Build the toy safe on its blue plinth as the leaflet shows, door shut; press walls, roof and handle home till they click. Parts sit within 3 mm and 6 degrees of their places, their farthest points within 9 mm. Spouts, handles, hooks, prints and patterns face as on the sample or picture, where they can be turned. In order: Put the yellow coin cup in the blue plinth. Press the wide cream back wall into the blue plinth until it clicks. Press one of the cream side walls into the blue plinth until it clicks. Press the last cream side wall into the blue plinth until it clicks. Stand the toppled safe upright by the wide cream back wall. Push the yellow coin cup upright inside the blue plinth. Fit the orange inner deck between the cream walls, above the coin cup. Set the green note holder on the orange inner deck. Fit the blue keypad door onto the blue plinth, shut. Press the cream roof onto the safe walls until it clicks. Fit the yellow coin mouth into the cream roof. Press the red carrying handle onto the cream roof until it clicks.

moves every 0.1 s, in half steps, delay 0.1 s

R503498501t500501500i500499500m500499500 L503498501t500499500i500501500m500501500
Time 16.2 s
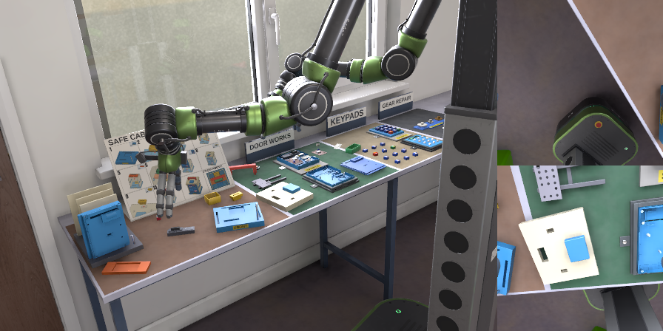C522 R516628636495600502586504551126t500425646i512574647m488574647e613570607 L437626512488599501509500600126t500575645i512426647m488426647e527567508

R509492492t500509500i500491500m500491500 Lt500491500i500509500m500509500
R519482485t500512500i500488500m500488500 Lt500488500i500512500m500512500
R535470469t500511499i500489499m500489499 Lt500489500i500511500m500511500
R550456454t500510499i500490499m500490499 Lt500489500i500511500m500511500
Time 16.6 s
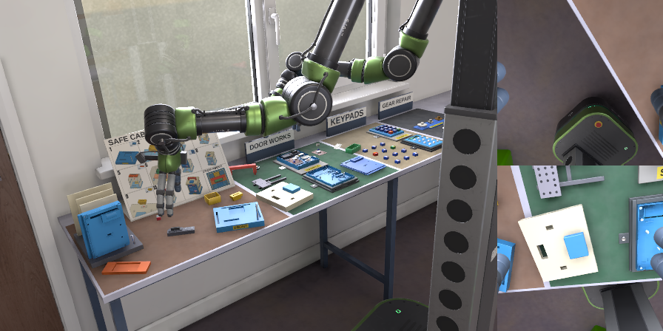C522 R518627634495600502586504551110t500435646i512563647m488563647e614570607 L437626512488599501509500600112t500565646i512436647m488436647e527567508

R554452449t500511500i500489500m500489500 Lt500489500i500511500m500511500
R546458456t500512500i500488500m500488500 Lt500489500i500511500m500511500
R532472471t500505501i500496501m500496501 Lt500499500i500500499m500500499
R517486486t500515500i500488500m500488500 Lt500491500i500507500m500507500
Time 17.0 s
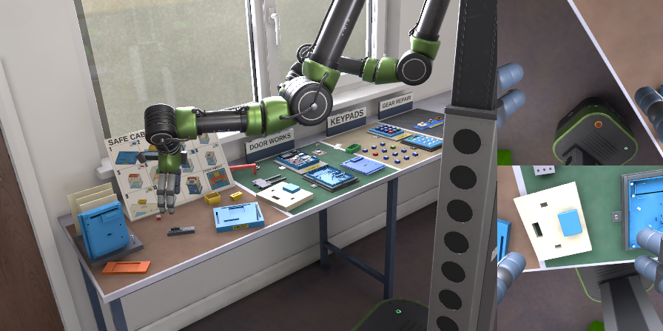C522 R526619626494600502586504551083t500449646i512550647m488550647e624573601 L437626511488599501509500600087t500553646i512449647m488449647e527567508

Rt500503500i500498500m500498500 Lt500497500i500504500m500504500
Rt500513498i500489499m500489499 Lt500497499
Rt500496500i500502500m500502500 Lt500492499i500507500m500507500
Rt500495500 Lt500482498i500514499m500514499
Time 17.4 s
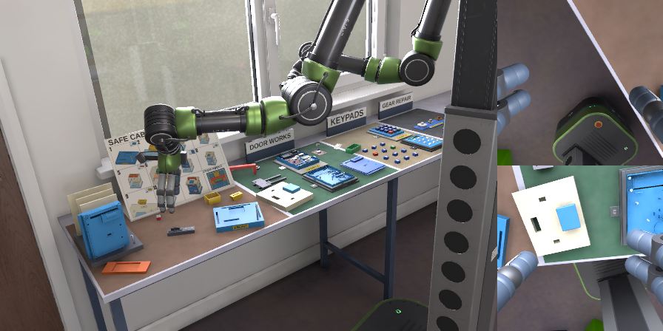C522 R527618625495600502586504551066t500459645i512542647m488542647e625574601 L436626512488599501509500600076t500547645i512454647m488454647e527567508

Lt500501500i500499500m500499500
hold
R504496500 L506496499
L506494499
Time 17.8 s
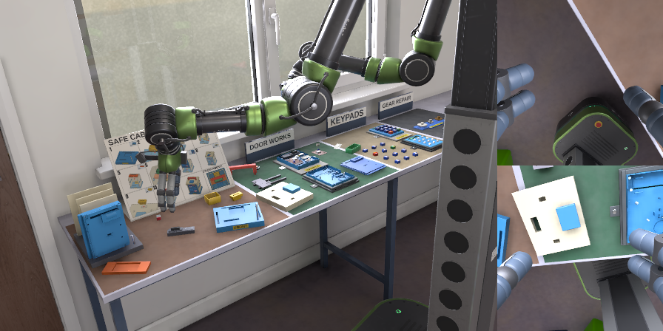C522 R527618625495600502586504551077t500452646i512546647m488546647e625574601 L437626512488599501509500600076t500547645i512454647m488454647e527567508

hold
L504496500
hold
hold
B501501500
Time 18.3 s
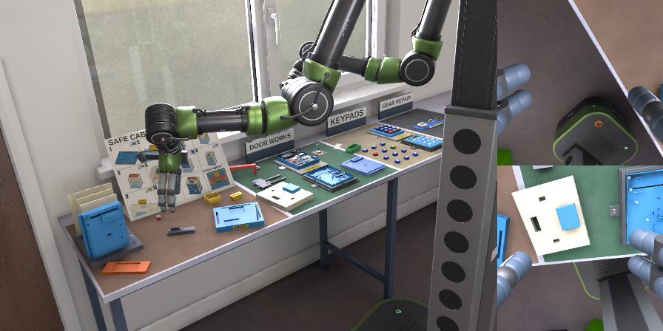C522 R527618625495600502586504551077t500452646i512546647m488546647e625574601 L437626511488599501509500600077t500548645i512453647m488453647e528567508

B506504501
B514509501
B523515502
B531520503
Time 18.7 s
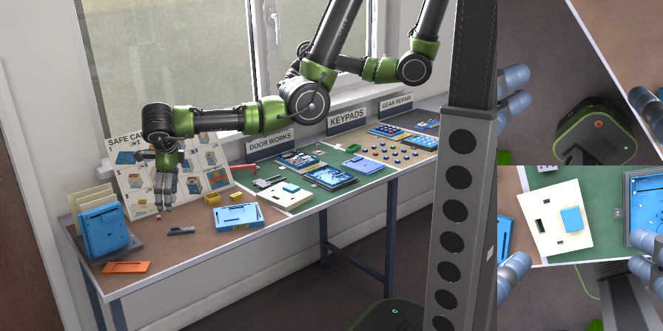C522 R522617626494600502586504552077t500452646i512546647m488546647e618574602 L432625512488599501509500600077t500548645i512453647m488453647e521567509

B537525503
B543529503
R500500500 B547532504
B551534505
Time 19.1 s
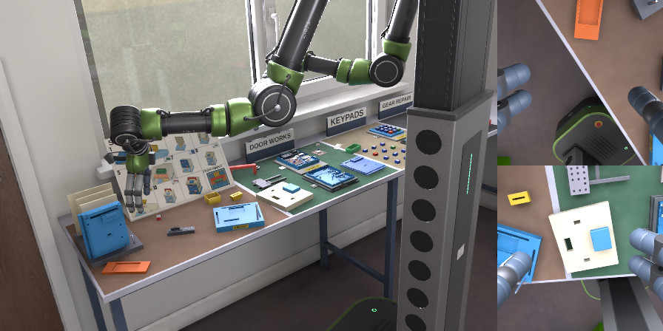C522 R498618629495600502585504553077t500452646i512546647m488546647e596574606 L410626514488599501507500600077t500548645i512453647m488453647e500567512

B554536505
B556537505
B556537505
B555537505
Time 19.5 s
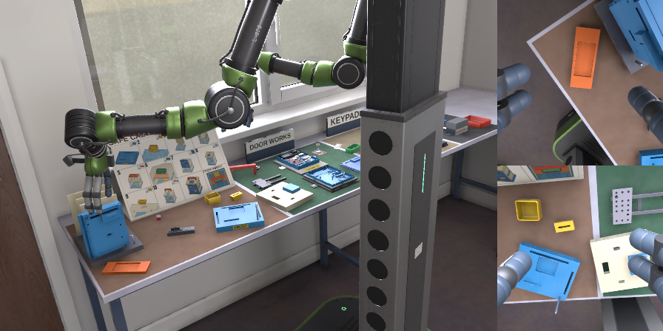C522 R468618633495600501584504554077t500452646i512546647m488546647e567574611 L382626516488599501506500600077t500548645i512453647m488453647e472567515

B554536505
B551534505
B547531504
B541528504
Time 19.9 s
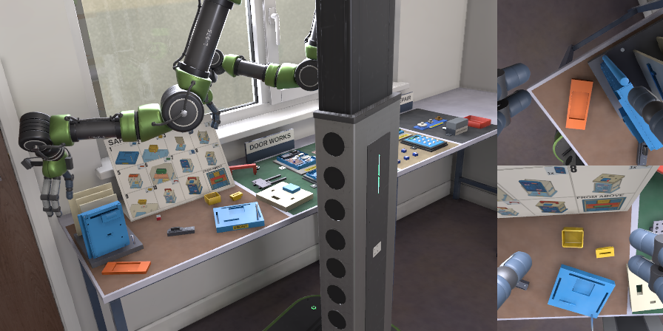C522 R440618636495600501583503555077t500452646i512546647m488546647e540574615 L355626518488599501504500600077t500548645i512453647m488453647e446568518

B535524503
B529519503
B522514502
B514509501
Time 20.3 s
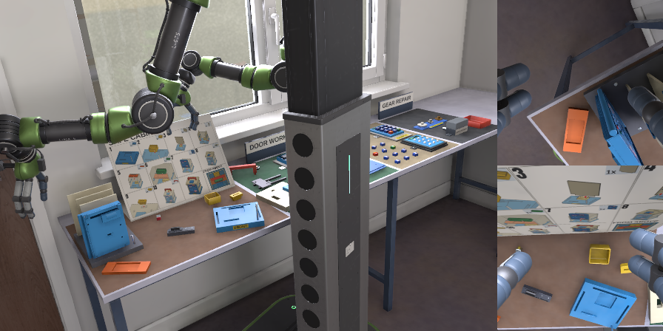C522 R424618637495600501583503556077t500452646i512546647m488546647e524574618 L340626519488599500504500600077t500548645i512453647m488453647e431568520

hold
hold
hold
hold
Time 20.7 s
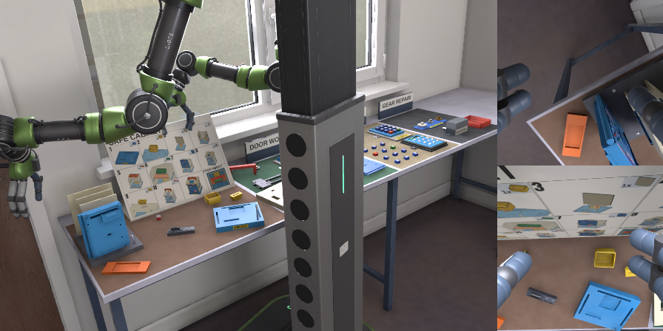C522 R423618637495600501583504556077t500452646i512546647m488546647e522574618 L339625519488599500504500600077t500548645i512453647m488453647e430568520

hold
hold
hold
hold
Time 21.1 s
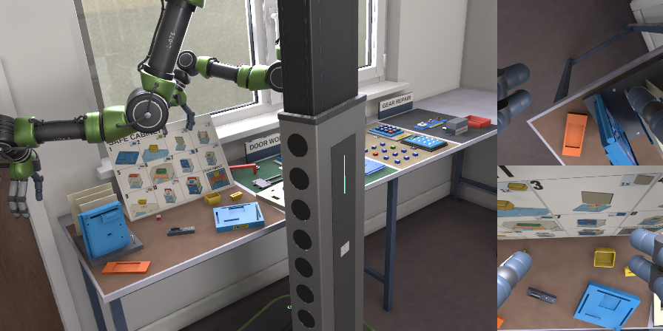C522 R422618637495600501583504556077t500452646i512546647m488546647e521574618 L339626519488599500504500600077t500548645i512453647m488453647e429567520

hold
hold
hold
hold
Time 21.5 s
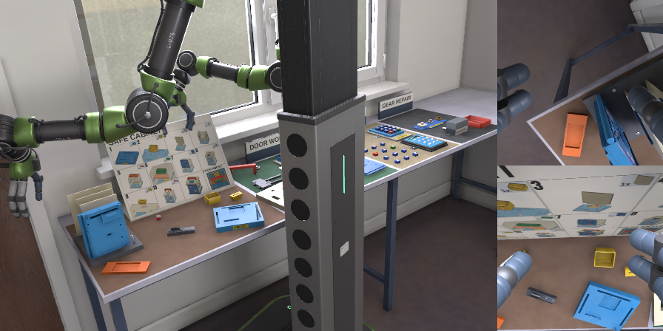C522 R423618637495600501583504556077t500452646i512546647m488546647e522574618 L339626519488599500504500600077t500548645i512453647m488453647e429568520

hold
L518500515t500495500i500505500m500505500
L538502531
L566506557i500503500m500503500
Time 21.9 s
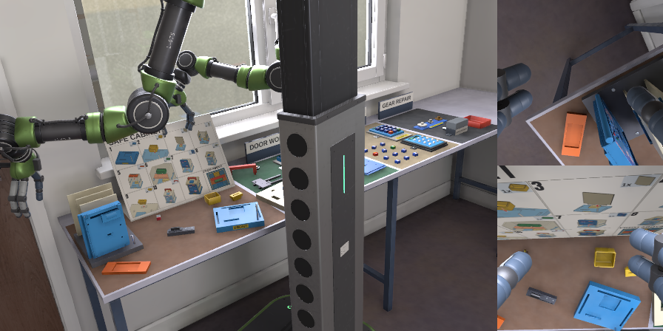C522 R423618637495600501583504556077t500452646i512546647m488546647e522574618 L341626521488599500504500600071t500544645i512456647m488456647e432569521

L587508573t500487499i500509499m500509499
L602512587t500499500i500501500m500501500
L608514593t500503500
L610518597
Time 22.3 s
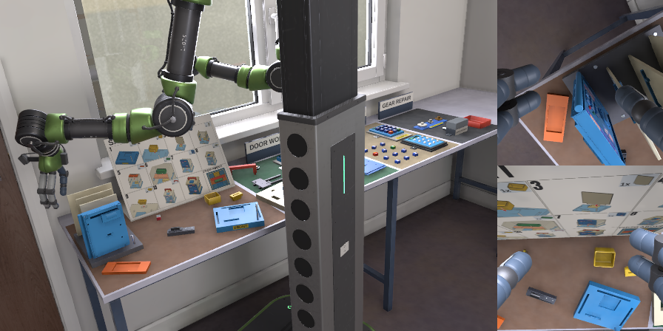C522 R423618637495600501583504556077t500452646i512546647m488546647e522574618 L357628535488599500504500600064t500540645i512459647m488459647e449574527

L610520597500502500500
L611522596501512502500
L611524596502522503500
L611526596503534505500
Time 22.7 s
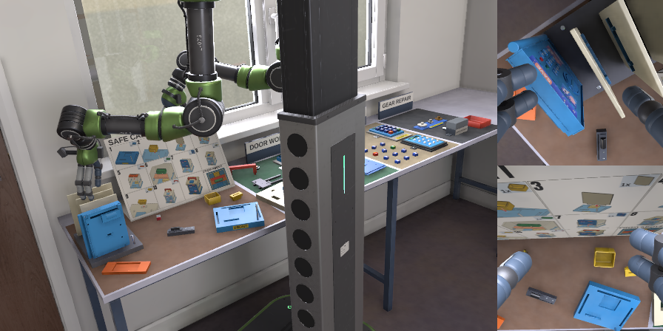C522 R423618637495600501583504556077t500452646i512546647m488546647e522574618 L376632552487599500509501600068t500543645i512458647m488458647e468576529

L612528593504542507500
L611530591505550509500
L613534590505556509500
L612536589506560510500
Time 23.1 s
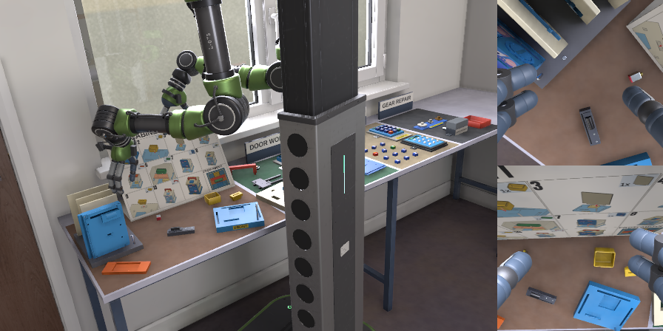C522 R423618637495600501583504556077t500452646i512546647m488546647e521574618 L395637569483598506537500593068t500543645i512458647m488458647e480575525

L611538587506560510500
L611540587508560509500
L611542587508560507500
L611542587510558506500
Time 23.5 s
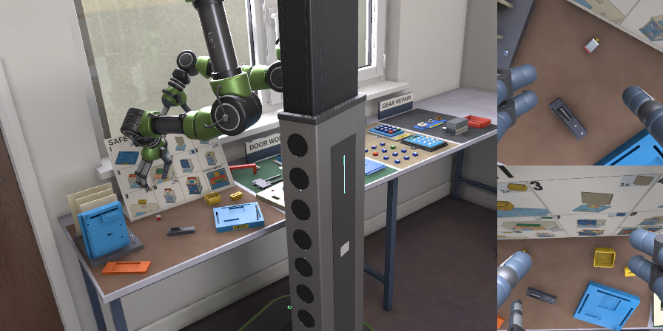C522 R423618637495600501583504556077t500452646i512546647m488546647e521574618 L414644584481597516567501574068t500543645i512458647m488458647e485574518

L609542588509554504500
L608542591509546504500
L608542591506540503500
L605542588505528502500
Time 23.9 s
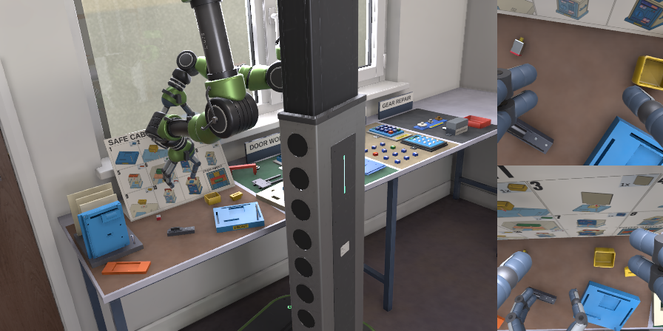C522 R423618637495600501583504556077t500452646i512546647m488546647e521574618 L430651598484596524584501554068t500543645i512458647m488458647e482574514

L597542583504518500500
L578540569
L557538553
L532540532
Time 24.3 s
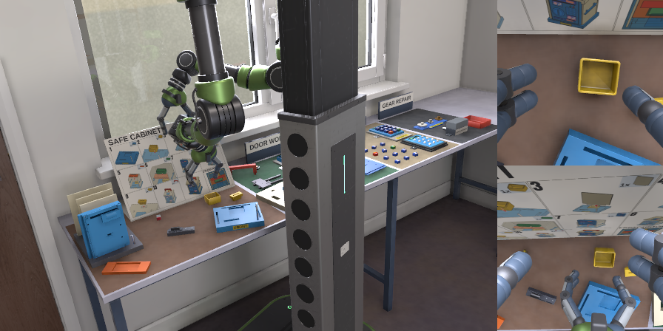C522 R423618637495600501583504556077t500452646i512546647m488546647e521574618 L447659613486595527589501545068t500543645i512458647m488458647e473575516

L515542514
L505530504
hold
hold
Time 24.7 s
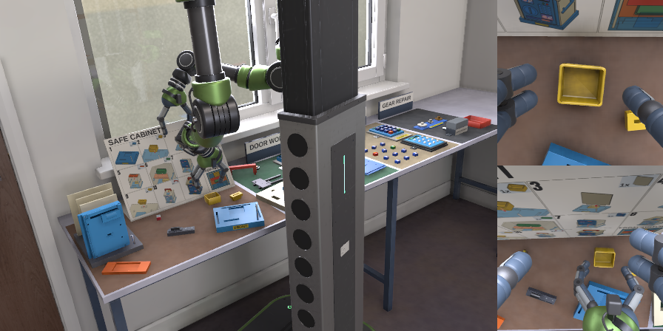C522 R423618637495600501583504556077t500452646i512546647m488546647e521574618 L449665615486595527589500545068t500543645i512458647m488458647e471575519

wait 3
L500500500
hold
L499502498
L499500498
hold
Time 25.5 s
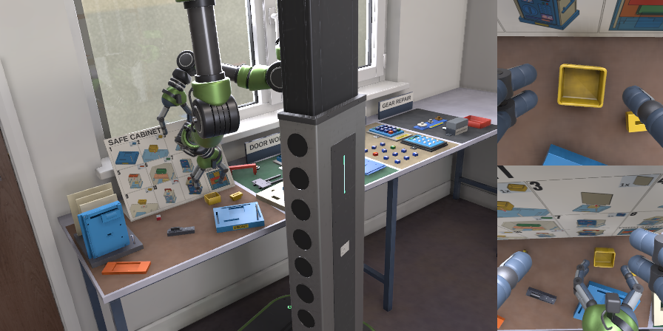C522 R423618637495600501583504556077t500452646i512546647m488546647e521574618 L448665615486595528589500545068t500543645i512458647m488458647e471575519

hold
hold
L506516499
L511534499
L511550499
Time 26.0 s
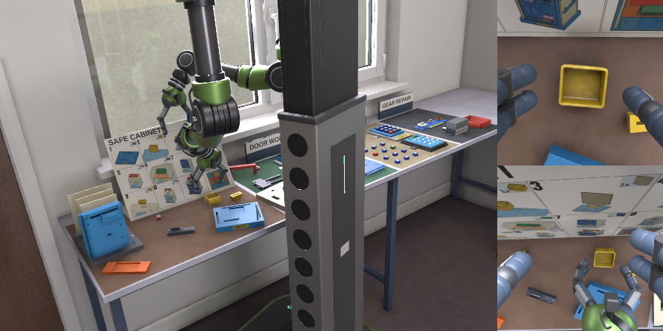C522 R423618637495600501583504556077t500452646i512546647m488546647e521574618 L449667614486595528589500545068t500543645i512458647m488458647e471575520

L509554500
L506548499
L503536498
hold
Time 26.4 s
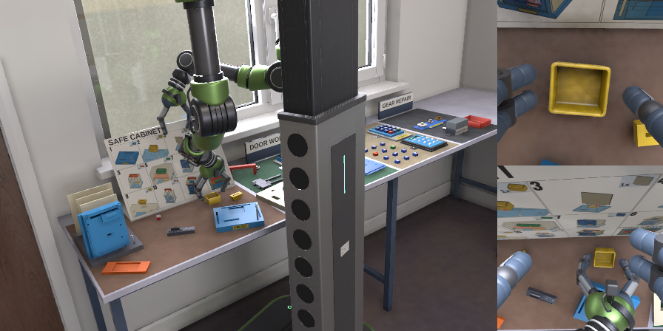C522 R423618637495600501583504556077t500452646i512546647m488546647e521574618 L450675615486595528589500545068t500543645i512458647m488458647e469576524

L501508497
hold
hold
hold
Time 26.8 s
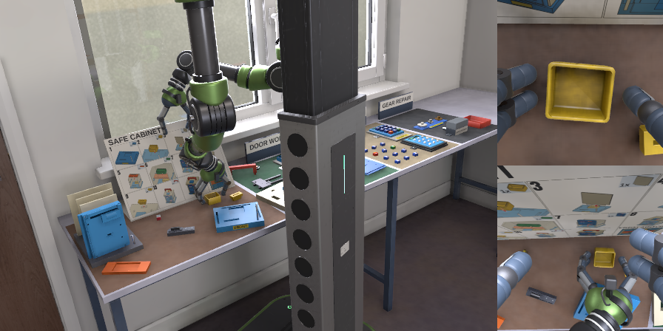C522 R423618637495600501583504556077t500452646i512546647m488546647e522574618 L450677614486595528589500545068t500543645i512458647m488458647e469576525

Lt500491500i500508500m500508500
Lt500488500i500512500m500512500
Lt500488500i500512500m500512500
Lt500499500i500501500m500501500
Lt500496499i500503499m500503499
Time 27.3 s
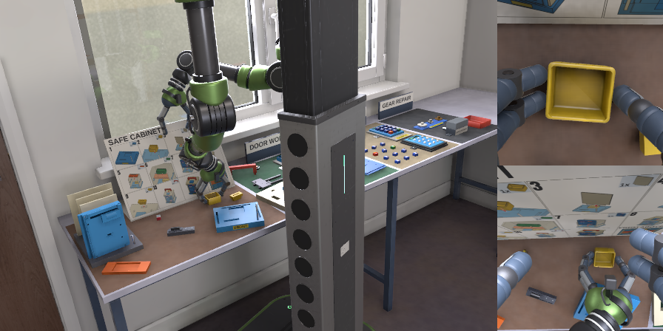C522 R423618637495600501583504556077t500452646i512546647m488546647e521574618 L450677614486595528589500545047t500532645i512468646m488468646e469576525

Lt500492498i500506498m500506498
Lt500490498i500508499m500508499
Li500507499m500507499
Lt500491498i500508499m500508499
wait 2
L502482499
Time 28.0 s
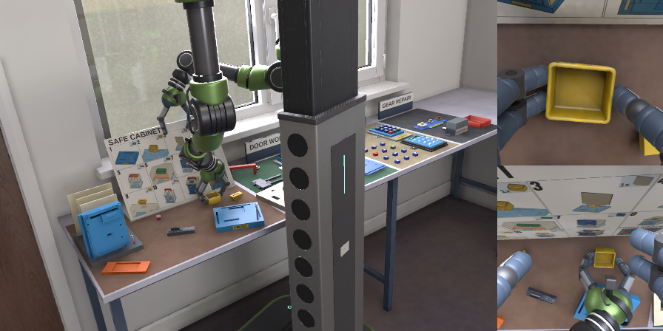C522 R423618637495600501583504556077t500452646i512546647m488546647e521574618 L450677614486595528589500545045t500531645i512469646m488469646e469576525

L502466499
L503456498500502500500
L508458491500504500500
L520466475500510500500
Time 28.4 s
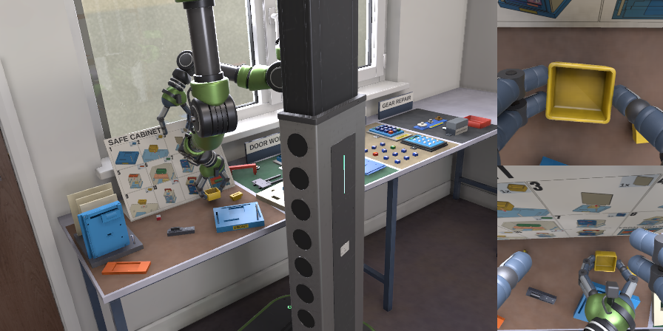C522 R423618637495600501583504556077t500452646i512546647m488546647e521574618 L450671614487595528590500544045t500531645i512469646m488469646e470575521

L535474453500516500500
L556478427501526502500
L572480407501534502500
L582484397500536500500
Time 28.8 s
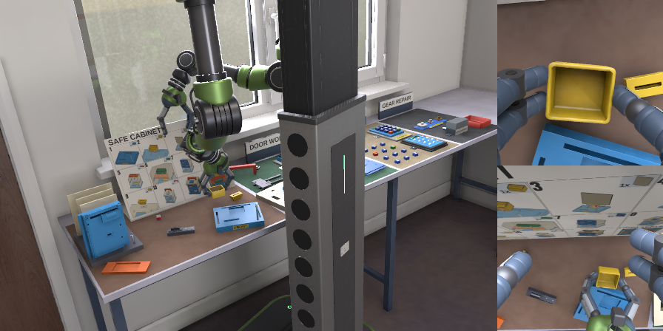C522 R423618638495600501583504556077t500452646i512546647m488546647e521574618 L458667603490595530595500531045t500531645i512469646m488469646e474574510

L580488398500534500500
L567496414500524500500
L548506434500516500500
L529518461
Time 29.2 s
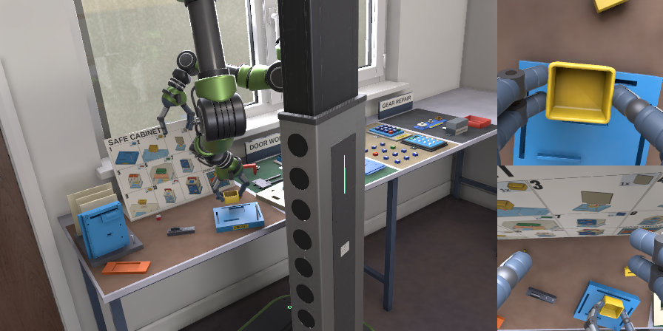C522 R423618637495600501583504556077t500452646i512546647m488546647e521574618 L470666588494595531599501516045t500531645i512469646m488469646e476570496

L513528479
L505524493
hold
hold
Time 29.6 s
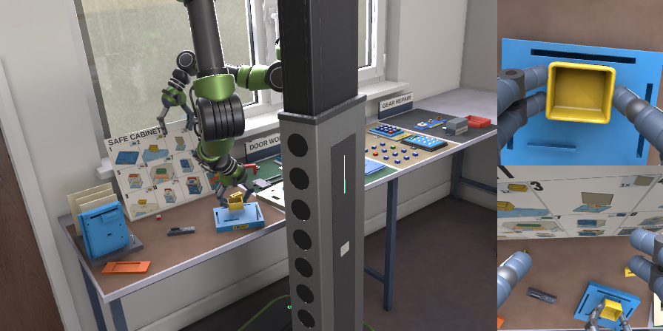C522 R423618637495600501583504556077t500452646i512546647m488546647e521574618 L472670585495595531599500514045t500531645i512469646m488469646e476569496

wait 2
L504500500497500499500
L506502499496498500500
L504506500
L503508498
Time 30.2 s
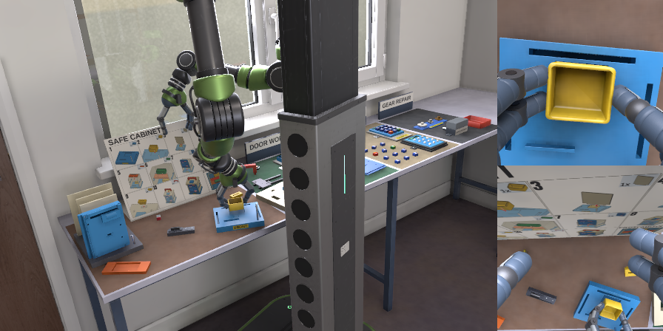C522 R423618637495600501583504556077t500452646i512546647m488546647e521574618 L472670585495595529599501515045t500531645i512469646m488469646e475570496

L502508499
L502510499
L502510499
L503512501
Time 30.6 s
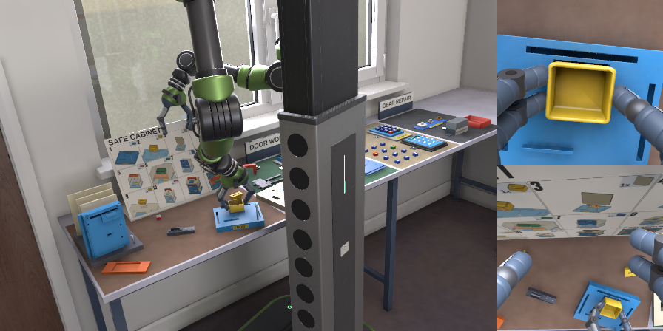C522 R423618637495600501583504556077t500452646i512546647m488546647e521574618 L472672585495596529599501515045t500531645i512469646m488469646e475570497

L502512499
L502512499
hold
L502500499
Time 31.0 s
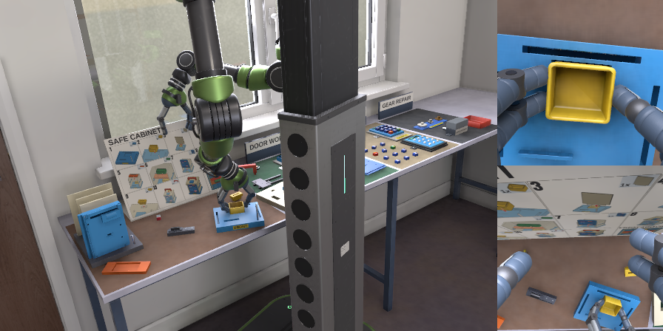C522 R423618637495600501583504556077t500452646i512546647m488546647e521574618 L472674585495596529599501515045t500531645i512469646m488469646e474570498

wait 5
Lt500491499i500507499m500507499
Lt500496499i500503499m500503499
Lt500501500i500499500m500499500
Lt500502500i500498500m500498500
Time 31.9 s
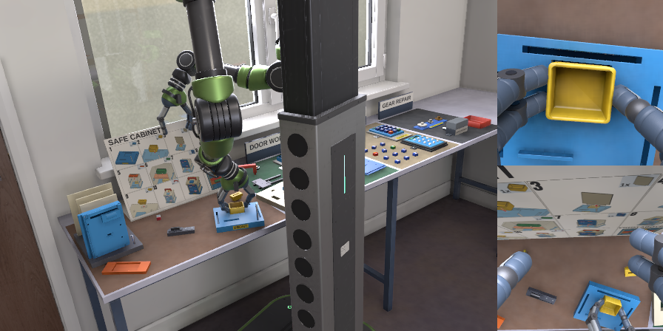C522 R423618637495600501583504556077t500452646i512546647m488546647e521574618 L472674585495596529599501515046t500532645i512469646m488469646e474570498

Lt500502500i500497500m500497500
Lt500503500i500496500m500496500
Lt500506500i500494500m500493500
Lm500492500
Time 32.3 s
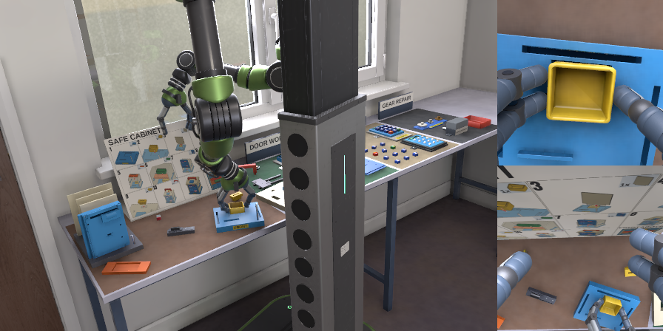C522 R423618637495600501583504556077t500452646i512546647m488546647e521574618 L472674585495596529599501515052t500535645i512465646m488466646e474570498

Lm500493500
Lm500494500
Lm500496501
hold
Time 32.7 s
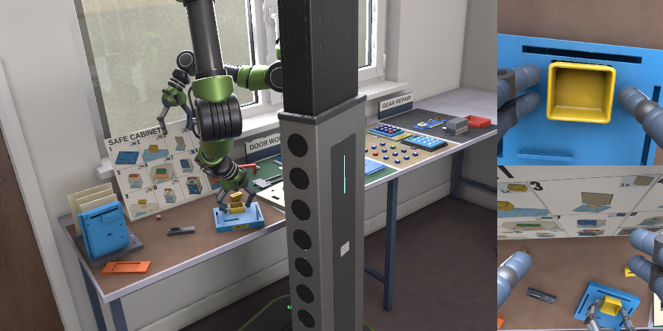C522 R423618637495600501583504556077t500452646i512546647m488546647e521574618 L472674585495596529599501515062t500540645i512461646m488459646e474570498

Lm500499501
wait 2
L500482500m500500501
L500464500
L497448499497494499500m500502500
L490444499496488500500
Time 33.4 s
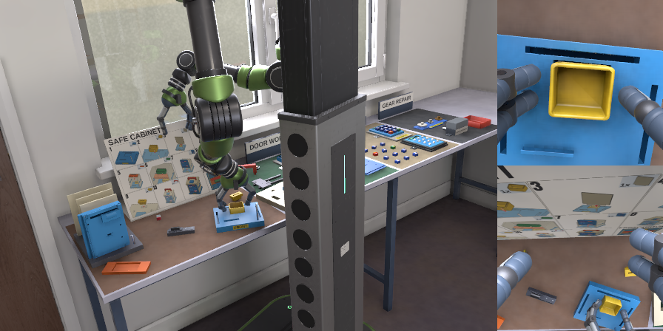C522 R423618637495600501583504556077t500452646i512546647m488546647e521574618 L472670585495596529599501515062t500540645i512461646m488459647e475569496

L471446498491476500500m500502499
L445452496488466500500
L412456494483454498500
L386460493479442496500
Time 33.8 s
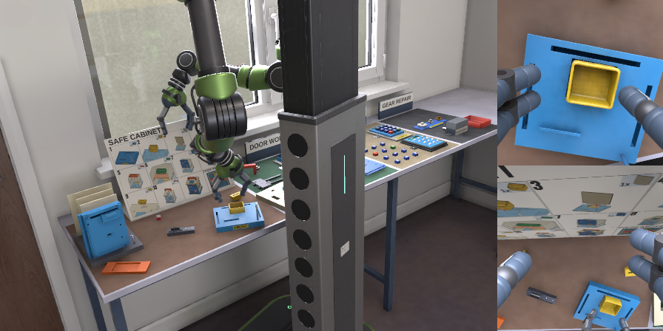C522 R423618637495600501583504556077t500452646i512546647m488546647e521574618 L467662585492597524596501527061t500540645i512461646m488461647e478568494

L369462491475436493500
L359464490476434490500
L356464489478434489500
L353464488479434487500
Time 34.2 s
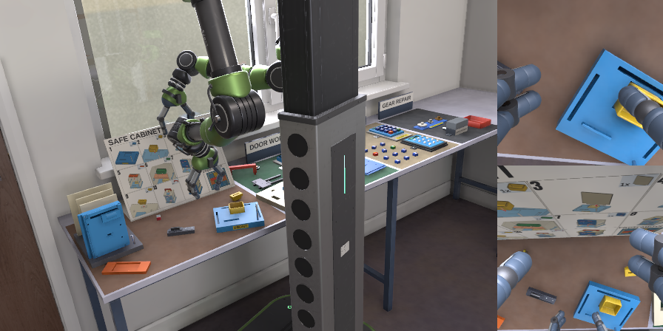C522 R423618637495600501583504556077t500452646i512546647m488546647e521574618 L443655583491599506578503563061t500540645i512461646m488461647e486571508

L355464487480434486500
L355460487481434483500
L358456488483434482500
L358454488485434481500
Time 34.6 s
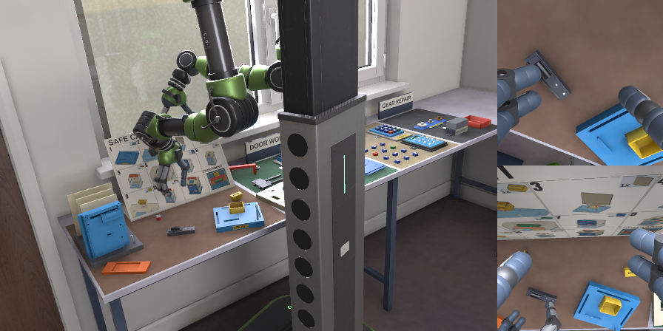C522 R423618637495600501583504556077t500452646i512546647m488546647e521574618 L418648580502600493548505588061t500540645i512461646m488461647e476575523

L357452486486434480500
L357450486490436478500
L359448485493436479500
L361446486494438478500
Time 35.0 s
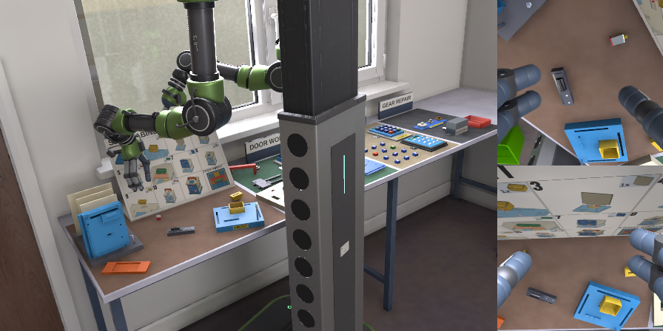C522 R423618637495600501583504556077t500452646i512546647m488546647e522574618 L393640578519598490511508599061t500540645i512461646m488461647e457575533

L363446485497436479500
L365448484499438478500
L379458485503442480500
L396470487504448482500
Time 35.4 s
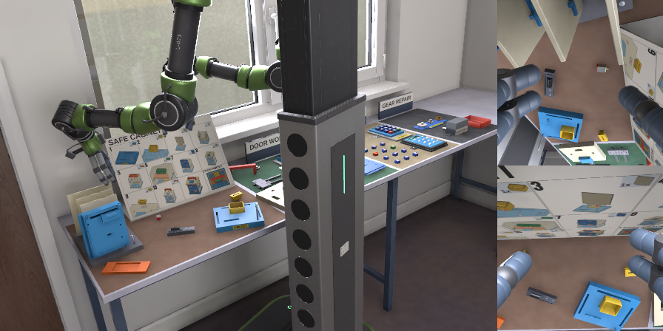C522 R423618637495600501583504556077t500452646i512546647m488546647e522574618 L369632576535594499475511596061t500540645i512461646m488461647e435570537

L426490491504458486500
L452508492502468492500
L477528497502480495500
L493538499
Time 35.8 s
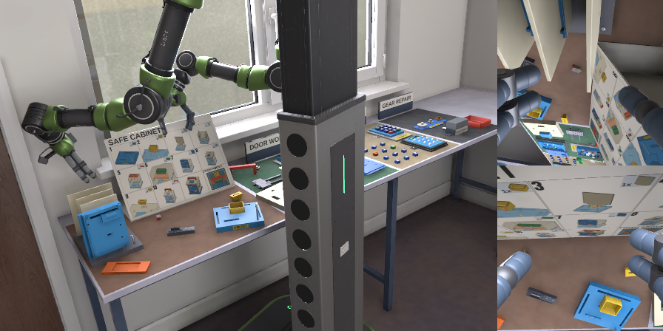C522 R423618637495600501583504556077t500452646i512546647m488546647e522574618 L357631574542590510453512587061t500540645i512461646m488461647e425566537

L500530500
hold
hold
hold
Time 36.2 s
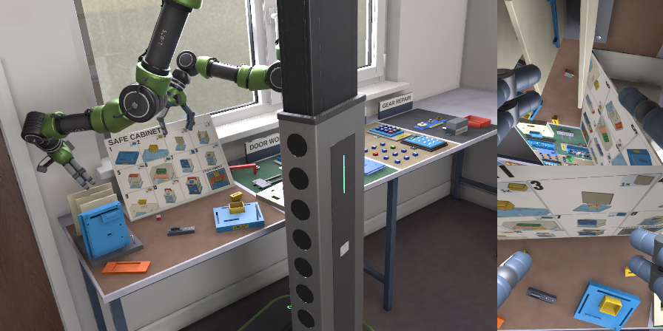C522 R423618637495600501583504556077t500452646i512546647m488546647e522574618 L356635574543590512451512586061t500540645i512461646m488461647e424565537

hold
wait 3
L505498502
hold
hold
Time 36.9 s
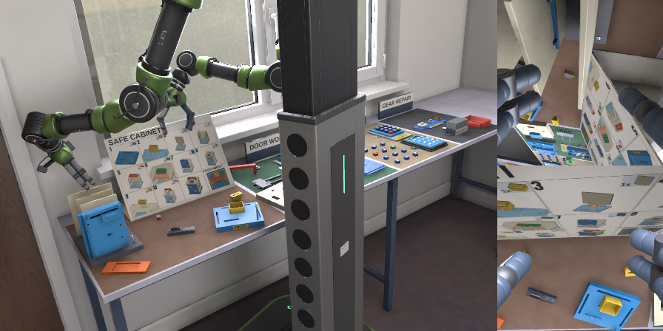C522 R423618637495600501583504556077t500452646i512546647m488546647e522574618 L356635575542590512451512586061t500540645i512461646m488461647e425565537

hold
L502506499501498502500t500496500i500504500m500504500
L503514498t500488500i500512500m500512500
L503520498i500512500m500512500
L503522498502500499500t500488500i500512500m500512500
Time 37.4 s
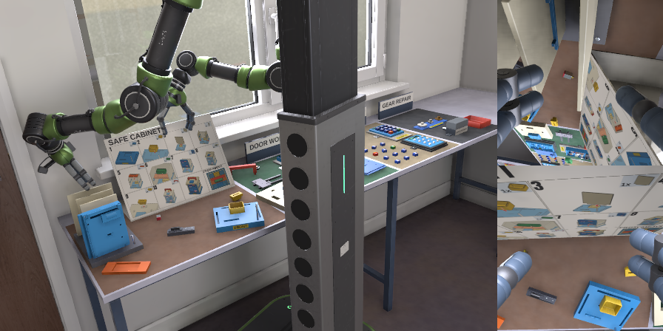C522 R423618637495600501583504556077t500452646i512546647m488546647e522574618 L356637574542590512450511586048t500533645i512468647m488468647e425565537

L502522499t500489500i500512500m500512500
L502524499t500495500i500504500m500504500
L503522501t500493498i500506498m500506498
L503520501t500498500i500503500m500504500
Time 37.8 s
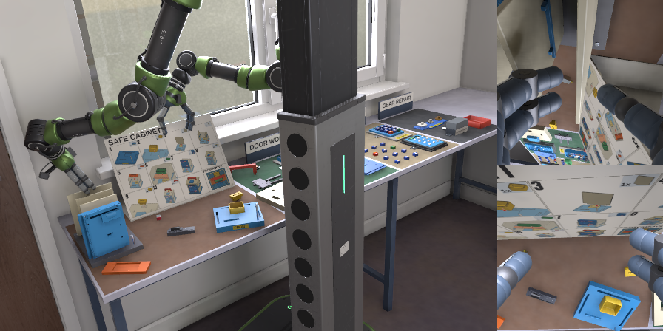C522 R423618637495600501583504556077t500452646i512546647m488546647e522574618 L356642574543590513450511586026t500522645i512479646m488479647e423564537

Lt500497501i500504501
L504504500t500500501i500500501m500500501
Lt500490496i500508497m500508497
Lt500499500i500502500m500502500
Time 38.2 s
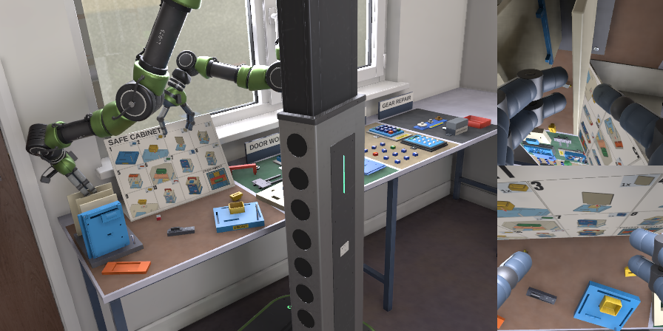C522 R423618637495600501583504556077t500452646i512546647m488546647e522574618 L356644574542590513450511586020t500519645i512482647m488482647e422564537

L502498499t500494498i500506498m500505498
Lt500490496i500509497m500509497
Lt500500502i500502501m500502501
Lt500502503i500500502m500500502
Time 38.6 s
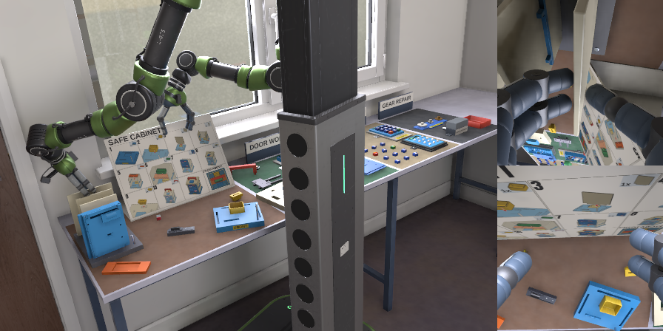C522 R423618637495600501583504556077t500452646i512546647m488546647e522574618 L356644574542590513450511586005t500511642i512489644m488488644e422564537

Lt500502501i500499501m500498501
Lt500487494i500510496m500510496
Lt500477488i500518492m500518492
Lt500504502i500498501m500497501
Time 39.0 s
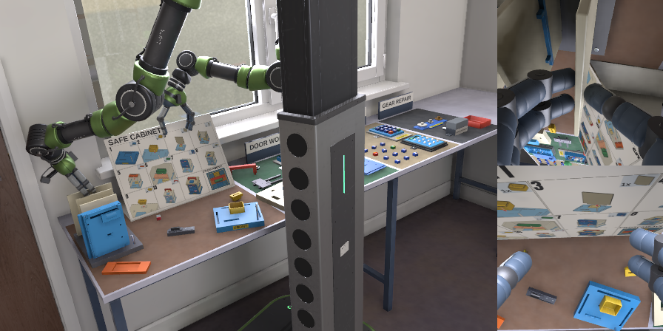C522 R423618637495600501583504556077t500452646i512546647m488546647e522574618 L356644574542590513450511586000t500509643i512491645m488491645e422564537

Lt500496499i500505499m500504499
Lt500486493i500513494m500512495
Lt500478487i500519490m500518491
Lt500480488i500518491
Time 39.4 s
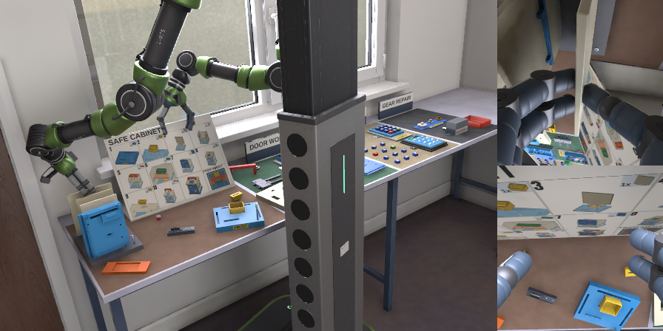C522 R423618637495600501583504556077t500452646i512546647m488546647e522574618 L356644574542590513450511586000t500508643i512492645m488492645e422564537

Lt500479488i500519491m500518492
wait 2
L503480501
L503462501
L503444501
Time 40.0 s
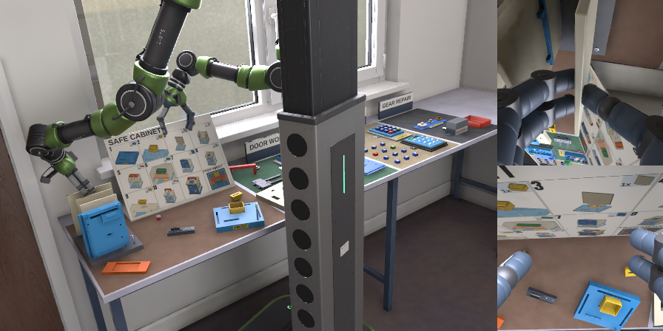C522 R423618637495600501583504556077t500452646i512546647m488546647e522574618 L356643574542590513450511586000t500508642i512492645m488492645e423564537

L504436500
L505444502498500501500
L504462500
L503492501
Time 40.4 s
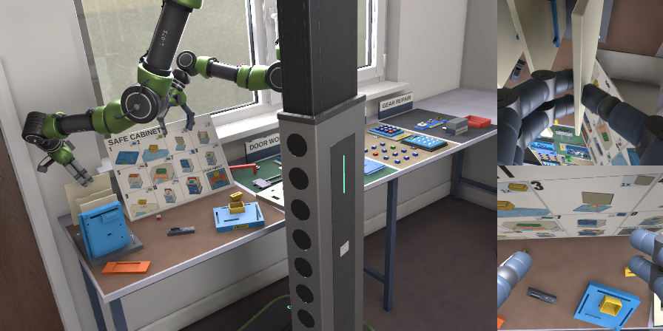C522 R423618637495600501583504556077t500452646i512546647m488546647e522574618 L356633574542590513450511586000t500508642i512492645m488492645e426566536

L503516501
L503520501
L503512501
hold
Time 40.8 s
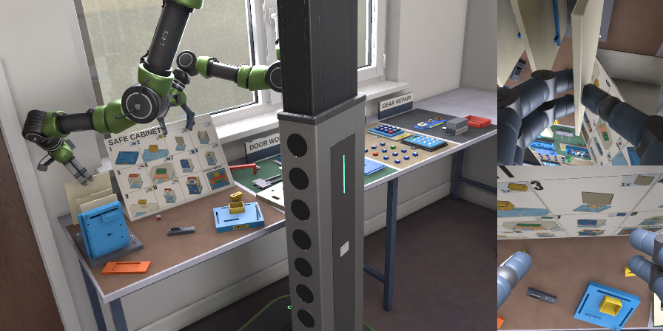C522 R423618637495600501583504556077t500452646i512546647m488546647e522574618 L356635574542590512450512586000t500508642i512492645m488492645e425566537

hold
hold
L513506507504498503500t500490495i500510496m500509496
L521516513507496505500t500501500i500501500m500501500
L521532513t500501500i500499500m500499500
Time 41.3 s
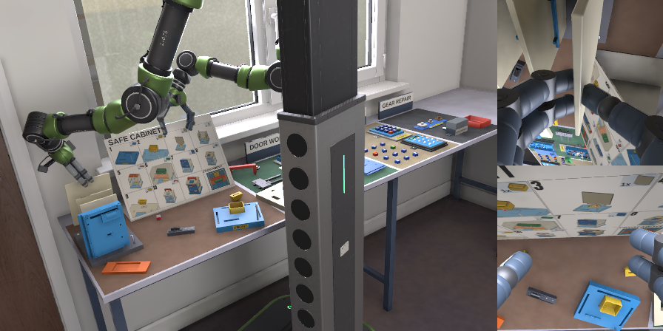C522 R423618637495600501583504556077t500452646i512546647m488546647e522574618 L357635575542590513450511586000t500508643i512492645m488492645e426566536

L514540508505498504500t500502500i500497500m500497500
L506536503t500502500i500497500m500497500
L503528501
L502516499i500497500m500497500
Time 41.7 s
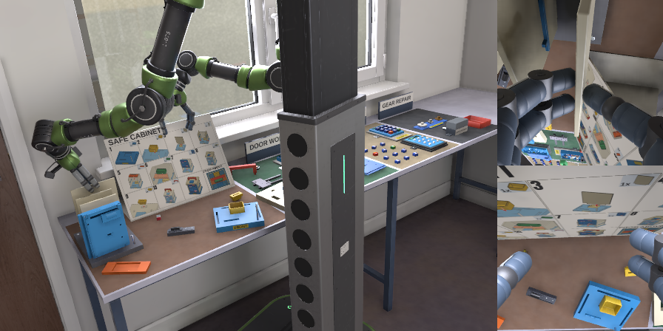C522 R423618637495600501583504556077t500452646i512546647m488546647e522574618 L359642576539590516448507585006t500511643i512489646m488489646e428567536

Lt500503501i500496500m500497500
Lt500504502m500497501
Lt500504502i500497501m500497501
hold
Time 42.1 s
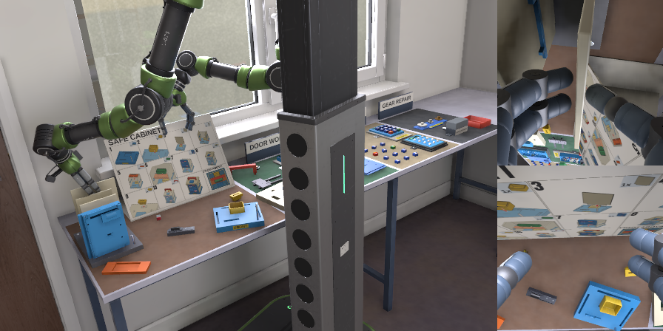C522 R423618637495600501583504556077t500452646i512546647m488546647e522574618 L359644576539591516448507585012t500515644i512485646m488485646e428567536

Lt500498501i500503501m500504501
Lt500496500i500505500m500505500
Lt500495500i500506500m500506500
Lt500495500i500506500m500506500
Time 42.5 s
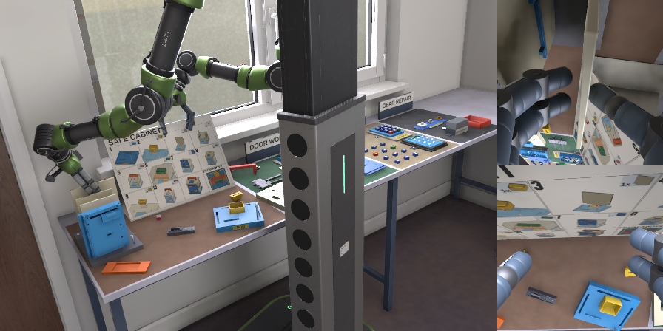C522 R423618637495600501583504556077t500452646i512546647m488546647e522574618 L359644576539591516448507585008t500513645i512487647m488488647e428567536

Lt500495500i500505500m500505500
Lt500498500i500506500m500506500
Lt500495498i500505498m500505498
Lt500484492i500512494m500512494
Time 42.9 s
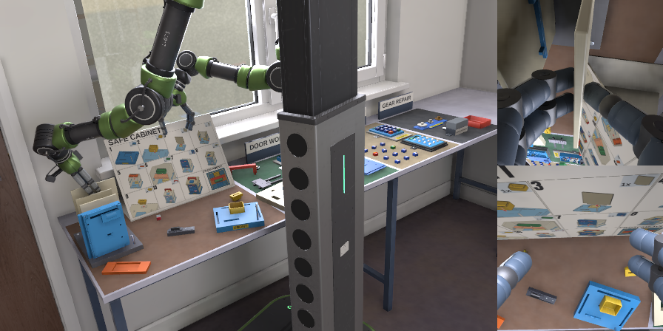C522 R423618637495600501583504556077t500452646i512546647m488546647e522574618 L359644576539591516448507585002t500511646i512491648m488492648e428567536

Lt500475485i500519489m500519489
Lt500473483i500520488m500521488
Li500521489
Lt500475485m500522488
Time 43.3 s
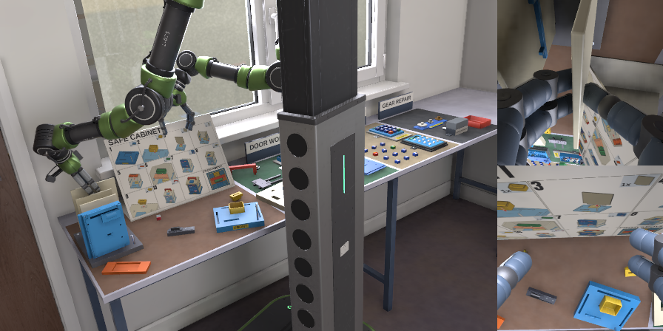C522 R423618637495600501583504556077t500452646i512546647m488546647e522574618 L359644576539591516448507585000t500508644i512492646m488493647e428567536

hold
hold
L503480501
L504464500
L515456503
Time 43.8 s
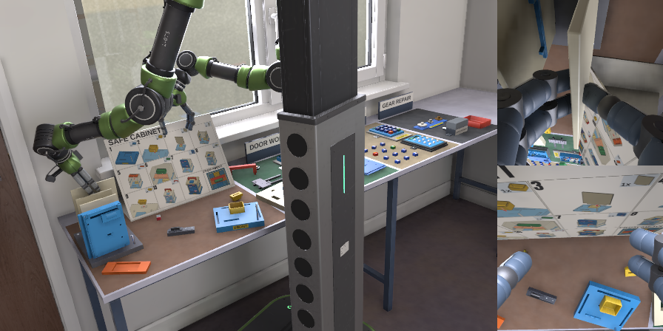C522 R423618637495600501583504556077t500452646i512546647m488546647e522574618 L359643576539591517448507585000t500508644i512492646m488493647e429567536

L531460506500502500500
L562468513499510498500
L593470519499518498500
L622474525497528499500
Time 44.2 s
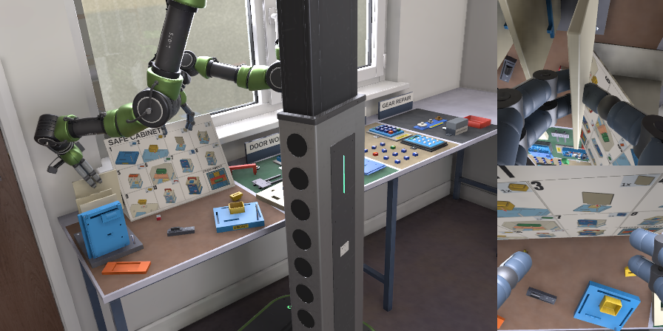C522 R423618637495600501583504556077t500452646i512546647m488546647e522574618 L365636578540591515451507587000t500508644i512492646m488493647e437571536

L640476529496534497500
L650482530496538497500
L654486528498538497500
L653492527498536497500
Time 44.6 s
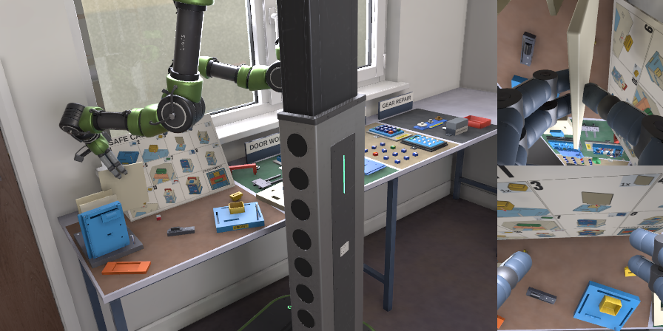C522 R423618637495600501583504556077t500452646i512546647m488546647e522574618 L389633583542591505469509595000t500508644i512492646m488493647e455575534

L653494524498532497500
L653496524498526497500
L654496521499520498500
L655496518
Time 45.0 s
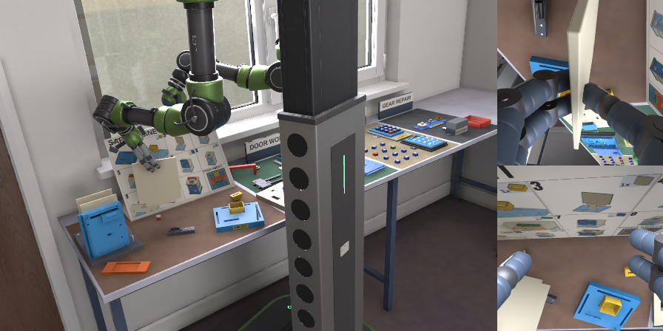C522 R423618637495600501583504556077t500452646i512546647m488546647e522574618 L416632587543590495488511599000t500508644i512492646m488493647e470576527

L656496516
L656496516
L653496515
L650500514
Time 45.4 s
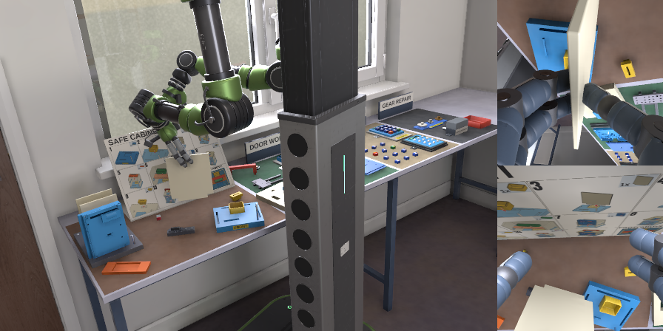C522 R423618637495600501583504556077t500452646i512546647m488546647e521574618 L442631590543590493491512599000t500508644i512492646m488493647e482573513

L643504514
L619512511
L588518510
L554530506
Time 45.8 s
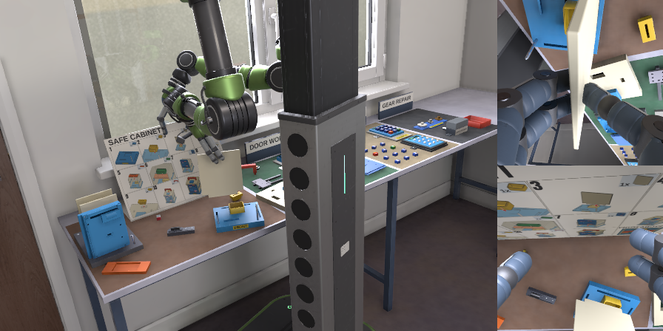C522 R423618637495600501583504556077t500452646i512546647m488546647e521574618 L466632592543590493491512599000t500508644i512492646m488493647e480571500

L528536505
L513528502
hold
hold
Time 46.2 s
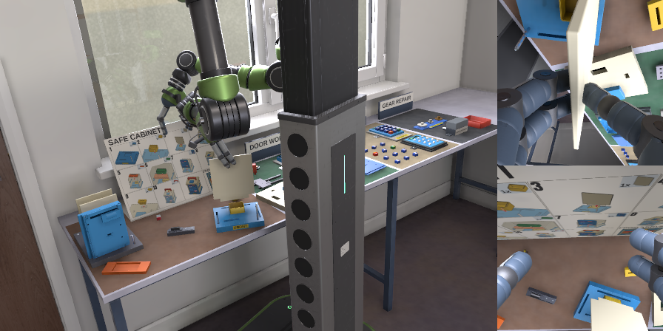C522 R423618637495600501583504556077t500452646i512546647m488546647e521574618 L470637593543590494491511599000t500508644i512492646m488493647e478570499

hold
hold
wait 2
L499500498
hold
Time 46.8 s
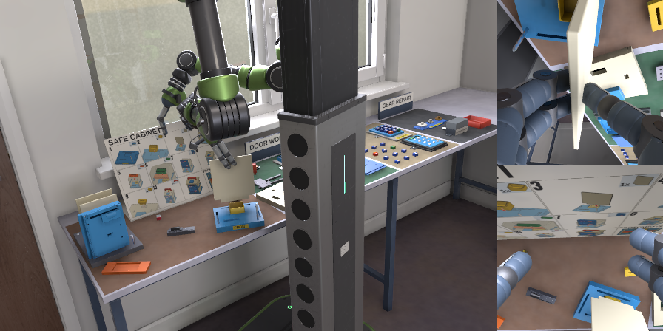C522 R423618637495600501583504556077t500452646i512546647m488546647e521574618 L470638593543590494491511599000t500508644i512492646m488493647e478570499

hold
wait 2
L503502498500502500500t500476486i500522488
L505504497501504502500
L503506498
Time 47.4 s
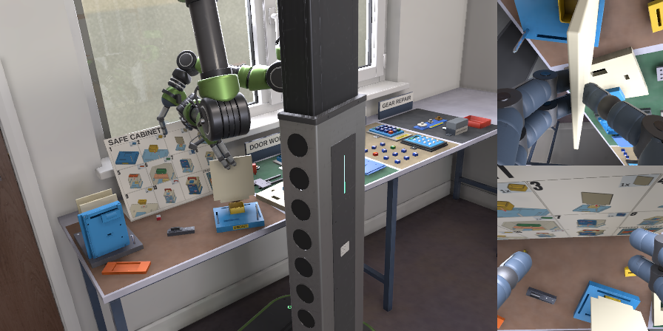C522 R423618637495600501583504556077t500452646i512546647m488546647e521574618 L471638593543590494492511599000t500508644i512492646m488493647e478570499

L503506496
L502508499
L502510499
L502512499
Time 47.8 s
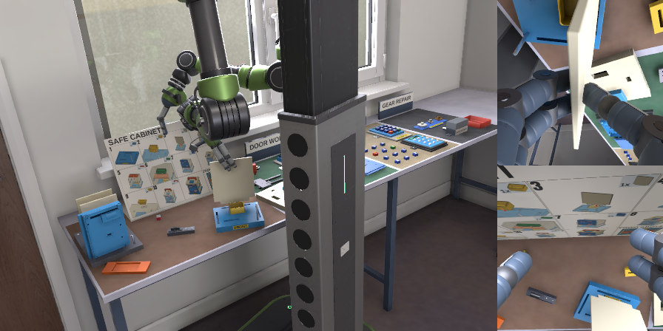C522 R423618637495600501583504556077t500452646i512546647m488546647e521574618 L471640592543590494492511599000t500508644i512492646m488493647e478570499

L502512499
L502512499
L502512499
L502512499
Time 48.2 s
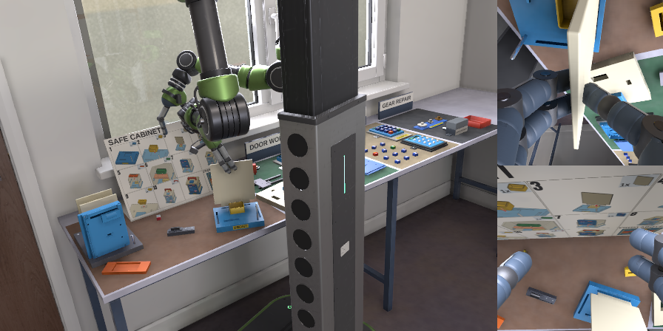C522 R423618637495600501583504556077t500452646i512546647m488546647e521574618 L471642592543590493492511599000t500508644i512492646m488493647e478571500

L502512499
hold
hold
hold
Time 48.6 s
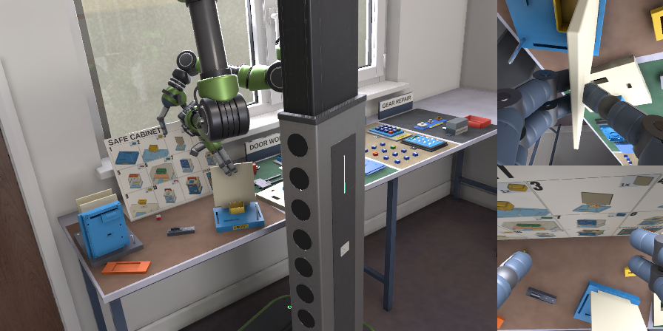C522 R423618637495600501583504556077t500452646i512546647m488546647e521574618 L471644592543590494492511599000t500508644i512492646m488493647e478571500

hold
L502502499
L503506498m500523487
L503510498
L505512497
L505512497
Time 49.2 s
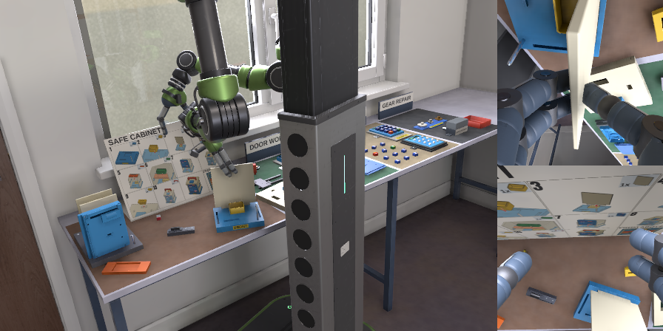C522 R423618637495600501583504556077t500452646i512546647m488546647e521574618 L471645592543590493492511599000t500508644i512493646m488493647e478571500

L505512497
L504514495
L505518493
L507518492
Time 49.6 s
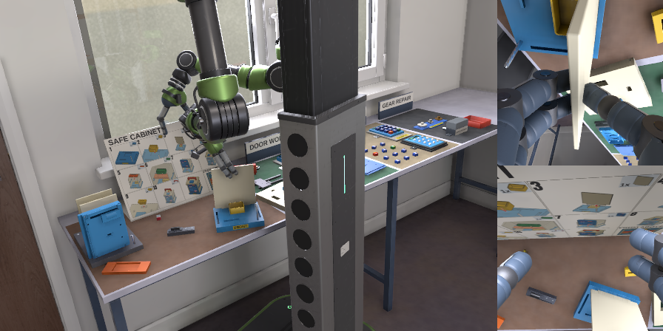C522 R423618637495600501583504556077t500452646i512546647m488546647e521574618 L471646592543590494492510599000t500508644i512493646m488493646e478571500

hold
Lt500475485i500521489m500521489
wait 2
L502498499500500500500
hold
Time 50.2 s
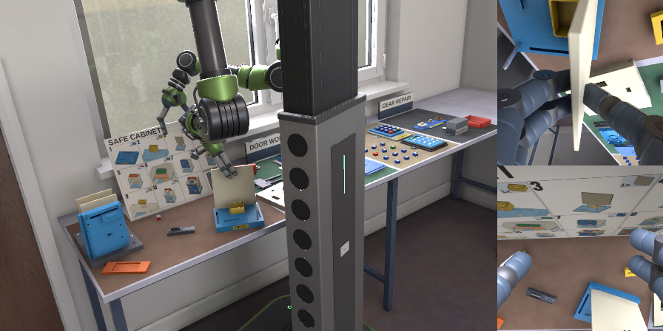C522 R423618637495600501583504556077t500452646i512546647m488546647e521574618 L471646593543590494492510599000t500508644i512493646m488493646e478571500

hold
hold
L502498499
hold
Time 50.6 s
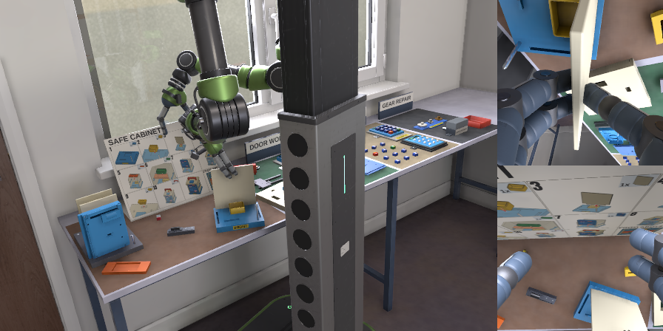C522 R423618637495600501583504556077t500452646i512546647m488546647e521574618 L471646593543590494492510599000t500508644i512493646m488493646e478571500

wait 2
L502500499t500482491i500515493m500515493
Lt500494498i500505498m500505498
Lt500501500i500499500m500499500
Lt500502500i500498500m500498500
Lt500503500i500497500m500497500
Lt500504500i500495500m500495500
Lt500507500i500494500m500493500
Lt500505501i500495500
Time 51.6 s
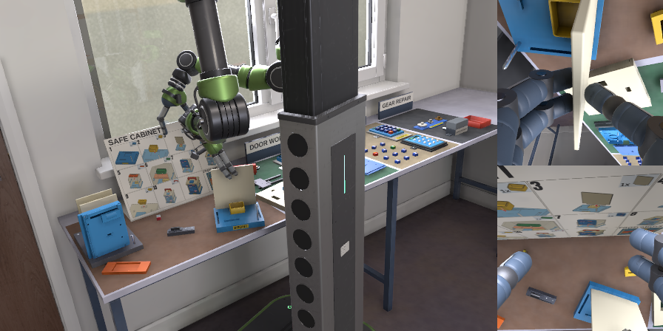C522 R423618637495600501583504556077t500452646i512546647m488546647e521574618 L471646593543590494492510599009t500514645i512488646m488488647e478571500

Lt500502501
hold
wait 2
R517504497499490498500 L504490495t500501500
R532512496499476498500 L508480493497500499500
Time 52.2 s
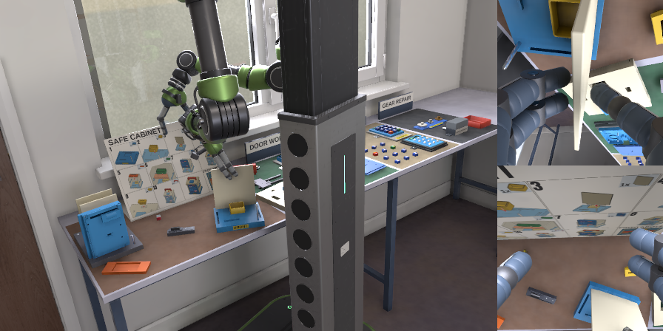C522 R423618637495600501583504556077t500452646i512546647m488546647e522574618 L471646593543590494492510599016t500517646i512484646m488484647e478571500

R549520493499458494500 L509464492
R558522493501442493500 L506452494
R561524491500430491500 L500446496499500503500
R560522492501424490500 L490448494501498506500
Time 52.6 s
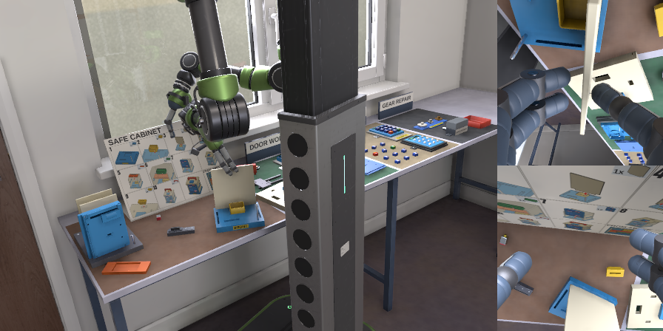C522 R430621637497600500569502572077t500452646i512546647m488546647e524574618 L472641592543590493492511599017t500518646i512484646m488484647e478570499

R555522492501422490500 L473456488499496510500
R552520491505422493500 L452468481497492515500
R552518491511424499500 L423482470496488521500
R553518488517426506500 L399492458494486526500
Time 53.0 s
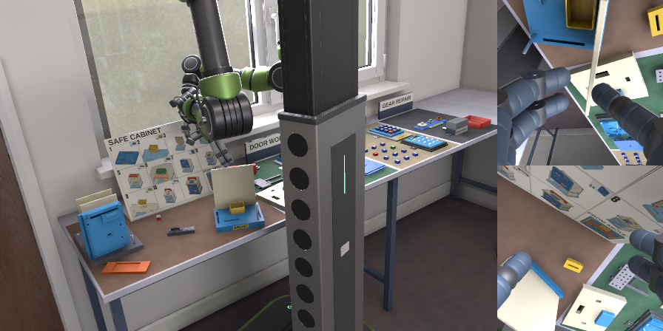C522 R441625635502600502524497597077t500452646i512546647m488546647e524574618 L466633589537593494488511599017t500518646i512484646m488484647e482569496

R555516487524428514500 L380500450493484529500
R553516488528430521500 L372504448491484533500
R550516490531430522500 L369504447491484533500
R545514491533430518500 L368504448489484534500
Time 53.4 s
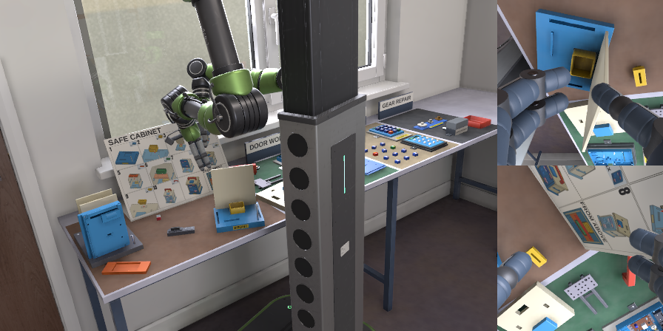C522 R448628634492599513487486598077t500452646i512546647m488546647e532575614 L448633582524597494478512597017t500518646i512484646m488484647e488569499

R542514490533430514500 L365502448488484532500
R540512489534430511500 L365498448488484532500
R538512490532430507500 L365494448486484533500
R536510491532428505500 L365490448486484533500
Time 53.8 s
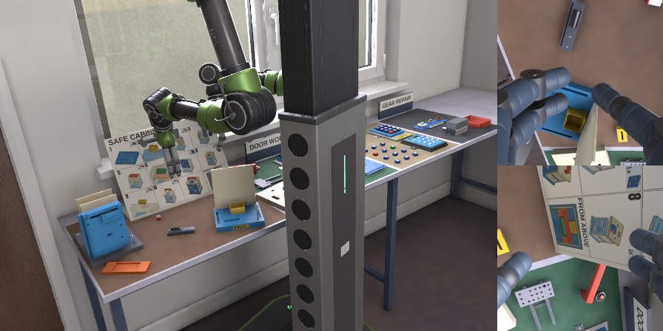C522 R456631632472592526447462576077t500452646i512546647m488546647e548576610 L421633572505599488465513593017t500518646i512484646m488484647e492571510

R536510491532428500500 L366488449485484531500
R536512491532428496500 L366484449485484531500
R535512489530428492500 L366484449483484530500
R537512488528428489500 L369484450483484530500
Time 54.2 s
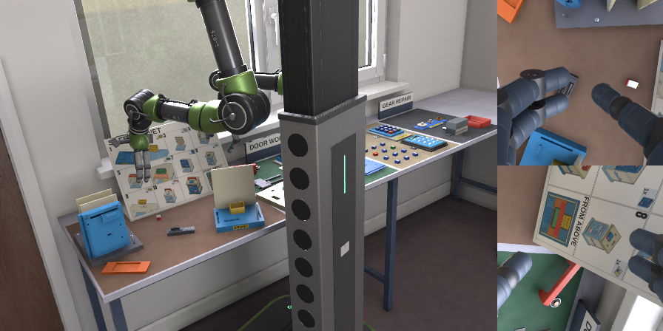C522 R462632631460587528421451538077t500452646i512546647m488546647e557574609 L398631563489597480454513588017t500518646i512484646m488484647e487573519

R537510488525428484500 L379490456483484528500
R540510489525428479500 L398498461486486524500
R543510487523428476500 L424512471488490520500
R544512484520428475500 L450524480490492515500
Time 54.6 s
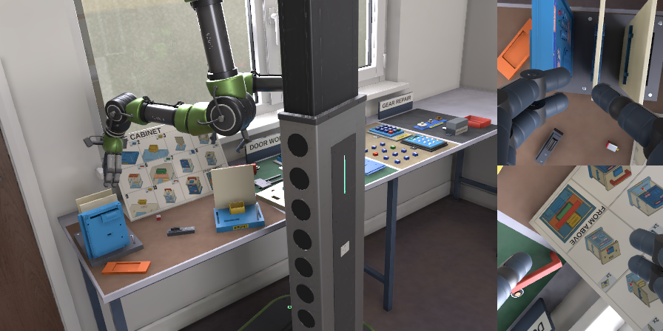C522 R468635629457587523410458493077t500452646i512546647m488546647e563573610 L377630555477592470444513582017t500518646i512484646m488484647e478575524

R549512481516428475500 L475538491494496510500
R551514480513428479500 L491542496
R554514479511426487500 L499532498
R556514478510424494500 L502516499
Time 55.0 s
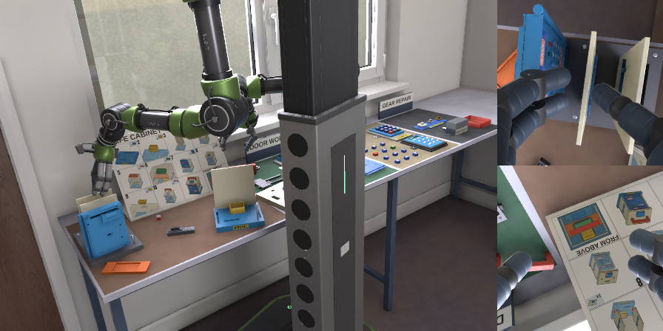C522 R477637626461591514417473451077t500452646i512546647m488546647e571571613 L372636553473590466441513580017t500518646i512484646m488484647e476575525

R558514477507422501500
R559514474503422505500
R559514471500422509500
R561514470499422510500
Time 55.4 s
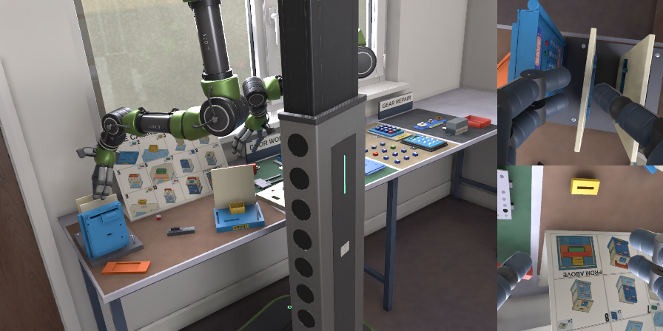C522 R486640621458591498449475418077t500452646i512546647m488546647e586564615 L372638553472590466442513580017t500518646i512484646m488484647e477575525

R564514466497422511500
R565514461495422512500
R570514454494424510500
R573514450494426510500
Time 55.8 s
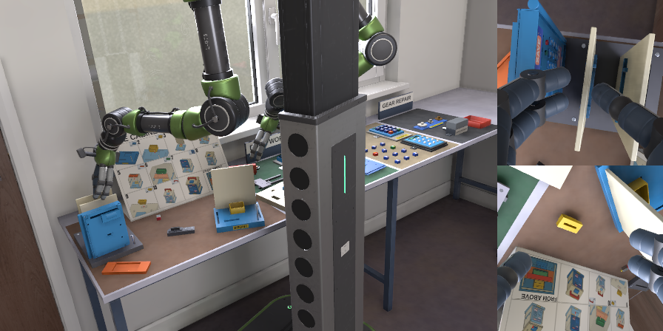C522 R497642615459588476494471404077t500452646i512546647m488546647e600555610 L372637553472590466442513580017t500518646i512484646m488484647e477575525

R566512454495438507500
R557510459495452507500
R549508461496460505500e504474401
R546508463496464505500e488478385
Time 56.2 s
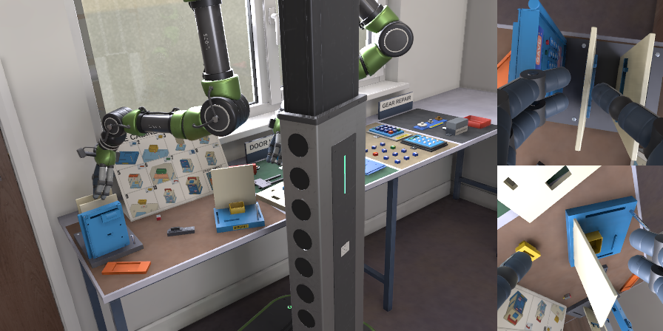C522 R508644608467586461526469409077t500452646i512546647m488546647e605549598 L372637553472590466442513580017t500518646i512484646m488484647e477575525

R539506467497470504500e477482389
R534506471498478501500e462484384
R531506473498482501500e434484367
R520504479e435490388
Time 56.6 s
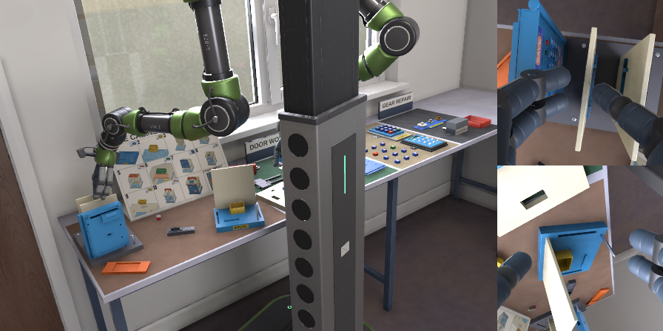C522 R516646601474584453544467416077t500452646i512546647m488546647e599545573 L372637553472590466442513580017t500518646i512484646m488484647e477575525

Re455494431
hold
R500500500500498500500
hold
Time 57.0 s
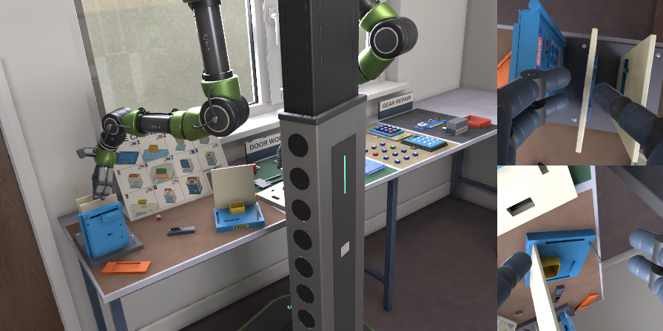C522 R518646599475584452547467418077t500452646i512546647m488546647e593544565 L372638553472590466442512580017t500518646i512484646m488484647e477575525

hold
hold
hold
hold
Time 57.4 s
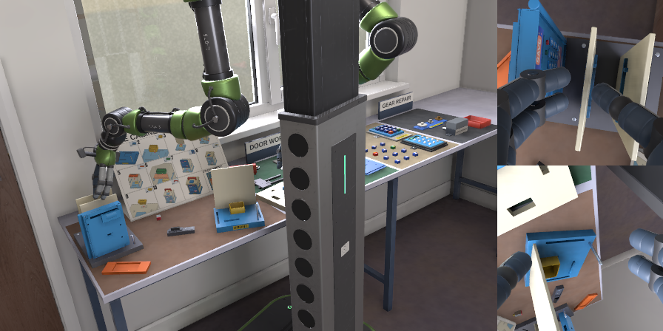C522 R518646599475584452547467418077t500452646i512546647m488546647e593544565 L372637553472590466442513580017t500518646i512484646m488484647e477575525

L498500501
L498500501
hold
hold
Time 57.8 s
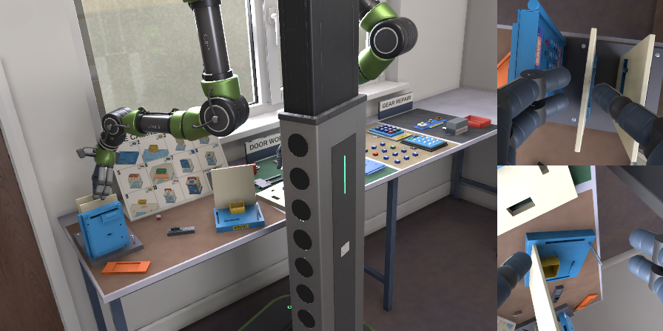C522 R518646599475584452547467418077t500452646i512546647m488546647e593544565 L372638553472590466442513580017t500518646i512484646m488484647e476575525

L497516502499498503500
L496530505
L496536505
L497530504
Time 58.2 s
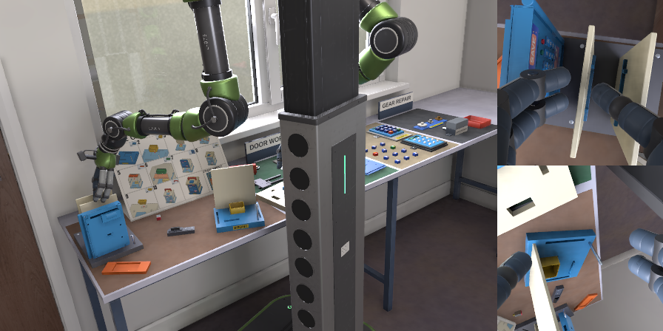C522 R518646599475584452547467418077t500452646i512546647m488546647e593544565 L371641554472589465441512580017t500518646i512484646m488484647e475576525

L500518500
hold
L502502499
hold
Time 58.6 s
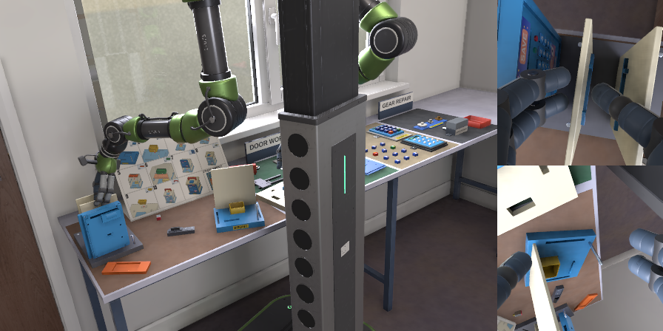C522 R518646599475584452547467418077t500452646i512546647m488546647e593544565 L371644554472589465441512580017t500518646i512484646m488484647e475576525

hold
Lt500495500i500505500m500505500
hold
Lt500495500i500505500m500505500
Lt500495500i500505500m500505500
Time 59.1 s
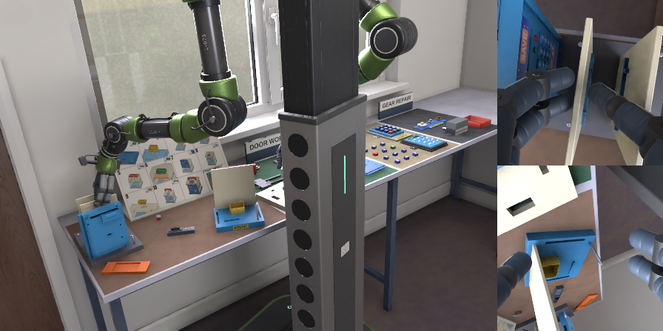C522 R518646599475584452547467418077t500452646i512546647m488546647e593544565 L371644554472589465441512580008t500513646i512488647m488488647e475576525

Lt500495500i500505500m500505500
Lt500495500i500505500m500505500
Lt500499500i500501500m500501500
Lt500489494i500508496m500508496
Lt500479488i500516492m500516492
Lt500473483i500521488m500521488
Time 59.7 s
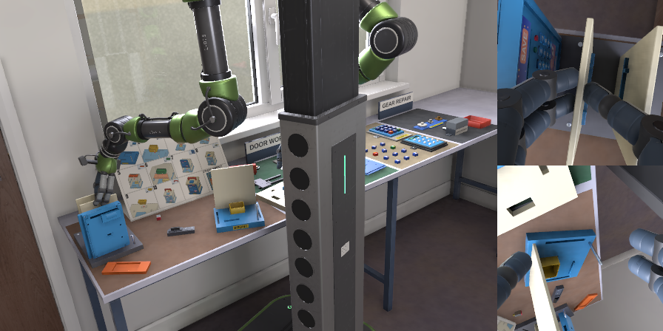C522 R518646599475584452547467418077t500452646i512546647m488546647e593544565 L371644554472589465441512580000t500509645i512492646m488492647e475576525

hold
Lt500475485i500521489m500521489
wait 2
L500482500
L501468502
L509460504
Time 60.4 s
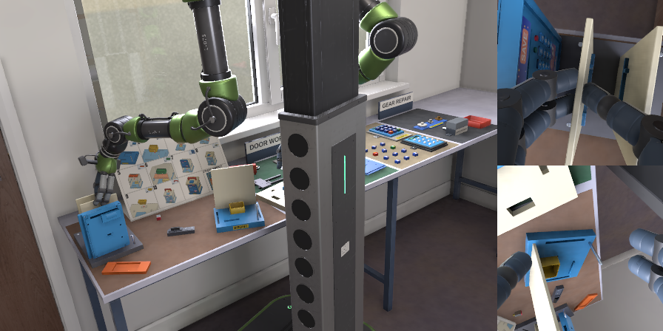C522 R518646599475584452547467418077t500452646i512546647m488546647e593544565 L371642554472589465441512580000t500508644i512492646m488492646e475575525

L523462508
L549468518500502500500
L577474528500506500500
L609476535500520500500
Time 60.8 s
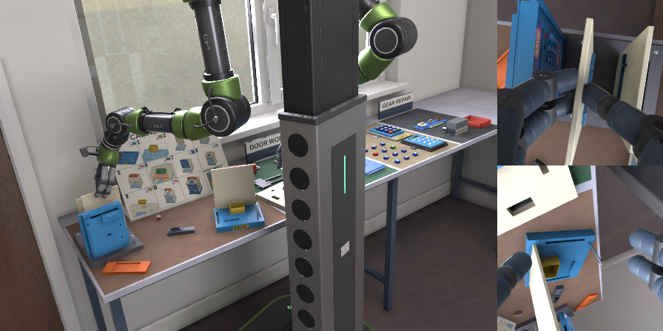C522 R518646599475584452547467418077t500452646i512546647m488546647e593544565 L376636556471589466441512580000t500508644i512492646m488492646e480575522

L630476539500536500500
L641478538500552500500
L643480534502564499500
L645482529502572499500
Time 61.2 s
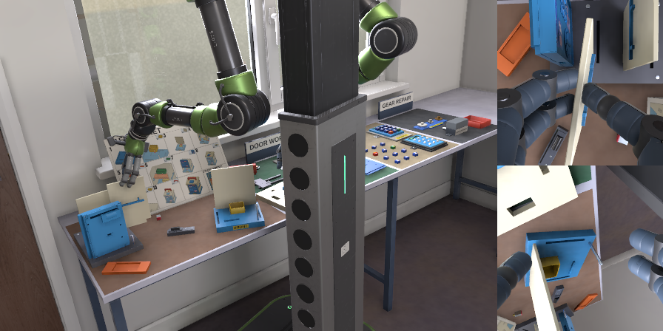C522 R518646599475584452547467418077t500452646i512546647m488546647e593544565 L395633562465589471456512589000t500508644i512492646m488492646e490571511

L644482527502578499500
L642484524499580498500
L640484520499580498500
L641486517499580498500
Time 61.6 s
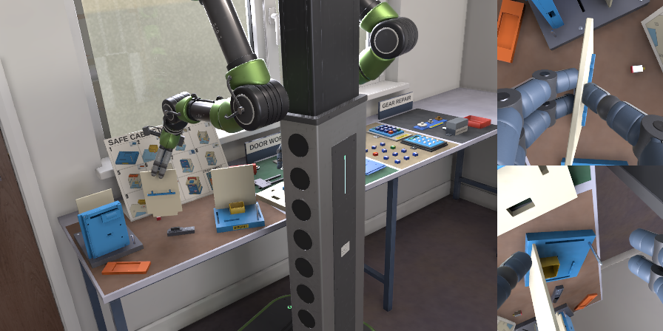C522 R518646599475584452547467418077t500452646i512546647m488546647e593544565 L423629568456589491505512599000t500508644i512492646m488492646e498560486

L640486516502580499500
L632488515502574499500
L624490513501568497500
L617490512501562497500
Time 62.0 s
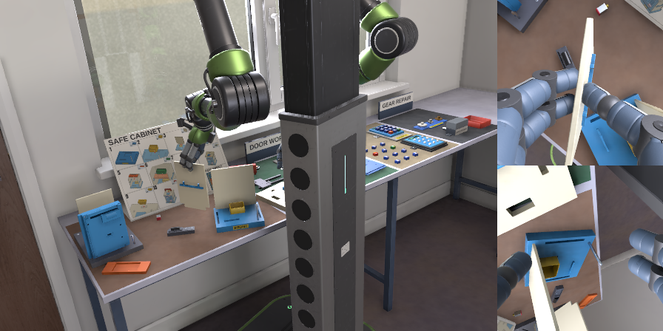C522 R518646599475584452547467418077t500452646i512546647m488546647e593544565 L446627571456589512548513587000t500508644i512492646m488492646e478552467

L613492512499558498500t500476486i500522488m500522488
L611492513499556498500
L616492515499558498500
L628492515499562498500
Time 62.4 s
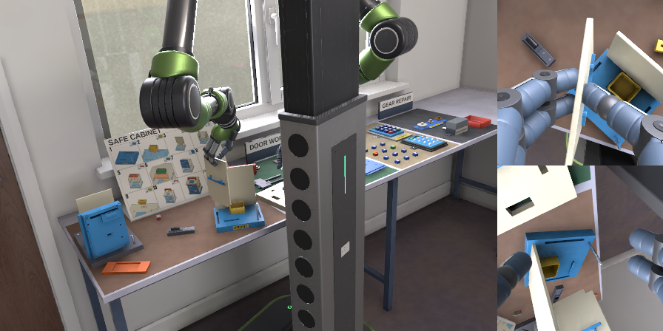C522 R518646599475584452547467418077t500452646i512546647m488546647e593544565 L466625573463589526575513565000t500508644i512492646m488492646e444552470

L631494516500564500500
L623498515500562500500
L597504514500552500500
L565510509499538498500
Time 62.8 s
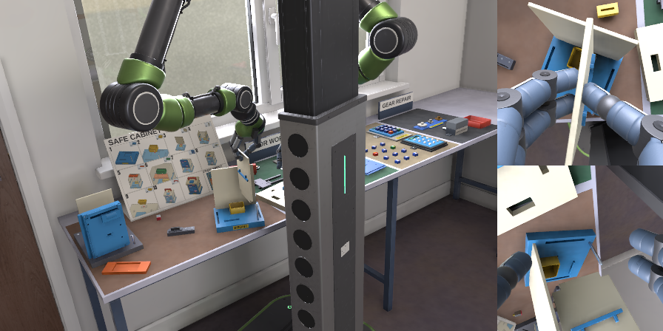C522 R518646599475584452547467418077t500452646i512546647m488546647e593544565 L487624576475589537594513533000t500508644i512492646m488492646e429557487

L532528507499524498500
L508552507
L495566507
L491564508
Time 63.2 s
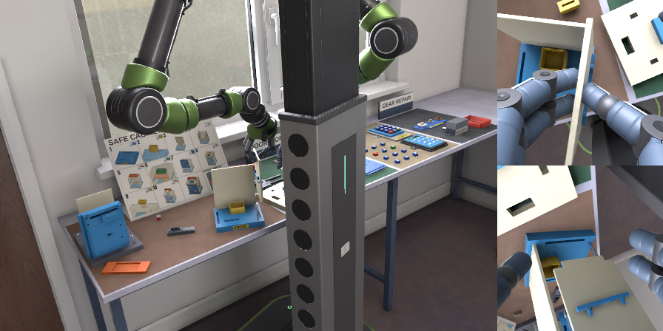C522 R518646599475584452547467418077t500452646i512546647m488546647e593544565 L493630578480589540597513520000t500508644i512492646m488492646e433560488

L492546507
hold
L498508501
hold
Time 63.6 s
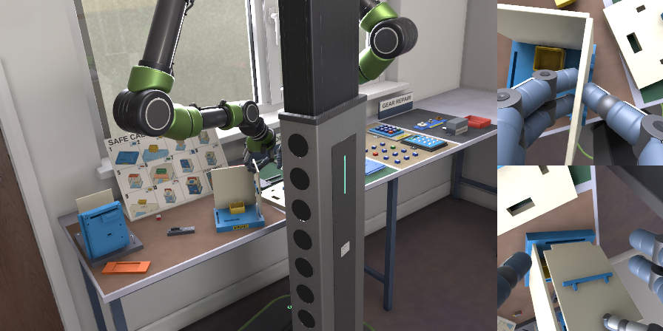C522 R518646599475584452547467418077t500452646i512546647m488546647e593544565 L492638578481589540597512519000t500508644i512492646m488492646e435560488

hold
hold
L497502502
L496502505
L494502506501498502500
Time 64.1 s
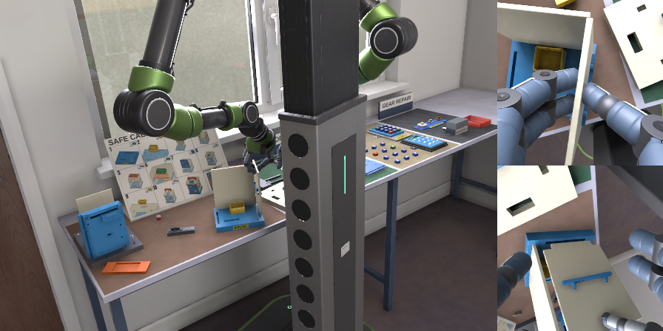C522 R518646599475584452547467418077t500452646i512546647m488546647e593544565 L492638579481589540597512519000t500508644i512492646m488492646e436560487

L494502506
L496502505
L497502504
L499504503
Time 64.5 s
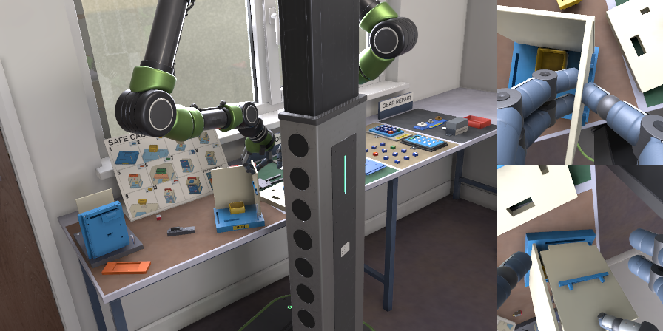C522 R518646599475584452547467418077t500452646i512546647m488546647e593544565 L491638579480589540597513520000t500508644i512492646m488492646e437561487

L500506500
L500508500
L500510500
L501512502
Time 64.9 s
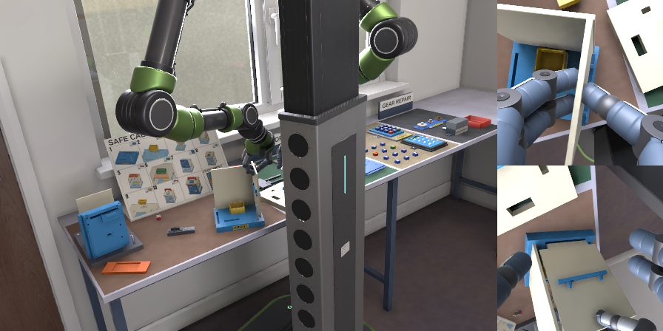C522 R518646599475584452547467418077t500452646i512546647m488546647e593544565 L491640579480589541597513520000t500508644i512492646m488492646e437561487

L500512500t500477487
L500512500
L500512500
L501512502
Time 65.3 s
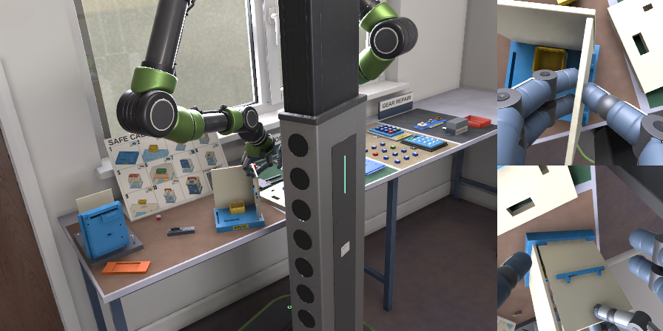C522 R518646599475584452547467418077t500452646i512546647m488546647e593544565 L491642579480589541597513520000t500508644i512492646m488492646e437561488

L501512502
hold
L500500500
hold
hold
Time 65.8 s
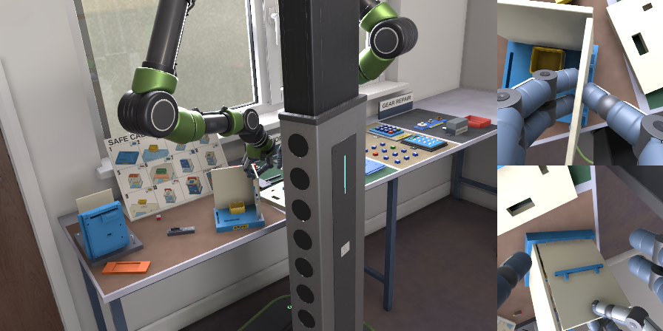C522 R518646599475584452547467418077t500452646i512546647m488546647e593544565 L491643579480589541597513520000t500508644i512492646m488492646e437561488

L498500501
hold
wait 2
L499502498
L497508499
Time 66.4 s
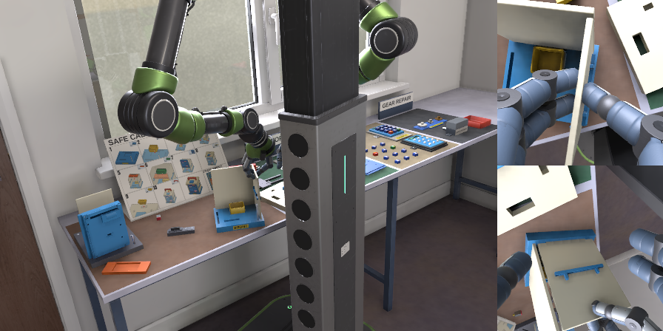C522 R518646599475584452547467418077t500452646i512546647m488546647e593544565 L491643579480589541597513520000t500508644i512492646m488492646e437561488

L497512499
L496516500
L496520500
L495524498
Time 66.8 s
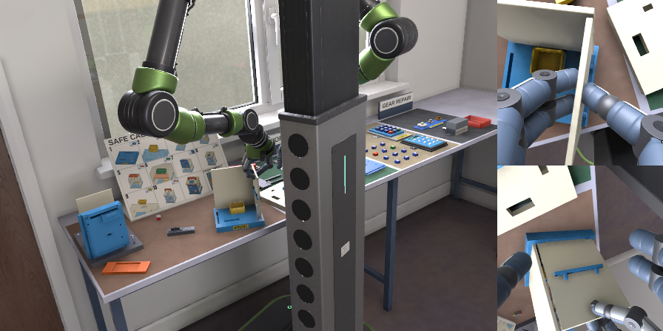C522 R518646599475584452547467418077t500452646i512546647m488546647e593544565 L491643580480589541597513520000t500508644i512492646m488492646e438561488

L494528497t500475485i500521490m500521490
L494532497
hold
L492530498
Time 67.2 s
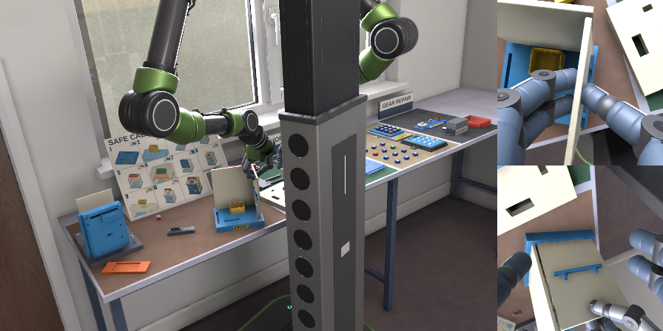C522 R518646599475584452547467418077t500452646i512546647m488546647e593544565 L491644580480589542597512521000t500507643i512492646m488492646e438561488

L498500501498500501500
hold
L498502501
hold
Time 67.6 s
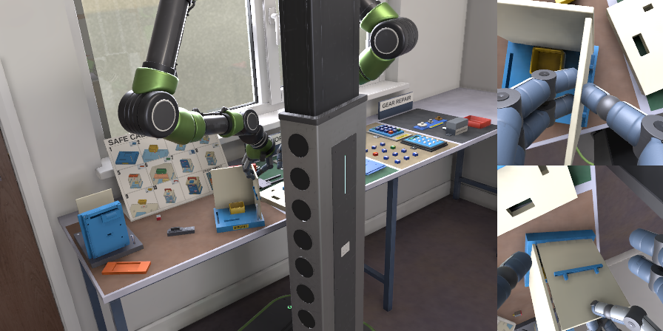C522 R518646599475584452547467418077t500452646i512546647m488546647e593544565 L491643580480589541597513520000t500507644i512492646m488492646e437562488

R500500500
hold
L500500500
hold
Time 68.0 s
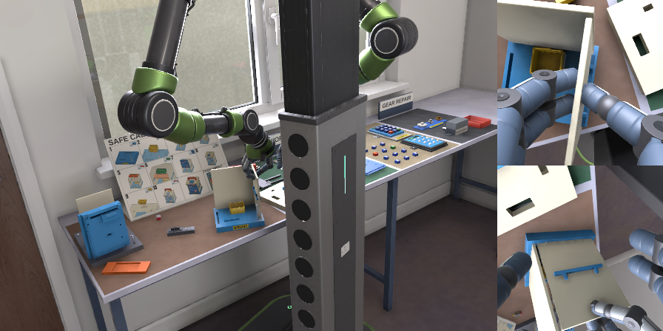C522 R518646599475584452547467418077t500452646i512546647m488546647e594544565 L491643580480589541597513520000t500508644i512492646m488492646e437561488

hold
hold
L500500500
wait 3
Lt500479488i500518491m500518491
Lt500491496i500508497m500508497
Lt500501500i500499500m500499500
Lt500502500i500498500m500498500
Lt500502500i500497500m500497500
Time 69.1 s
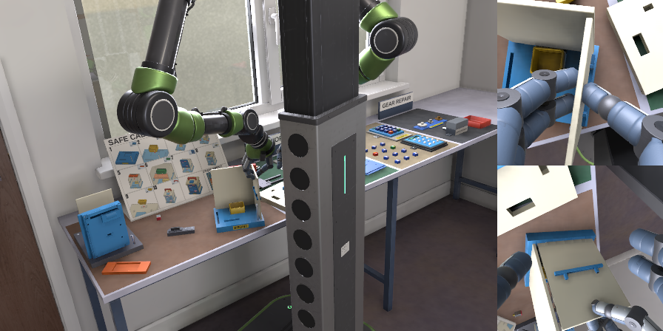C522 R518646599475584452547467418077t500452646i512546647m488546647e593544565 L491643579480589541597513520003t500510645i512490647m488490647e437561488

Lt500503500i500496500m500496500
Lt500506500i500494500m500494500
Lt500506501
hold
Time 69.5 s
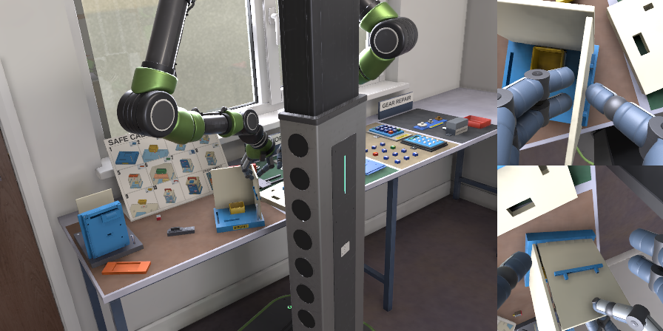C522 R518646599475584452547467418077t500452646i512546647m488546647e593544565 L491643579480589541597513520013t500515645i512485647m488485647e437561488

hold
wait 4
L499500503497500499500
hold
hold
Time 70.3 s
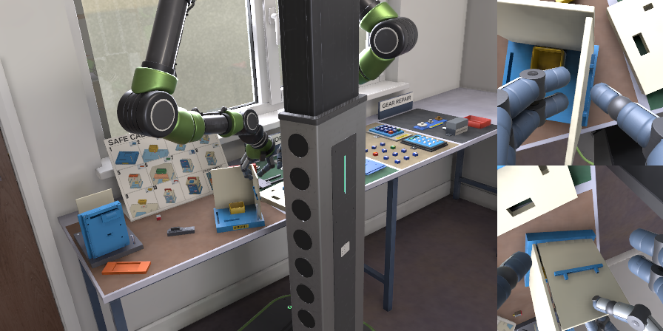C522 R518646599475584452547467418077t500452646i512546647m488546647e593544565 L491643579480589541597513520016t500517645i512484647m488484647e437561488

L501500502
hold
hold
R488500511e503510517 L499486498
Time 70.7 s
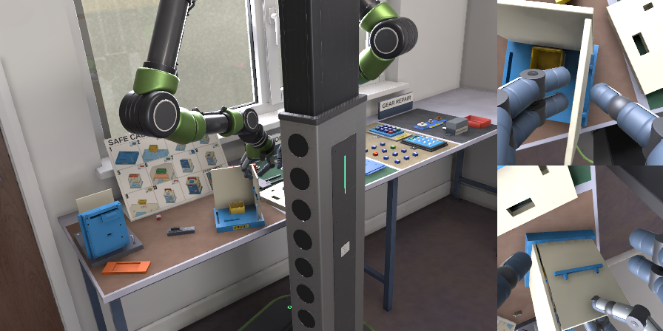C522 R518646599475584452547467418077t500452646i512546647m488546647e593544565 L491643580480589540597513520016t500517645i512484647m488484647e438562488

R475500521e490520515 L499470498
R465500531 L497454499500498500500
R463500532500502500500 L493448499500494500500
R466498526 L481452499500484500500
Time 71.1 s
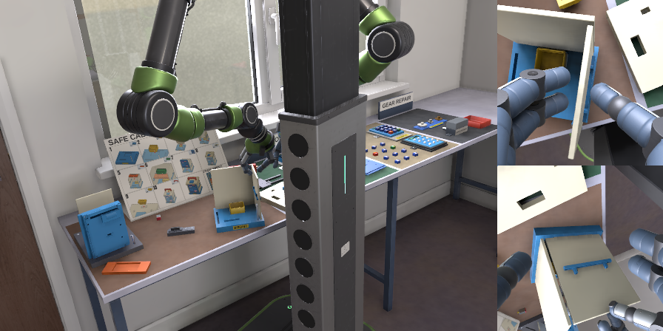C522 R513646603475584452547467418077t500452646i512546647m488546647e591548568 L491637580480589540597513521016t500517645i512484647m488484647e437560486

R471496518501504497500 L463462496500476500500
R480496509501504497500 L434476493500464500500
R483494503502506499500 L406486491500454500500
R489494497502506499500 L388494489500448500500
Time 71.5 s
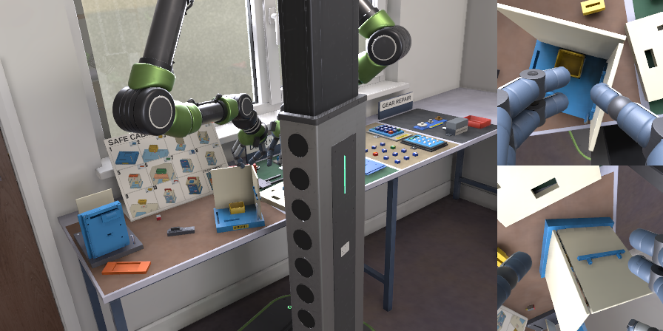C522 R509646605475585453545467417077t500452646i512546647m488546647e594551576 L483632579474590536593512536016t500517645i512484647m488484647e437558482

R491494496502506499500 L380498487501446502500
R493494492501506497500 L380502487501446502500
R495494491501506497500 L380504487499448503500
R494494490501506497500 L381504489500450500500
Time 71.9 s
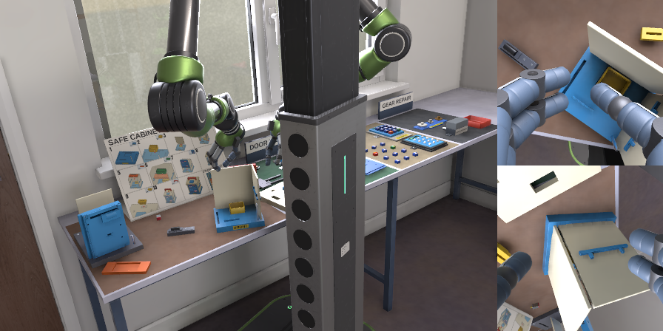C522 R507644604474585455541467415077t500452646i512546647m488546647e602551593 L460632575463590525574512566016t500517645i512484647m488484647e466554468

R495494491501506497500 L380502490500450500500
R494492490502506499500 L375500490500446500500
R494492490502506499500 L367500488499444503500
R492492486502508499500 L359498485499440503500
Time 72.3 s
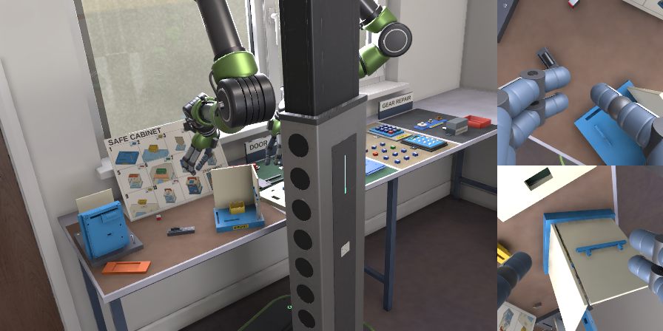C522 R507643602474586456538468413077t500452646i512546647m488546647e605551611 L439632574457590512550512586016t500517645i512484647m488484647e496557480

R492492486501508497500 L355496483500438500500
R491490484501508497500 L354494481500438500500
R489486476502512495500 L352492482500438500500
R485482465503516494500 L352490482498438501500
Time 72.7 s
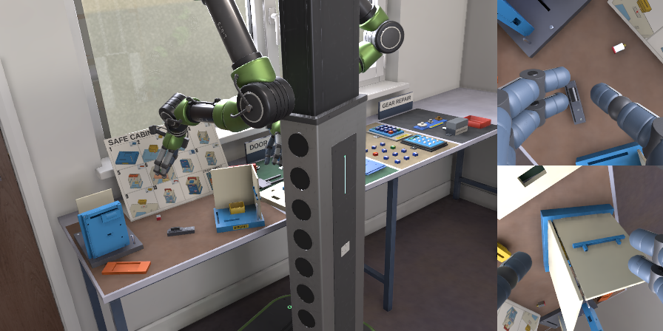C522 R506642600473587458534468412077t500452646i512546647m488546647e603551624 L417631571456590498520512597016t500517645i512484647m488484647e502563496

R483478457503520494500 L353486484500438500500
R480474452505522493500 L354484486500438500500
R478470448504526491500 L356484485500438500500
R475466443505528488500 L358486484498438501500
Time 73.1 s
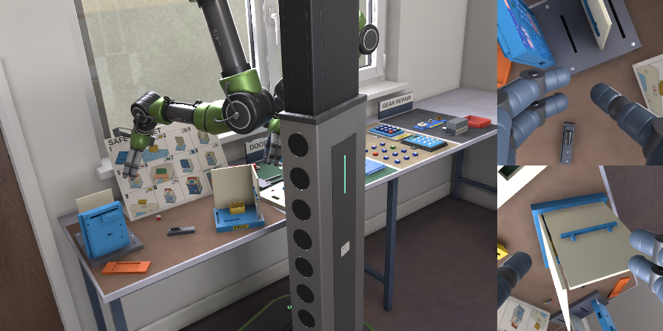C522 R502637592471589464519469407077t500452646i512546647m488546647e584556648 L388629567461590481479512597016t500517645i512484647m488484647e488573516

R473464440504532486500 L369490484499442503500
R472464438504532486500 L386498486501448502500
R474468446503526489500 L416510490501456502500
R478474457502520492500 L443522493500466500500
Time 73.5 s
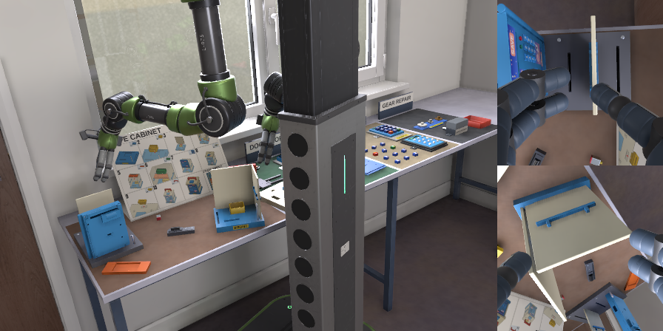C522 R497631583472592472499470405077t500452646i512546647m488546647e571565644 L368629565469590469449512585016t500517645i512484647m488484647e471576527

R487484473 L470534496498478501500
L487540498
R502498495499502498500 L498532501
hold
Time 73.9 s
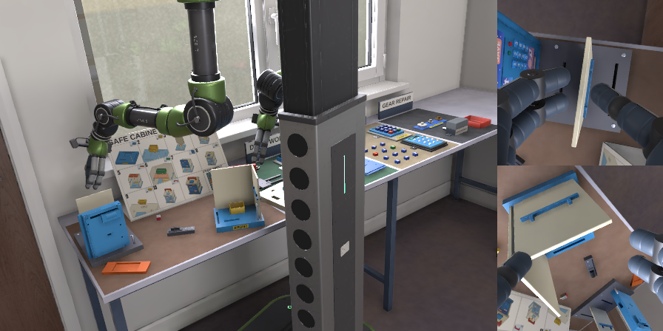C522 R495629579472592473494471405077t500452646i512546647m488546647e567567641 L364635564472590465441513580016t500517645i512484647m488484647e466576529

L503504501501500502500
hold
hold
hold
hold
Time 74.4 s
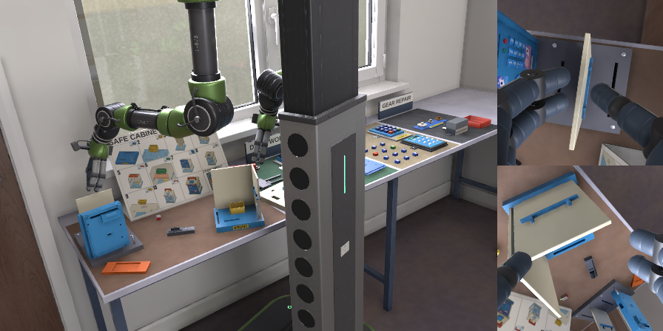C522 R495629579473592473493470405077t500452646i512546647m488546647e567567641 L364636564472590466441512580016t500517645i512484647m488484647e466576529

hold
R500502500 L503498496
hold
L503498496
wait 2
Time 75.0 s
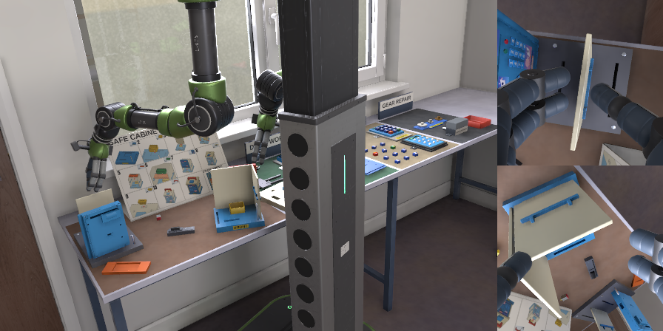C522 R495630579473592473493470405077t500452646i512546647m488546647e567567641 L364635564472590466441512580016t500517645i512484647m488484647e466576529

L504510500502500499500
L506524499
L506536499
L504538500
L503532501
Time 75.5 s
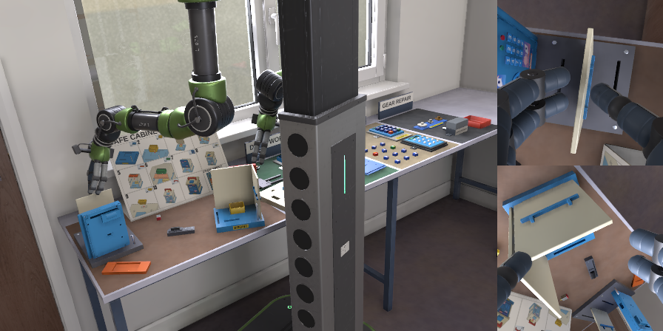C522 R495630579473592473493470405077t500452646i512546647m488546647e567567641 L365640564472590466441512580016t500517645i512484647m488484647e466576529

L502522499
L502512499
hold
hold
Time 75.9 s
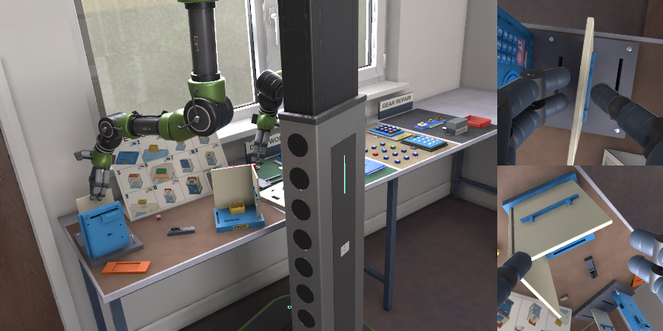C522 R495630579473592473493470405077t500452646i512546647m488546647e567567641 L365644564472590466441512580016t500517645i512484647m488484647e466576529

hold
Lt500496500i500504500m500504500
Lt500495500i500505500m500505500
Lt500495500i500505500m500505500
Lt500495500i500505500m500505500
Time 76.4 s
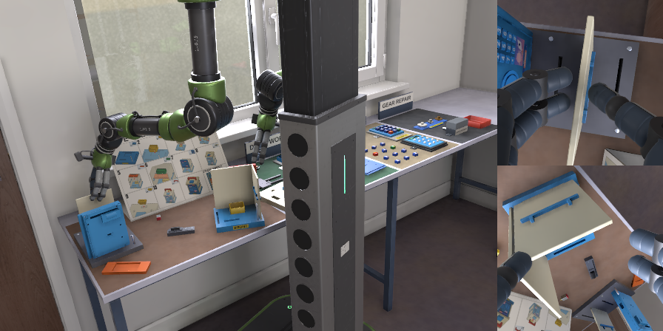C522 R495630579473592473493470405077t500452646i512546647m488546647e567567641 L365644564472590466441512580009t500513645i512487647m488487647e466576529

Lt500495500i500505500m500505500
Lt500495500i500505500m500505500
Lt500499500i500501500m500501500
Lt500490495i500508496m500508496
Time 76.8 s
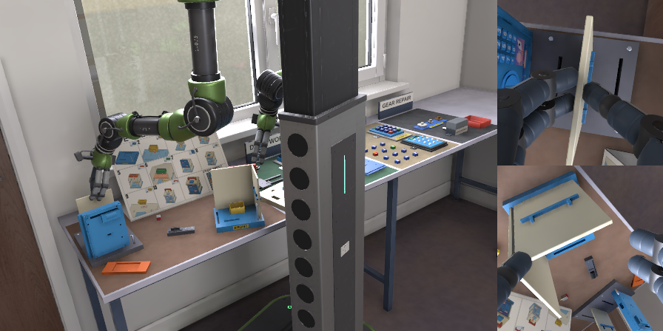C522 R495630579473592473493470405077t500452646i512546647m488546647e567567641 L365644564472590466441512580000t500509645i512491647m488491647e466576529

Lt500480488i500516492m500516492
Lt500473483i500521488m500521488
Lt500475484i500521489
Lm500521489
Lt500476485i500521489
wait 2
L502482499
L502466499500502500500
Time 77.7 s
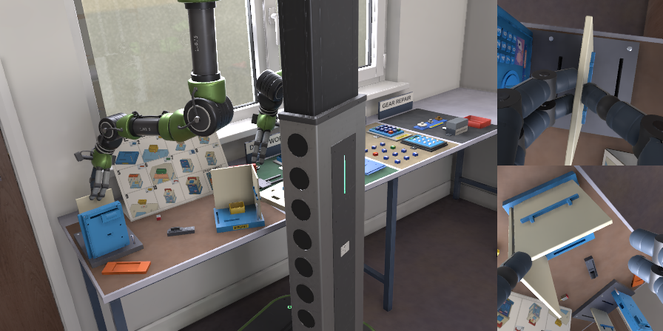C522 R495630579473592473493470405077t500452646i512546647m488546647e567567641 L365644564472590466441512580000t500507644i512492646m488492646e466576529

L507458501500506500500
L516458500500514500500
L541466504500528500500
L568470510500542500500
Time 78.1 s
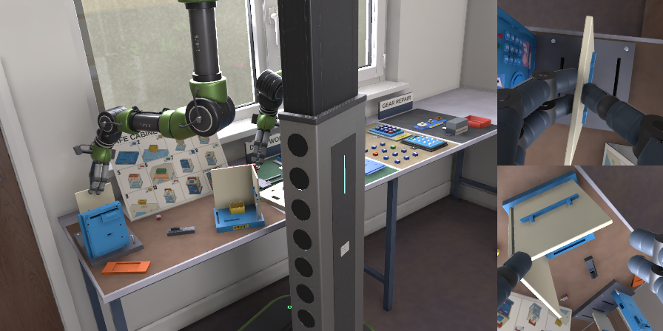C522 R495630579473592473493470405077t500452646i512546647m488546647e567567641 L366637565471590468445512583000t500507644i512492646m488492646e470576527

L600476519500556500500
L619478525500568500500
L630480528500574500500
L634482526500576500500
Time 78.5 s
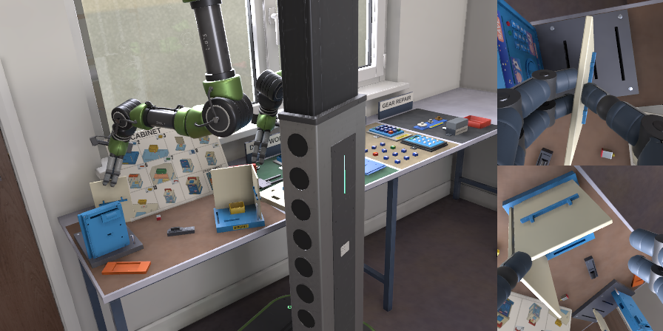C522 R495630579473592473493470405077t500452646i512546647m488546647e567567641 L383633568461590479476512596000t500507644i512492646m488492646e485574518

L633486524500578500500
L633490519502578499500
L632494515502578499500
L631496509502576499500
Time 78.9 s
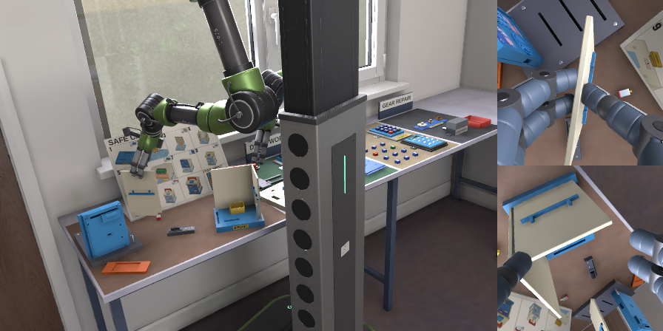C522 R495630579473592473493470405077t500452646i512546647m488546647e567567641 L406631573456590499522512597000t500507644i512492646m488492646e499568507

L633500503500576500500
L632506499499578498500
L632510494499578498500
L630514491501578497500
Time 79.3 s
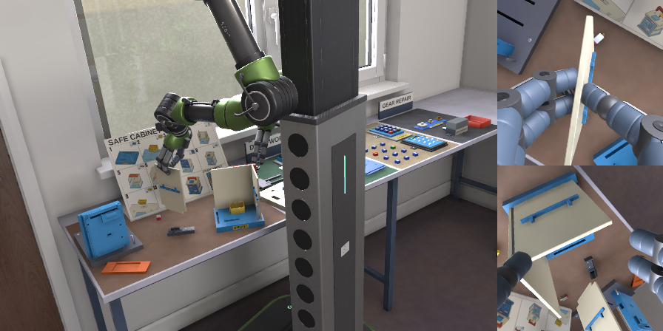C522 R495630579473592473494470405077t500452646i512546647m488546647e567567641 L429631574460590518563513577000t500507644i512492646m488492646e507561496

L625516489501578497500
L614516491500574500500
L590516493500566500500
L564516496499554498500
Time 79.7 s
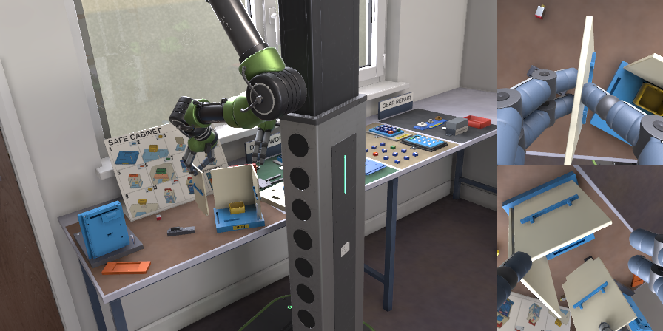C522 R495630579473592473494470405077t500452646i512546647m488546647e567567641 L450633573472590534590513541000t500507644i512492646m488492646e506556486

L537520500499538498500t500477486i500522488
L517524502499522498500
L505520502
hold
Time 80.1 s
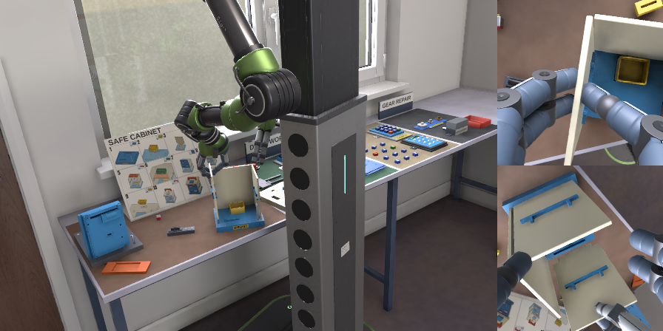C522 R495630579473592473493470405077t500452646i512546647m488546647e567567641 L457637573480590539597512520000t500508644i512492646m488492646e504557486

hold
hold
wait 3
L497500502
hold
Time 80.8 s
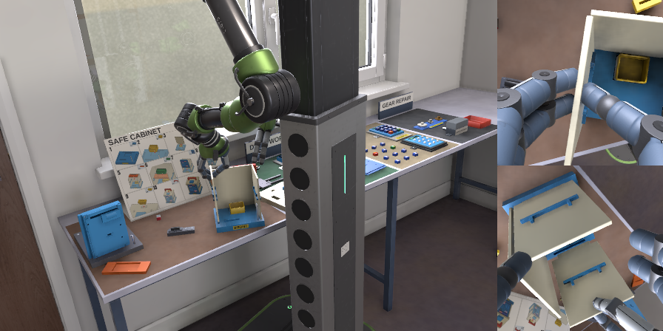C522 R495630579473592473493470405077t500452646i512546647m488546647e567567641 L457638573481590539597512520000t500508644i512492646m488492646e504557487

hold
hold
hold
L501500502
L502502503501500502500
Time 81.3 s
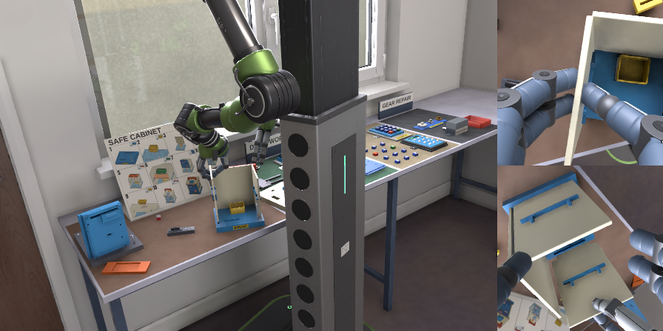C522 R495630579473592473493470405077t500452646i512546647m488546647e567567641 L457638573481590539597512520000t500508644i512492646m488492646e504558487

L503502505
L504502507
L503502505501500502500
hold
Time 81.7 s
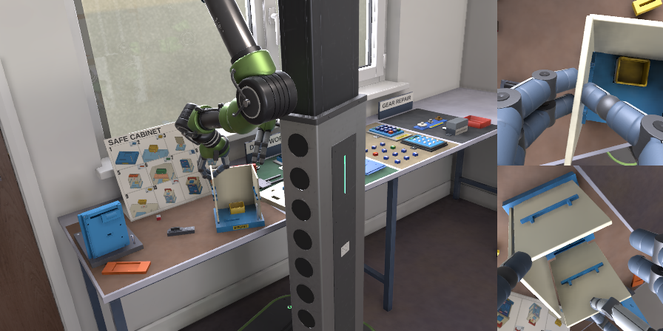C522 R495630579473592473493470405077t500452646i512546647m488546647e567567641 L457638574480590540597513520000t500508644i512492646m488492646e502558485

L500504500
L500506500t500477487m500522488
L500508500
L500510500
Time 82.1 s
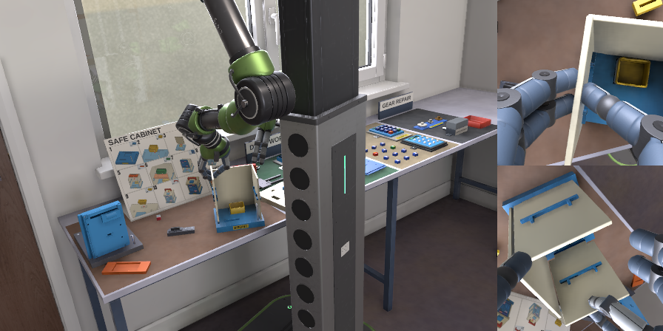C522 R495630579473592473493470405077t500452646i512546647m488546647e567567641 L457639574480589540597513520000t500508644i512492646m488492646e502558485

L500512500
L500514500
L500512500
L500512500
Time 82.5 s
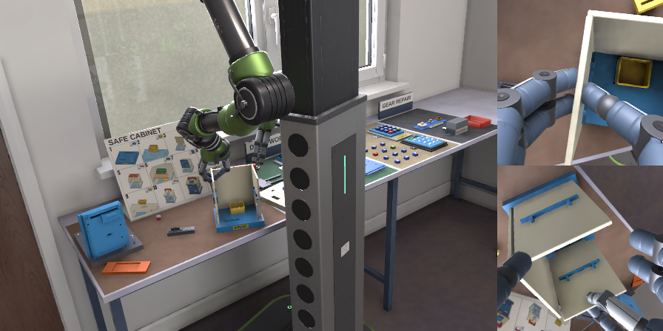C522 R495630579473592473493470405077t500452646i512546647m488546647e567567641 L457641574480590540597513520000t500508644i512492646m488492646e501558486

L500512500
L500512500
L500508500
L500500500
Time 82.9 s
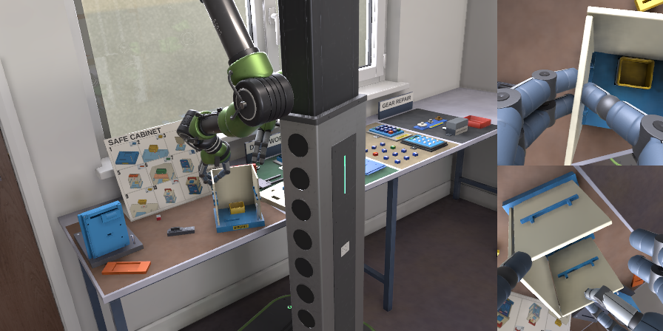C522 R495630579473592473494470405077t500452646i512546647m488546647e567567641 L457643575480589540597513520000t500508644i512492646m488492646e501559486

hold
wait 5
L499504498
L500508500
L500512500
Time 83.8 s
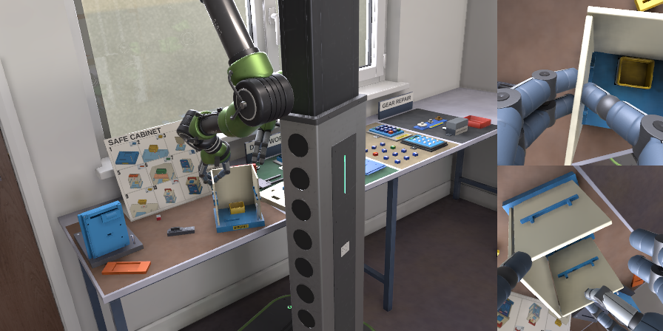C522 R495630579473592473494470405077t500452646i512546647m488546647e567567641 L457643575480589540597513520000t500508644i512492646m488492646e501559486

L502516499
L501520497
L501524497
L501528497t500476485i500521489m500521490
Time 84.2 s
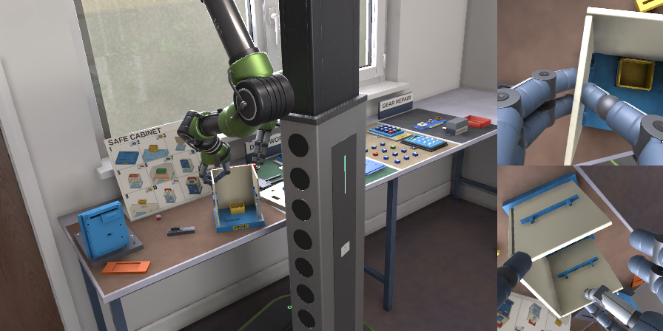C522 R496630579473592473494470405077t500452646i512546647m488546647e567567641 L457644575479589540597514520000t500507644i512492646m488492646e501559486

L500530500
hold
hold
hold
L497500502500500500500
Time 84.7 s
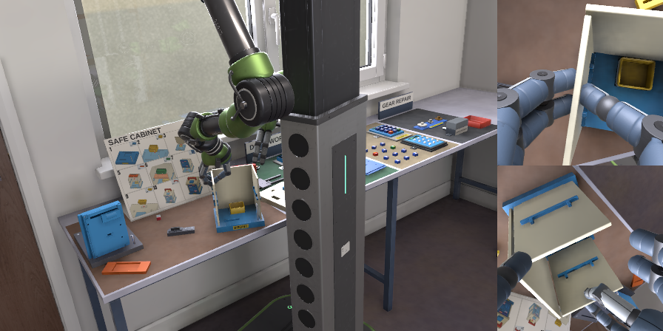C522 R496630579472592473494471405077t500452646i512546647m488546647e567567641 L457644575479589541597514520000t500506643i512491645m488491645e500559486

hold
hold
hold
L500500500
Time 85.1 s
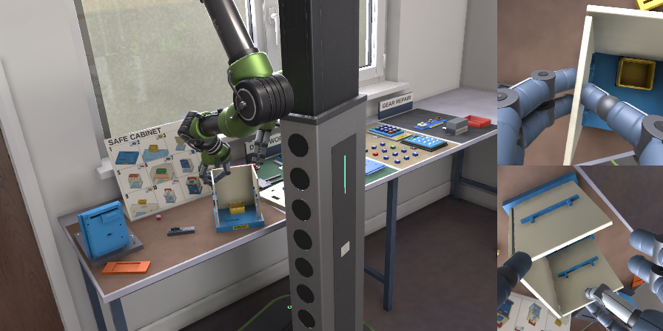C522 R495630579473592473494470405077t500452646i512546647m488546647e567567641 L457643575479589541597514520000t500507643i512492646m488492646e501559485

hold
hold
hold
L500500500
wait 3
Lt500478488i500519491m500519491
Lt500490495i500509496m500509496
Lt500501500i500499500m500500501
Lt500502500i500498500m500498500
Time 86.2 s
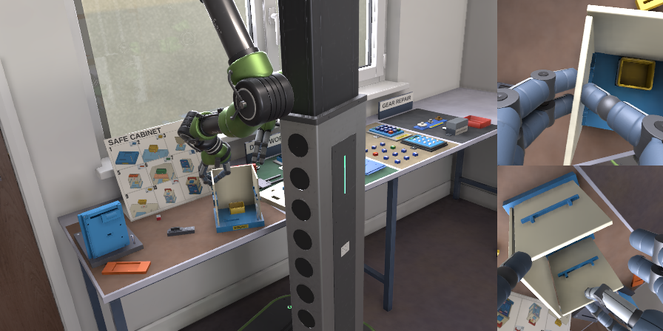C522 R495630579473592473493470405077t500452646i512546647m488546647e567567641 L457643574479589541597514520002t500509644i512490646m488490647e501558485

Lt500502500i500497500m500497500
Lt500503500i500497500m500496500
Lt500506500i500496500m500495500
Lt500506501i500496500
Lm500497500
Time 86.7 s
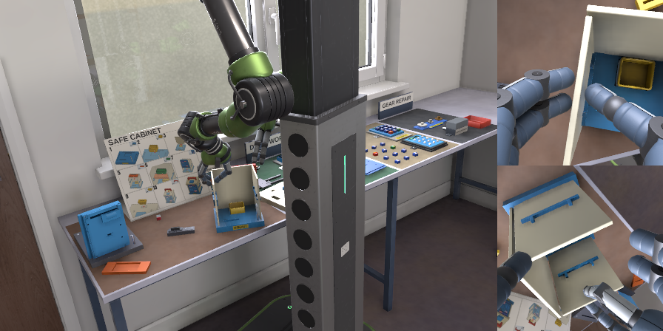C522 R495630579473592473493470405077t500452646i512546647m488546647e567567641 L457643575479589541597514520012t500515644i512486646m488485646e501558485

hold
Lt500501501
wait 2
R503490510500494500500 L500498500497500499500t500502500i500498500m500498500
R508480523500484500500 L498494501496500497500t500511500i500489500m500490500
R513466539500472500500 L497480502496502497500t500519500i500481500m500482500
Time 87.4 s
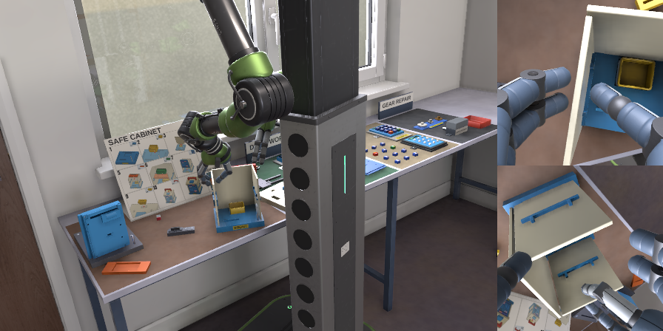C522 R496629580473592473495470405077t500452646i512546647m488546647e569566642 L457643574479589540597514520018t500518645i512483646m488483646e500559486

R516458548500464500500 L492466502497508499500t500519500i500481500m500481500
R515460547500466500500 L476462507496518497500
R513468539501474502500 L458468510494528497500
R508480523501484502500 L437482510492538498500
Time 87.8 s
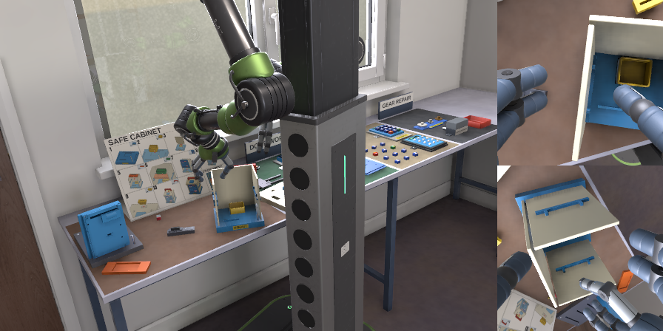C522 R498622588479592468514470406077t500452646i512546647m488546647e580561642 L455638575483590540598513513057t500538646i512464646m488464647e502561492

L424498504489544501500
L421516494492548511500
L424530483494550522500
L433550467493554532500
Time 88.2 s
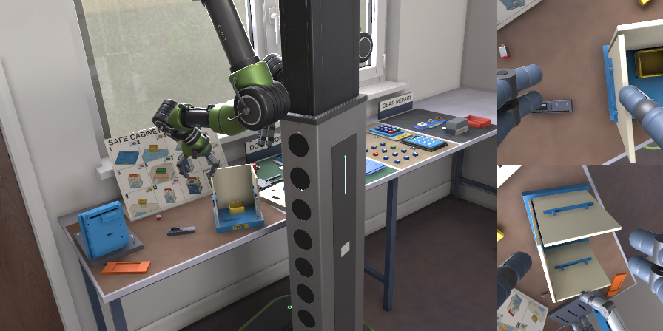C522 R499620590480592467519471406077t500452646i512546647m488546647e583560642 L443637576491591540598516487059t500539645i512463646m488462646e498568507

R499500498 L444566453487560535500
L452572442481568531500t500509502
L451562441477572524500
L450560436471572514500t500504500
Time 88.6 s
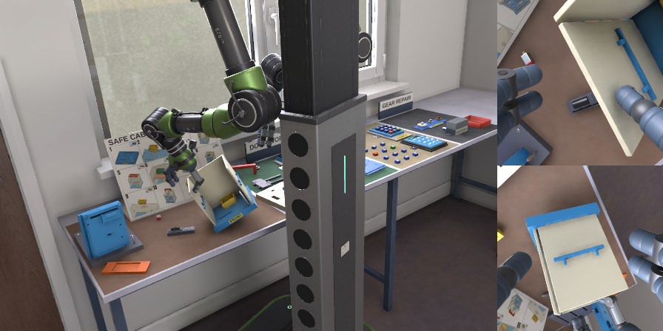C522 R499620590480592467519471406077t500452646i512546647m488546647e583560642 L432647569488592537582530451059t500538646i512463646m488462646e494571512

L447558431465570503500t500503500
L440556421462568494500t500501500
L430552413461564488500t500499500
L423546403464560488500t500498500
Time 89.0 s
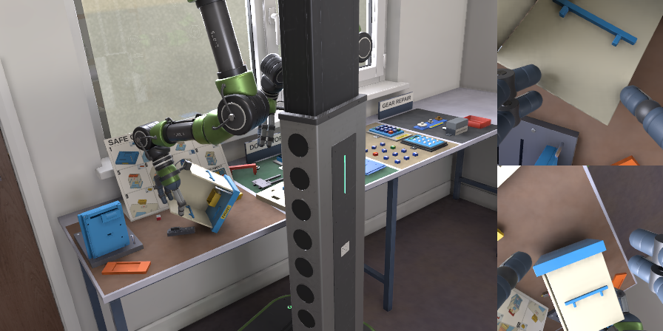C522 R499620590480592467519471406077t500452646i512546647m488546647e583560642 L423658556500598521553518417062t500541646i512462646m488462646e484574520

L420542394471556493500
L415532390480554502500
L411522387486552508500
L414514392490548510500
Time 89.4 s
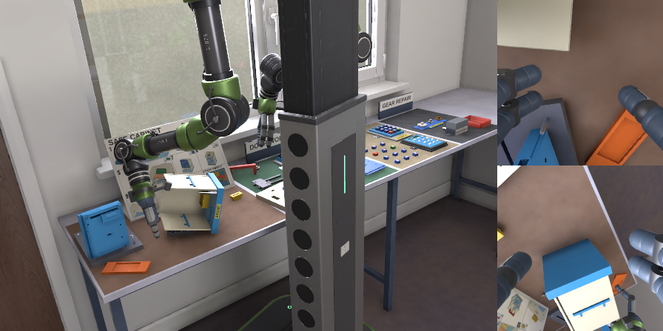C522 R499620590480592467519471406077t500452646i512546647m488546647e583560642 L409664537508600505523503403060t500540646i512462646m488462646e475576526

L422508402492544511500
L438510422495538512500
L455514445497530511500
L476524470498518508500
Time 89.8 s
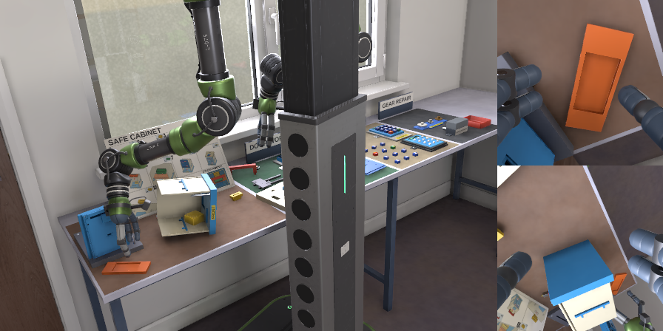C522 R499620590480592467519471406077t500452646i512546647m488546647e583560642 L396667521504600500497500400060t500540646i512462646m488462646e472576528

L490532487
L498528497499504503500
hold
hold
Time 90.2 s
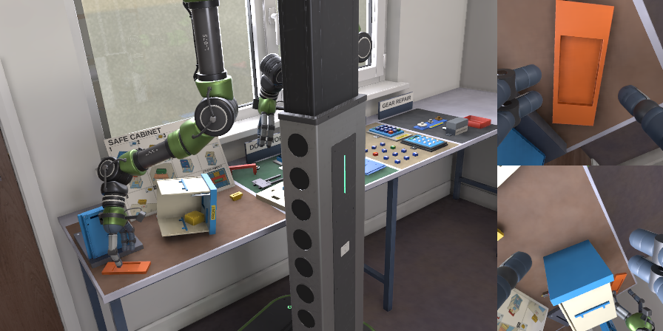C522 R499620590480592467519471406077t500452646i512546647m488546647e583560642 L394671518501600499491499400060t500540646i512462646m488462646e471576528

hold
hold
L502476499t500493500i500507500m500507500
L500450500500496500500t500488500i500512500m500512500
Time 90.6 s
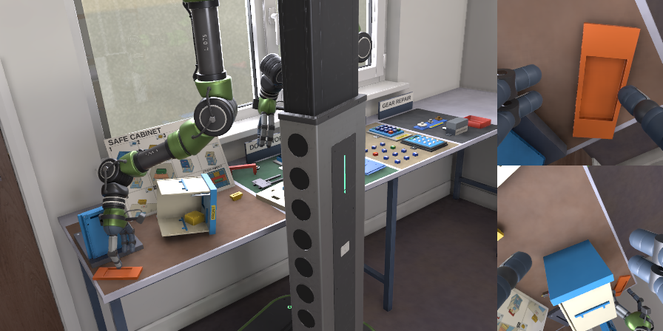C522 R499620590480592467519471406077t500452646i512546647m488546647e583560642 L394671518501600499491499400060t500539646i512462646m488462646e471576528

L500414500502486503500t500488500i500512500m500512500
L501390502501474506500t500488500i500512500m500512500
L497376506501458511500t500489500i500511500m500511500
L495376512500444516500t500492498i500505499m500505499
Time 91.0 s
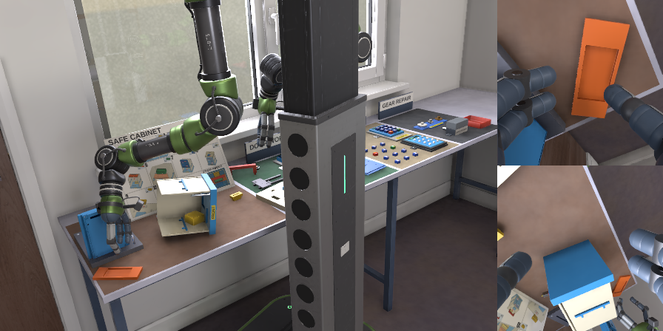C522 R499620590480592467519471406077t500452646i512546647m488546647e583560642 L393656519498600499501499400031t500524646i512476646m488477647e477576528

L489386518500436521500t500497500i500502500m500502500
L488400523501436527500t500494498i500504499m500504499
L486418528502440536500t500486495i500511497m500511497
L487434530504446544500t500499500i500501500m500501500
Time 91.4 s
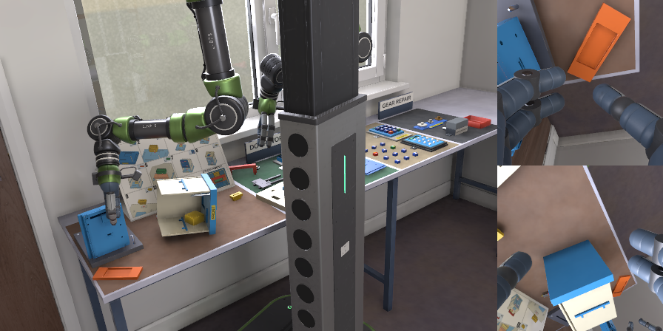C522 R499620590480592467519471406077t500452646i512546647m488546647e583560642 L391637522485599496537502407017t500516644i512482646m488482646e478575527

L488450532508450551500t500494498i500505499m500505499
L489460534513452552500t500508503i500496502m500496502
L489470534517452550500
L489476534521450546500
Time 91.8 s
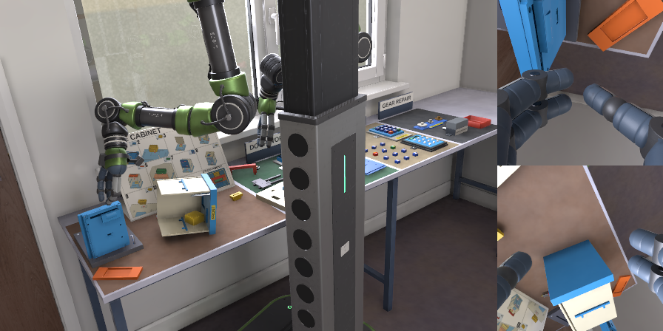C522 R499620590480592467519471406077t500452646i512546647m488546647e583560642 L388628528458591492560521423012t500514644i512485646m488485646e485574524

L489484534524446539500
L489490534528442533500
L491494533531440526500
L493496532531438519500
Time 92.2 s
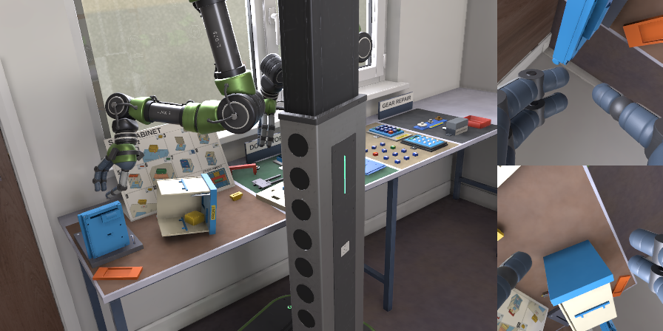C522 R499620590480592467519471406077t500452646i512546647m488546647e583560642 L386625534442580487573546450019t500519645i512483646m488483647e487574522

L493498532533436514500
L493498529532436507500
L493500529531436503500
L493502529530434499500
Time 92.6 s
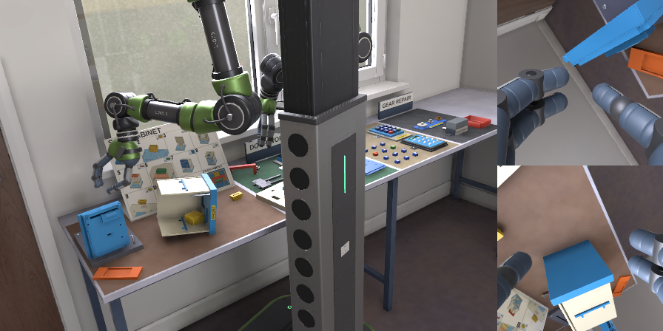C522 R499620590480592467519471406077t500452646i512546647m488546647e583560642 L385625539441578479581558490019t500519645i512483646m488483647e483574523

L495504528529434495500
L495504528529434491500
L495504528527434487500
L496506530525434484500
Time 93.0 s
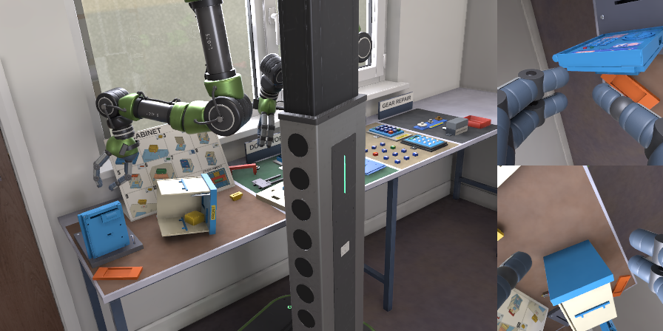C522 R499620590480592467519471406077t500452646i512546647m488546647e583560642 L384626544454584472578553532019t500519645i512483646m488483647e476576526

L496508530523434480500
L498508529521436477500
L498510529518436471500
L499510531515438469500
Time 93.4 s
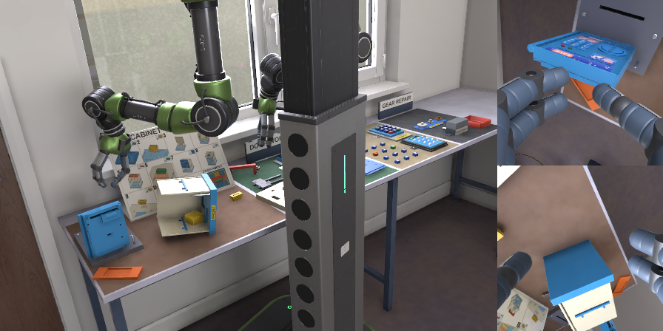C522 R499620590480592467519471406077t500452646i512546647m488546647e583560642 L384627550476592470564538567019t500519645i512483646m488483647e466576529

L497512531512440464500
L500514532509442458500
L501516534506446453500
L502520536503452448500
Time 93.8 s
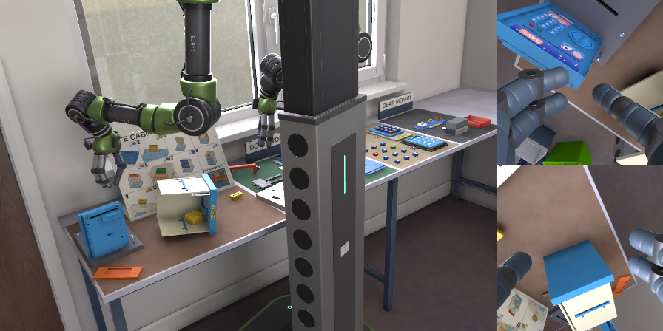C522 R499620590480592467519471406077t500452646i512546647m488546647e583560642 L384630555508596473542521588019t500519645i512483646m488483647e453575532

L504522536500458443500
L505524538498464439500
L508528539495466438500
L515532542496466440500
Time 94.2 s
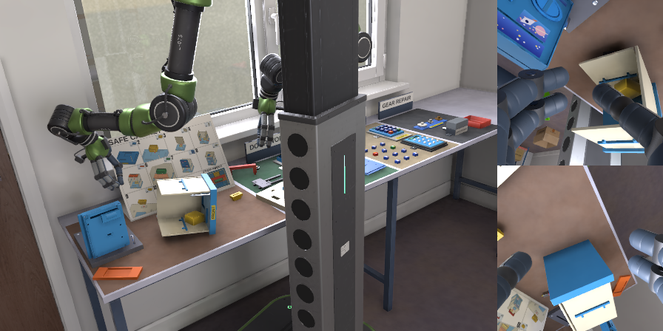C522 R499620590480592467519471406077t500452646i512546647m488546647e583560642 L385634562547586480523510597019t500519645i512483646m488483647e436570537

L525540544498458448500
L536548544500448459500
L552558540500444472500
L563562534501448481500
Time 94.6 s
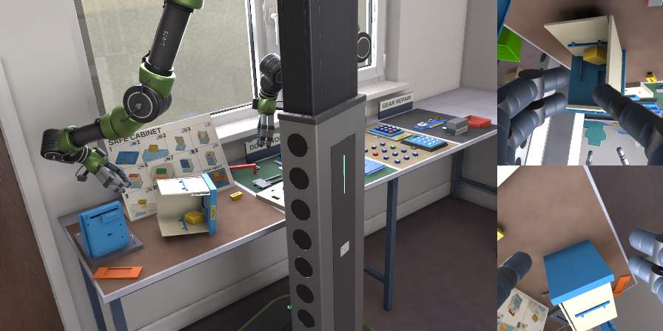C522 R499621590480592467518471406077t500452646i512546647m488546647e582560642 L389640570572569492504508600019t500519645i512483646m488483647e426566538

L567558525501462490500
L559548515502478495500
L539530508
L518514504500496500500
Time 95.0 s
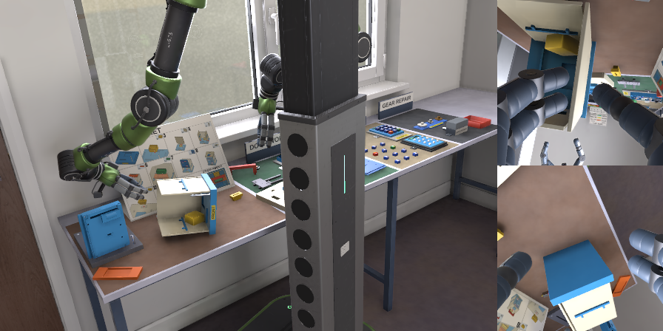C522 R499620590480592467519471406077t500452646i512546647m488546647e583560642 L401650575578562512479508597019t500519645i512483646m488483647e433569536

hold
hold
hold
hold
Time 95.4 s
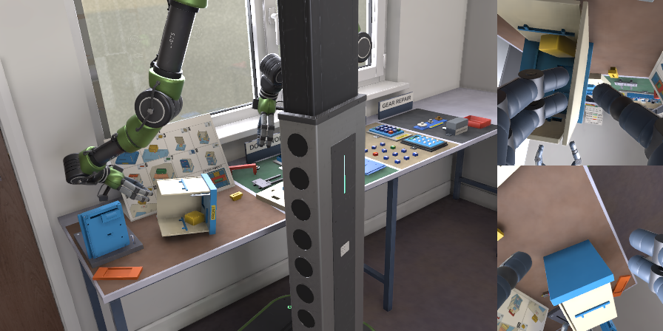C522 R499621590480592467519471406077t500452646i512546647m488546647e583560642 L402652576578562512478508597019t500519645i512483646m488483647e433570536

hold
L503498498
hold
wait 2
L511508499
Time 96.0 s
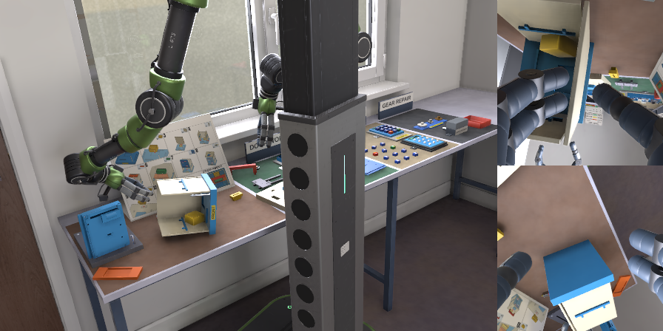C522 R499620590480592467519471406077t500452646i512546647m488546647e583560642 L402652575578562512478508597019t500519645i512483646m488483647e434570536

L520516498
L528522500
L531524501
L533524502
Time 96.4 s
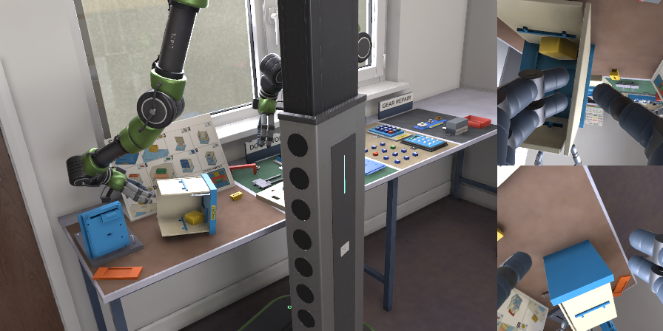C522 R499620590480592467519471406077t500452646i512546647m488546647e583560642 L405654575578562512478508597019t500519645i512483646m488483647e436570536

L531522503
L527518503501500502500
L520514503
L512508500
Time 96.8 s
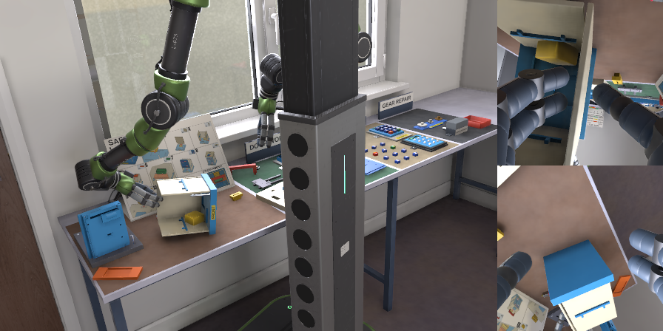C522 R499620590480592467519471406077t500452646i512546647m488546647e583560642 L409658576578562512478508597019t500519645i512483646m488483647e438571536

L506504499
hold
hold
hold
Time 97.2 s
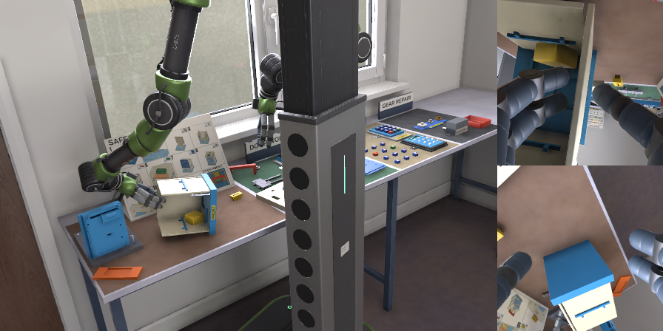C522 R499621590480592467519471406077t500452646i512546647m488546647e583560642 L411659576577562512478508597019t500519645i512483646m488483647e439571536

L500498500t500496500i500504500m500504500
Lt500495500m500505500
Lt500495500i500505500m500505500
Lt500495500i500505500m500505500
Lt500495500i500505500m500505500
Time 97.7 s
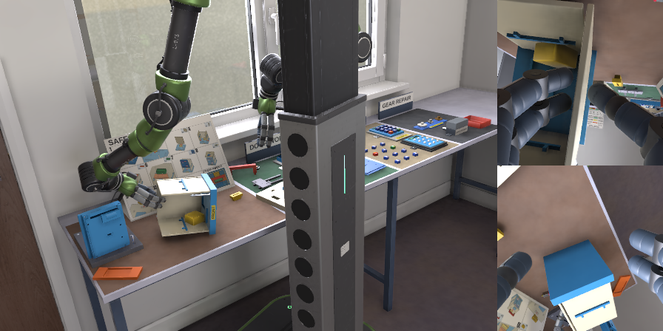C522 R499620590480592467519471406077t500452646i512546647m488546647e583560642 L411659576577562512478508597009t500514645i512487646m488488647e438571536

Lt500495500i500505500m500505500
Lt500495500i500505500m500506500
Lt500499499i500501499m500502499
L503498501499500498500t500496498i500503498m500504498
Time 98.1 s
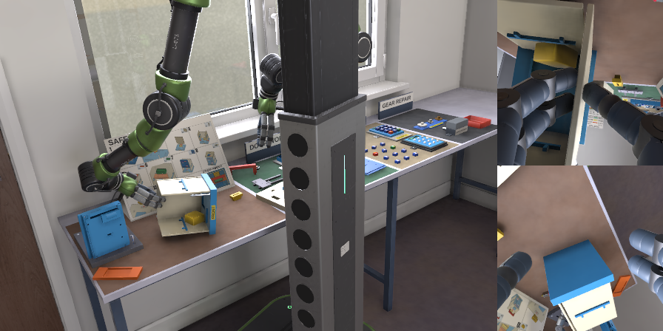C522 R499620590480592467519471406077t500452646i512546647m488546647e583560642 L411659576577562512478508597002t500510646i512491647m488491648e438571536

L504500500t500493496i500505497m500506496
Lt500492496i500506497m500507496
Li500506498m500507497
hold
hold
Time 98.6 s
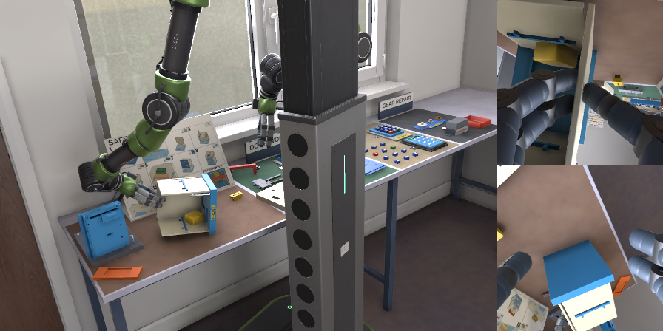C522 R499620590480592467519471406077t500452646i512546647m488546647e583560642 L411659576578562512478508597001t500509645i512491646m488491646e438571536

L504494500
L507488501
L513482502501500502500
L518476504
L524470505
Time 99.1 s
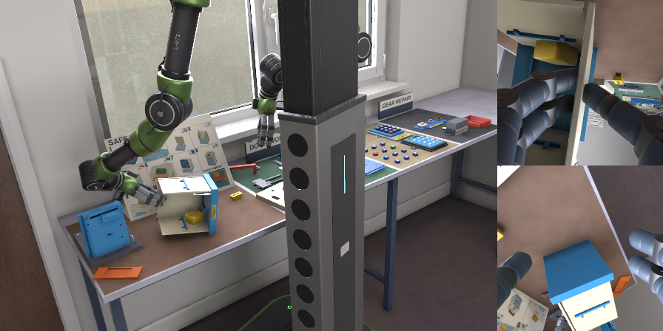C522 R499621590480592467519471406077t500452646i512546647m488546647e583560642 L412657577578562512478508597001t500509645i512491646m488491647e443573535

L529466507
L534464508500500500500
L538464511499500503500
L541464511498500505500
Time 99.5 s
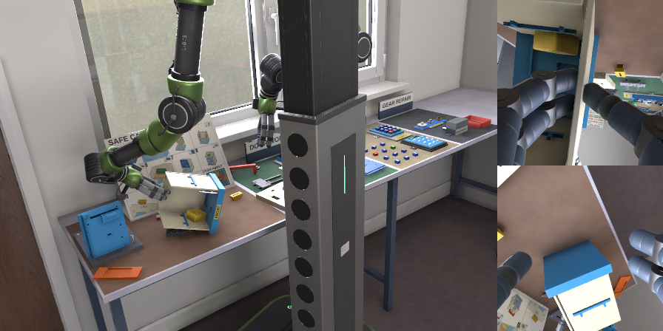C522 R499620590480592467519471406077t500452646i512546647m488546647e583560642 L417652578577563512478508597001t500509645i512492646m488491647e452575533

L544466512498500508500
L545468511497500511500
L546472513496500514500
L544476512496500514500
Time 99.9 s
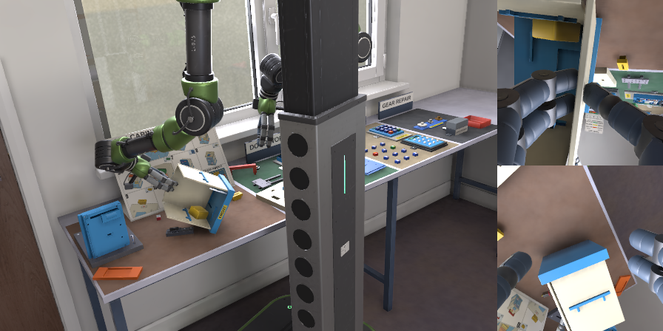C522 R499621590480592467519471406077t500452646i512546647m488546647e583560642 L424646580573568511478509597001t500510645i512492646m488492647e465576530

L541480511496500514500
L538484511497500511500
L533488509497500511500
L525492507
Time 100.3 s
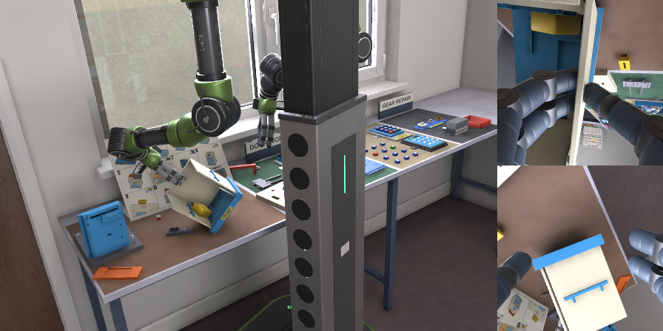C522 R499620590480592467519471406077t500452646i512546647m488546647e583560642 L431643583567574509477509597001t500510645i512492646m488492647e473576526

L516494505498500505500
L510498501
hold
hold
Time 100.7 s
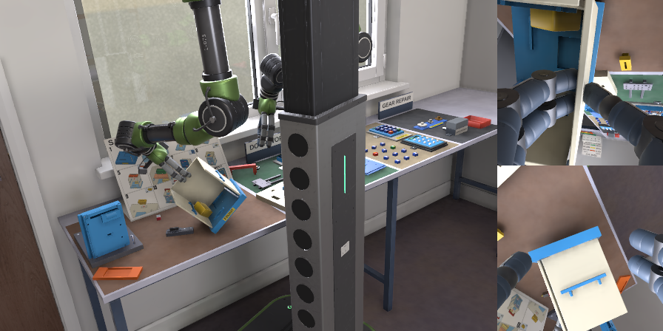C522 R499620590480592467519471406077t500452646i512546647m488546647e583560642 L433642584564577508477510597001t500510645i512492646m488492647e476575524

hold
L505500502
L511500503500500500500
L522498506498500505500t500492497i500504499m500507497
L530496508498500508500
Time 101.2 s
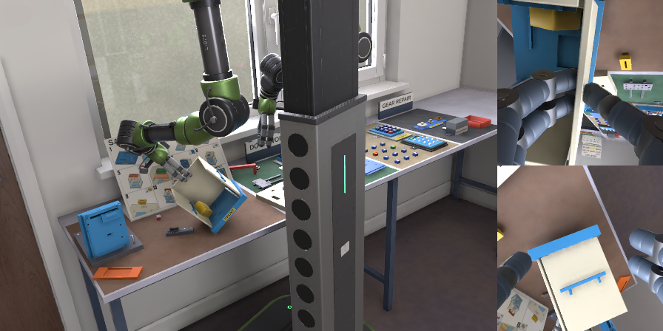C522 R499620590480592467519471406077t500452646i512546647m488546647e583560642 L434642584563577508477510597000t500509645i512492646m488492647e476575524

L538494511497500511500
L544494512495500512500
L547496515496500514500
L550498515498500513500
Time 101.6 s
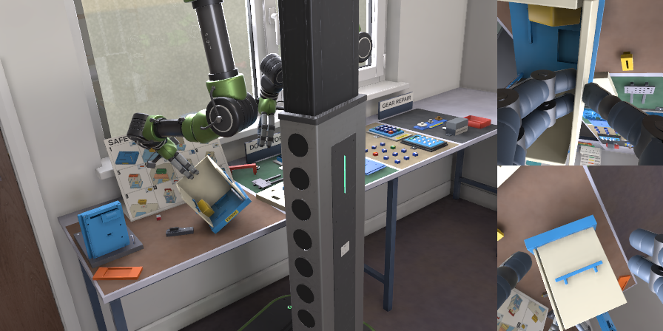C522 R499621590480592467519471406077t500452646i512546647m488546647e583560642 L441640586557582505476511596000t500509645i512491646m488491647e482574518

L550502515497498511500
L550504515498498508500m500509496
L547506515
L545508514
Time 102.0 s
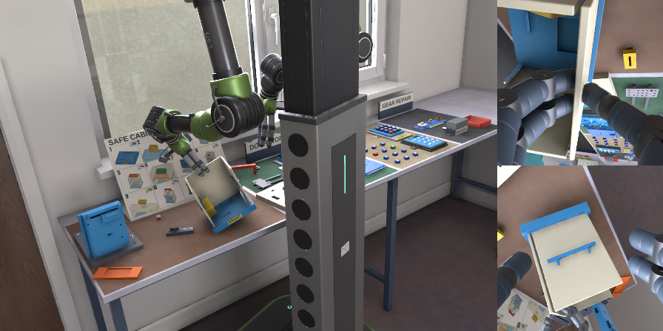C522 R499620590480592467519471406077t500452646i512546647m488546647e583560642 L450640589552586504475511596000t500509644i512491646m488491647e485573511

L541510511
L538512511
L533512509
L528512509
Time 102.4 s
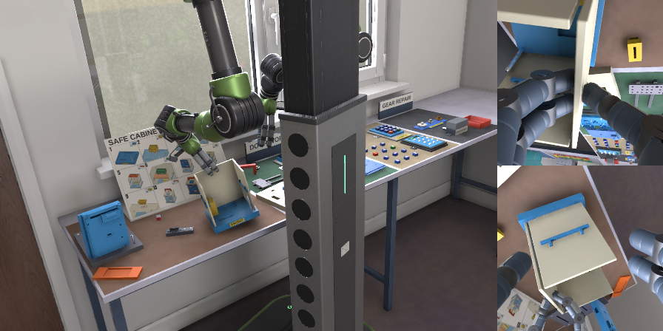C522 R499620590480592467519471406077t500452646i512546647m488546647e583560642 L457642591551586504474511596000t500509645i512491646m488491647e485572507

L525510507
L520510507
L516508505
L514508504
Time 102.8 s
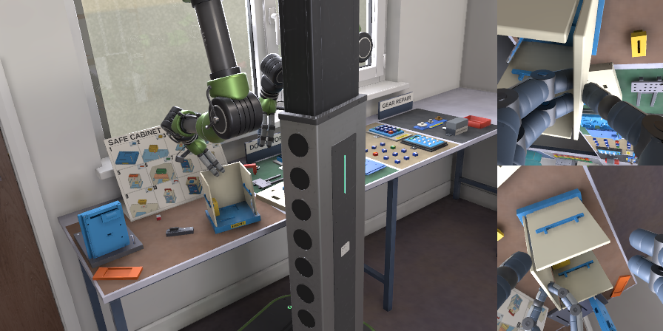C522 R499620590480592467519471406077t500452646i512546647m488546647e583560642 L461643593552586504474511596000t500509645i512491646m488491647e484572505

L511506503
L508504502
hold
L504502500
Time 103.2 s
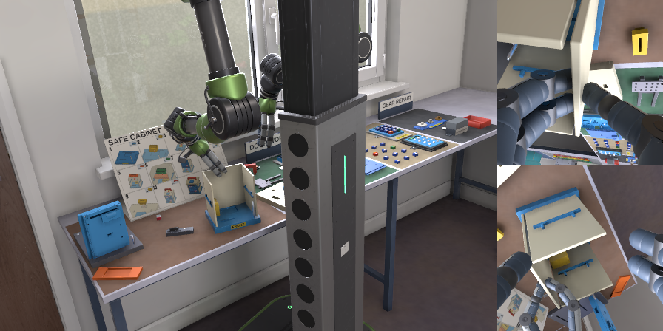C522 R499620590480592467519471406077t500452646i512546647m488546647e583560642 L462644593551586504474511596000t500509645i512491646m488491647e483571504

hold
hold
L500498500500500500500t500493497i500504499m500509495
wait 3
L502500499t500496498i500503499m500506497
Lt500499500i500501500m500501500
Lt500501500i500499500m500499500
Lt500502500i500497500m500497500
Lt500504500i500496500m500496500
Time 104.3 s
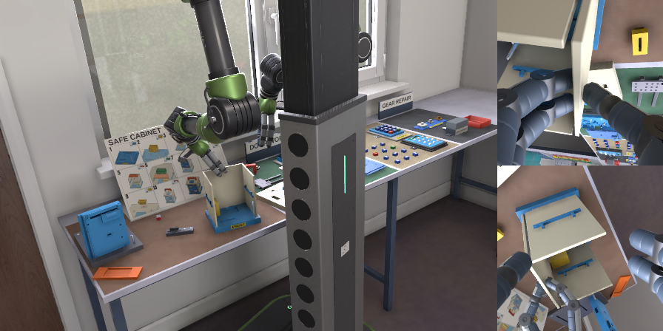C522 R499620590480592467519471406077t500452646i512546647m488546647e583560642 L462644593551586504474511596003t500510645i512490646m488490647e483571504

Lt500507500i500494500m500493500
Lt500507500i500494500m500493499
hold
Li500497501m500498500
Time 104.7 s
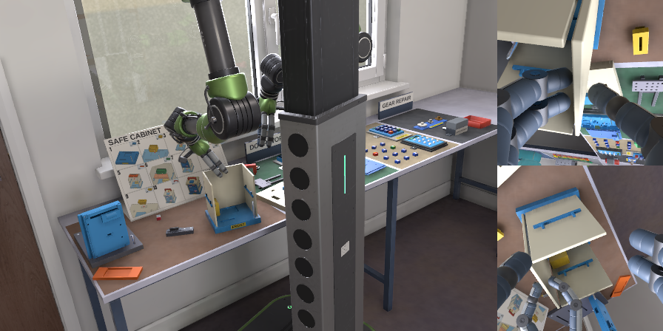C522 R499620590480592467519471406077t500452646i512546647m488546647e583560642 L462644593551586504474511596016t500517645i512484646m488483647e483571504

hold
hold
Lt500501501
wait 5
L497500499
hold
hold
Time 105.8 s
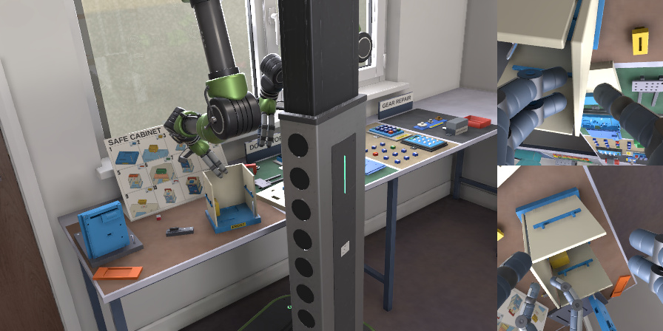C522 R499620590480592467519471406077t500452646i512546647m488546647e583560642 L462644593551586504474511596020t500519646i512482647m488482647e483571505

hold
Rt500497500i500503500m500503500 L502484499
Rt500489500i500511500m500511500 L503468498
Rt500481500i500519500m500519500 L503450498
R498500497t500480500i500519500m500519500 L502442499500502500500
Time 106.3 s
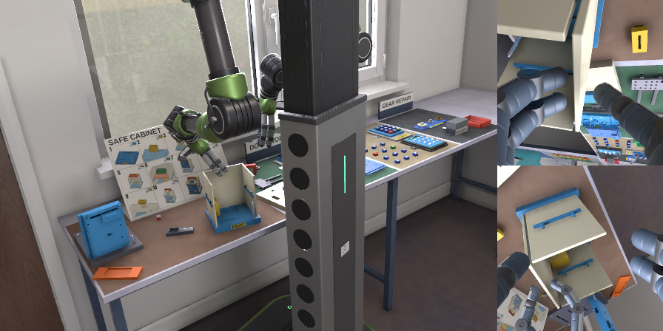C522 R499620590480592467519471406091t500445646i512553647m488553647e583560642 L462641593551586504474511596020t500519646i512482647m488482647e484571503

R485504486i500514500m500514500 L499436498500504504500
R469510469503502501500t500492499i500509499m500509499 L497436499499508510500
R455518449510506506500t500496500 L494442497497514520500
R448524435520510514500t500498500 L491450496497518527500
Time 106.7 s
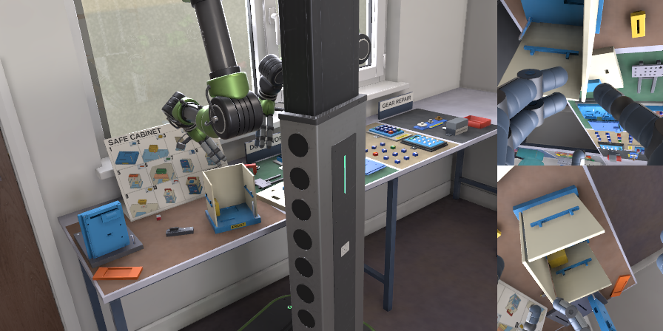C522 R496622587480593468518472406126t500427645i512572647m488572647e576564640 L462630593548588502477510597020t500519646i512482647m488482647e484571501

R446528429527514519500 L487458493498522533500
R447530431532516524500 L487464493497524536500
R444536433530516525500 L486466492499526539500
R440542435526512526500 L488468491501526538500
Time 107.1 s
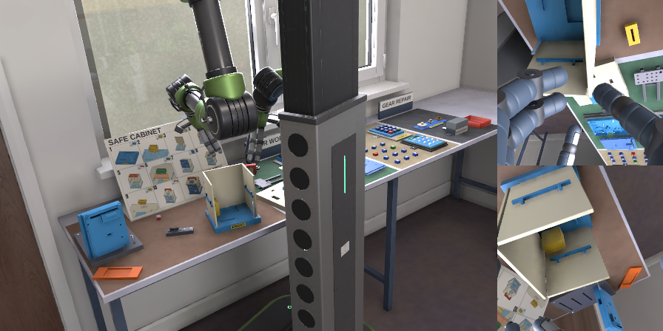C522 R486627576467593485512489401126t500426645i512573647m488573647e556572634 L459623592529595496488508599020t500519646i512482647m488482647e480570498

R438548439524510523500 L488468491504526539500
R436552444522510519500 L489468492505524538500
R438558450521512513500 L489466492505524538500
R440564454520512507500 L489466492507524537500
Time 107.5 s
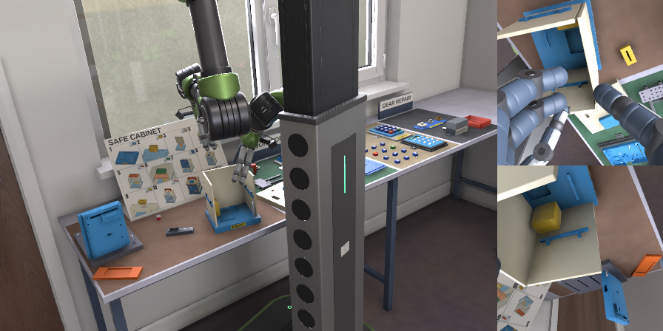C522 R475635566454589502506505400126t500426645i512573647m488573647e544576618 L456618591505600495502505600020t500519646i512482647m488482647e477568493

R442566459514510501500 L489464492509526536500
R449566467509508500500 L489464492510526538500
R460558486 L489464492512526537500
R470550503 L489464492513524536500
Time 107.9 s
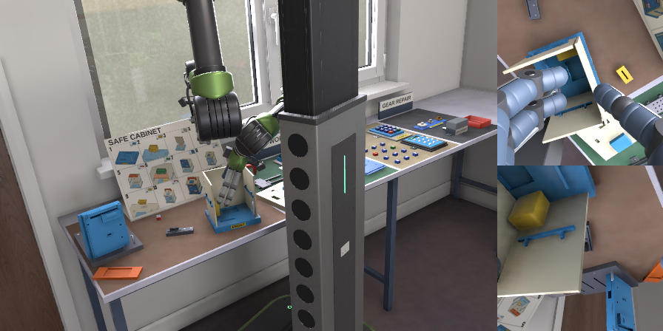C522 R465647559453587512500514401126t500426645i512573647m488573647e535575603 L453611589482598501516502599020t500519646i512482647m488482647e473566486

R476540518 L490464494512522530500
R480534525 L490468494509516525500
R481530527 L494480497506510515500
R482526526
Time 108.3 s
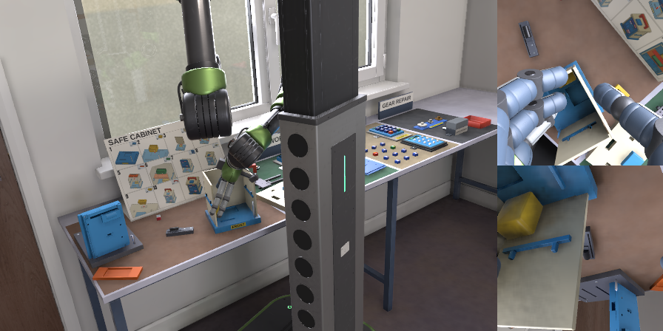C522 R460654561453587513499514401126t500426645i512573647m488573647e533575601 L451605588466593511528499596020t500519646i512482647m488482647e470562479

R488518516
hold
R499502503500500500500
hold
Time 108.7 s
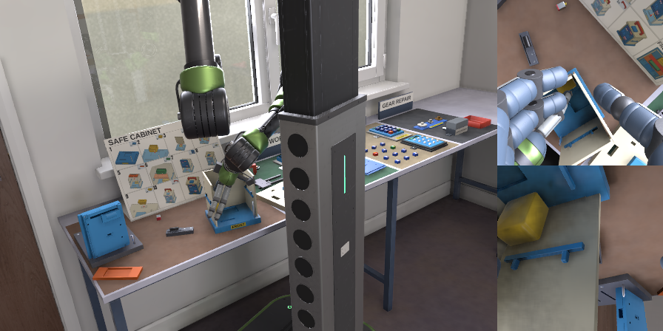C522 R458657564453588513499514401126t500426645i512573647m488573647e533575601 L450605588465593512530498596020t500519646i512482647m488482647e470562479

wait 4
L504500503
hold
hold
hold
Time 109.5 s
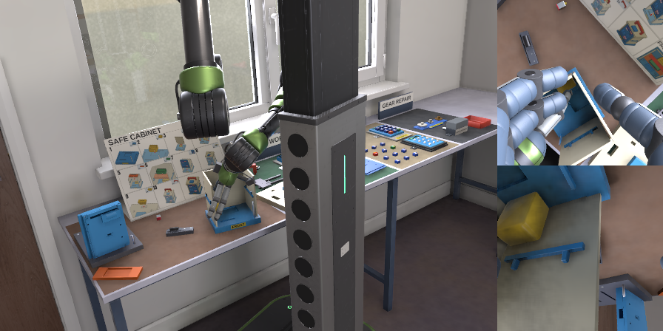C522 R458657564453588513499514401126t500426645i512573647m488573647e533575601 L451605588465593512530499596020t500519646i512482647m488482647e470562479

R498510501 L501498502
R494522501
R491530500
R489532501
R493528499
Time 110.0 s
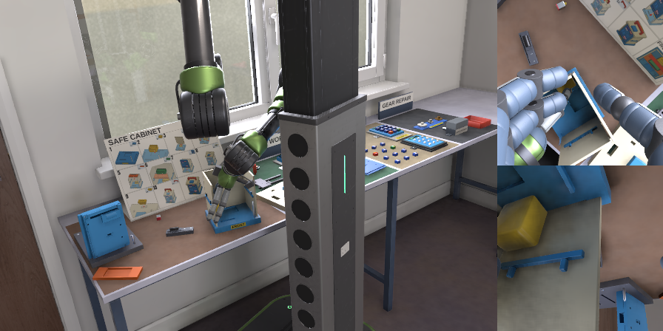C522 R457661564453588513499514401126t500426645i512573647m488573647e530575599 L451605588465593512530499596020t500519646i512482647m488482647e470562479

R496524500
R497516499
R498512501
hold
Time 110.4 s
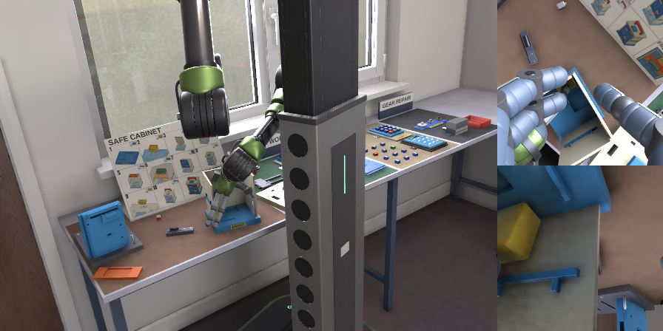C522 R456665564453588513499514401126t500426645i512573647m488573647e528574597 L450605588465593512529499596020t500519646i512482647m488482647e470562479

hold
R503500501
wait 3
R504500503
R506500503
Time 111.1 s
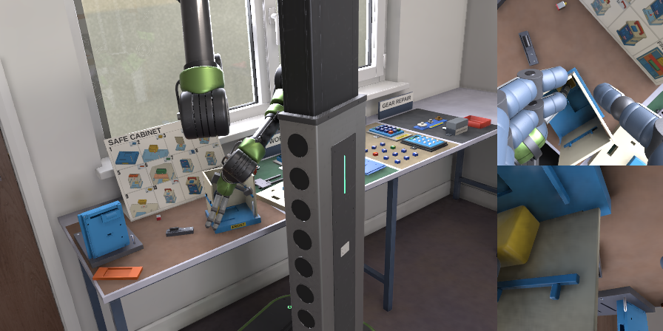C522 R456665564453588513499514401126t500426645i512573647m488573647e528574596 L451605588465593512529499596020t500519646i512482647m488482647e470562479

R510500506t500501500
R513500507
R517500506
R520500507
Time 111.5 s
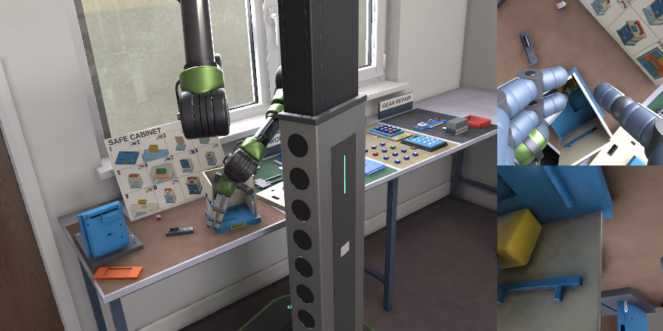C522 R457665565453588513499514401126t500426645i512573647m488573647e530574598 L451605588465593512529499596020t500519646i512482647m488482647e470562479

R520500507
R520502507t500501501
R520502507
R520502507
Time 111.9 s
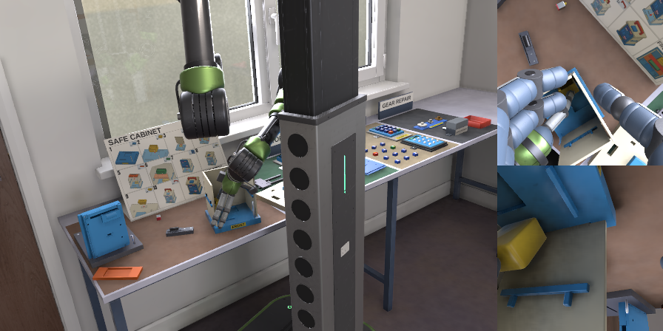C522 R460665566453588513499514401126t500426645i512573647m488573647e532575600 L451605588465593512529499596020t500519646i512482647m488482647e470562479

R520500507
R520498507
R517492506t500499500
R515490506
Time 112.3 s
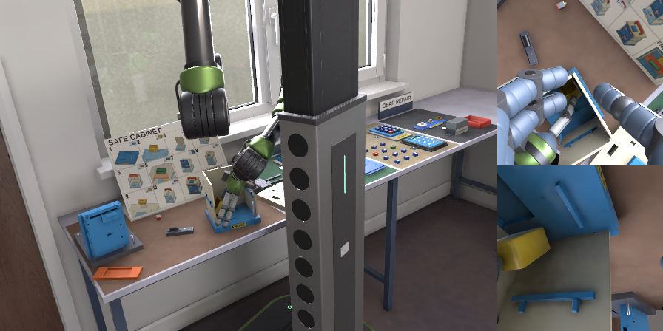C522 R464666567453588513499514401126t500427646i512573647m488573647e534575603 L451605588465593512529499596020t500519646i512482647m488482647e470562479

R509490504
R506496503
hold
hold
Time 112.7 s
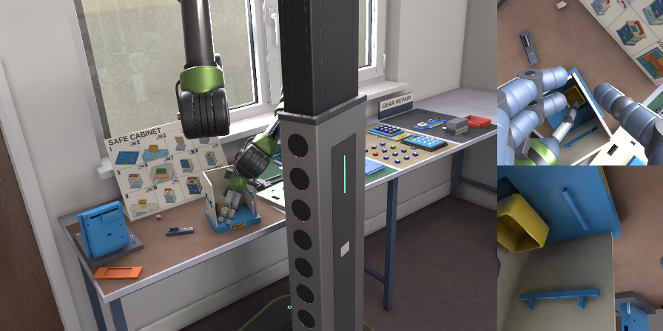C522 R465664568453588513499514401126t500425646i512573647m488573647e535576604 L451605588465593512529499596020t500519646i512482647m488482647e470562479

hold
hold
R496502500498506497500
R490506499493512492500
R486510499491516489500
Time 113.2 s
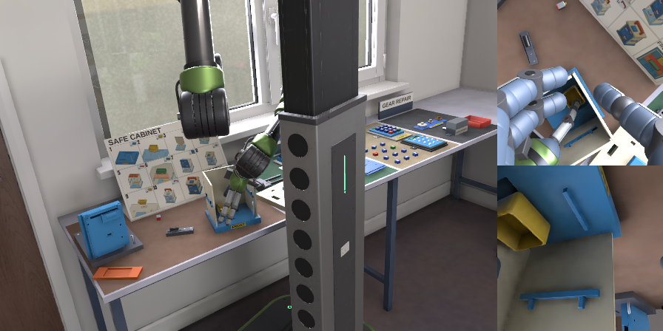C522 R465664568454588513499514401126t500425646i512573647m488573647e535576604 L451605588465593512529499596020t500519646i512482647m488482647e470562479

R486510499490516487500
R484512500490516487500
R484512500491516489500
R486518499492514491500
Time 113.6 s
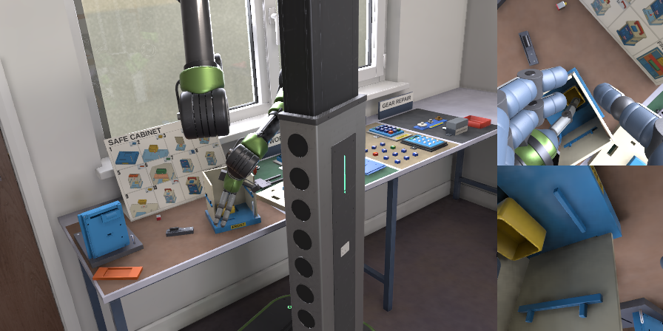C522 R462667567463592512489508401126t500425646i512573647m488573647e530575600 L450605588465593512529499596020t500519646i512482647m488482647e470562479

R489524501493512492500
R493530499
R496530500
R497522504
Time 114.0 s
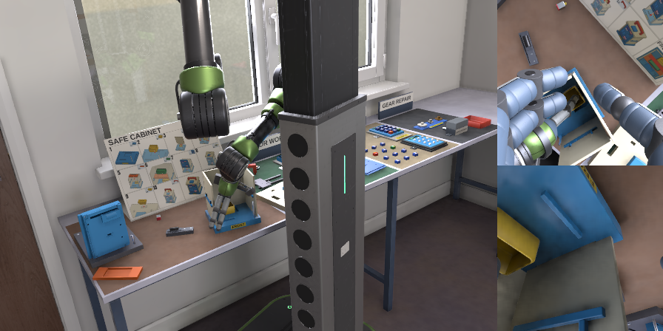C522 R460671567467594511483505402126t500425646i512573647m488573647e526574596 L450605588465593512529499596020t500519646i512482647m488482647e470562479

R498514508
R498506513
R496500514
R498500513
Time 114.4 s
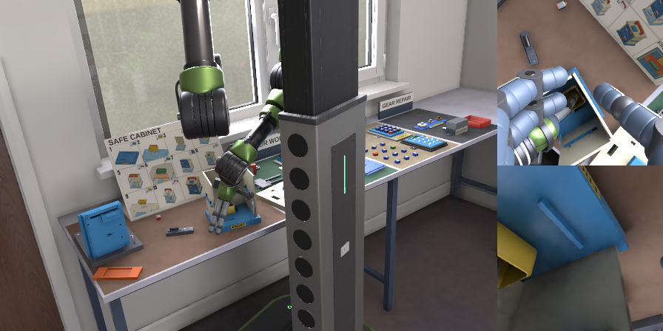C522 R460674568467594511483505402126t500425646i512573647m488573647e525573596 L450605588465593512529499596020t500519646i512482647m488482647e470562479

R497498511
hold
R502500503
R509500500t500500499
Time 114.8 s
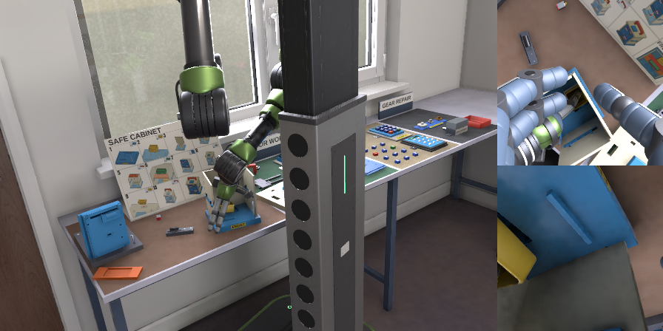C522 R459673570467594511483505402126t500426646i512573647m488573647e525574596 L451605588465593512529499596020t500519646i512482647m488482647e470562479

R518502495
R523502492
R524502493
R520500495 L503500501
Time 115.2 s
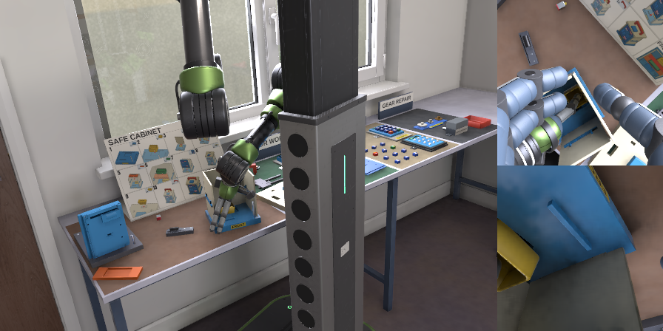C522 R461674569467594511483505402126t500426645i512573647m488573647e526574597 L450605588465593512529499596020t500519646i512482647m488482647e470562479

R518498499
R516498500
R516500505
R515500506
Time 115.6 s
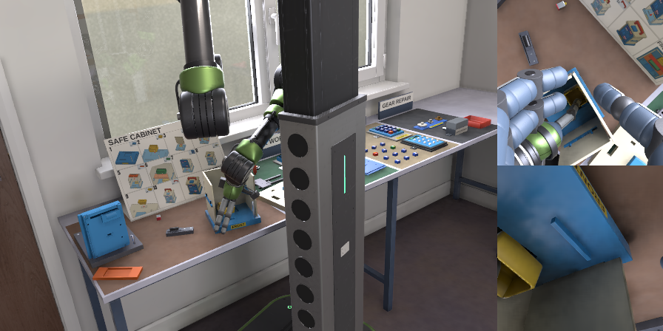C522 R464674568467594511483505402126t500426645i512573647m488573647e528574598 L451605588465593512529499596020t500519646i512482647m488482647e470562479

R512500505
R509500504
R508500502
hold
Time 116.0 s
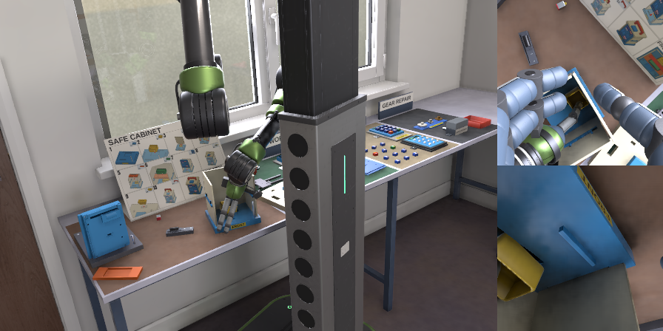C522 R466674569467594511483505402126t500426645i512573647m488573647e530575599 L451605588465593512530499596020t500519646i512482647m488482647e470562479

hold
hold
R501502502502496495500
R500502500501492490500
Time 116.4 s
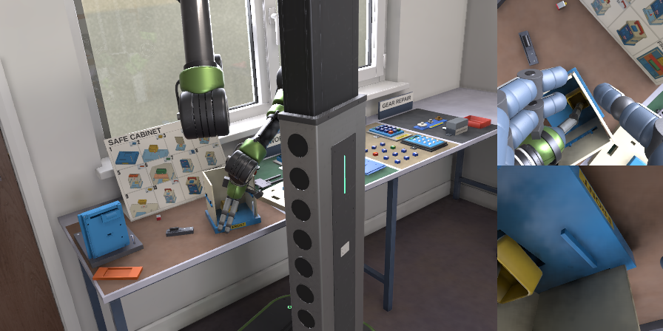C522 R467674569467594511483505402126t500426645i512573647m488573647e530575599 L451605588465593512529499596020t500519646i512482647m488482647e470562479

R500504500503488485500
R501504497502486483500
R501506497504486482500
R501504497503488485500
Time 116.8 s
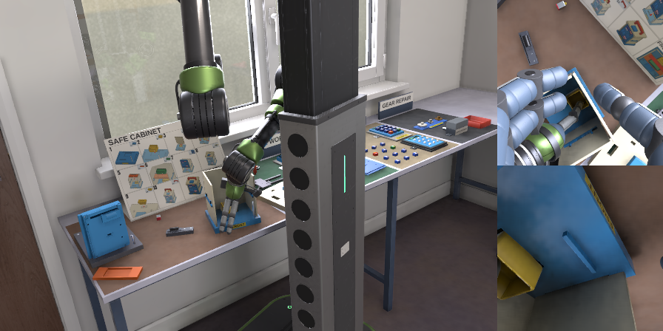C522 R467675569475596510490508401126t500426645i512573647m488573647e528574598 L451605588465593512529499596020t500519646i512482647m488482647e470562479

R500506500501492490500
R500506500
R504506503
R508504502
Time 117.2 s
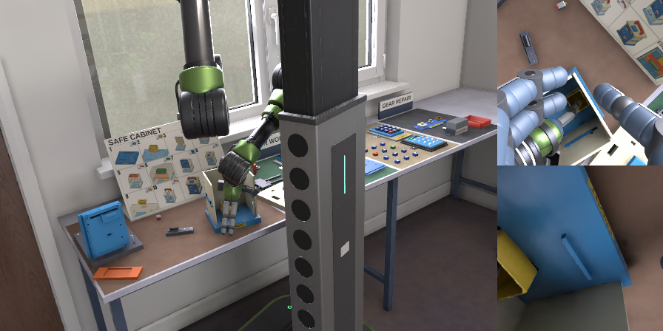C522 R467676569480598510496509401126t500426645i512573647m488573647e526574597 L451605588465593512529499596020t500519646i512482647m488482647e470562479

R511502503
R513500502
R511498503
R509498504
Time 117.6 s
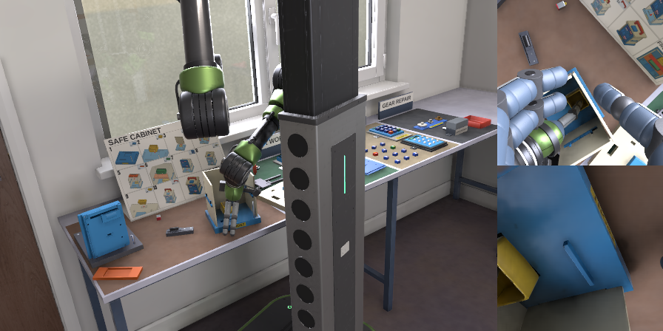C522 R468676569480598510495509401126t500426645i512573647m488573647e528574598 L451605588465593512529499596020t500519646i512482647m488482647e470562479

R506498503
hold
R497500499
R492498498
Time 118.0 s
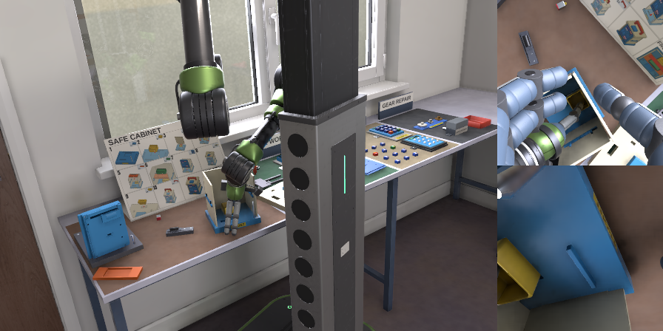C522 R469676569480598510496509401126t500426645i512573647m488573647e528574598 L451605588465593512529499596020t500519646i512482647m488482647e470562479

R486496496
R486494496
R489494497
hold
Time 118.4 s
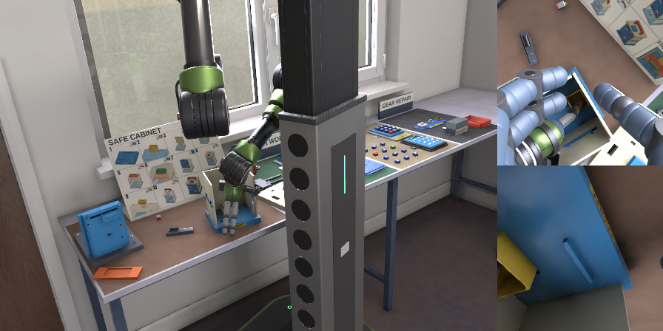C522 R467676569480598510496509401126t500426645i512573647m488573647e527574597 L451605588465593512529499596020t500519646i512482647m488482647e470562479

hold
hold
R503504496500498500500
R501508490
R502506487
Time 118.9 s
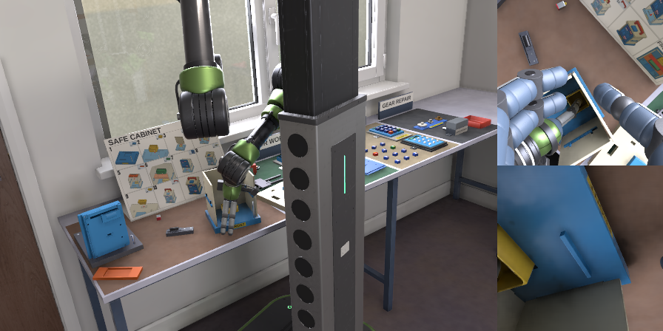C522 R466676568480598510496509401126t500426645i512573647m488573647e526574596 L451605588465593512529499596020t500519646i512482647m488482647e470562479

R504504486
R505500488
R503500489
hold
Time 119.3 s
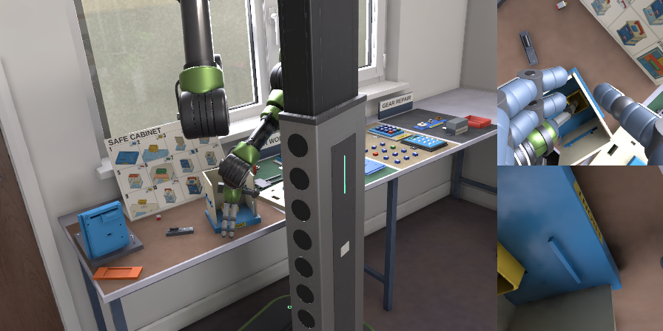C522 R467676566480598510496509401126t500426645i512573647m488573647e525573594 L451605588465593512529499596020t500519646i512482647m488482647e470562479

hold
R501498506
R500496512
R497492515
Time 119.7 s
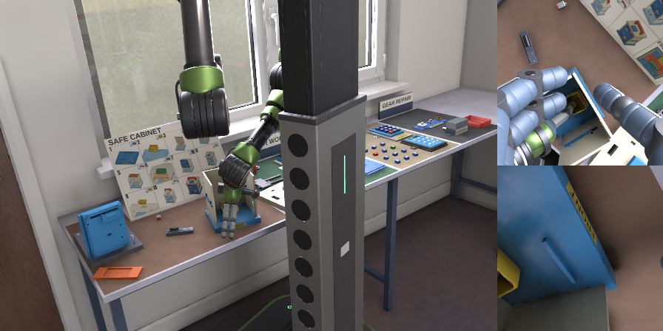C522 R467676566480598510496509400126t500426645i512573647m488573647e525573595 L451605588465593512529499596020t500519646i512482647m488482647e470562479

R496488514
R499490510
hold
hold
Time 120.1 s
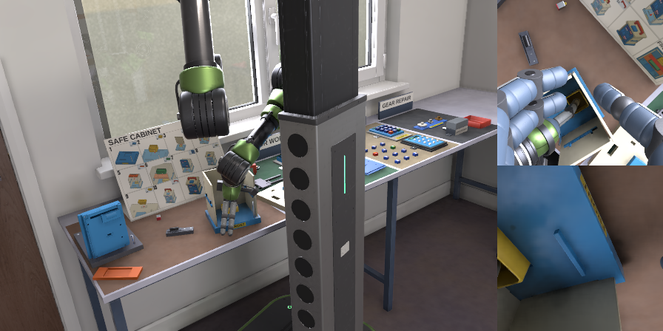C522 R466675568480598510496509400126t500426645i512573647m488573647e526574596 L451605588465593512530499596020t500519646i512482647m488482647e470562479

hold
Lt500503500i500497500m500496500
Lt500512500i500488500m500488500
Lt500519500i500481500m500481500
Lm500484500
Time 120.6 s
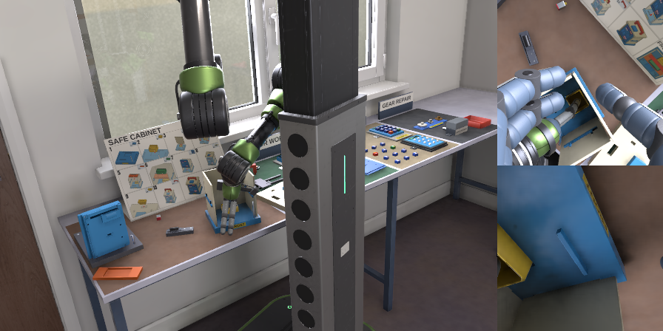C522 R466675568480598510496509400126t500426645i512573647m488573647e526574596 L451605588465593512529499596035t500527646i512475647m488475647e470562479

hold
hold
hold
hold
R500498500
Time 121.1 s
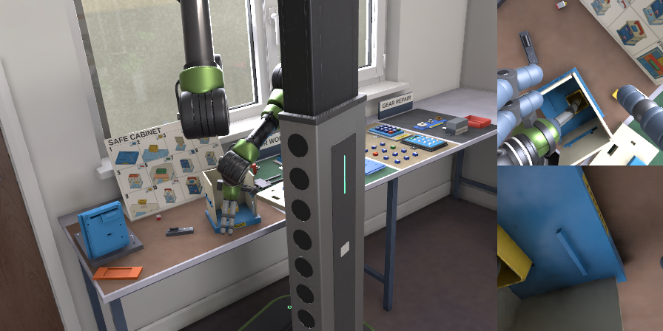C522 R466675568480598510496509400126t500426645i512573647m488573647e526574596 L451605588465593512529499596059t500539646i512463647m488462647e470562479

R502486499
R502472499 L498500501
R503462498 L484502495
R503458496 L462506489
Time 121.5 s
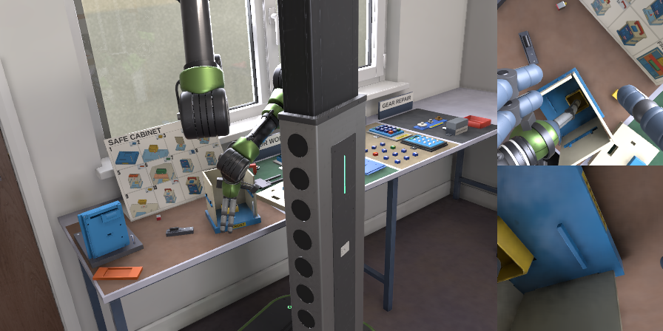C522 R466671567480598510496509400126t500426645i512573647m488573647e528574598 L450605588465593512530499596059t500539646i512463647m488462647e471562479

R504450495 L434514480
R504442495 L412520474498498497500
R504434495 L403524470495492487500
R504432495 L404526469492486474500
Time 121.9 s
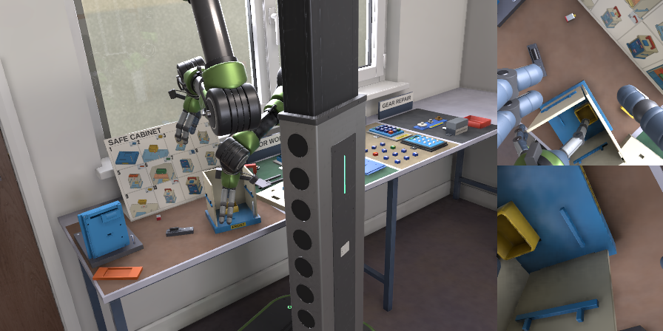C522 R467661566480598510496509400126t500426645i512573647m488573647e532575602 L436608584468594510528499596059t500539646i512463647m488462647e490562486

R504430495 L405528466491480464500
R509424500495496503500 L400534457489476456500
R514416501491494508500 L397538443490474453500
R524412510484492512500 L404544423491480464500
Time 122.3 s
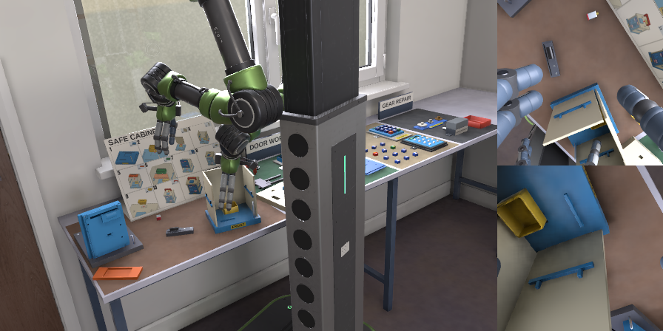C522 R468648566478597507498506400126t500426645i512573647m488573647e536576607 L420614576491600502515499599059t500539646i512463647m488462647e494570511

R529412518481492515500 L418546406495488480500
R532418532481496515500 L435550392
R533426546480502514500 L448552383
R531440563479506512500 L456554378
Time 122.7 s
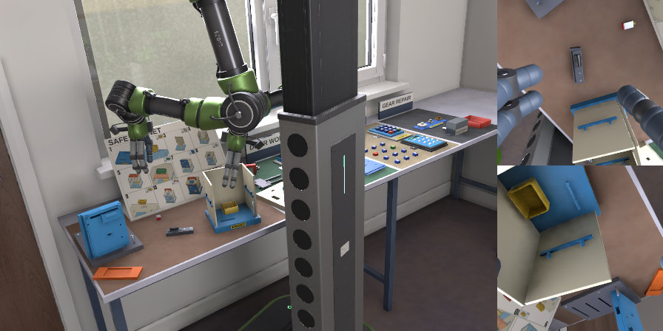C522 R473633570470595495501495400126t500426645i512573647m488573647e547575619 L407623559500600501510499599059t500539646i512463647m488462647e489573524

R529454576477508513500 L462558375
R526472586472506516500 L463566376
R527484593470502519500 L461572382
R528494594470500519500 L461578386
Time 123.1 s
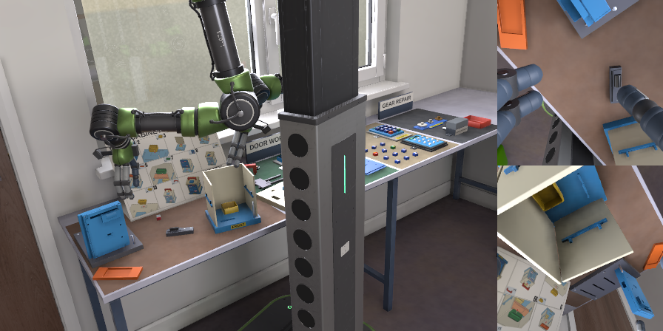C522 R477627584462591481498479402126t500426645i512573647m488573647e565570631 L400634538500600502510498600059t500539646i512463647m488462647e483575531

R529496592476500518500 L460584392
R525498578485500513500 L459592399
R521498562 L461600410
R512498537 L467600429
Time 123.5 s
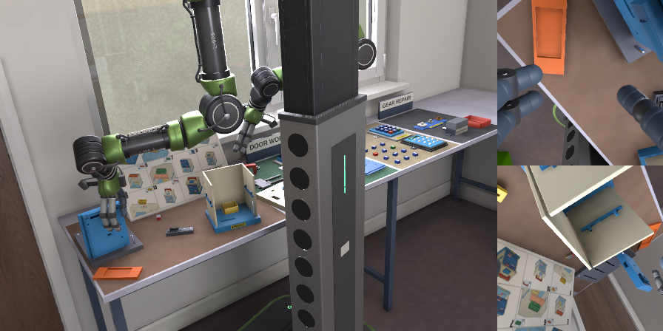C522 R481627599455584470501467406126t500426645i512573647m488573647e586562629 L392649520500600501510499600059t500539646i512463647m488462647e470576530

L476596449
L486582471
L496566489
L501542497
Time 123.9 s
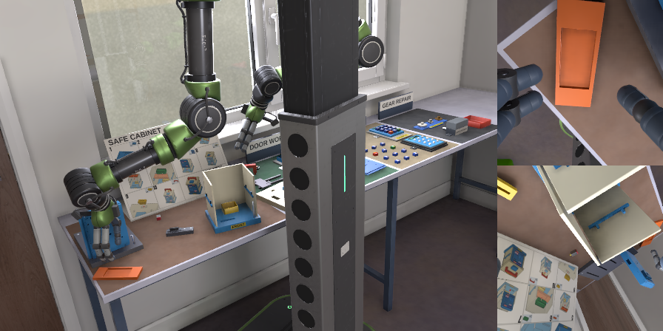C522 R481627601455584471501468405126t500426645i512573647m488573647e588562627 L389665513500600501510499600059t500539646i512463647m488462647e461576526

R503500501
hold
hold
hold
hold
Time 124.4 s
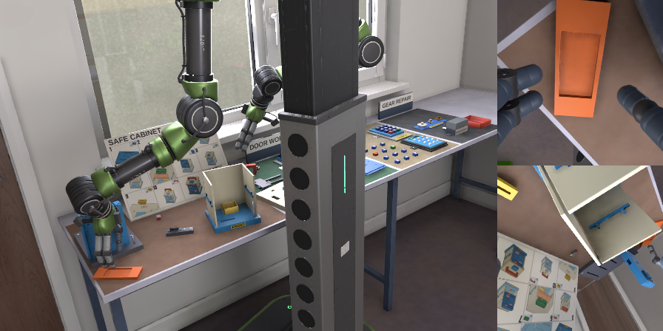C522 R482627601455584471501468405126t500426645i512573647m488573647e588562627 L389667513500600500510500600059t500539646i512463647m488462647e460576526

L499516498
L498536497499500498500
L498552497
L499558498
L502550499
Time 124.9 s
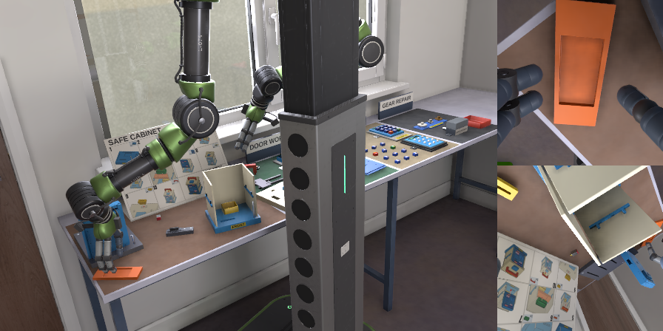C522 R482627601455584471501468405126t500426645i512573647m488573647e588562627 L389674513501600500510500600059t500539646i512463647m488462647e455575524

L502536499
hold
L502508499
hold
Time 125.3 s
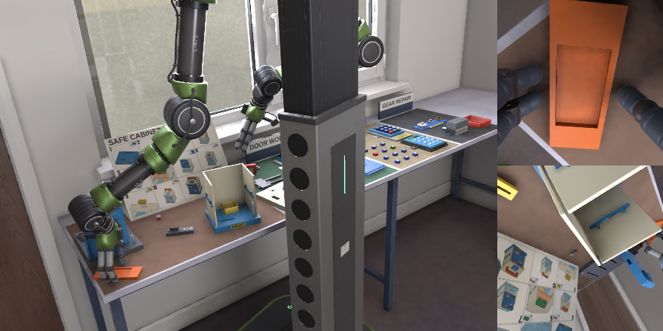C522 R481627601455584471501468405126t500426645i512573647m488573647e588562627 L389680513501600500510500600059t500539646i512463647m488462647e452575523

Li500499500
hold
Lt500496500i500504500m500504500
Lt500488500i500512500m500512500
Lt500497500i500502500m500503500
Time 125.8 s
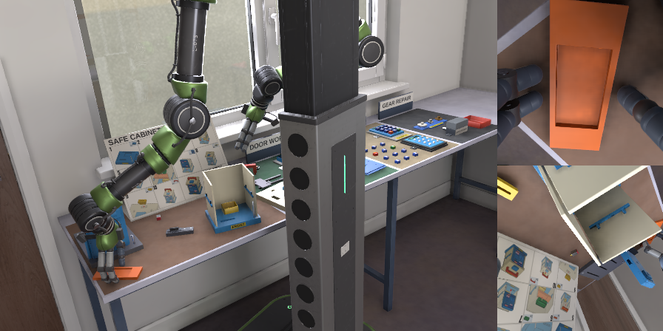C522 R482627601455584471501468405126t500426645i512573647m488573647e588562627 L389680513500600500510500600057t500538646i512464647m488464647e452575522

Lt500493498i500505499m500505499
Lt500493498i500505499m500505499
hold
hold
hold
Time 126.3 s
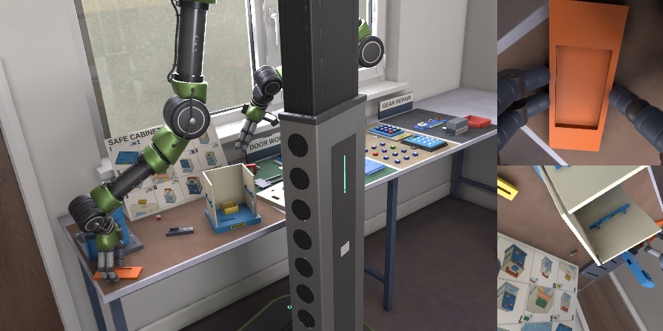C522 R482627601455584471501468405126t500426645i512573647m488573647e588562627 L389680513500600499510501600045t500531645i512469646m488469646e452575522

L501486502
L501472502
L500456500
L503446501
L502432499
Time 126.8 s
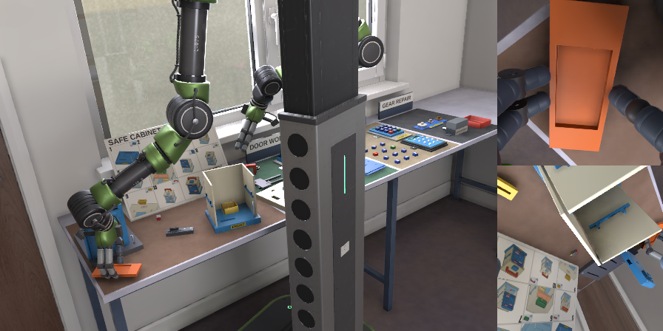C522 R481627601455584471501468405126t500426645i512573647m488573647e588562627 L389675513500600500510500600045t500532645i512469646m488469647e456575524

L503424501
L502428499
L502444499
L502468499
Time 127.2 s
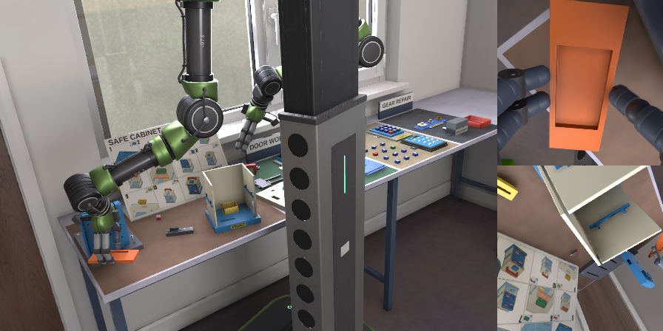C522 R482627601455584471501468405126t500426645i512573647m488573647e588562627 L389663513500600500510500600045t500532645i512469646m488469647e462576526

hold
L500496500
hold
hold
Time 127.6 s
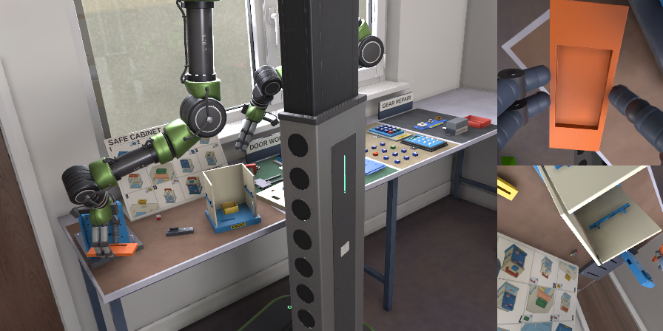C522 R482627601455584471501468405126t500426645i512573647m488573647e588562627 L389660513501600500510500600045t500532645i512469646m488469647e462576527

hold
hold
L501498497
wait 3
B499500501
B494495510
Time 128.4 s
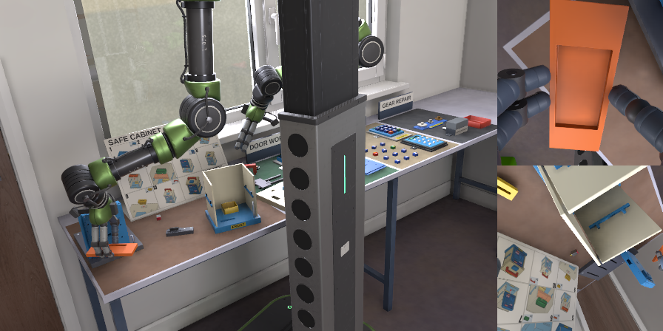C522 R482627601455584471501468405126t500426645i512573647m488573647e588562627 L389660513500600500510500600045t500532645i512469646m488469647e462576527

B486487527
B477478545
B470473556
B467470560
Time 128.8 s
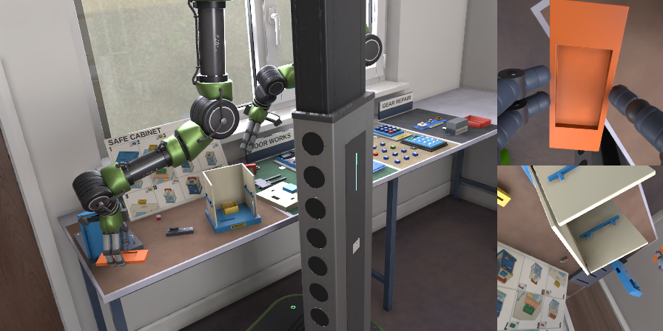C522 R488627596459584466512468406126t500426645i512573647m488573647e592561636 L406660498501600500498500600045t500532645i512469646m488469647e478576521

L505496502 B470472556
B476478545
B485487529
hold
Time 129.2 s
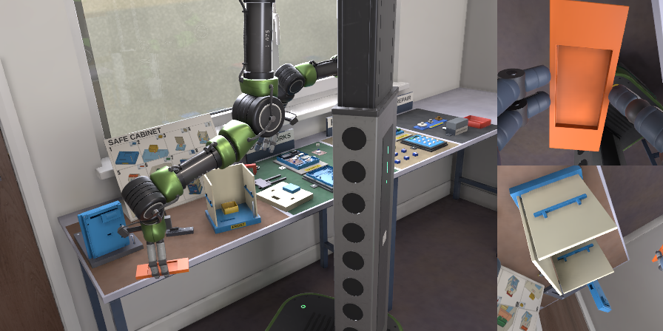C522 R500626593463584460525468409126t500426645i512573647m488573647e595562645 L432659484500600500484500599045t500532645i512469646m488469647e498576516

hold
hold
hold
hold
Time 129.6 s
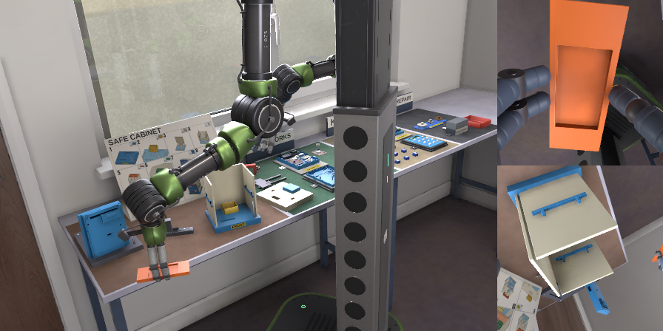C522 R497627592464584460525468409126t500426645i512573647m488573647e594562645 L429660483501600500484500599045t500532645i512469646m488469647e498576515

hold
hold
hold
hold
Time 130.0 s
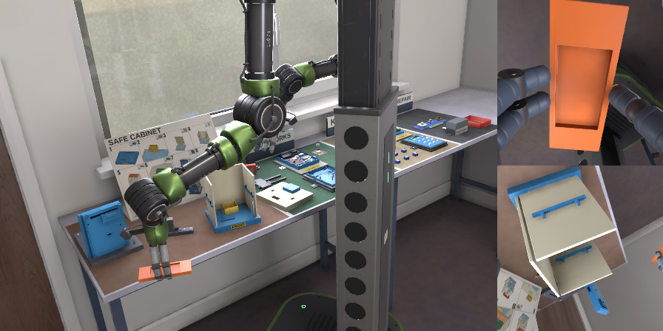C522 R498627592464584460525468409126t500426645i512573647m488573647e594562645 L431660484500600500484500599045t500532645i512469646m488469647e498576516

hold
hold
hold
L502490520
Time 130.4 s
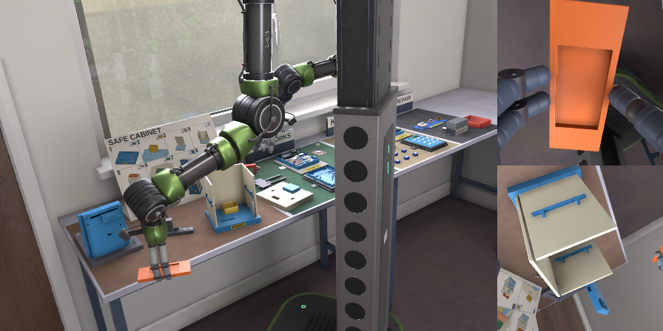C522 R498627592464584460525468409126t500426645i512573647m488573647e594562645 L430660483501600500484500599045t500532645i512469646m488469647e498576515

L501478543
L499464576
L498452602
L499442620
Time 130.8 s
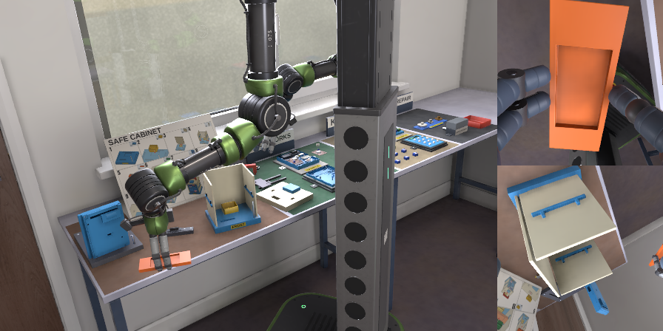C522 R498627592464584460525468409126t500426645i512573647m488573647e594562645 L430655494501600499484501599045t500532645i512469646m488469647e504576520

L501436628
L505434631503498501500
L508434633505496502500
L515436632507496501500
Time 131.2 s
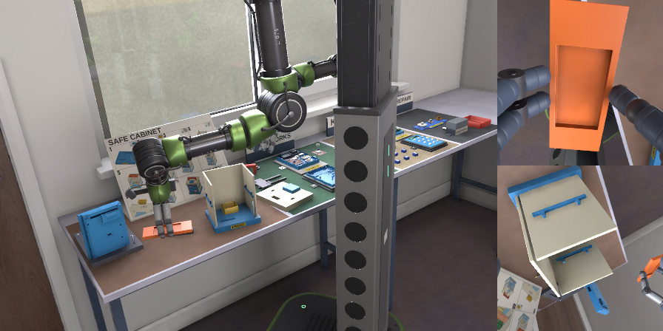C522 R498627593464584460525468409126t500426645i512573647m488573647e594562645 L430644517501600500483501599045t500532645i512469646m488469647e515575523

L522438632508494502500
L529444633510494501500
L538450632511492503500
L549456631511492503500
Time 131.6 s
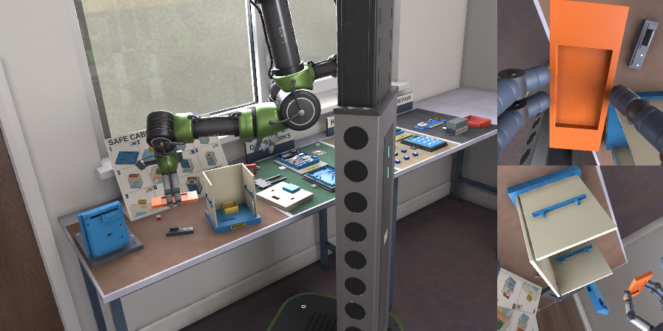C522 R498627592464584460525468409126t500426645i512573647m488573647e594562645 L434634540500600504480496598045t500532645i512469646m488469647e524573518

L561464629511492503500
L574474624513490502500
L586484617513490502500
L600496604513490502500
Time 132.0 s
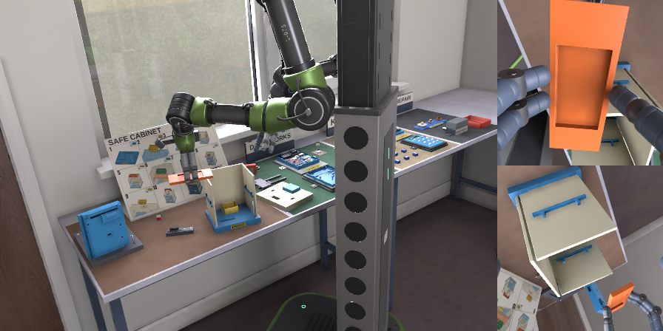C522 R498627593464584460525468409126t500426645i512573647m488573647e594562645 L444629560498600508475491596045t500532645i512469646m488469647e530571510

L608506593511492503500
L605514572510494501500
L594520553508494502500
L568528531507496501500
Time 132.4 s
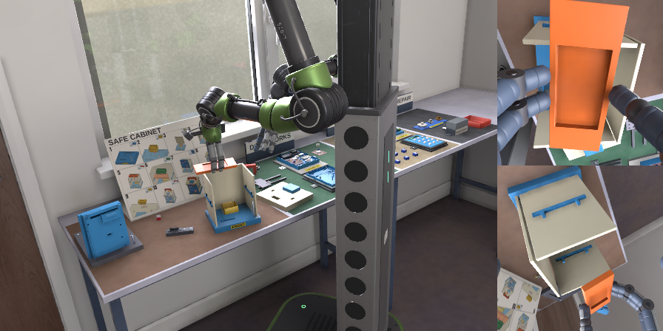C522 R498627592464584460525468409126t500426645i512573647m488573647e594562645 L462630575496599513471486595045t500532645i512469647m488469647e531568493

L542532518505498502500
L520524507
hold
hold
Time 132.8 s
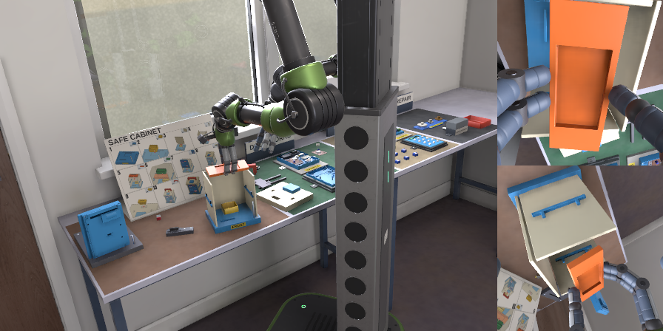C522 R498627592464584460525468409126t500426645i512573647m488573647e594562645 L469634578495599516469483594045t500532645i512469647m488469647e527566485

hold
hold
L499500498499498498500
L497502499
L496504500497498499500
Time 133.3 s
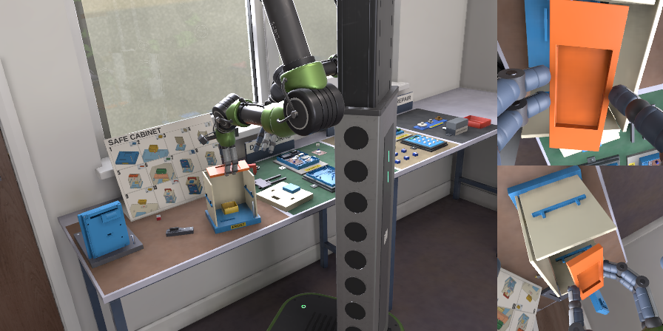C522 R498627592464584460525468409126t500426645i512573647m488573647e594562645 L469634578495599516469484594045t500532645i512469647m488469647e527566485

L496508500497498499500
L498510501
L500510500
L500512500
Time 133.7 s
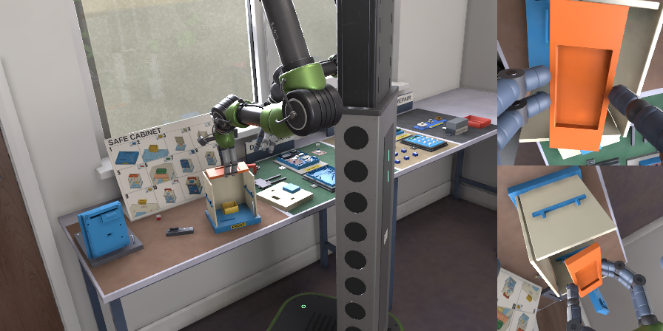C522 R498627592464584460525468409126t500426645i512573647m488573647e594562645 L469636578496599514468485593045t500532645i512469647m488469647e527567486

L502512499
L502514499
L500514500
L500514500
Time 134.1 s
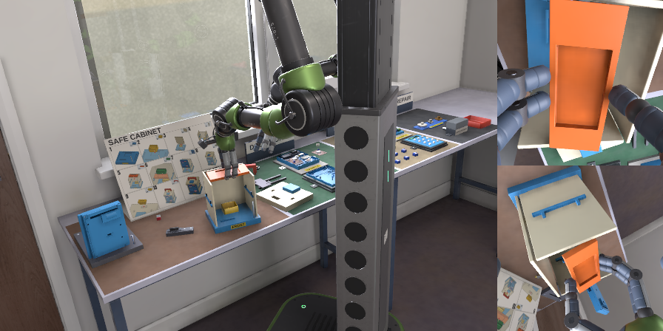C522 R498627592464584460525468409126t500426645i512573647m488573647e594562645 L469638578496599514468485593045t500532645i512469647m488469647e526567486

L499514498
L500512500
L500512500
L500512500
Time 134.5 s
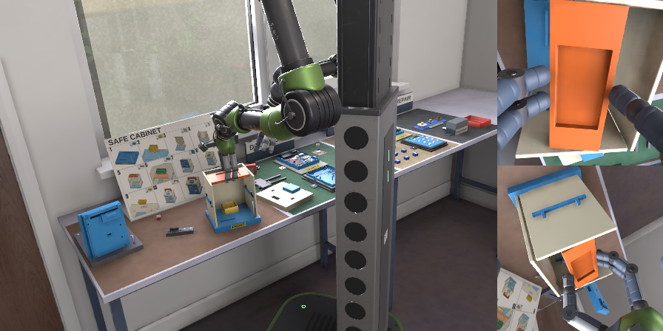C522 R498627592464584460525468409126t500426645i512573647m488573647e594562645 L469641578495599514468485593045t500532645i512469647m488469647e526567486

L500514500
L500514500
L500514500
L501514497
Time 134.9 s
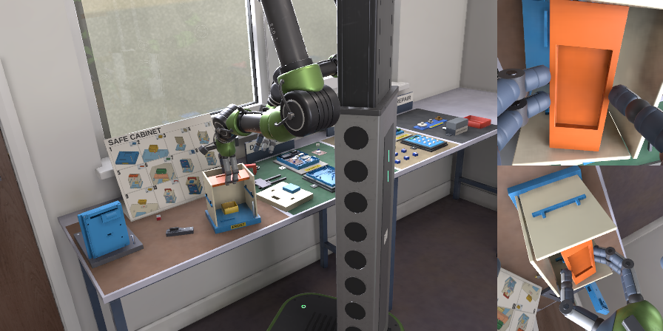C522 R498627592464584460525468409126t500426645i512573647m488573647e594562645 L469643579496599514468485593045t500532645i512469647m488469647e526567487

L501514497
L501514497
L500512500
L500514500
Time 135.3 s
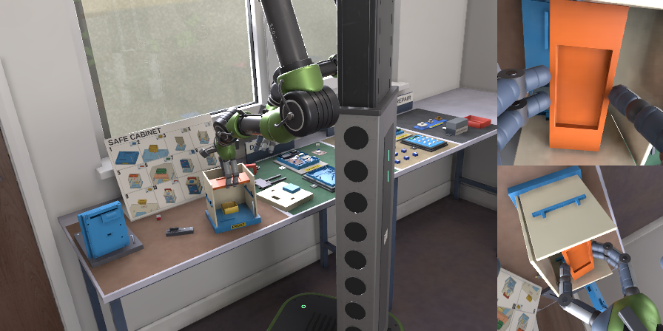C522 R498627592464584460525468409126t500426645i512573647m488573647e594562645 L469646578496599514468485593045t500532645i512469647m488469647e525568487

L500514500
L500514500
L500512500
L500514500
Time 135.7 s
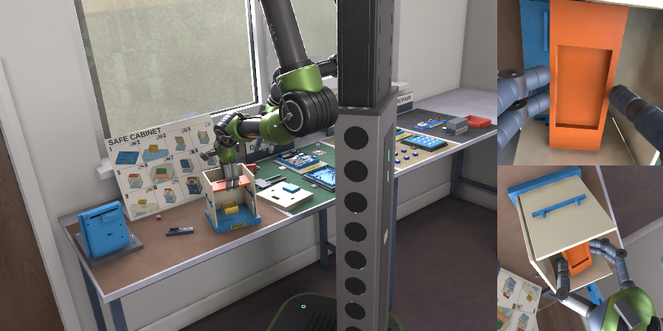C522 R498627592464584460525468409126t500426645i512573647m488573647e594562645 L469648578496599514468485593045t500532645i512469647m488469647e525568488

L500514500
L500512500
L500512500
L502514499
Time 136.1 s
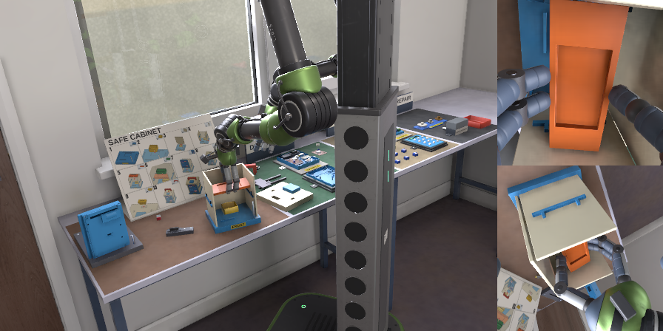C522 R498627592464584460525468409126t500426645i512573647m488573647e594562645 L469651578496599514468485593045t500532645i512469647m488469647e524568489

L502514499
L500514500
L500514500
L499514498
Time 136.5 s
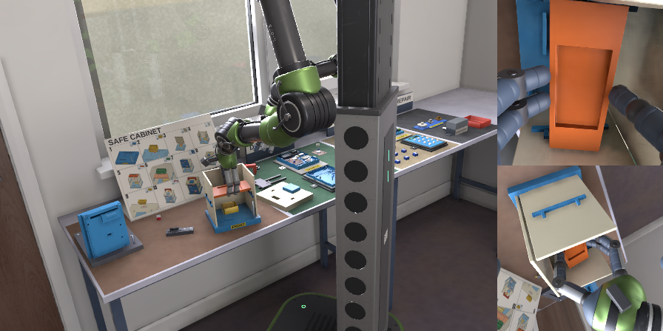C522 R498627592464584460525468409126t500426645i512573647m488573647e594562645 L469653579496599514468485593045t500532645i512469647m488469647e524569489

L501512497
L500512500
L500514500
L500514500
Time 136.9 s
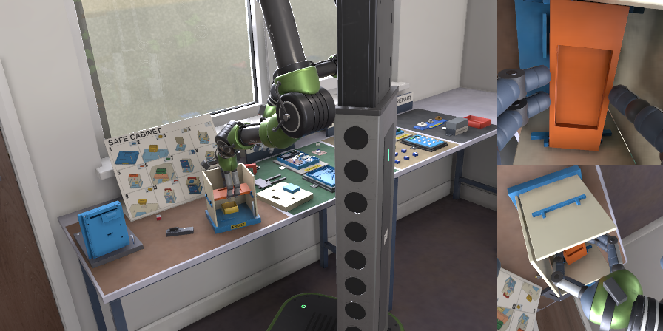C522 R498627592464584460525468409126t500426645i512573647m488573647e594562645 L469656578496599514468485593045t500532645i512469646m488469647e523569490

L500514500
L502512499
L502498499
hold
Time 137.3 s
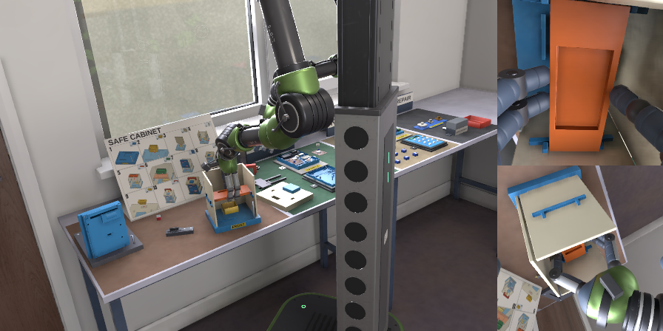C522 R498627592464584460525468409126t500426645i512573647m488573647e594562645 L469657579495599514468485593045t500532645i512470646m488470646e523569490

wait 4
Lt500498500i500502500m500502500
Lt500501500i500501500m500501500
Lt500502500i500499500m500499500
Lt500503500i500497500m500497500
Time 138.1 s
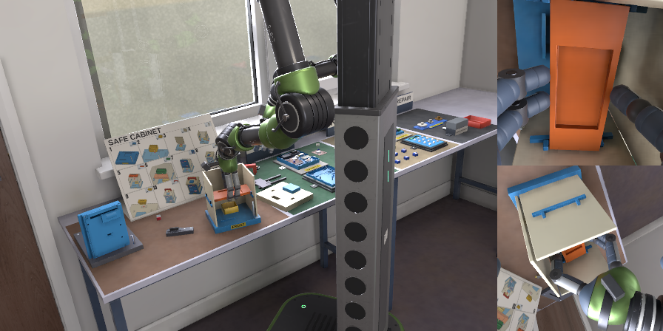C522 R498627592464584460525468409126t500426645i512573647m488573647e594562645 L469656579496599514468485593048t500534645i512469647m488469647e523569490

hold
Lt500501500i500497500m500497500
Lt500501500
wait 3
R497500520500506500500t500509500i500491500m500491500 L499480498
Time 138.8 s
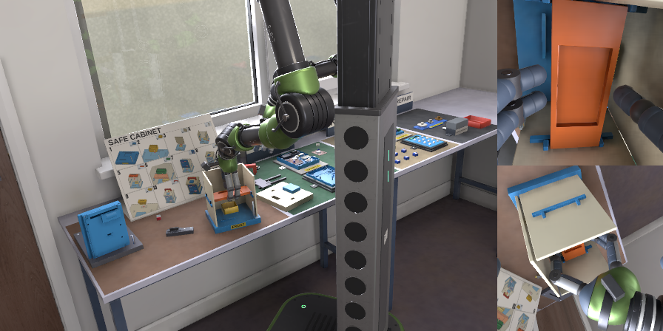C522 R498627592464584460525468409126t500426645i512573647m488573647e594562645 L469656579496599514468485593053t500536645i512466647m488466647e523569490

R493500545502514499500t500513500i500488500m500488500 L499458498
R491500581503530498500t500512500i500488500m500488500 L499434498
R490500609505544497500t500512500i500489500m500489500 L502422499
R494502627504560495500t500512500i500489500m500489500 L502416499
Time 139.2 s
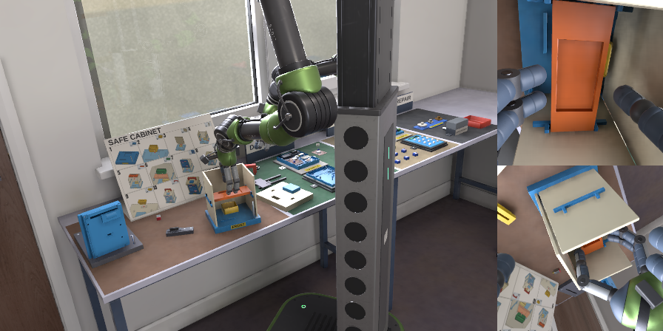C522 R496627604459585467511469406100t500441645i512558647m488558647e601560635 L469647578496599514468485593053t500536645i512466647m488466647e525568488

R498504634506570494500t500512500i500489500m500489500 L502416499
R502506634507576492500t500512500i500489500m500489500 L499420498
R507510631506578490500t500512500i500488500m500488500 L496426497501500497500
R513512628504580491500t500512500i500488500m500488500 L486444496500502496500
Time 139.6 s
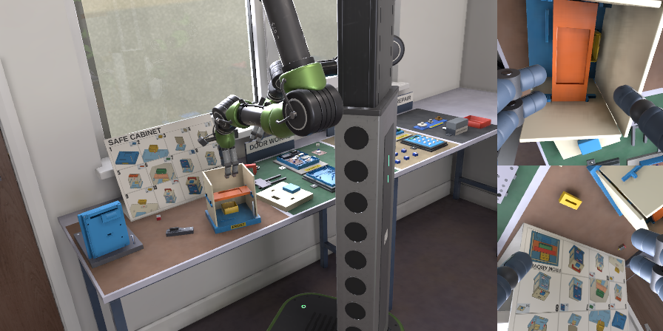C522 R496628628453588488469471409071t500456646i512544647m488544647e602562616 L469633578496599515468485593053t500536645i512466647m488466647e527566485

R521514626504582491500t500512500i500488500m500488500 L474464490499502489500
R527518622503582489500t500512500i500488500m500488500 L451486482497502483500
R534522621501580490500t500512500i500488500m500488500 L427502472498504476500
R542524619500580488500t500512500i500488500m500488500 L402508464497504470500
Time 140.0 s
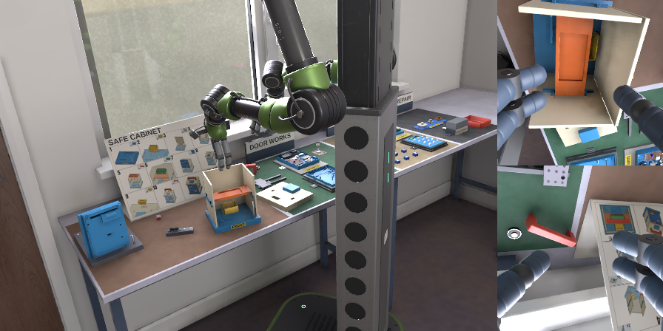C522 R500630647457590508434474430045t500469646i512532647m488532647e595565606 L464628576503599514468488594053t500536645i512466647m488466647e530567491

R549526619499580489500t500512500i500487500m500487500 L390504459497506465500
R559530616499580489500t500502500i500498500m500498500 L400498460497506470500
R569532615497580490500t500508497i500493498m500493498 L424496467496504477500
R581532611497578490500t500504500i500496500m500496500 L457496481498502488500
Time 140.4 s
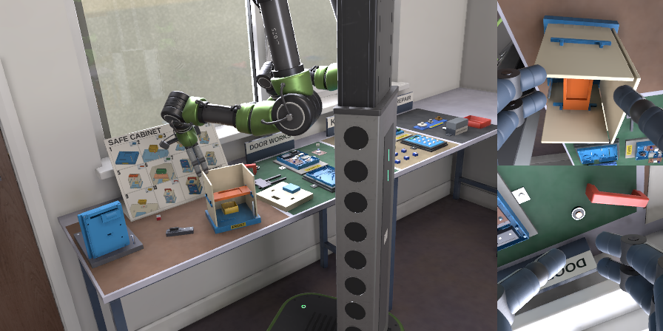C522 R511636671472593526406479474023t500480645i512521647m488521647e577571598 L445629569523597512469496595053t500536645i512466647m488465647e518575513

R592532607495576491500t500507498i500494498m500494498 L483496491
R604532600494572494500t500515494i500488496m500488496
R612532593494568494500t500501500i500499500m500499500
R618530587494562494500t500506498i500494499m500494499
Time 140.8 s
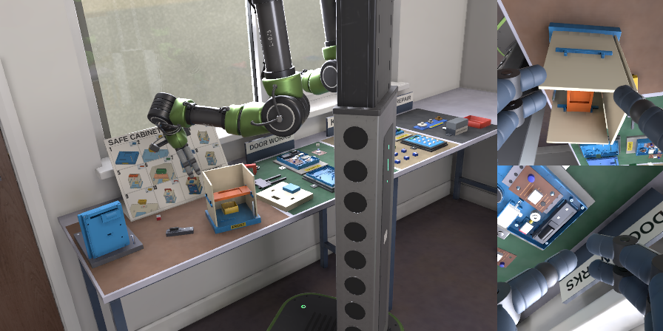C522 R528642688488594531403482517002t500492642i512511644m488511644e562574601 L443629568525596511469497595053t500536645i512466647m488465647e515575514

R623530580494558494500t500492503i500505502m500505502
R627528571495552496500t500494503i500503502m500503502
R632526563495548496500
R637522556496542497500
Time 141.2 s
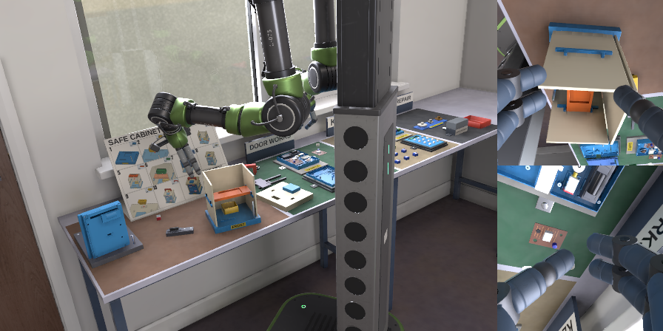C522 R549647702500596529414485548012t500485645i512515646m488515646e554576611 L443629568525596511469497595053t500536645i512466647m488465647e515575514

R640522550496536497500
R641522542496528497500
R641526538498522497500
R634530530499514498500
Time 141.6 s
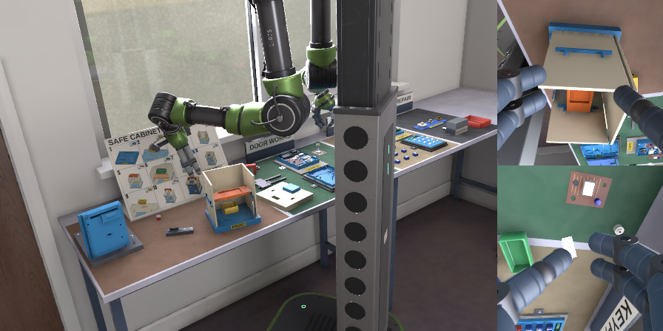C522 R571651709505596527423486562013t500484645i512515647m488515647e552576619 L443629568525596511469497595053t500536645i512466647m488465647e515575514

R623536523 L501500497
R596540515
R565546509
R535550505
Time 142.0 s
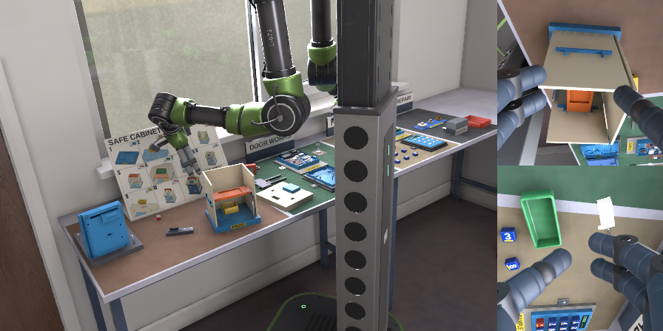C522 R592658713506596526426487566013t500484645i512515647m488515647e555575631 L443629568525596511469497595053t500536645i512466647m488465647e515575514

R516550500
R504534500
hold
hold
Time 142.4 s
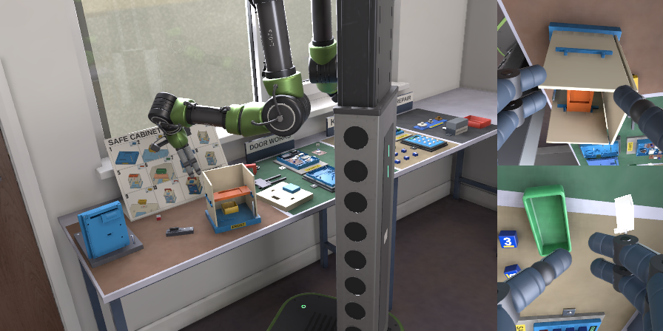C522 R594665714506596526426487566013t500484645i512515647m488515647e557574634 L443629568525596511469497595053t500536645i512466647m488465647e515575514

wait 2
R501500497
R503510496
R505526493
R504542491
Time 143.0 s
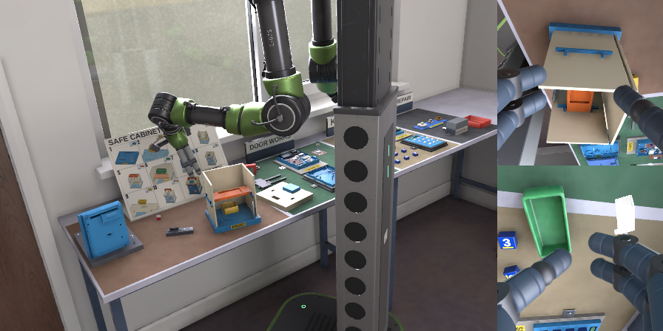C522 R594666713507596526426487566013t500484645i512515647m488515647e557574635 L443629568525596511469497595053t500536645i512466647m488465647e515575514

R504554491
R502554495502500499500
R501544497
R501528497
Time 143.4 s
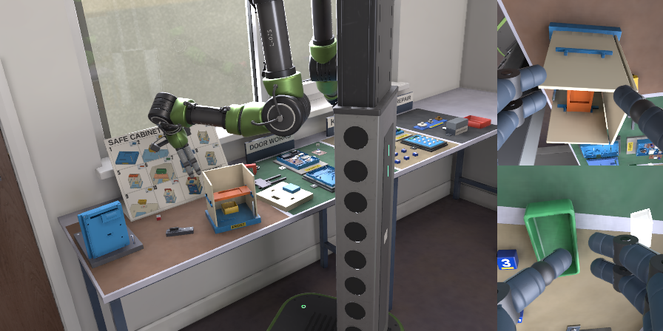C522 R594675712507596527426487566013t500484645i512515647m488515647e558573639 L443629568525596511469497595053t500536645i512466647m488465647e515575514

hold
hold
hold
Rt500499500
hold
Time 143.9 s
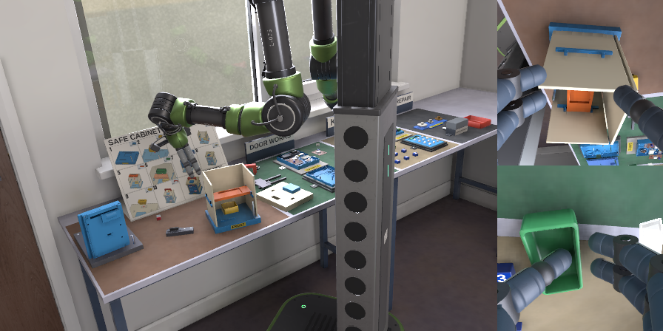C522 R594678712507596527426487566014t500484645i512515647m488515647e558573640 L443629568525596511469497595053t500536645i512466647m488465647e515575514

R499500498
hold
hold
R501500497
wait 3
Rt500504500i500495500m500495500
hold
R501500497500500500500t500504500i500494500m500494500
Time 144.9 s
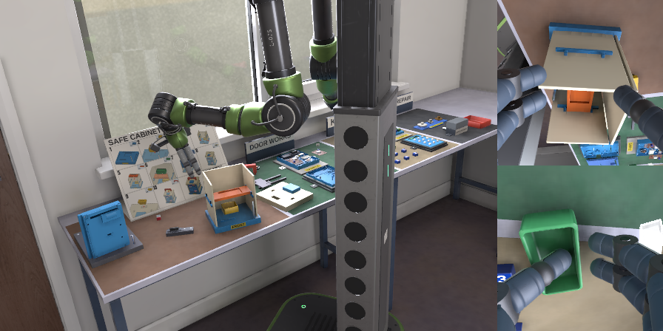C522 R594678712507596527426487566012t500485645i512514647m488514647e558573640 L443629568525596511469497595053t500536645i512466647m488465647e515575514

Rt500504501i500494500m500494500
Rt500504501i500494500m500494500
Rt500505500i500499499m500499499
Rt500502499i500497499m500497499
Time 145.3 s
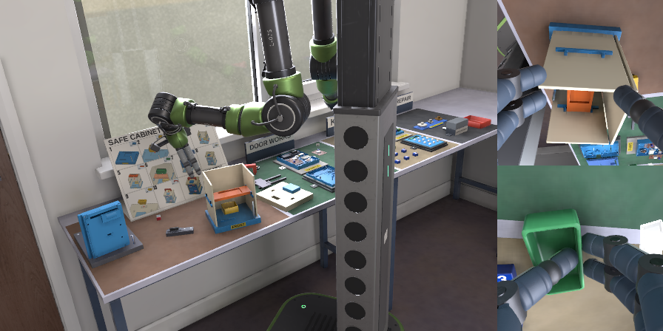C522 R594678712507596527426487566000t500491646i512508647m488508647e558573640 L443629568525596511469497595053t500536645i512466647m488465647e515575514

Rt500505497i500494497m500495497
Rt500508495i500491496m500491496
R500498500t500509495i500491496m500491496
Rt500507497i500493498m500493498
Rt500506498i500495498m500495498
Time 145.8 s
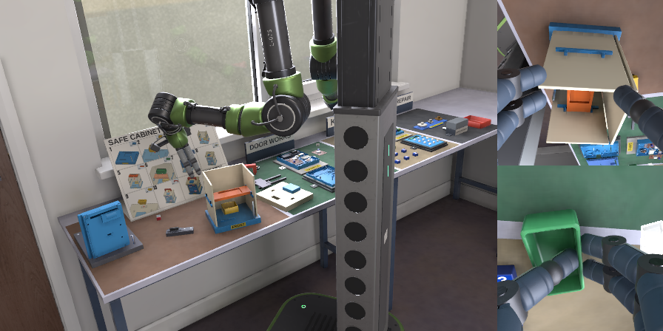C522 R594678712507596527426487566000t500492645i512507646m488507646e558573640 L443629568525596511469497595053t500536645i512466647m488465647e515575514

hold
hold
R501482497
R501464497
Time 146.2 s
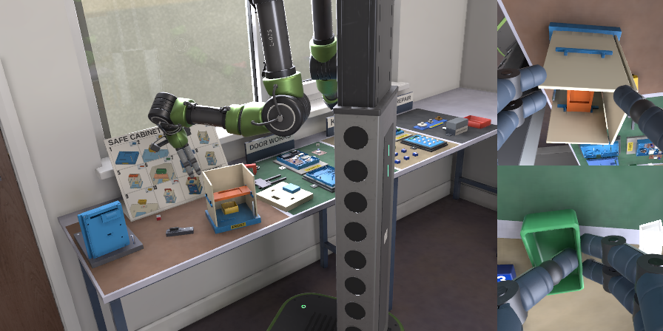C522 R594678712507596527426487566000t500491645i512507647m488507647e558573640 L443629568525596511469497595053t500536645i512466647m488465647e515575514

R497454495
R487454493
R465460483
R439466473
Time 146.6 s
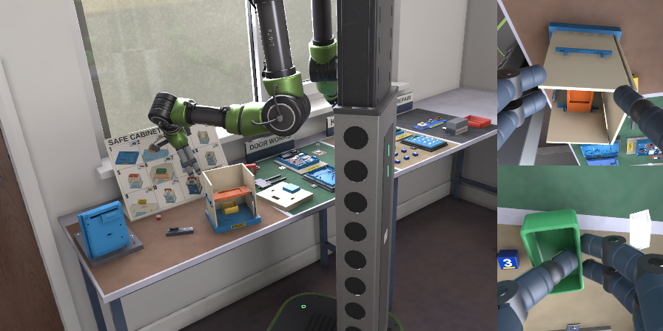C522 R593671712507596527426487566000t500491645i512507647m488507647e556575633 L443629568525596511469497595053t500536645i512466647m488465647e515575514

R407468458
R385466446
R372464436t500508497i500494498m500494498
R370464433t500509496i500493497m500493497
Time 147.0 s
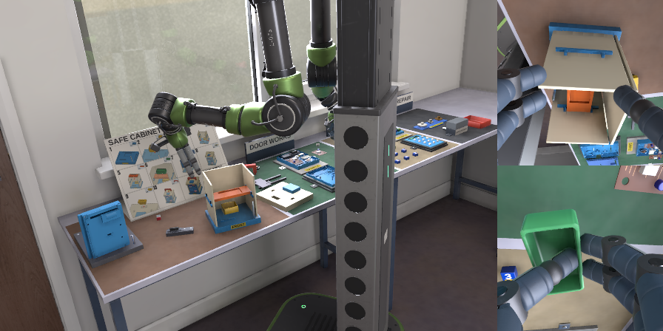C522 R579666706508596527426488566000t500491645i512507647m488507647e553576624 L443629568525596511469497595053t500536645i512466647m488465647e515575514

R371462430498496501500i500492497
R372462427499488503500m500492497
R375460421499476503500
R379460416499466503500
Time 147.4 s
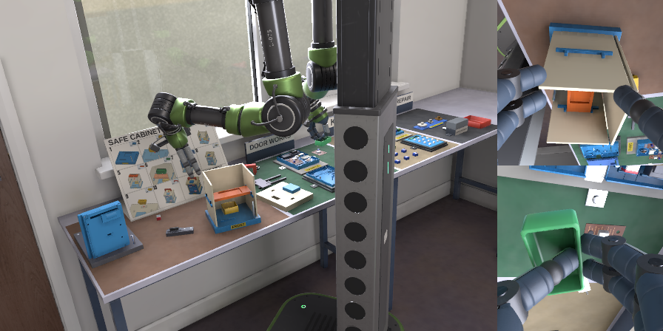C522 R554658692507596527423488563000t500492645i512507647m488507647e555575607 L443629568525596511469497595053t500536645i512466647m488465647e515575514

R384458412499454503500
R387458410499444503500
R391458405499434503500
R396458400499428503500
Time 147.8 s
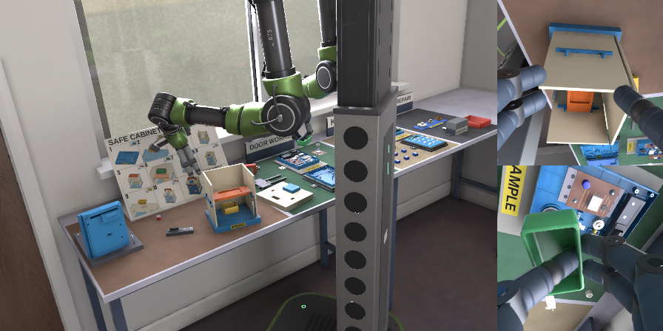C522 R533651677499596528409488540000t500492645i512507647m488507647e566573599 L443629568525596511469497595053t500536645i512466647m488465647e515575514

R400460396498424501500
R402460392498420501500
R408460389498418501500
R411462387499418503500
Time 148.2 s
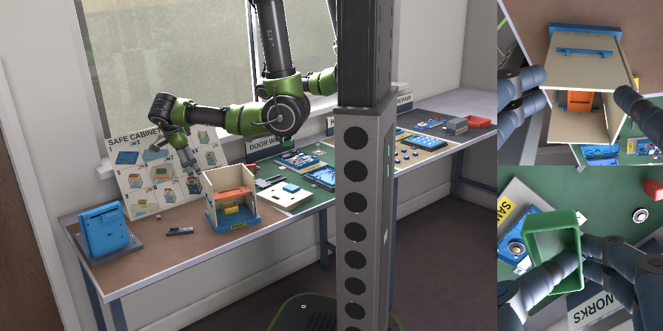C522 R516644659488596524401488496000t500492645i512507647m488507647e579571604 L443629568525596511469497595053t500536645i512466647m488465647e515575514

R415462385499418503500
R415462382498416501500
R418462379498416501500
R419464376498418501500
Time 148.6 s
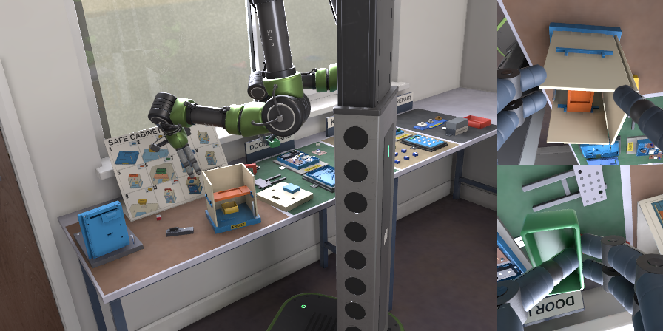C522 R500637639477596516415488449000t500492645i512507647m488507647e583571617 L443629568525596511469497595053t500536645i512466647m488465647e515575514

R422466374498420501500
R423466371498420501500
R426468369498420501500
R431472365498420501500
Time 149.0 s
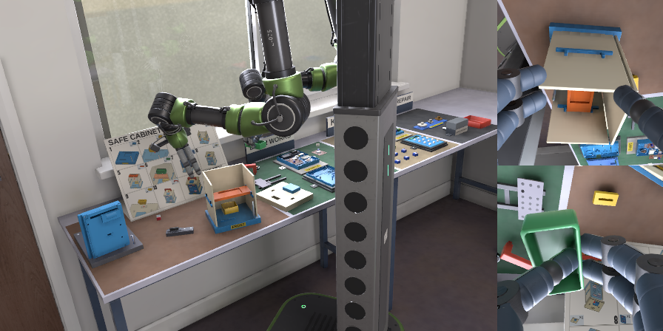C522 R487631618473596503448488416000t500492645i512507647m488507647e574573625 L443629568525596511469497595053t500536645i512466647m488465647e515575514

R435478364498420501500
R442486365498422501500
R451502376498428501500
R462516391498436501500
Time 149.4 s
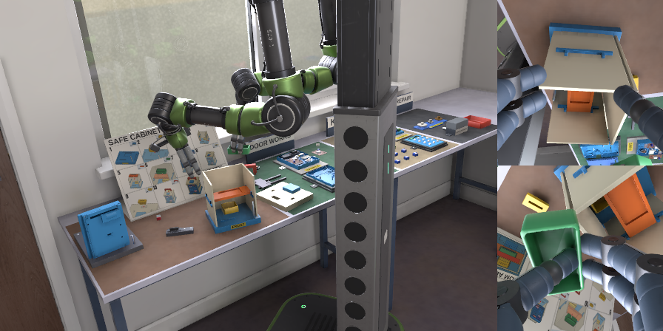C522 R476628594474596490492488401000t500492645i512507647m488507647e562575624 L443629568525596511469497595053t500536645i512466647m488465647e515575514

R473536412498446501500
R484554431498456501500
R491576452498464501500
R495590466498472501500
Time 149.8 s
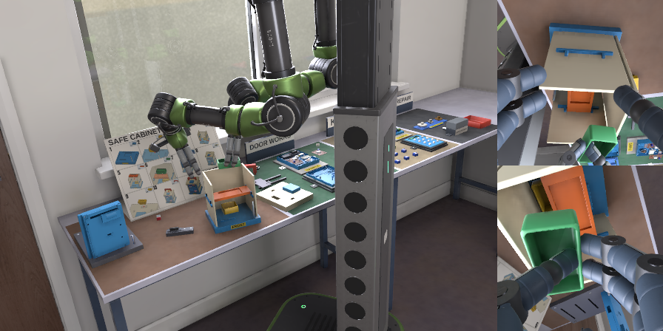C522 R471633580478596483520488403000t500492645i512507647m488507647e558576621 L443629567525596511469497595053t500536645i512466647m488465647e515575514

R499586482498480501500
R502568492
R503540498500496500500
R502518499
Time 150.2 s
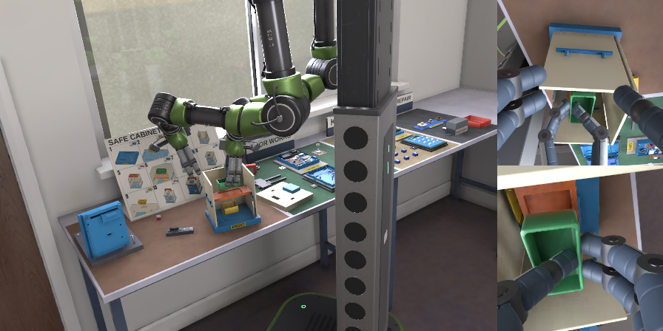C522 R470649575481596480534487407000t500492645i512507647m488507647e555576620 L443629568525596511469497595053t500536645i512466647m488465647e515575514

Rt500505498i500494498m500495498
hold
hold
hold
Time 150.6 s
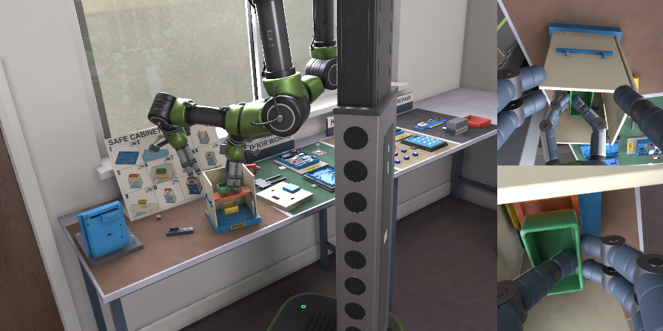C522 R470650575481596480534487407000t500491645i512507647m488507647e555576620 L443629567525596511469497595053t500536645i512466647m488465647e515575514

hold
R503498501
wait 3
R503500501503500501500
R503502501505500502500
R504502500507500501500
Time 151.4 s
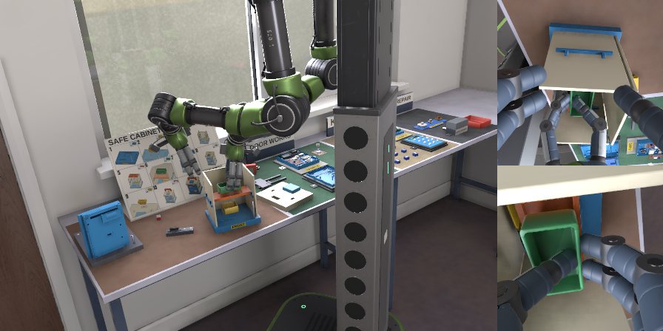C522 R471650575481596481534489407000t500491645i512507647m488507647e555576620 L443629568525596511469497595053t500536645i512466647m488465647e515575514

R504504500
R503506501
R503508501
R503508501
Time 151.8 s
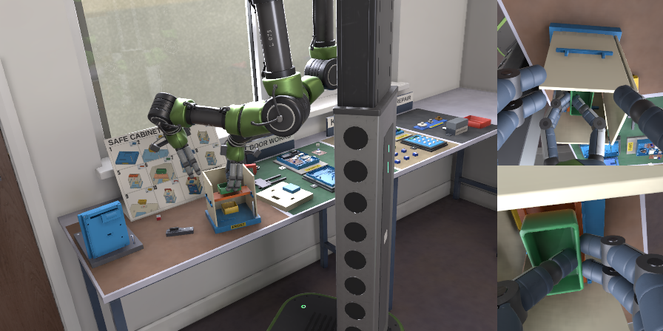C522 R471651576481597483534491406000t500491645i512507647m488507647e554576619 L443629567525596511469497595053t500536645i512466647m488465647e515575514

R503510501
R503510501
R502512499
R502512499
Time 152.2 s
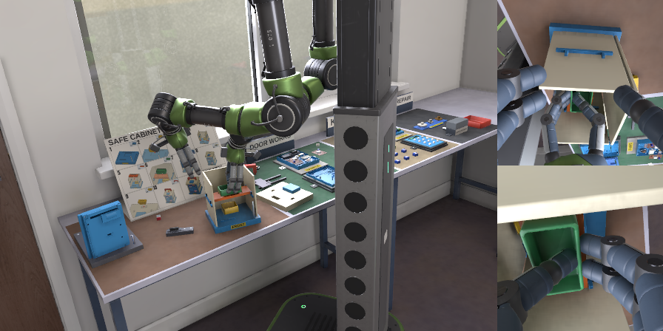C522 R471653576481597483534491406000t500491645i512507647m488507647e554576619 L443629568525596511469497595053t500536645i512466647m488465647e515575514

hold
R503504501
hold
hold
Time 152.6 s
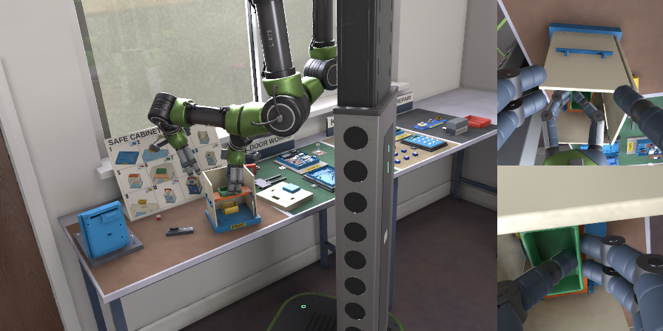C522 R471654576481597483534491406000t500491645i512507647m488507647e554576619 L443629567525596511469497595053t500536645i512466647m488465647e515575514

Rt500503499i500497499m500498499
Rt500499500i500499500m500499500
Rt500498500i500502500m500501500
Rt500497500i500503500m500503500
Rt500496500i500504500m500504500
Rt500493500i500507500m500507500
Rt500493501
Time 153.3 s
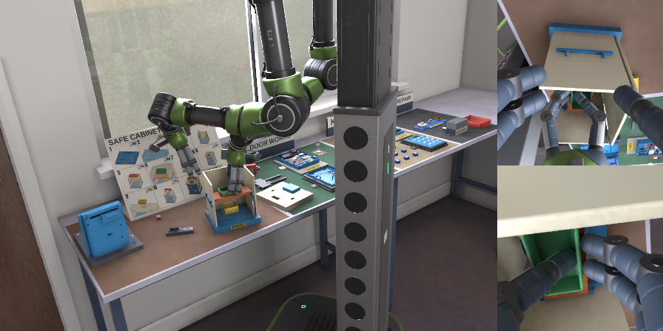C522 R471654576481597483534491406004t500489645i512509647m488510647e554576619 L443629567525596511469497595053t500536645i512466647m488465647e515575514

Rt500493501
hold
Rt500495501
hold
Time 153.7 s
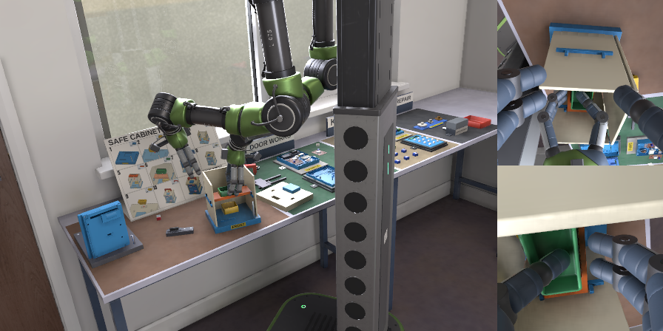C522 R471654576481597483534491406016t500482645i512515647m488515647e554576619 L443629567525596511469497595053t500536645i512466647m488465647e515575514

hold
R500482500 L485500494500512500500t500495500i500505500m500505500
R500458500t500498501 L470500487499524498500
R500434500t500501501 L450500480498544497500t500495500i500505500m500505500
R502422499t500504500 L438502475498560497500t500499500i500501500m500501500
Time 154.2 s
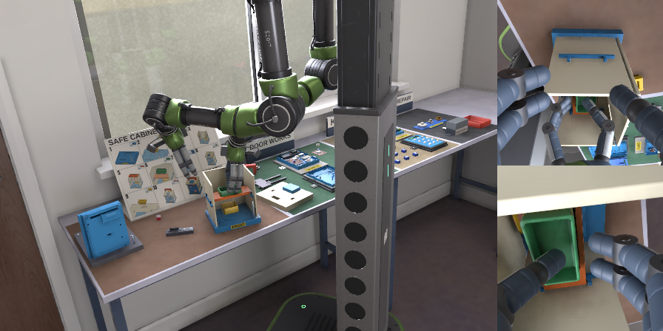C522 R471648576481597483534491406018t500480646i512515647m488515647e555576620 L439629566527596507481498598044t500531645i512470647m488470647e508576517

R502414499 L431500472498574497500t500493499i500506499m500506499
R502414499 L429500471498578501500t500497500i500503500m500503500
R506422503501496502500 L427498468498576513500t500493499i500506499m500506499
R513436507503490505500 L426498466500572528500t500501500i500500501m500500501
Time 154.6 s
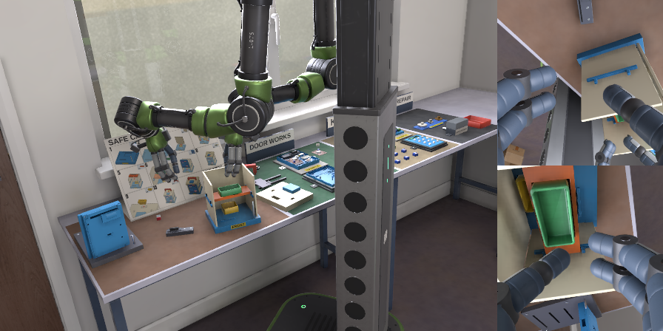C522 R471634576481597483534491407014t500483646i512515647m488515647e556576621 L426630560527596494526499597035t500526645i512474646m488474646e490575523

R527454515501480511500 L430496466498566540500i500499500m500499500
R541468523501468513500 L436496467493564550500t500503501
R559484536499454519500 L440496472489562550500i500499500m500499500
R572496547498442524500 L447496475484564548500
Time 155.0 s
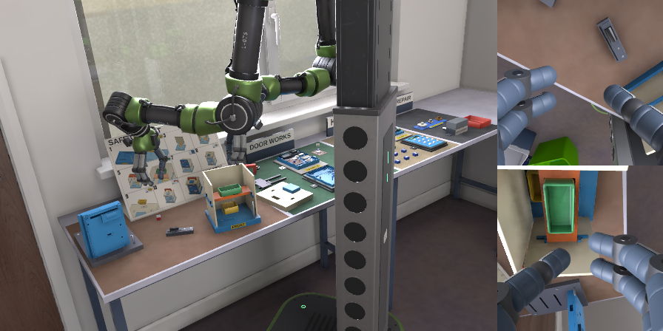C522 R476627579477595480551494414014t500483646i512515647m488515647e566574629 L413629554497599486560513579038t500528645i512473646m488473646e487575523

R578506553495436528500 L450496476480566541500
R575510552493436529500 L453496478475568537500
R565514542492446523500 L453496478474570531500
R552514531492460518500 L455496477472572527500
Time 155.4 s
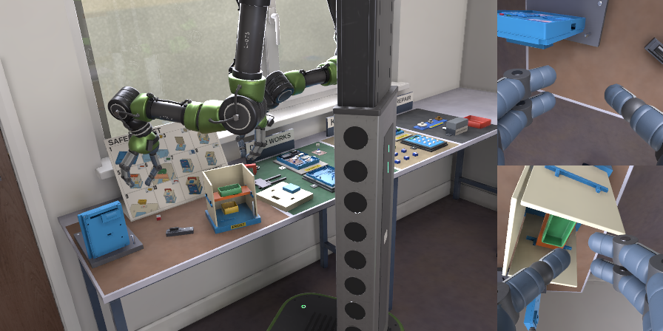C522 R489629588472591468579502438014t500483646i512515647m488515647e589565643 L403629550467593481580538547038t500528645i512473647m488473647e489575524

R532508516494478510500 L455496477468572520500
L455496477465572515500
L453494478464572509500
L453494478463572503500
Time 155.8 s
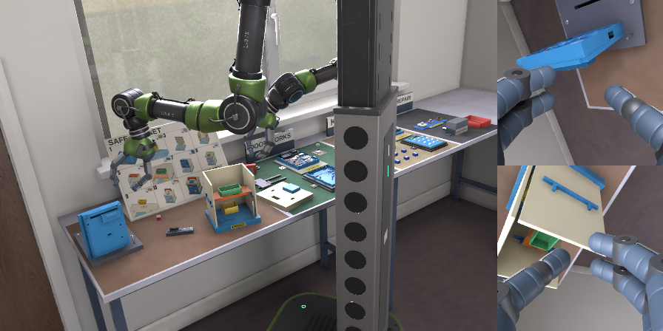C522 R493630590472588463584504446014t500483646i512515647m488515647e596561643 L395628546450584482586551501038t500528645i512473647m488473647e488575525

L452494476460570495500
L450492476457568490500
L444492474457566481500
L440492472458562473500
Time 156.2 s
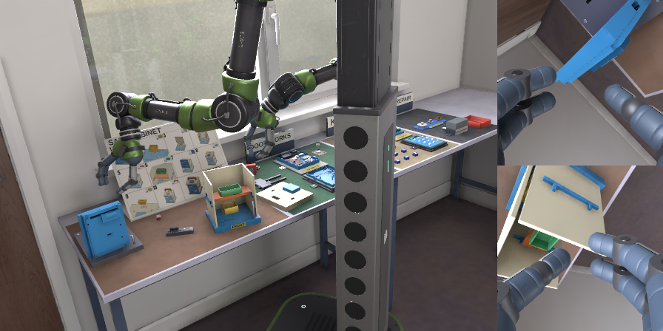C522 R493630590472588463584504446014t500483646i512515647m488515647e596561643 L385627542447583483579541454038t500528645i512473647m488473647e481573527

L438496471460556465500
L439502473463548463500
L449512478471540466500
R502500499 L462522482481532474500
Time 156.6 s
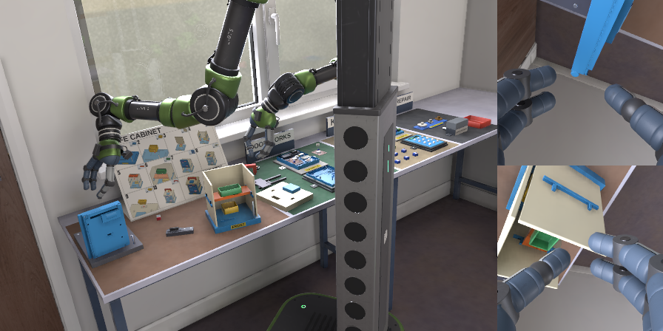C522 R493630590472588463584504446014t500483646i512515647m488515647e596561643 L375628537459589479565512425038t500528645i512473647m488473647e467568532

L480536488489522485500
L493544492496514493500
L501536497
hold
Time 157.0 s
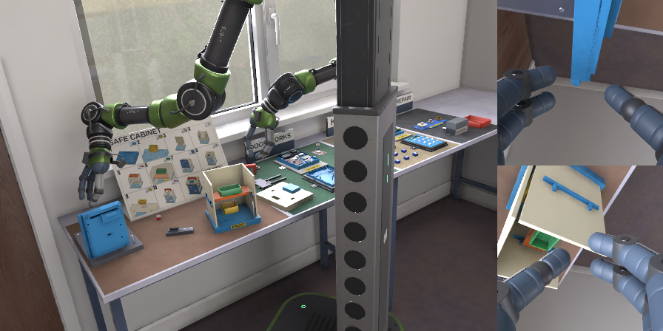C522 R493630590472588463584504446014t500483646i512515647m488515647e596561643 L372635536464591479557504418038t500528645i512473647m488473647e462566533

L500504500501500502500
hold
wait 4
L503498498
hold
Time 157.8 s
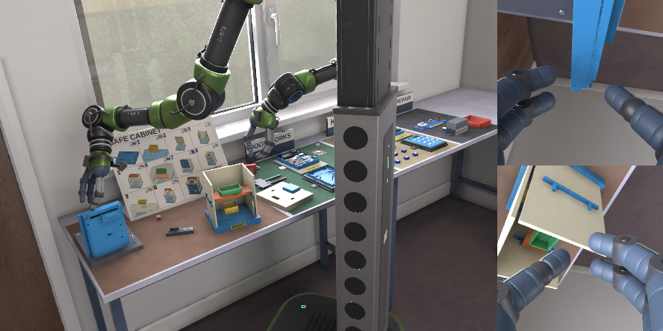C522 R493630590472588463584504446014t500483646i512515647m488515647e596561643 L372635536463591479557505418038t500528645i512473647m488473647e462566533

hold
hold
L503510501
L504524500500502500500
L504534500
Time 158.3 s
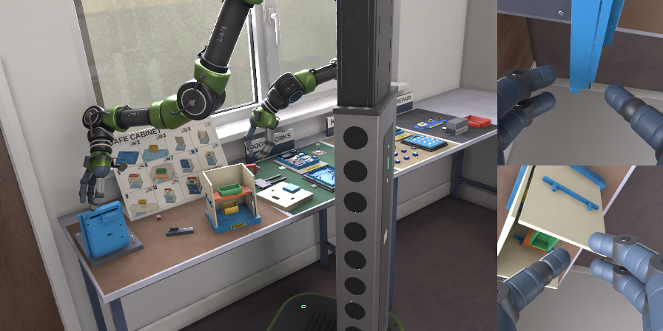C522 R493630590472588463584504446014t500483646i512515647m488515647e596561643 L372637536463591479557504418038t500528645i512473647m488473647e462566533

L503538498
L502532499
L502524499
L502514499
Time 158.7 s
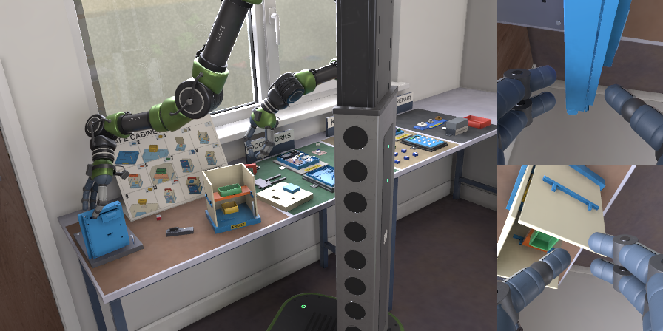C522 R493630590472588463584504446014t500483646i512515647m488515647e596561643 L373643536463591479557504418038t500528645i512473647m488473647e461565534

hold
L502500499
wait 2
Lt500495500i500505500m500505500
hold
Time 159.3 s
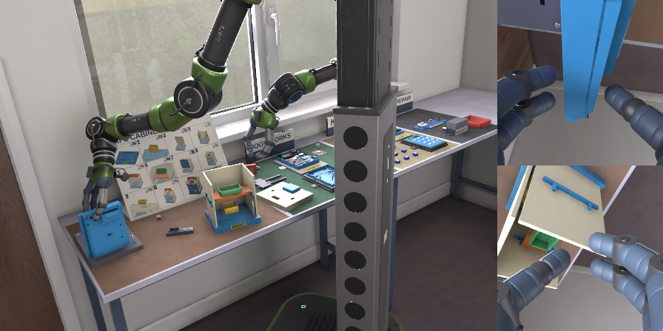C522 R493630590472588463584504446014t500483646i512515647m488515647e596561643 L372644536463591480557504418038t500528645i512473647m488473647e460565534

Lt500495500i500505500m500505500
Lt500495500i500505500m500505500
Lt500495500i500505500m500505500
Lt500495500i500505500m500505500
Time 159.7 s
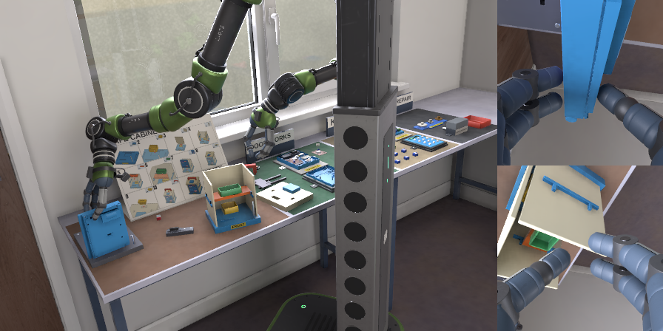C522 R493630590472588463584504446014t500483646i512515647m488515647e596561643 L372644536463591480557504418023t500521645i512480647m488480647e460565534

Lt500495500i500505500m500505500
Lt500495498i500504499m500504499
Lt500485493i500512495m500512495
Lt500475487i500519491m500519491
Lt500473486i500521490m500521490
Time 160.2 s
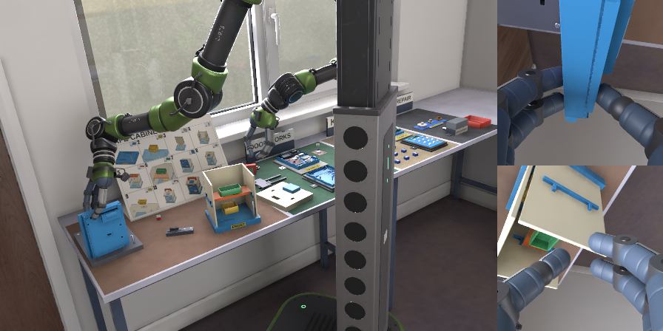C522 R493630590472588463584504446014t500483646i512515647m488515647e596561643 L373644536463591480557504418019t500518645i512482646m488483646e460565534

Li500522491m500521491
hold
Lt500475488
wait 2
Rt500493500i500508500m500508500 L502482499
Rt500484500i500516500m500516500 L502464499
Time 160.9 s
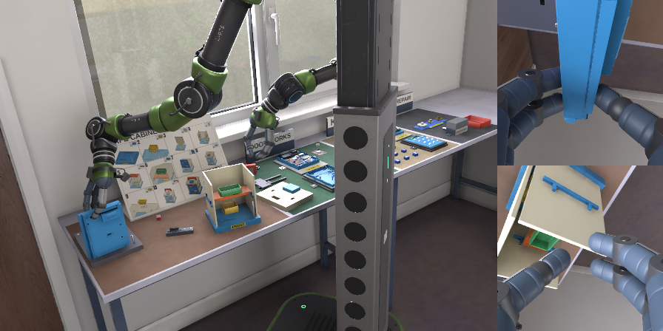C522 R493630590472588463584504446015t500483646i512515647m488515647e596561643 L372644536463591480557504418018t500517644i512482646m488483646e460565534

Rt500477500i500523500m500523500 L502448499
Rt500475499i500525499m500525499 L504446500
Ri500518499m500518499 L508454502501494502500
L514468508502484503500
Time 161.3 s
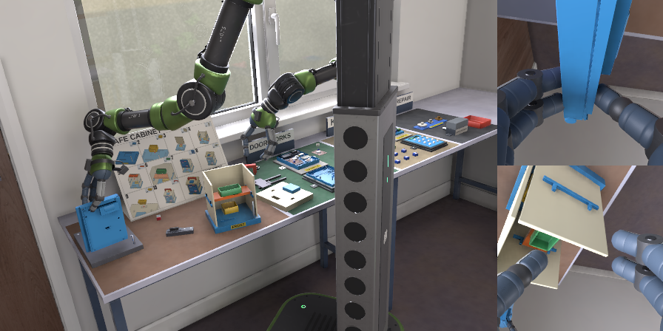C522 R493630590472588463584504446059t500461646i512537647m488537647e596561643 L373637536463591480557504418018t500517644i512482646m488483646e463566533

Rt500497500m500504500 L528484514506470510500
L544496517513456518500
L562502513520446528500
L572502510529442534500
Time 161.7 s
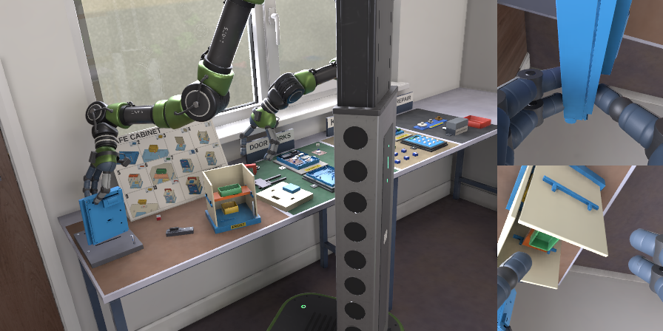C522 R493630590472588463584504446078t500452645i512547646m488547646e596561643 L378633538460589476571513430018t500517644i512482646m488483646e469569532

L578500504534440536500
L578496500537436532500
L575494499537432525500
L572494498536430519500
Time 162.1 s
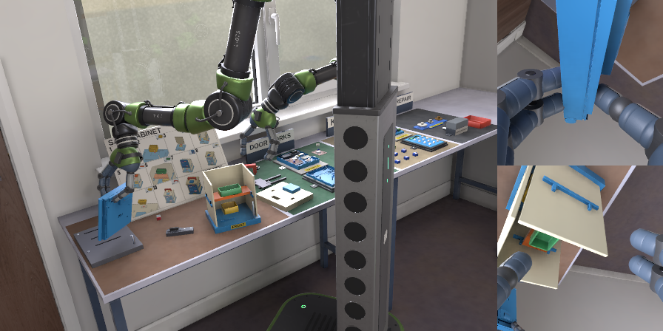C522 R493630590472588463584504446078t500452645i512547646m488547646e596561643 L390633539451584477585540465018t500517644i512482646m488483646e484574526

L571494499536430514500
L570494497534428508500
L570492497533428502500
L572490498533426497500
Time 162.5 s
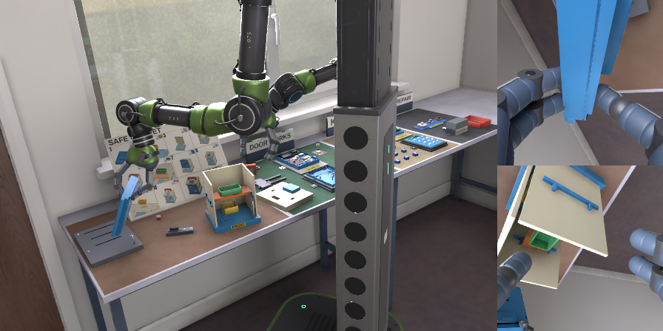C522 R493630590472588463584504446078t500452645i512547646m488547646e596561643 L403632539455585474586549512018t500517644i512482646m488483646e495576522

L573490500532426491500
L576492501531426485500
L577492502529428479500
L581490505527430475500
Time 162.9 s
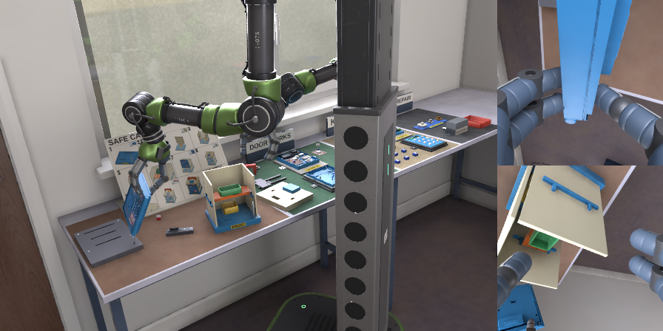C522 R493630590472588463584504446078t500452645i512547646m488547646e596561643 L416631539472592474573538557018t500517644i512482646m488483646e502576519

L587490508525430470500
L591490511522432465500
L601490517517434456500
L611490522512436452500
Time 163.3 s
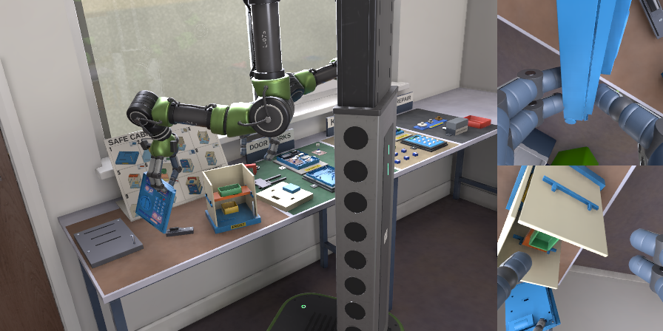C522 R493630590472588463584504446078t500452645i512547646m488547646e596561643 L431630541499598482547516587018t500517644i512482646m488483646e509576518

L622490530507438450500
L629490538500440452500
L631488546499436462500
L628488552500428475500t500476489i500523490m500522491
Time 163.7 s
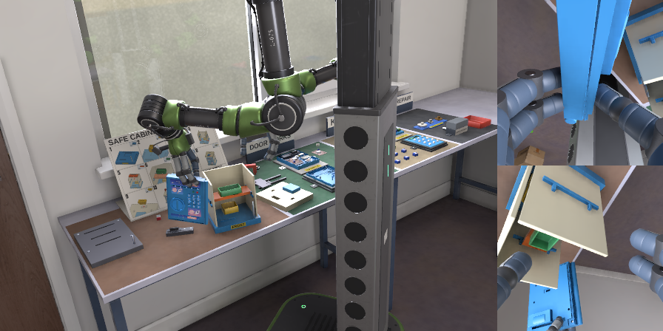C522 R493630590472588463584504446078t500452645i512547646m488547646e596561643 L453628547532594491515504599018t500517644i512482646m488483646e519575515

L618486555501422486500
L604486554502422495500
L579488550502430499500
L554492543503440501500
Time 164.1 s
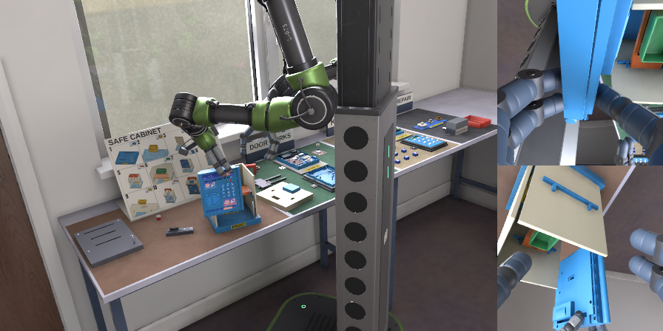C522 R493630590472588463584504446078t500452645i512547646m488547646e596561643 L471626556541591506475505597018t500517644i512482646m488483646e534570508

L526500538503460501500
L508504535502478499500
L499506526500490500500
hold
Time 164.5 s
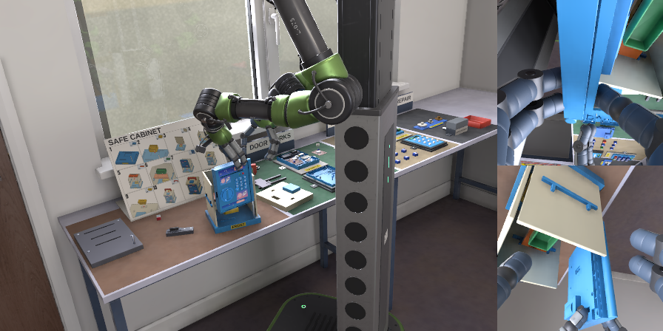C522 R493630590472588463584504446078t500452645i512547646m488547646e596561643 L478626563538591518450504586018t500517644i512482646m488483646e541565498

hold
hold
hold
hold
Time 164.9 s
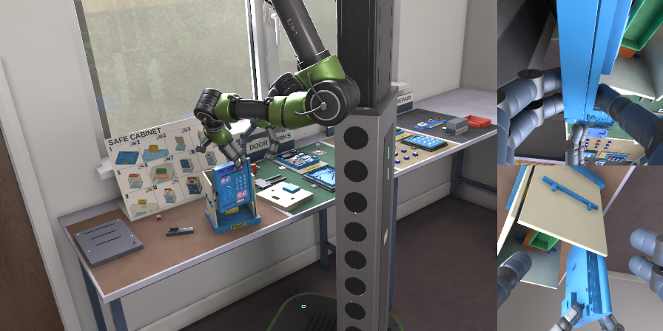C522 R493630590472588463584504446078t500452645i512547646m488547646e596561643 L478626565537591518448504585018t500517644i512482646m488483646e540565497

hold
R499500498 L497500499
hold
R499502498 L497500499
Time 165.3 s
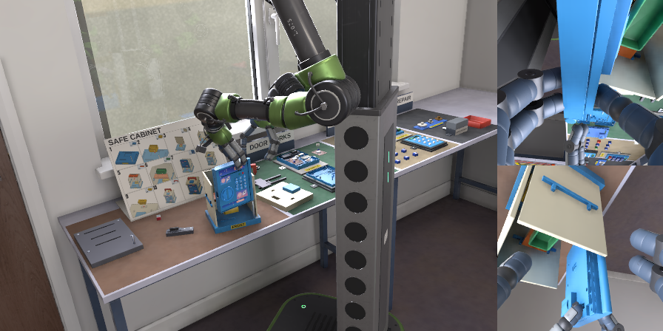C522 R493630590472588463584504446078t500452645i512547646m488547646e596561643 L478626565537591518448504585018t500517644i512482646m488483646e540565497

hold
hold
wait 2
R500498500 L502500503
L502500508
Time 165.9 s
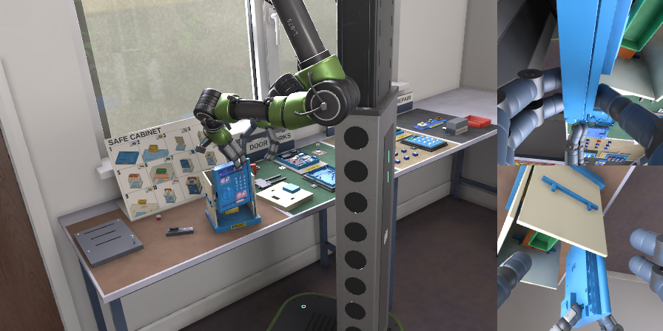C522 R493630590472588463584504446078t500452645i512547646m488547646e596561643 L478626565537591518448504585018t500517644i512482646m488483646e540565497

L503500510497502499500
L501500511
L502502508
L502506503
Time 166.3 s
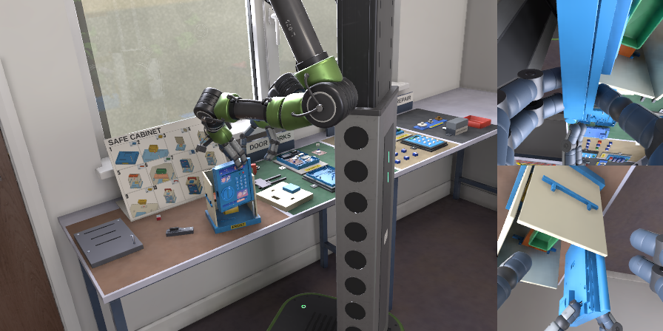C522 R493630590472588463584504446078t500452645i512547646m488547646e596561643 L478627567538591517449506586018t500517644i512482646m488483646e538566496

L501510502
L500512500
L500514500
L502514499
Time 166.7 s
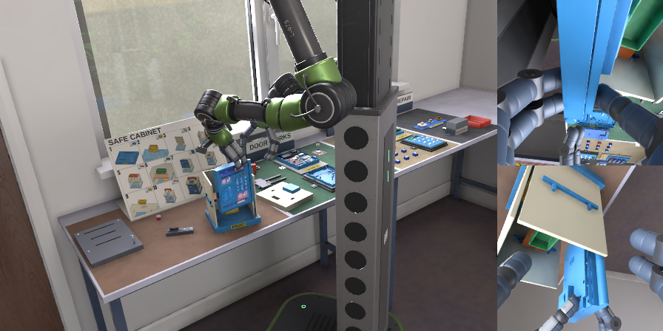C522 R493630590472588463584504446078t500452645i512547646m488547646e596561643 L478628567538591517449505586018t500517644i512482646m488483646e537566496

L502498499
hold
L502498499
hold
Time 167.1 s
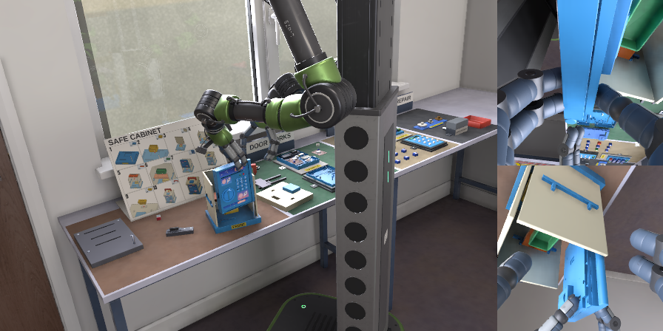C522 R493630590472588463584504446078t500452645i512547646m488547646e596561643 L478628567538591517449506586018t500517644i512483646m488483646e537566496

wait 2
L502494499
L502490499
L500488500
Lt500476489i500523489m500522490
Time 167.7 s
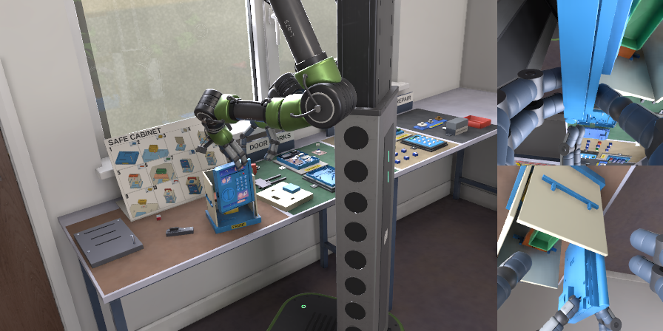C522 R493630590472588463584504446078t500452645i512547646m488547646e596561643 L478627567538591517449506586018t500517644i512483646m488483646e538566496

hold
hold
hold
L502502499
L502504499500498500500
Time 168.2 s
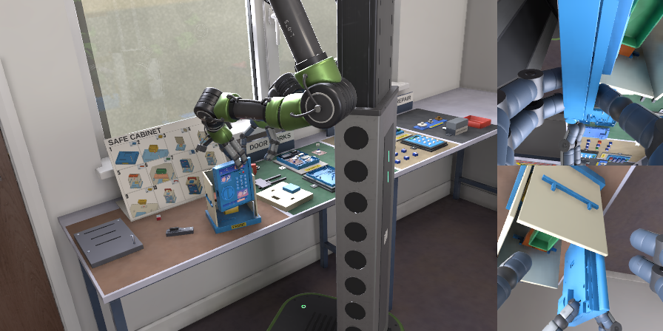C522 R493630590472588463584504446078t500452645i512547646m488547646e596561643 L478627567538591517449506586018t500517644i512483646m488483646e537566496

L502508499
L502510499
L502512499
L502514499
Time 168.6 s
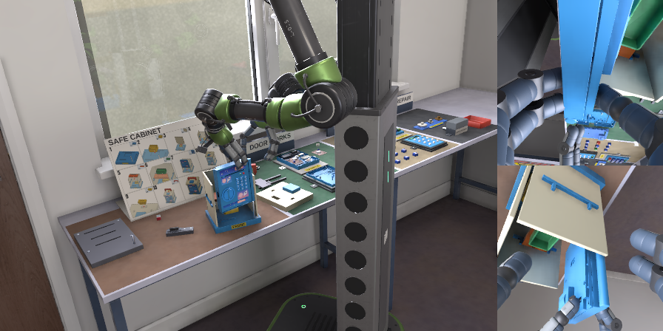C522 R493630590472588463584504446078t500452645i512547646m488547646e596561643 L478628567538591517448506585018t500517644i512483646m488483646e538566495

L500514500
L500514500
L500512500
L500514500500502500500
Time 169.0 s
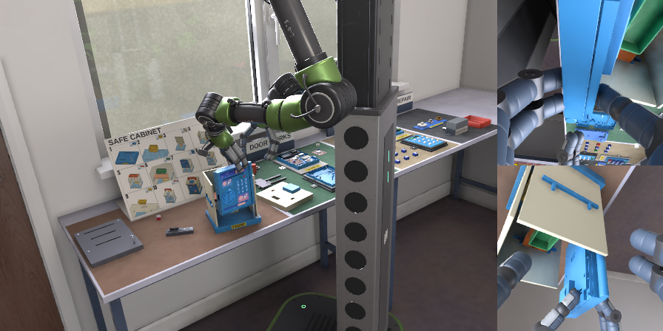C522 R493630590472588463584504446078t500452645i512547646m488547646e596561643 L479631567538591517448506585018t500518644i512483646m488483646e537566496

L498514501500504500500
L498514501500506500500
L498512501500508500500
L499512503500510500500
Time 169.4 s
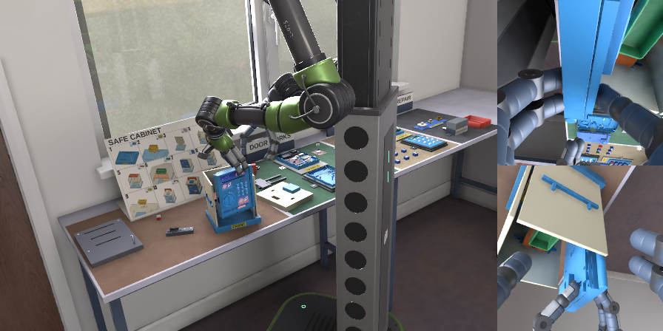C522 R493630590472588463584504446078t500452645i512547646m488547646e596561643 L478633568538591516450506587018t500518644i512483646m488483646e536567496

L497512504500510500500
L497512504500510500500
L499514503500510500500
L499512503500510500500
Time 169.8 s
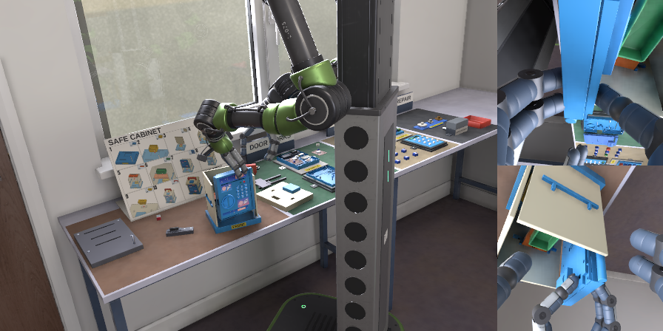C522 R493630590472588463584504446078t500452645i512547646m488547646e596561643 L478636568539591513456506589018t500518644i512483646m488483646e534568498

L499512503500510500500
L499512503500510500500
L499514503500510500500
L499514503500510500500
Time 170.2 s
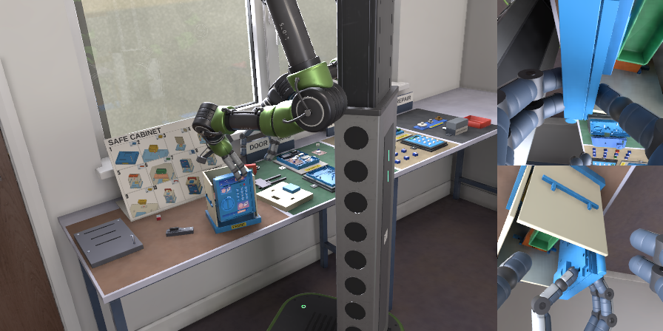C522 R493630590472588463584504446078t500452645i512547646m488547646e596561643 L478638569540591511461506592018t500518644i512483646m488483646e532569499

L499514503500510500500
L499512503500510500500
L499512503500510500500
L501512502500508500500
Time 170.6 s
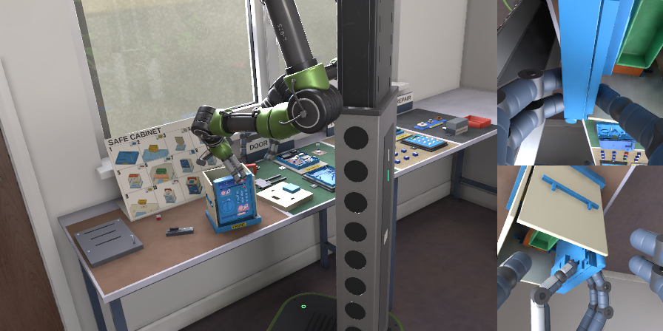C522 R493630590472588463584504446078t500452645i512547646m488547646e596561643 L478640569541591508467506594018t500518644i512483646m488483646e530570500

L501514502
L501514502500504500500
L500512500
hold
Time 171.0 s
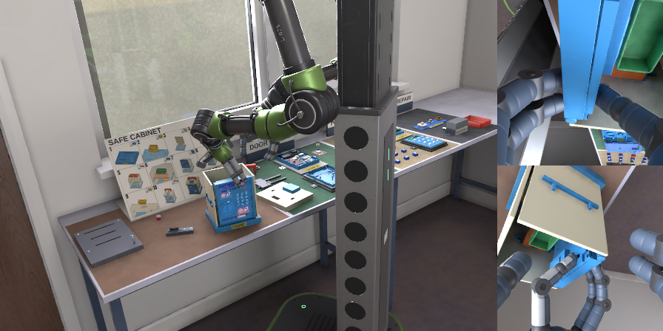C522 R493630590472588463584504446078t500452645i512547646m488547646e596561643 L478643570541591507470506595018t500518644i512483646m488483646e528570501

L500504500
L500500500t500477490i500523489
hold
hold
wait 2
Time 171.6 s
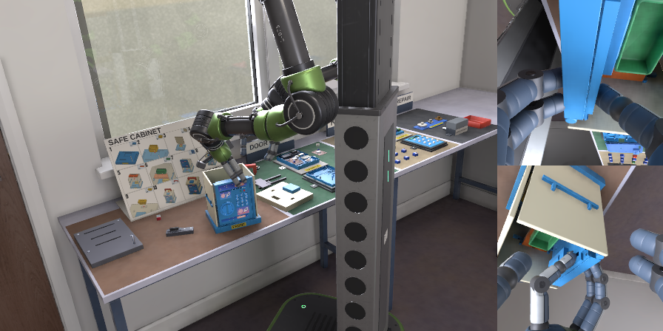C522 R493630590472588463584504446078t500452645i512547646m488547646e596561643 L478643570541591507471506595019t500518645i512483646m488483646e528571501

hold
Lt500483493i500517493m500516494
L501500497t500495499i500505499m500505499
Lt500501500i500499500m500499500
Lt500502500i500498500m500498500
Lt500503500i500497500m500497500
Lt500504500i500496500m500496500
Lt500506500i500494500m500494500
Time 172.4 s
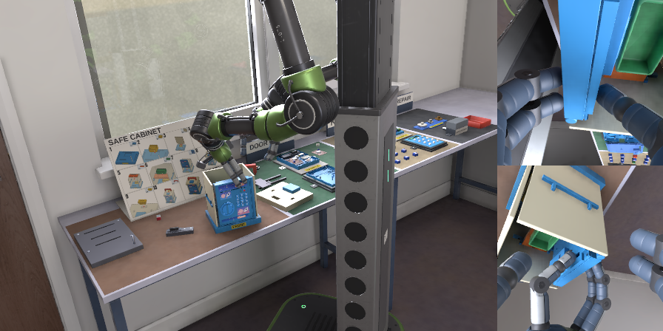C522 R493630590472588463584504446078t500452645i512547646m488547646e596561643 L478643569541591507471506595024t500521645i512480646m488480646e528570501

hold
hold
hold
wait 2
R508508507502510499500t500505500i500495500m500495500 L500482500t500506500i500494500m500494500
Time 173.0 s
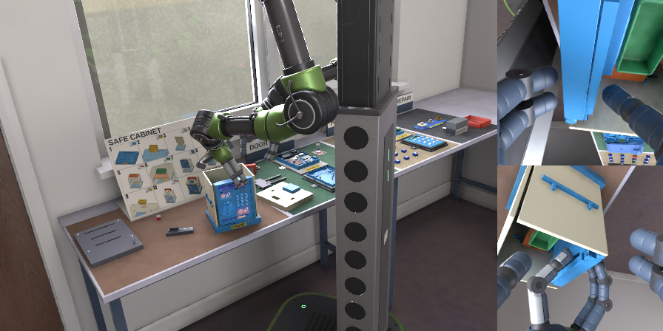C522 R493630590472588463584504446078t500452645i512547646m488547646e596561643 L478643570541591507471506595035t500527645i512474646m488474646e528570501

R520516514504524495500t500512500i500488500m500488500 L500466500t500514500i500486500m500486500
R529528523508542491500t500501500i500499500m500499500 L500450500t500520500i500480500m500480500
R534532527510558490500t500508499i500493500m500493500 L502444499
R536534530511570487500t500504500i500497500m500496500 L496438497501498502500t500509500
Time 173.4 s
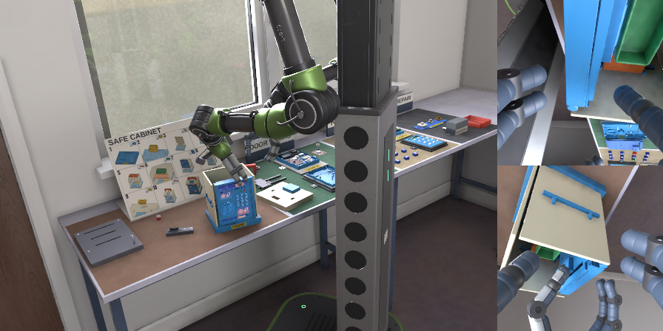C522 R496633593469590470574503433065t500458646i512541647m488541647e590562650 L478637570541591507471506595066t500543645i512459647m488459647e529570500

R537534532512576484500t500505500i500495500m500495500 L490436494501496502500
R537534532510578481500t500506500i500496500m500496500 L471438489500494504500
R538532531509578479500t500516497i500487498m500488498 L452442481501490506500
R539532533506578478500t500504500i500496500m500496500 L425442473500486509500
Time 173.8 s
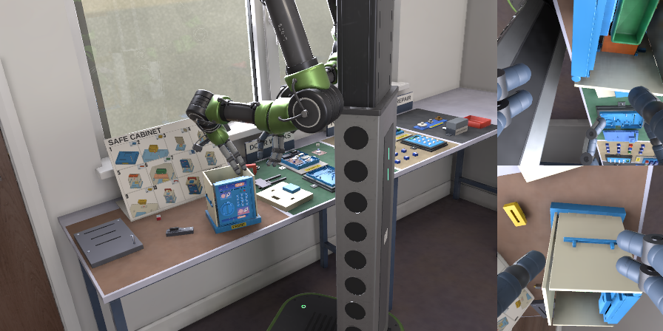C522 R502640599468594490538503408052t500466645i512535646m488535647e580565650 L475626569539592508468505595077t500548645i512454646m488454646e531570501

R539532533503578477500t500495501i500502501m500502501 L402440465501480511500
R540530535499578478500i500505501m500505501 L389434462501478513500
R541528536495578480500 L385430459501478513500
R542528538490578483500 L389426462501478513500
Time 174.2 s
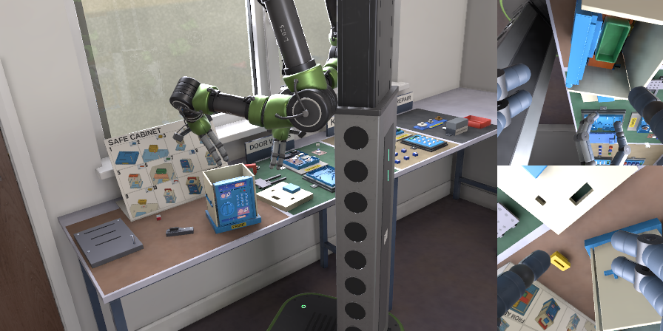C522 R509645605479598503492502400051t500465646i512534647m488534647e579568643 L458616563531594514457501590077t500548645i512454646m488454646e527572510

R543528540485578486500 L399426463501480513500
R543530540483576486500 L420436472500484512500
R542532538484572488500 L443452480498490508500
R533540530488564486500 L468472488
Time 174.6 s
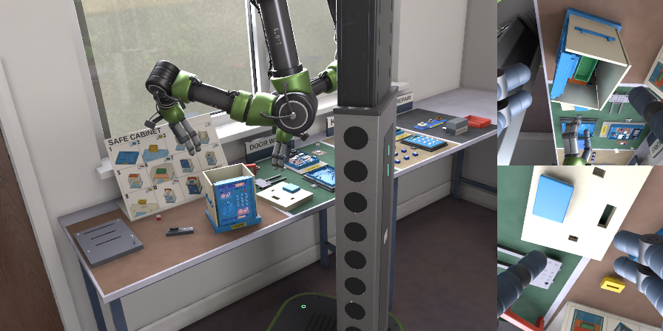C522 R517650612489599502448496415053t500464646i512534647m488534647e586568635 L441604557523596517447497585077t500548645i512454646m488454646e518575516

R523546521493554483500
R511552512498536485500
R506552506500520488500
R501536502
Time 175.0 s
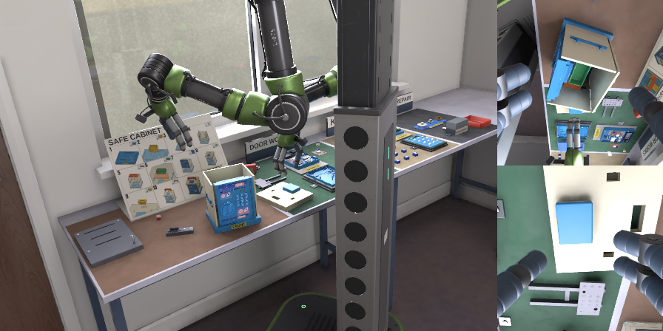C522 R521659616498600500425499434053t500464646i512534647m488535647e584570627 L438601556521596517446497584077t500548645i512454646m488454646e516575516

hold
hold
hold
R502500499
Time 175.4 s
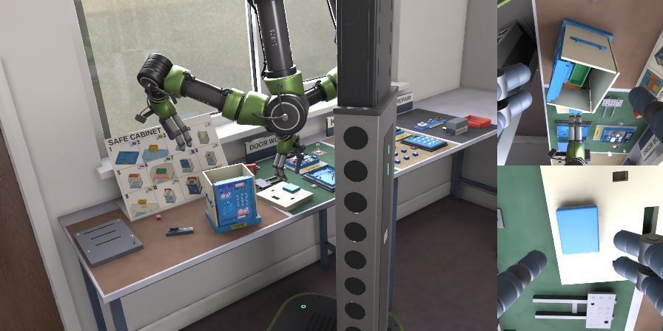C522 R521662616500600500424500435053t500464646i512534647m488535647e583570626 L438601556521596517446497584077t500548645i512454646m488454646e516575516

hold
R501510497
R503528496
R503544496500502500500
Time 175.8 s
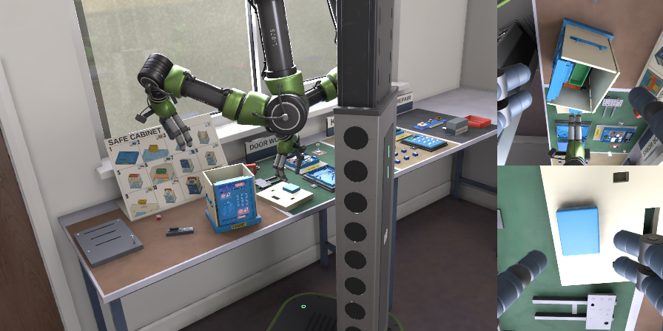C522 R521663616500600500424500435053t500464646i512534647m488535647e583570626 L438601556521596517446497584077t500548645i512454646m488454646e516575516

R503556496
R501554497
R502544499
R502528499
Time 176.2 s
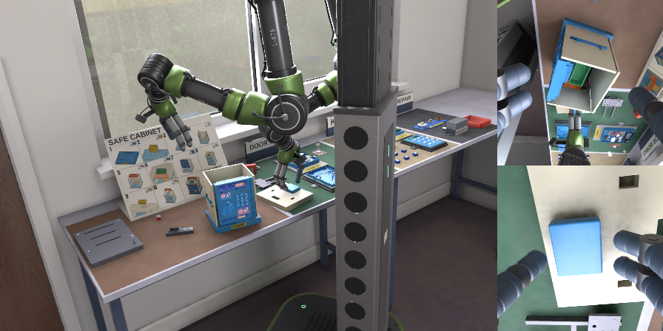C522 R521673616500600500423500436053t500464646i512534647m488535647e578572625 L438601556522596517446498584077t500548645i512454646m488454646e516575516

hold
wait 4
R503502501
Ri500501500
hold
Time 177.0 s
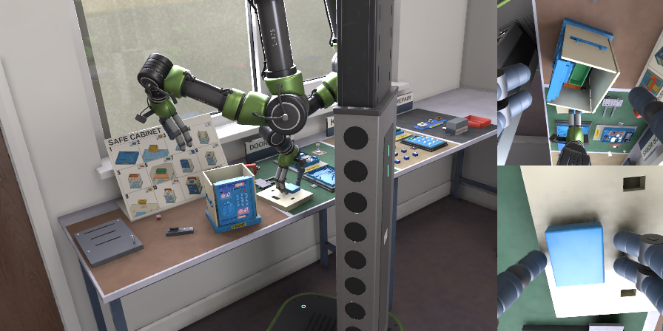C522 R521675616500600500423500436053t500464646i512535647m488535647e577572625 L438601556522596517446497584077t500548645i512454646m488454646e516575516

hold
Rt500509500i500492500m500492500
Rt500512500i500488500m500488500
Rt500512500i500488500m500488500
Rt500502499i500500499m500499500
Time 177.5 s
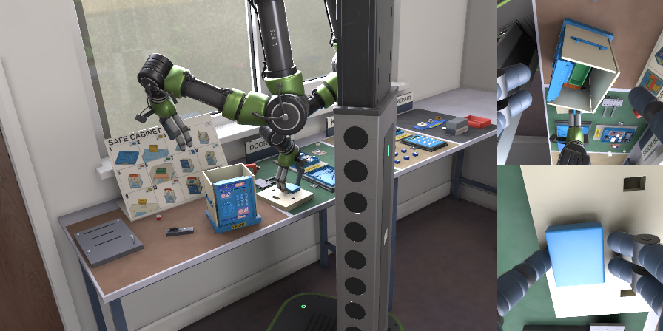C522 R521675616500600500423500436039t500471646i512527647m488527647e578572625 L438601556522596517446497584077t500548645i512454646m488454646e516575516

Rt500511496i500494498m500495498
Rt500522491i500486495m500486495
Rt500529488i500479493m500479493
Rt500528489
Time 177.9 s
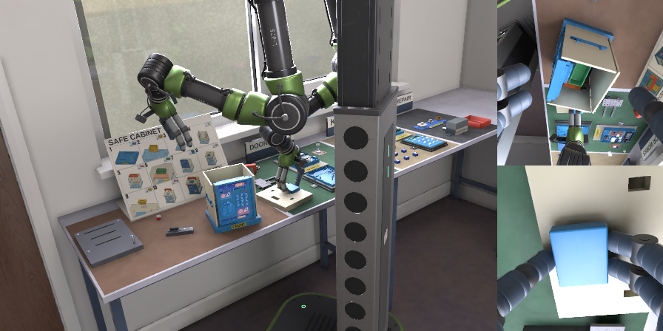C522 R521675616500600500423500436038t500472645i512527646m488527646e577572625 L438601556522596517446498584077t500548645i512454646m488454646e516575516

Rt500529488i500478493m500478493
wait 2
R502482499
R502464499
R503438496499504503500
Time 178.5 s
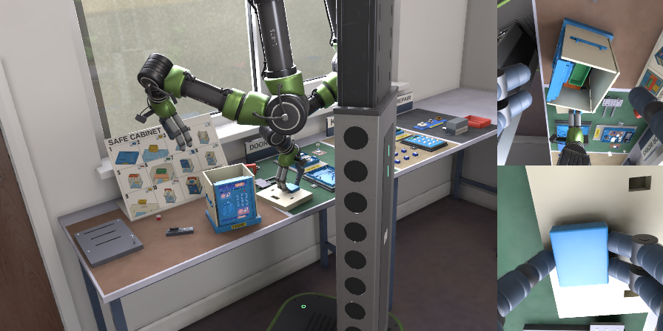C522 R521672616500600500423500436038t500472645i512527646m488527646e579572626 L438601556522596517446498584077t500548645i512454646m488454646e516575516

R504420491498512508500
R505398476491524521500
R504386463484536532500
R498386451476548539500
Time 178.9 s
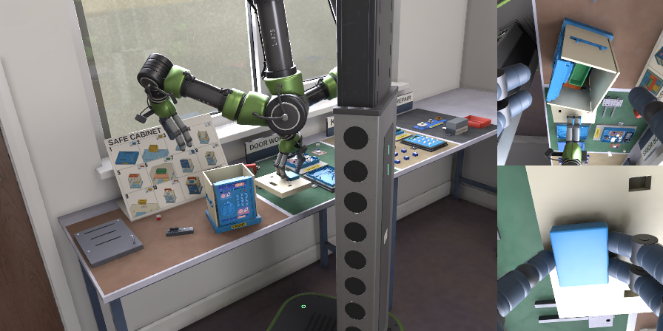C522 R522656612489599496417489446038t500472645i512527646m488527646e589568630 L438601556522596517446498584077t500548645i512454646m488454646e516575516

R489396444473558538500
R478412444471568530500
R469426444471572521500
R459440447471576509500 L499500498
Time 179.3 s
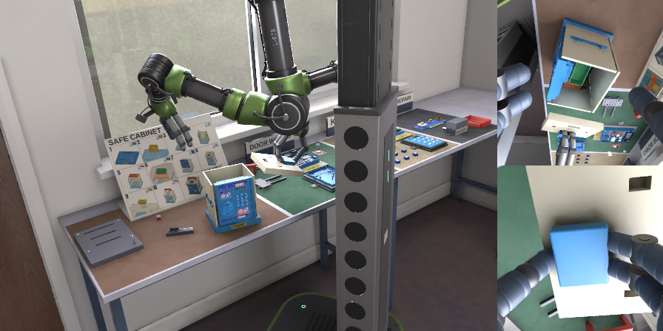C522 R518640603467594489407466484038t500472645i512527646m488527646e598562635 L438601556521596517446497584077t500548645i512454646m488454646e516575516

R453448449472576500500
R445456451474576490500
R438460450476576481500
R429466451478574473500
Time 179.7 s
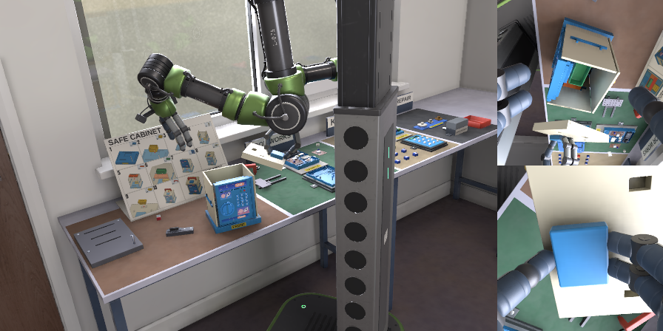C522 R509632594466594491410471532038t500472645i512527646m488527646e593565631 L438601556521596517446497584077t500548645i512454646m488454646e516575516

R420470451484572468500
R408474446492570461500
R398476441496568456500
R386482431502568458500
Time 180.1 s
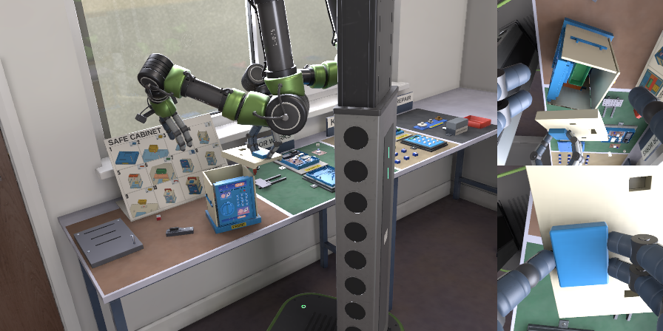C522 R494627585484599495429492570038t500472645i512527646m488527646e572574623 L438601556521596517446497584077t500548645i512454646m488454646e516575516

R382488429504566466500
R395498435504560479500
R420506448501552490500
R452520467501538497500
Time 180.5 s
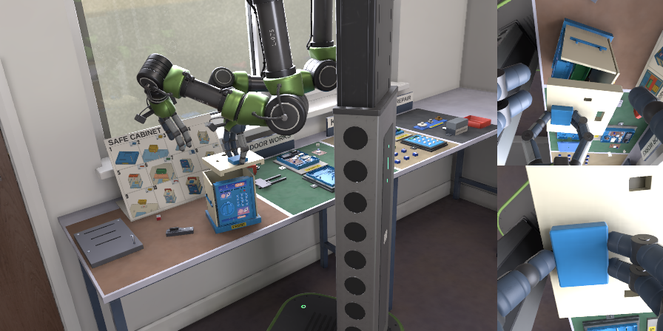C522 R475627573500600500458500591038t500472645i512527646m488527646e549576617 L437602556522596517446498584077t500548645i512454646m488454646e516575516

R478526485500524500500
R494522497
R500512500499504503500
hold
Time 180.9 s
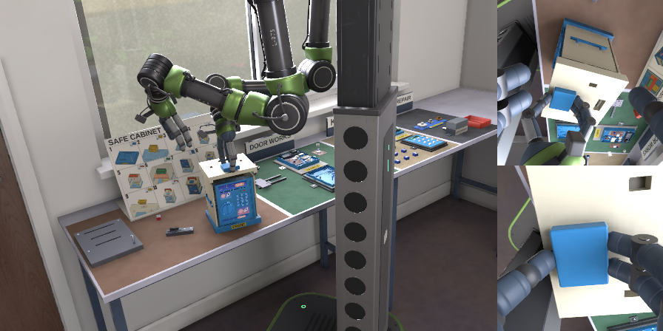C522 R472630571501600500468500595038t500472645i512527646m488527646e547576616 L438601556522596517446497584077t500548645i512454646m488454646e516575516

hold
hold
hold
hold
hold
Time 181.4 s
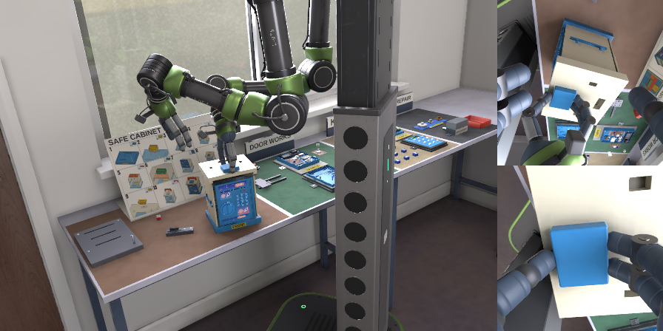C522 R472631571500600500468500595038t500472645i512527646m488527646e548576616 L438601556522596517446497584077t500548645i512454646m488454646e516575516

R503496501
hold
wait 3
R504500500
R503502501500502500500
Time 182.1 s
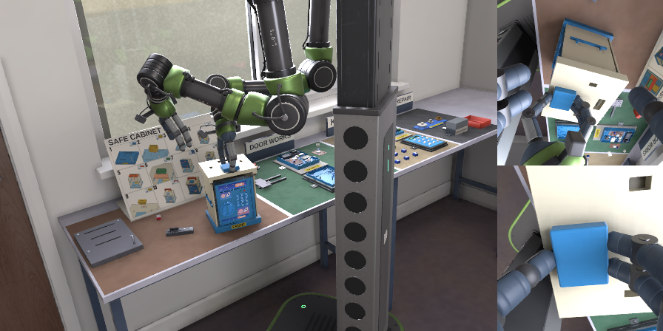C522 R472630571500600500468500595038t500472645i512527646m488527646e548576616 L438601556522596517446498584077t500548645i512454646m488454646e516575516

R502506499
R502506499
R502508499
R503510501
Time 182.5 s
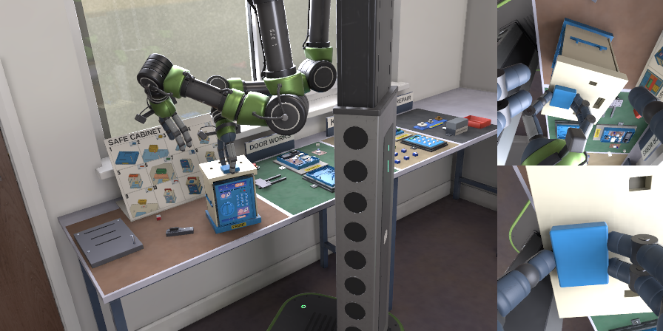C522 R472632571500600500469500595038t500472645i512527646m488527646e548576616 L438601556522596517446498584077t500548645i512454646m488454646e516575516

R503510501
R503510501
R503510501
R503510501
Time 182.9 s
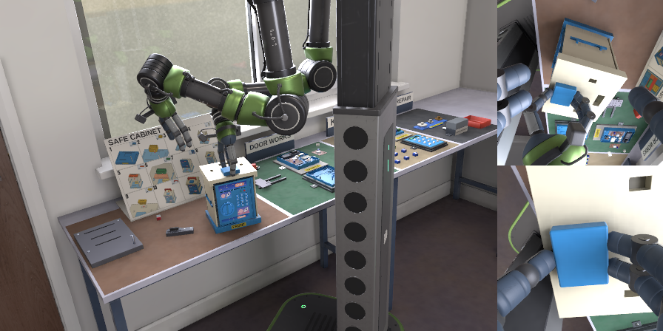C522 R472634571500600500469500595038t500472645i512527646m488527646e548576616 L438601556522596517446498584077t500548645i512454646m488454646e516575516

R503508501
hold
R503498501
hold
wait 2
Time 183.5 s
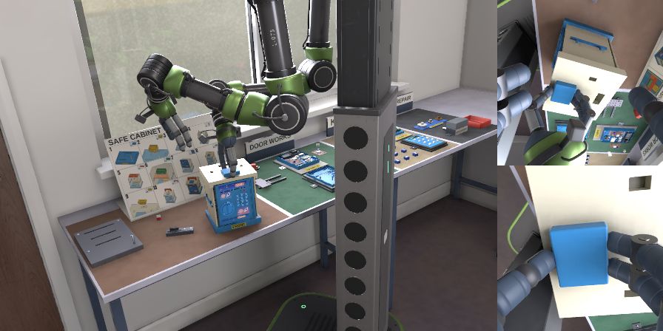C522 R472635571500600500468500595038t500472645i512527646m488527646e548576616 L438601556522596517446497584077t500548645i512454646m488454646e516575516

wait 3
R504504500
R504508500
R507512501
R507516501
R508522502
R508526502
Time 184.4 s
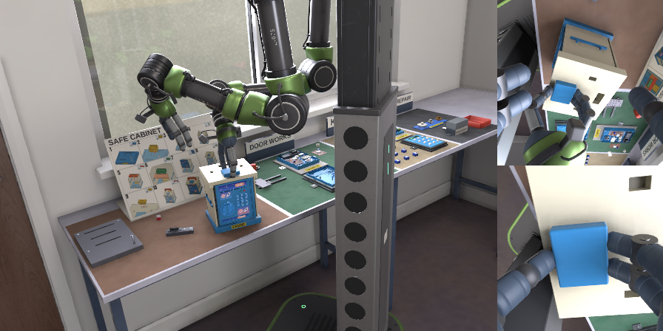C522 R472635571499600500468500595038t500472645i512527645m488527645e548576616 L438601556521596517446497584077t500548645i512454646m488454646e516575516

R510530501
R511534503
R511538503
R500500500500500500500 L500500500
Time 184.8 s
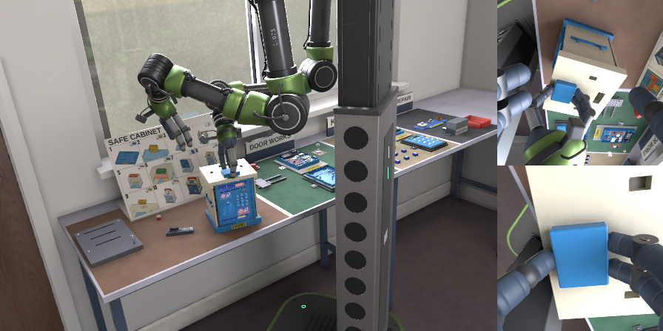C522 R472635571499600500468500595038t500472645i512527645m488527645e548576616 L438601556521596517446497584077t500548645i512454646m488454646e516575516

R503498501
hold
R503500501500500500500
hold
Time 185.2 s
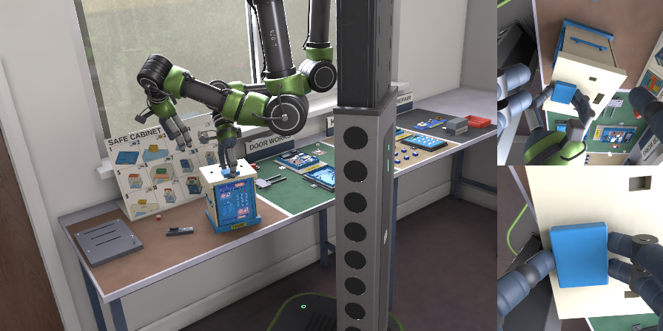C522 R472635571499600500468499595038t500472645i512527645m488527645e548576616 L438602556522596517446498584077t500548645i512454646m488454646e516575516

hold
Rt500528489i500480495m500480495
R504500500499500498500t500514496i500490498m500490498
Rt500499500i500500501m500500501
Rt500498500i500502500m500502500
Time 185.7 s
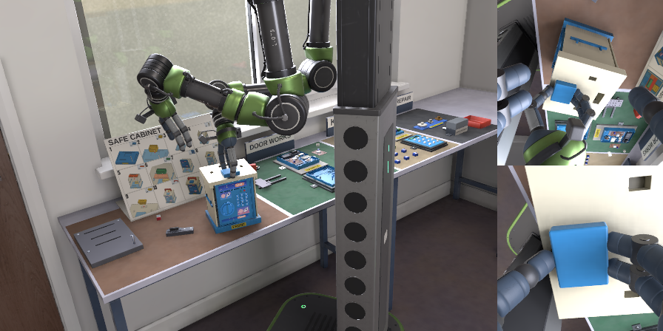C522 R472635571500600500468500595038t500472645i512527645m488527645e548576616 L438602556522596517446498584077t500548645i512454646m488454646e516575516

R504500500t500497500i500503500m500503500
Rt500496500i500504500m500504500
hold
Ri500503500
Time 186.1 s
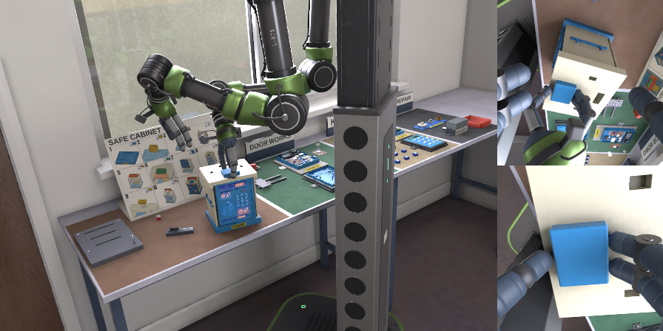C522 R472635571500600500468500595045t500468645i512530645m488530645e548576616 L438601556522596517446497584077t500548645i512454646m488454646e516575516

Rm500502500
Rm500502500
Ri500502500
Rm500502500
Rm500502500
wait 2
R503490501
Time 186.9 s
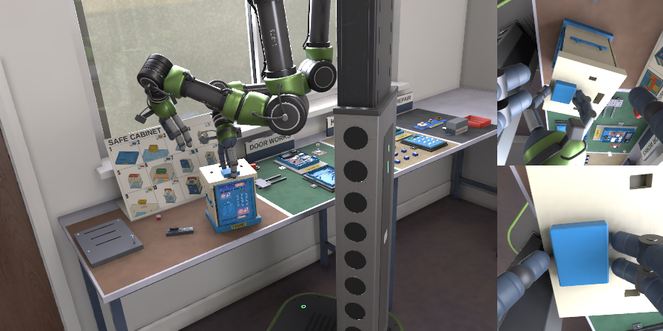C522 R472635571500600500468500595048t500467645i512532645m488533645e548576616 L438602556522596517446497584077t500548645i512454646m488454646e516575516

R503474501i500501501
R503458501t500499500m500500501
R503450501t500498500
R500452509m500500501
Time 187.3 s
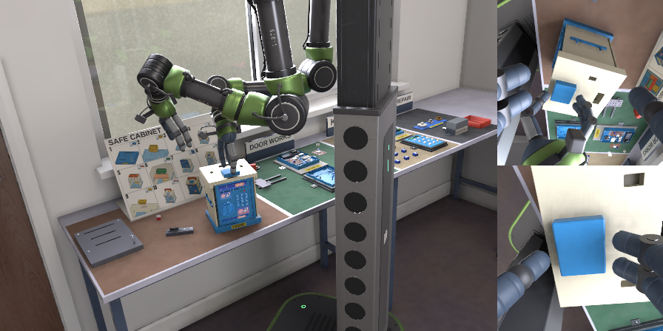C522 R472629572500600500468500595049t500466645i512533646m488533646e548576616 L438602556522596517446498584077t500548645i512454646m488454646e516575516

R499462523t500499501
R497476548i500501501
R496488574m500501500
R494496591
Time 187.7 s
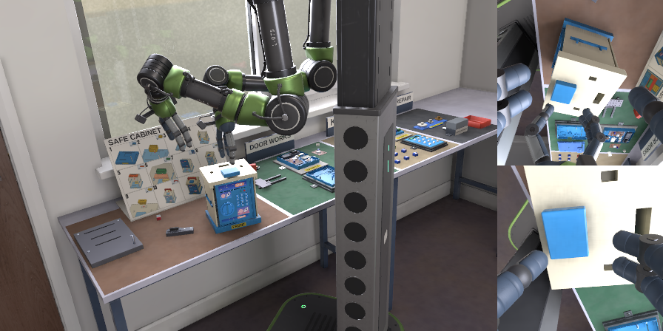C522 R471624579500600500468500595051t500465646i512534647m488533646e549576617 L438602556522596517446497584077t500548645i512454646m488454646e516575516

R492504601502498499500
R492508603502494503500
R493510605500490512500
R494510600502490520500
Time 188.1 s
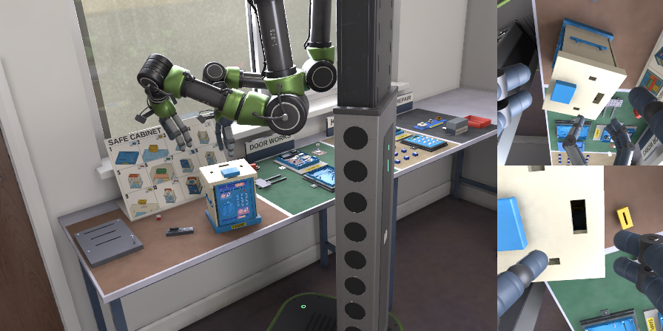C522 R469625596498600499466500594051t500465646i512534647m488534646e550576617 L438602556522596517446497584077t500548645i512454646m488454646e516575516

R497510589502490524500
R499514576506488522500
R500522564508486518500
R501534555509484511500
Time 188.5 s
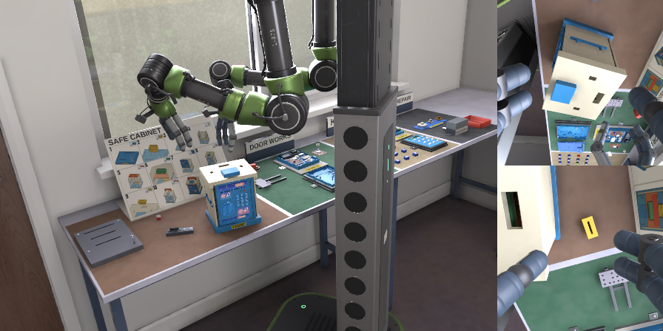C522 R468628611485599500459494591051t500465646i512534647m488534646e555576617 L438601556522596517446497584077t500548645i512454646m488454646e516575516

R503546546509484504500
R504560536508482498500
R507572528507482492500
R508582518502480483500
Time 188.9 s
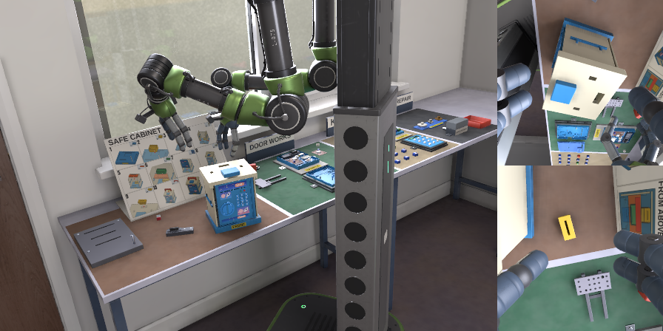C522 R469638618485599503450490586051t500465646i512534647m488534646e553576617 L438602556522596517446498584077t500548645i512454646m488454646e516575516

R508588509499480473500
R506592499497484474500
R507596487496490481500
R508588482497494490500
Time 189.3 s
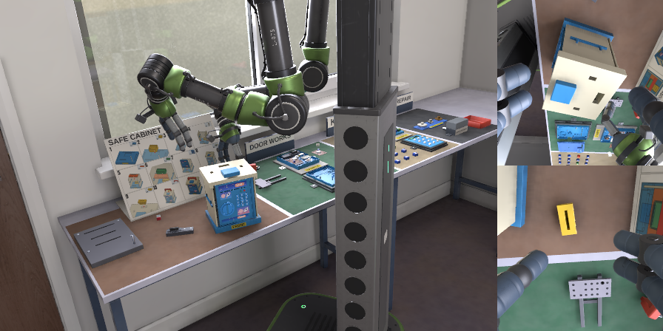C522 R470654619498600501441499581051t500465646i512534647m488534646e543576619 L438602556522596517446498584077t500548645i512454646m488454646e516575516

R511574482
R508550489
R506526494
hold
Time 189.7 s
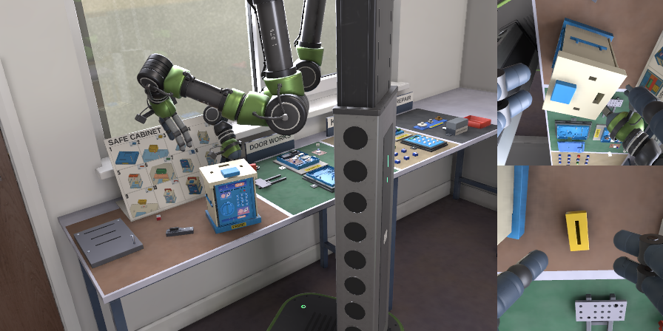C522 R471664616500600500440500580051t500465646i512534647m488534646e539575619 L438601556521596517446497584077t500548645i512454646m488454646e516575516

hold
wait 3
R502500499
R499500498
hold
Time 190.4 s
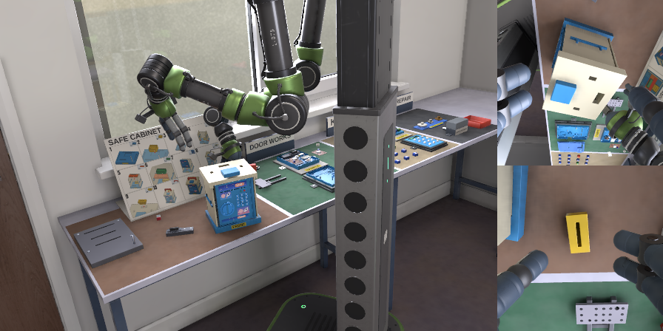C522 R471665616500600500440500580051t500465646i512534647m488534646e539575619 L438602556522596517446497584077t500548645i512454646m488454646e516575516

R500498500
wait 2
R502502499t500501500i500499500
R503518498t500505500i500494500m500495501
R503534498t500505500
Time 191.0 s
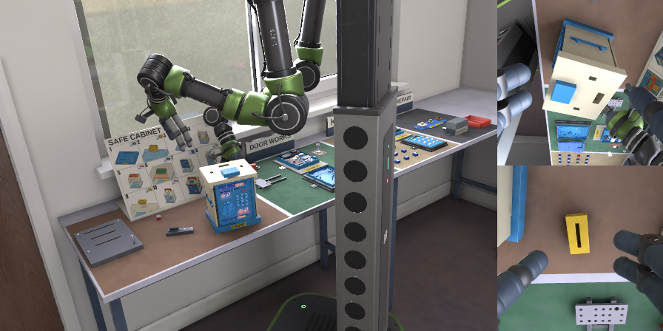C522 R471665616500600500440500580051t500466646i512534647m488534646e538575619 L438602556522596517446497584077t500548645i512454646m488454646e516575516

R503550498503500501500t500506500i500494500m500495500
R503556498t500505500i500495500m500494500
R504550500t500504499i500497499m500497499
R502534499t500507498i500494499m500494499
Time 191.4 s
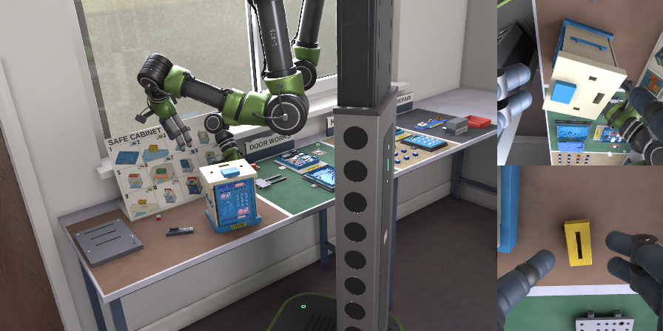C522 R471674616500600501440499580037t500473646i512527647m488527647e534574620 L438602556522596517446498584077t500548645i512454646m488454646e516575516

R502518499t500501500i500499500m500498500
hold
hold
R503500501
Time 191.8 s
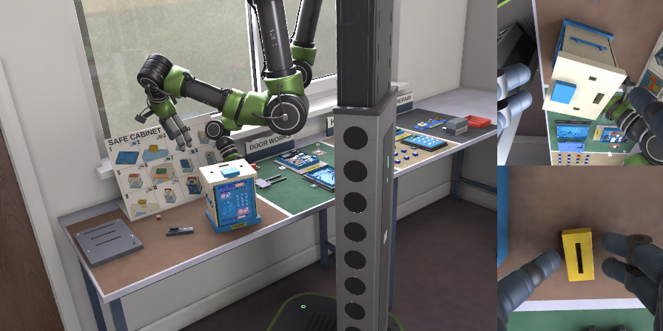C522 R471677616500600501440499580033t500475646i512525647m488525647e532574620 L438602556522596517446497584077t500548645i512454646m488454646e516575516

Rt500499500
Rt500504500i500495500m500496500
Rt500505500m500495500
Rt500505500i500495500m500495500
Rt500505500i500495500m500495500
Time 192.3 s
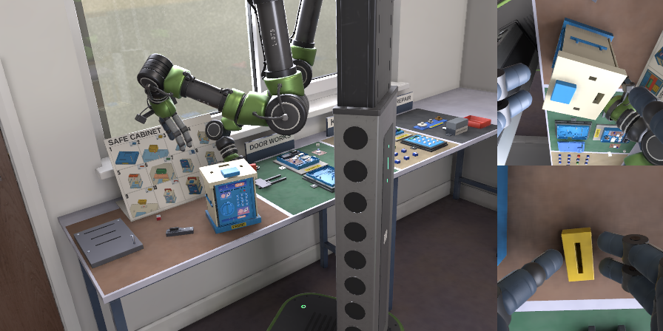C522 R471677616500600501440499580025t500479646i512521647m488521647e532574620 L438602556522596517446498584077t500548645i512454646m488454646e516575516

Rt500505500i500495500m500495500
Rt500505500i500495500m500495500
Rt500501500i500499500m500499500
Rt500504498i500497498m500497498
Rt500507497i500495498m500495498
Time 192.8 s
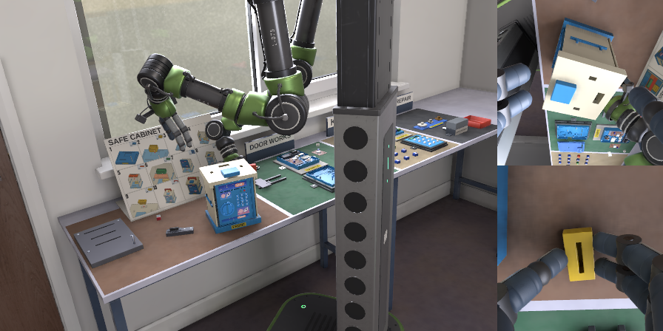C522 R471677616500600501440499580019t500481646i512518647m488518647e532574620 L438602556522596517446497584077t500548645i512454646m488454646e516575516

hold
hold
Ri500494498
hold
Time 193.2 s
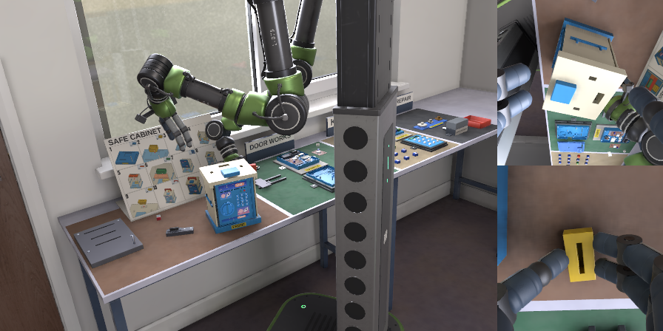C522 R471677616500600501440499580018t500482645i512518647m488518647e532574620 L438602556522596517446498584077t500548645i512454646m488454646e516575516

hold
R502482499
R502464499
R500444500
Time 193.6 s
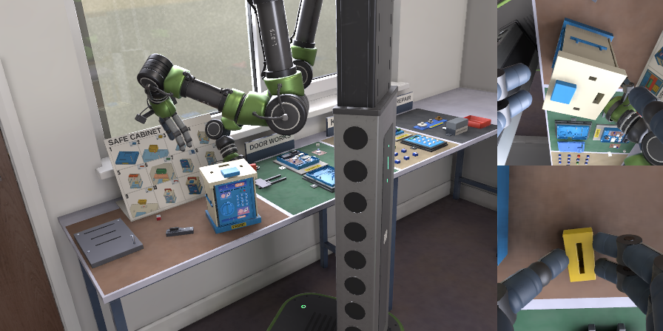C522 R471675616500600501440499580018t500482645i512517647m488518647e534574620 L438602556522596517446498584077t500548645i512454646m488454646e516575516

R497432502
R487414505
R476400507498502501500
R468390504501506506500
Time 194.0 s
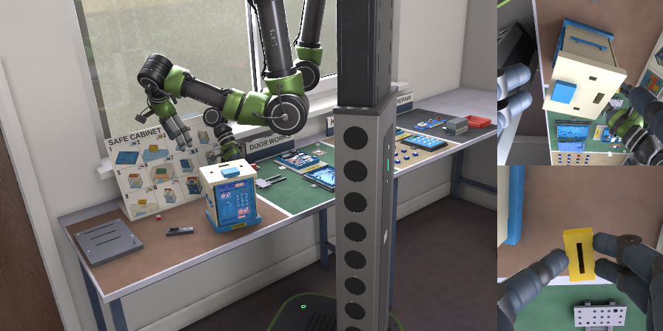C522 R469661617499600501440499580018t500482645i512517647m488518647e539575619 L438602556522596517446497584077t500548645i512454646m488454646e516575516

R468388500501510511500
R474392490501516513500
R479400480499520514500
R487414468499522510500
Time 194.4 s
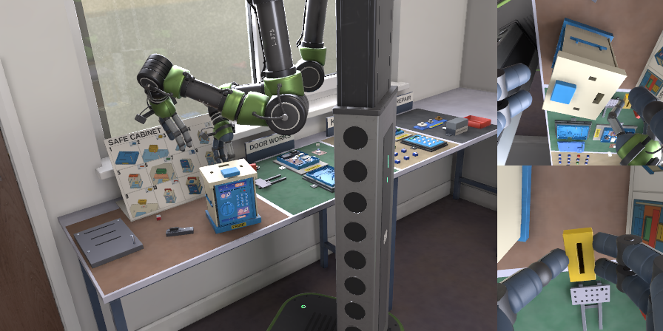C522 R463642615492600501447495585018t500482645i512517647m488518647e543576619 L438602556522596517446498584077t500548645i512454646m488454646e516575516

R493426458497522504500
R497438446495522496500
R503448436496522489500
R509460422497520486500
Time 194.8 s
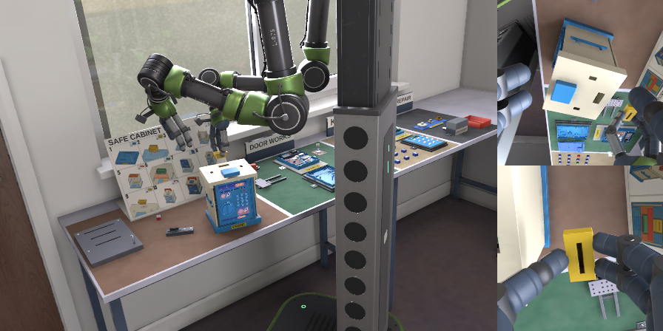C522 R462630607493600501459497591018t500482645i512517647m488518647e545576618 L438602556522596517446498584077t500548645i512454646m488454646e516575516

R513468413498520485500
R516480418
R515492437500508496500
R511512459
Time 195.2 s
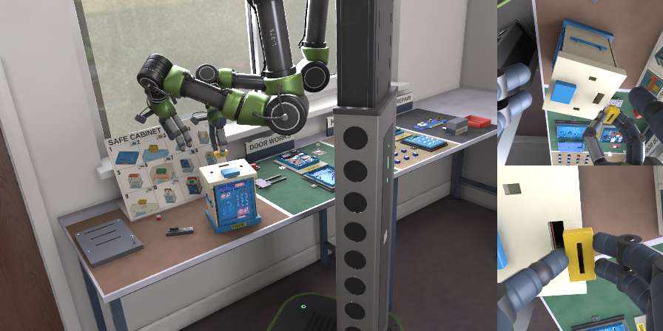C522 R464626593500600501467499594018t500482645i512517647m488518647e544576617 L438602556522596517446498584077t500548645i512454646m488454646e516575516

R509524479498502501500
R505522493
R503512498
hold
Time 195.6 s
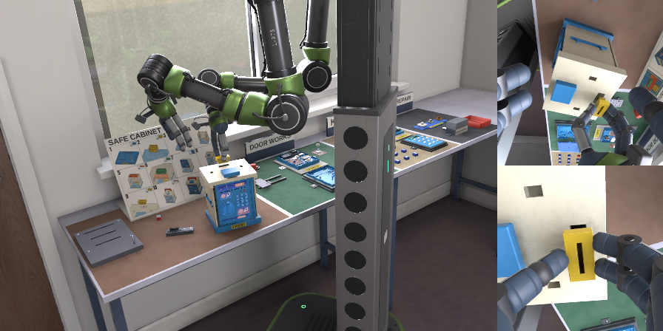C522 R465630590500600500468500595018t500482645i512517647m488518647e545576617 L438602556522596517446498584077t500548645i512454646m488454646e516575516

hold
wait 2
R502502499503502498500
R502504499505502497500
R502506499
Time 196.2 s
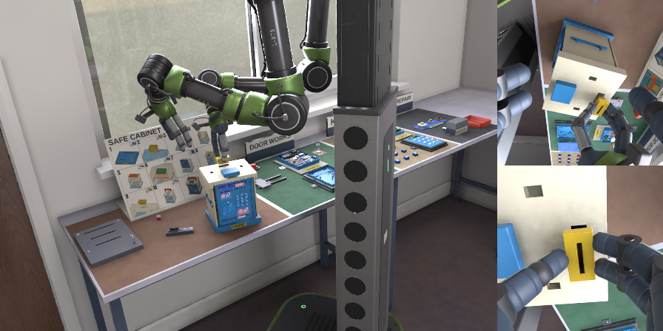C522 R465630590501600501468499595018t500482645i512517647m488518647e545576617 L438602556522596517446497584077t500548645i512454646m488454646e516575516

R503506498
R502508499
R502510499
R503510501
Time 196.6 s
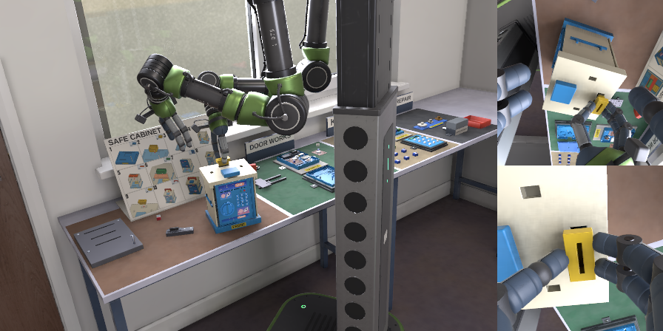C522 R465632590501600503469498595018t500482645i512517647m488518647e545576617 L438602556522596517446497584077t500548645i512454646m488454646e516575516

R503510501
R503510501
R502512499
R502512499
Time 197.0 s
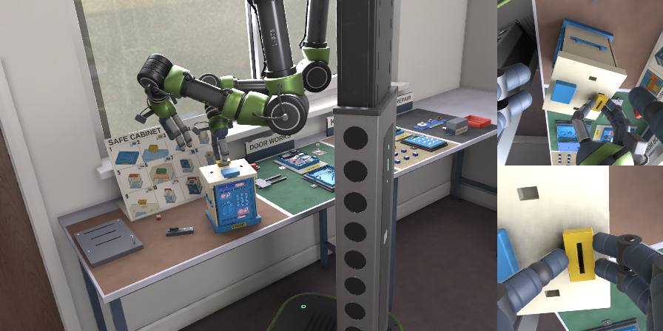C522 R465633590501600503469498595018t500482645i512517647m488518647e545576617 L438602556522596517446497584077t500548645i512454646m488454646e516575516

R502510499
R503506501
R503498501
Rm500494498
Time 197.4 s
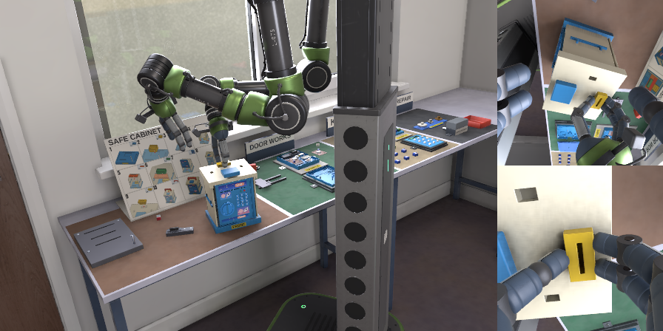C522 R465635590501600502469498595017t500483645i512517647m488518647e545576617 L438601556522596517446497584077t500548645i512454646m488454646e516575516

hold
hold
hold
hold
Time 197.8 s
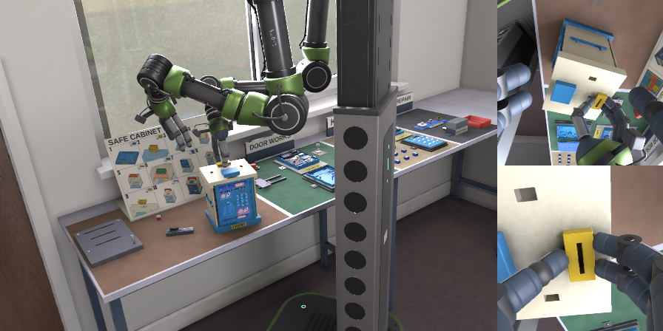C522 R465635590501600503469498595018t500483645i512517647m488518646e545576617 L438602556522596517446498584077t500548645i512454646m488454646e516575516

Rt500503499i500497499m500496499
Rt500501500i500499500m500499500
Rt500499500i500501500m500501500
Rt500498500i500503500m500503500
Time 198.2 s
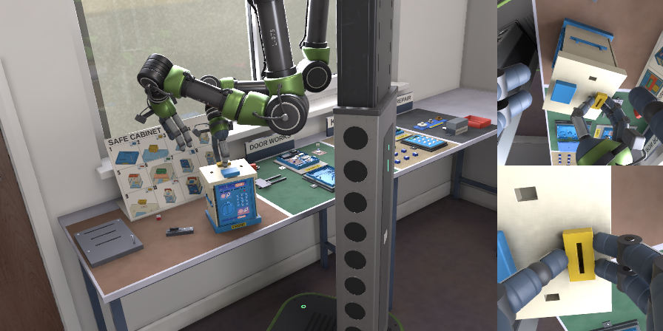C522 R465634590501600503469498595019t500482645i512518647m488518647e545576617 L438602556522596517446497584077t500548645i512454646m488454646e516575516

Rt500496500i500504500m500504500
Rt500494500i500506500m500506500
Rt500494500
hold
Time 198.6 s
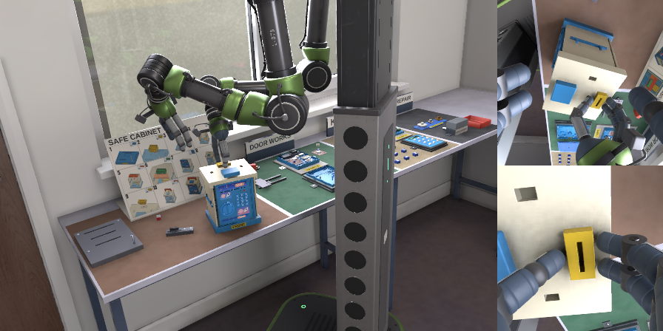C522 R465634590501600503469498595029t500477645i512523647m488523647e545576617 L438602556522596517446497584077t500548645i512454646m488454646e516575516

hold
hold
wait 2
R502482499
R502466499
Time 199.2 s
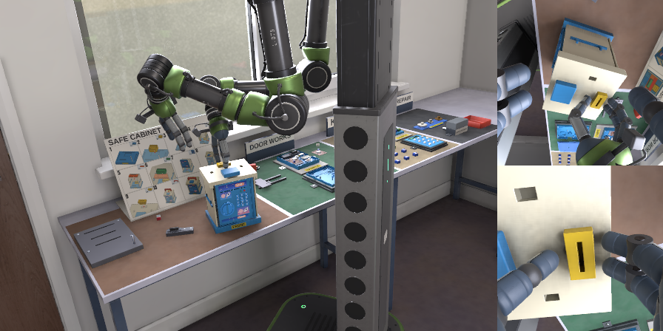C522 R465634590501600503469498595033t500474645i512525647m488525647e545576617 L438602556522596517446497584077t500548645i512454646m488454646e516575516

R502452499
R501450502
R503460510
R503474521
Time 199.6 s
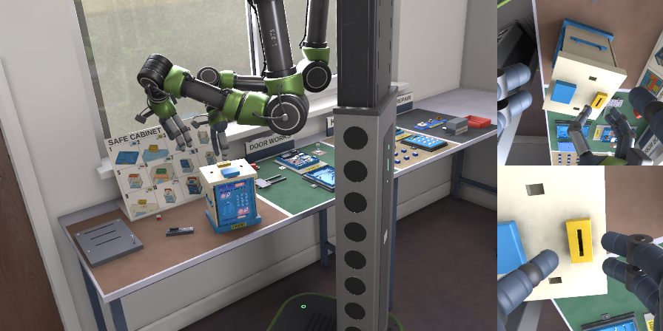C522 R465626591501600503469498595034t500474645i512525647m488525647e545576617 L438602556522596517446497584077t500548645i512454646m488454646e516575516

R506492543499502503500
R507508565499506507500
R512522587500510512500
R515532600502512515500
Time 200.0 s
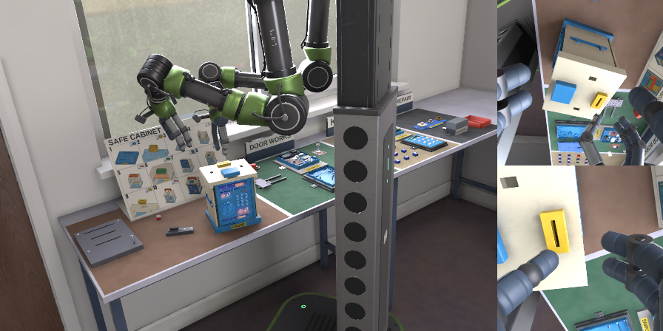C522 R466626600498600502472497596034t500474645i512525647m488525647e548576617 L438602556522596517446497584077t500548645i512454646m488454646e516575516

R517538608503514517500
R516540610502516520500
R518544609502516520500
R519546607502516520500
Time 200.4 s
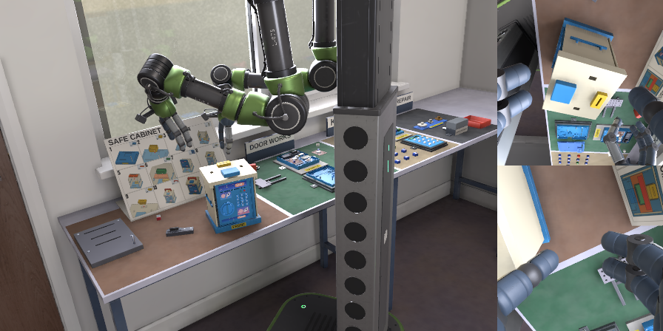C522 R468633619487599503481495598034t500474645i512525647m488525647e556576617 L438601556522596517446497584077t500548645i512454646m488454646e516575516

R519546607504516519500
R520546606504516516500
R521544607503514514500
R521544607504512511500
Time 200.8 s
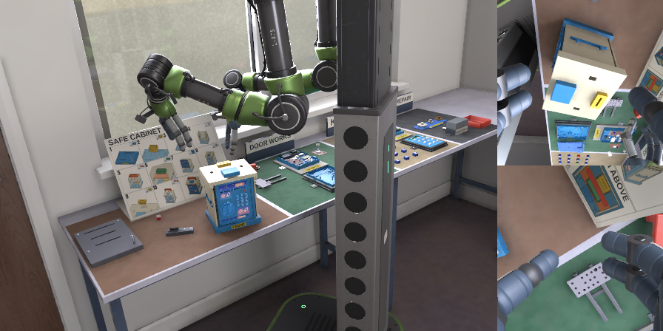C522 R471641638478597505490493599034t500474645i512525647m488525647e558576614 L438602556522596517446497584077t500548645i512454646m488454646e516575516

R521544607503508510500
R519544607
R519542604502502503500
R517540596
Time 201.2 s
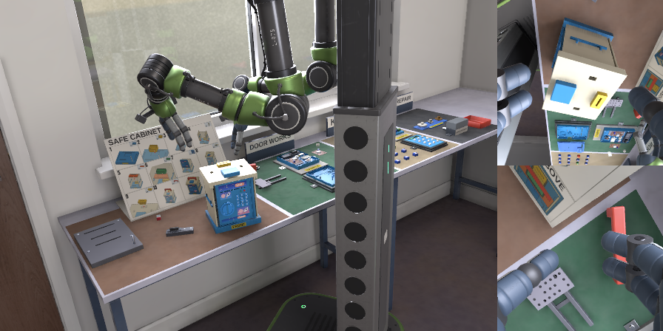C522 R474649657473596507494492599034t500474645i512525647m488525647e553576617 L438602556522596517446497584077t500548645i512454646m488454646e516575516

R515538576
R511534551
R507534528
R504536511
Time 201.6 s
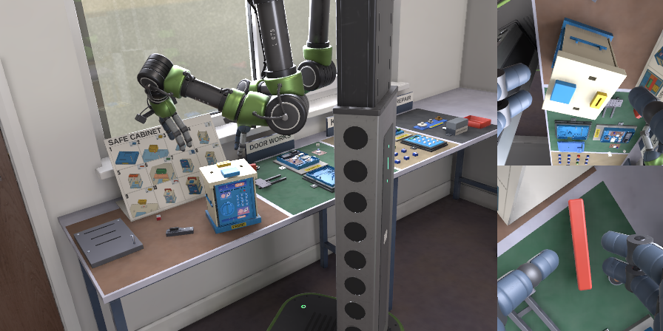C522 R476656668473596507495491599034t500474645i512525647m488525647e548576622 L438601556522596517446498584077t500548645i512454646m488454646e516575516

R503526501
R502514499
hold
hold
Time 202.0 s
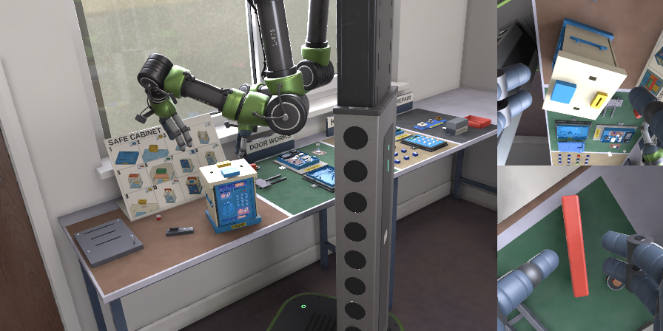C522 R476660668473596507495491599034t500474645i512525647m488525647e547576623 L438602556522596517446498584077t500548645i512454646m488454646e516575516

hold
R503516498500502500500i500499500m500499500
R504534495t500503499i500497499m500497499
R504550495t500501500i500499500m500499500
R503556498t500503499i500497499m500497499
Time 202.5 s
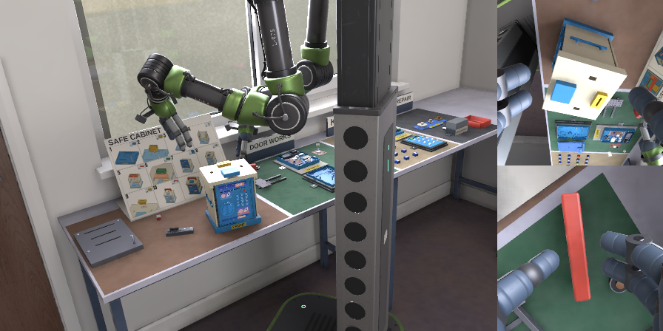C522 R476664668474596507495491599030t500476645i512523646m488523646e546576624 L438601556522596517446498584077t500548645i512454646m488454646e516575516

R503548498t500507499i500494499m500494499
R503536498t500500501i500501500m500500501
R502518499i500502501m500502501
hold
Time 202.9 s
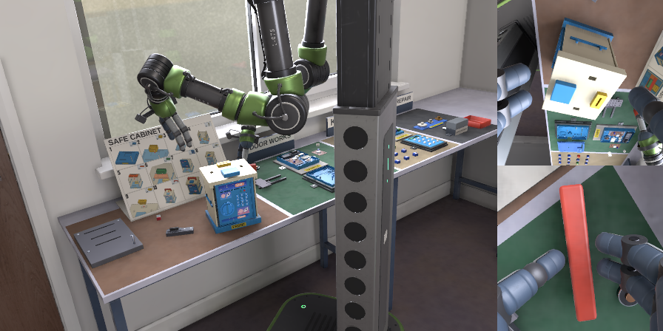C522 R477672668473596507495491599027t500477645i512522646m488522647e543575627 L438602556522596517446498584077t500548645i512454646m488454646e516575516

R502502499t500498500
hold
hold
Rt500504500i500495500m500495500
Rt500505500m500494500
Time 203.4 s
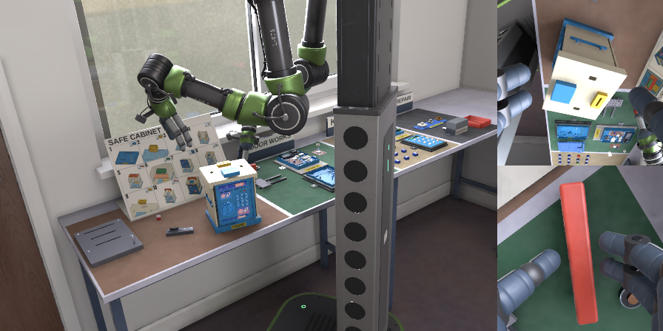C522 R477672668473596507495491599030t500476645i512523647m488523647e543575627 L438601556522596517446498584077t500548645i512454646m488454646e516575516

Rt500505500i500494500m500494500
R502498499t500505500i500494500m500494500
Rt500505500i500494500m500494500
Rt500505500i500494500m500494500
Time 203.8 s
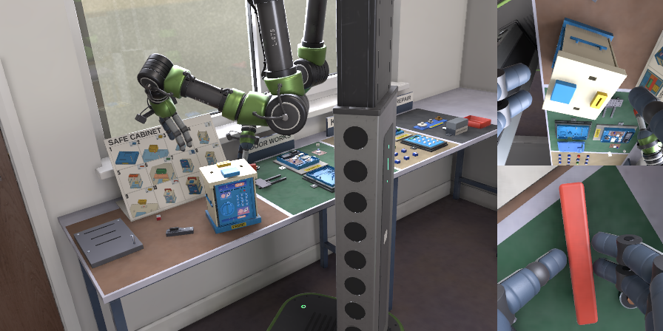C522 R477672668473596507495491599017t500482645i512516647m488516647e543575627 L438602556522596517446498584077t500548645i512454646m488454646e516575516

Rt500501499i500498499m500498499
Rt500511495i500491496m500491496
Rt500521489i500484492m500484492
Rt500528485i500479490m500478490
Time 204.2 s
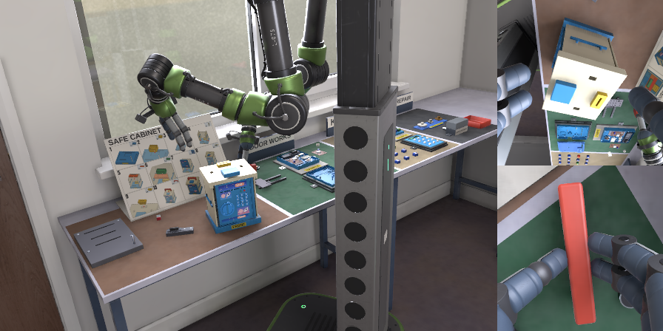C522 R477672668474596507495491599013t500483645i512514647m488514647e543575627 L438602556522596517446498584077t500548645i512454646m488454646e516575516

Rt500526486m500479490
Rt500525487i500479490
hold
hold
R502482499
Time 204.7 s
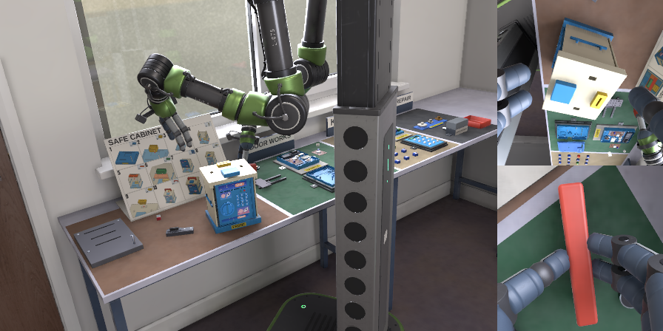C522 R477672668474596507495491599011t500485644i512513646m488513646e543575627 L438601556522596517446498584077t500548645i512454646m488454646e516575516

R502464499
R503450496
R503442494
R508438482
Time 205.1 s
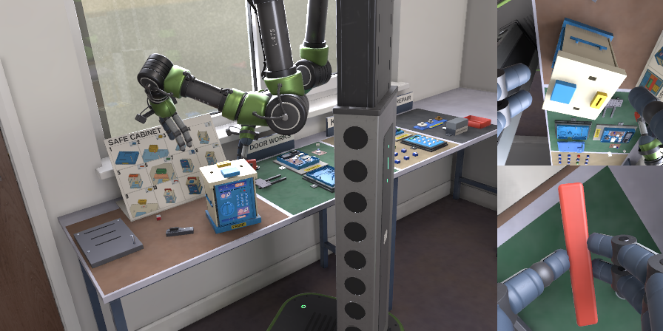C522 R477666668474596507495491599011t500485644i512513646m488513646e545575625 L438602556522596517446498584077t500548645i512454646m488454646e516575516

R514434464
R519428444
R521424426
R518422414
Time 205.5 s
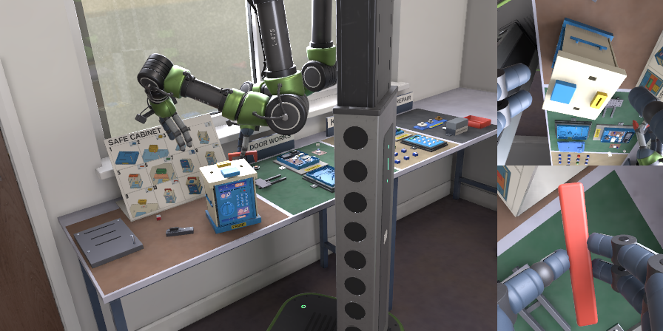C522 R479653659474596508496491599011t500485644i512513646m488513646e554576615 L438602556522596517446498584077t500548645i512454646m488454646e516575516

R514424407
R505426403
R498428402
R491430402
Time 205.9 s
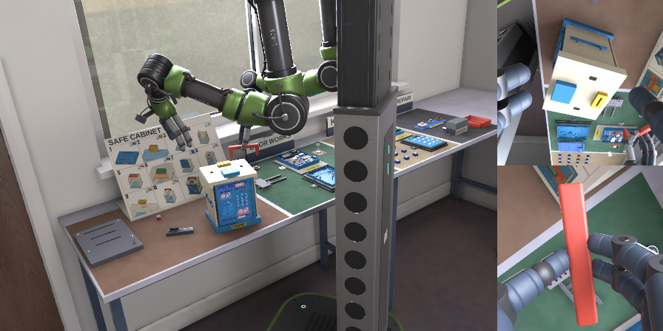C522 R481640643474596508496490599011t500485644i512513646m488513646e566575608 L438602556522596517446498584077t500548645i512454646m488454646e516575516

R485434400
R483436400498496501500
R482440398498492501500
R480444394498488501500
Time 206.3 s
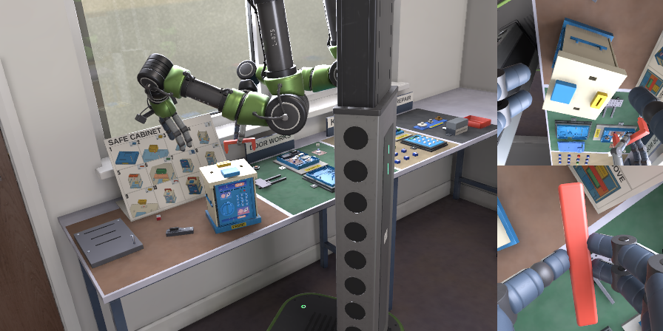C522 R478628626474596508494490599011t500485644i512513646m488513646e573573610 L438602556522596517446498584077t500548645i512454646m488454646e516575516

R480450392498484501500
R481458389498482501500
R482464386497482499500
R479472385497482499500
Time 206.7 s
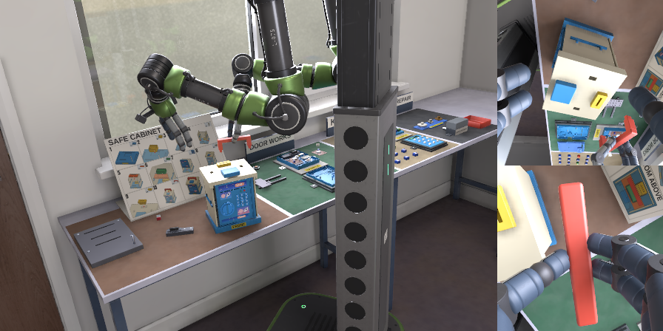C522 R474621606473596505484490598011t500485644i512513646m488513646e572574617 L438601556522596517446498584077t500548645i512454646m488454646e516575516

R479480385500482500500
R479492397500482500500
R478502412498486501500
R480512436498490501500
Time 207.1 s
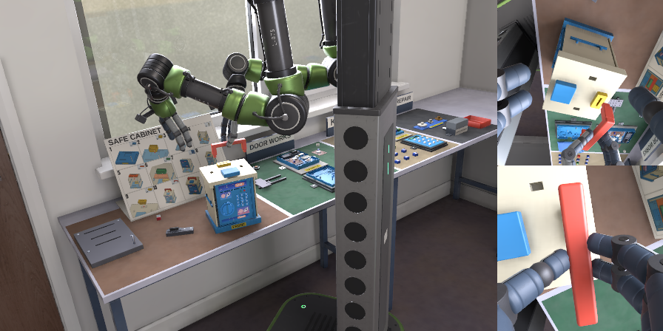C522 R470618588473596503475490596011t500485644i512513646m488513646e565575620 L438602556522596517446498584077t500548645i512454646m488454646e516575516

R486520455498492501500t500524488m500478489
R493528476
R499534489
R500526496
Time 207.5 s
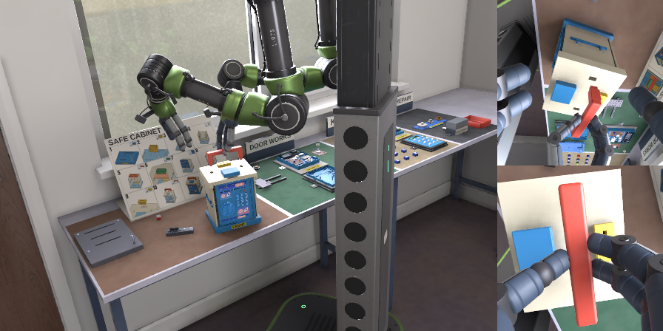C522 R468623582473596501471491595011t500485644i512513646m488513646e561576620 L438602556522596517446498584077t500548645i512454646m488454646e516575516

hold
hold
hold
R503498501500498500500
R503500501502498499500
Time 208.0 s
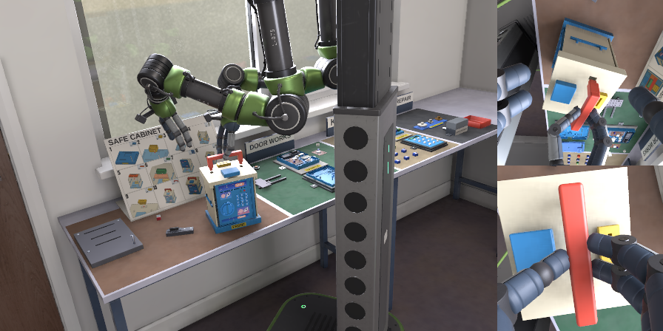C522 R468625582473596501471491595011t500485644i512513646m488513646e561576620 L438602556522596517446498584077t500548645i512454646m488454646e516575516

R502502503504498500500
R501506502
R503508501
R502508499
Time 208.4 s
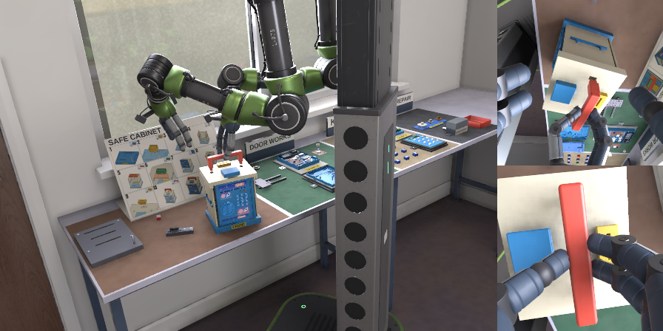C522 R468626582473596502470489595011t500485644i512513646m488513646e561576620 L438602556522596517446498584077t500548645i512454646m488454646e516575516

R503510501
R503510501
R503510501
R502510499
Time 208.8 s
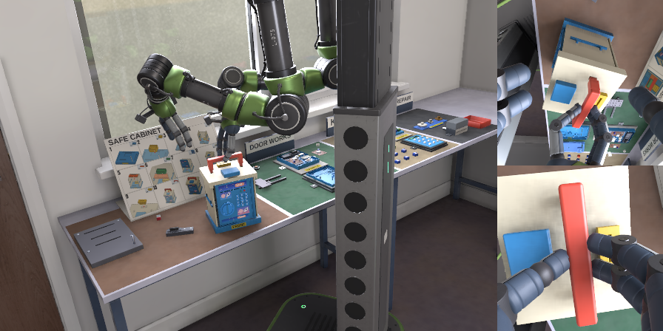C522 R468627582473596503470489595011t500485644i512513646m488513646e561576620 L438602556522596517446497584077t500548645i512454646m488454646e516575516

R502510499
R502510499
R503510501
hold
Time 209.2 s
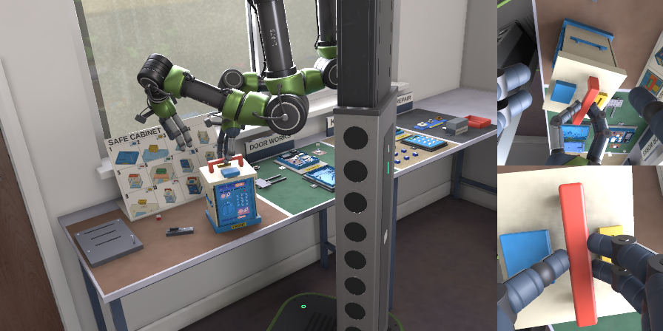C522 R468629582473596503470489595011t500485644i512513646m488513646e561576620 L438602556522596517446497584077t500548645i512454646m488454646e516575516

hold
R502498499
hold
hold
hold
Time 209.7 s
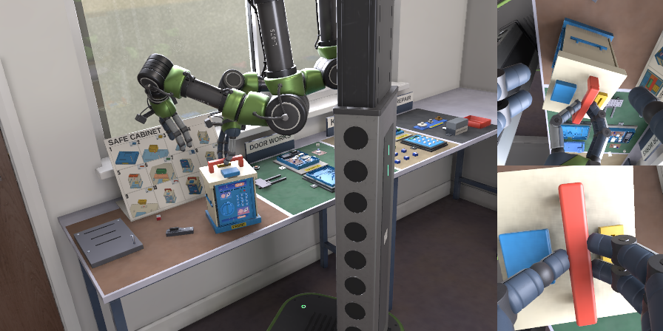C522 R468629582473596503470489595011t500485644i512513646m488513646e561576620 L438602556522596517446498584077t500548645i512454646m488454646e516575516

hold
Rt500524489i500478489
R503502501
R503506501
R503512501
R503516501
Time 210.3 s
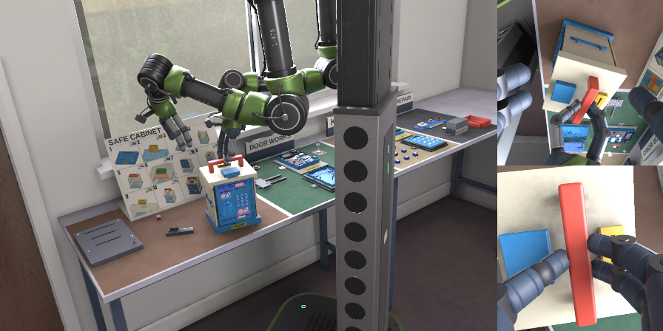C522 R468629582472596502470489595011t500485644i512513646m488513646e561575620 L438601556522596517446497584077t500548645i512454646m488454646e516575516

R505520502
R505524502
R505528502t500525487i500479491m500479491
R506532503
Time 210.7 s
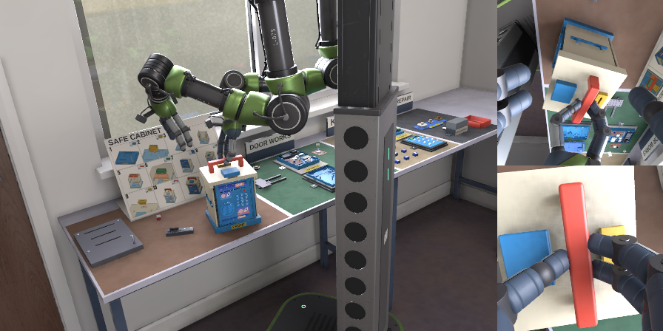C522 R468630582472596502470489595011t500485643i512514646m488514646e562575620 L438601556521596517446497584077t500548645i512454646m488454646e516575516

R506536503
R506536503
hold
R501500502501500497500
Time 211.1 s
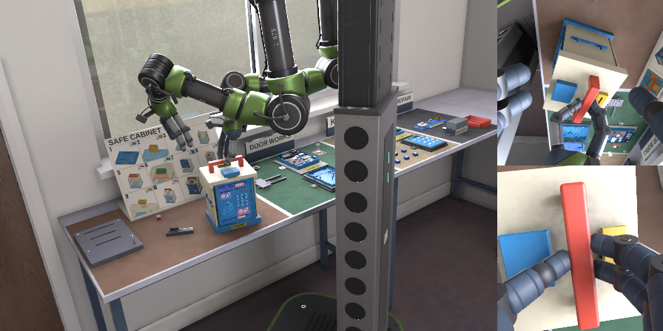C522 R468630582471596502470489595011t500486643i512515646m488514646e562575620 L438601556521596517446497584077t500548645i512454646m488454646e516575516

hold
hold
hold
hold
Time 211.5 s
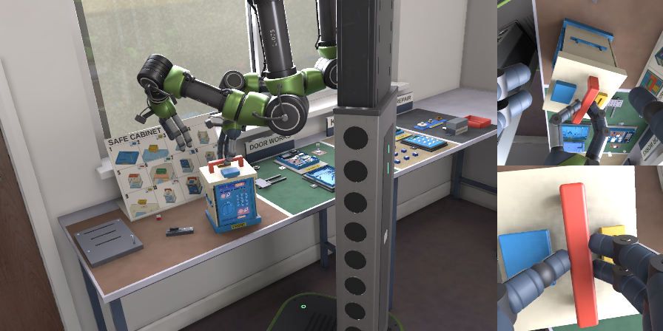C522 R468630582472596503470489595011t500486643i512514646m488514646e562576620 L438602556522596517446498584077t500548645i512454646m488454646e516575516

hold
R502500499
hold
hold
hold
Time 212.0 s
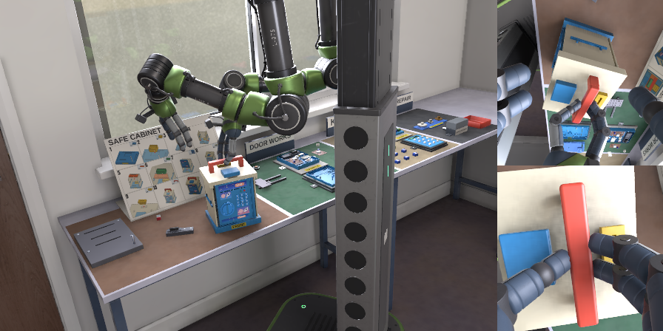C522 R468630582472596503470489595011t500486643i512514646m488514646e562576620 L438601556522596517446497584077t500548645i512454646m488454646e516575516

R502500499
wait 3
Rt500519491i500484493m500483493
Rt500507497i500494498m500494498
Rt500499500i500501500m500501500
Rt500498500i500502500m500502500
Rt500497500i500503500m500503500 L502500499
Rt500496500i500504500m500504500
Rt500494501i500506500m500506500
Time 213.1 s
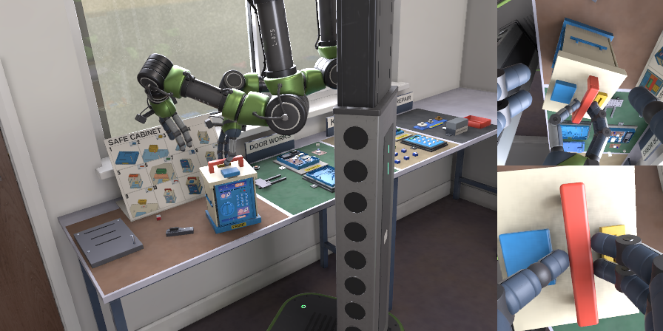C522 R468630582472596503470489595018t500482644i512517646m488517646e562576620 L438602556522596517446498584077t500548645i512454646m488454646e516575516

Rt500496501
Rt500497501
R503498501
Rt500499501
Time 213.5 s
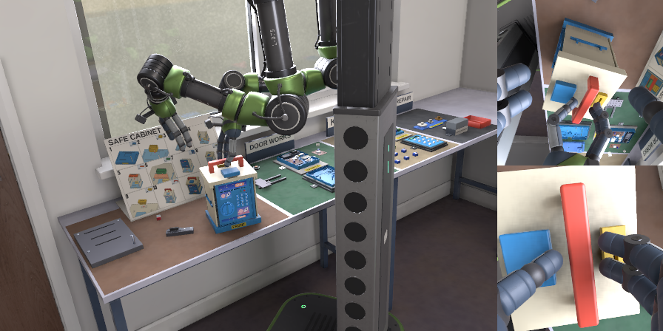C522 R468630582472596502470489595029t500476646i512523646m488523647e562576620 L438602556522596517446498584077t500548645i512454646m488454646e516575516

Rt500499501
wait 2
R503486501t500491500i500508500m500509500
R504468503499500498500t500485500i500515500m500515500
R509444504497500502500
R517426509491498505500m500508500
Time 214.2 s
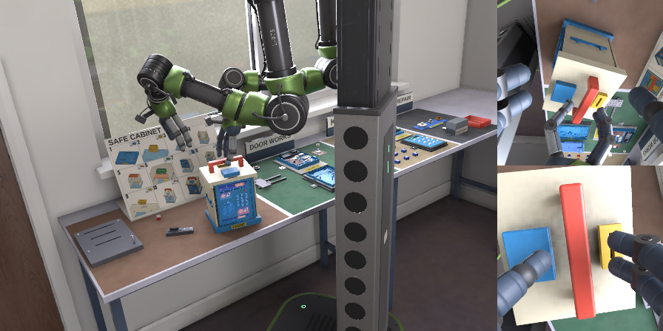C522 R468625582472596502470490595053t500464646i512534647m488534647e562575620 L438602556522596517446498584077t500548645i512454646m488454646e516575516

R533422514484496512500
R546428520477492515500
R548440519478492517500
R539454517480494514500
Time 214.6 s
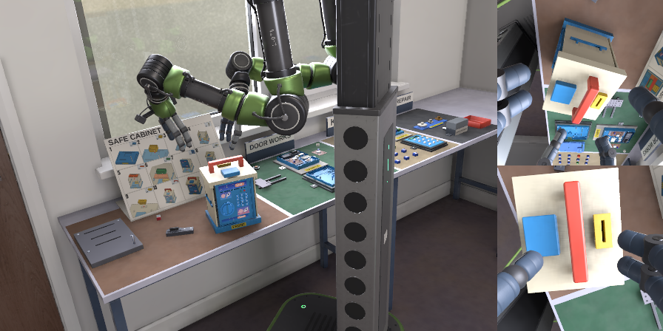C522 R473614585466594491468497595059t500461646i512537646m488537647e569574621 L438602556522596517446498584077t500548645i512454646m488454646e516575516

R524472510
R511488503493500504500
hold
R500500500500500500500
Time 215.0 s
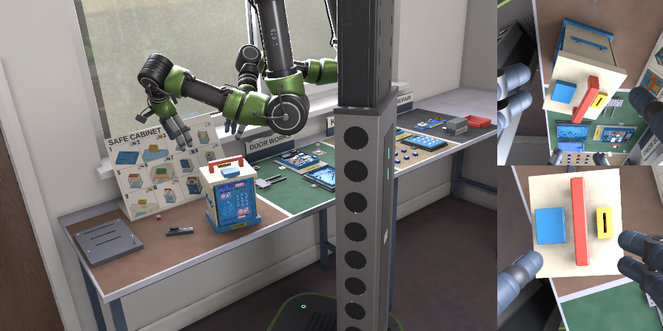C522 R477609586462591484466502594059t500461646i512537646m488538647e577573620 L438602556521596517446497584077t500548645i512454646m488454646e516575516

hold
R503500501
hold
hold
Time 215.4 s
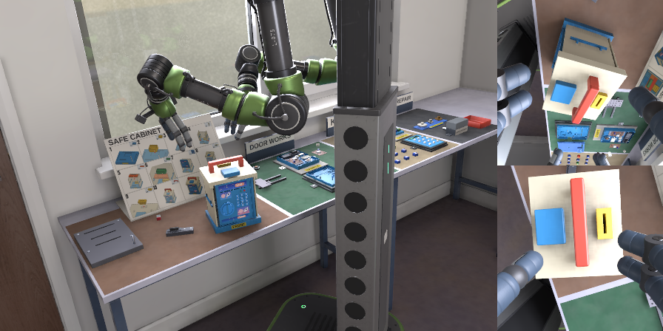C522 R477609586462591484466502594059t500461646i512537646m488538647e577573620 L438602556522596517446497584077t500548645i512454646m488454646e516575516

hold
R504502500
hold
hold
R502500499
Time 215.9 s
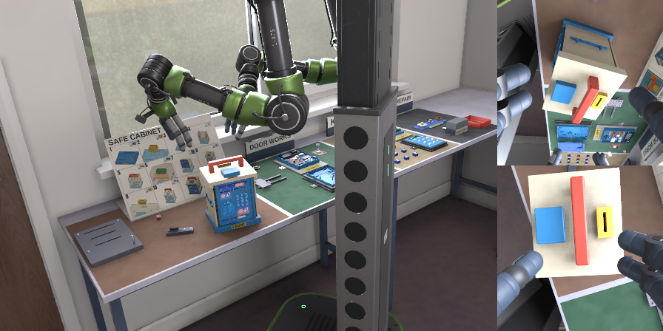C522 R478609586462591484466502594059t500461646i512537646m488538647e578572620 L438602556522596517446497584077t500548645i512454646m488454646e516575516

hold
hold
hold
hold
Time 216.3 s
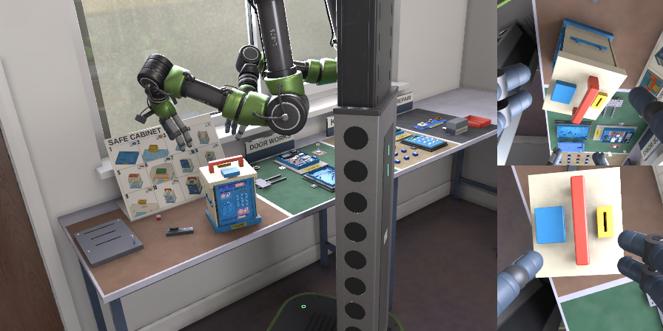C522 R478609586462591484466502594059t500461646i512537646m488538647e578572620 L438602556522596517446497584077t500548645i512454646m488454646e516575516

hold
hold
hold
hold
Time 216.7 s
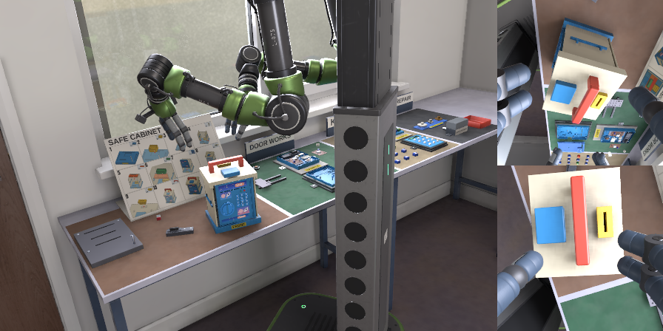C522 R478609586462591484466502594059t500461646i512537646m488538647e578572620 L438602556522596517446497584077t500548645i512454646m488454646e516575516

done
